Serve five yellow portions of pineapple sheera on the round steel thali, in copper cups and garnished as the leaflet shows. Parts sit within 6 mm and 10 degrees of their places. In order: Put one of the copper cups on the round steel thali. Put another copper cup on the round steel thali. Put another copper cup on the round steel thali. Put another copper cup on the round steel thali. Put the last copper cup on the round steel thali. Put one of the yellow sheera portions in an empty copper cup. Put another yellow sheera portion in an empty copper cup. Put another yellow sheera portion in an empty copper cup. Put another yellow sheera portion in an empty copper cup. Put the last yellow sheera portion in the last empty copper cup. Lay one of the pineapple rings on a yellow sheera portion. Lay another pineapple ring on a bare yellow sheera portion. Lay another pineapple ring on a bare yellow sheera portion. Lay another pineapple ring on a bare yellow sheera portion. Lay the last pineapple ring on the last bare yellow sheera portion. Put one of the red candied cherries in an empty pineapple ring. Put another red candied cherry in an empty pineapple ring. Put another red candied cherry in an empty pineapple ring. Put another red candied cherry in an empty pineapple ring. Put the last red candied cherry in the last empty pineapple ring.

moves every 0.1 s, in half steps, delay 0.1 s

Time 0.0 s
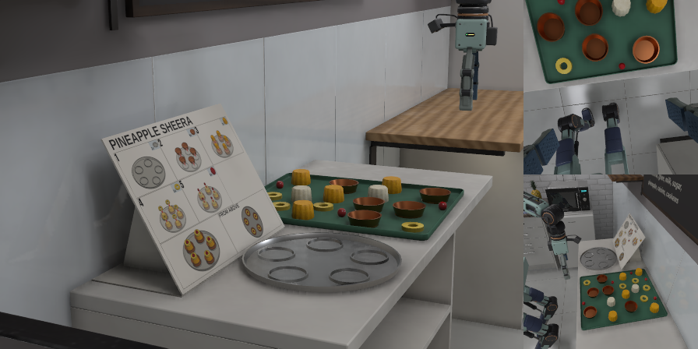C514 R607567683500600500531501595138e663472619

hold
B501498499
B505493496
B509487493
B513480489
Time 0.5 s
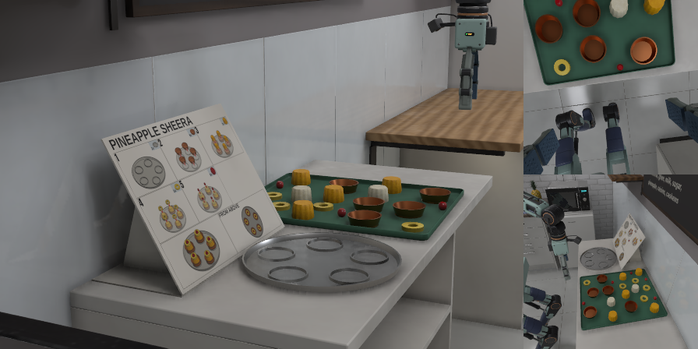C514 R607567687500600500533500595138e663472622

B517474486
B520470484
B522467483
B522466482
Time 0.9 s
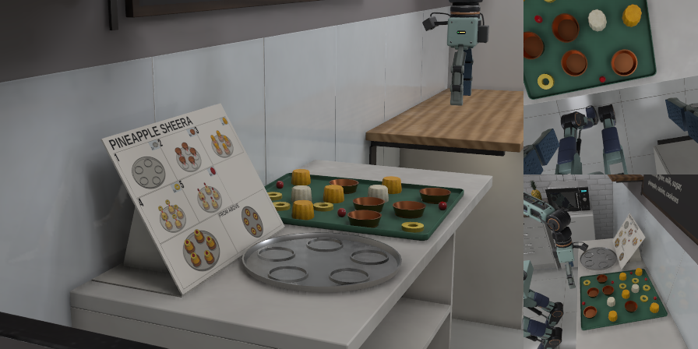C514 R607567705500600500537500593138e660472638

B522466482
B521467482
B519470484
B517474486
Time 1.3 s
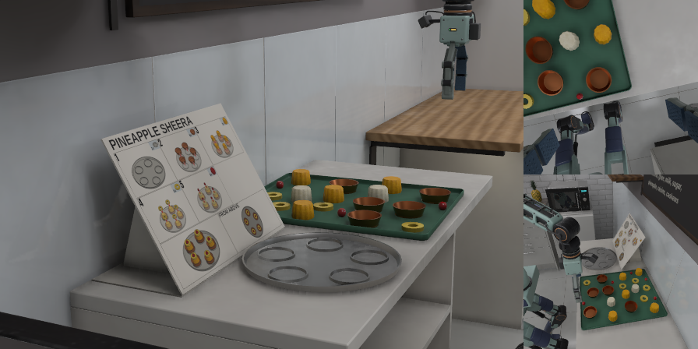C514 R609567726500600499542501591138e657472656

B514479488
B510485491
B506492495
hold
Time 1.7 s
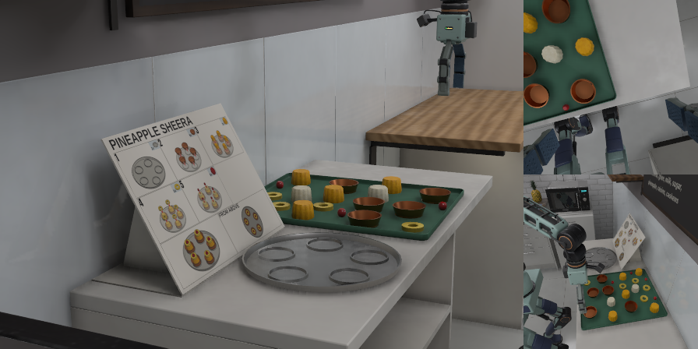C514 R610567736499600499544501590138e657472664

hold
hold
hold
hold
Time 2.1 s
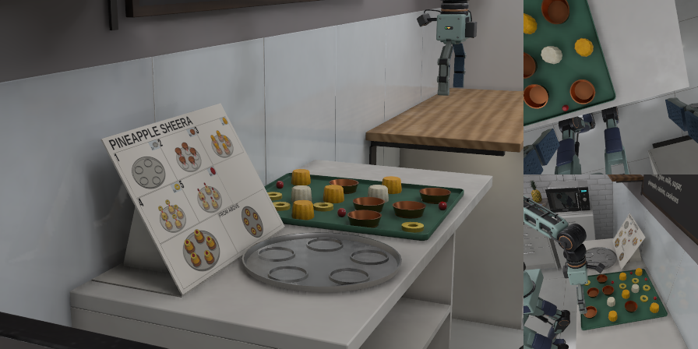C514 R610567735500600500544501590138e657472664

R491506490500500500460
R479514478500500500460
R460528459500498500460
R443538442500498500460
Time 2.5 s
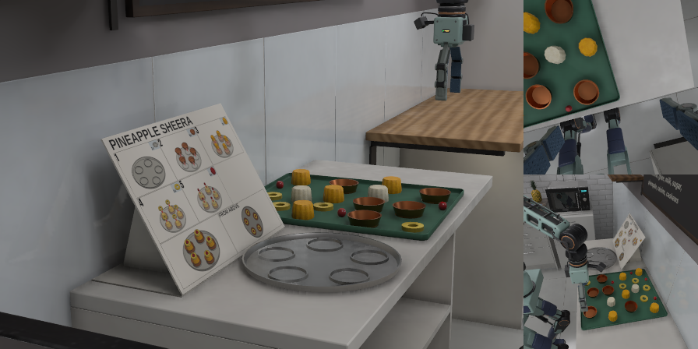C514 R605570731500600500544501590115e656472663

R432546430500498500471
R425548423500496500500
R424550421
R424550421500496502500
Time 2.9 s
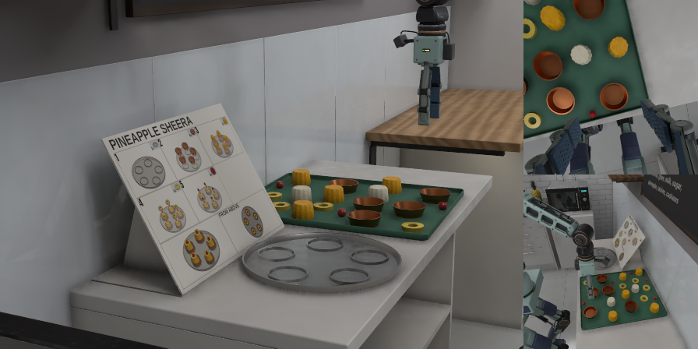C514 R590580714500600500542500591086e651472663

R424550421500496502500
R426550421500496502500
R425550423500496502500
R423550423500496502500
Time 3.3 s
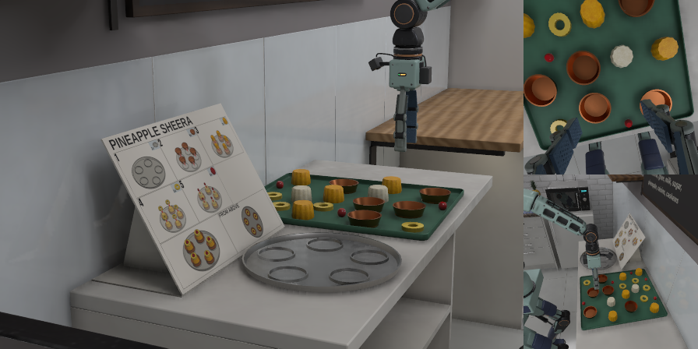C514 R574592696500600500539500592086e642475664

R422550420500496502500
R424552421500496502500
R430550430
R439548437500498502500
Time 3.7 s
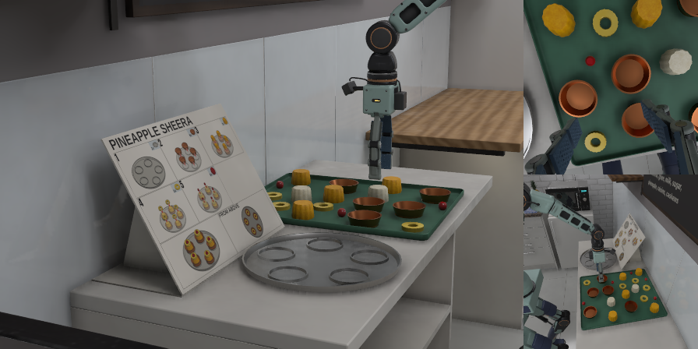C514 R558603679500600500537500593086e627480664

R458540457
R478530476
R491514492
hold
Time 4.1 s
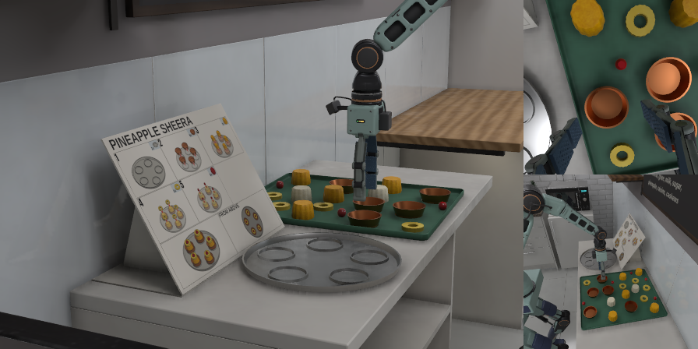C514 R552610673500600500537500593086e620484663

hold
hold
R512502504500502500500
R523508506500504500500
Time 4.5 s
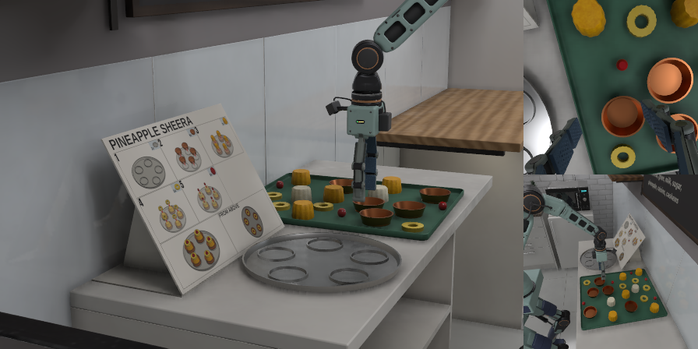C514 R552610673500600500537500593086e621484663

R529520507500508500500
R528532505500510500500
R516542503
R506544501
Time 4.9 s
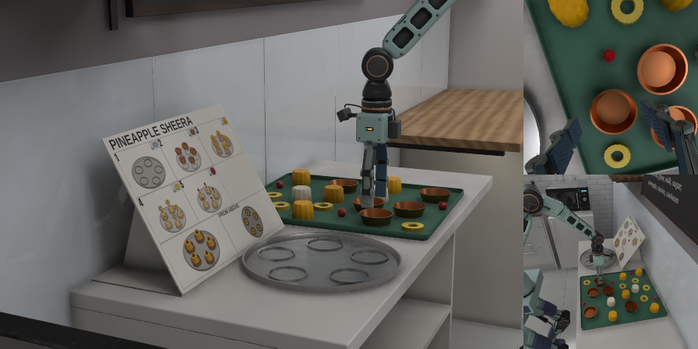C514 R558616674500600500542500591086e621484664

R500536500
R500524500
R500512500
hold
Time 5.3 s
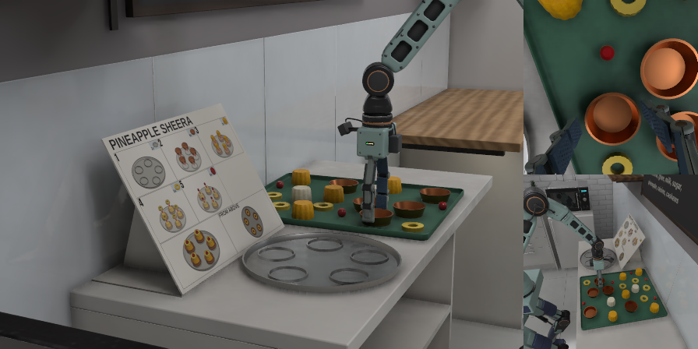C514 R558622674500600500542500591086e617486665

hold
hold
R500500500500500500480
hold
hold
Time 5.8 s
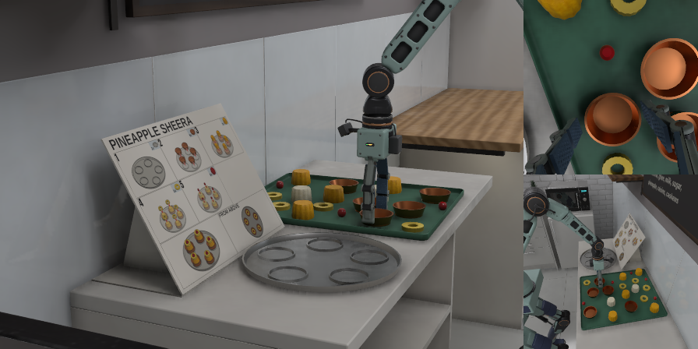C514 R558622674500600500542500591083e617486665

hold
hold
R500500500500500500493
R500492500
R498478498500500500504
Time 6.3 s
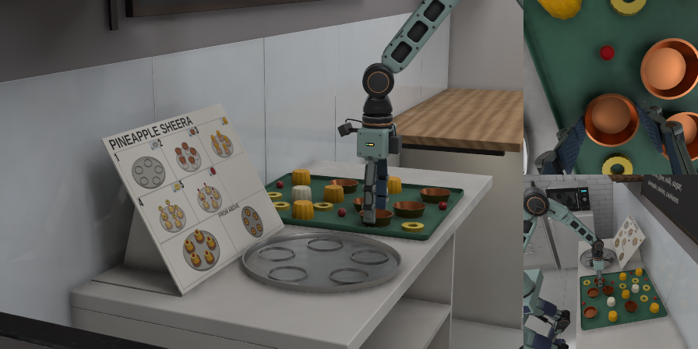C514 R558622674500600500542500591072e617486665

R494458489
R484438475
R469436454
R453448429
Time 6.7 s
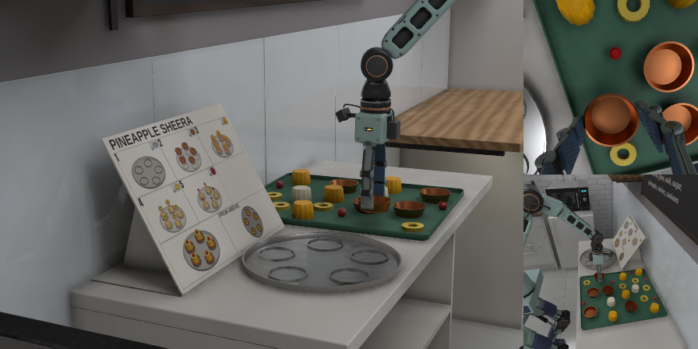C514 R554610669500600500542500591072e622483661

R440468411
R433484402
R432496398
R432500398
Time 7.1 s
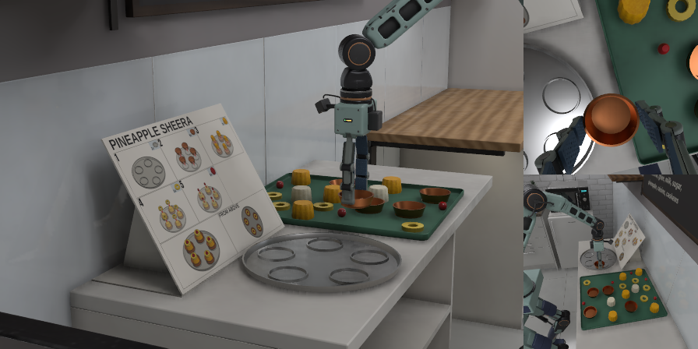C514 R541605648501600501542499591072e615487653

R432500398498502502500
R432498398
R432498398
R432500398
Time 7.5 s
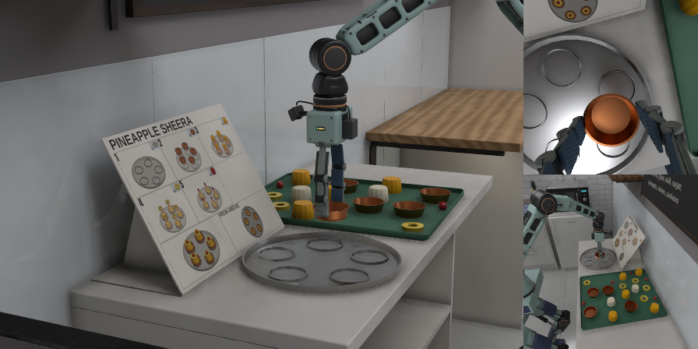C514 R526605625501600500543500590072e603497644

R432504398
R432510398
R438524411
R449540427
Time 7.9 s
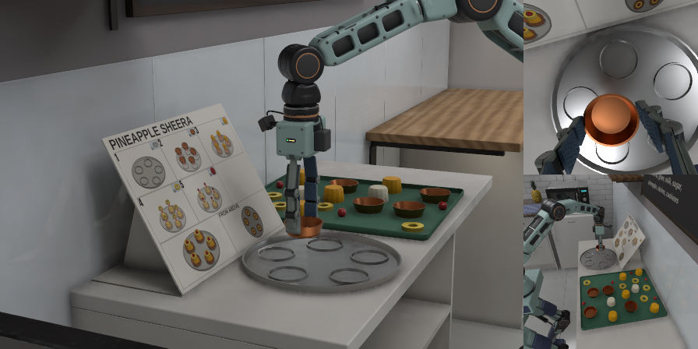C514 R512608604501600500543499590072e592514632

R465546452
R482540477
R493526493
R500512500
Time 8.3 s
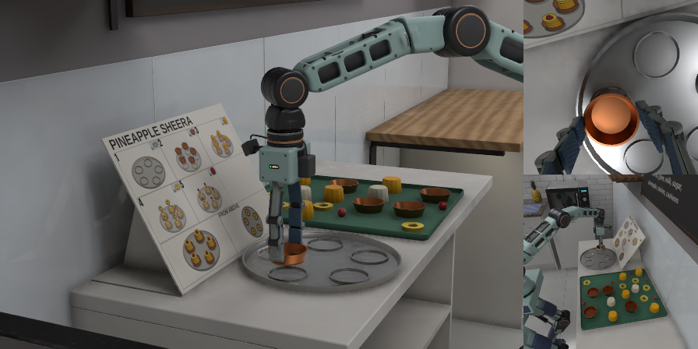C514 R508616597501600500543500590072e587524627

hold
hold
R500504502
R500512500
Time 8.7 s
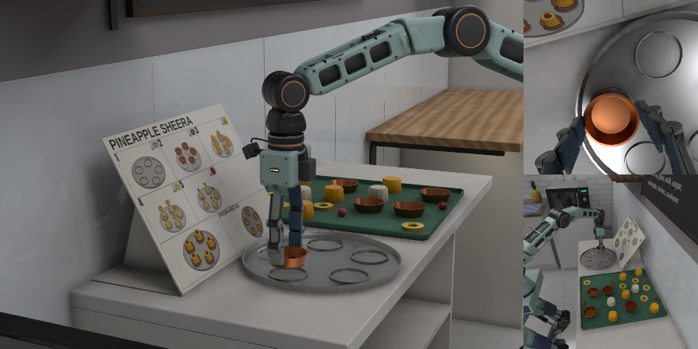C514 R508617597500600499543500590072e588524628

R500518500
R500520500
R500518500
R500512500
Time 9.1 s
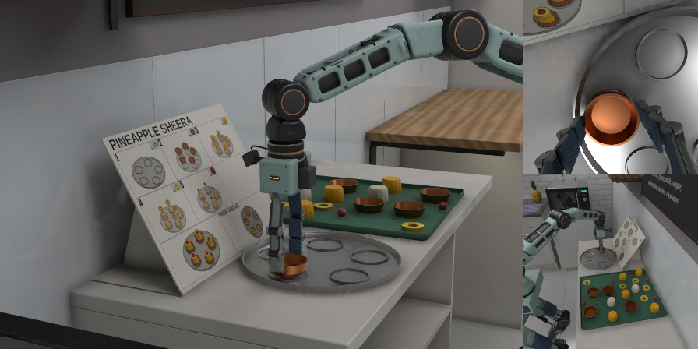C514 R508621597500600499543500590072e587525627

R500506500
R500502500502500500513
hold
R502500500500500500500
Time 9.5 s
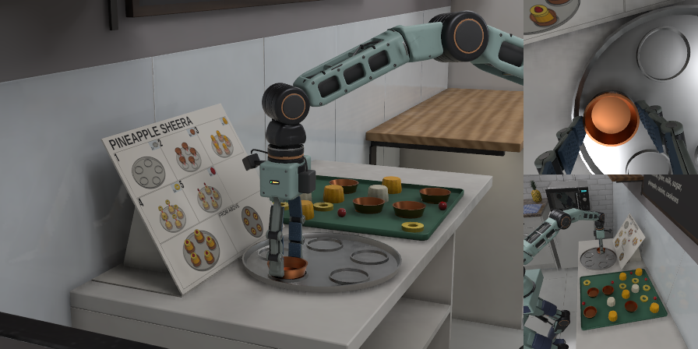C514 R508622597500600500543500590080e587526627

hold
hold
hold
R500486502
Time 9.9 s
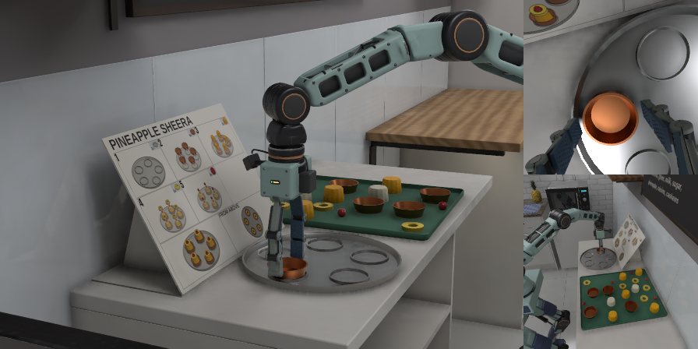C514 R508622597500600500543500590085e587526627

R503468507
R512450524
R523444544
R537452573
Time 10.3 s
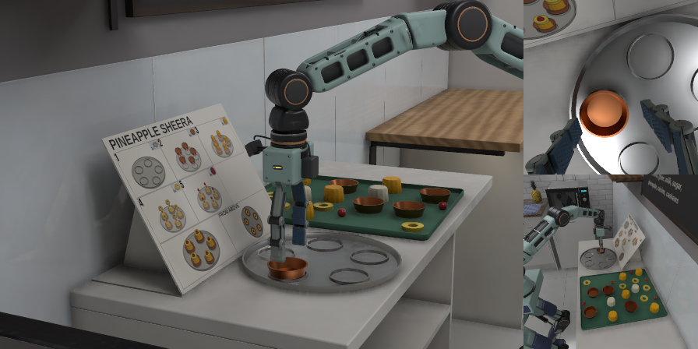C514 R510613602500600500543500590085e590517631

R548470593
R554486606
R555494610
R555498608
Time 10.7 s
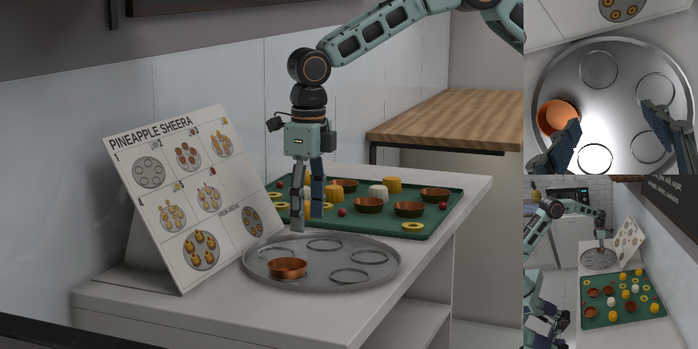C514 R521608624499600500543501590085e600500643

R555500608
R555500608
R555500608500502498500
R555502608
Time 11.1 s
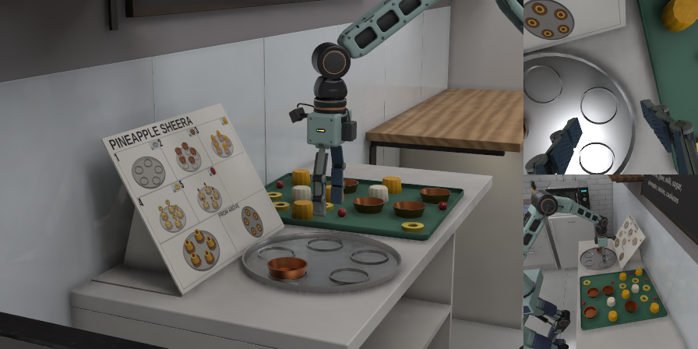C514 R531608645499600500543501590085e606493651

R555502608
R555500608
R555500608
R553500608
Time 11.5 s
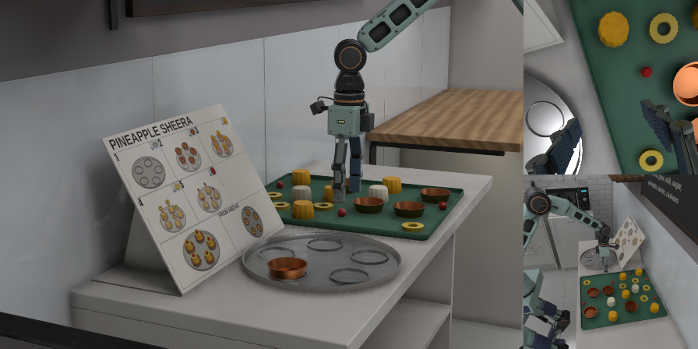C514 R544608672499600500544501590085e616486663

R554502606
R551506599500502498500
R544510588
R530514562
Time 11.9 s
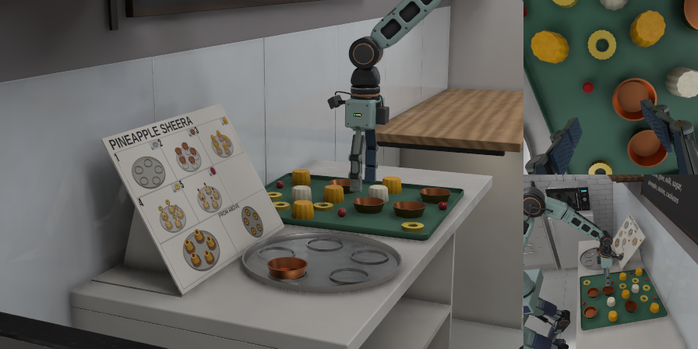C514 R555610694500600499544501590085e621485671

R519516535
R508512513
R501504504
hold
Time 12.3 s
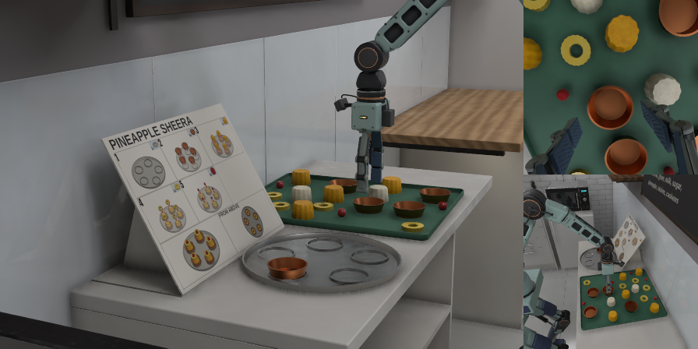C514 R557612699500600500544500590085e621486673

hold
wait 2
R498510500
R498524500
R498536500
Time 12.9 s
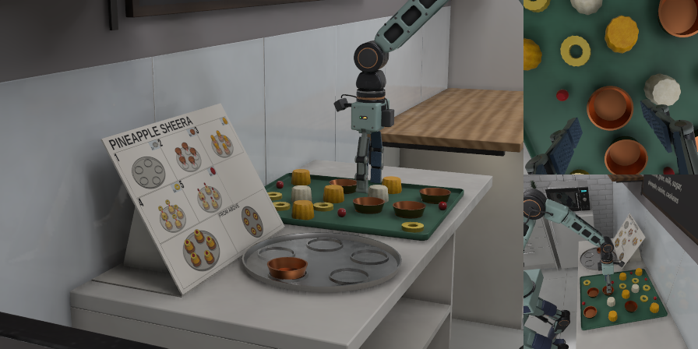C514 R557613699500600500544500590085e620487674

R500538500
R500532500
R500524500
R500512500
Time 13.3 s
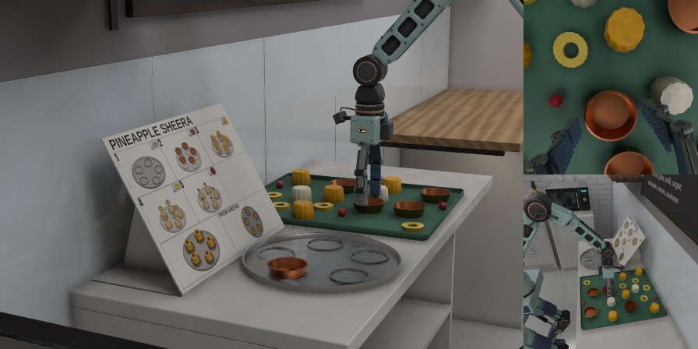C514 R557621699500600500544500590085e616490675

hold
hold
hold
R500500500500500500481
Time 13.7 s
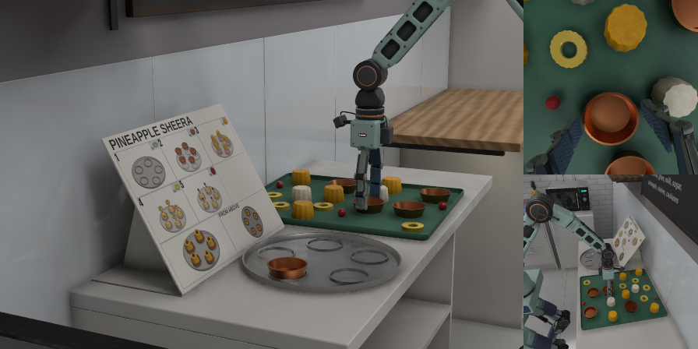C514 R557622699500600500544500590085e616490675

hold
hold
hold
hold
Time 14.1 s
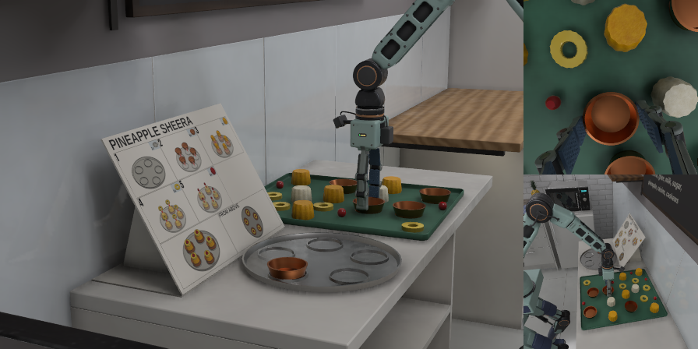C514 R557622699500600500544500590072e616490675

hold
R500492498500500500493
R498478498500500500504
R496456487
R493436468
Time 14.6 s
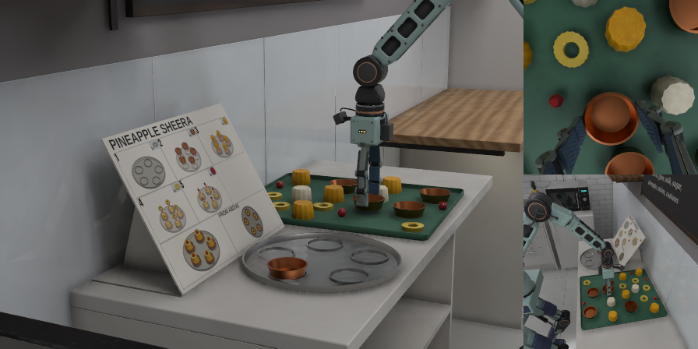C514 R557619698500600500544500590072e617489675

R489436442
R482450414
R477470393
R475486382
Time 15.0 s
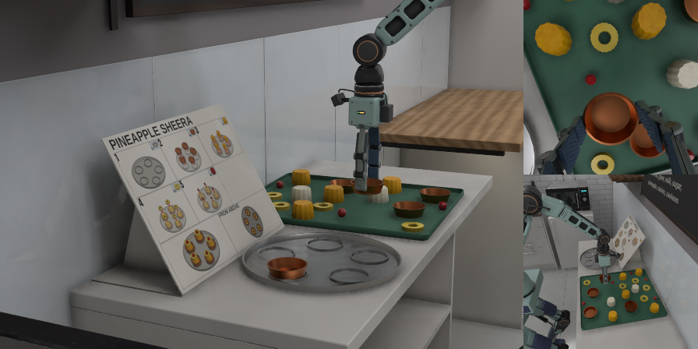C514 R554606683500600500544500590072e623483667

R473496380
R471498380
R473500380
R473500378
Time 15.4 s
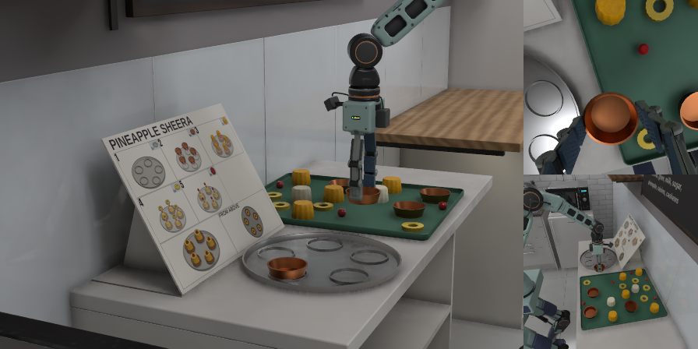C514 R548605653501600500544500590072e620484655

R473500380
R471498378500500502500
R473500378
R473500380
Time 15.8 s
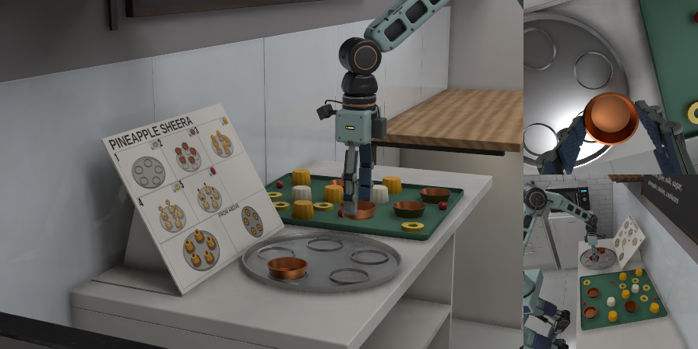C514 R542605627500600501545499590072e614487645

R473504380
R473508380
R475522391
R480540412
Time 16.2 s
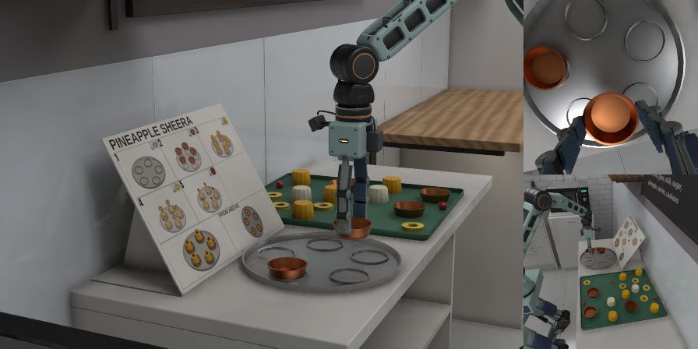C514 R537608601501600501544499590072e607495633

R485548443
R492542472
R497528491
R500512498
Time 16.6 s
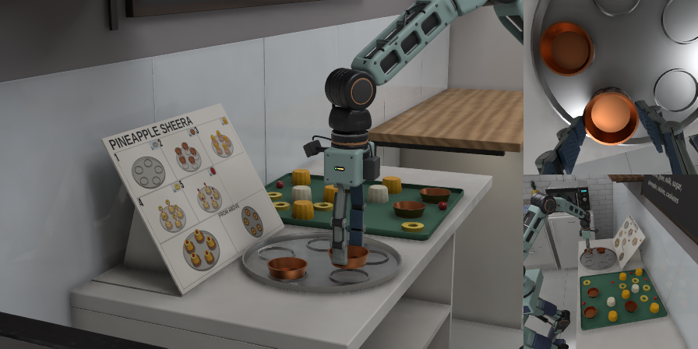C514 R535617593500600500544500590072e603501628

hold
hold
R502506500
R502512500
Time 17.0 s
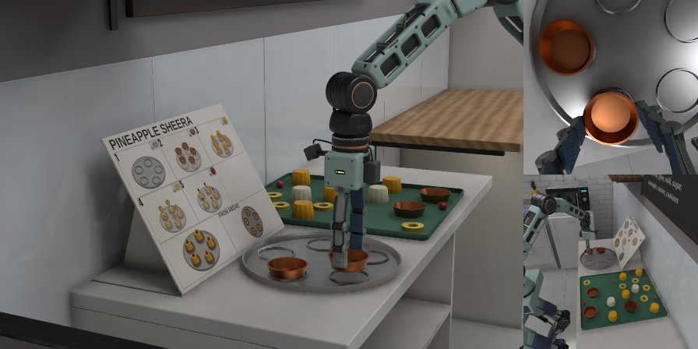C514 R535617593500600500544500590072e603501628

R504518501
R502520500
R500518500
R500512500
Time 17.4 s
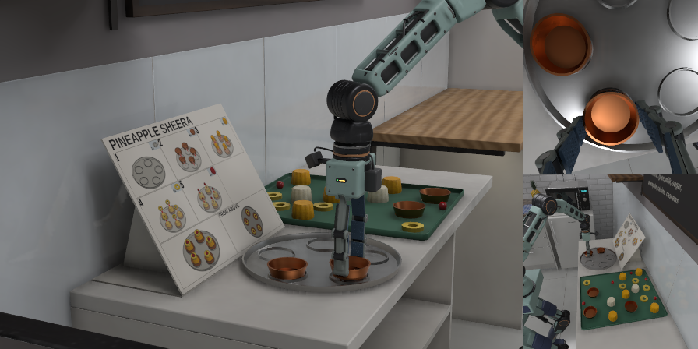C514 R536621593500600500544500590072e601503627

hold
R500500500500500500513
hold
hold
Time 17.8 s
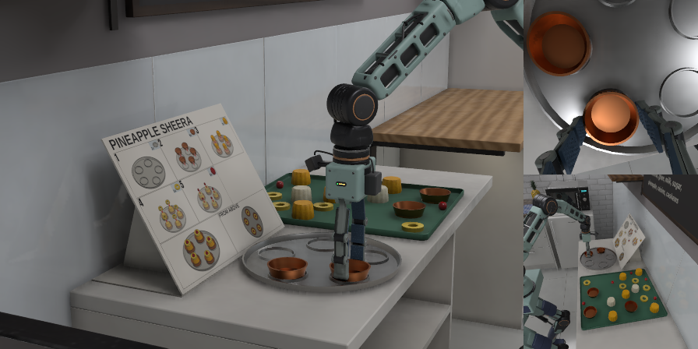C514 R536622593500600500544500590078e601503627

hold
hold
hold
R502484502
R503464507
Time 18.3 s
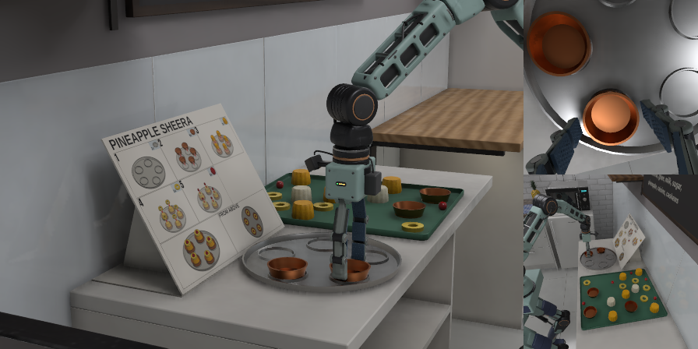C514 R536622593500600500544500590085e601503627

R511442522e524464528
R521434544e536452540
R534442576
R547462599
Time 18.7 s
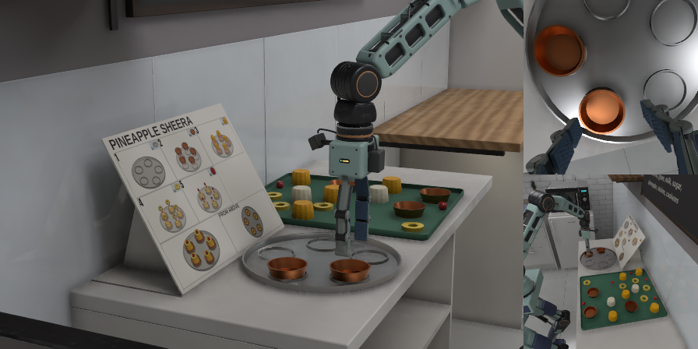C514 R538611598500600500544500590085e606496633

R552482614
R556494618
R556500618
R556500618
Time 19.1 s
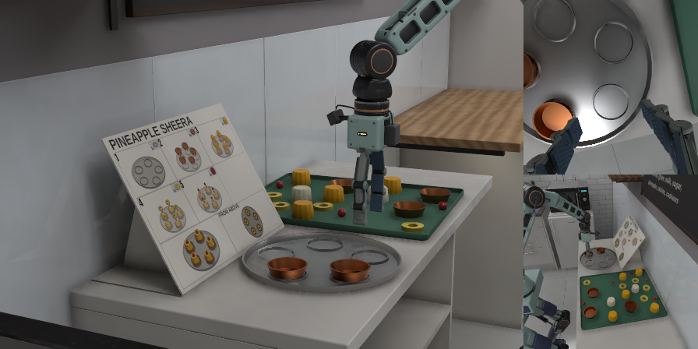C514 R550605625499600500544501590085e621483647

R556500618
R556500617
R554500616
R556500618
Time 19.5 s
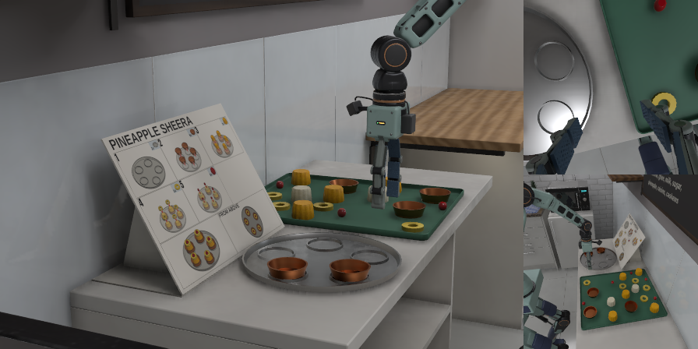C514 R560605647499600499544501590085e629478653

R556502618
R554504616
R549512609500498498500
R545522597
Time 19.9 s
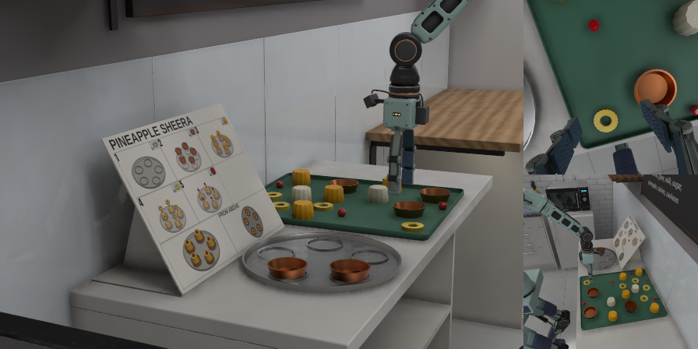C514 R573606677499600499544501590085e637476662

R532528566
R515528533
R504518511
hold
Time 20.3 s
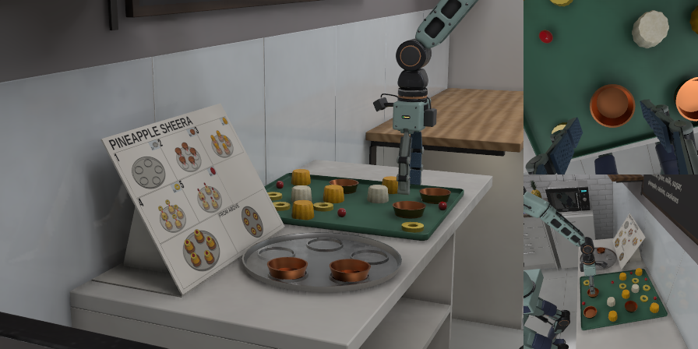C514 R579612689500600499544501590085e635477666

hold
hold
R500500500
hold
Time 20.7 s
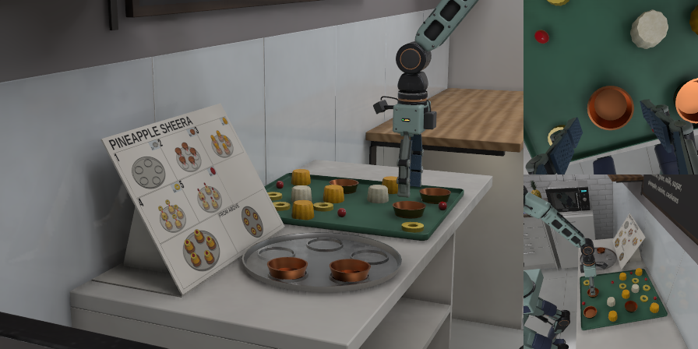C514 R579612689500600500544500590085e635477666

R500506500
R500516500
R500528500
R498538500
R498538500
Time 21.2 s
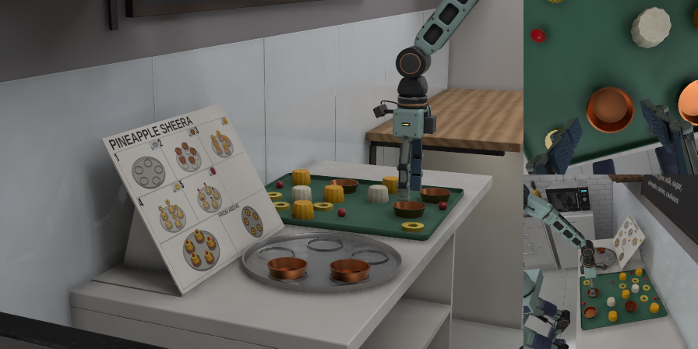C514 R579616689500600500544500590085e631479668

R500528500
R500516500
R500506500
hold
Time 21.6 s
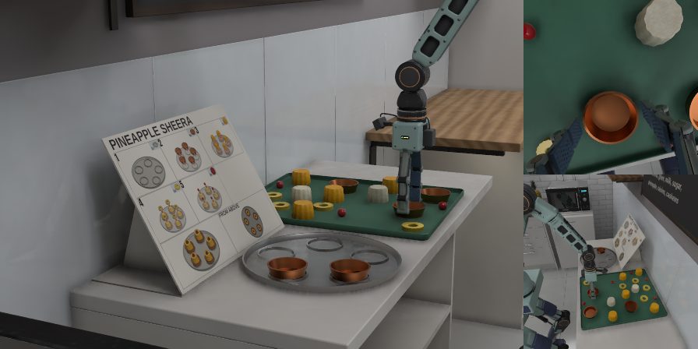C514 R579621689500600500544500590085e628481669

hold
R500500500500500500481
hold
hold
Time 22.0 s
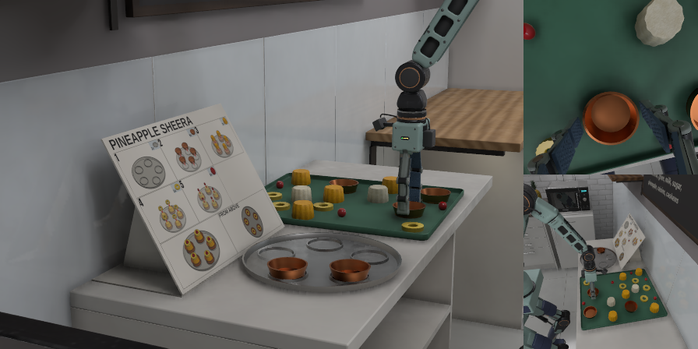C514 R579622689500600500544500590073e628481669

hold
R500498500
R498484500500500500493
R495466495
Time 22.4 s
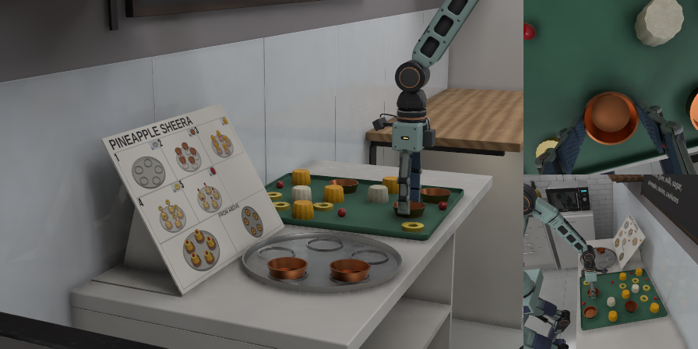C514 R578620689500600500544500590072e629480668

R483444483500500500504
R462432470
R437442449
R418462432
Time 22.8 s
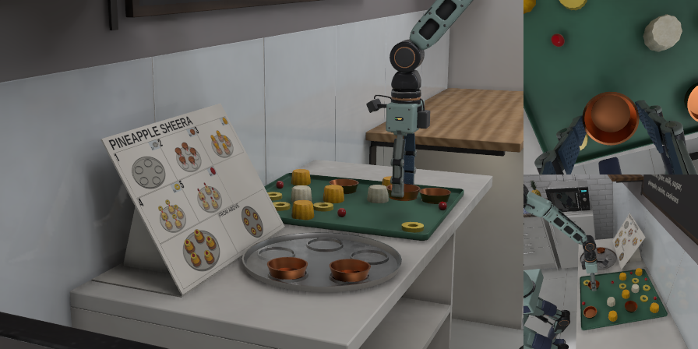C514 R573609684500600500544500590072e633478665

R405482422
R402494417
R402500417500500502500
R402500417
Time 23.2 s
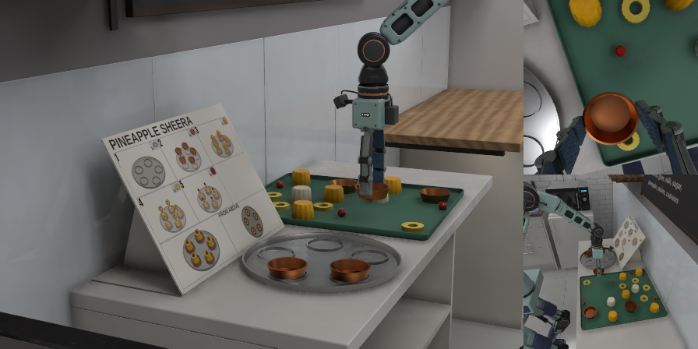C514 R552605666501600500544500590072e624481660

R400500417
R400500417
R400500417
R400500417
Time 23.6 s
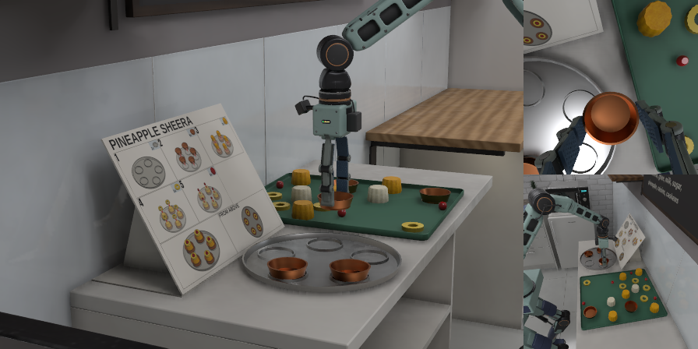C514 R528605645501600500544499590072e606494652

R400506417
R402512417
R416530430
R436546447
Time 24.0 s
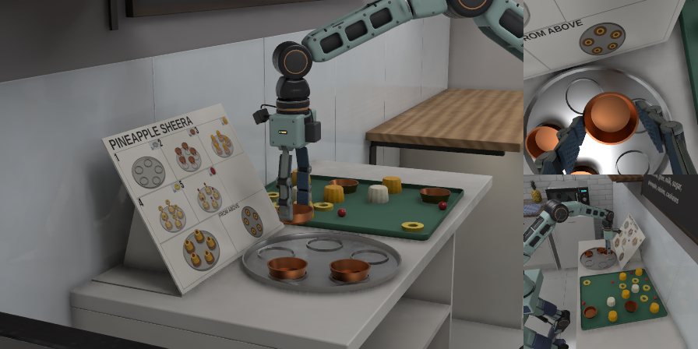C514 R509609628502600500544499590072e591512643

R460548469499500504500
R482538489
R494520499
hold
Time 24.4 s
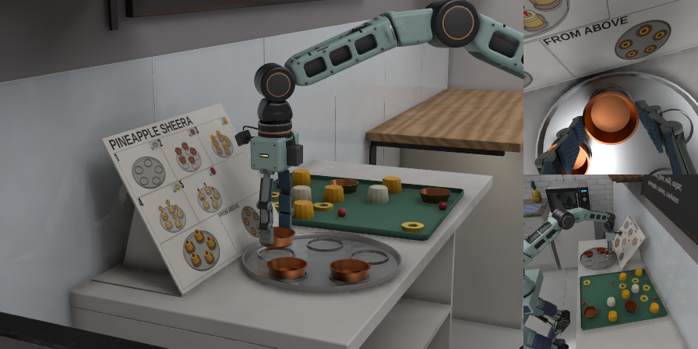C514 R503617624500600500544500590072e586521640

hold
hold
R502504502
R502510502
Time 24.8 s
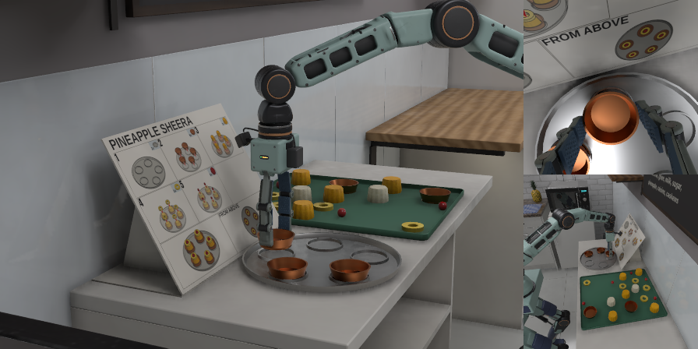C514 R503617624500600500544500590072e586521640

R502518500
R500522500
R500518500
R500510500
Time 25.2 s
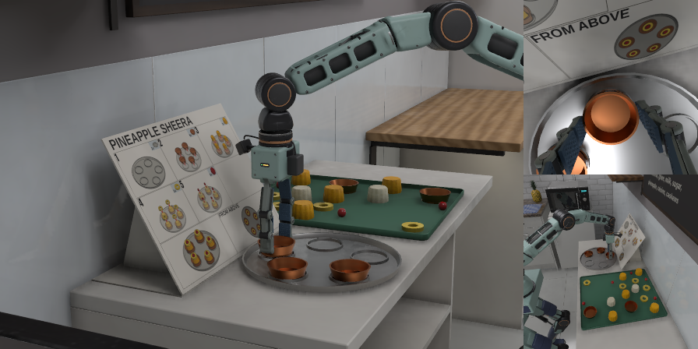C514 R504622624500600500544500590072e586522640

hold
R500502500500500500513
hold
hold
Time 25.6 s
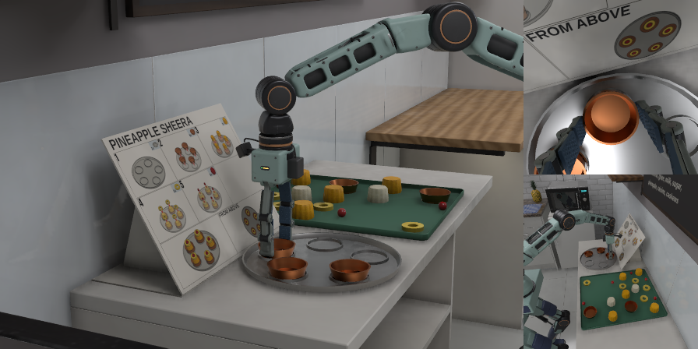C514 R504622624500600500544500590075e586522640

hold
hold
hold
R502484502
R505466507
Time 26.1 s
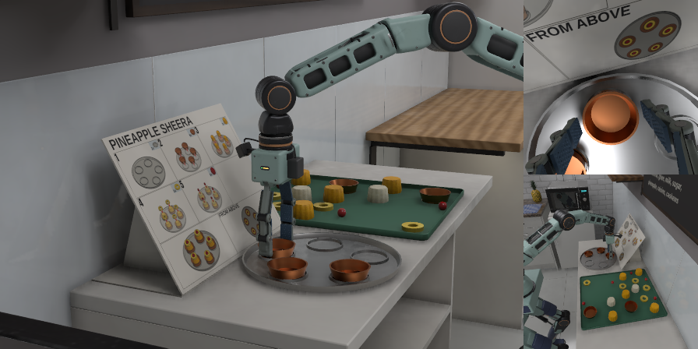C514 R504622624500600500544500590085e586522640

R521448520
R543444537
R565452561500502500500
R582470578
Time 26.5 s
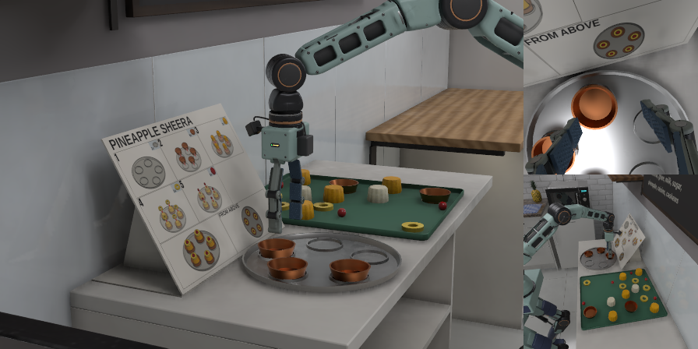C514 R512610632499600500544500590085e594507645

R591486586500502498500
R591496586500502498500
R591500588500502498500
R593500588500504498500
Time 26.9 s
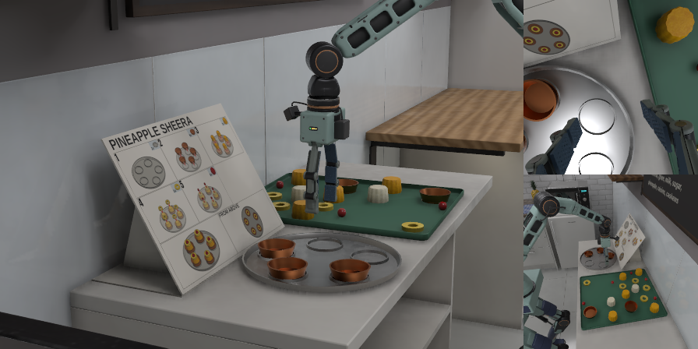C514 R531608651499600500545501589085e608492654

R595500588
R593502588501502496500
R591502588501502496500
R591500588500504498500
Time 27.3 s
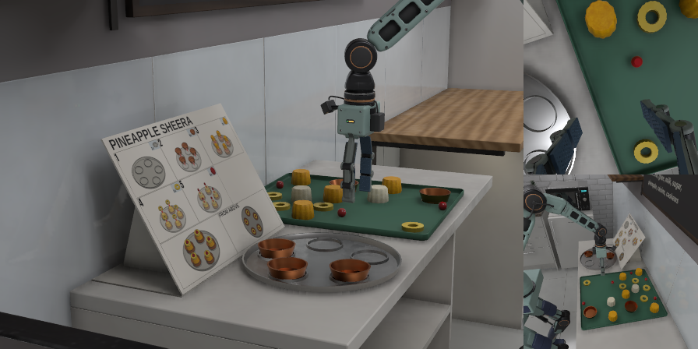C514 R551608671499600500547500588085e621483661

R593498588
R591500586500502498500
R593502588500504498500
R593500588
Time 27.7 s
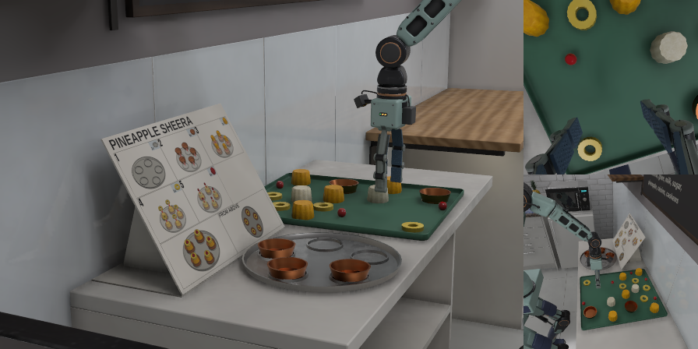C514 R571608691499600500550501587085e633478666

R591500588500502498500
R589502585500504498500
R586506581
R578508571
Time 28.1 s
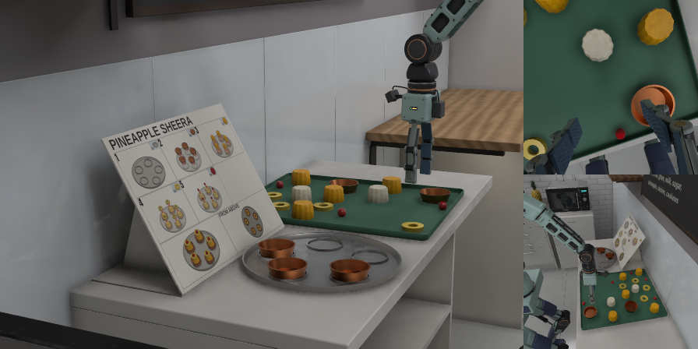C514 R591609710499600499551501586085e641476671

R554514551
R530516529
R510512512
R504504503
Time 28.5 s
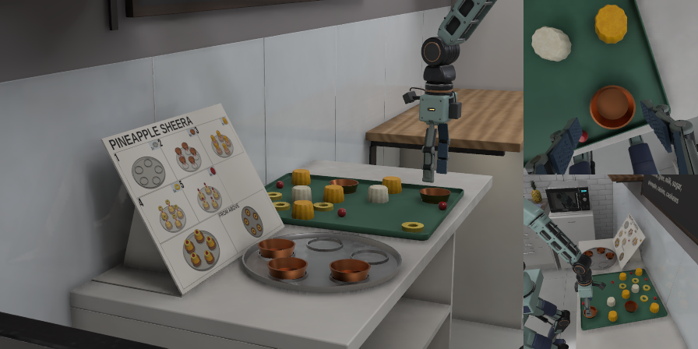C514 R599612717499600500551501586085e642477674

hold
hold
hold
hold
R500512502
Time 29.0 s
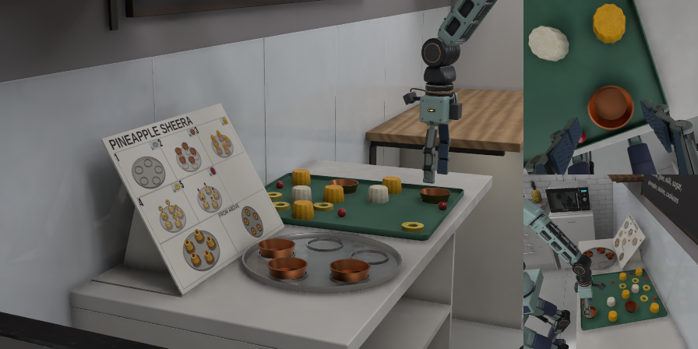C514 R599612717500600500551500586085e642477674

R500524502
R498534502
R498538502
R500534500
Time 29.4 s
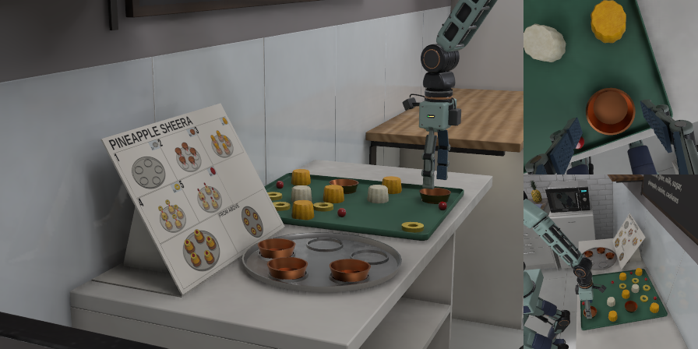C514 R599617718500600500551500586085e638479678

R500524500
R500512500
hold
hold
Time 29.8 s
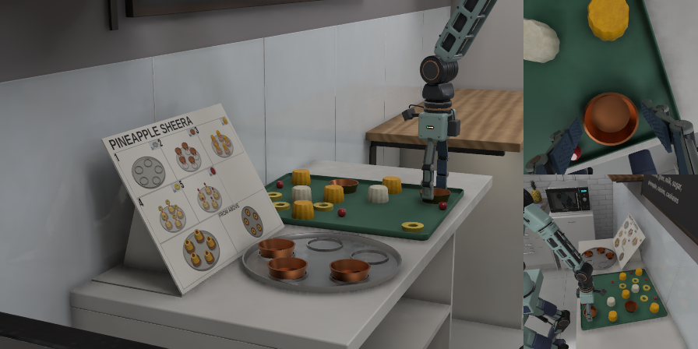C514 R599622718500600500551500586085e636481680

hold
R500500500500500500481
hold
hold
hold
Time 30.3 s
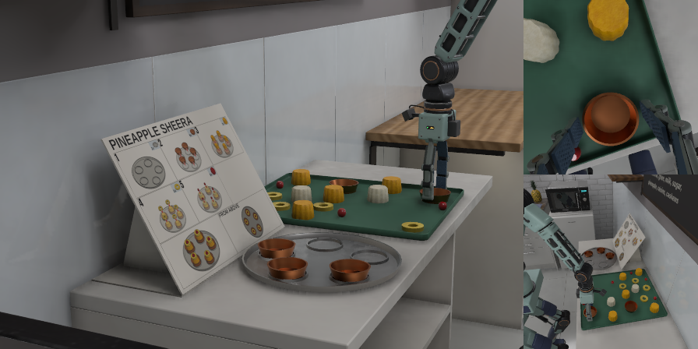C514 R599622718500600500551500586073e636481679

hold
hold
R500492498500500500493
R498476498500500500504
R494454487
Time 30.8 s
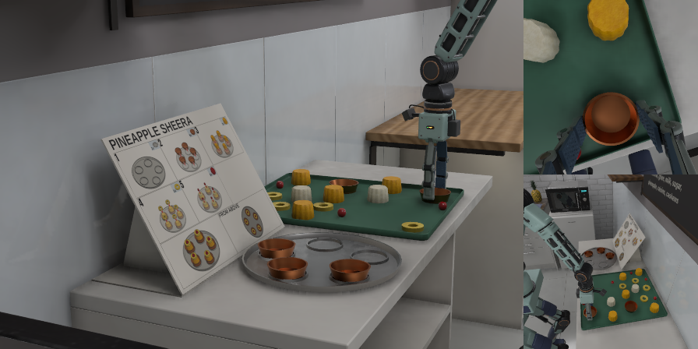C514 R599620718500600500551500586071e637480678

R485436469
R471436443
R457450418
R447472400
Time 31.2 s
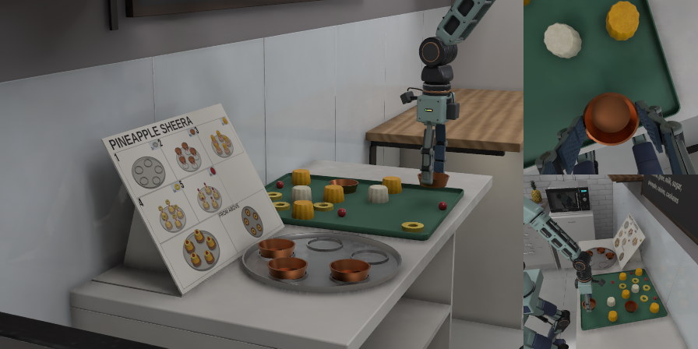C514 R594608709500600500552500586071e644475667

R441488391
R439498389
R439500389
R439500387
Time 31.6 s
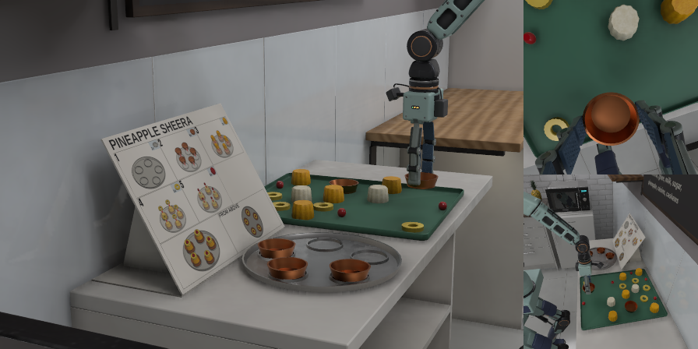C514 R582605684500600501551499586071e641474661

R439500389
R439500389
R439500389
R439500387
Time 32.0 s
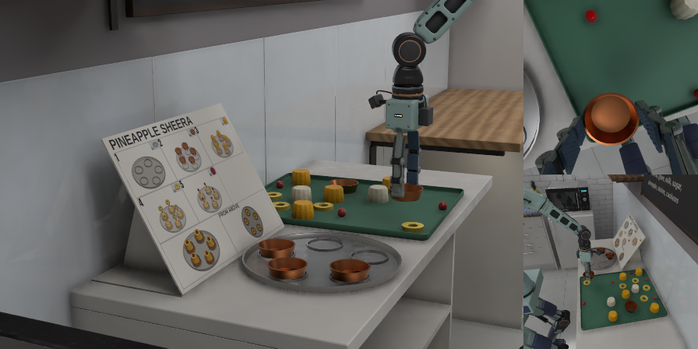C514 R569605660501600500551499586071e633477655

R439500387500500502500
R437502386
R439508389
R445522400
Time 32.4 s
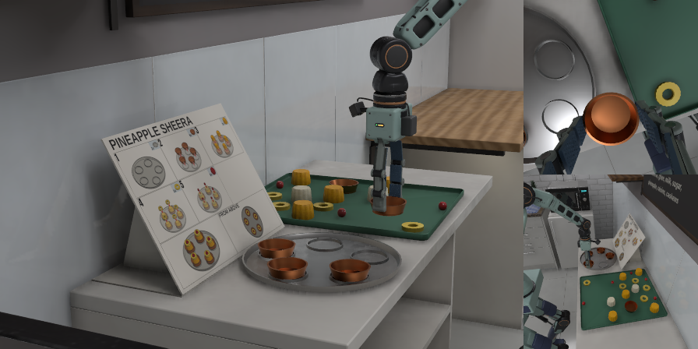C514 R556606634501600501552499586071e622482648

R455540416
R469548442
R484544471
R495528493
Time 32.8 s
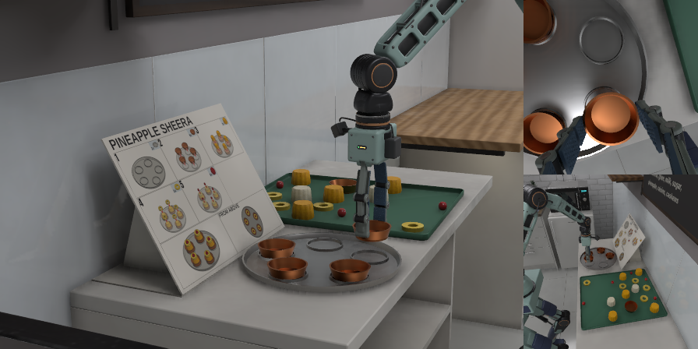C514 R548614618501600501552499586071e612489641

R500512502
R500502502
hold
hold
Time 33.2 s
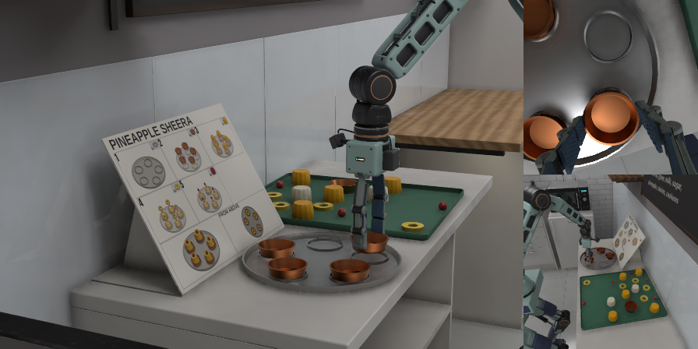C514 R547617618500600500552500586071e611490641

R500506500
R500512500
R502516498
R502518498
R500518500
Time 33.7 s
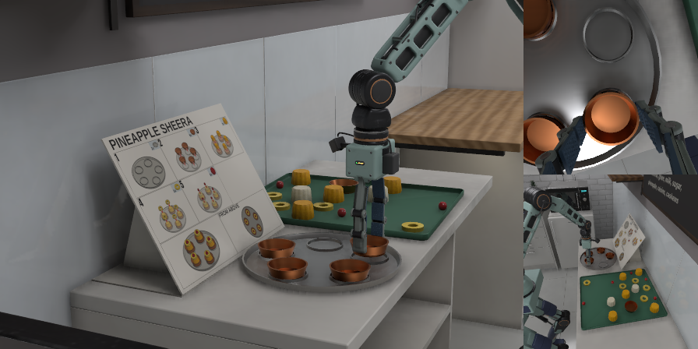C514 R547619618500600500552500586071e610491641

R500512502
R500506500
R500502500500500500513
hold
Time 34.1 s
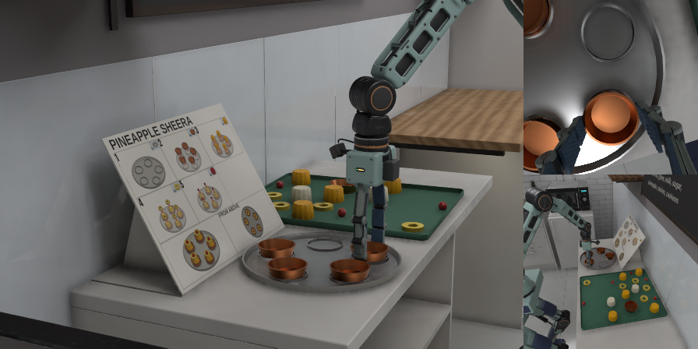C514 R548622618500600500552500586072e609492641

hold
hold
hold
hold
R500484502
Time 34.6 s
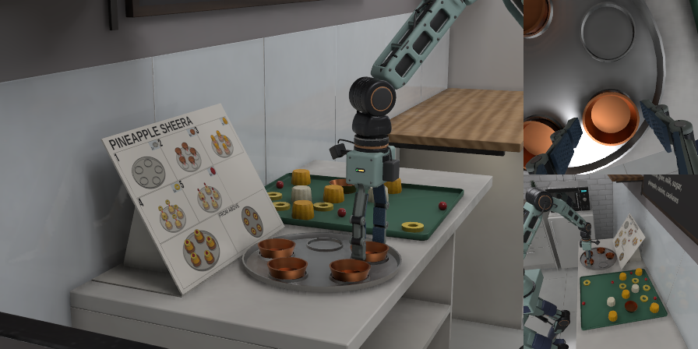C514 R548622618500600500551500586085e609492641

R500464510
R500448535
R502442561
R501454593
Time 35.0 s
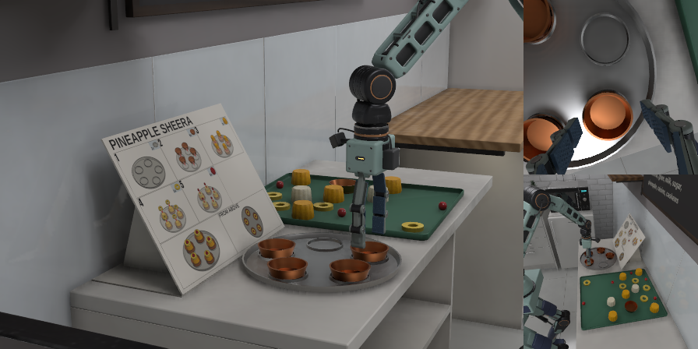C514 R547614623500600500551500586085e614487645

R501472616
R501488628
R501496630
R500500634
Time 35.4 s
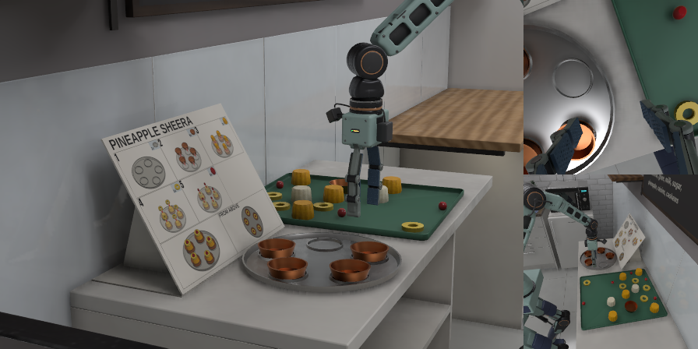C514 R547608648500600500551500586085e618484656

R501500632
R501500630e501508557
R503500630
R501500632
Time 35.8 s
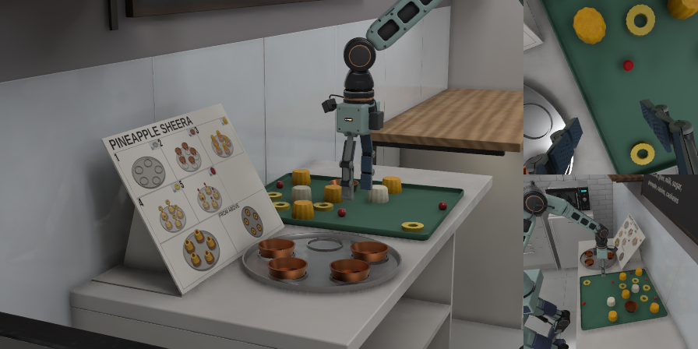C514 R547608677500600500551500586085e618486668

R501500630
R501500630
R501500630
R501500630
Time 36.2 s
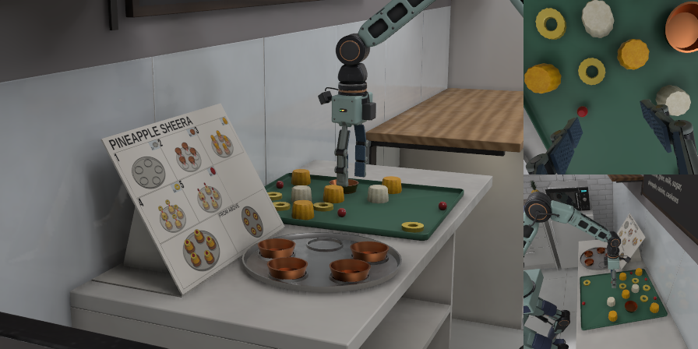C514 R547608706500600500551501586085e617491680

R501502630
R500504622
R500510611
R499516579
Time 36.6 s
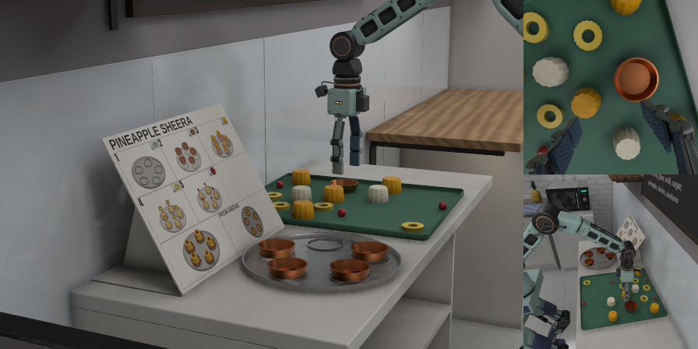C514 R547609733500600499551501586085e614500693

R500518547
R499510518
hold
hold
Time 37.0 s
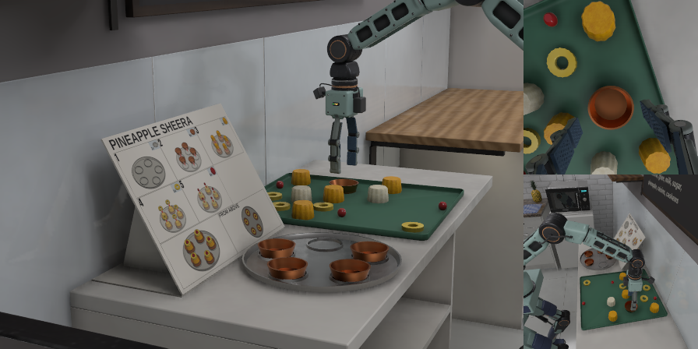C514 R547612742500600500551500586085e613504696

hold
hold
hold
R502512500
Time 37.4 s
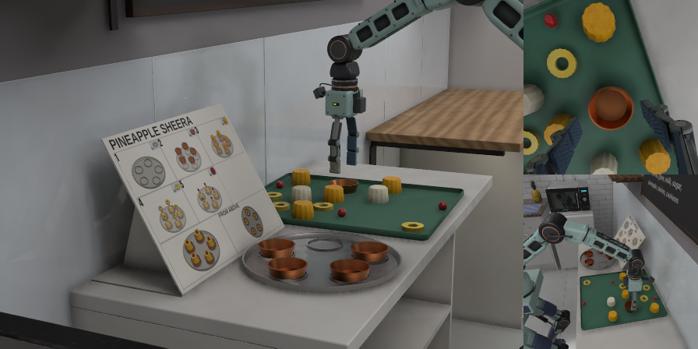C514 R547612742499600500551500586085e613504696

R502524500
R500536500
R500540500
R500534500
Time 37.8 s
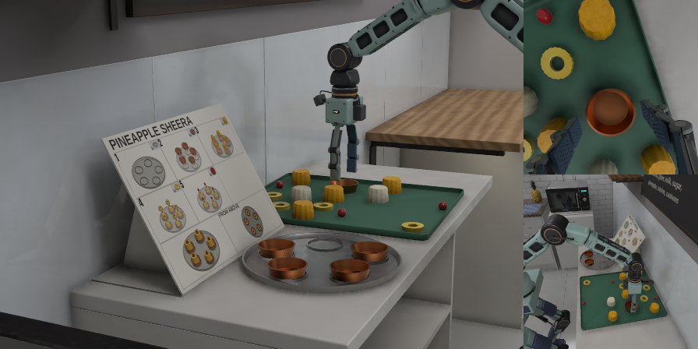C514 R547618742500600500551500586085e611506697

R500524500
R500512500
hold
hold
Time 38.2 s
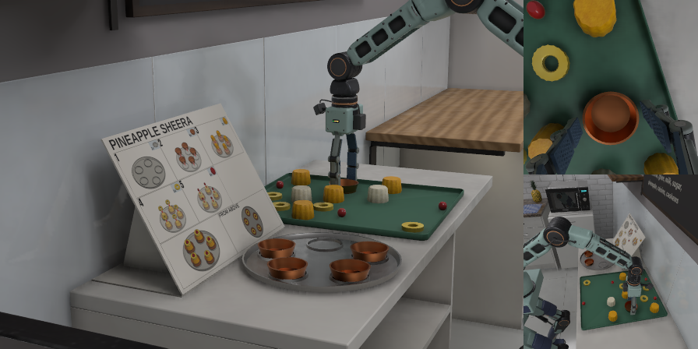C514 R547622742500600500551500586085e611508698

hold
R500500500500500500481
hold
hold
hold
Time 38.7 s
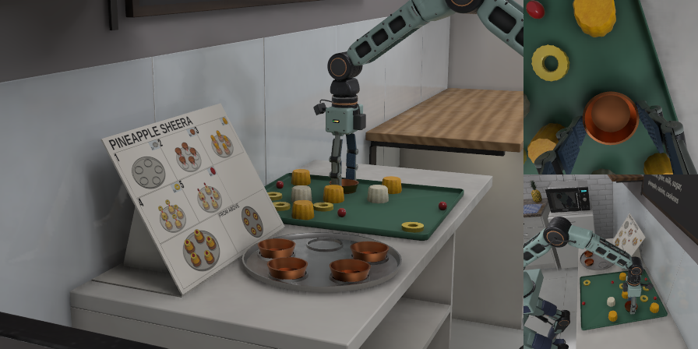C514 R547622742500600500551500586072e611508698

hold
R500500500500500500493
R500492500500500500504
R500478500
R499452496
R498426489
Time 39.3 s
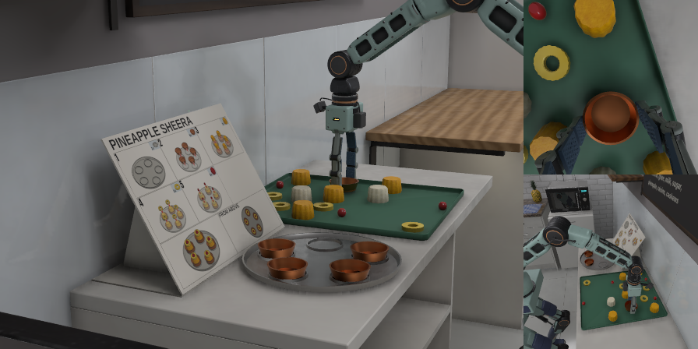C514 R547619742500600500551500586072e612505697

R494420473
R490436448
R485462419
R479484395
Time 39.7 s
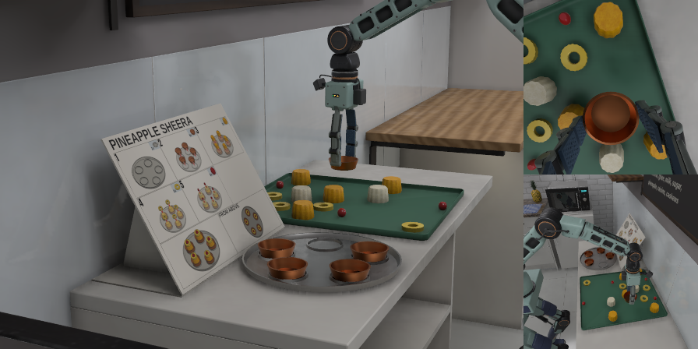C514 R545604734499600500551500586072e615497689

R477496381
R475500378
R475498380
R475500378
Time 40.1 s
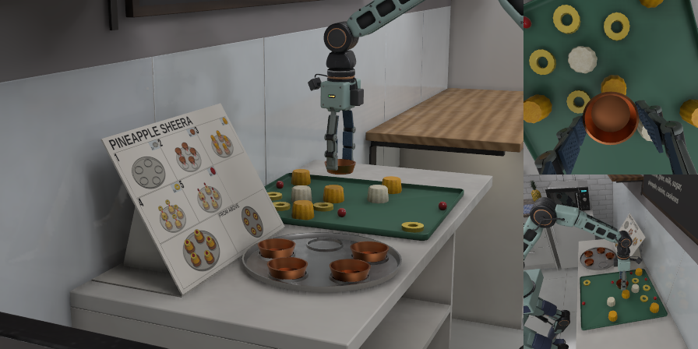C514 R541602708500600501551500586072e614492677

R476500376
R477500381
R475498378
R475500378
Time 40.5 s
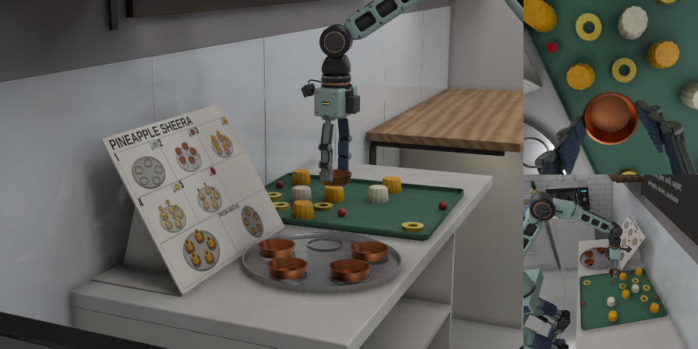C514 R536602681500600501551500586072e612490666

R475500378
R475500380
R476504385
R477512391
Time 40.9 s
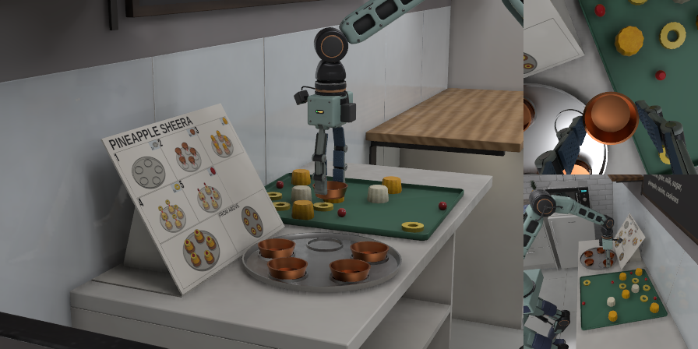C514 R531602655500600500551499586072e609491655

R482532410
R487556441
R493564466
R496552487
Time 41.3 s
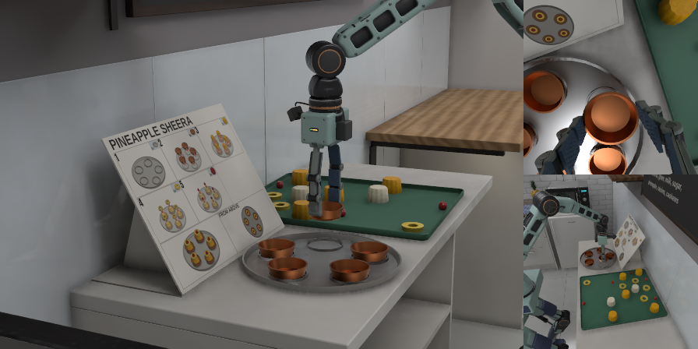C514 R528611638501600501551499586072e602497649

R498528498
R502512500
hold
hold
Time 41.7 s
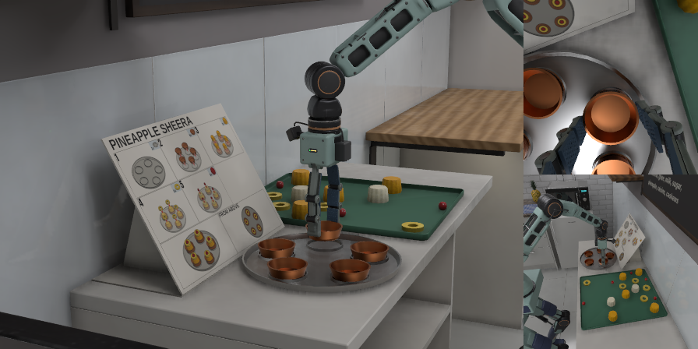C514 R528617637500600500551500586072e601499649

hold
R500504500
R500510500
R500518498
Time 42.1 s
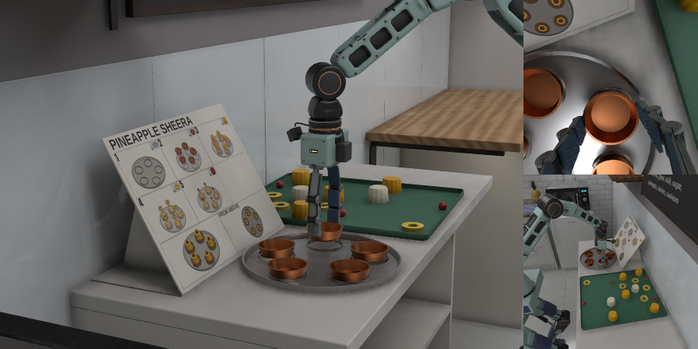C514 R528618637500600500551500586072e601499649

R500520498
R500518500
R500512500e497504508
hold
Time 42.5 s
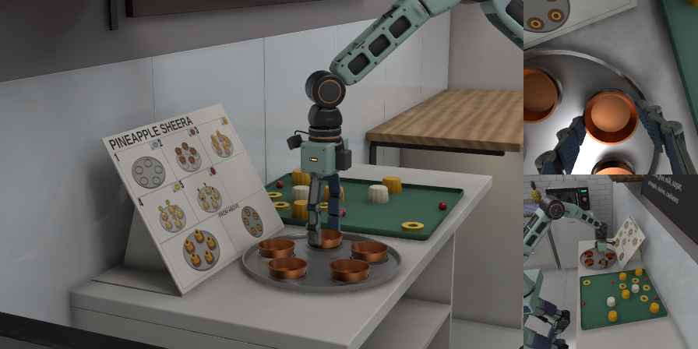C514 R528622637500600500551500586072e599501649

R500502500500500500513
hold
hold
hold
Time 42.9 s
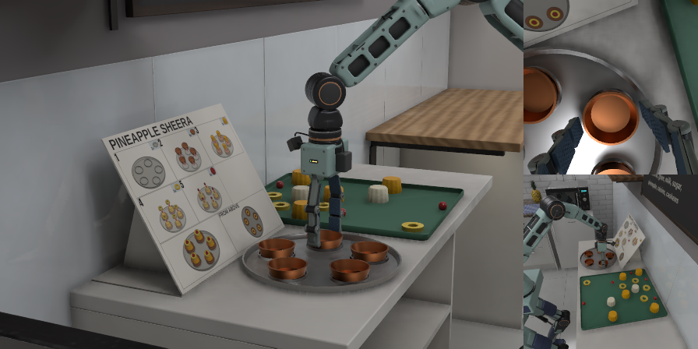C514 R528622637500600500551500586085e599501650

hold
hold
R499482504
R498464510
R495448532
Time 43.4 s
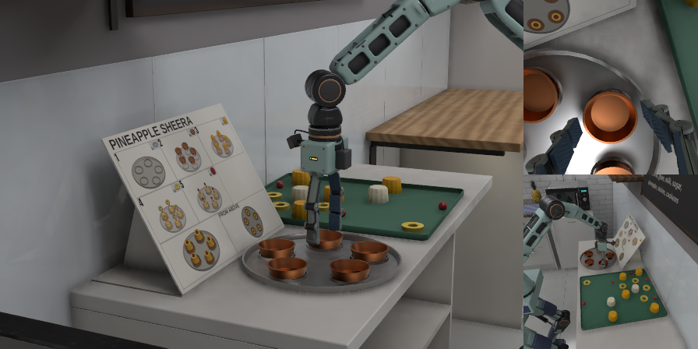C514 R527618638500600500552500586085e600499650

R491446557500500500472
R488456587500496500500
R484472613500494500500
R480488624500494500500
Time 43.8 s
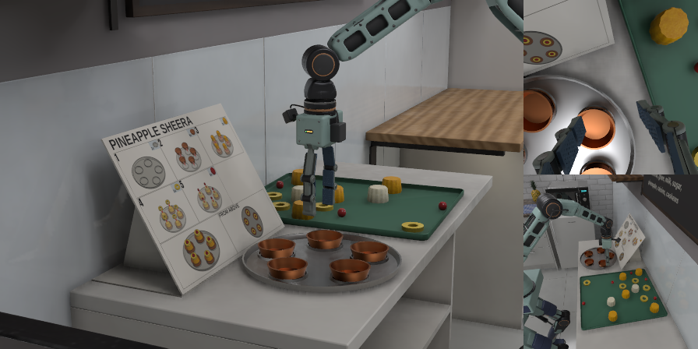C514 R524609656500600500549500587062e603497658

R480498624500492498500
R480506620500492498500
R483510607500494500500
R487516577
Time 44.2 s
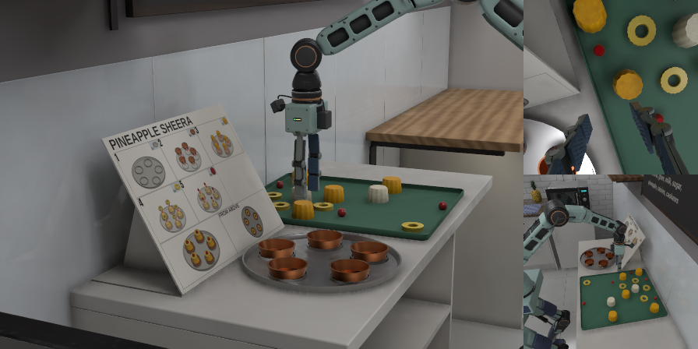C514 R520609679500600499545500589057e601501668

R493518543
R497512518
hold
hold
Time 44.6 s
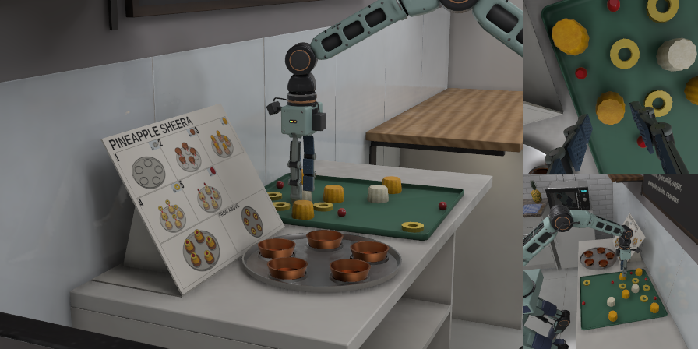C514 R519612687500600500544500590057e599506673

hold
hold
hold
R500508500
R500516500
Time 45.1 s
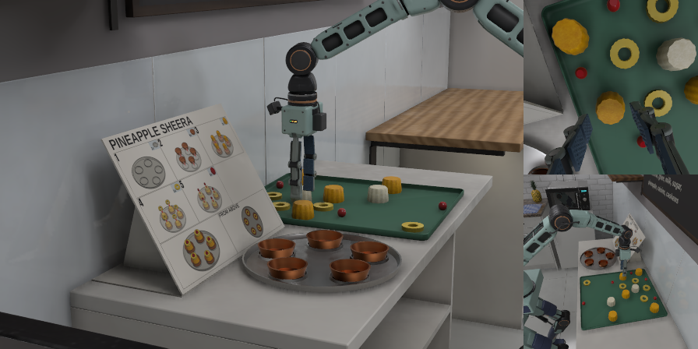C514 R519612687500600500544500590057e599506673

R500524500500498500500
R498528500
R500524500
R500518500
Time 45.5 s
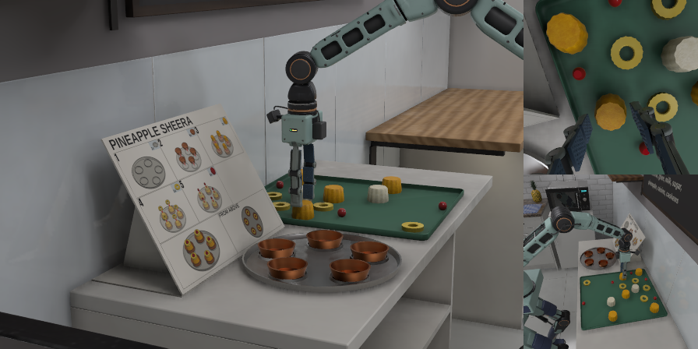C514 R519618687500600500544500590057e597508673

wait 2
R500500500
hold
R500500500500500500481
hold
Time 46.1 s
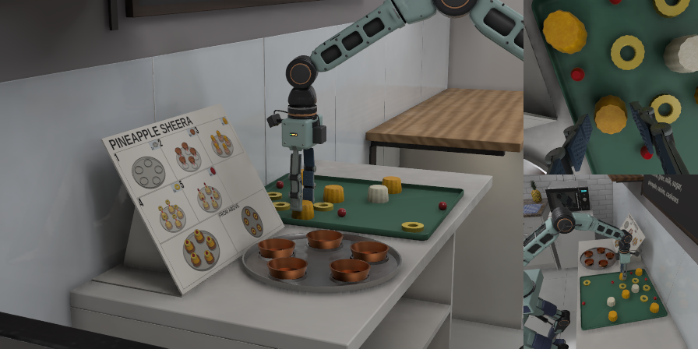C514 R519619687500600500544500590057e597508673

hold
hold
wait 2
R500498500500500500495
R500484498
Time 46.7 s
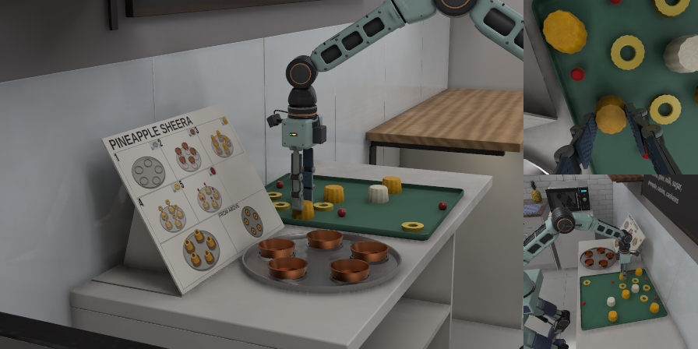C514 R519619687500600500544500590042e597508673

R499464492
R496440473
R492428448
R489442415
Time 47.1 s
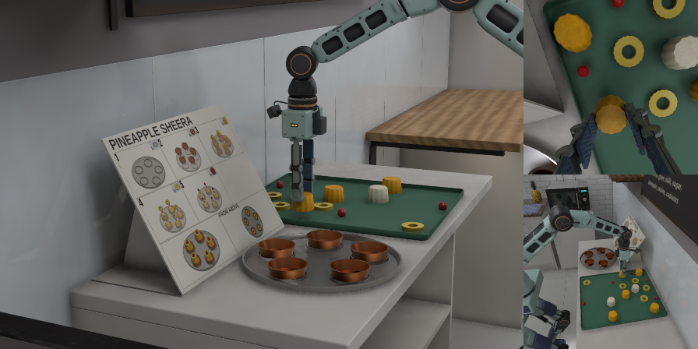C514 R518609683500600500544500590042e600503670

R485464390
R482482375
R481494367
R483502370
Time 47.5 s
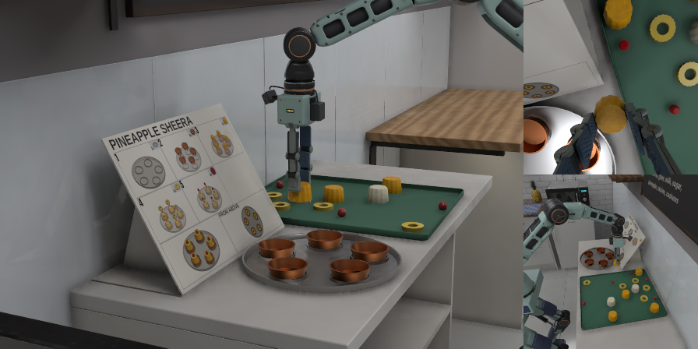C514 R515602659500600500544500590042e598502658

R481500369
R483498370
R483500368
R481502367500500502500
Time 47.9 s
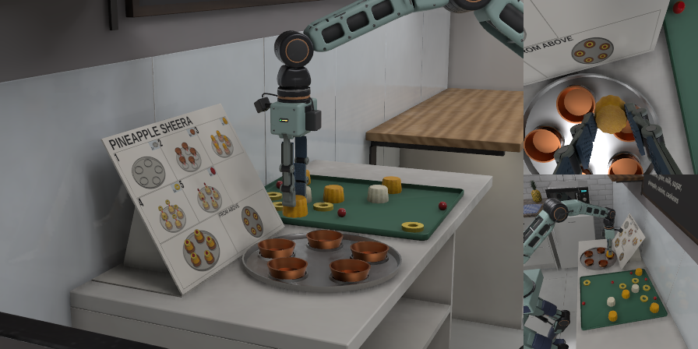C514 R512602630501600500544500590042e594507644

R481508369
R483520380
R486534398
R490538438
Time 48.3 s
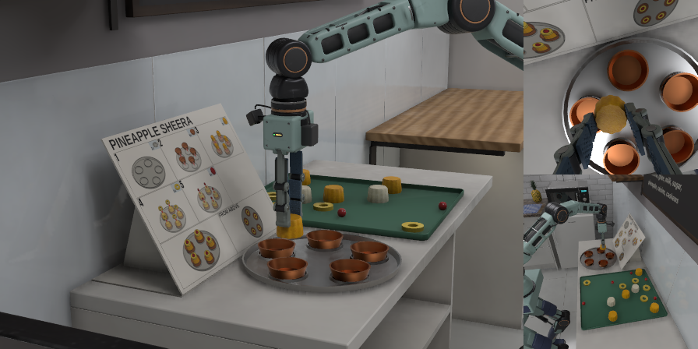C514 R509605603500600501544499590042e590518630

R495536471
R499520494
R500506500
hold
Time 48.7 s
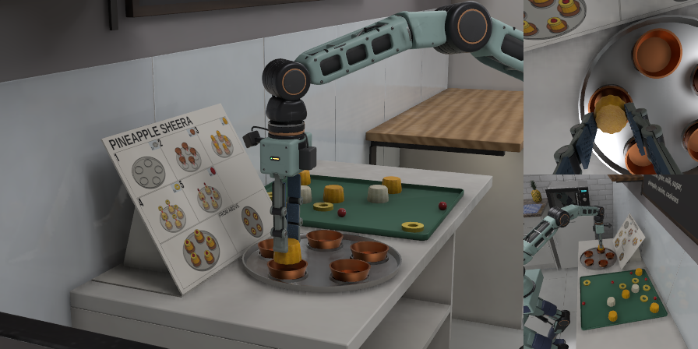C514 R508612597500600500544500590042e588522628

hold
R500506500
R502514500
R502524500
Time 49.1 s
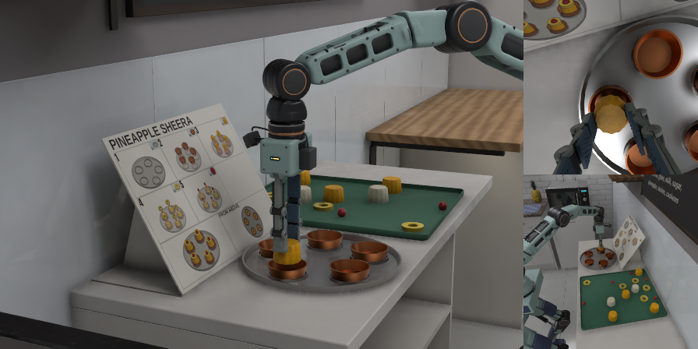C514 R508612597500600500544500590042e588522628

R500526500
R498522500
R500516500
hold
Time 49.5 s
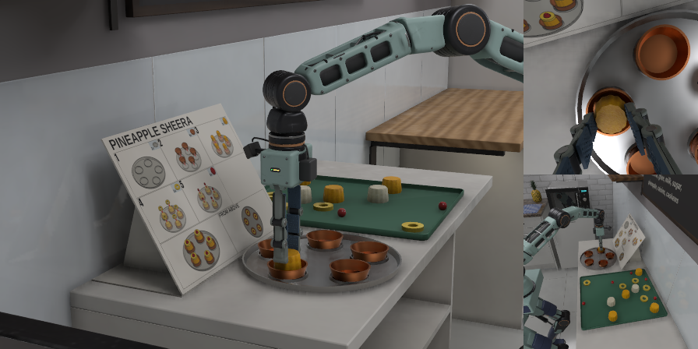C514 R508617597500600500544500590042e587524628

R500502500500500500513
hold
hold
hold
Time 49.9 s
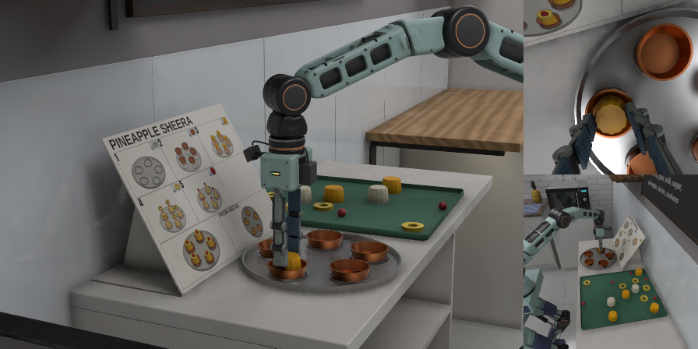C514 R508618597500600500544500590054e587524628

hold
hold
R501484504
R505468509
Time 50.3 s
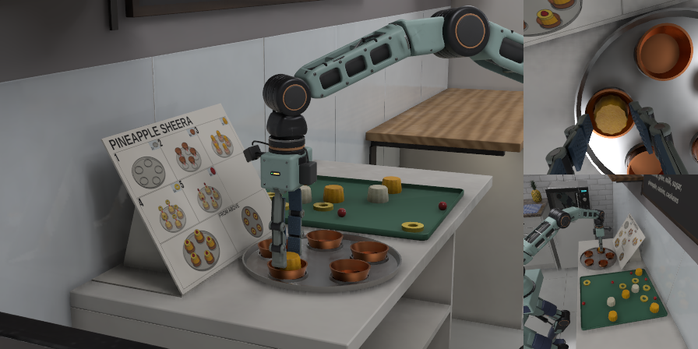C514 R508617597500600500544500590056e588523628

R512454528
R520450552
R531456582500494502500e533424558
R540472602499486504500
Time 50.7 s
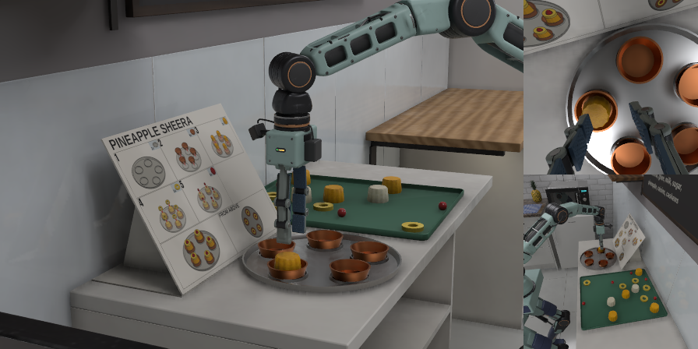C514 R512607608499600500542500591056e593511636

R546488613501478506500
R546498613501474506500
R546500615501472506500
R546500617501470506500
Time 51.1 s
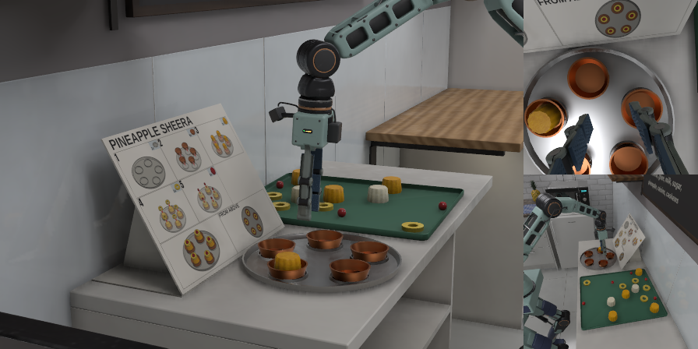C514 R522605633493600499525503597056e604495650

R542500616501470506500
R538502618501472506500
R525502618501472506500
R513500620501470508500
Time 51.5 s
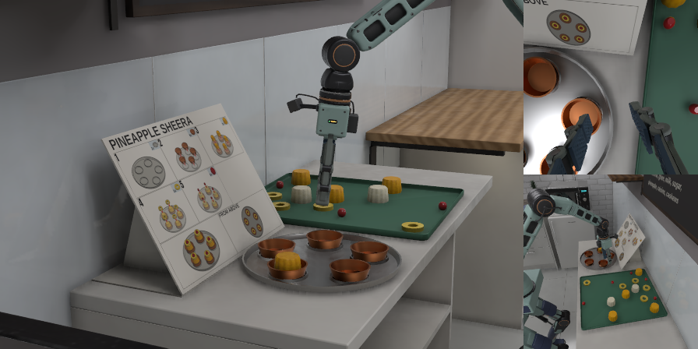C514 R529606658487599497503503600056e613489664

R493500618501472508500
R470500609501472506500
R440502592501472506500
R415502573501472508500
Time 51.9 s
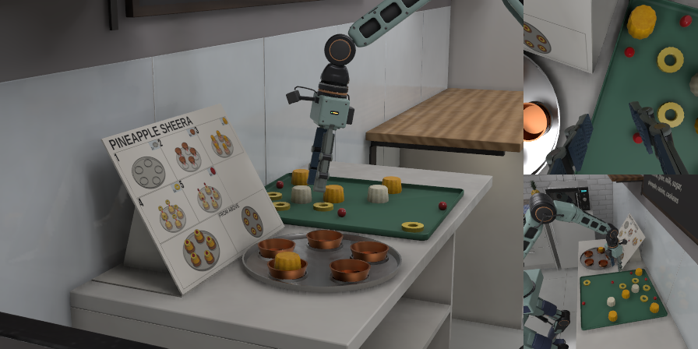C514 R522605682482598494481503598056e612494678

R398502554500472510500
R390504543500474510500
R389510535501480508500
R402520529501486506500
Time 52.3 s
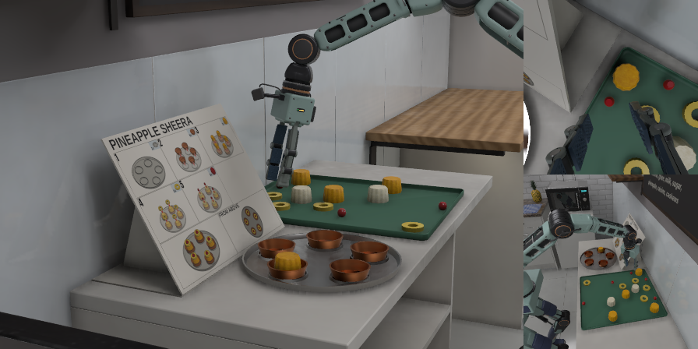C514 R500607692478597489462502593056e599513686

R435526516
R466524507
R486514500502500502500
hold
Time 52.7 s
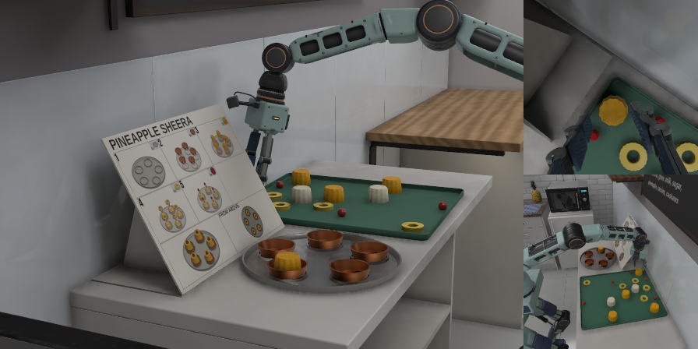C514 R491611695477597489459501591056e591525685

hold
R500498500
R500500500
R500508500
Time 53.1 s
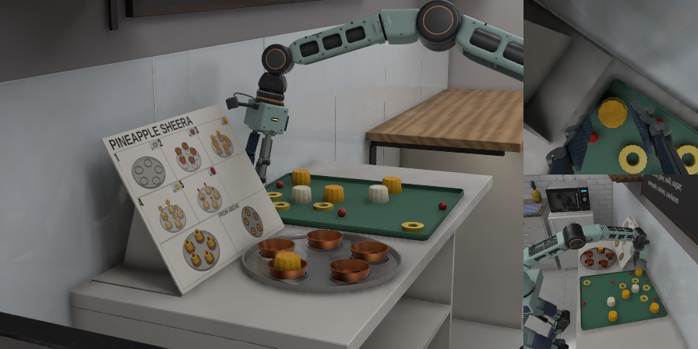C514 R490611695477597489459500591056e591525685

R500518502
R498526502
R498530502
R498526500
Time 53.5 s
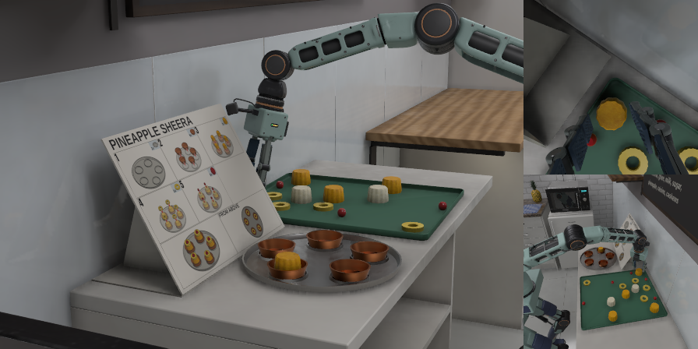C514 R490616695477597489459501591056e591526686

R500518500
R500510500
hold
hold
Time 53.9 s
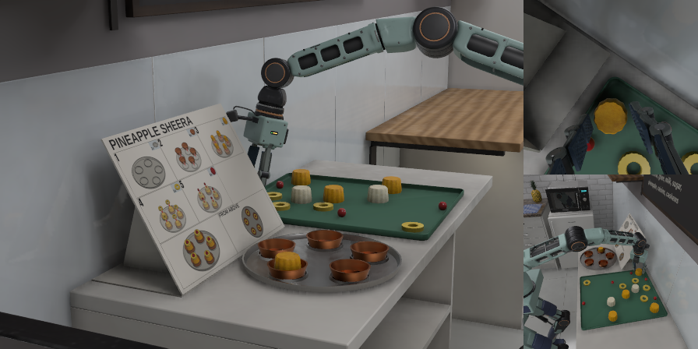C514 R490619695477597489459500591056e590528686

hold
R500500498500500500482
hold
hold
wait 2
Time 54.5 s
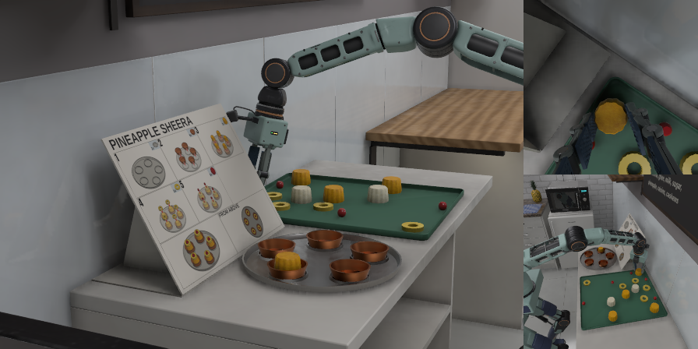C514 R490619695477597489459500591043e590528686

hold
R500492500
R502478500
R513456496
R529436486
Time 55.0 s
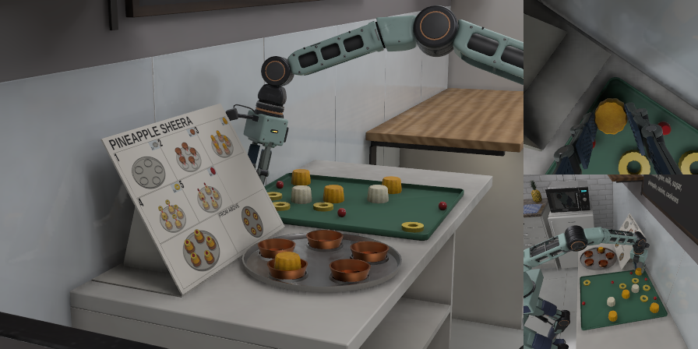C514 R490616695477597489459500591043e592524686

R551432476
R577448464e567402499
R597468451
R605484442
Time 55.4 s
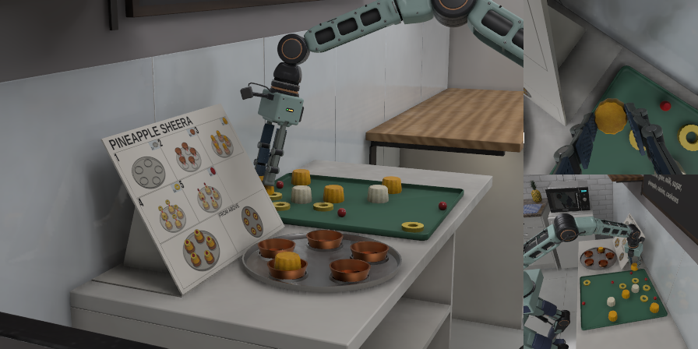C514 R503604689476596490460500591043e606503685

R599496427
R585502413
R569502398
R553500389
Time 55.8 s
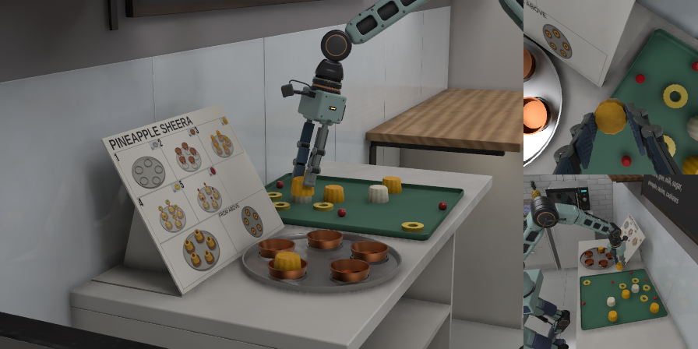C514 R523602672476596490460500592043e618489676

R539500385
R529500381500500500500
R522500380
R516500379
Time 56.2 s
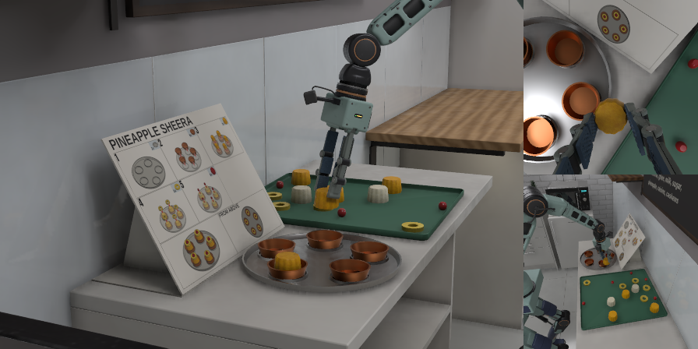C514 R532602647476597490460499592043e621484664

R512500376
R510498376
R507500380
R508504378
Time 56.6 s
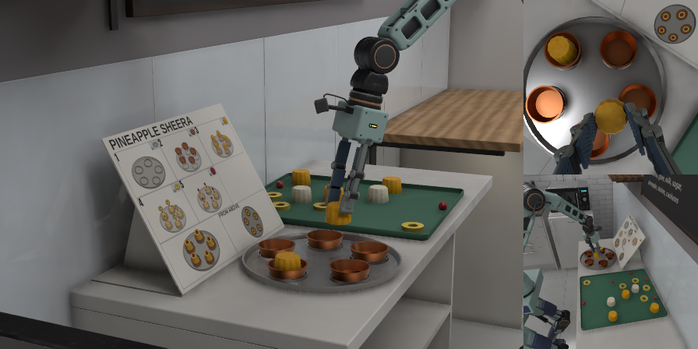C514 R535602620476597490460499592043e619484652

R509514384
R508528400
R506536428
R502536462
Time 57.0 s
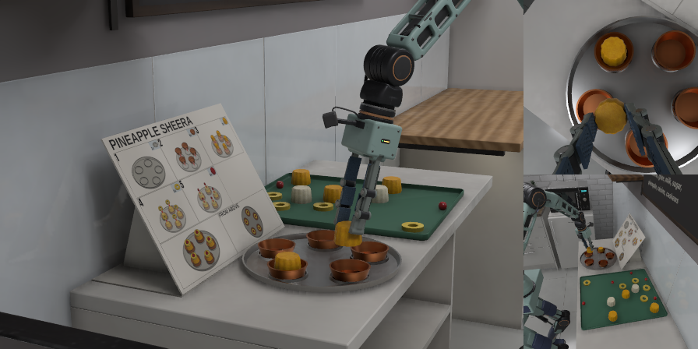C514 R537607596477597490460500592043e614488640

R500526486498498502500
hold
hold
hold
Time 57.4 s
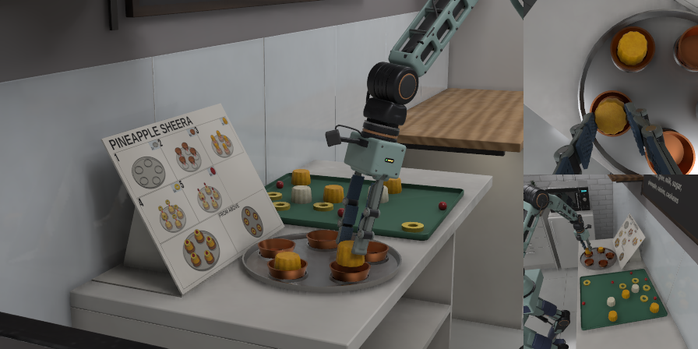C514 R537611593476597489459500591043e612489639

hold
R500506500
R500514500
R500524500
R500528500
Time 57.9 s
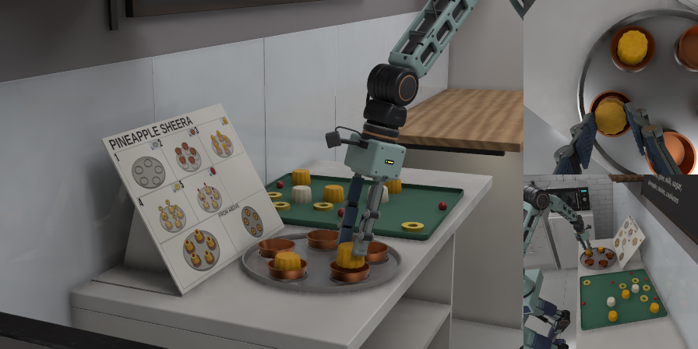C514 R537613593476597489459500591043e611490639

R500522500
R500514500
hold
R500502500500500500513
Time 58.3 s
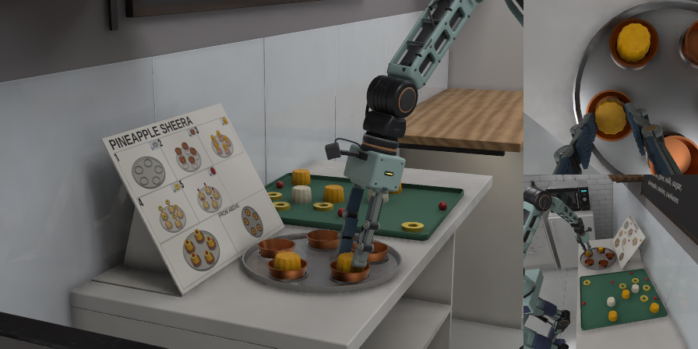C514 R537618593476597489459500591043e609492638

hold
hold
hold
hold
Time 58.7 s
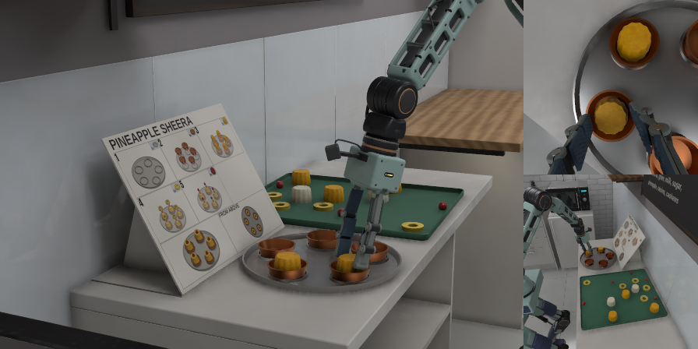C514 R537618593476597489459500591056e609492638

hold
R500486502
R501468508
R501454531
R503450555
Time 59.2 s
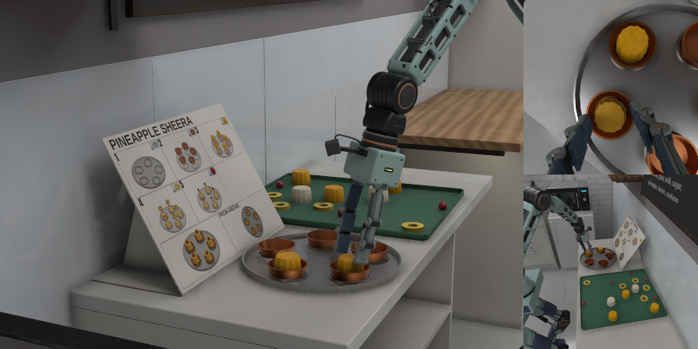C514 R537613595476597489459500591056e613489641

R504460588500502498500
R505474608501506494500
R503488620501508492500
R504496622504508490500
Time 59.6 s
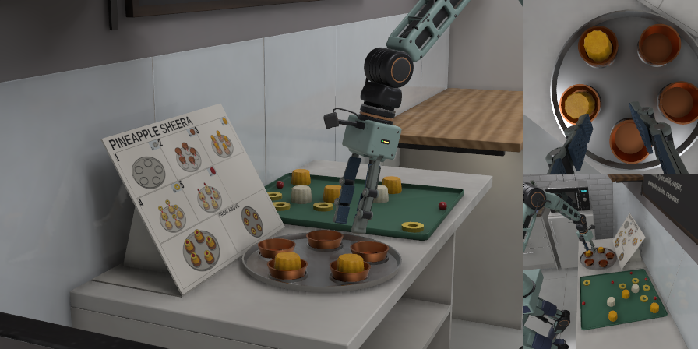C514 R537605615478597490462500592056e618484652

R504500622504508490500
R502500622504508490500
R502500622503508492500
R502502622503510492500
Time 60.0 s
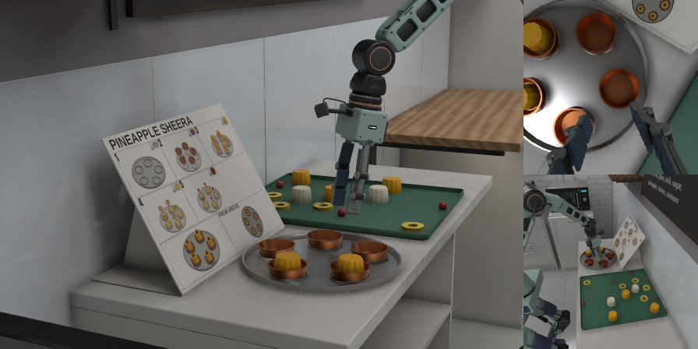C514 R538605642484598493467501594056e620484662

R504500622504510490500
R502500622504508490500
R503500620504508490500
R502500624503510492500e494520548
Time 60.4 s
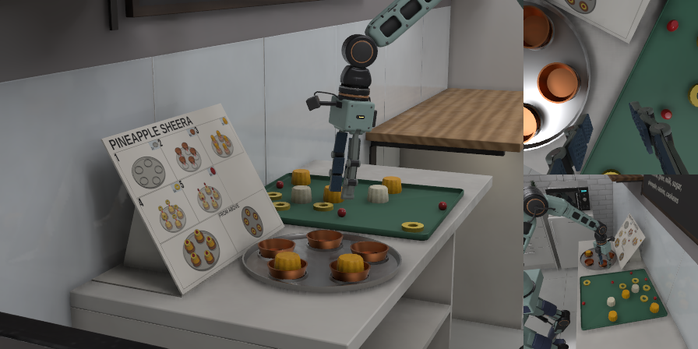C514 R538605668490599496473501596056e619487671

R503500620503510492500e492522549
R502500622503510492500
R502502622503508492500
R502506622503508492500
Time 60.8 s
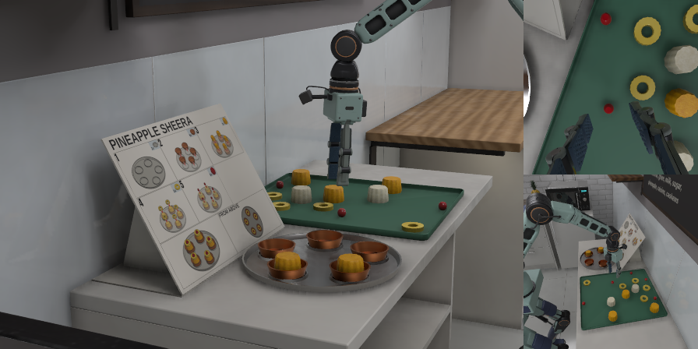C514 R539605695496600498480501598056e617492682

R504514612503506492500
R503522596503504494500
R502528565
R501526533
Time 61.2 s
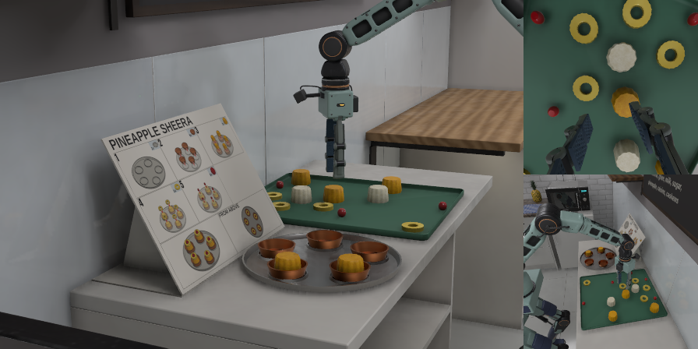C514 R539609718500600499484501599056e613500691

R501516508
R500504502
hold
hold
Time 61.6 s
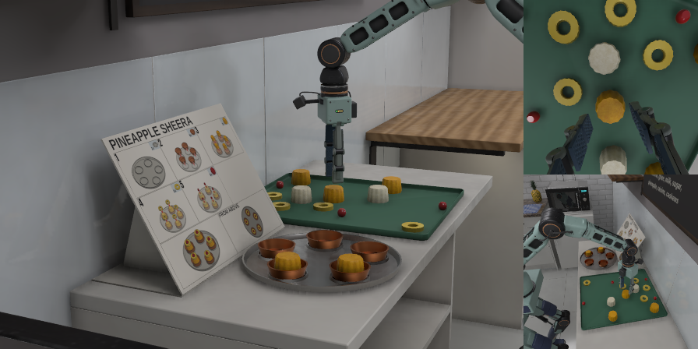C514 R539612720500600500484500599056e612501692

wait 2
R498508500
R498516500
R498524500
R500526498
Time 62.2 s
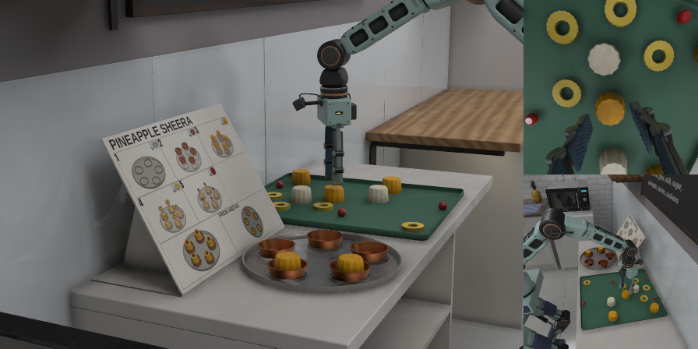C514 R539614720500600500484500599056e611502692

R500524500
R500516500
R500510500
hold
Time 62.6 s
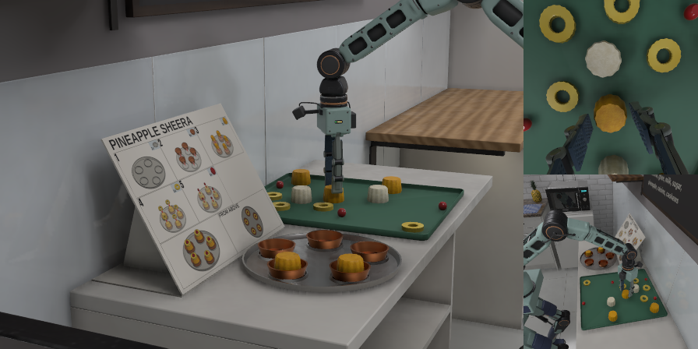C514 R539618720500600500484500599056e610504693

hold
hold
R500498500500500500482
hold
hold
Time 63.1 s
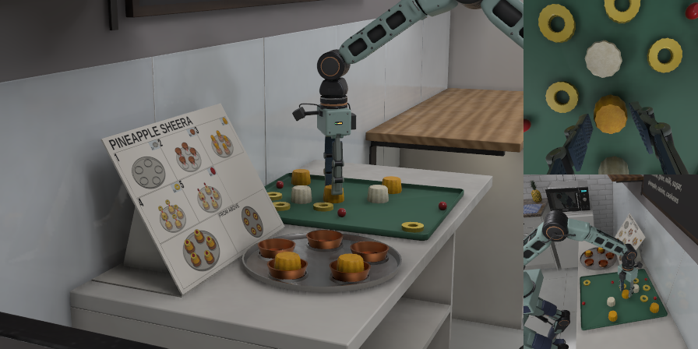C514 R539619720500600500484500599051e610504693

hold
hold
hold
R500492498
R498476498
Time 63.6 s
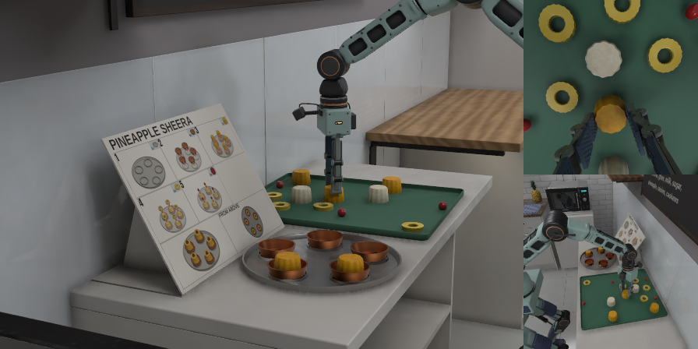C514 R539618720500600500484500599042e610504692

R494454485
R487434466
R477434440
R466452411
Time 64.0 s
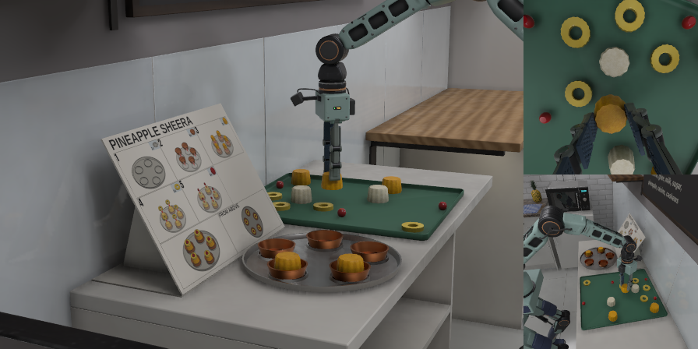C514 R536606713500600500484500599042e612498687

R457472390500500500500
R455488381
R455498381
R453500379
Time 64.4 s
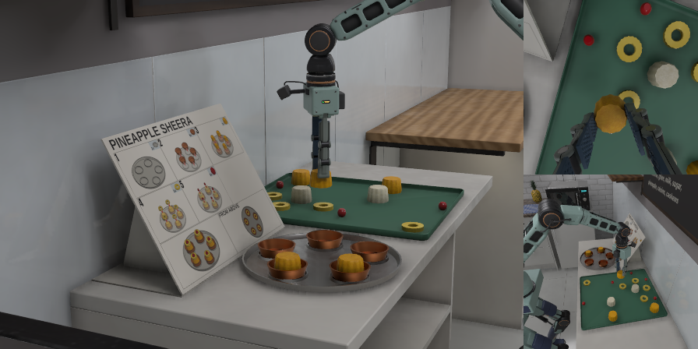C514 R527602688500600500484500599042e608497676

R453500379
R453500377
R455500381500500502500
R453500381
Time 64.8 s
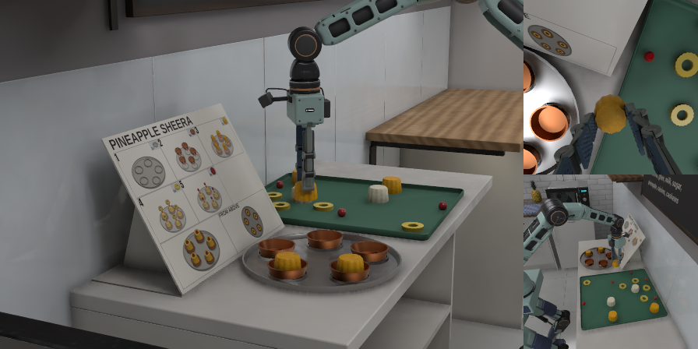C514 R517602661500600500484500599042e600501664

R453500381
R453504379
R456514383
R460528398
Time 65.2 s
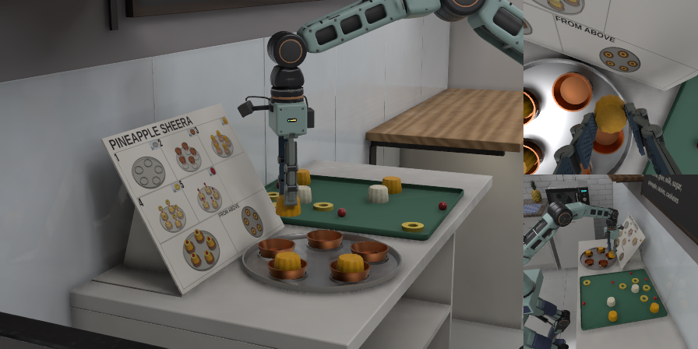C514 R509603637500600500484500599042e593508655

R470536424
R484538461
R494528487
hold
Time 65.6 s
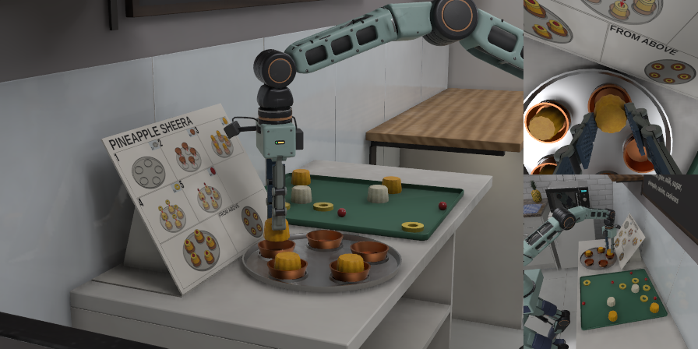C514 R504611624500600500484500599042e587519645

hold
hold
hold
R500506502
R500514502
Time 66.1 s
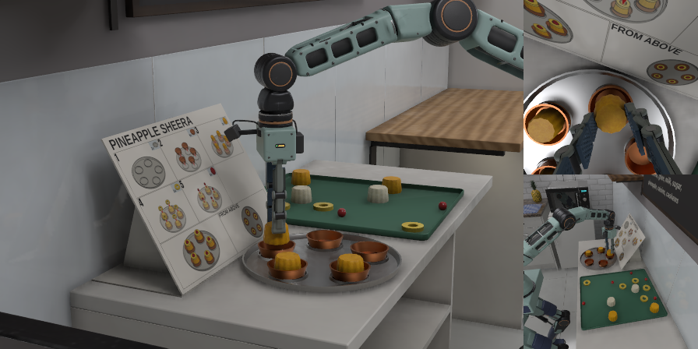C514 R504611624500600500484500599042e587519645

R500524502
R500528500
R500524500
R500516500
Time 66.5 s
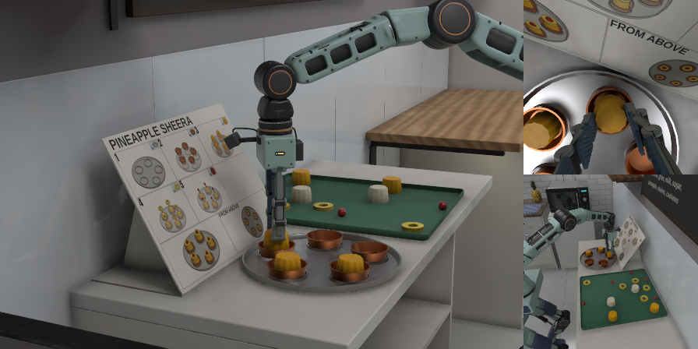C514 R504617624500600500484500599042e586521645

R500506500
R500502500500500500514
hold
hold
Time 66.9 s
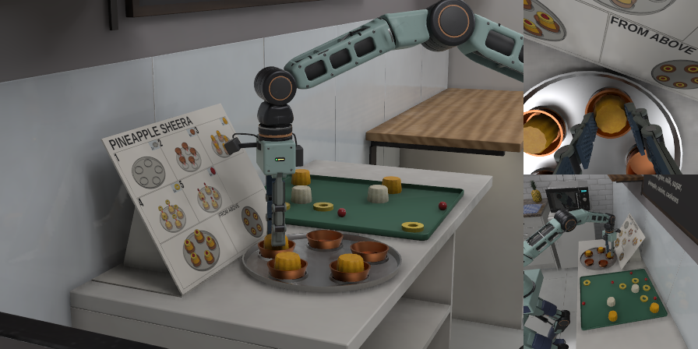C514 R503618624500600500484500599043e585522645

hold
hold
hold
R502484500
R503468505
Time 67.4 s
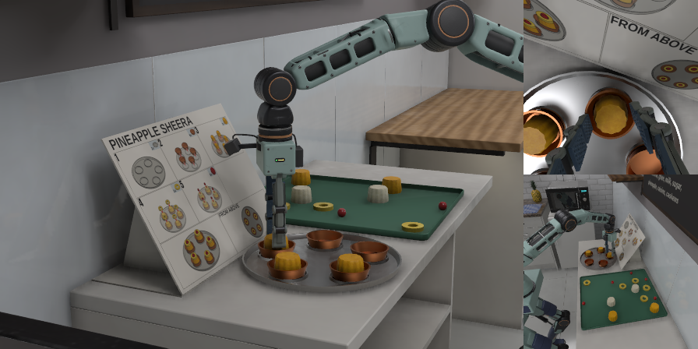C514 R503618624500600500484500599056e585522645

R513450520
R524444538
R540454563500502500500
R555476584500504500500e546434556
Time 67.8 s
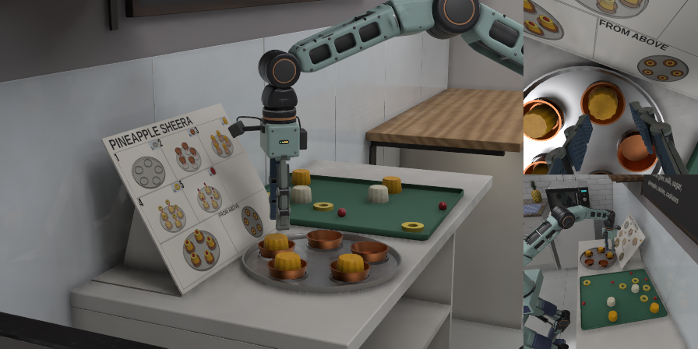C514 R507607630499600500484500599056e592510650

R565494598500506498500
R567498600498506498500
R568500602500508498500
R568500604500508498500
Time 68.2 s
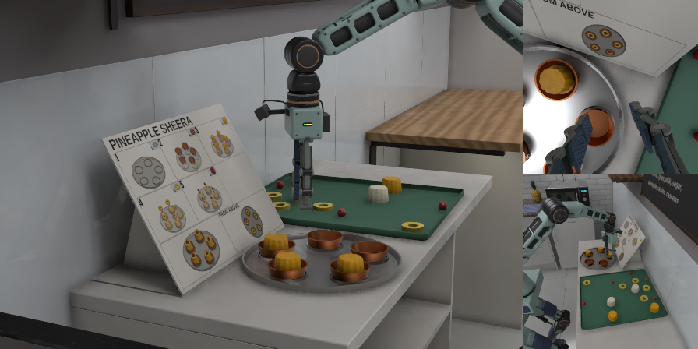C514 R521605651499600500489500599056e603498662

R566500602500508498500
R568500604500508498500
R568500602500508498500
R566500602500508498500
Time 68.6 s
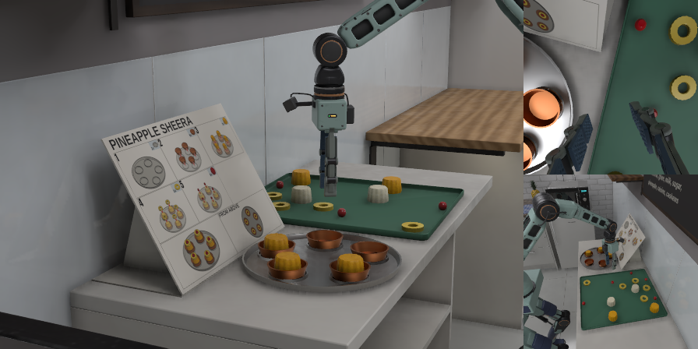C514 R535605674500600500495500600056e614490671

R566500604500508498500
R568500604500508500500
R566498602500508500500
R568498602500508498500
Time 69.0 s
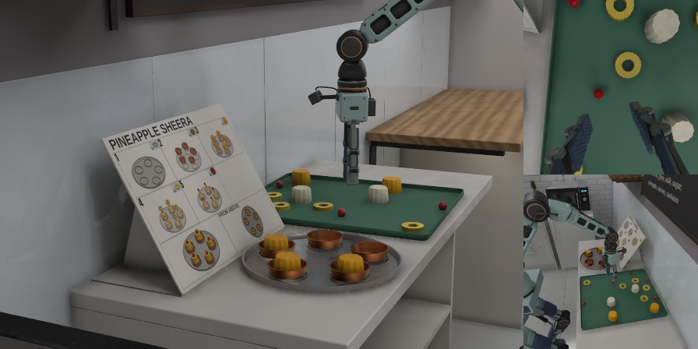C514 R550605697499600500501500600056e623486678

R567500600500508498500
R566500604500508498500
R566500604500508498500
R566502602502508500500
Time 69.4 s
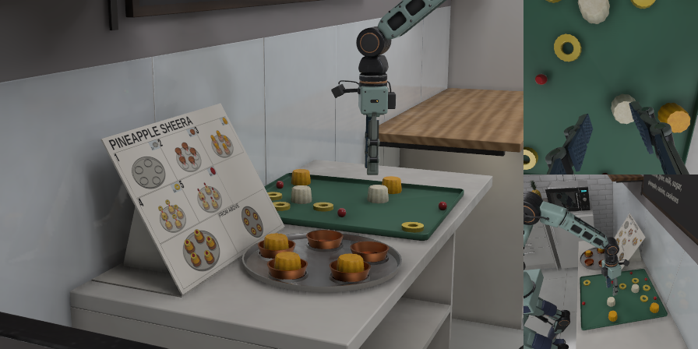C514 R564605720500600499507501600056e629486685

R560512591
R551522575500502500500
R531530548500502498500
R515528523
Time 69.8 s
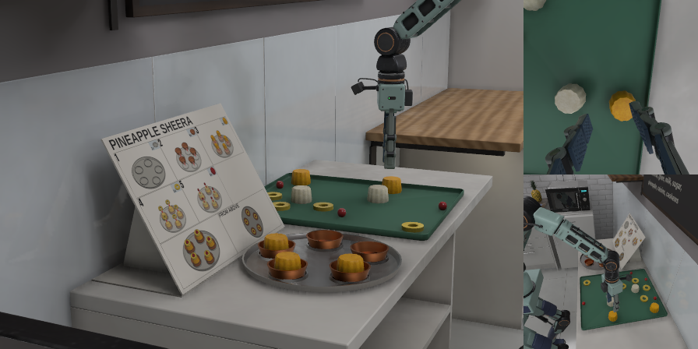C514 R576609738499600499510501599056e632488693

R503518505
hold
hold
hold
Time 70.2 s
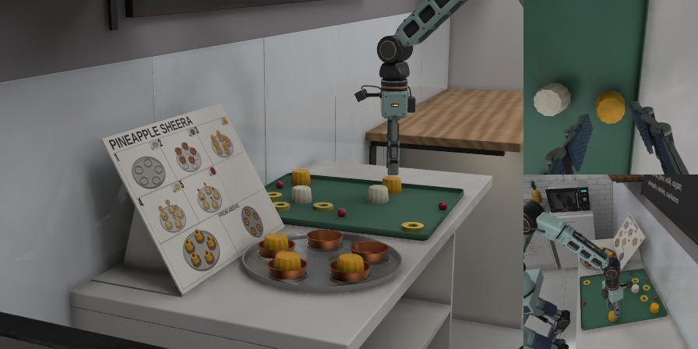C514 R577612740500600500510500599056e632489693

hold
R498508502
R498516502
R498522500
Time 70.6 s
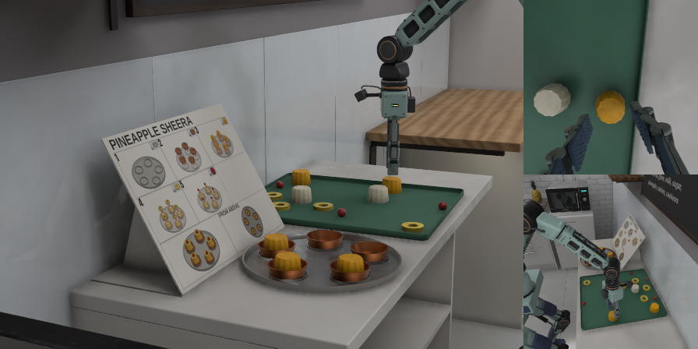C514 R576613740500600500511500599056e631490694

R498526500
R500524500
R500518500
R500508500
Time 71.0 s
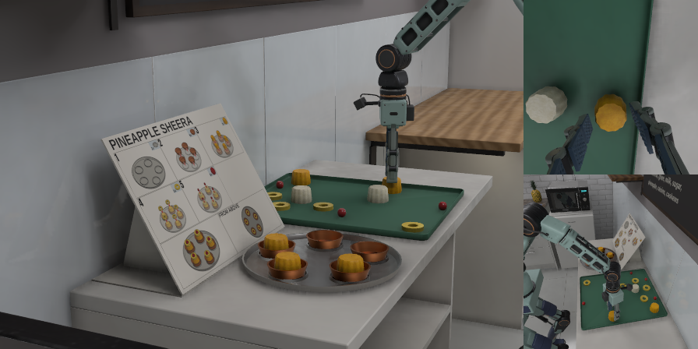C514 R576618740500600500511500599056e629492696

hold
R500500500
hold
R500500500500500500482
hold
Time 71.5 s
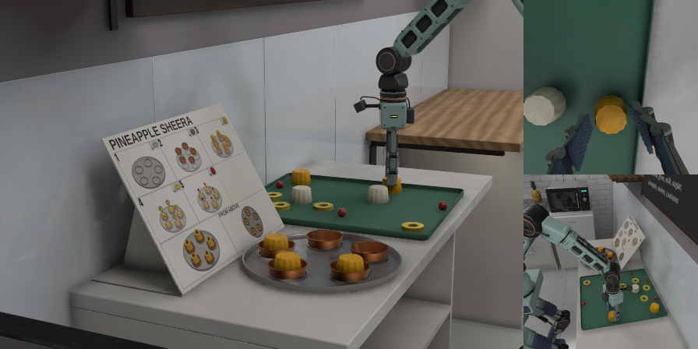C514 R576619740500600500511500599055e629492696

hold
hold
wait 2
R500498500500500500495
R500484498
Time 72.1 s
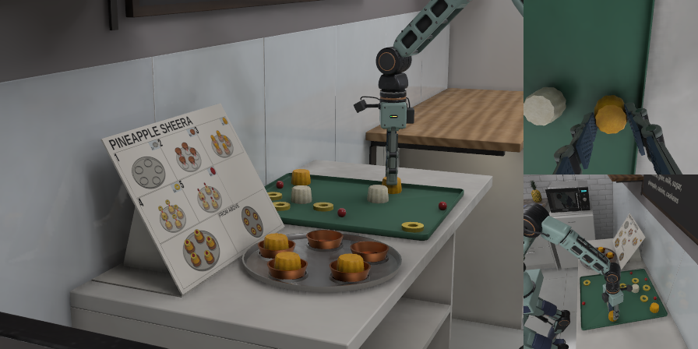C514 R576618740500600500511500599042e629492696

R499468494
R495446479
R489432458
R482440426
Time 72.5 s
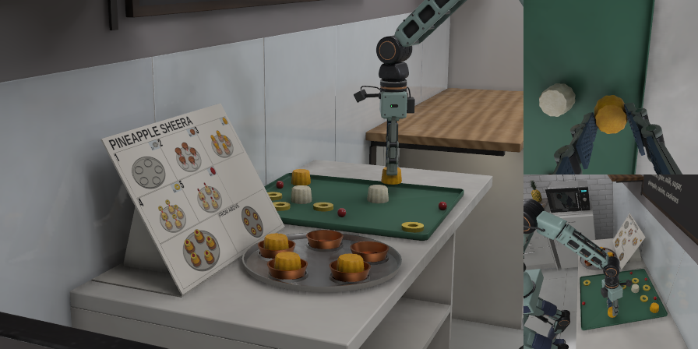C514 R575608735500600500510500599042e633487690

R476458401
R472480386
R471494382
R469500377
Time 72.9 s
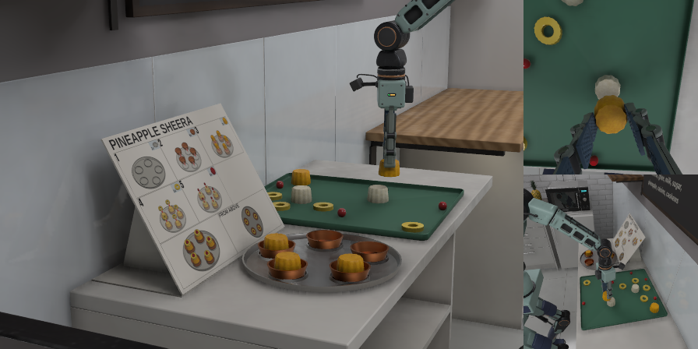C514 R570602711500600501510499599042e634481677

R469500379
R469500377
R469498379
R471500380
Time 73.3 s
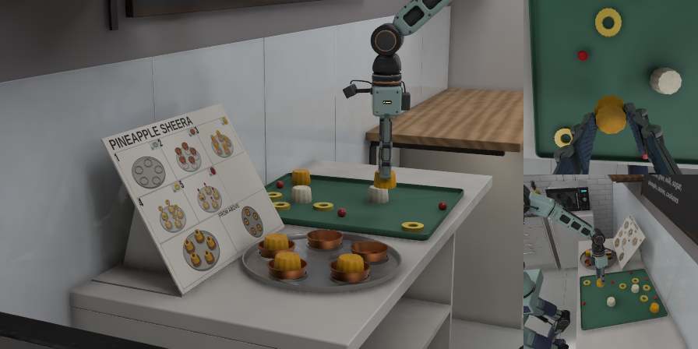C514 R563602684500600501511499599042e632479668

R471500382e486500473
R469500381e484502475
R469500381
R469500377500500502500
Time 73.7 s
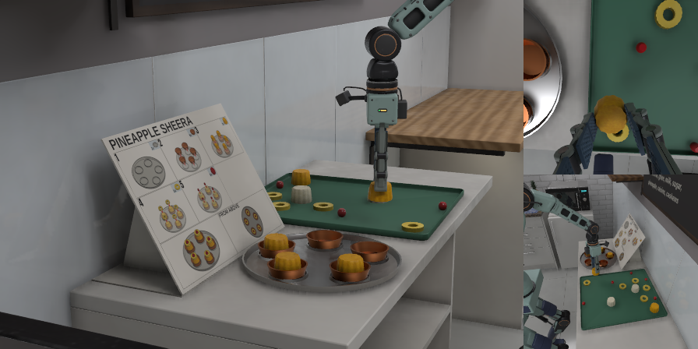C514 R557602658501600500511500599042e628480661

R469500379
R469502379
R469508381
R473522394
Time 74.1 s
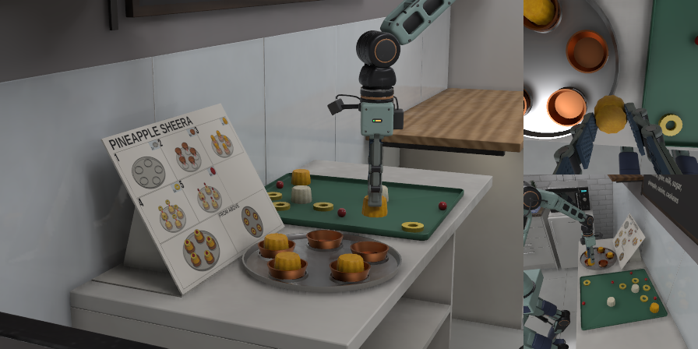C514 R551603631500600501511499599042e620483653

R478534411
R485538443
R494532475
R499518496
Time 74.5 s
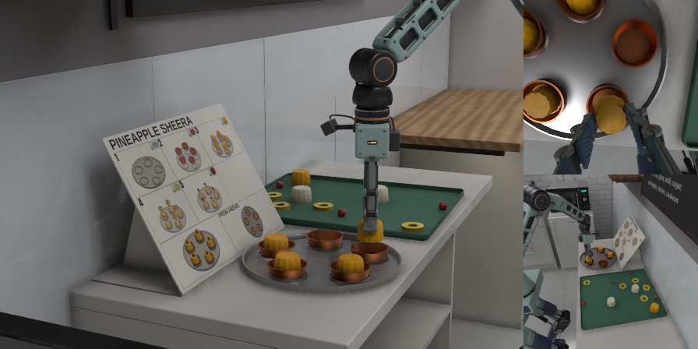C514 R548610618500600501511499599042e614488648

hold
hold
hold
R500506500
R500514498
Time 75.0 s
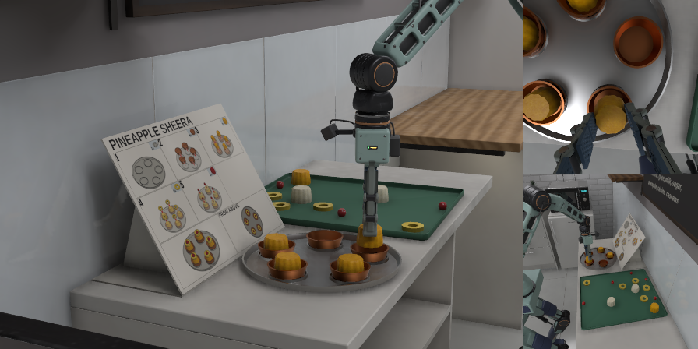C514 R548611618500600500511500599042e612489647

R500522498
R498526498
R498522500
R500514500
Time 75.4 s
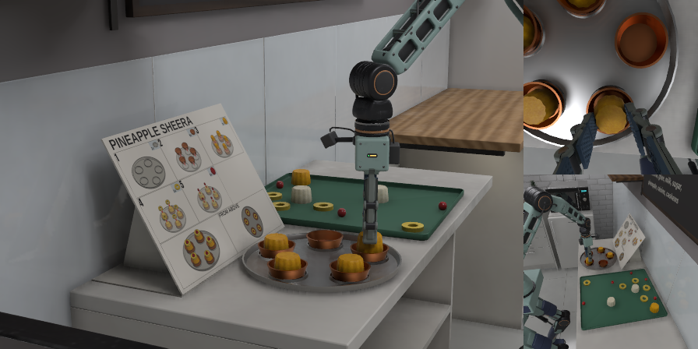C514 R547616617500600501511499599042e610491647

R502506500
R500502500498500500514
hold
R500502500500500500500
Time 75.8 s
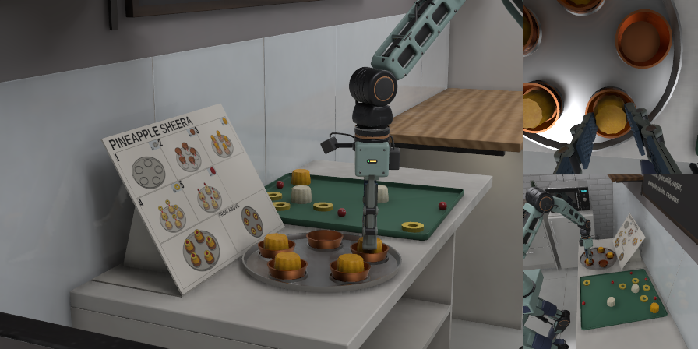C514 R547617617500600500511500599045e609491647

hold
hold
hold
R499484504
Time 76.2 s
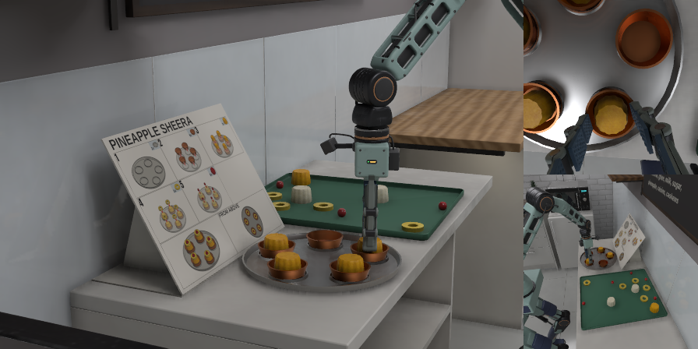C514 R548618617500600500511500599056e609491647

R498466510
R495450534
R492448560
R485460591500502502500
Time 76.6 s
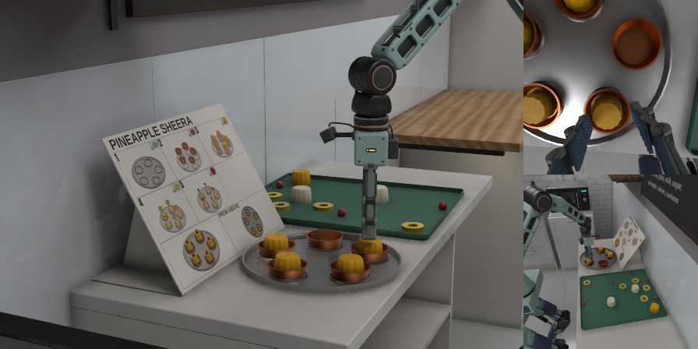C514 R547610623500600500511500599056e614487651

R482476613502502502500
R480490624502504502500
R480498624501504504500
R479500626501504506500
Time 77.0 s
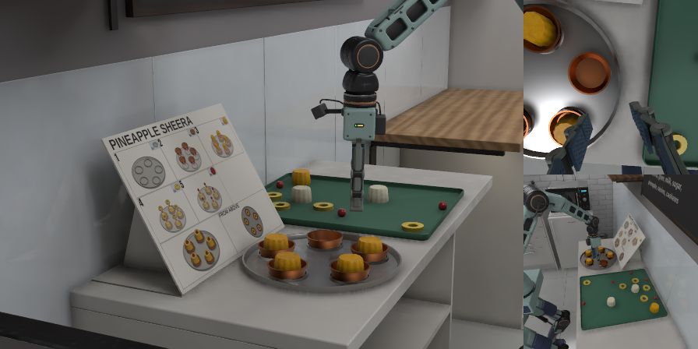C514 R542605647498600500513500599056e617486660

R480500622503506507500
R480500622503506507500
R480502624503506507500
R479500626501506506500
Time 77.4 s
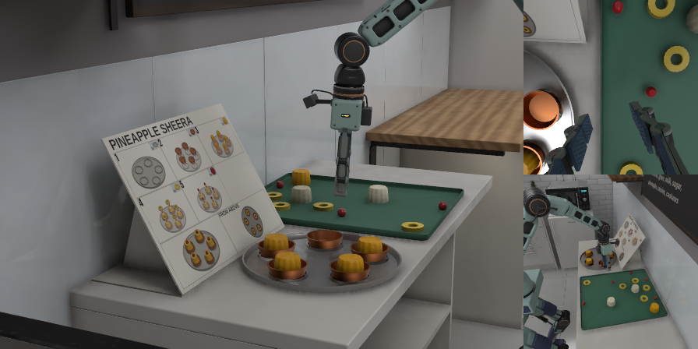C514 R537605674493600501517500599056e617488670

R480500622501504506500
R480500622503504507500e497522556
R480500624503506507500
R480500624503506507500
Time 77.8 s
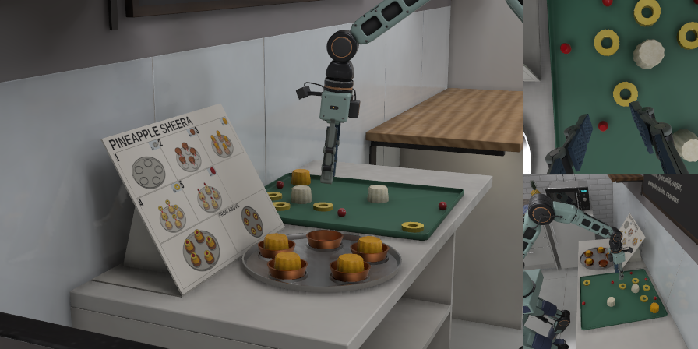C514 R533605702489599502520500598056e616493682

R480500622503506507500
R479500626503506507500
R480500624503504509500
R479502626503504509500
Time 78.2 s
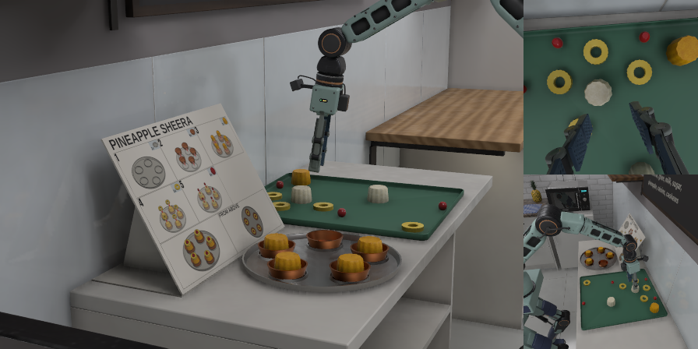C514 R529605725485599504524500597056e614500691

R478504622503506507500
R479512616
R482520600501502504500
R487524569
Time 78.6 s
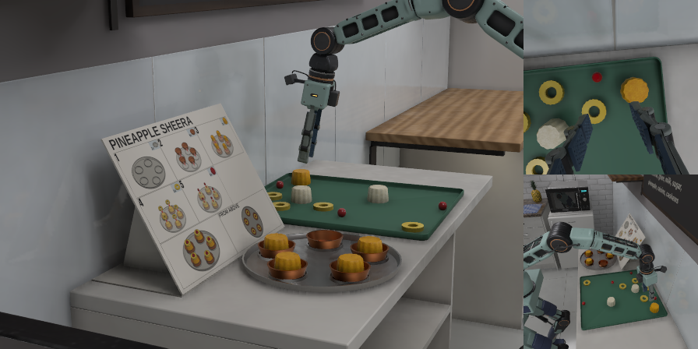C514 R524607755481598505527500596056e608519706

R492524537
R496514512
R499506504
R500500500
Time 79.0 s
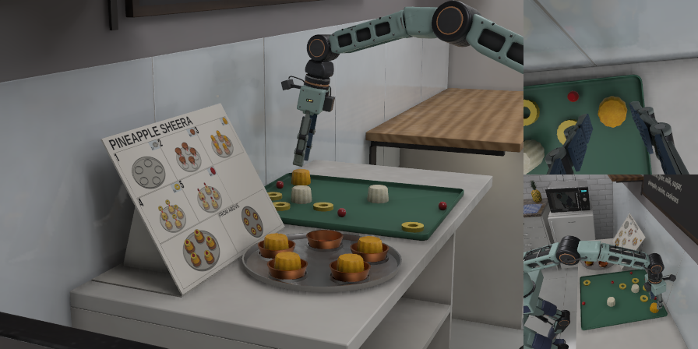C514 R522611762480598505527501596056e607525708

hold
hold
hold
hold
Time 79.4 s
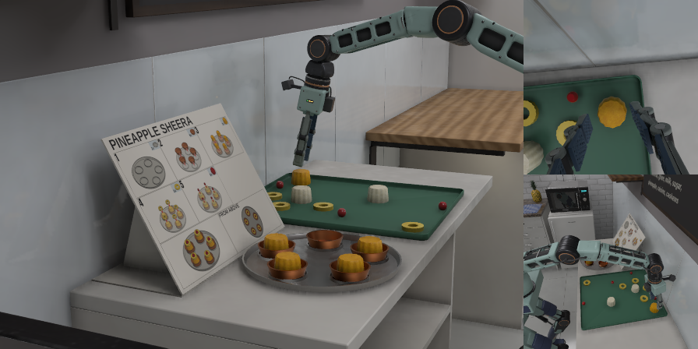C514 R522611762480598506527500596056e607525708

R498498500
hold
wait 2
R500510500
R502520500
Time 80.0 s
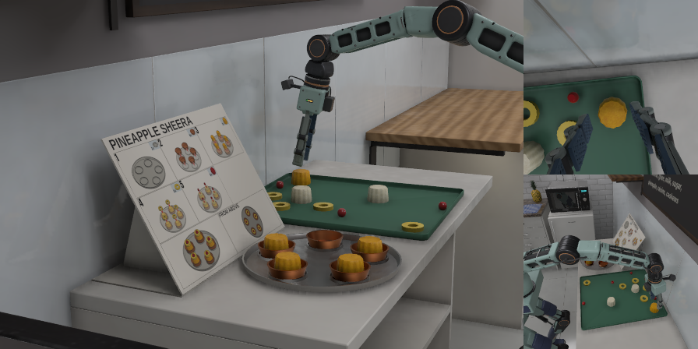C514 R522612762480598506527500596056e607525708

R502528500
R502530500
R502528500
R500520500
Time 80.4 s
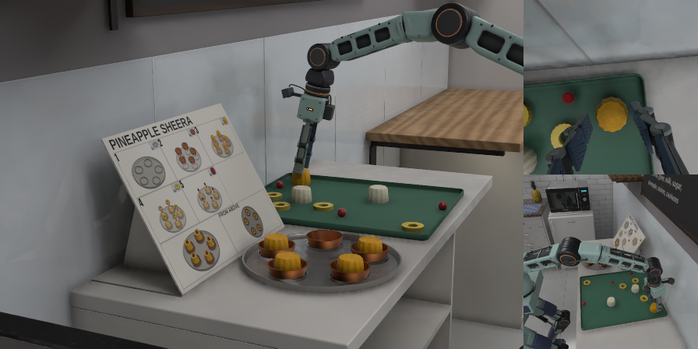C514 R522618762480598506527500596056e606527709

R500510500
hold
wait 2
R500498500500500500482
hold
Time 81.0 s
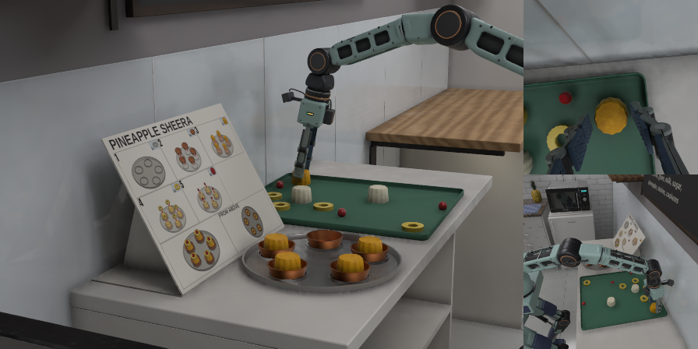C514 R522619762480598506527500596056e606527709

hold
hold
hold
hold
R500492500500500500495
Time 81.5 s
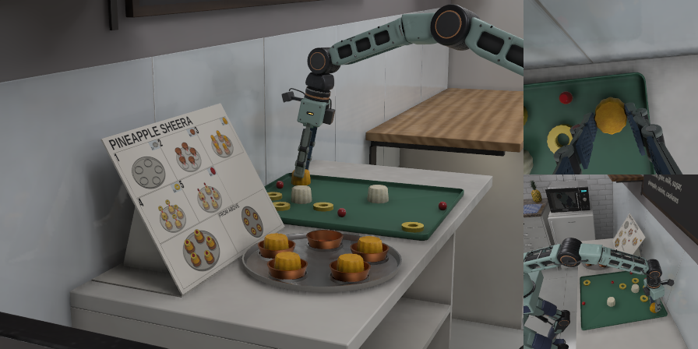C514 R522619762480598506527500596043e606527709

R500478498
R500456486
R502436466
R504434438
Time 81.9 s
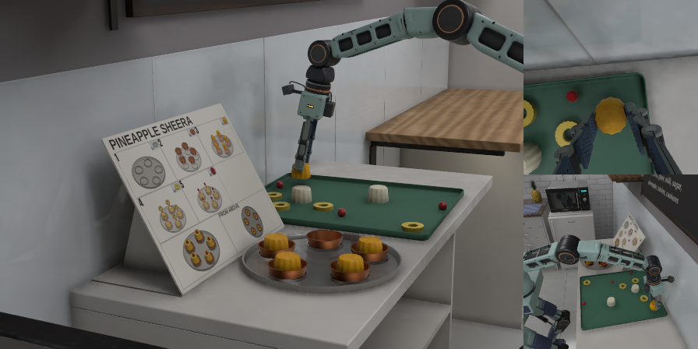C514 R522610759479598506527500596043e608520706

R505448410
R504470387
R506486375
R506496373
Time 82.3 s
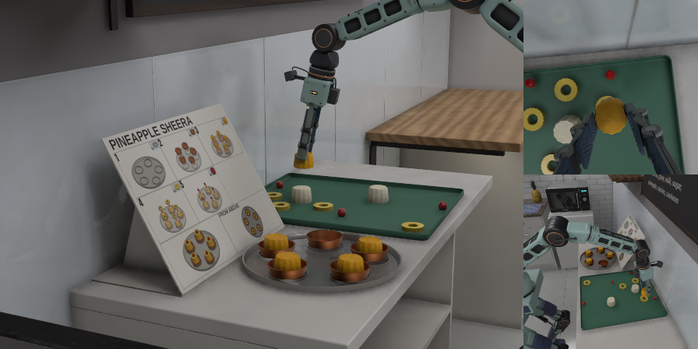C514 R524603736480598506527500596043e612503694

R504500373
R504500375
R506500375
R506498375
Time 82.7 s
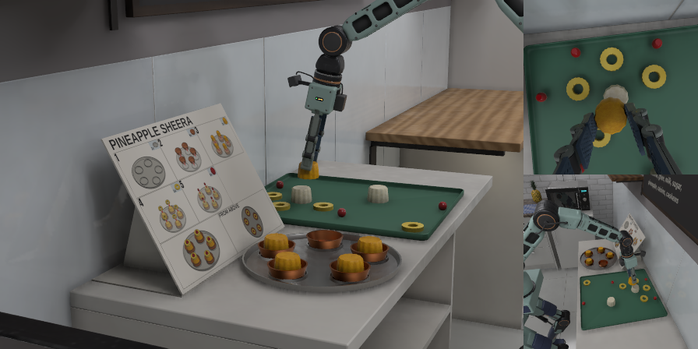C514 R525603712480598506528500596043e614495684

R504498375
R502500373e506478450
R504500373
R506500375
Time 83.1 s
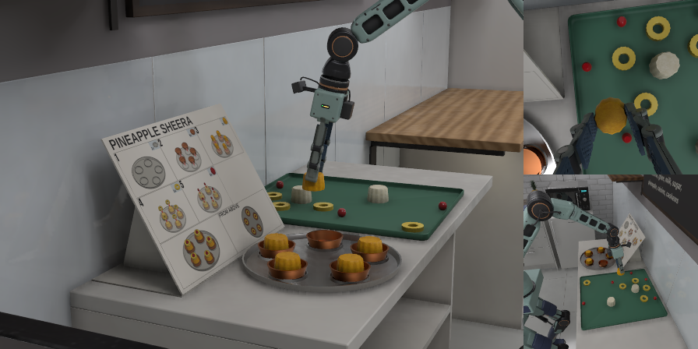C514 R526603681480598506528500596043e616488669

R504498375
R504502377
R504504377
R505514381
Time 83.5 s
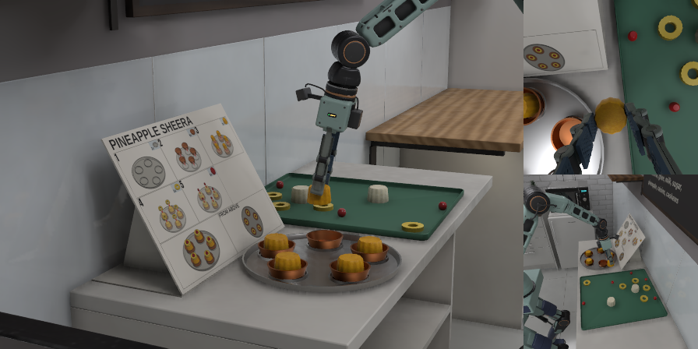C514 R528603657480598506528500596043e616486660

R505528395498500502500
R502538425
R501538460
R501526484
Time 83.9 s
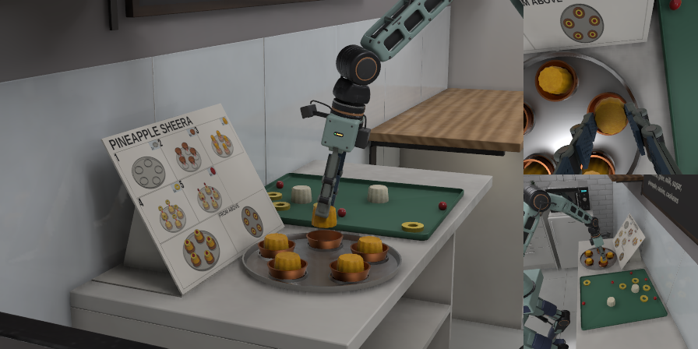C514 R529610637480598506528500596043e612488650

R501512496
hold
hold
hold
R498506500
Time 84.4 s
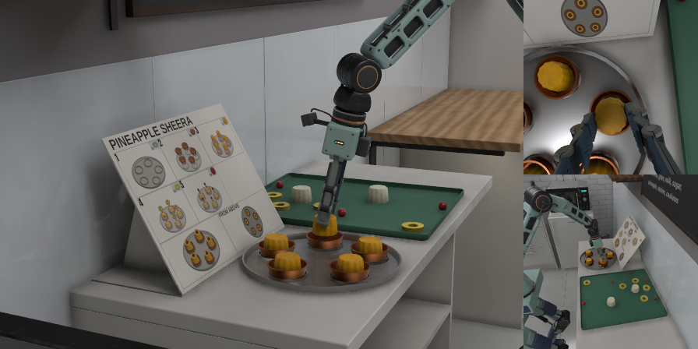C514 R529612636480598505528501596043e611489649

R498514502502500500500
R498522502
R500526500
R502522500
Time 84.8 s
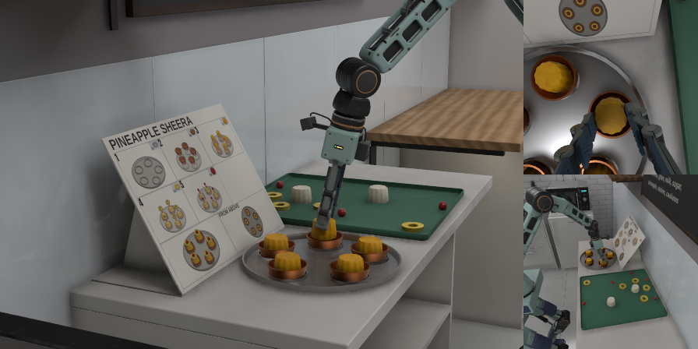C514 R528615636480598506528500596043e609491649

R500514500
R500506500
R500502500500500500513
hold
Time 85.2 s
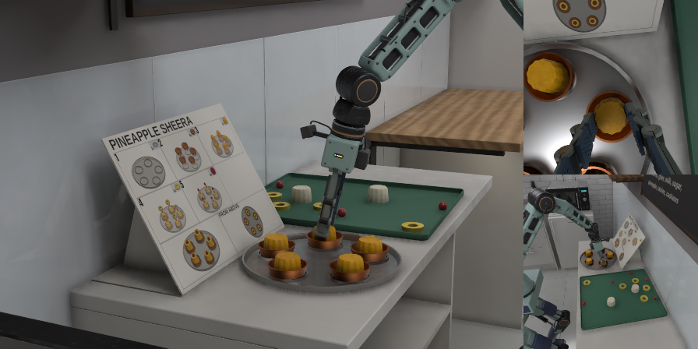C514 R528618637480598506528500596043e608492648

hold
hold
hold
hold
R502486500
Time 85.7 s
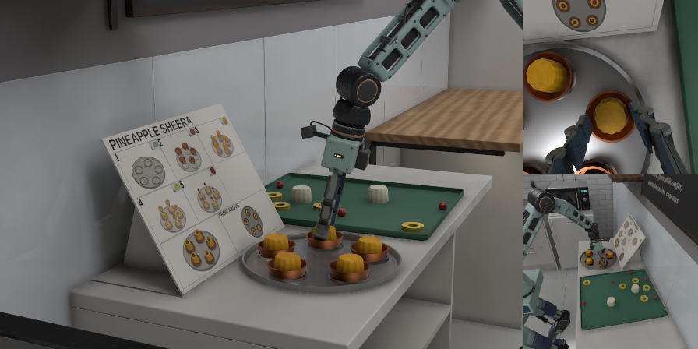C514 R528618637480598506528500596056e608492648

R506470503
R519450509
R538442518498500498500
R565456535499500494500
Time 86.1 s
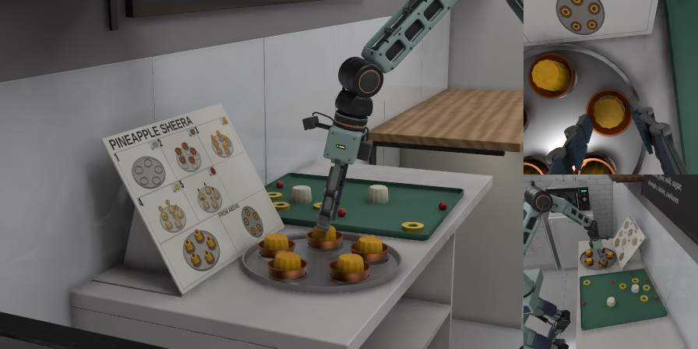C514 R531610638480598506528500596056e616486650

R586478546498500489500
R599492553496500485500
R604498556494500485500
R606502556495500483500
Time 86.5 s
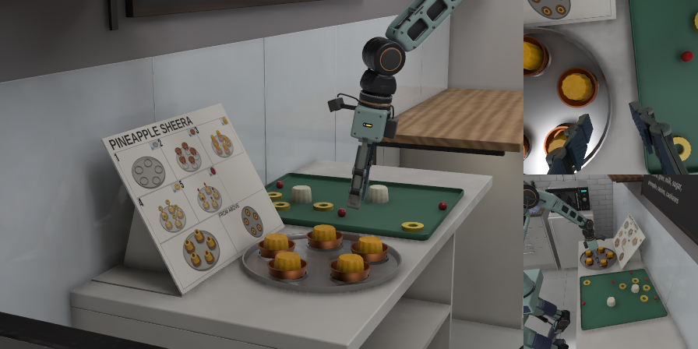C514 R550605648487599504527500596056e629478656

R606504556497500483500
R595512550496500485500
R578522541498502488500
R548530526499502492500
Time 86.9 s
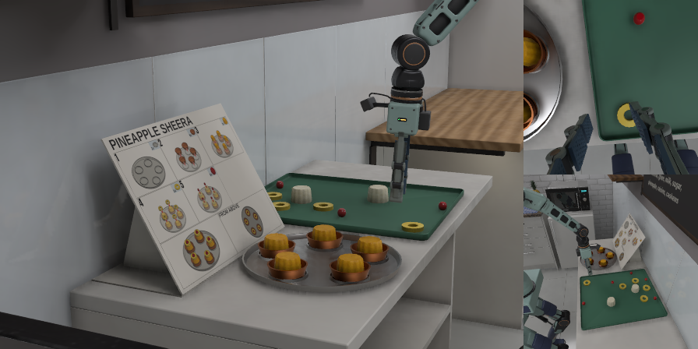C514 R571607660497600500528501596056e638475658

R522530512499500494500
R508520503
hold
hold
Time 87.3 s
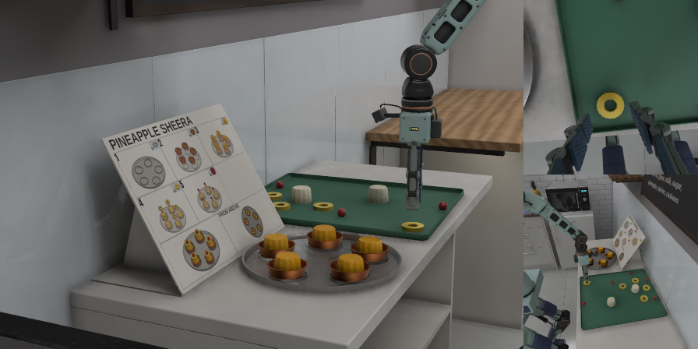C514 R576612662500600500528500596056e636476660

hold
R500514500
R498528500
R498542500
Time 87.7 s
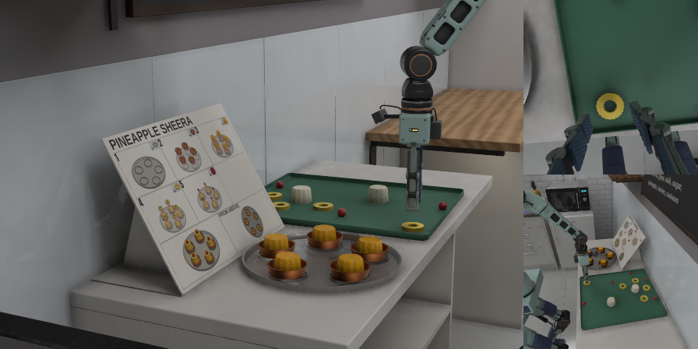C514 R576614662500600500528500596056e633477660

R498548500
R500540500
R500528500
R500514500
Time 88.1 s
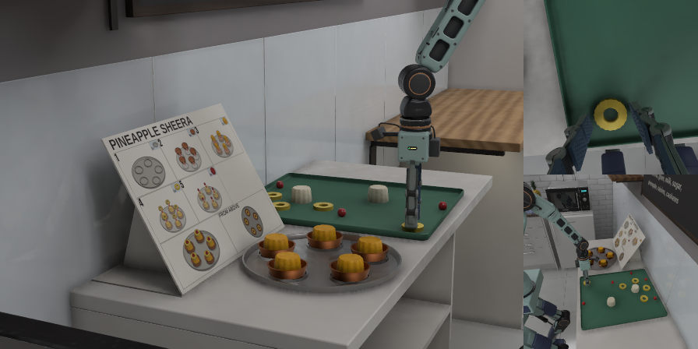C514 R576623662501600500528500596056e626480662

hold
hold
hold
R500500500500500500482
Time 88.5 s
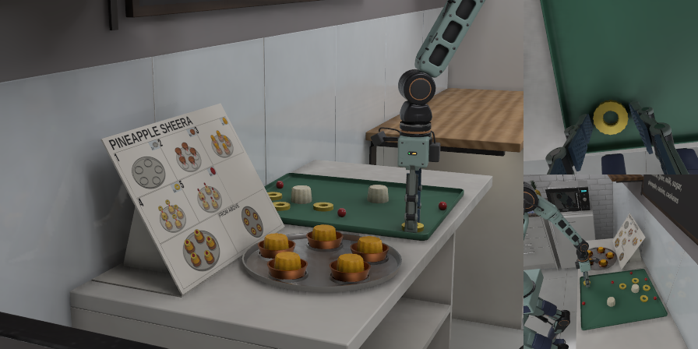C514 R576624662500600500528500596056e626481662

hold
hold
hold
hold
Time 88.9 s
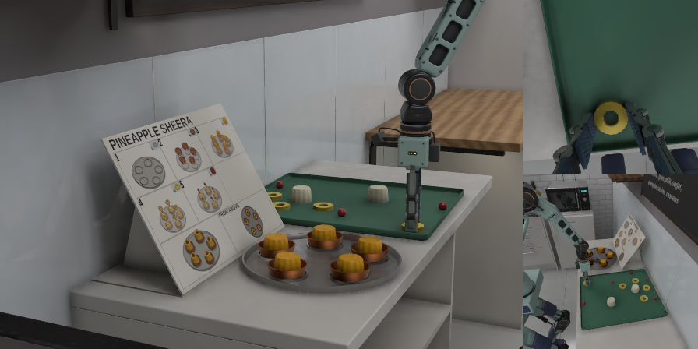C514 R576624662500600500528500596043e626481662

hold
R500490498500500500493
R498474498500500500504
R487454490
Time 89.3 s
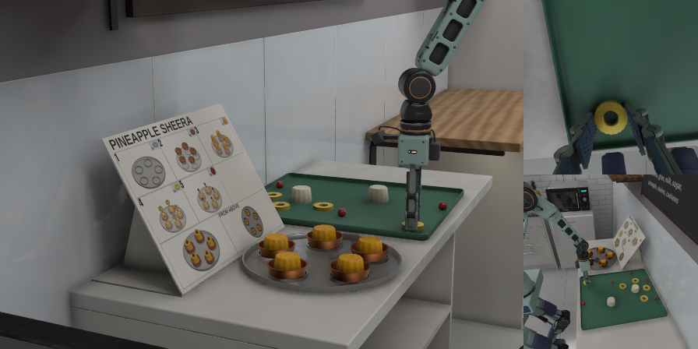C514 R576621662500600500528500596043e628480661

R472436475
R451436453
R428452432
R410472416500500500500
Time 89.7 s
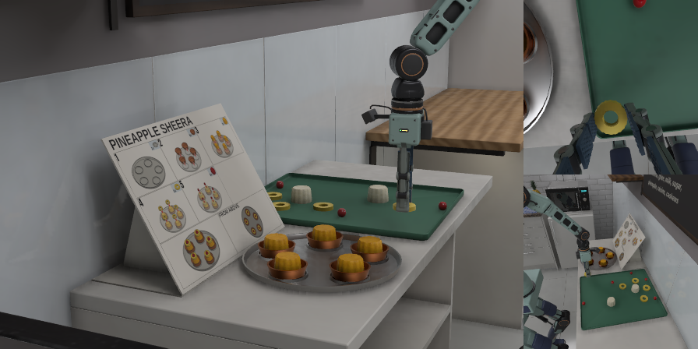C514 R566609652500600500528500596043e630478657

R405490412
R401498409
R403500409
R404500407e430552470
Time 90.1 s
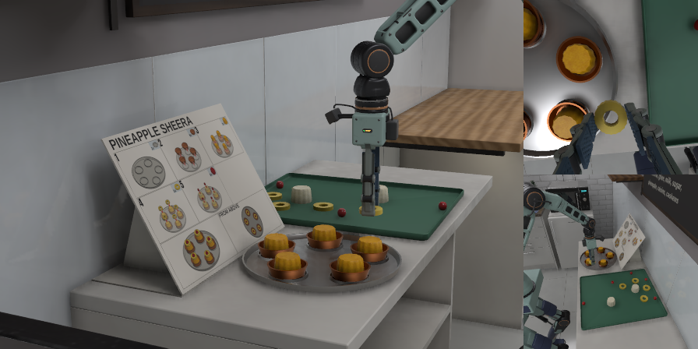C514 R545607632501600500528500596043e615487651

R403500409e431558466
R403500409499500504500e432564458
R401500409
R405502412
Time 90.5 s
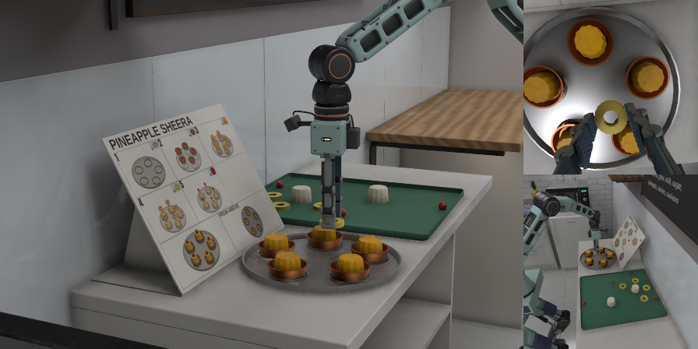C514 R524607612501600500528499596043e599501642

R408506416
R426512433
R452516456
R475512478
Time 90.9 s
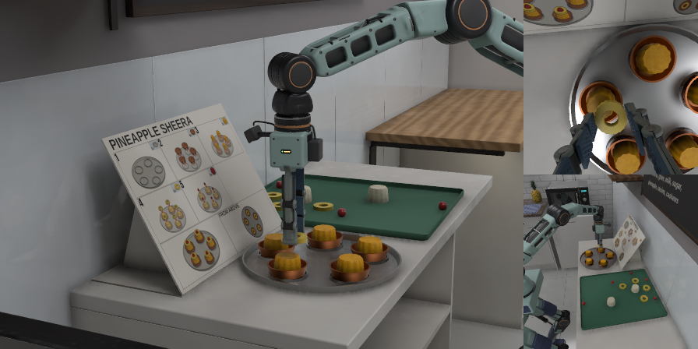C514 R509610597501600500528499596043e588520631

hold
R498500500
hold
hold
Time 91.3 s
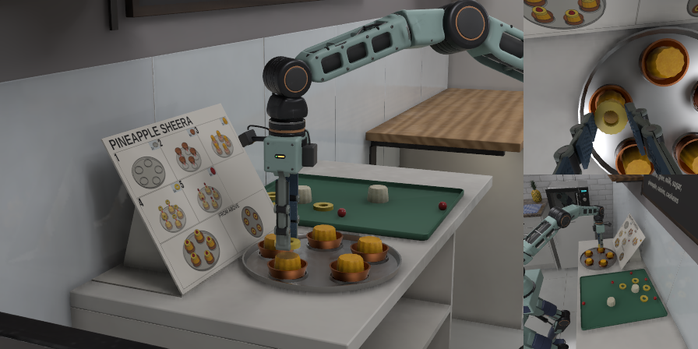C514 R508610596500600500528500596043e588522630

R500506500
R500510500
R500516502
R500518502
R500516500
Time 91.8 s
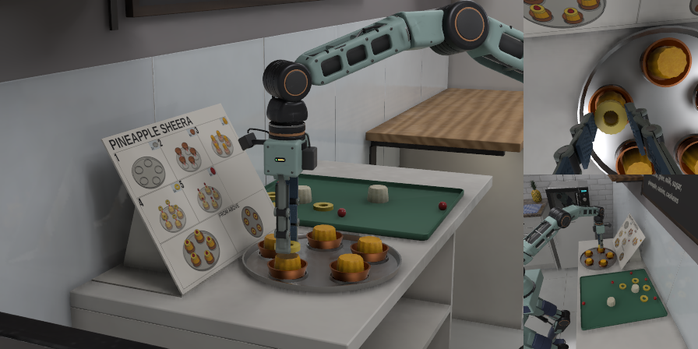C514 R508613597500600500528500596043e587523630

R500510500
R500506500
R500502500500500500513
hold
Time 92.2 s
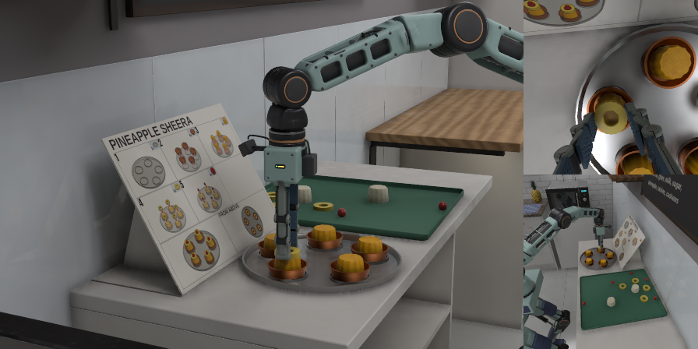C514 R508615597500600500528500596043e587523630

hold
hold
hold
hold
R501486504
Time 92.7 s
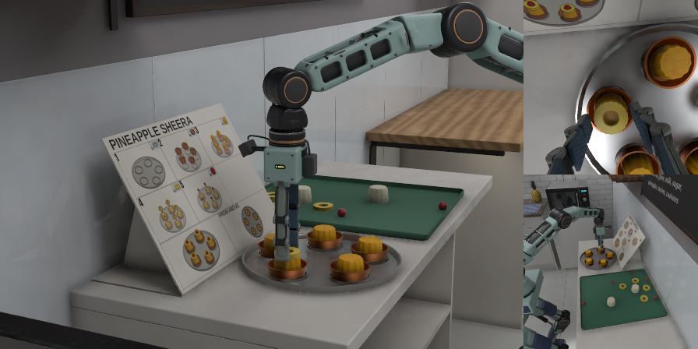C514 R508615597500600500528500596056e587523630

R504470515
R511458546
R520458578
R525470605
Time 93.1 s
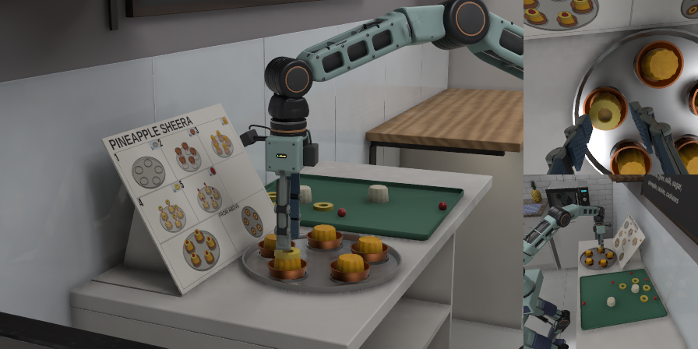C514 R510608603500600500528500596056e591514636

R529486618
R528496624
R528500624
R530500625
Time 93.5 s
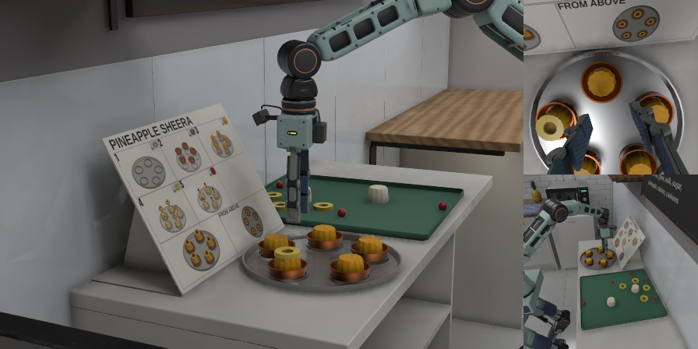C514 R515605629499600500528501596056e597503651

R530500625
R530500626
R530500626
R528500624e521490558
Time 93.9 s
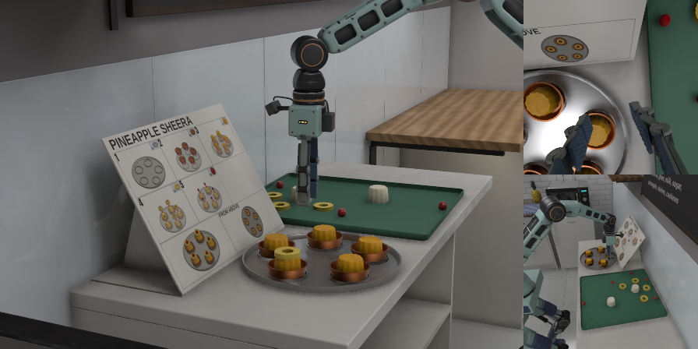C514 R521605657499600500528501596056e603498663

R529500622500500498500e519496558
R530502625e518498554
R529504622e516502551
R528512616e512508549
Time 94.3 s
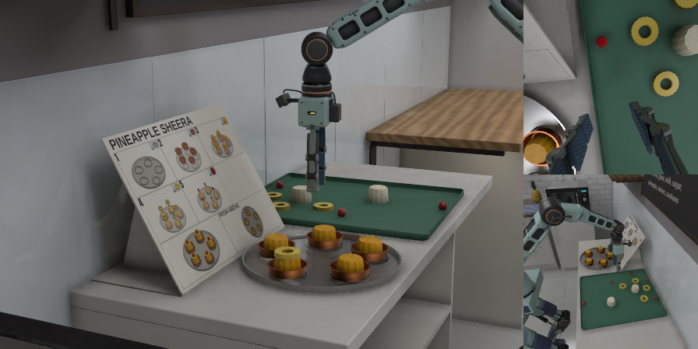C514 R527606684500600499528501596056e607497676

R524522601e507514544
R515528569e499516530
R507526534e495514517
R502518511
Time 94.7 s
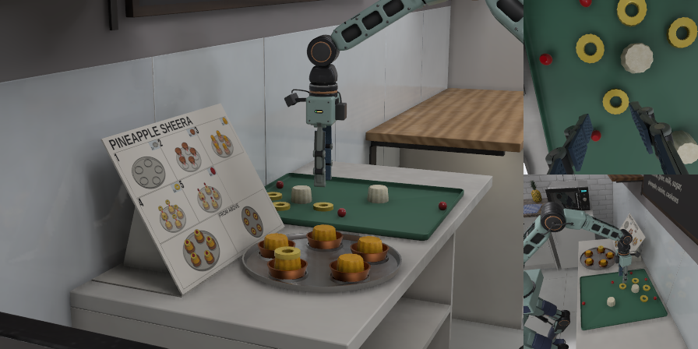C514 R531610702500600499528501596056e608500683

hold
hold
hold
R500514500
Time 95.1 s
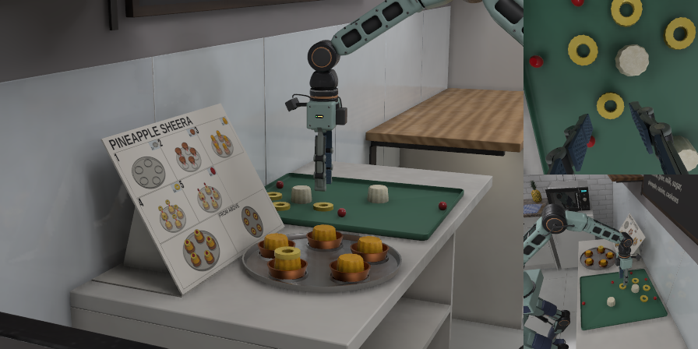C514 R532612703500600500528501596056e608500683

R500528500
R498544498
R498548498
R500542500
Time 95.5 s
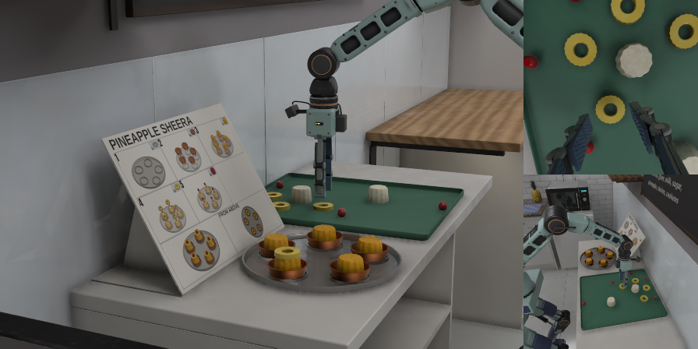C514 R532617703500600500528500596056e606503684

R500528500
R500514500
hold
R500500500
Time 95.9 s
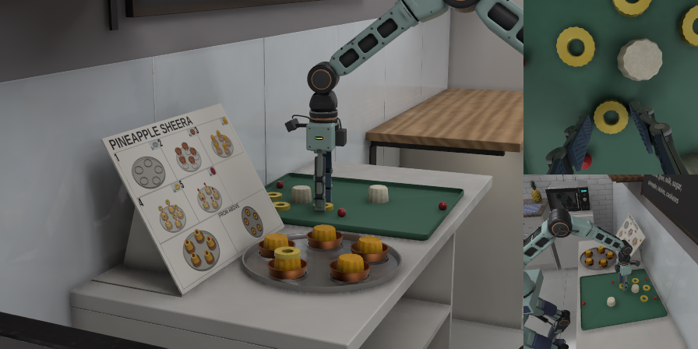C514 R532624703500600500528500596056e604506685

hold
R500500500500500500481
hold
hold
hold
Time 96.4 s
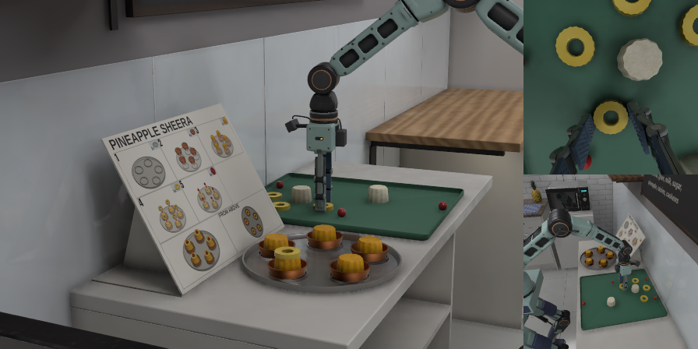C514 R532624703500600500528500596045e604506684

hold
hold
R500498500
R500486498
R499468494
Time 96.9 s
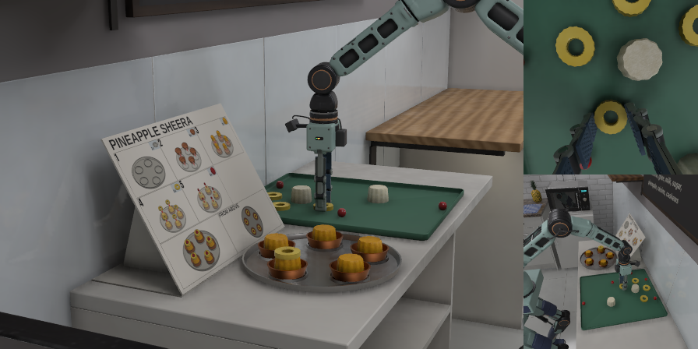C514 R532624703500600500528500596043e604505684

R501446480
R501436460
R503440430
R503456405
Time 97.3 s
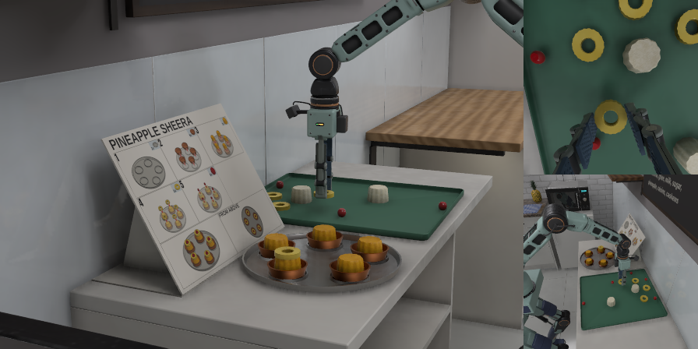C514 R532612697499600500528500596043e608498679

R502476389
R503492383
R503500381
R502500379
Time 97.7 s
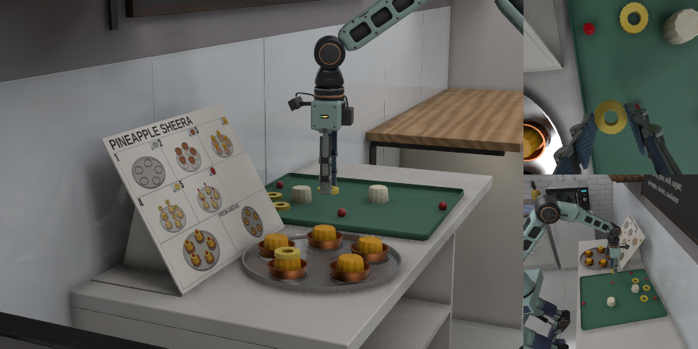C514 R533608672500600500528500596043e610493667

R502498377
R503498381500500500500
R504500379
R502500379
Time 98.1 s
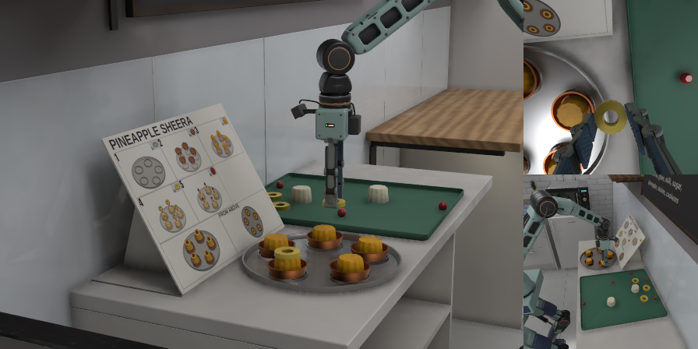C514 R534607646500600501528499596043e609492656

R502500379
R504500379
R504500379
R502500379
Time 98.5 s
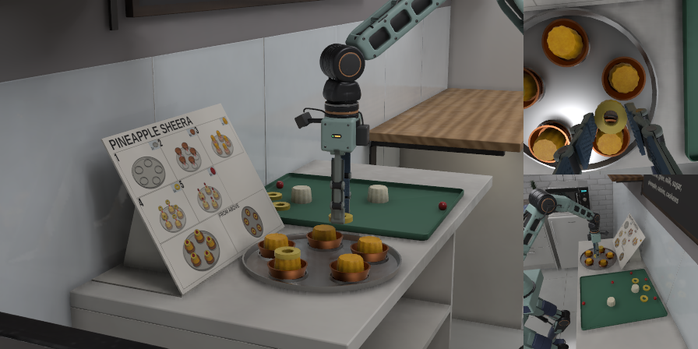C514 R535607619500600501528499596043e607494644

R502506387
R502508399
R501512431
R501514460498500502500
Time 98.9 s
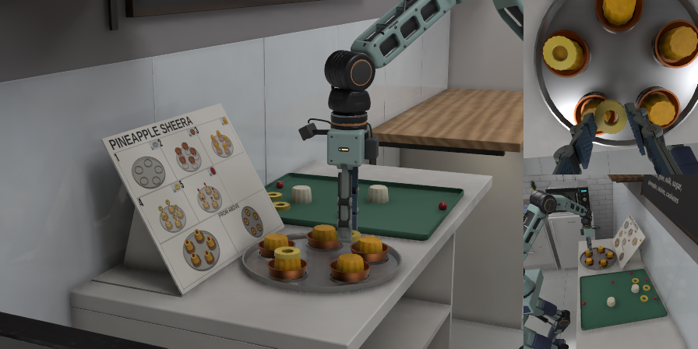C514 R536608598501600501528499596043e604497635

R500510486
R501502496
hold
hold
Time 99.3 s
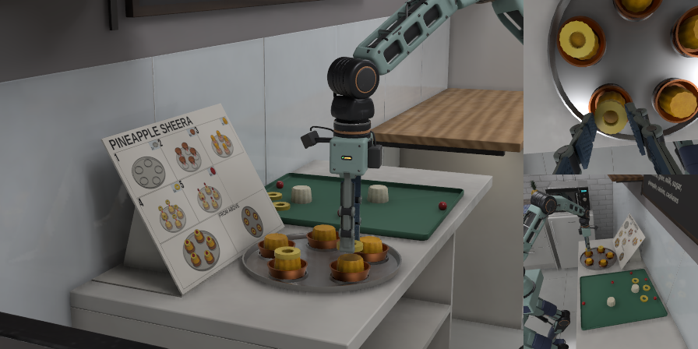C514 R536610593500600500528500596043e603499633

R500504502
R500510502
R500516500
R500518500
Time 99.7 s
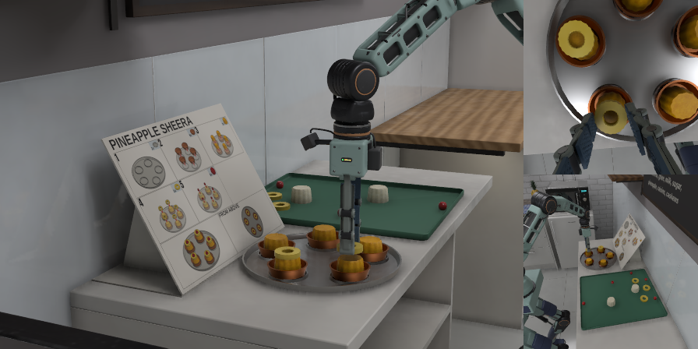C514 R536612593500600500528500596043e603500633

R500516500
R500512500
hold
R500502500500500500513
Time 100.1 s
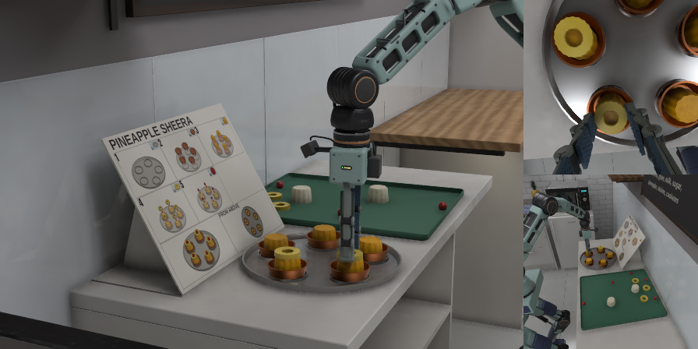C514 R536615593500600500528500596043e602501632

hold
R500500500
hold
hold
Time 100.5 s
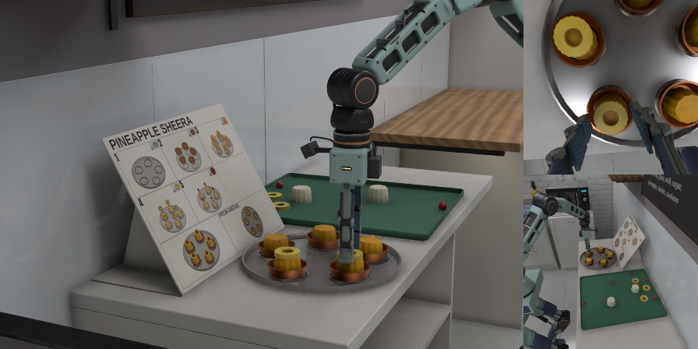C514 R536615593500600500528500596056e602501632

hold
R499486504
R498470512
R492460539e507482530
R483460570
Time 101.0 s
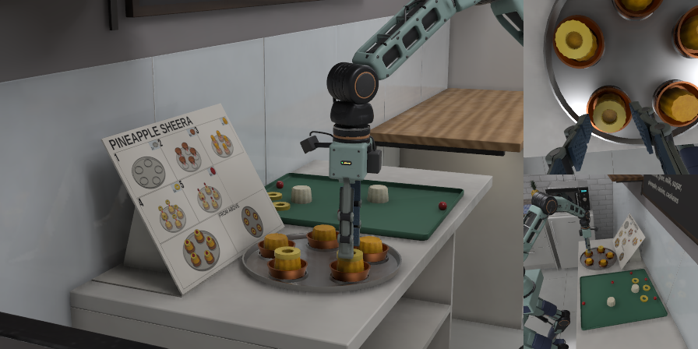C514 R535611595500600500528500596056e603498635

R476472599
R474486611
R471494617
R471498619
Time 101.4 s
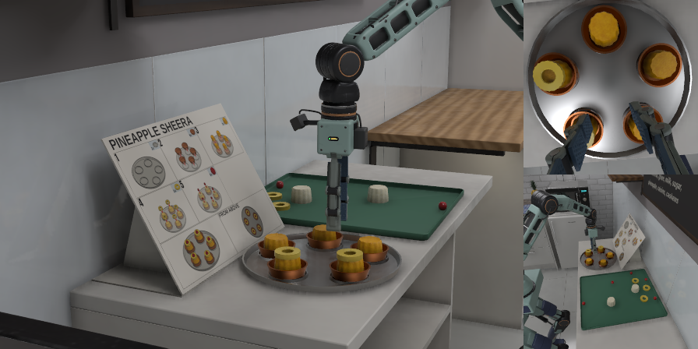C514 R530605616500600500528500596056e604496647

R470500621
R471502617
R471500617
R471500619
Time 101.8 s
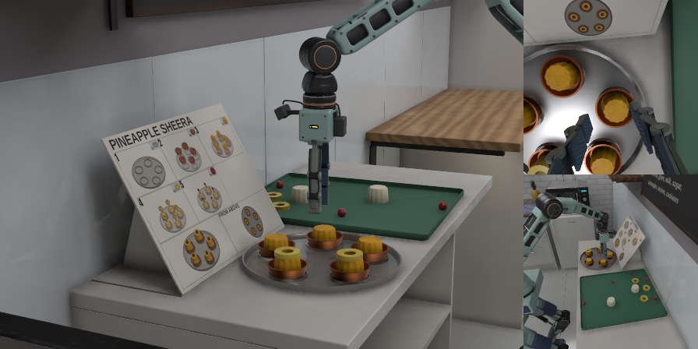C514 R523605642500600499528501596056e602498658

R471500619
R471500617
R471500619502500500500
R471502619
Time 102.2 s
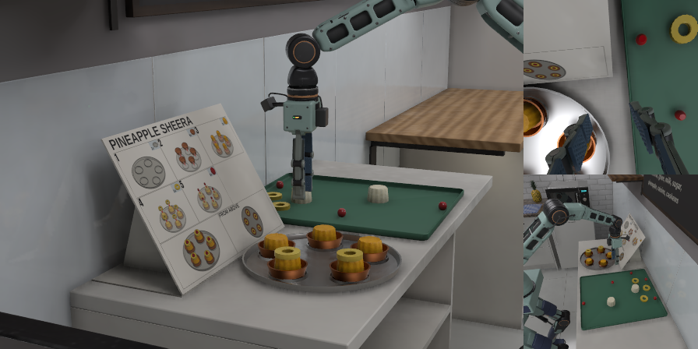C514 R516605668500600499528501596056e598504668

R470502621
R471506617
R472514609
R477524593
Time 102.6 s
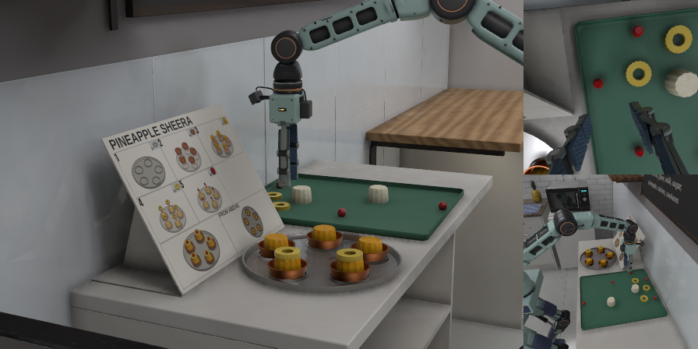C514 R510606694500600500528500596056e593516679

R484528562
R491526531502500500500
R496516510
hold
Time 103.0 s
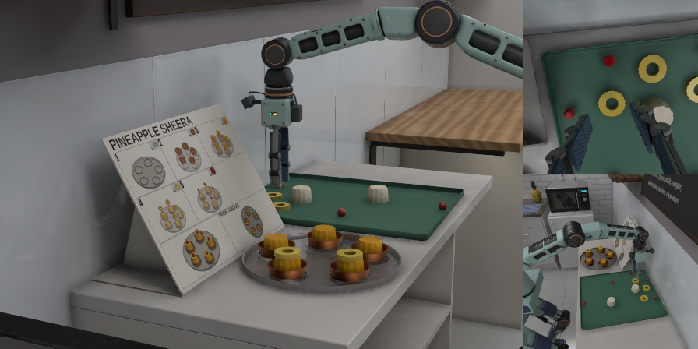C514 R507612705500600500528500596056e590525682

hold
hold
R500508500
R500518500
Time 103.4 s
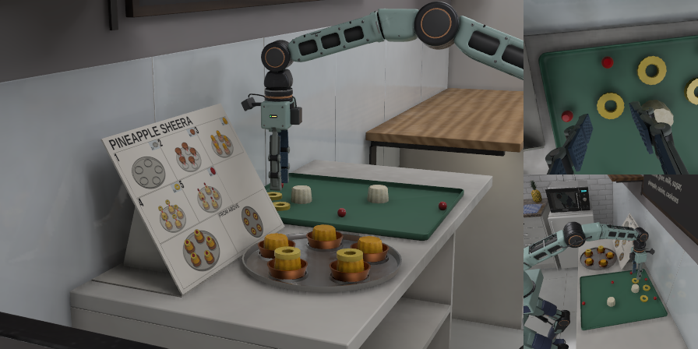C514 R507612705500600500528500596056e590524682

R500532500
R500540500
R500542500
R500534500
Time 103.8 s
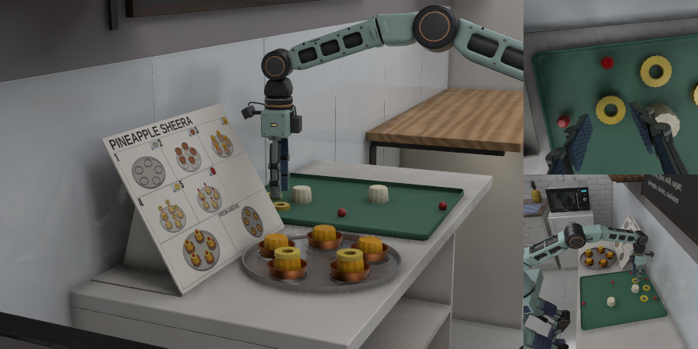C514 R507619705500600500528500596056e589527683

R500524500
R500518500
R500510500
hold
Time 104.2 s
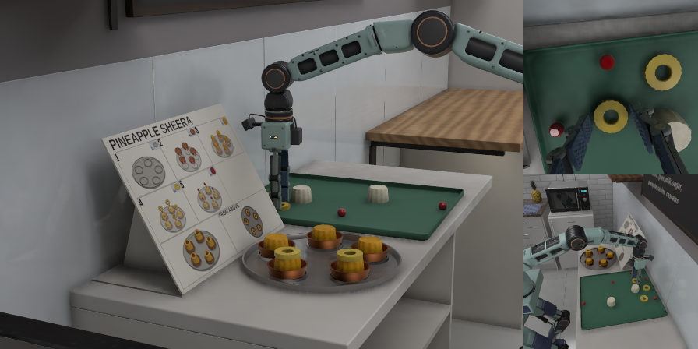C514 R507624705500600500528500596056e589529683

hold
hold
R500500500500500500481
hold
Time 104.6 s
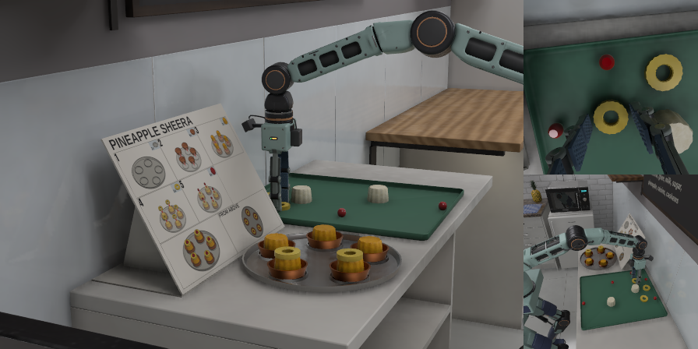C514 R507624705500600500528500596056e589529683

hold
hold
hold
hold
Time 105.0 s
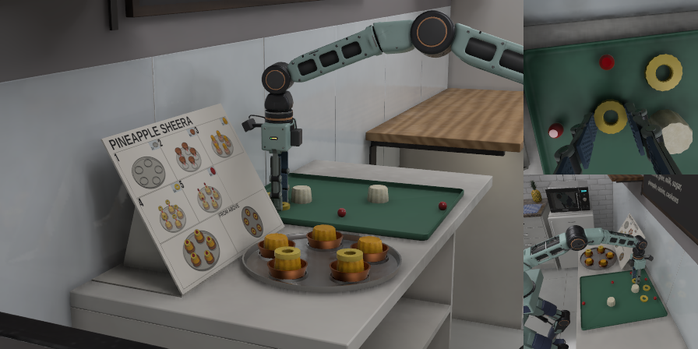C514 R507624705500600500528500596041e589529683

R500498500
R500486498
R501468496
R505446483
R508432465
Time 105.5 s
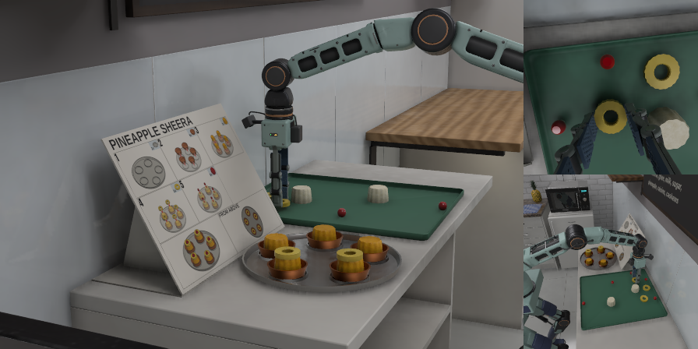C514 R507620705500600500528500596041e590524682

R515438436
R520458412e523440469
R521478394e520448463
R517490383e514458454
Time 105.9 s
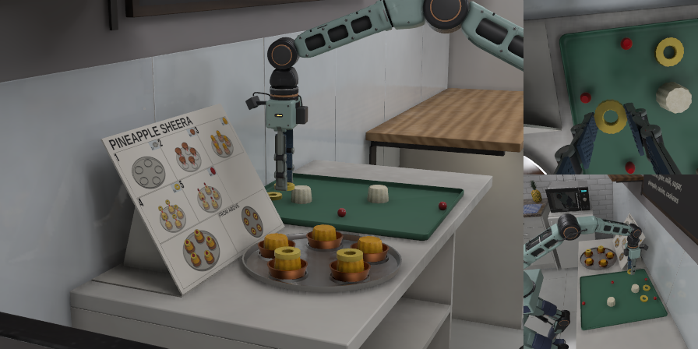C514 R510608689499600501528499596041e595511675

R507498380
R498500378
R487500378
R479500377498500500500
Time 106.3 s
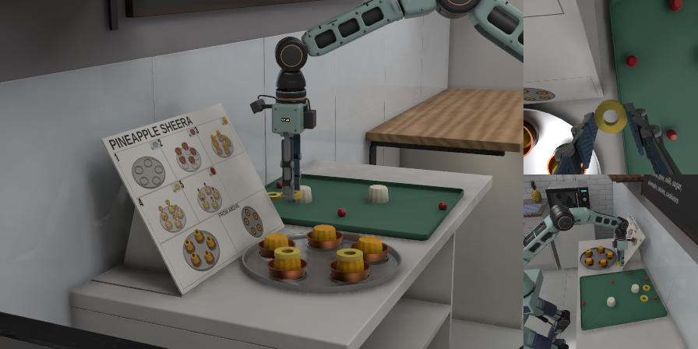C514 R512608663500600501528499596041e595508663

R475500380
R473502382
R472504388
R474508400
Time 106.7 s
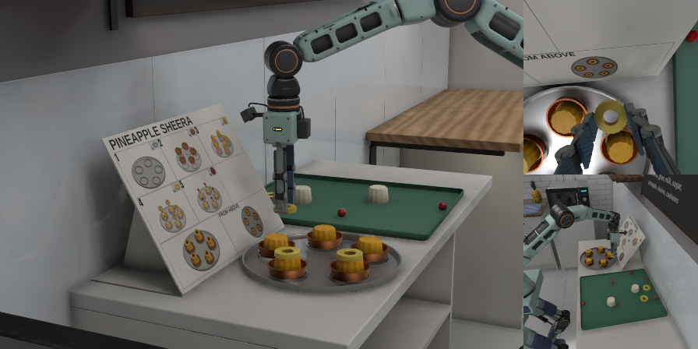C514 R507608637501600500528499596041e589514650

R481512430
R488514462
R494510485
hold
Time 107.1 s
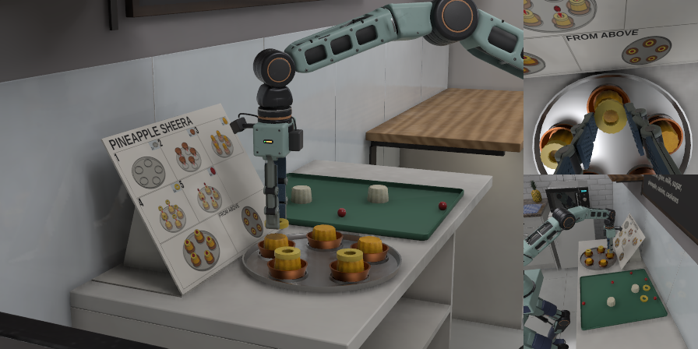C514 R503610624501600500528499596041e587520644

hold
hold
hold
hold
R500504502
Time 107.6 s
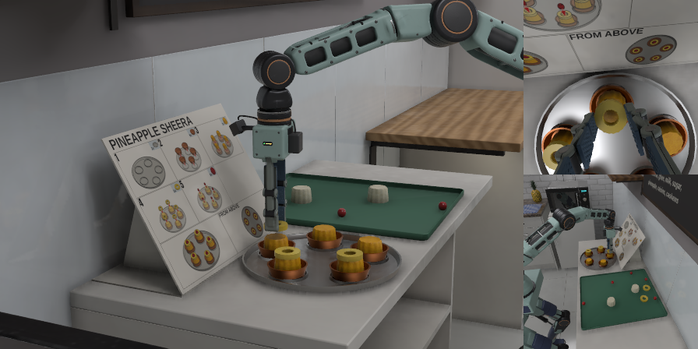C514 R503610624500600500528500596041e587520644

R502510502
R502516502
R500518500
R500516500
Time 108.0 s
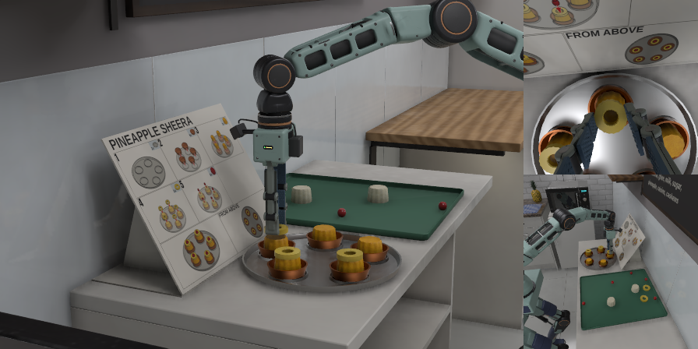C514 R503613624500600500528500596041e586520644

R500512500
hold
R500502500500500502515
hold
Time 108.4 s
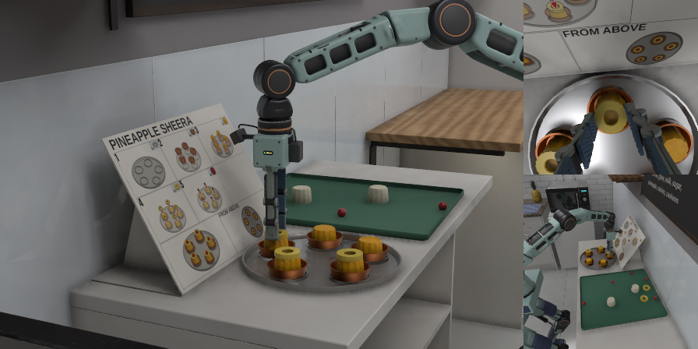C514 R503615624500600500528500596041e586520644

R500500500500500500500
hold
hold
hold
R500484502
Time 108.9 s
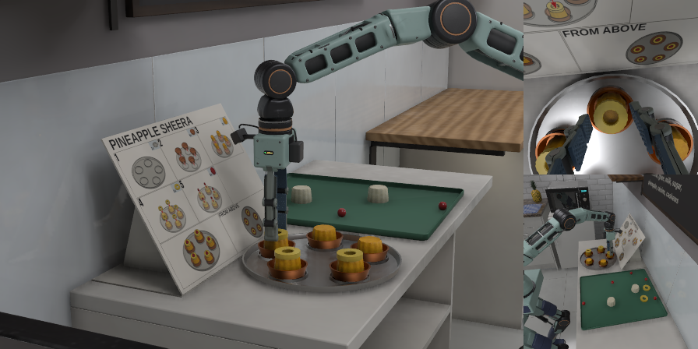C514 R503615624500600500528500596056e586520644

R502468511
R510458538
R518458566
R525472595502502502500
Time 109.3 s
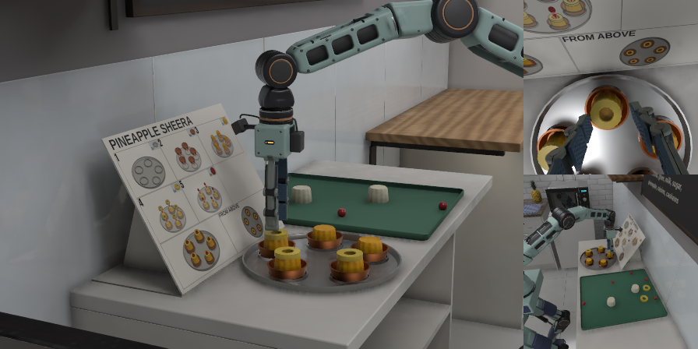C514 R504609627500600500528500596056e588517646

R530490614501502504500
R531498623501504504500
R526500624501504504500
R518500625503504505500
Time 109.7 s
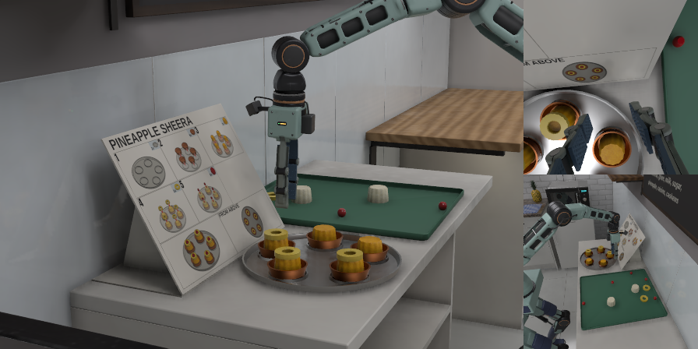C514 R510605651496600501529500596056e595506658

R510500627503504505500
R499500628503504505500
R492500624501502504500
R485502627503502507500
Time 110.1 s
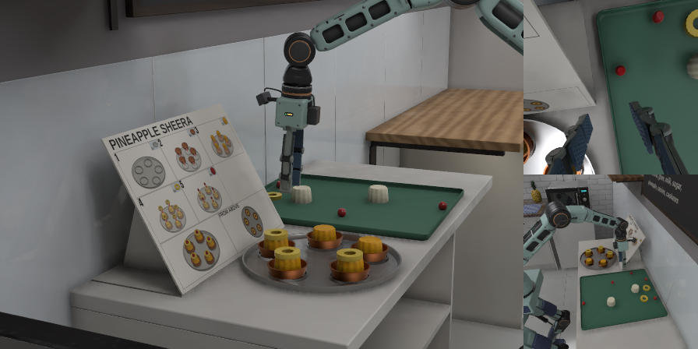C514 R511605682492600503532500595056e599505672

R479502626503504507500
R476500624503504507500
R472502623503504507500
R475510615503504505500
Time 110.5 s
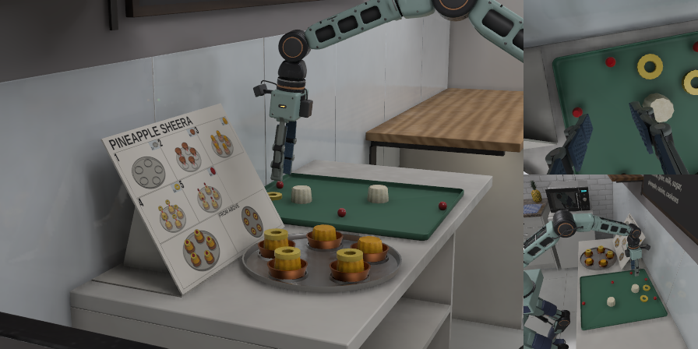C514 R507606709488599504534500594056e597515684

R478518596
R484526562502502502500
R491530529
R496518510502500502500
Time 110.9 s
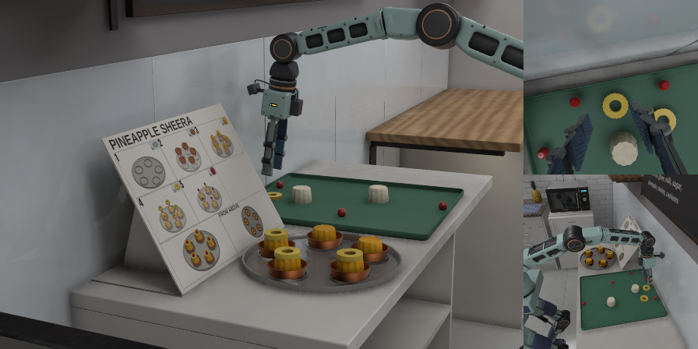C514 R503609726487599505536500593056e593526690

hold
R500500500
hold
hold
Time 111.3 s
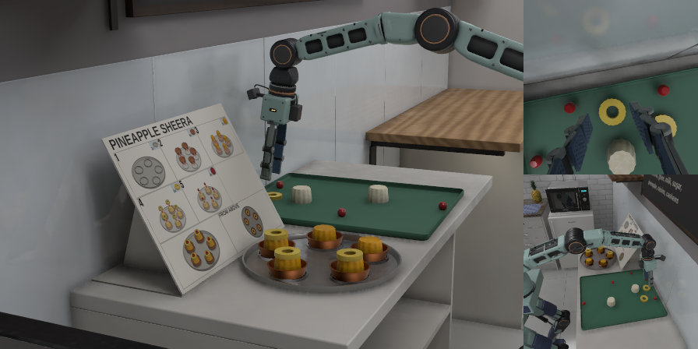C514 R502612728486599505536500593056e593527690

R500506500
R500518500
R500532500
R500542500
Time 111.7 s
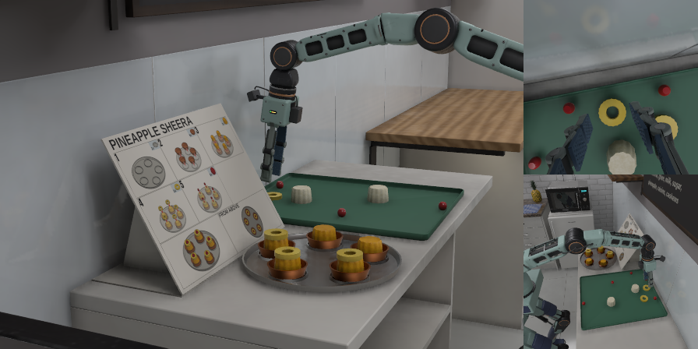C514 R502614728486599505536500593056e592529691

R500542500
R500534500
R500524500
R500518500
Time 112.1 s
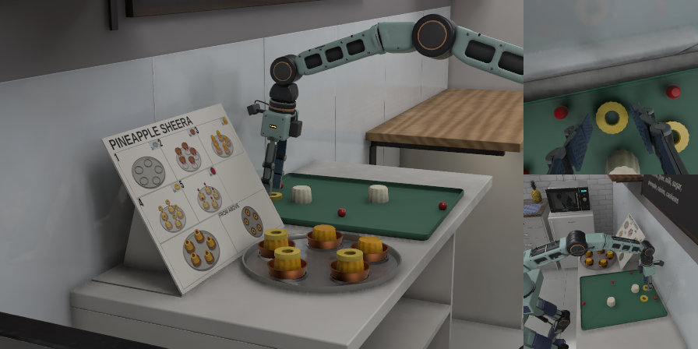C514 R502622728486599505536500593056e592531691

R500510500
hold
hold
R500500500500500500481
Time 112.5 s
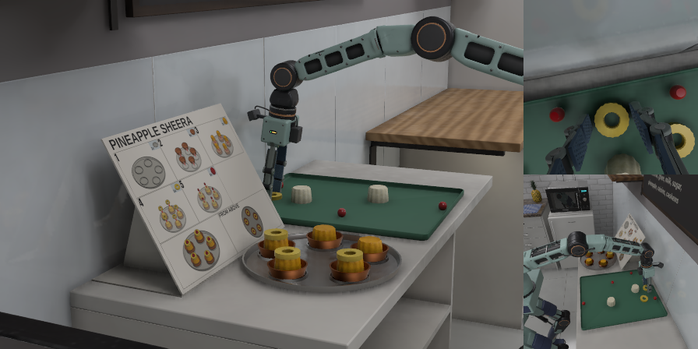C514 R502624728486599506536500593056e591532691

R500500500
hold
hold
hold
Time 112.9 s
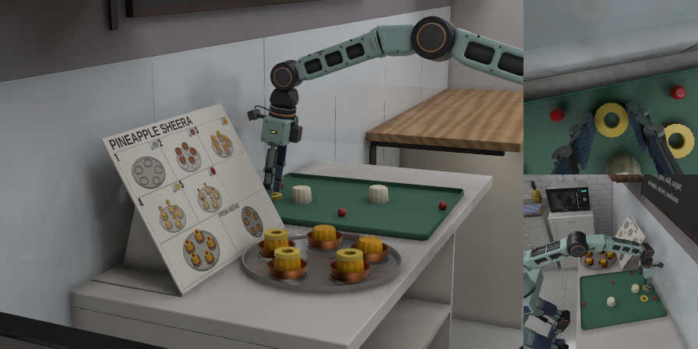C514 R502624728486599506536500593044e591532691

hold
R500498500500500500493
R500484498500500500504
R503466494
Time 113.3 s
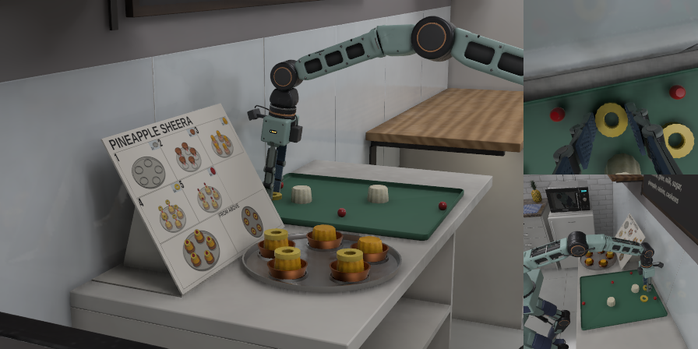C514 R502623728486599506536500593043e592531691

R510444477e519450493
R518432454e529426484
R530440426
R541460399
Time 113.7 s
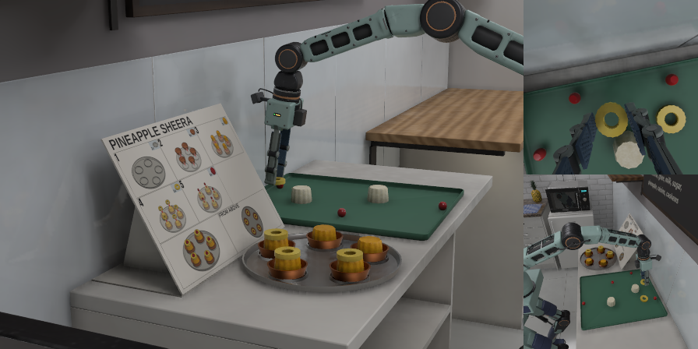C514 R506610718485599506536500593043e597516687

R547480386
R548492382
R548500380
R548500380
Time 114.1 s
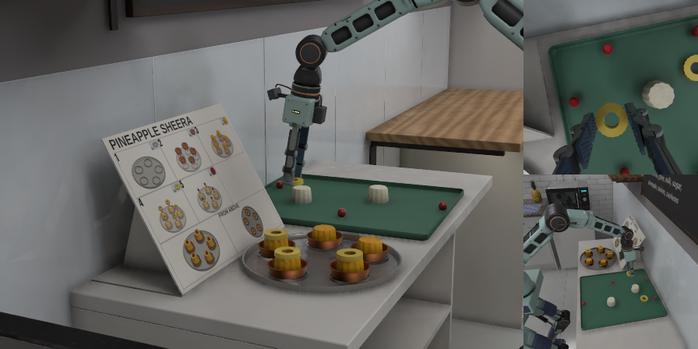C514 R515608696485599506536500593043e604502678

R548500382
R548500382
R548500382
R548500382
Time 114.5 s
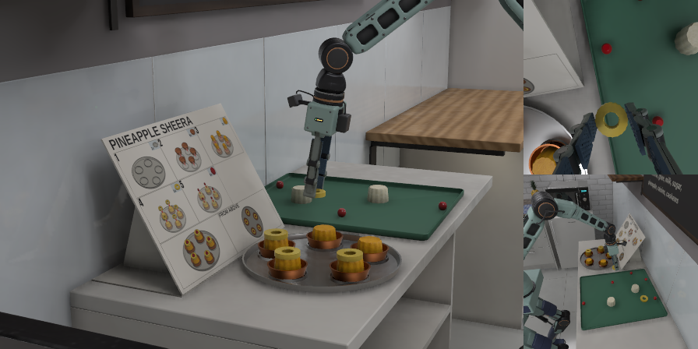C514 R527607667485599506536500593043e612490663

R548500380
R548498382500500500500
R546498382
R545500384
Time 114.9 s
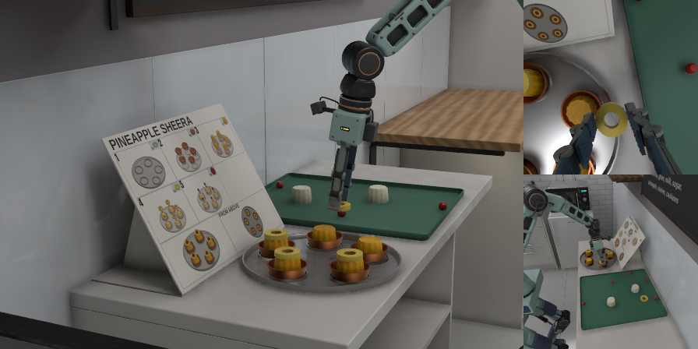C514 R538607641485599507536499593043e618485651

R544506390
R541508399
R528512428498498500500
R515514458
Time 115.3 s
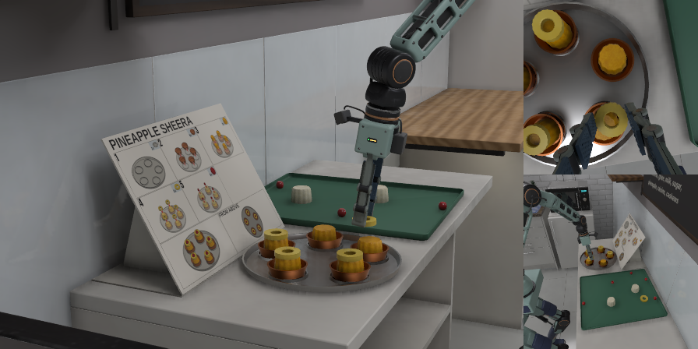C514 R547609620485599507536499593043e621483642

R507510483
hold
R500500500
hold
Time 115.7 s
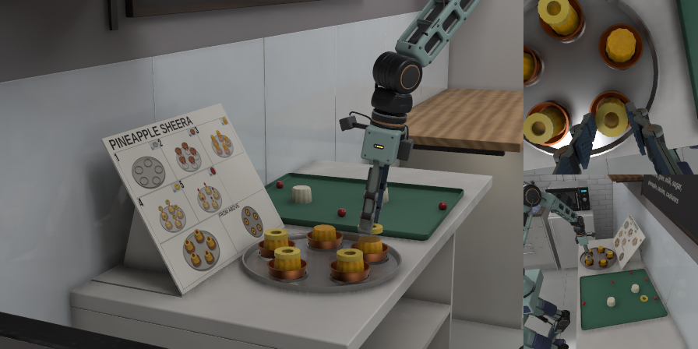C514 R548610618486599506536500593043e620484641

hold
R498504500
R498510500
R498516500
R498518500
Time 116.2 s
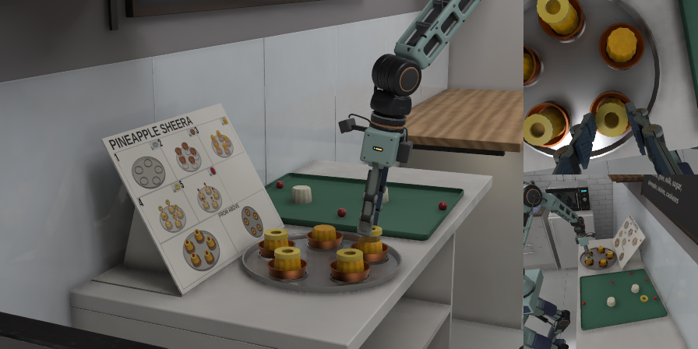C514 R547612618486599506536500593043e619485641

R500516500
R500512500
hold
R500502500500500500512
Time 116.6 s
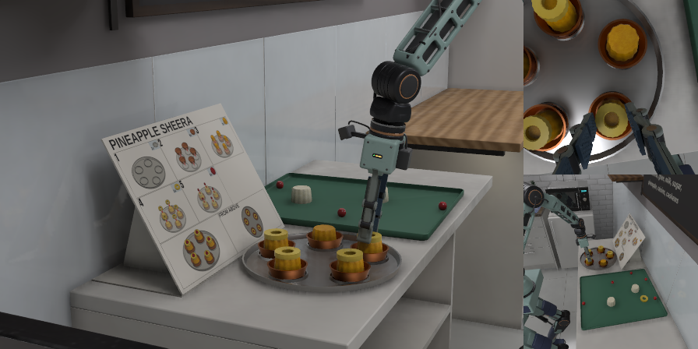C514 R547614618486599506536500593043e617486640

hold
hold
hold
hold
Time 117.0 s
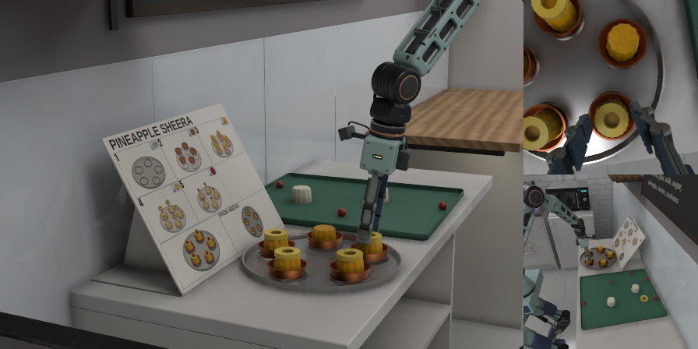C514 R547615618486599506536500593056e617486640

hold
R499484506
R497468518
R490460547
R485464581500502500500
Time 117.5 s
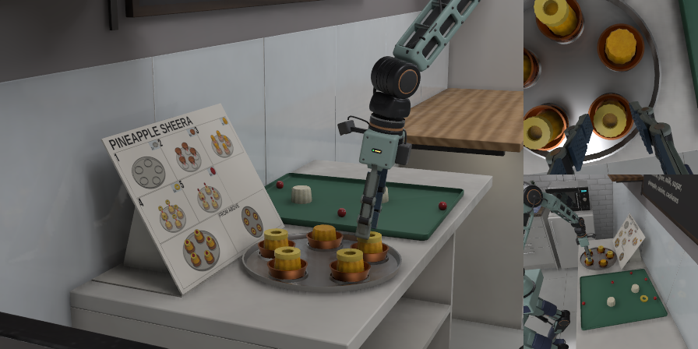C514 R547611619485599506536500593056e619484642

R478474608498502498500
R476486624499502496500
R473496625499502496500
R473500625500504498500
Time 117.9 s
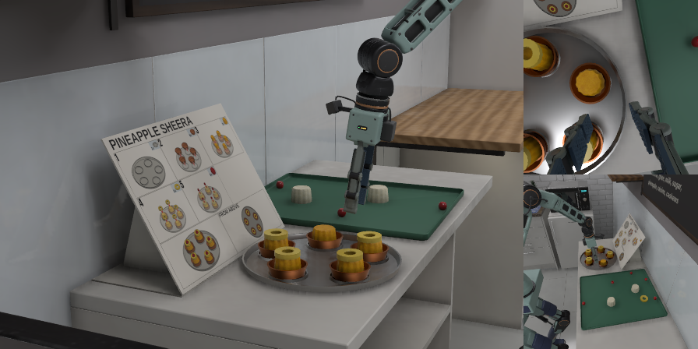C514 R541605645487599505537500593056e620483654

R473500627500504498500
R473502625499504496500
R475500630
R475500630500504498500e480528564
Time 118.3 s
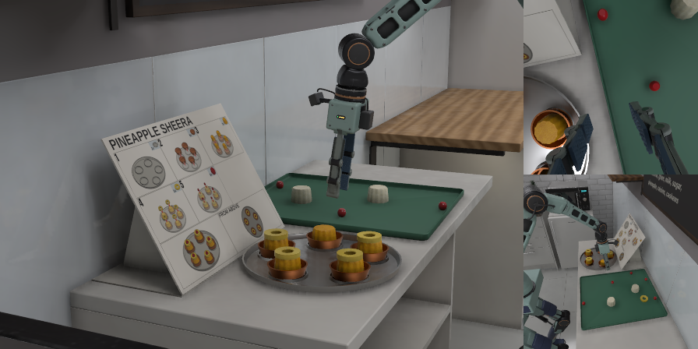C514 R535605672490599504539500592056e616487666

R473500625500504498500
R473500625499504496500
R473500629
R473500629500502498500
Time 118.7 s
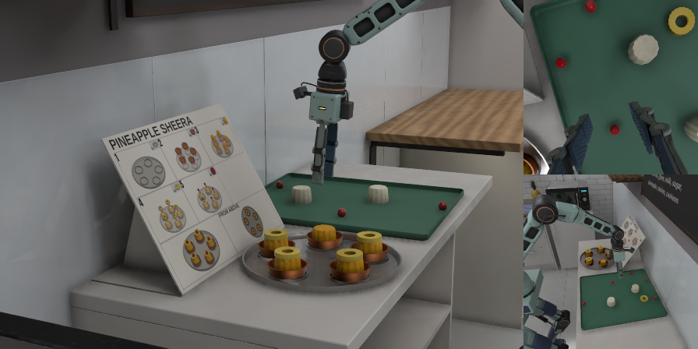C514 R529605700493600503542500591056e610496680

R473502627500504498500
R473504627500504498500
R474512619500502498500
R477520604
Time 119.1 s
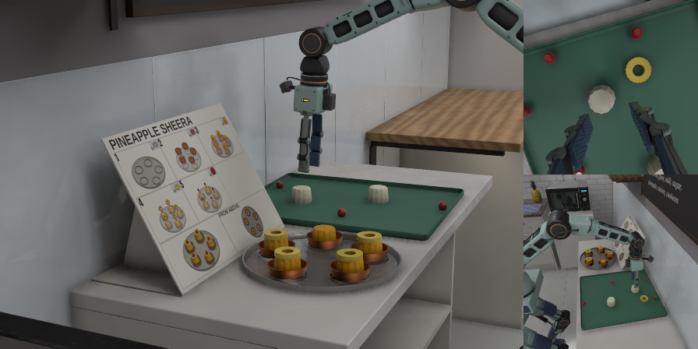C514 R523606728495600502543500590056e603513693

R484528570502502500500
R492528537
R494516511
hold
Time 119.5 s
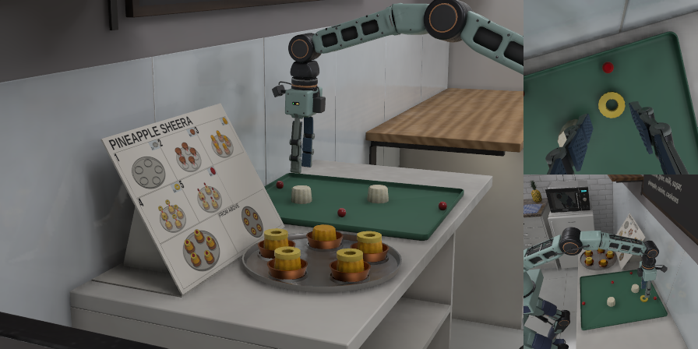C514 R521612741496600502544500590056e599523698

R500500500
R500500500
hold
R500508500
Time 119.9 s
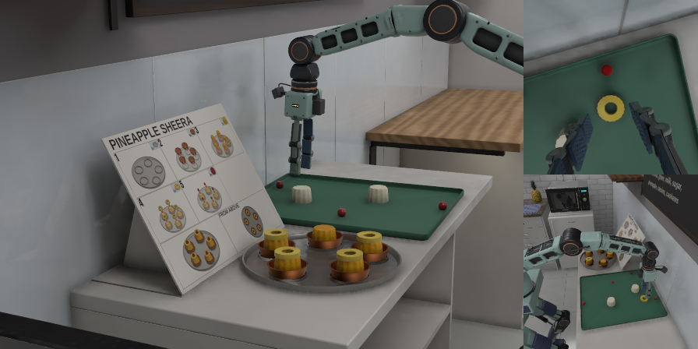C514 R520612741495600503544500590056e599523698

R500518500
R500532500
R500540500
R500540500
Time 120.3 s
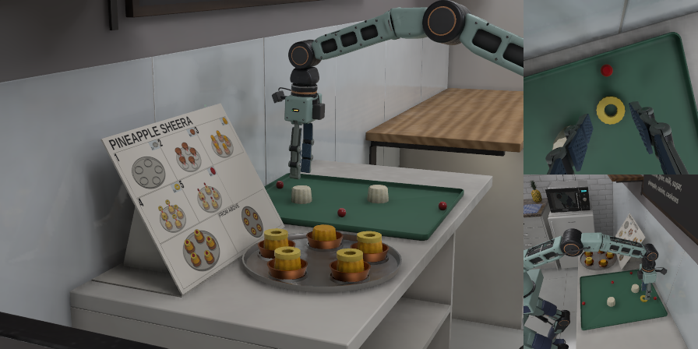C514 R521617741495600503544500590056e599525698

R498534500
R500526498
R500518500
R500508500
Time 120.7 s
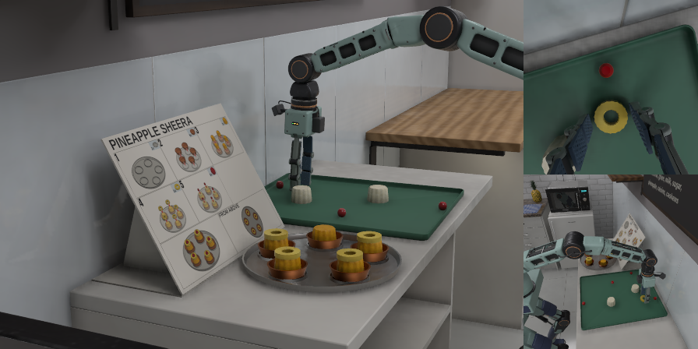C514 R520624741495600503544500590056e598527699

hold
hold
R500500500500500500482
hold
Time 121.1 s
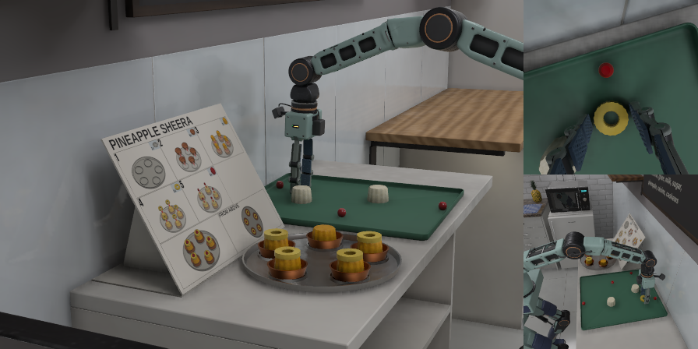C514 R520624741495600503544500590054e598527699

hold
hold
R500496500
R500484500
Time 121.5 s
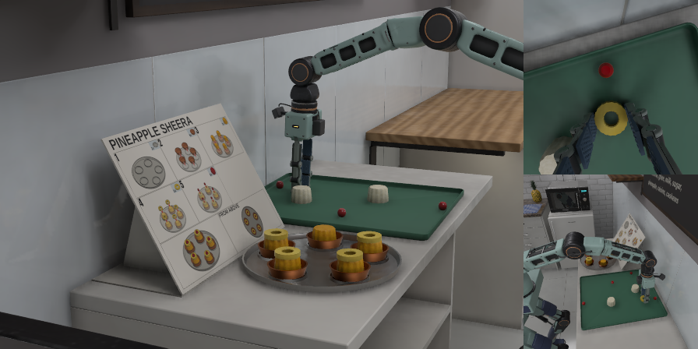C514 R521624741495600503544500590042e598527699

R500466500500500500494
R499438494
R501420484
R503426458
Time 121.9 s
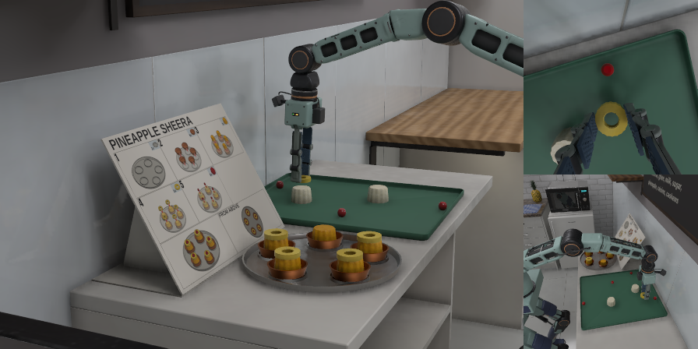C514 R520615740495600503544500590041e599524698

R505448430
R506474402
R507490384
R508498376
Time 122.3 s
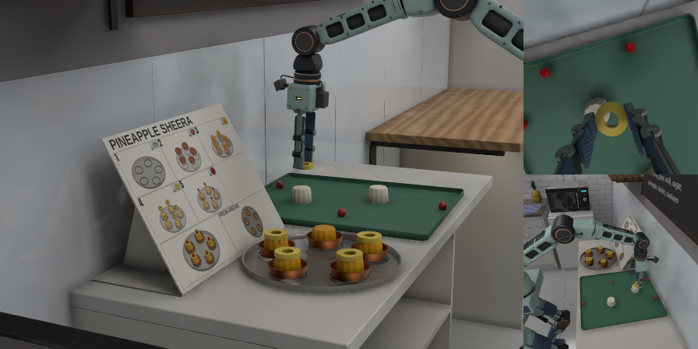C514 R522605720495600503544499590041e603507686

R506500375498500500500
R506500377
R506500377
R506500375
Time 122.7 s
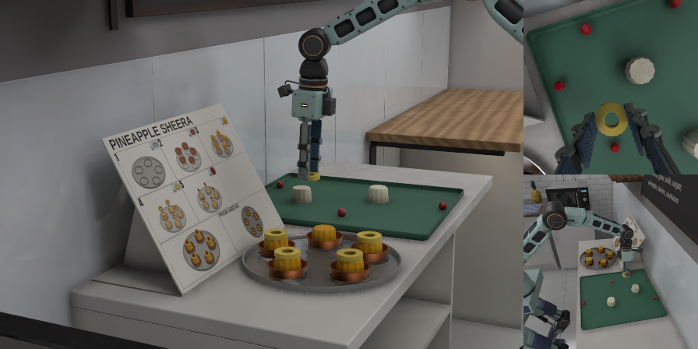C514 R523605693495600503544500590041e606498674

R508500374
R508500378
R506500377
R506500375e503490456
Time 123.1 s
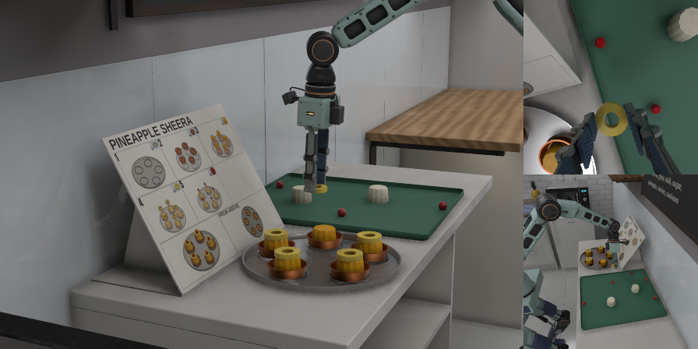C514 R525605666495600503544500590041e607493662

R506502377
R506508390
R504516399
R502524436
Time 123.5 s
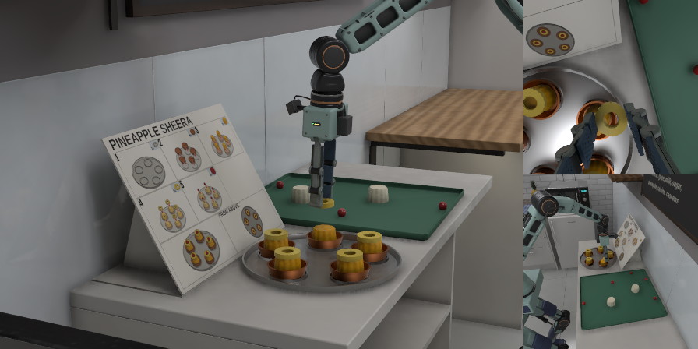C514 R527607641496600503544499590041e606493652

R501528472
R501520492
hold
hold
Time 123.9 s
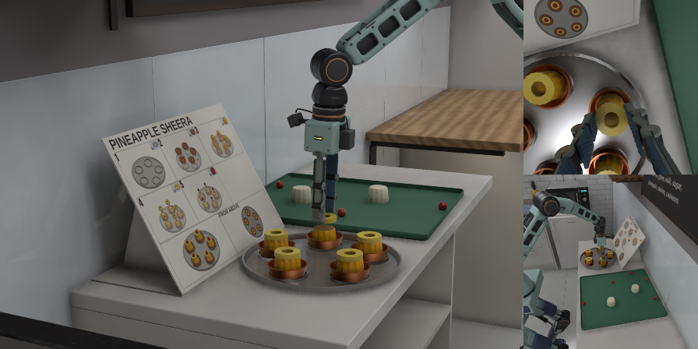C514 R527611637496600502544500590041e605495651

hold
R498504502
R498508502
R498514500
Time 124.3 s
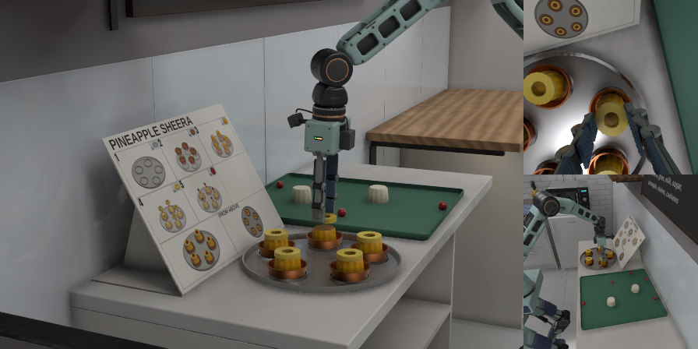C514 R527611637496600502544500590041e604495651

R500518500
R500516500500500502500
R500512500
hold
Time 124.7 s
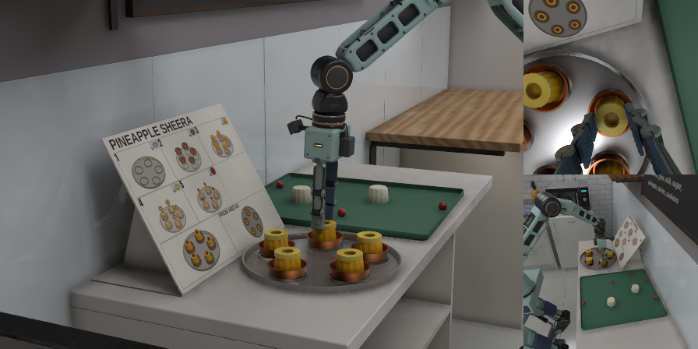C514 R527614637495600502544500590041e603496651

R500502500500500500515
hold
hold
hold
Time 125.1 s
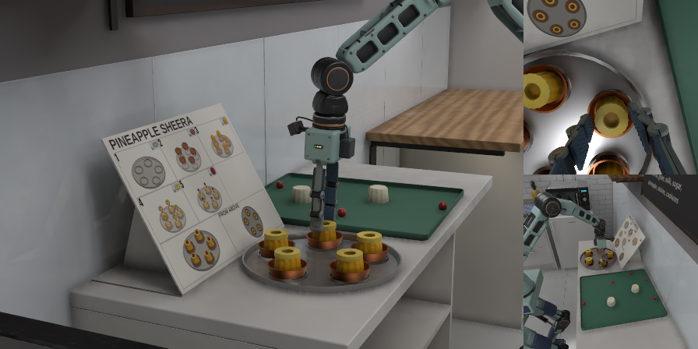C514 R527615637495600502544500590056e603496651

hold
hold
R501484504
R504470515
R513460543500498498500
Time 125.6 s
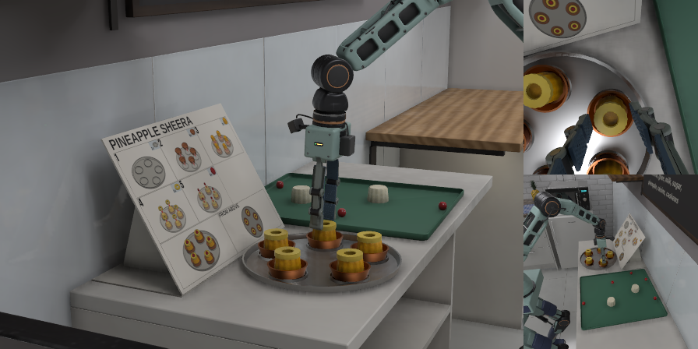C514 R527611638495600502544500590056e605495651

R522462575500498498476
R530472600498496498500
R534486615499494496500
R535496621499492494500
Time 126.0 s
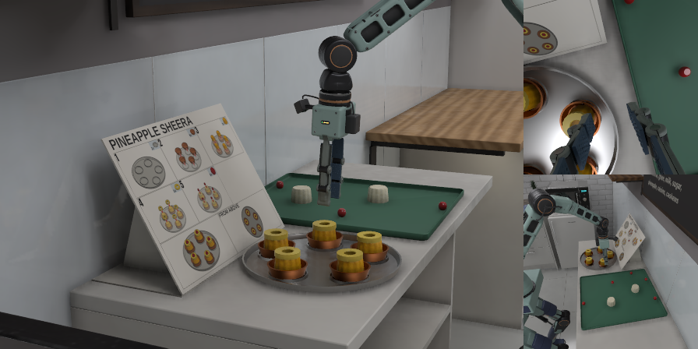C514 R533605659496600502541500591037e612490660

R535504619499492494500
R532514613499494496500
R529522598499496496500
R520528564
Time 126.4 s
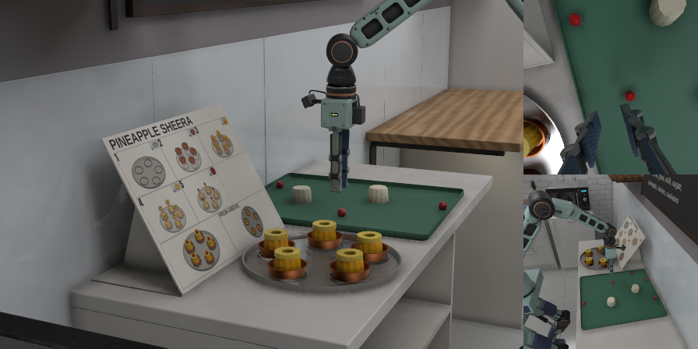C514 R540608683499600500537500593032e614490671

R509528532500498498500
R502516511
hold
R500500500
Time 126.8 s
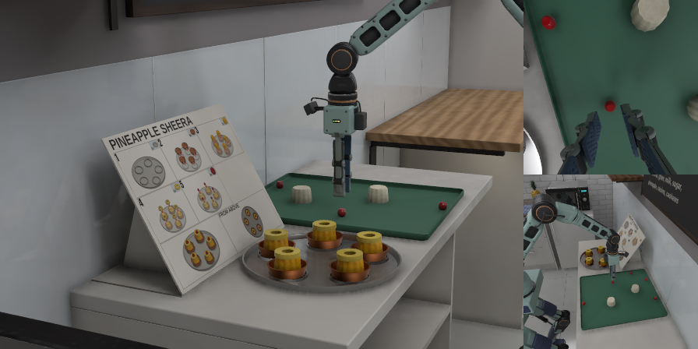C514 R541612687500600500536500593032e613492674

hold
R500504500
R500514498
R498526498
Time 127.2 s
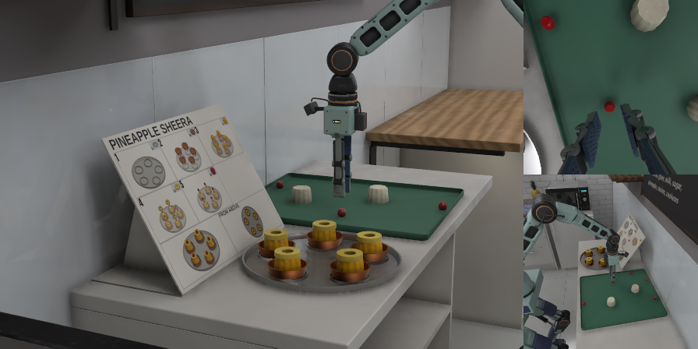C514 R541613687500600500536500593032e612492674

R498538498
R500544500
R500538500
R500526502
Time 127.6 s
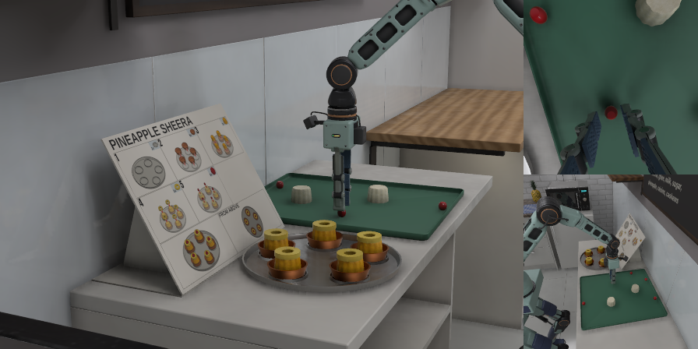C514 R541621687500600500536500593032e608496675

R500512500
hold
hold
hold
R500500502500500502482
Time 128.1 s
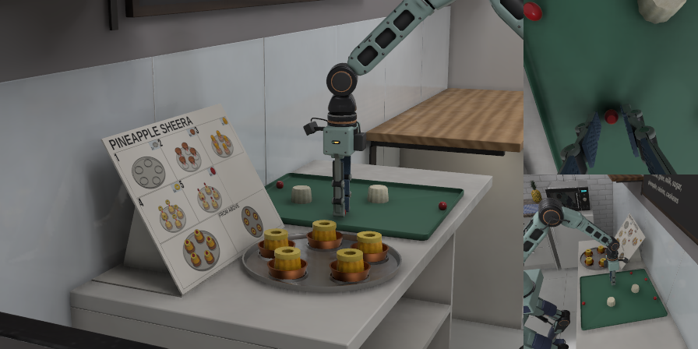C514 R541623687500600500536500593032e608496675

hold
R500500500500500500500
hold
hold
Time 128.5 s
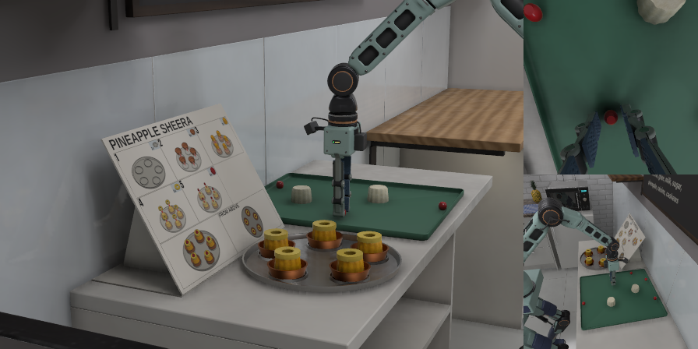C514 R541623687500600500536500593031e608496675

hold
hold
hold
R500492500500500500495
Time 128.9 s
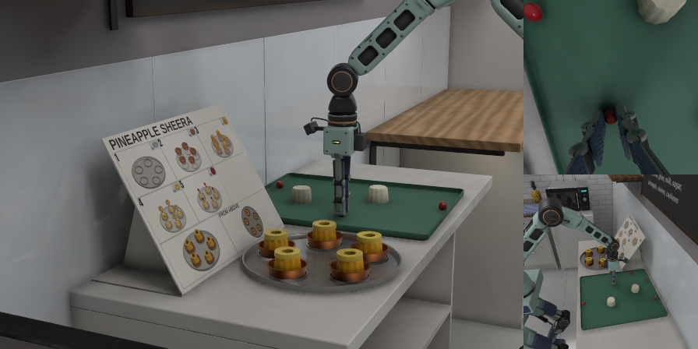C514 R541623687500600500536500593017e608496675

R500478498
R496458489
R490440474
R482438448
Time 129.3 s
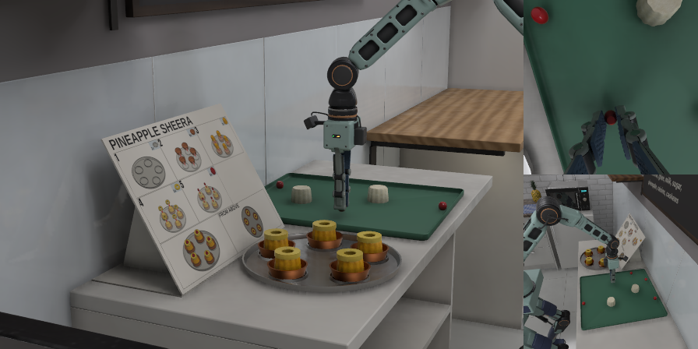C514 R540617685500600500536500593017e611493673

R472448421
R463468403
R459484392
R457496390e472516463
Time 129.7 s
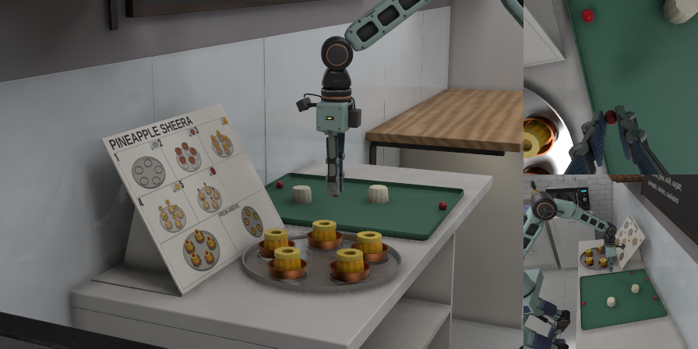C514 R534607667500600500536500593017e609492663

R456500387
R457500390
R458500388
R459500388
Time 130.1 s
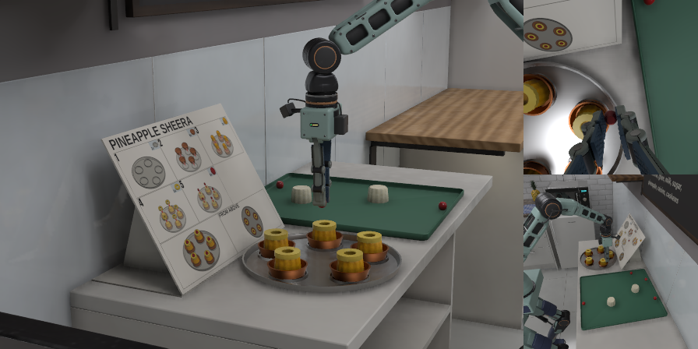C514 R526606646501600500536500593017e604496656

R458500386
R458500388500500502500
R457500390
R459502392
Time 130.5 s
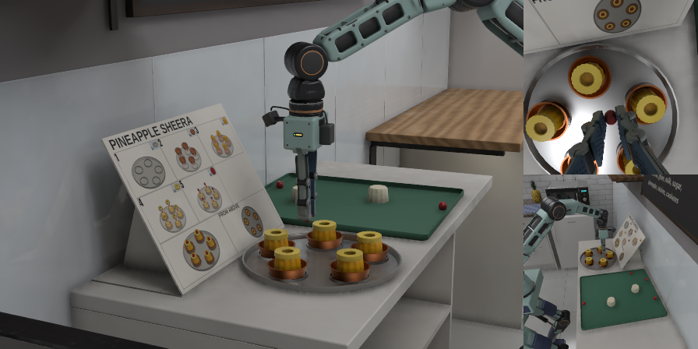C514 R516606618501600500536499593017e594508641

R461506401
R468510420
R480514450
R489512478
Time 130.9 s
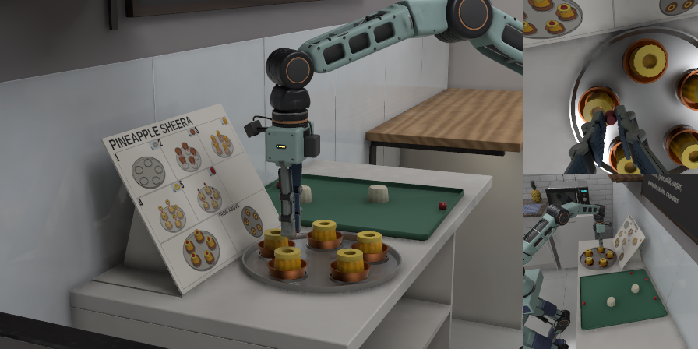C514 R509608598501600501536499593017e588520630

R497506493
hold
hold
R500500500
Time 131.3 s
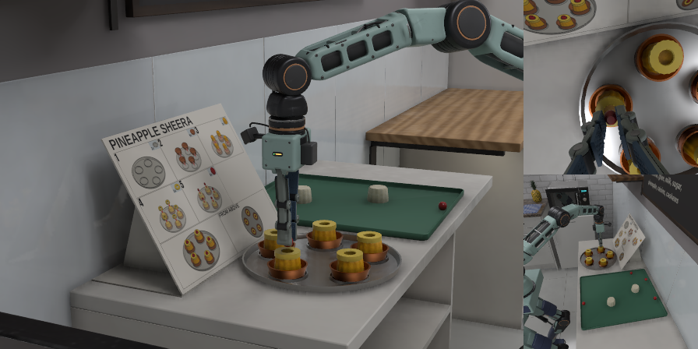C514 R508609597500600500536500593017e588521630

hold
R500504500
R500512500
R500518500
R500518500
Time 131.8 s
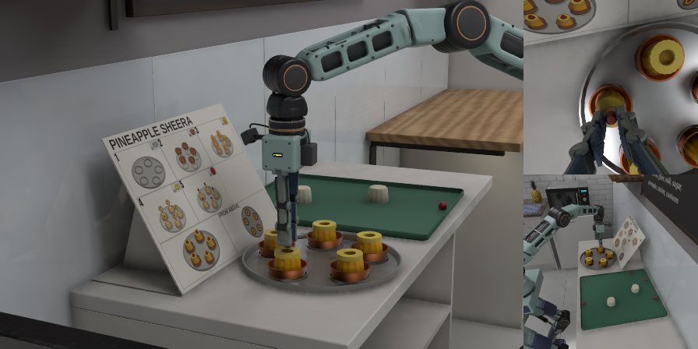C514 R508611596500600500536500593017e588522629

R500512500
hold
R500500502500500500510
R500498500
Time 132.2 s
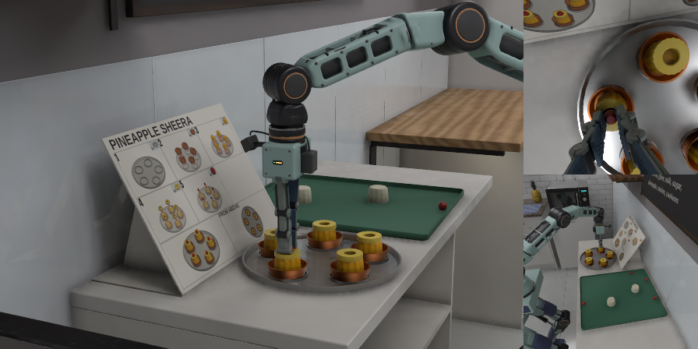C514 R508613596500600500536500593017e588522629

R500498500
R500498500
hold
hold
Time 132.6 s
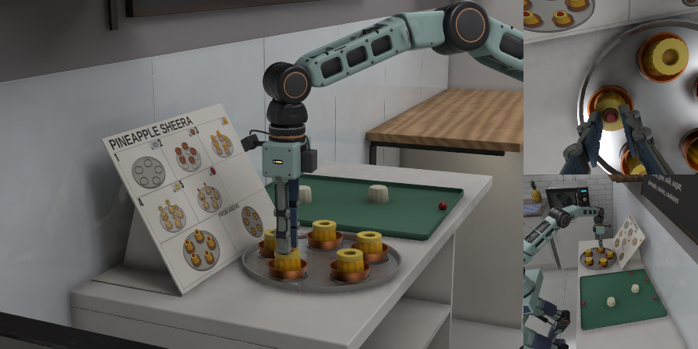C514 R508613597500600500536500593027e588522629

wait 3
R501486504
R502472512
R508464540500496500500
R515470571500492500505
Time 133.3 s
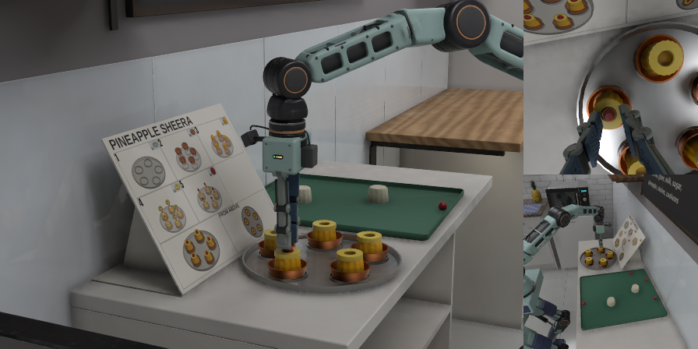C514 R509609599500600500536500593027e589518632

R518480598500478500500
R522492615500464500500
R523500619500456498500
R523500619500454498500
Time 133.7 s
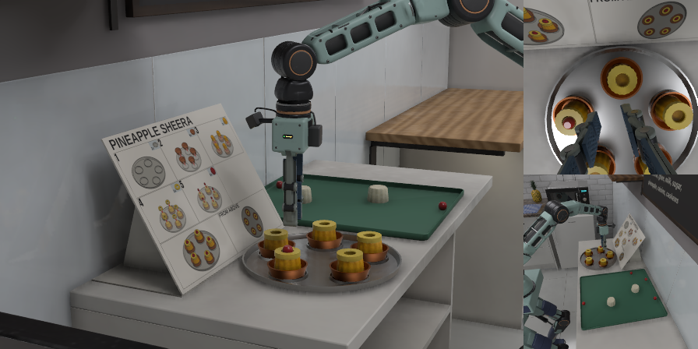C514 R512605621499600500516500599032e594507647

R523500619500454498500e520478576
R521500623500454498500e520484576
R516500624500452498500e517490572
R511500621502452498500e514498565
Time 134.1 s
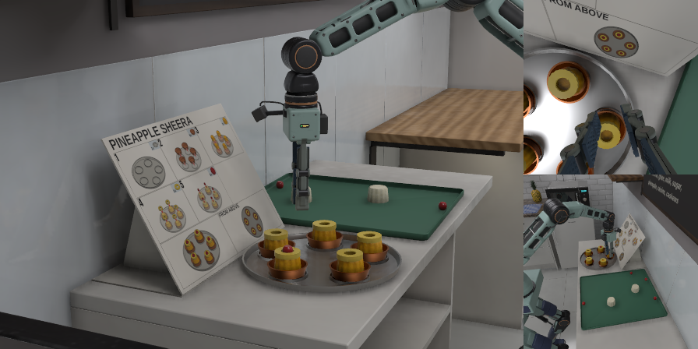C514 R517605648499600499481500598032e599502663

R501500620502454498500
R491500618500454498500
R471500603500456498500
R452504585500462500500
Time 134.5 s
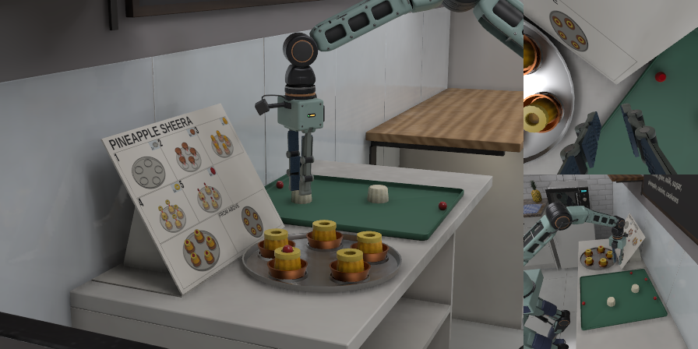C514 R516605673500600500448500586032e598507676

R436512567502470500500
R434524554502476500500
R452530531502486500500
R478530513
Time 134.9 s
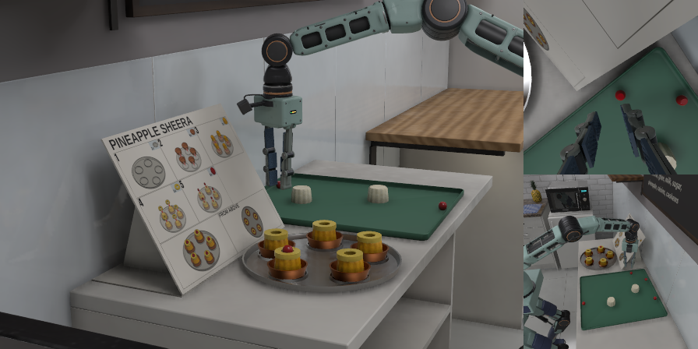C514 R503609687500600499431501573032e589525678

R491518503
hold
hold
R500498498
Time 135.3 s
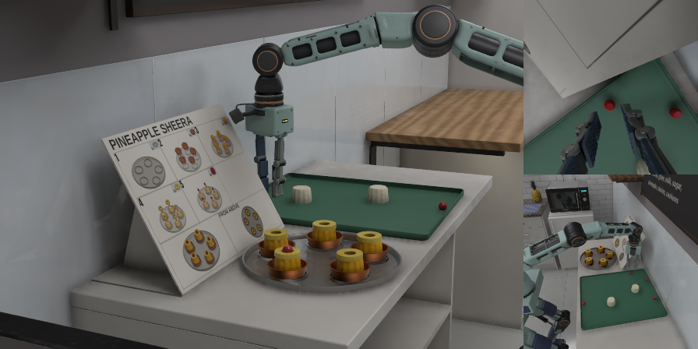C514 R501612688500600500431500572032e588527678

R500500498
R500512498
R500526500
R500538500
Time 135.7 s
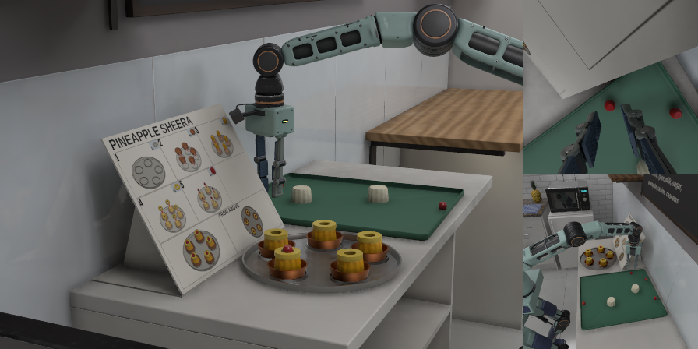C514 R501613688500600500431500572032e588527678

R500544500
R500538498
R500526500
R500512500
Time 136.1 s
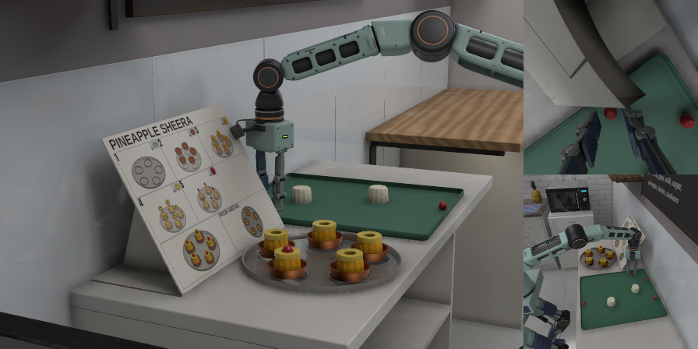C514 R501622688500600500431500572032e587530679

hold
hold
hold
R500500500500498500481
hold
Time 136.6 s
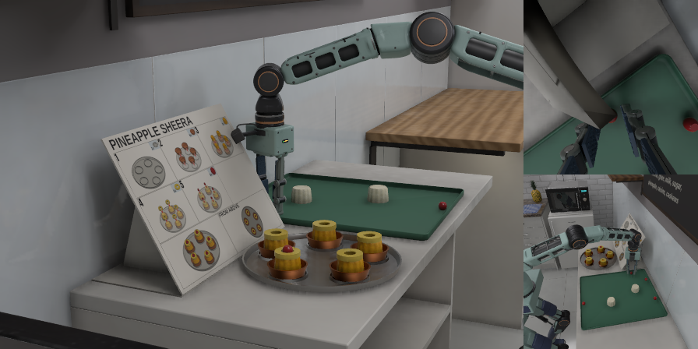C514 R501623688500600500431500572032e586530679

hold
hold
hold
hold
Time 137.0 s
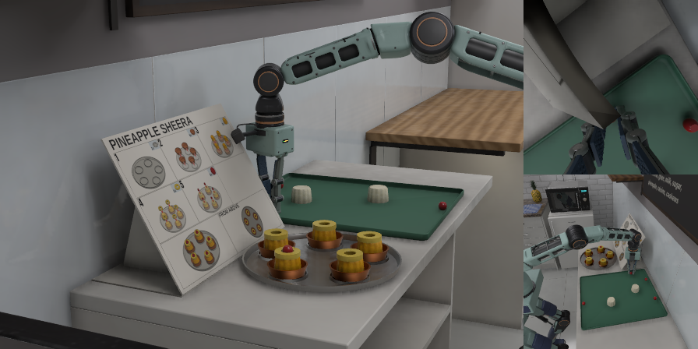C514 R501623688500600500430500572017e586530679

R500490500
R500474498
R509450493
R523428483
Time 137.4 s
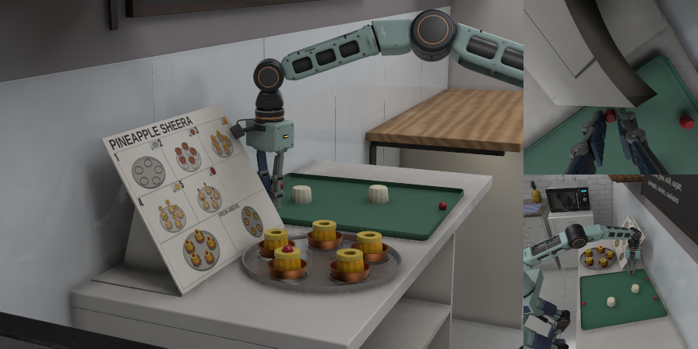C514 R501619687500600500430500572017e587529679

R543428471
R564452454498502498500
R572478431
R568492406500504500500
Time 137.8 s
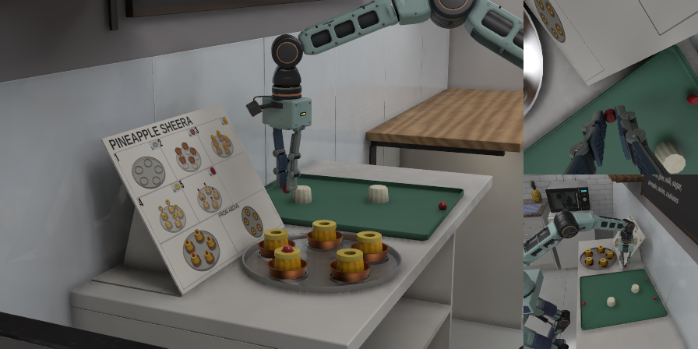C514 R514606677499600500431499572017e598508677

R559498386
R547500376498504498500
R537500374498504498500
R529500373e503484454
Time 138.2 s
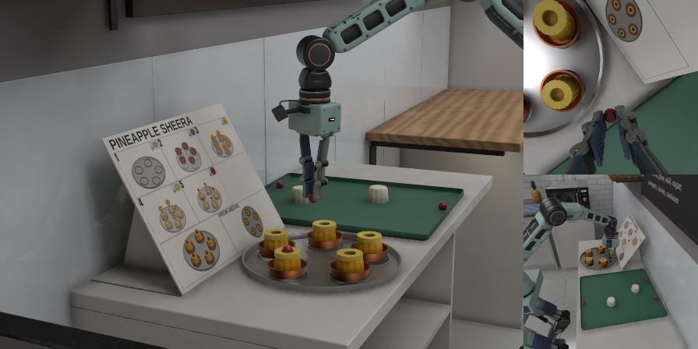C514 R524606655499600500433499574017e604499669

R527498369500504500500
R524500368
R522500368498504500500
R521500370498504500500
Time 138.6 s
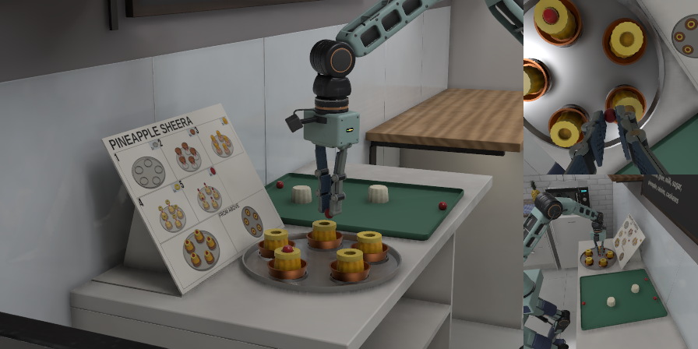C514 R531606622500600501436499576017e604496654

R520502376
R520506380498502500500
R514510403
R511514435
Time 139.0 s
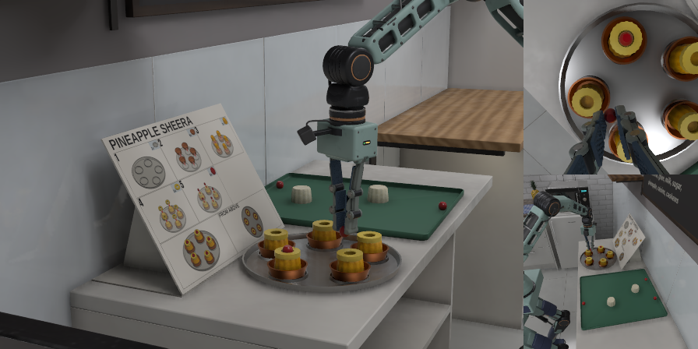C514 R536607597500600501437500578017e602499641

R505512468
R502508488
hold
hold
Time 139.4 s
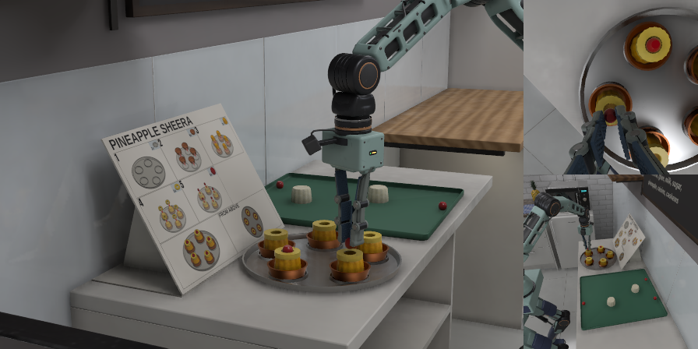C514 R536609593500600500437500578017e601500639

hold
hold
R500508500
R500516500
R498520500
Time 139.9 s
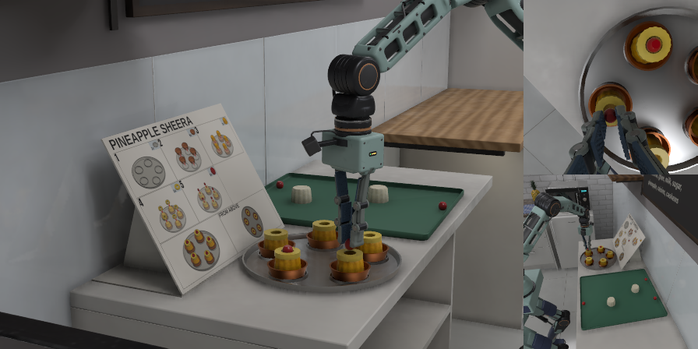C514 R536610593500600500437500578017e600500639

R498516500
R500510500
R502504500500500500510
hold
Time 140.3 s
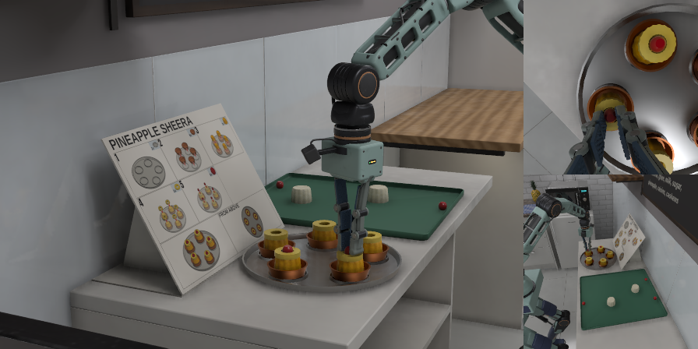C514 R536613593500600500437500578017e600501639

R500496500
hold
hold
hold
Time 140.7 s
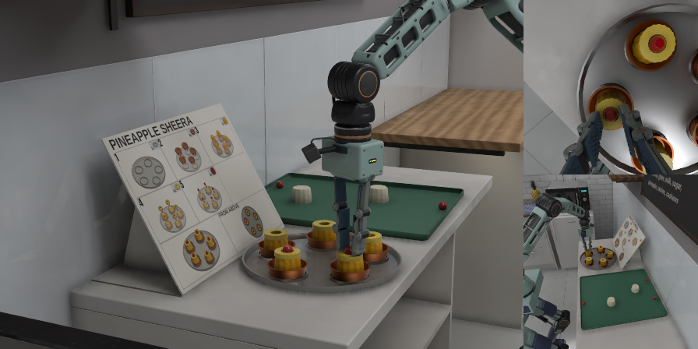C514 R536612593500600500437500578027e600501639

R499486506
R497472516
R493466543500502502500
R488470575500506502505
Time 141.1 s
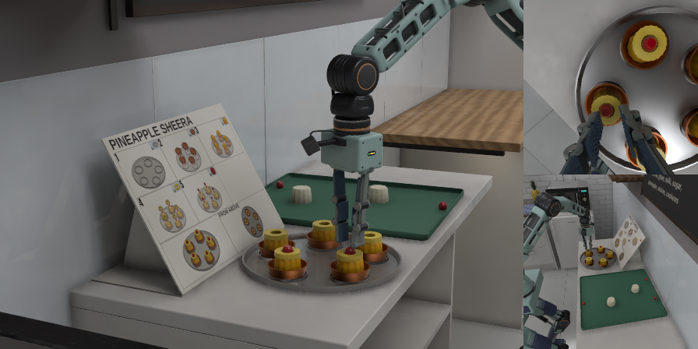C514 R535607597499600500437500578027e602498642

R484482601500514502500
R481496616499522504500
R480500622499528508500
R482500623499532508500
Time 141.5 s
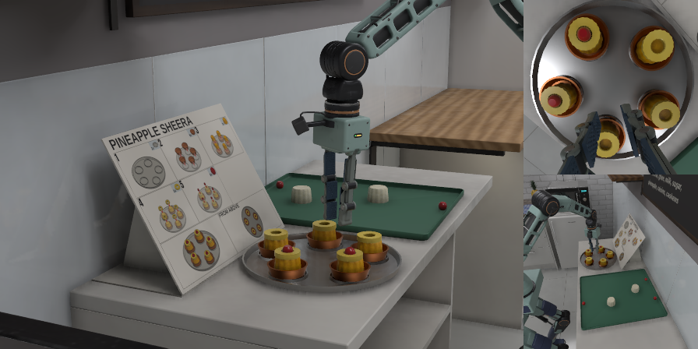C514 R531605621496600499450499586032e606493652

R482500623501534508500
R480502620501534508500
R476500620499532508500
R472500621498532510500
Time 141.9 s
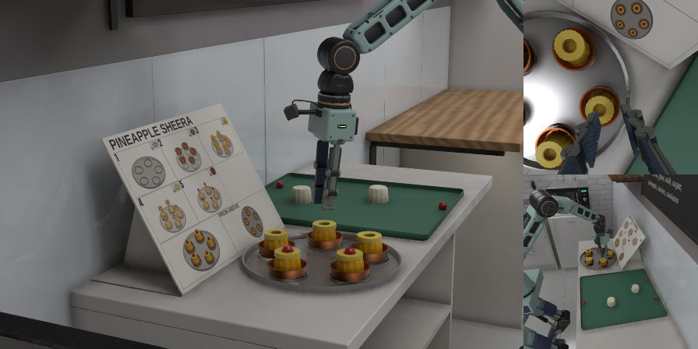C514 R527605644490600500470497595032e609492659

R468500620498532510500
R465500618501534508500
R457500615501534508500
R451500612500532510500
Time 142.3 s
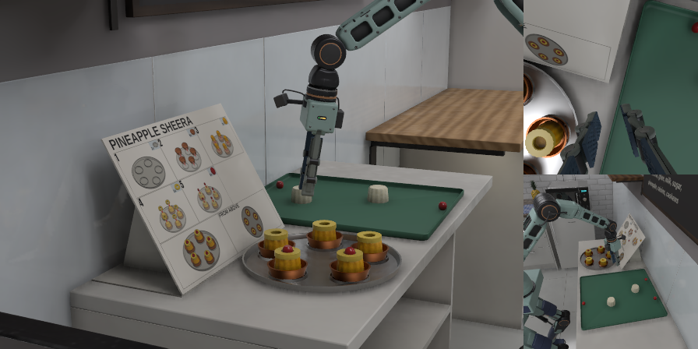C514 R518605674484599503499497600032e608495669

R444500608498532510500e475536541
R437500603498532510500e468548537
R431502602500534510500e460558534
R427502598500532510500e457566527
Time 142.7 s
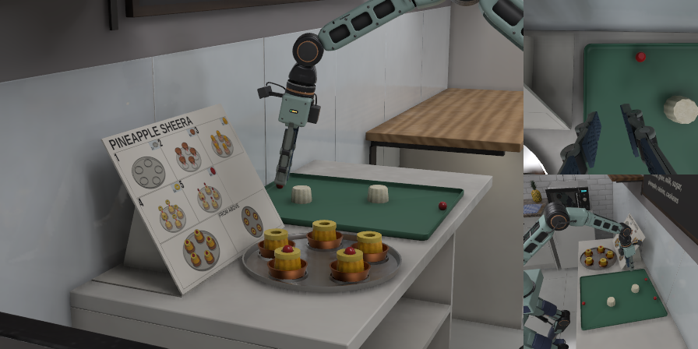C514 R504606697479598506523499597032e601505677

R431508588501524508500e453576525
R439518575501514506500
R459526550501508504500
R480526525
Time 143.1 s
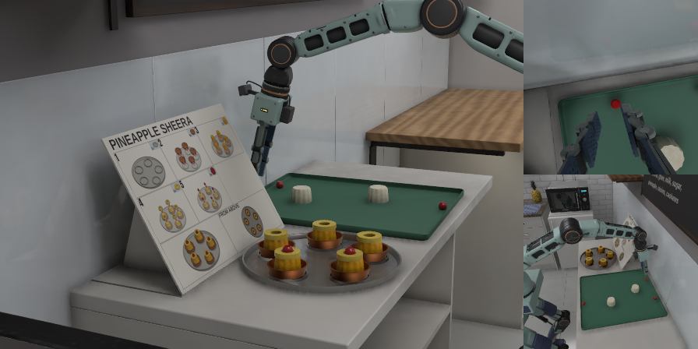C514 R492608712476597508535500594032e593519682

R493516507
hold
hold
R500500498
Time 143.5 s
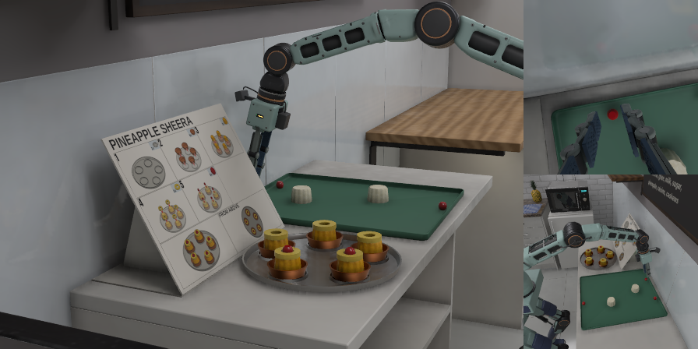C514 R491611714476597509536500593032e591524683

R500502498
R500514500
R500526500
R500542500
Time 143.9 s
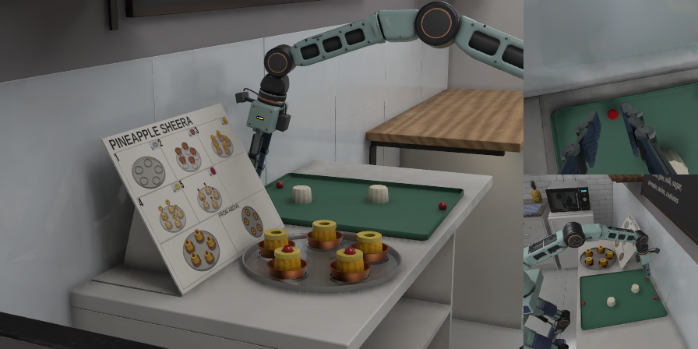C514 R491614714476597509536500593032e590525683

R500546500
R500540500
R500528500
R500514500
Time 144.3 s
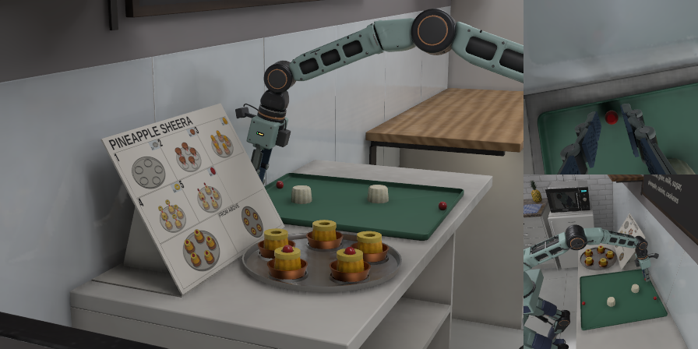C514 R491623714476597509536500593032e589528683

hold
hold
hold
R500500500500500500482
hold
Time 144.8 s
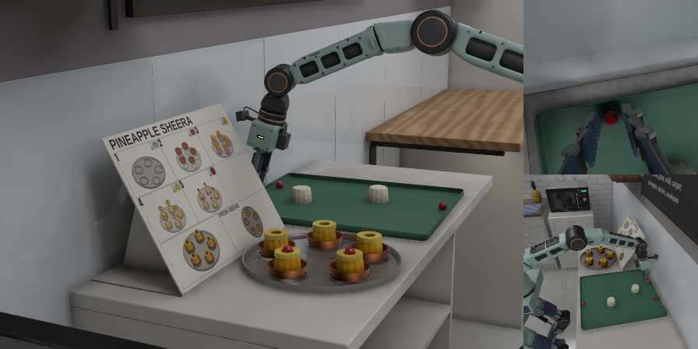C514 R491623714476597509536500593031e589528683

hold
hold
hold
hold
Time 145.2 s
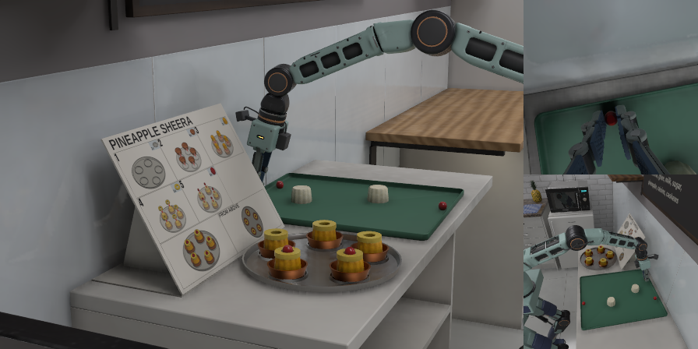C514 R491623714476597509536500593017e589528683

R500492500500500500496
R500476498
R506454491
R514430478
R525424456500500498500
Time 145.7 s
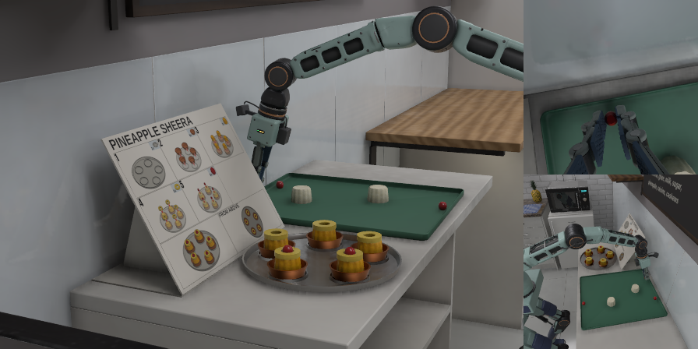C514 R492616712475596509536500593017e592521682

R540436431
R551460411499500496500
R557480400497500493500
R554494393495500491500
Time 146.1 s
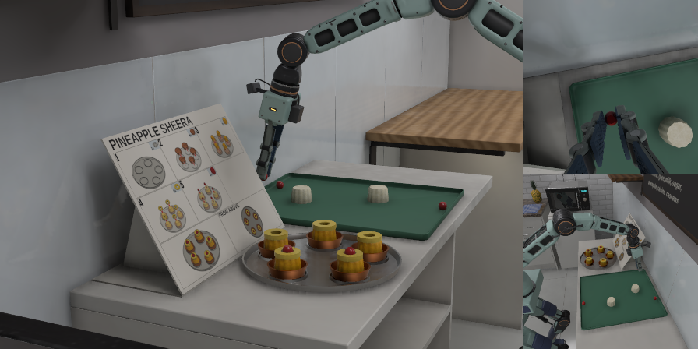C514 R501604696476597510536500593017e600504673

R547500388496500489500
R535500384496500489500
R522500378495500491500
R508500378495500491500
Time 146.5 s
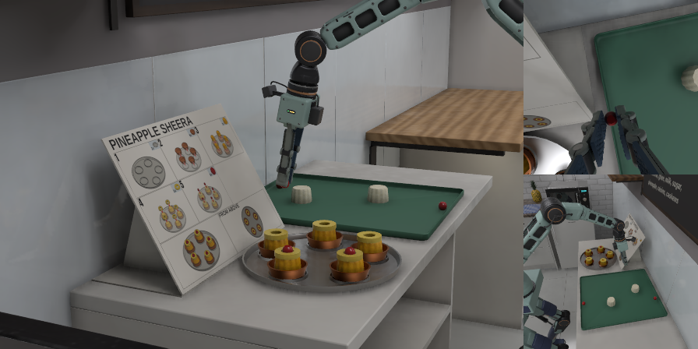C514 R510603672483598507536500593017e603497662

R493502379497500491500
R481502381497500491500
R471502380495500493500
R468506385495500493500
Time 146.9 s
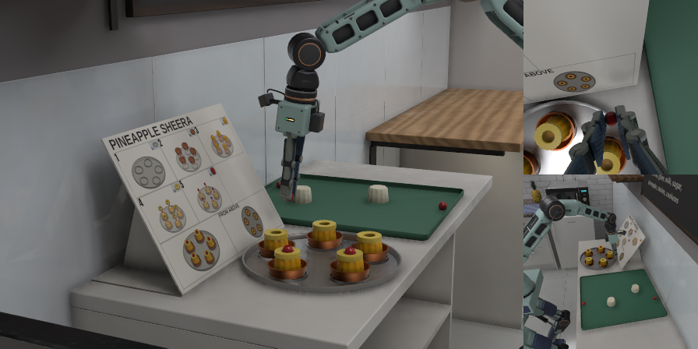C514 R509604645489599505536499593017e597503651

R470516396
R477522417498500498500
R485526453
R493520483
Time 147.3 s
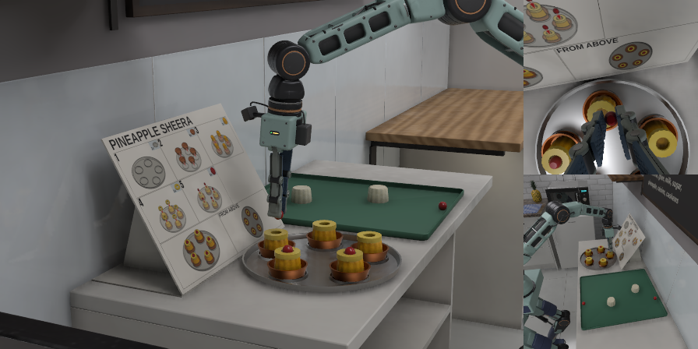C514 R504607626493600504536499593017e592511643

R497510495
R500502498
hold
hold
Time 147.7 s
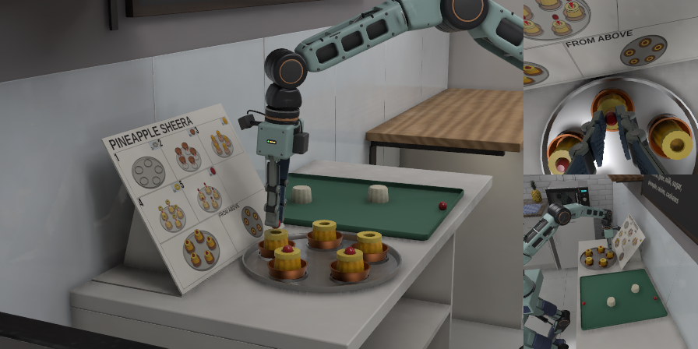C514 R503609624492600503536500593017e591513641

R500506502
R500514502
R500518502
R498514502
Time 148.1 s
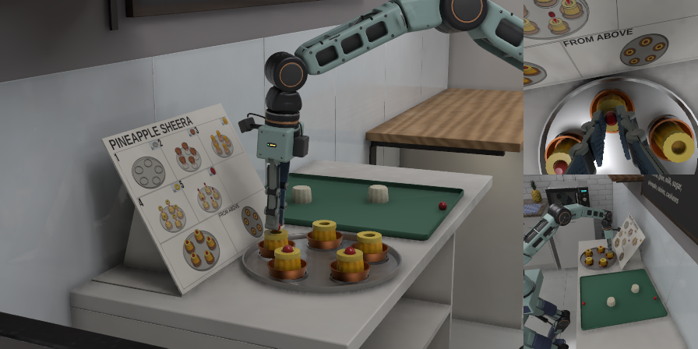C514 R503612624492600503536500593017e590514642

hold
R500502500500500500510
R500498500
R500496500
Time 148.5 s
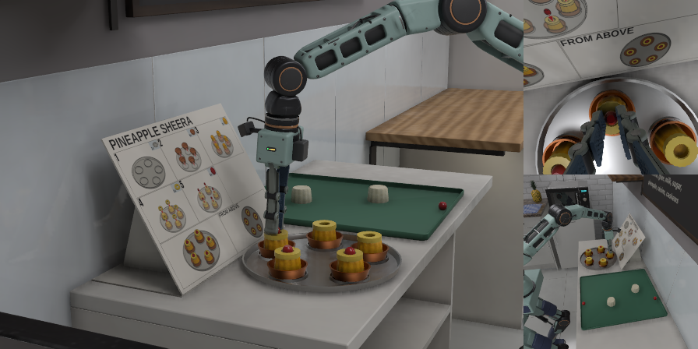C514 R503613624492600503536500593026e590514642

hold
hold
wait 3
R504486503
R513472508
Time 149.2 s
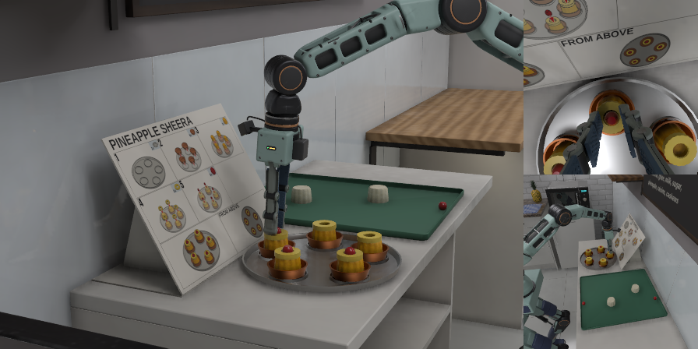C514 R503612624492600503536500593027e590514642

R540466529e532448528
R567472549500500500505
R586482567498502498500
R598494573
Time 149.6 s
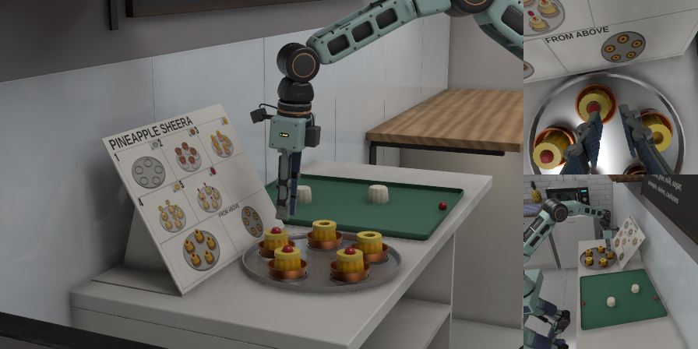C514 R513606632492600503536500593030e600499649

R601500575499502496500
R603500576499502496500
R603500576499504496500
R603502578499504494500
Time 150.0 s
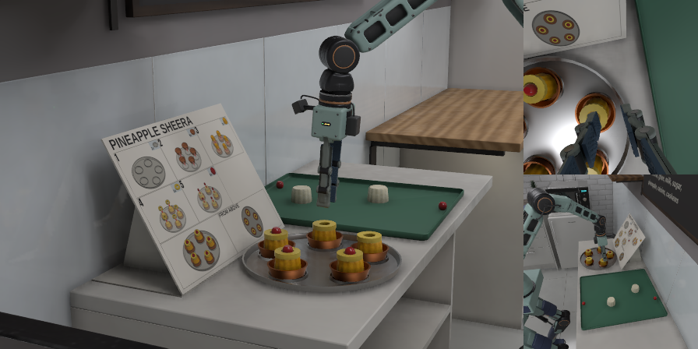C514 R535605649493600502538501593032e616486657

R601500577
R603500578499502494500
R603500576499504494500
R601502575
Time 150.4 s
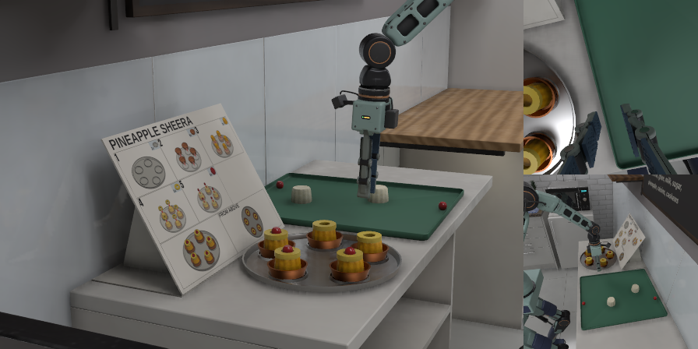C514 R557605666496600501540501592032e631478661

R599500575499504496500
R601500575499504494500
R601500577499504494500
R600502573
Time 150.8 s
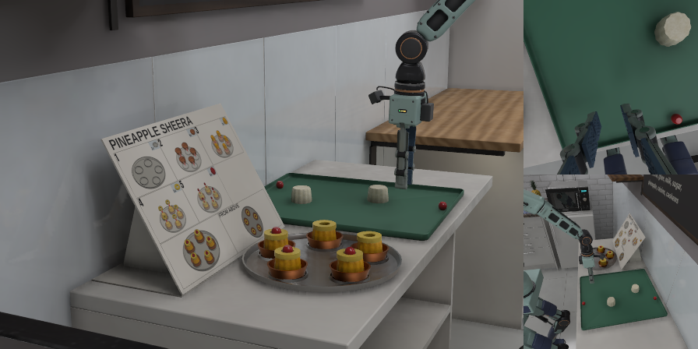C514 R579605683498600500542501591032e643474663

R592510570501502496500
R578520557501502496500
R548528538
R523530518
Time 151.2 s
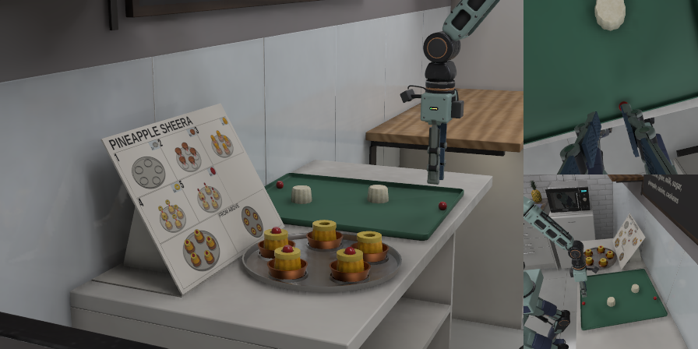C514 R597608697499600500544501590032e648473665

R507520505
hold
R498500500
hold
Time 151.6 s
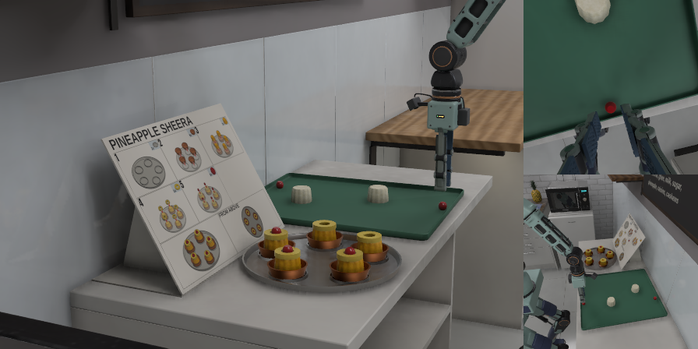C514 R599611698500600500544500590032e646474666

hold
hold
R498512502
R498526502
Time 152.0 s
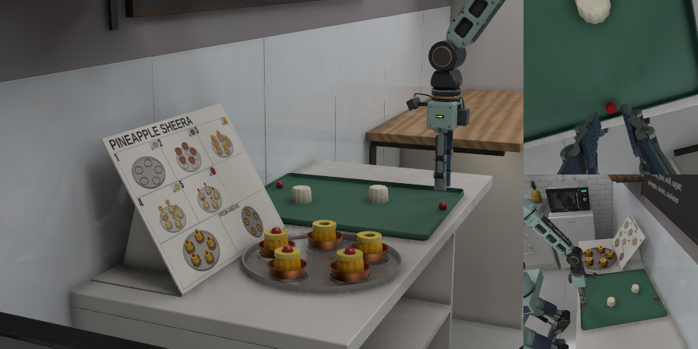C514 R599612698500600500544500590032e646474667

R498538502
R498542502
R500538500
R500526500
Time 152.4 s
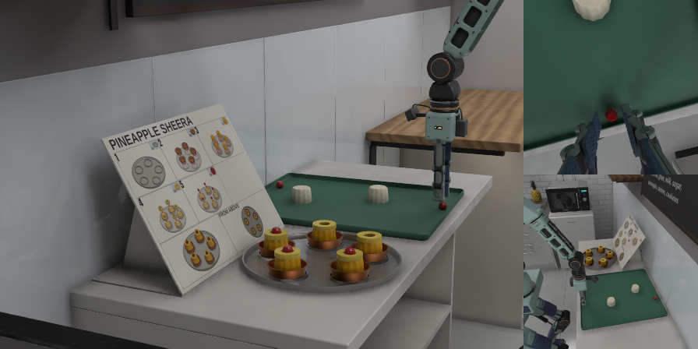C514 R598620699500600500544500590032e639477671

hold
R500502500
hold
hold
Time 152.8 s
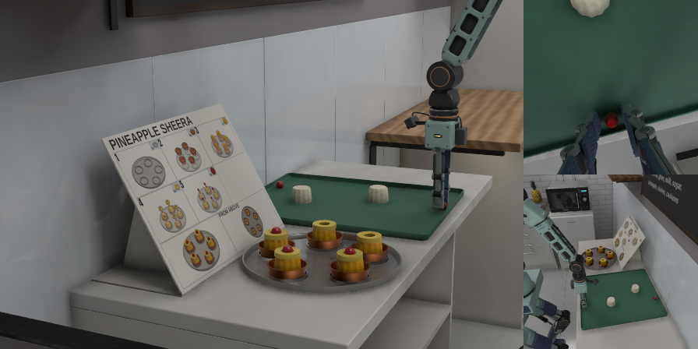C514 R598622699500600500544500590032e638478672

R500500500500500500481
hold
hold
hold
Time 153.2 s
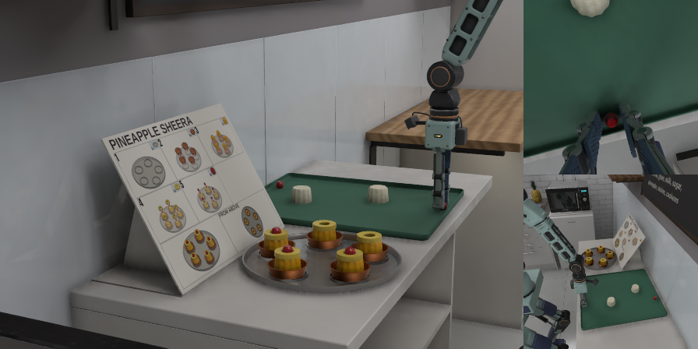C514 R598622699500600500544500590018e638478672

hold
hold
R500498500
R500484498
R497464493
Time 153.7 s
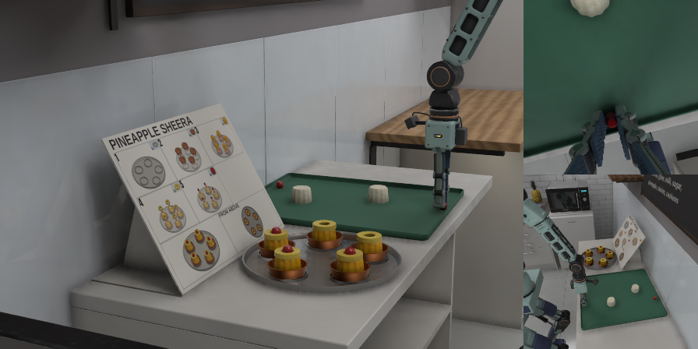C514 R598622699500600500544500590017e639477671

R485442477
R471432457
R453442429
R438464407
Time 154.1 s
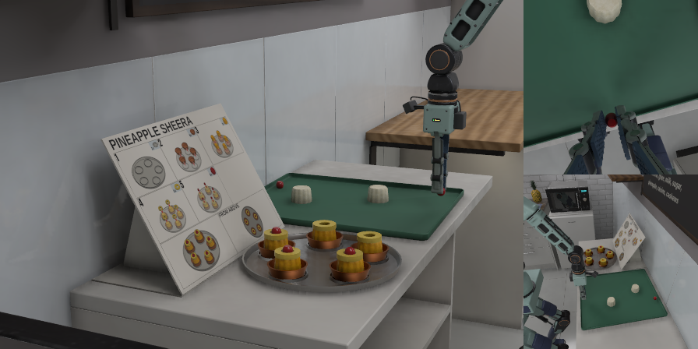C514 R594609692500600501544499590017e647473662

R428484395
R425496390
R425500390498500502500
R423500388
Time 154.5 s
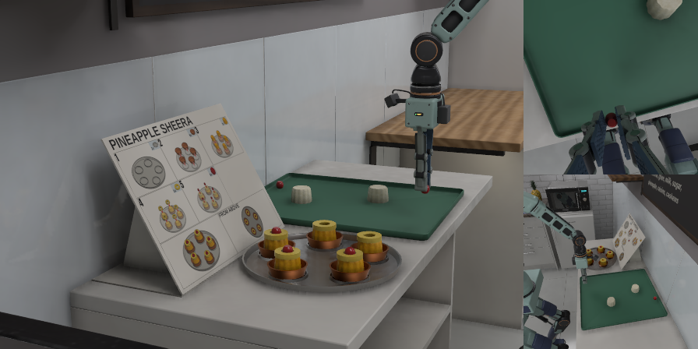C514 R581606672501600501544499590017e643474659

R427500389
R425500388
R425500388
R425502388
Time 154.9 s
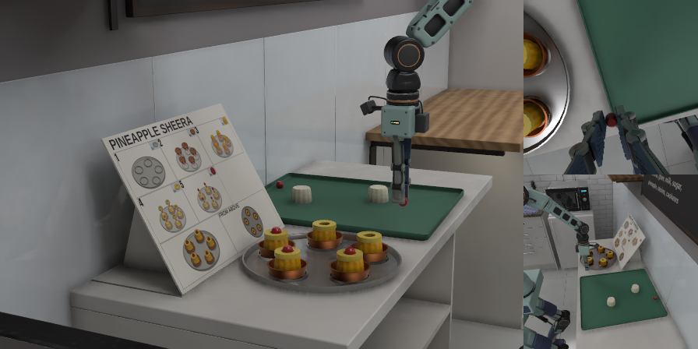C514 R563606644501600501544499590017e627479653

R430504397
R436508407
R453512429
R472514459
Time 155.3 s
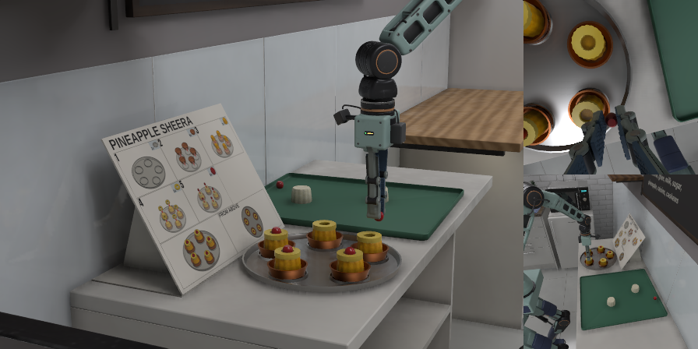C514 R549607622501600500544499590017e615487646

R488510484
hold
R500500500500500502500
hold
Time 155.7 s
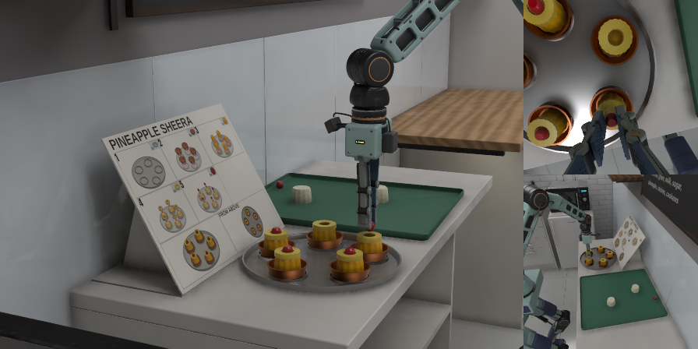C514 R546609618500600500544500590017e614488645

hold
R500508500
R500516500
R500520500
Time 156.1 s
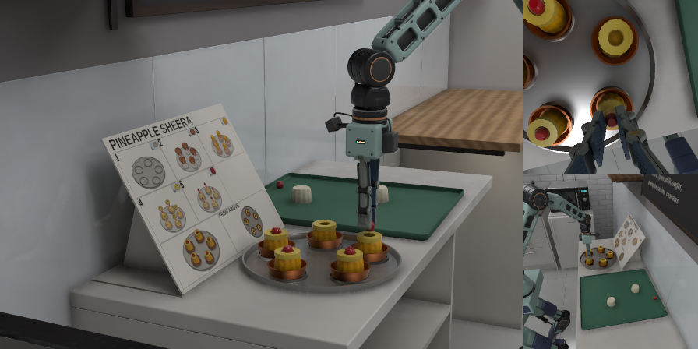C514 R546610618500600500544500590017e613488644

R500516500
R500510500
R500502500500500500510
hold
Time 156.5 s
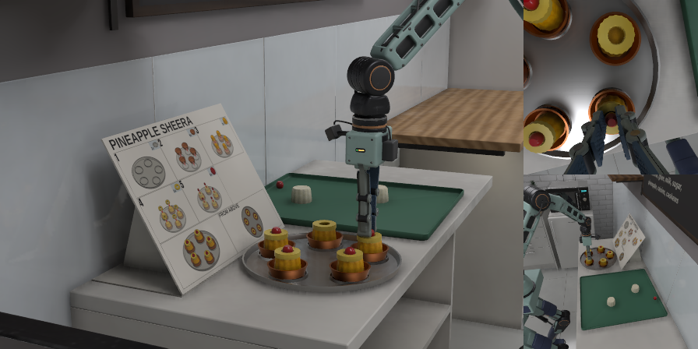C514 R546613618500600500544500590017e612489644

R500496500
hold
hold
hold
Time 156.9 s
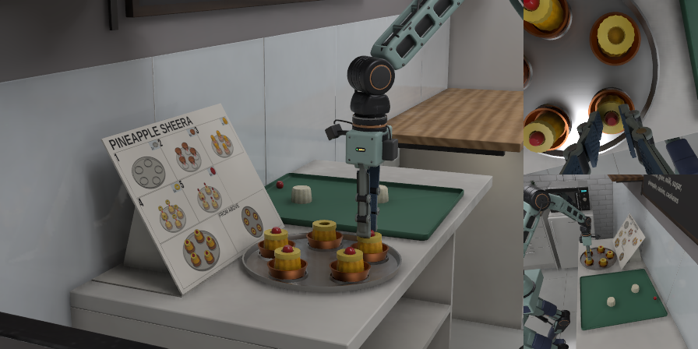C514 R546612618500600500544500590027e612489644

R497486508
R495472519
R485468552
R476472585500500500505
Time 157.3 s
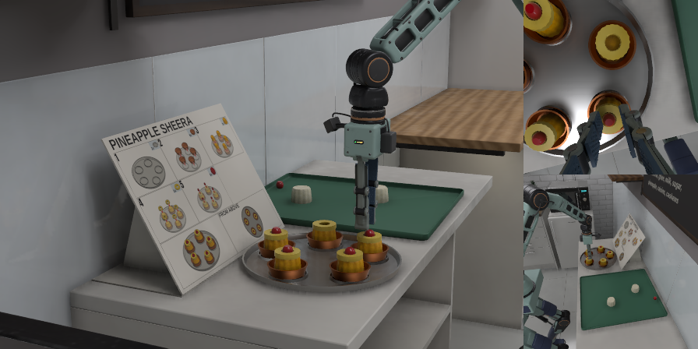C514 R545608623500600500544500590027e614487647

R468482610502500502500
R466492620503500505500
R468500620503500507500
R466500622505500507500
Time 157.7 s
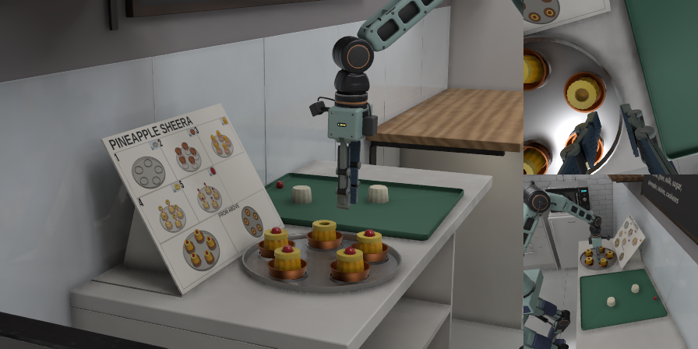C514 R538605645497600501544500590032e614487654

R466500622505500507500
R466500620505500509500e494512550
R466500620505500509500
R466500620505500509500
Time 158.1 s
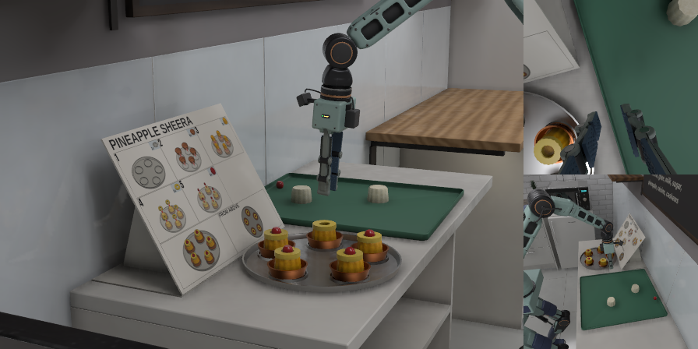C514 R530605675491599504544500590032e612490667

R466502620505500507500
R466500624505500507500
R466500622505500509500
R466500622505500509500
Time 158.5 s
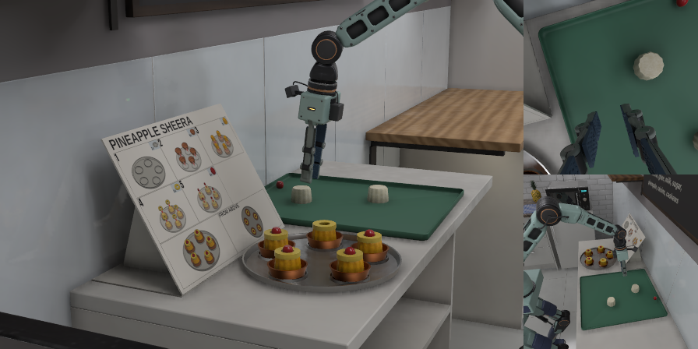C514 R522606702486599507544500590032e609497677

R466500620505500509500
R466500620505500509500
R466500622505500509500
R464504620505500509500
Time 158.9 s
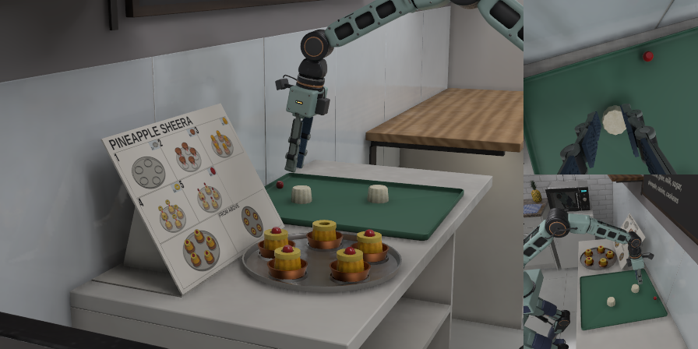C514 R514605728480598509544500590032e605507689

R468512610
R470518598503502505500
R479524567
R488526535
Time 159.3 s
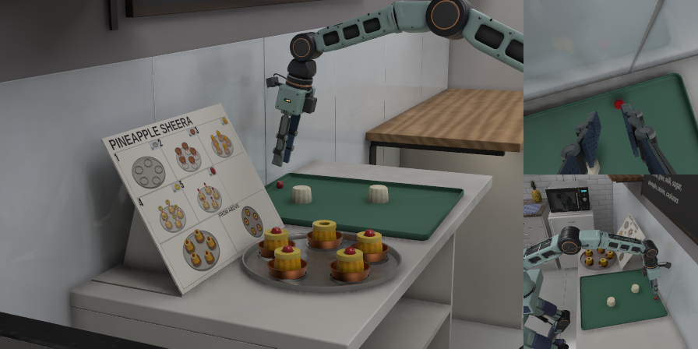C514 R508609749478597510544501590032e600524699

R494516511
R497506504
hold
hold
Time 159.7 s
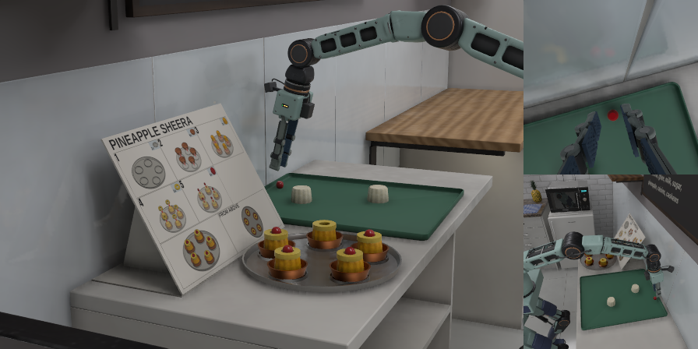C514 R508612751477597511544500590032e599527700

R500512500
R500526498
R500540498
R500546500
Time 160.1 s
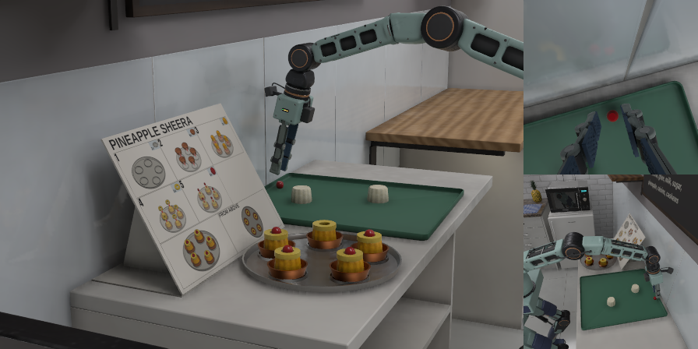C514 R508615750477597511544500590032e599527700

R500540500
R502528500
R500512500
hold
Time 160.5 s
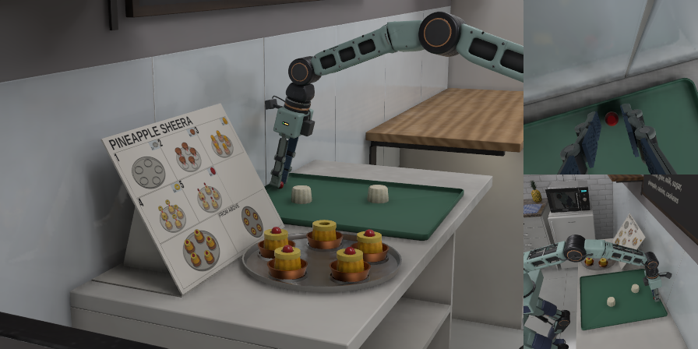C514 R508623750477597511544500590032e598530701

R500500500
hold
R500500500500498500482
R500500500
R500500500500500500500
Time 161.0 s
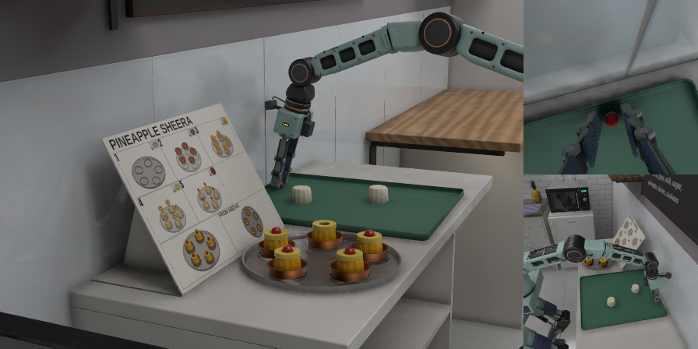C514 R508623750477597511544500590022e598530701

hold
R500500500
hold
R500498500500500500496
R500484498
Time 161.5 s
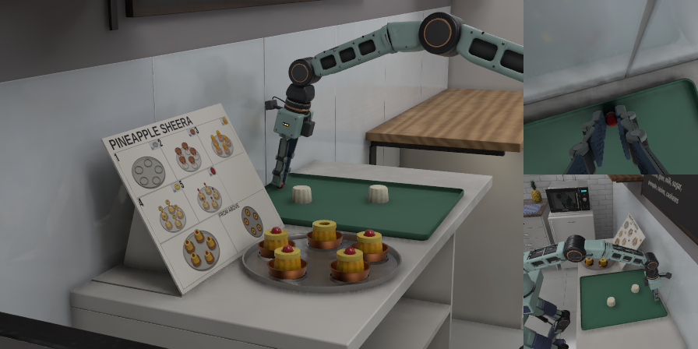C514 R508623750477597511544500590017e598530701

R501466494
R504446476
R507434455
R512440425
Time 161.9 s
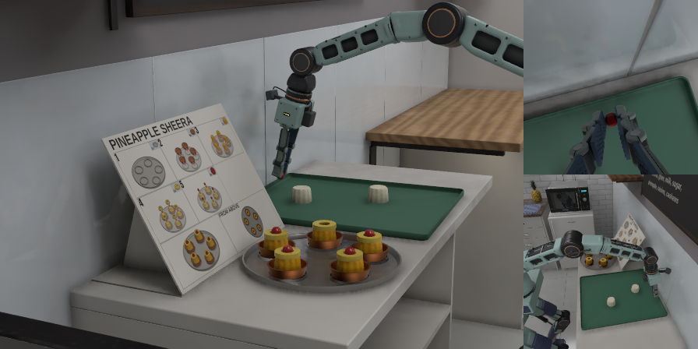C514 R508612745476596512544500590017e600521697

R518458402
R519478384499500496500
R522490380
R520500376497500495500e517450448
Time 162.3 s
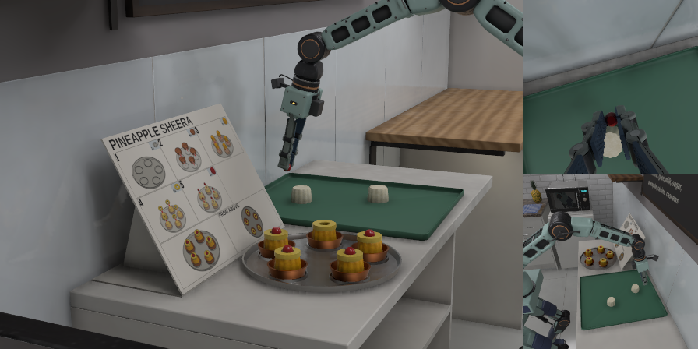C514 R513606722478597512544499590017e605504685

R520500376497500495500
R520500378497500495500
R518500377497500495500
R520500376
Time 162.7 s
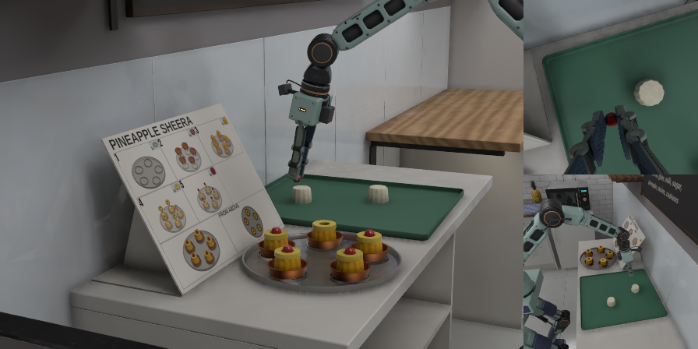C514 R517606695480597510544500590017e608495673

R520500378497500495500
R520500378
R520500378499500496500
R520500378499500496500
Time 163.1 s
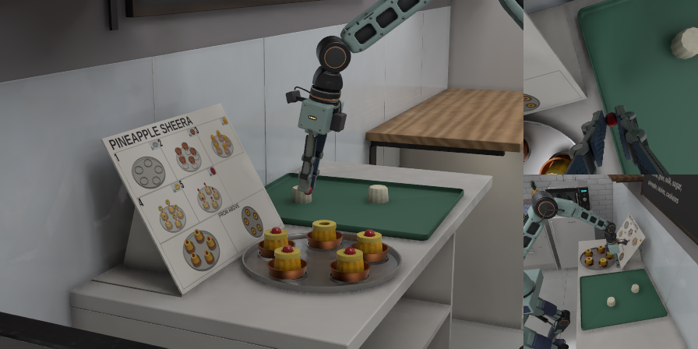C514 R522606667482598509544499590017e610491660

R518500379
R516504387496500497500
R517508397
R512514425
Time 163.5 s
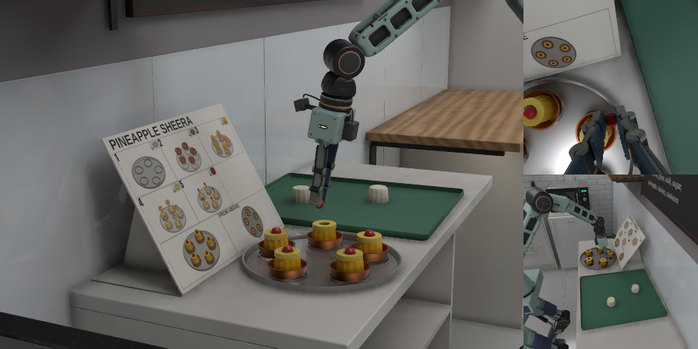C514 R526607643484598508544500590017e611489650

R507514457
R503510482
hold
hold
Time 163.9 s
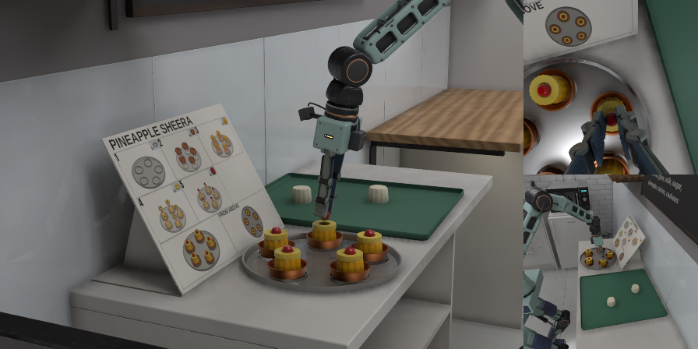C514 R528609637484598508544500590017e610490647

hold
R498506502
R498514502
R498518502
R498514500
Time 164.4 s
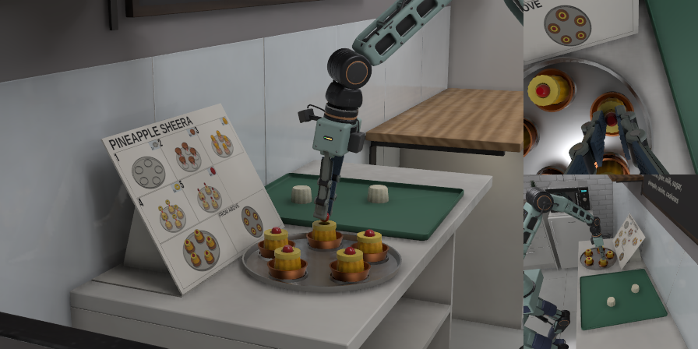C514 R527611637485599508544500590017e609491647

R500508500
R500502500500500500510
hold
R500498500
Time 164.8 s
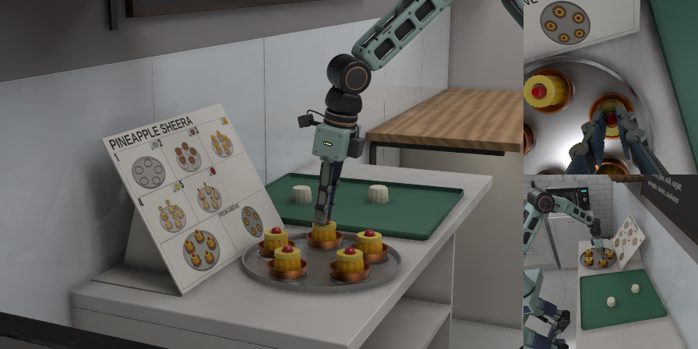C514 R527612637485598508544500590019e608492647

R500498500
hold
hold
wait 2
R500484500
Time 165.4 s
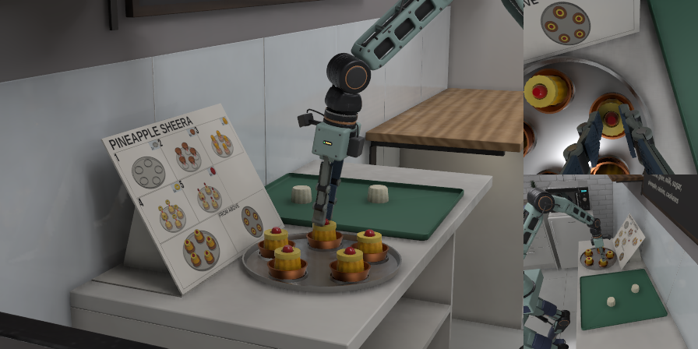C514 R527612637485599508544500590027e609491647

R500464498
R505436497
R513416496500500500540
R531412487500500500540
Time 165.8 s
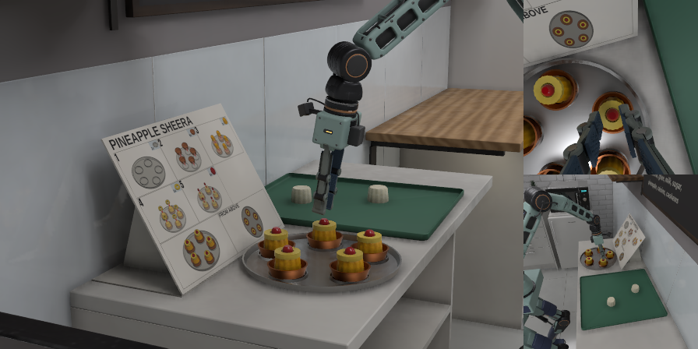C514 R528602637484598508544500590027e615486648

R549418475500500498540
R562430468500500498540
R566440468500500498540
R553456474500500498540
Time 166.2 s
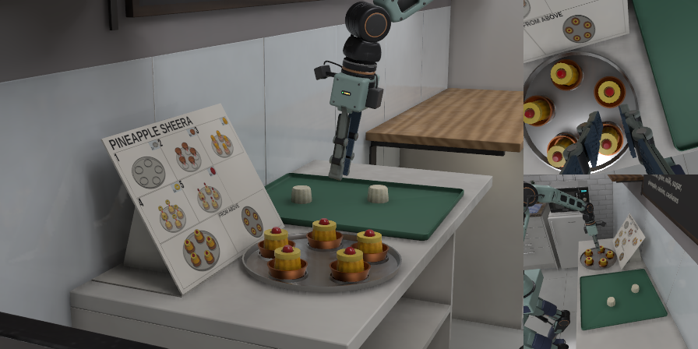C514 R539585631484598507544500590035e630478647

R533472483500500500539
R515490492
R504498499500500498500
R500502500
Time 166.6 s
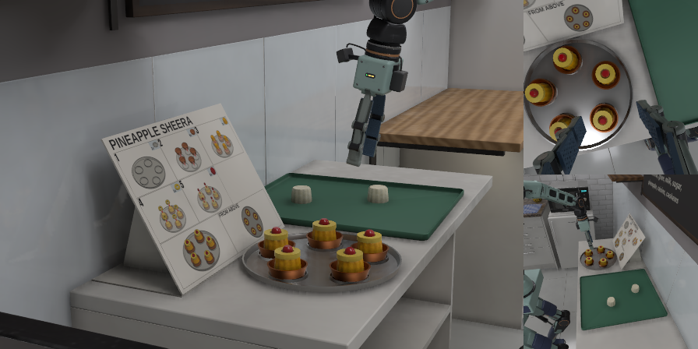C514 R545579628484598508544500590080e635476646

hold
hold
hold
hold
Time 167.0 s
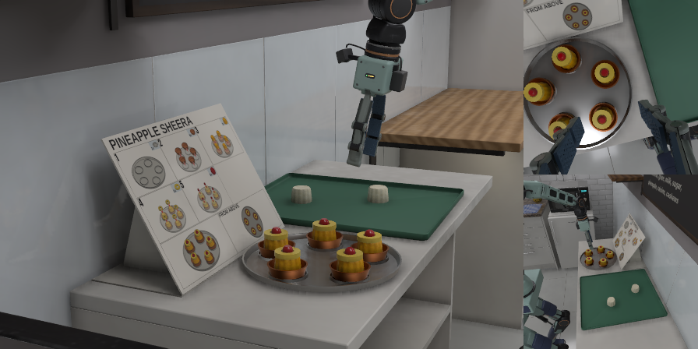C514 R545580628485599508544500590080e634476646

hold
hold
hold
hold
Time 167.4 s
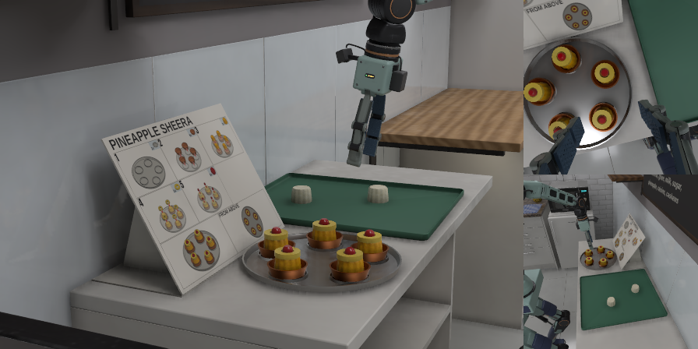C514 R545580628485599508544500590080e634476646

hold
hold
hold
hold
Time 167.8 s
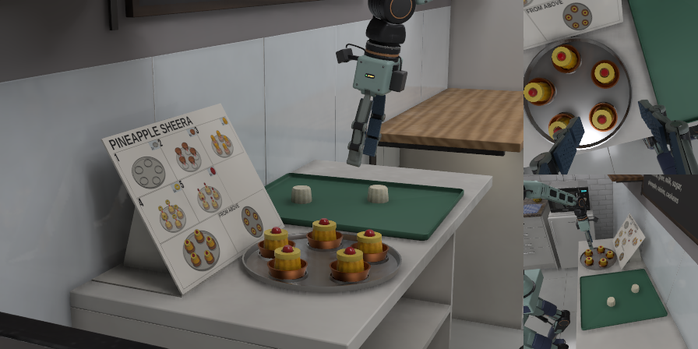C514 R545580628485599508544500590080e634476646

done
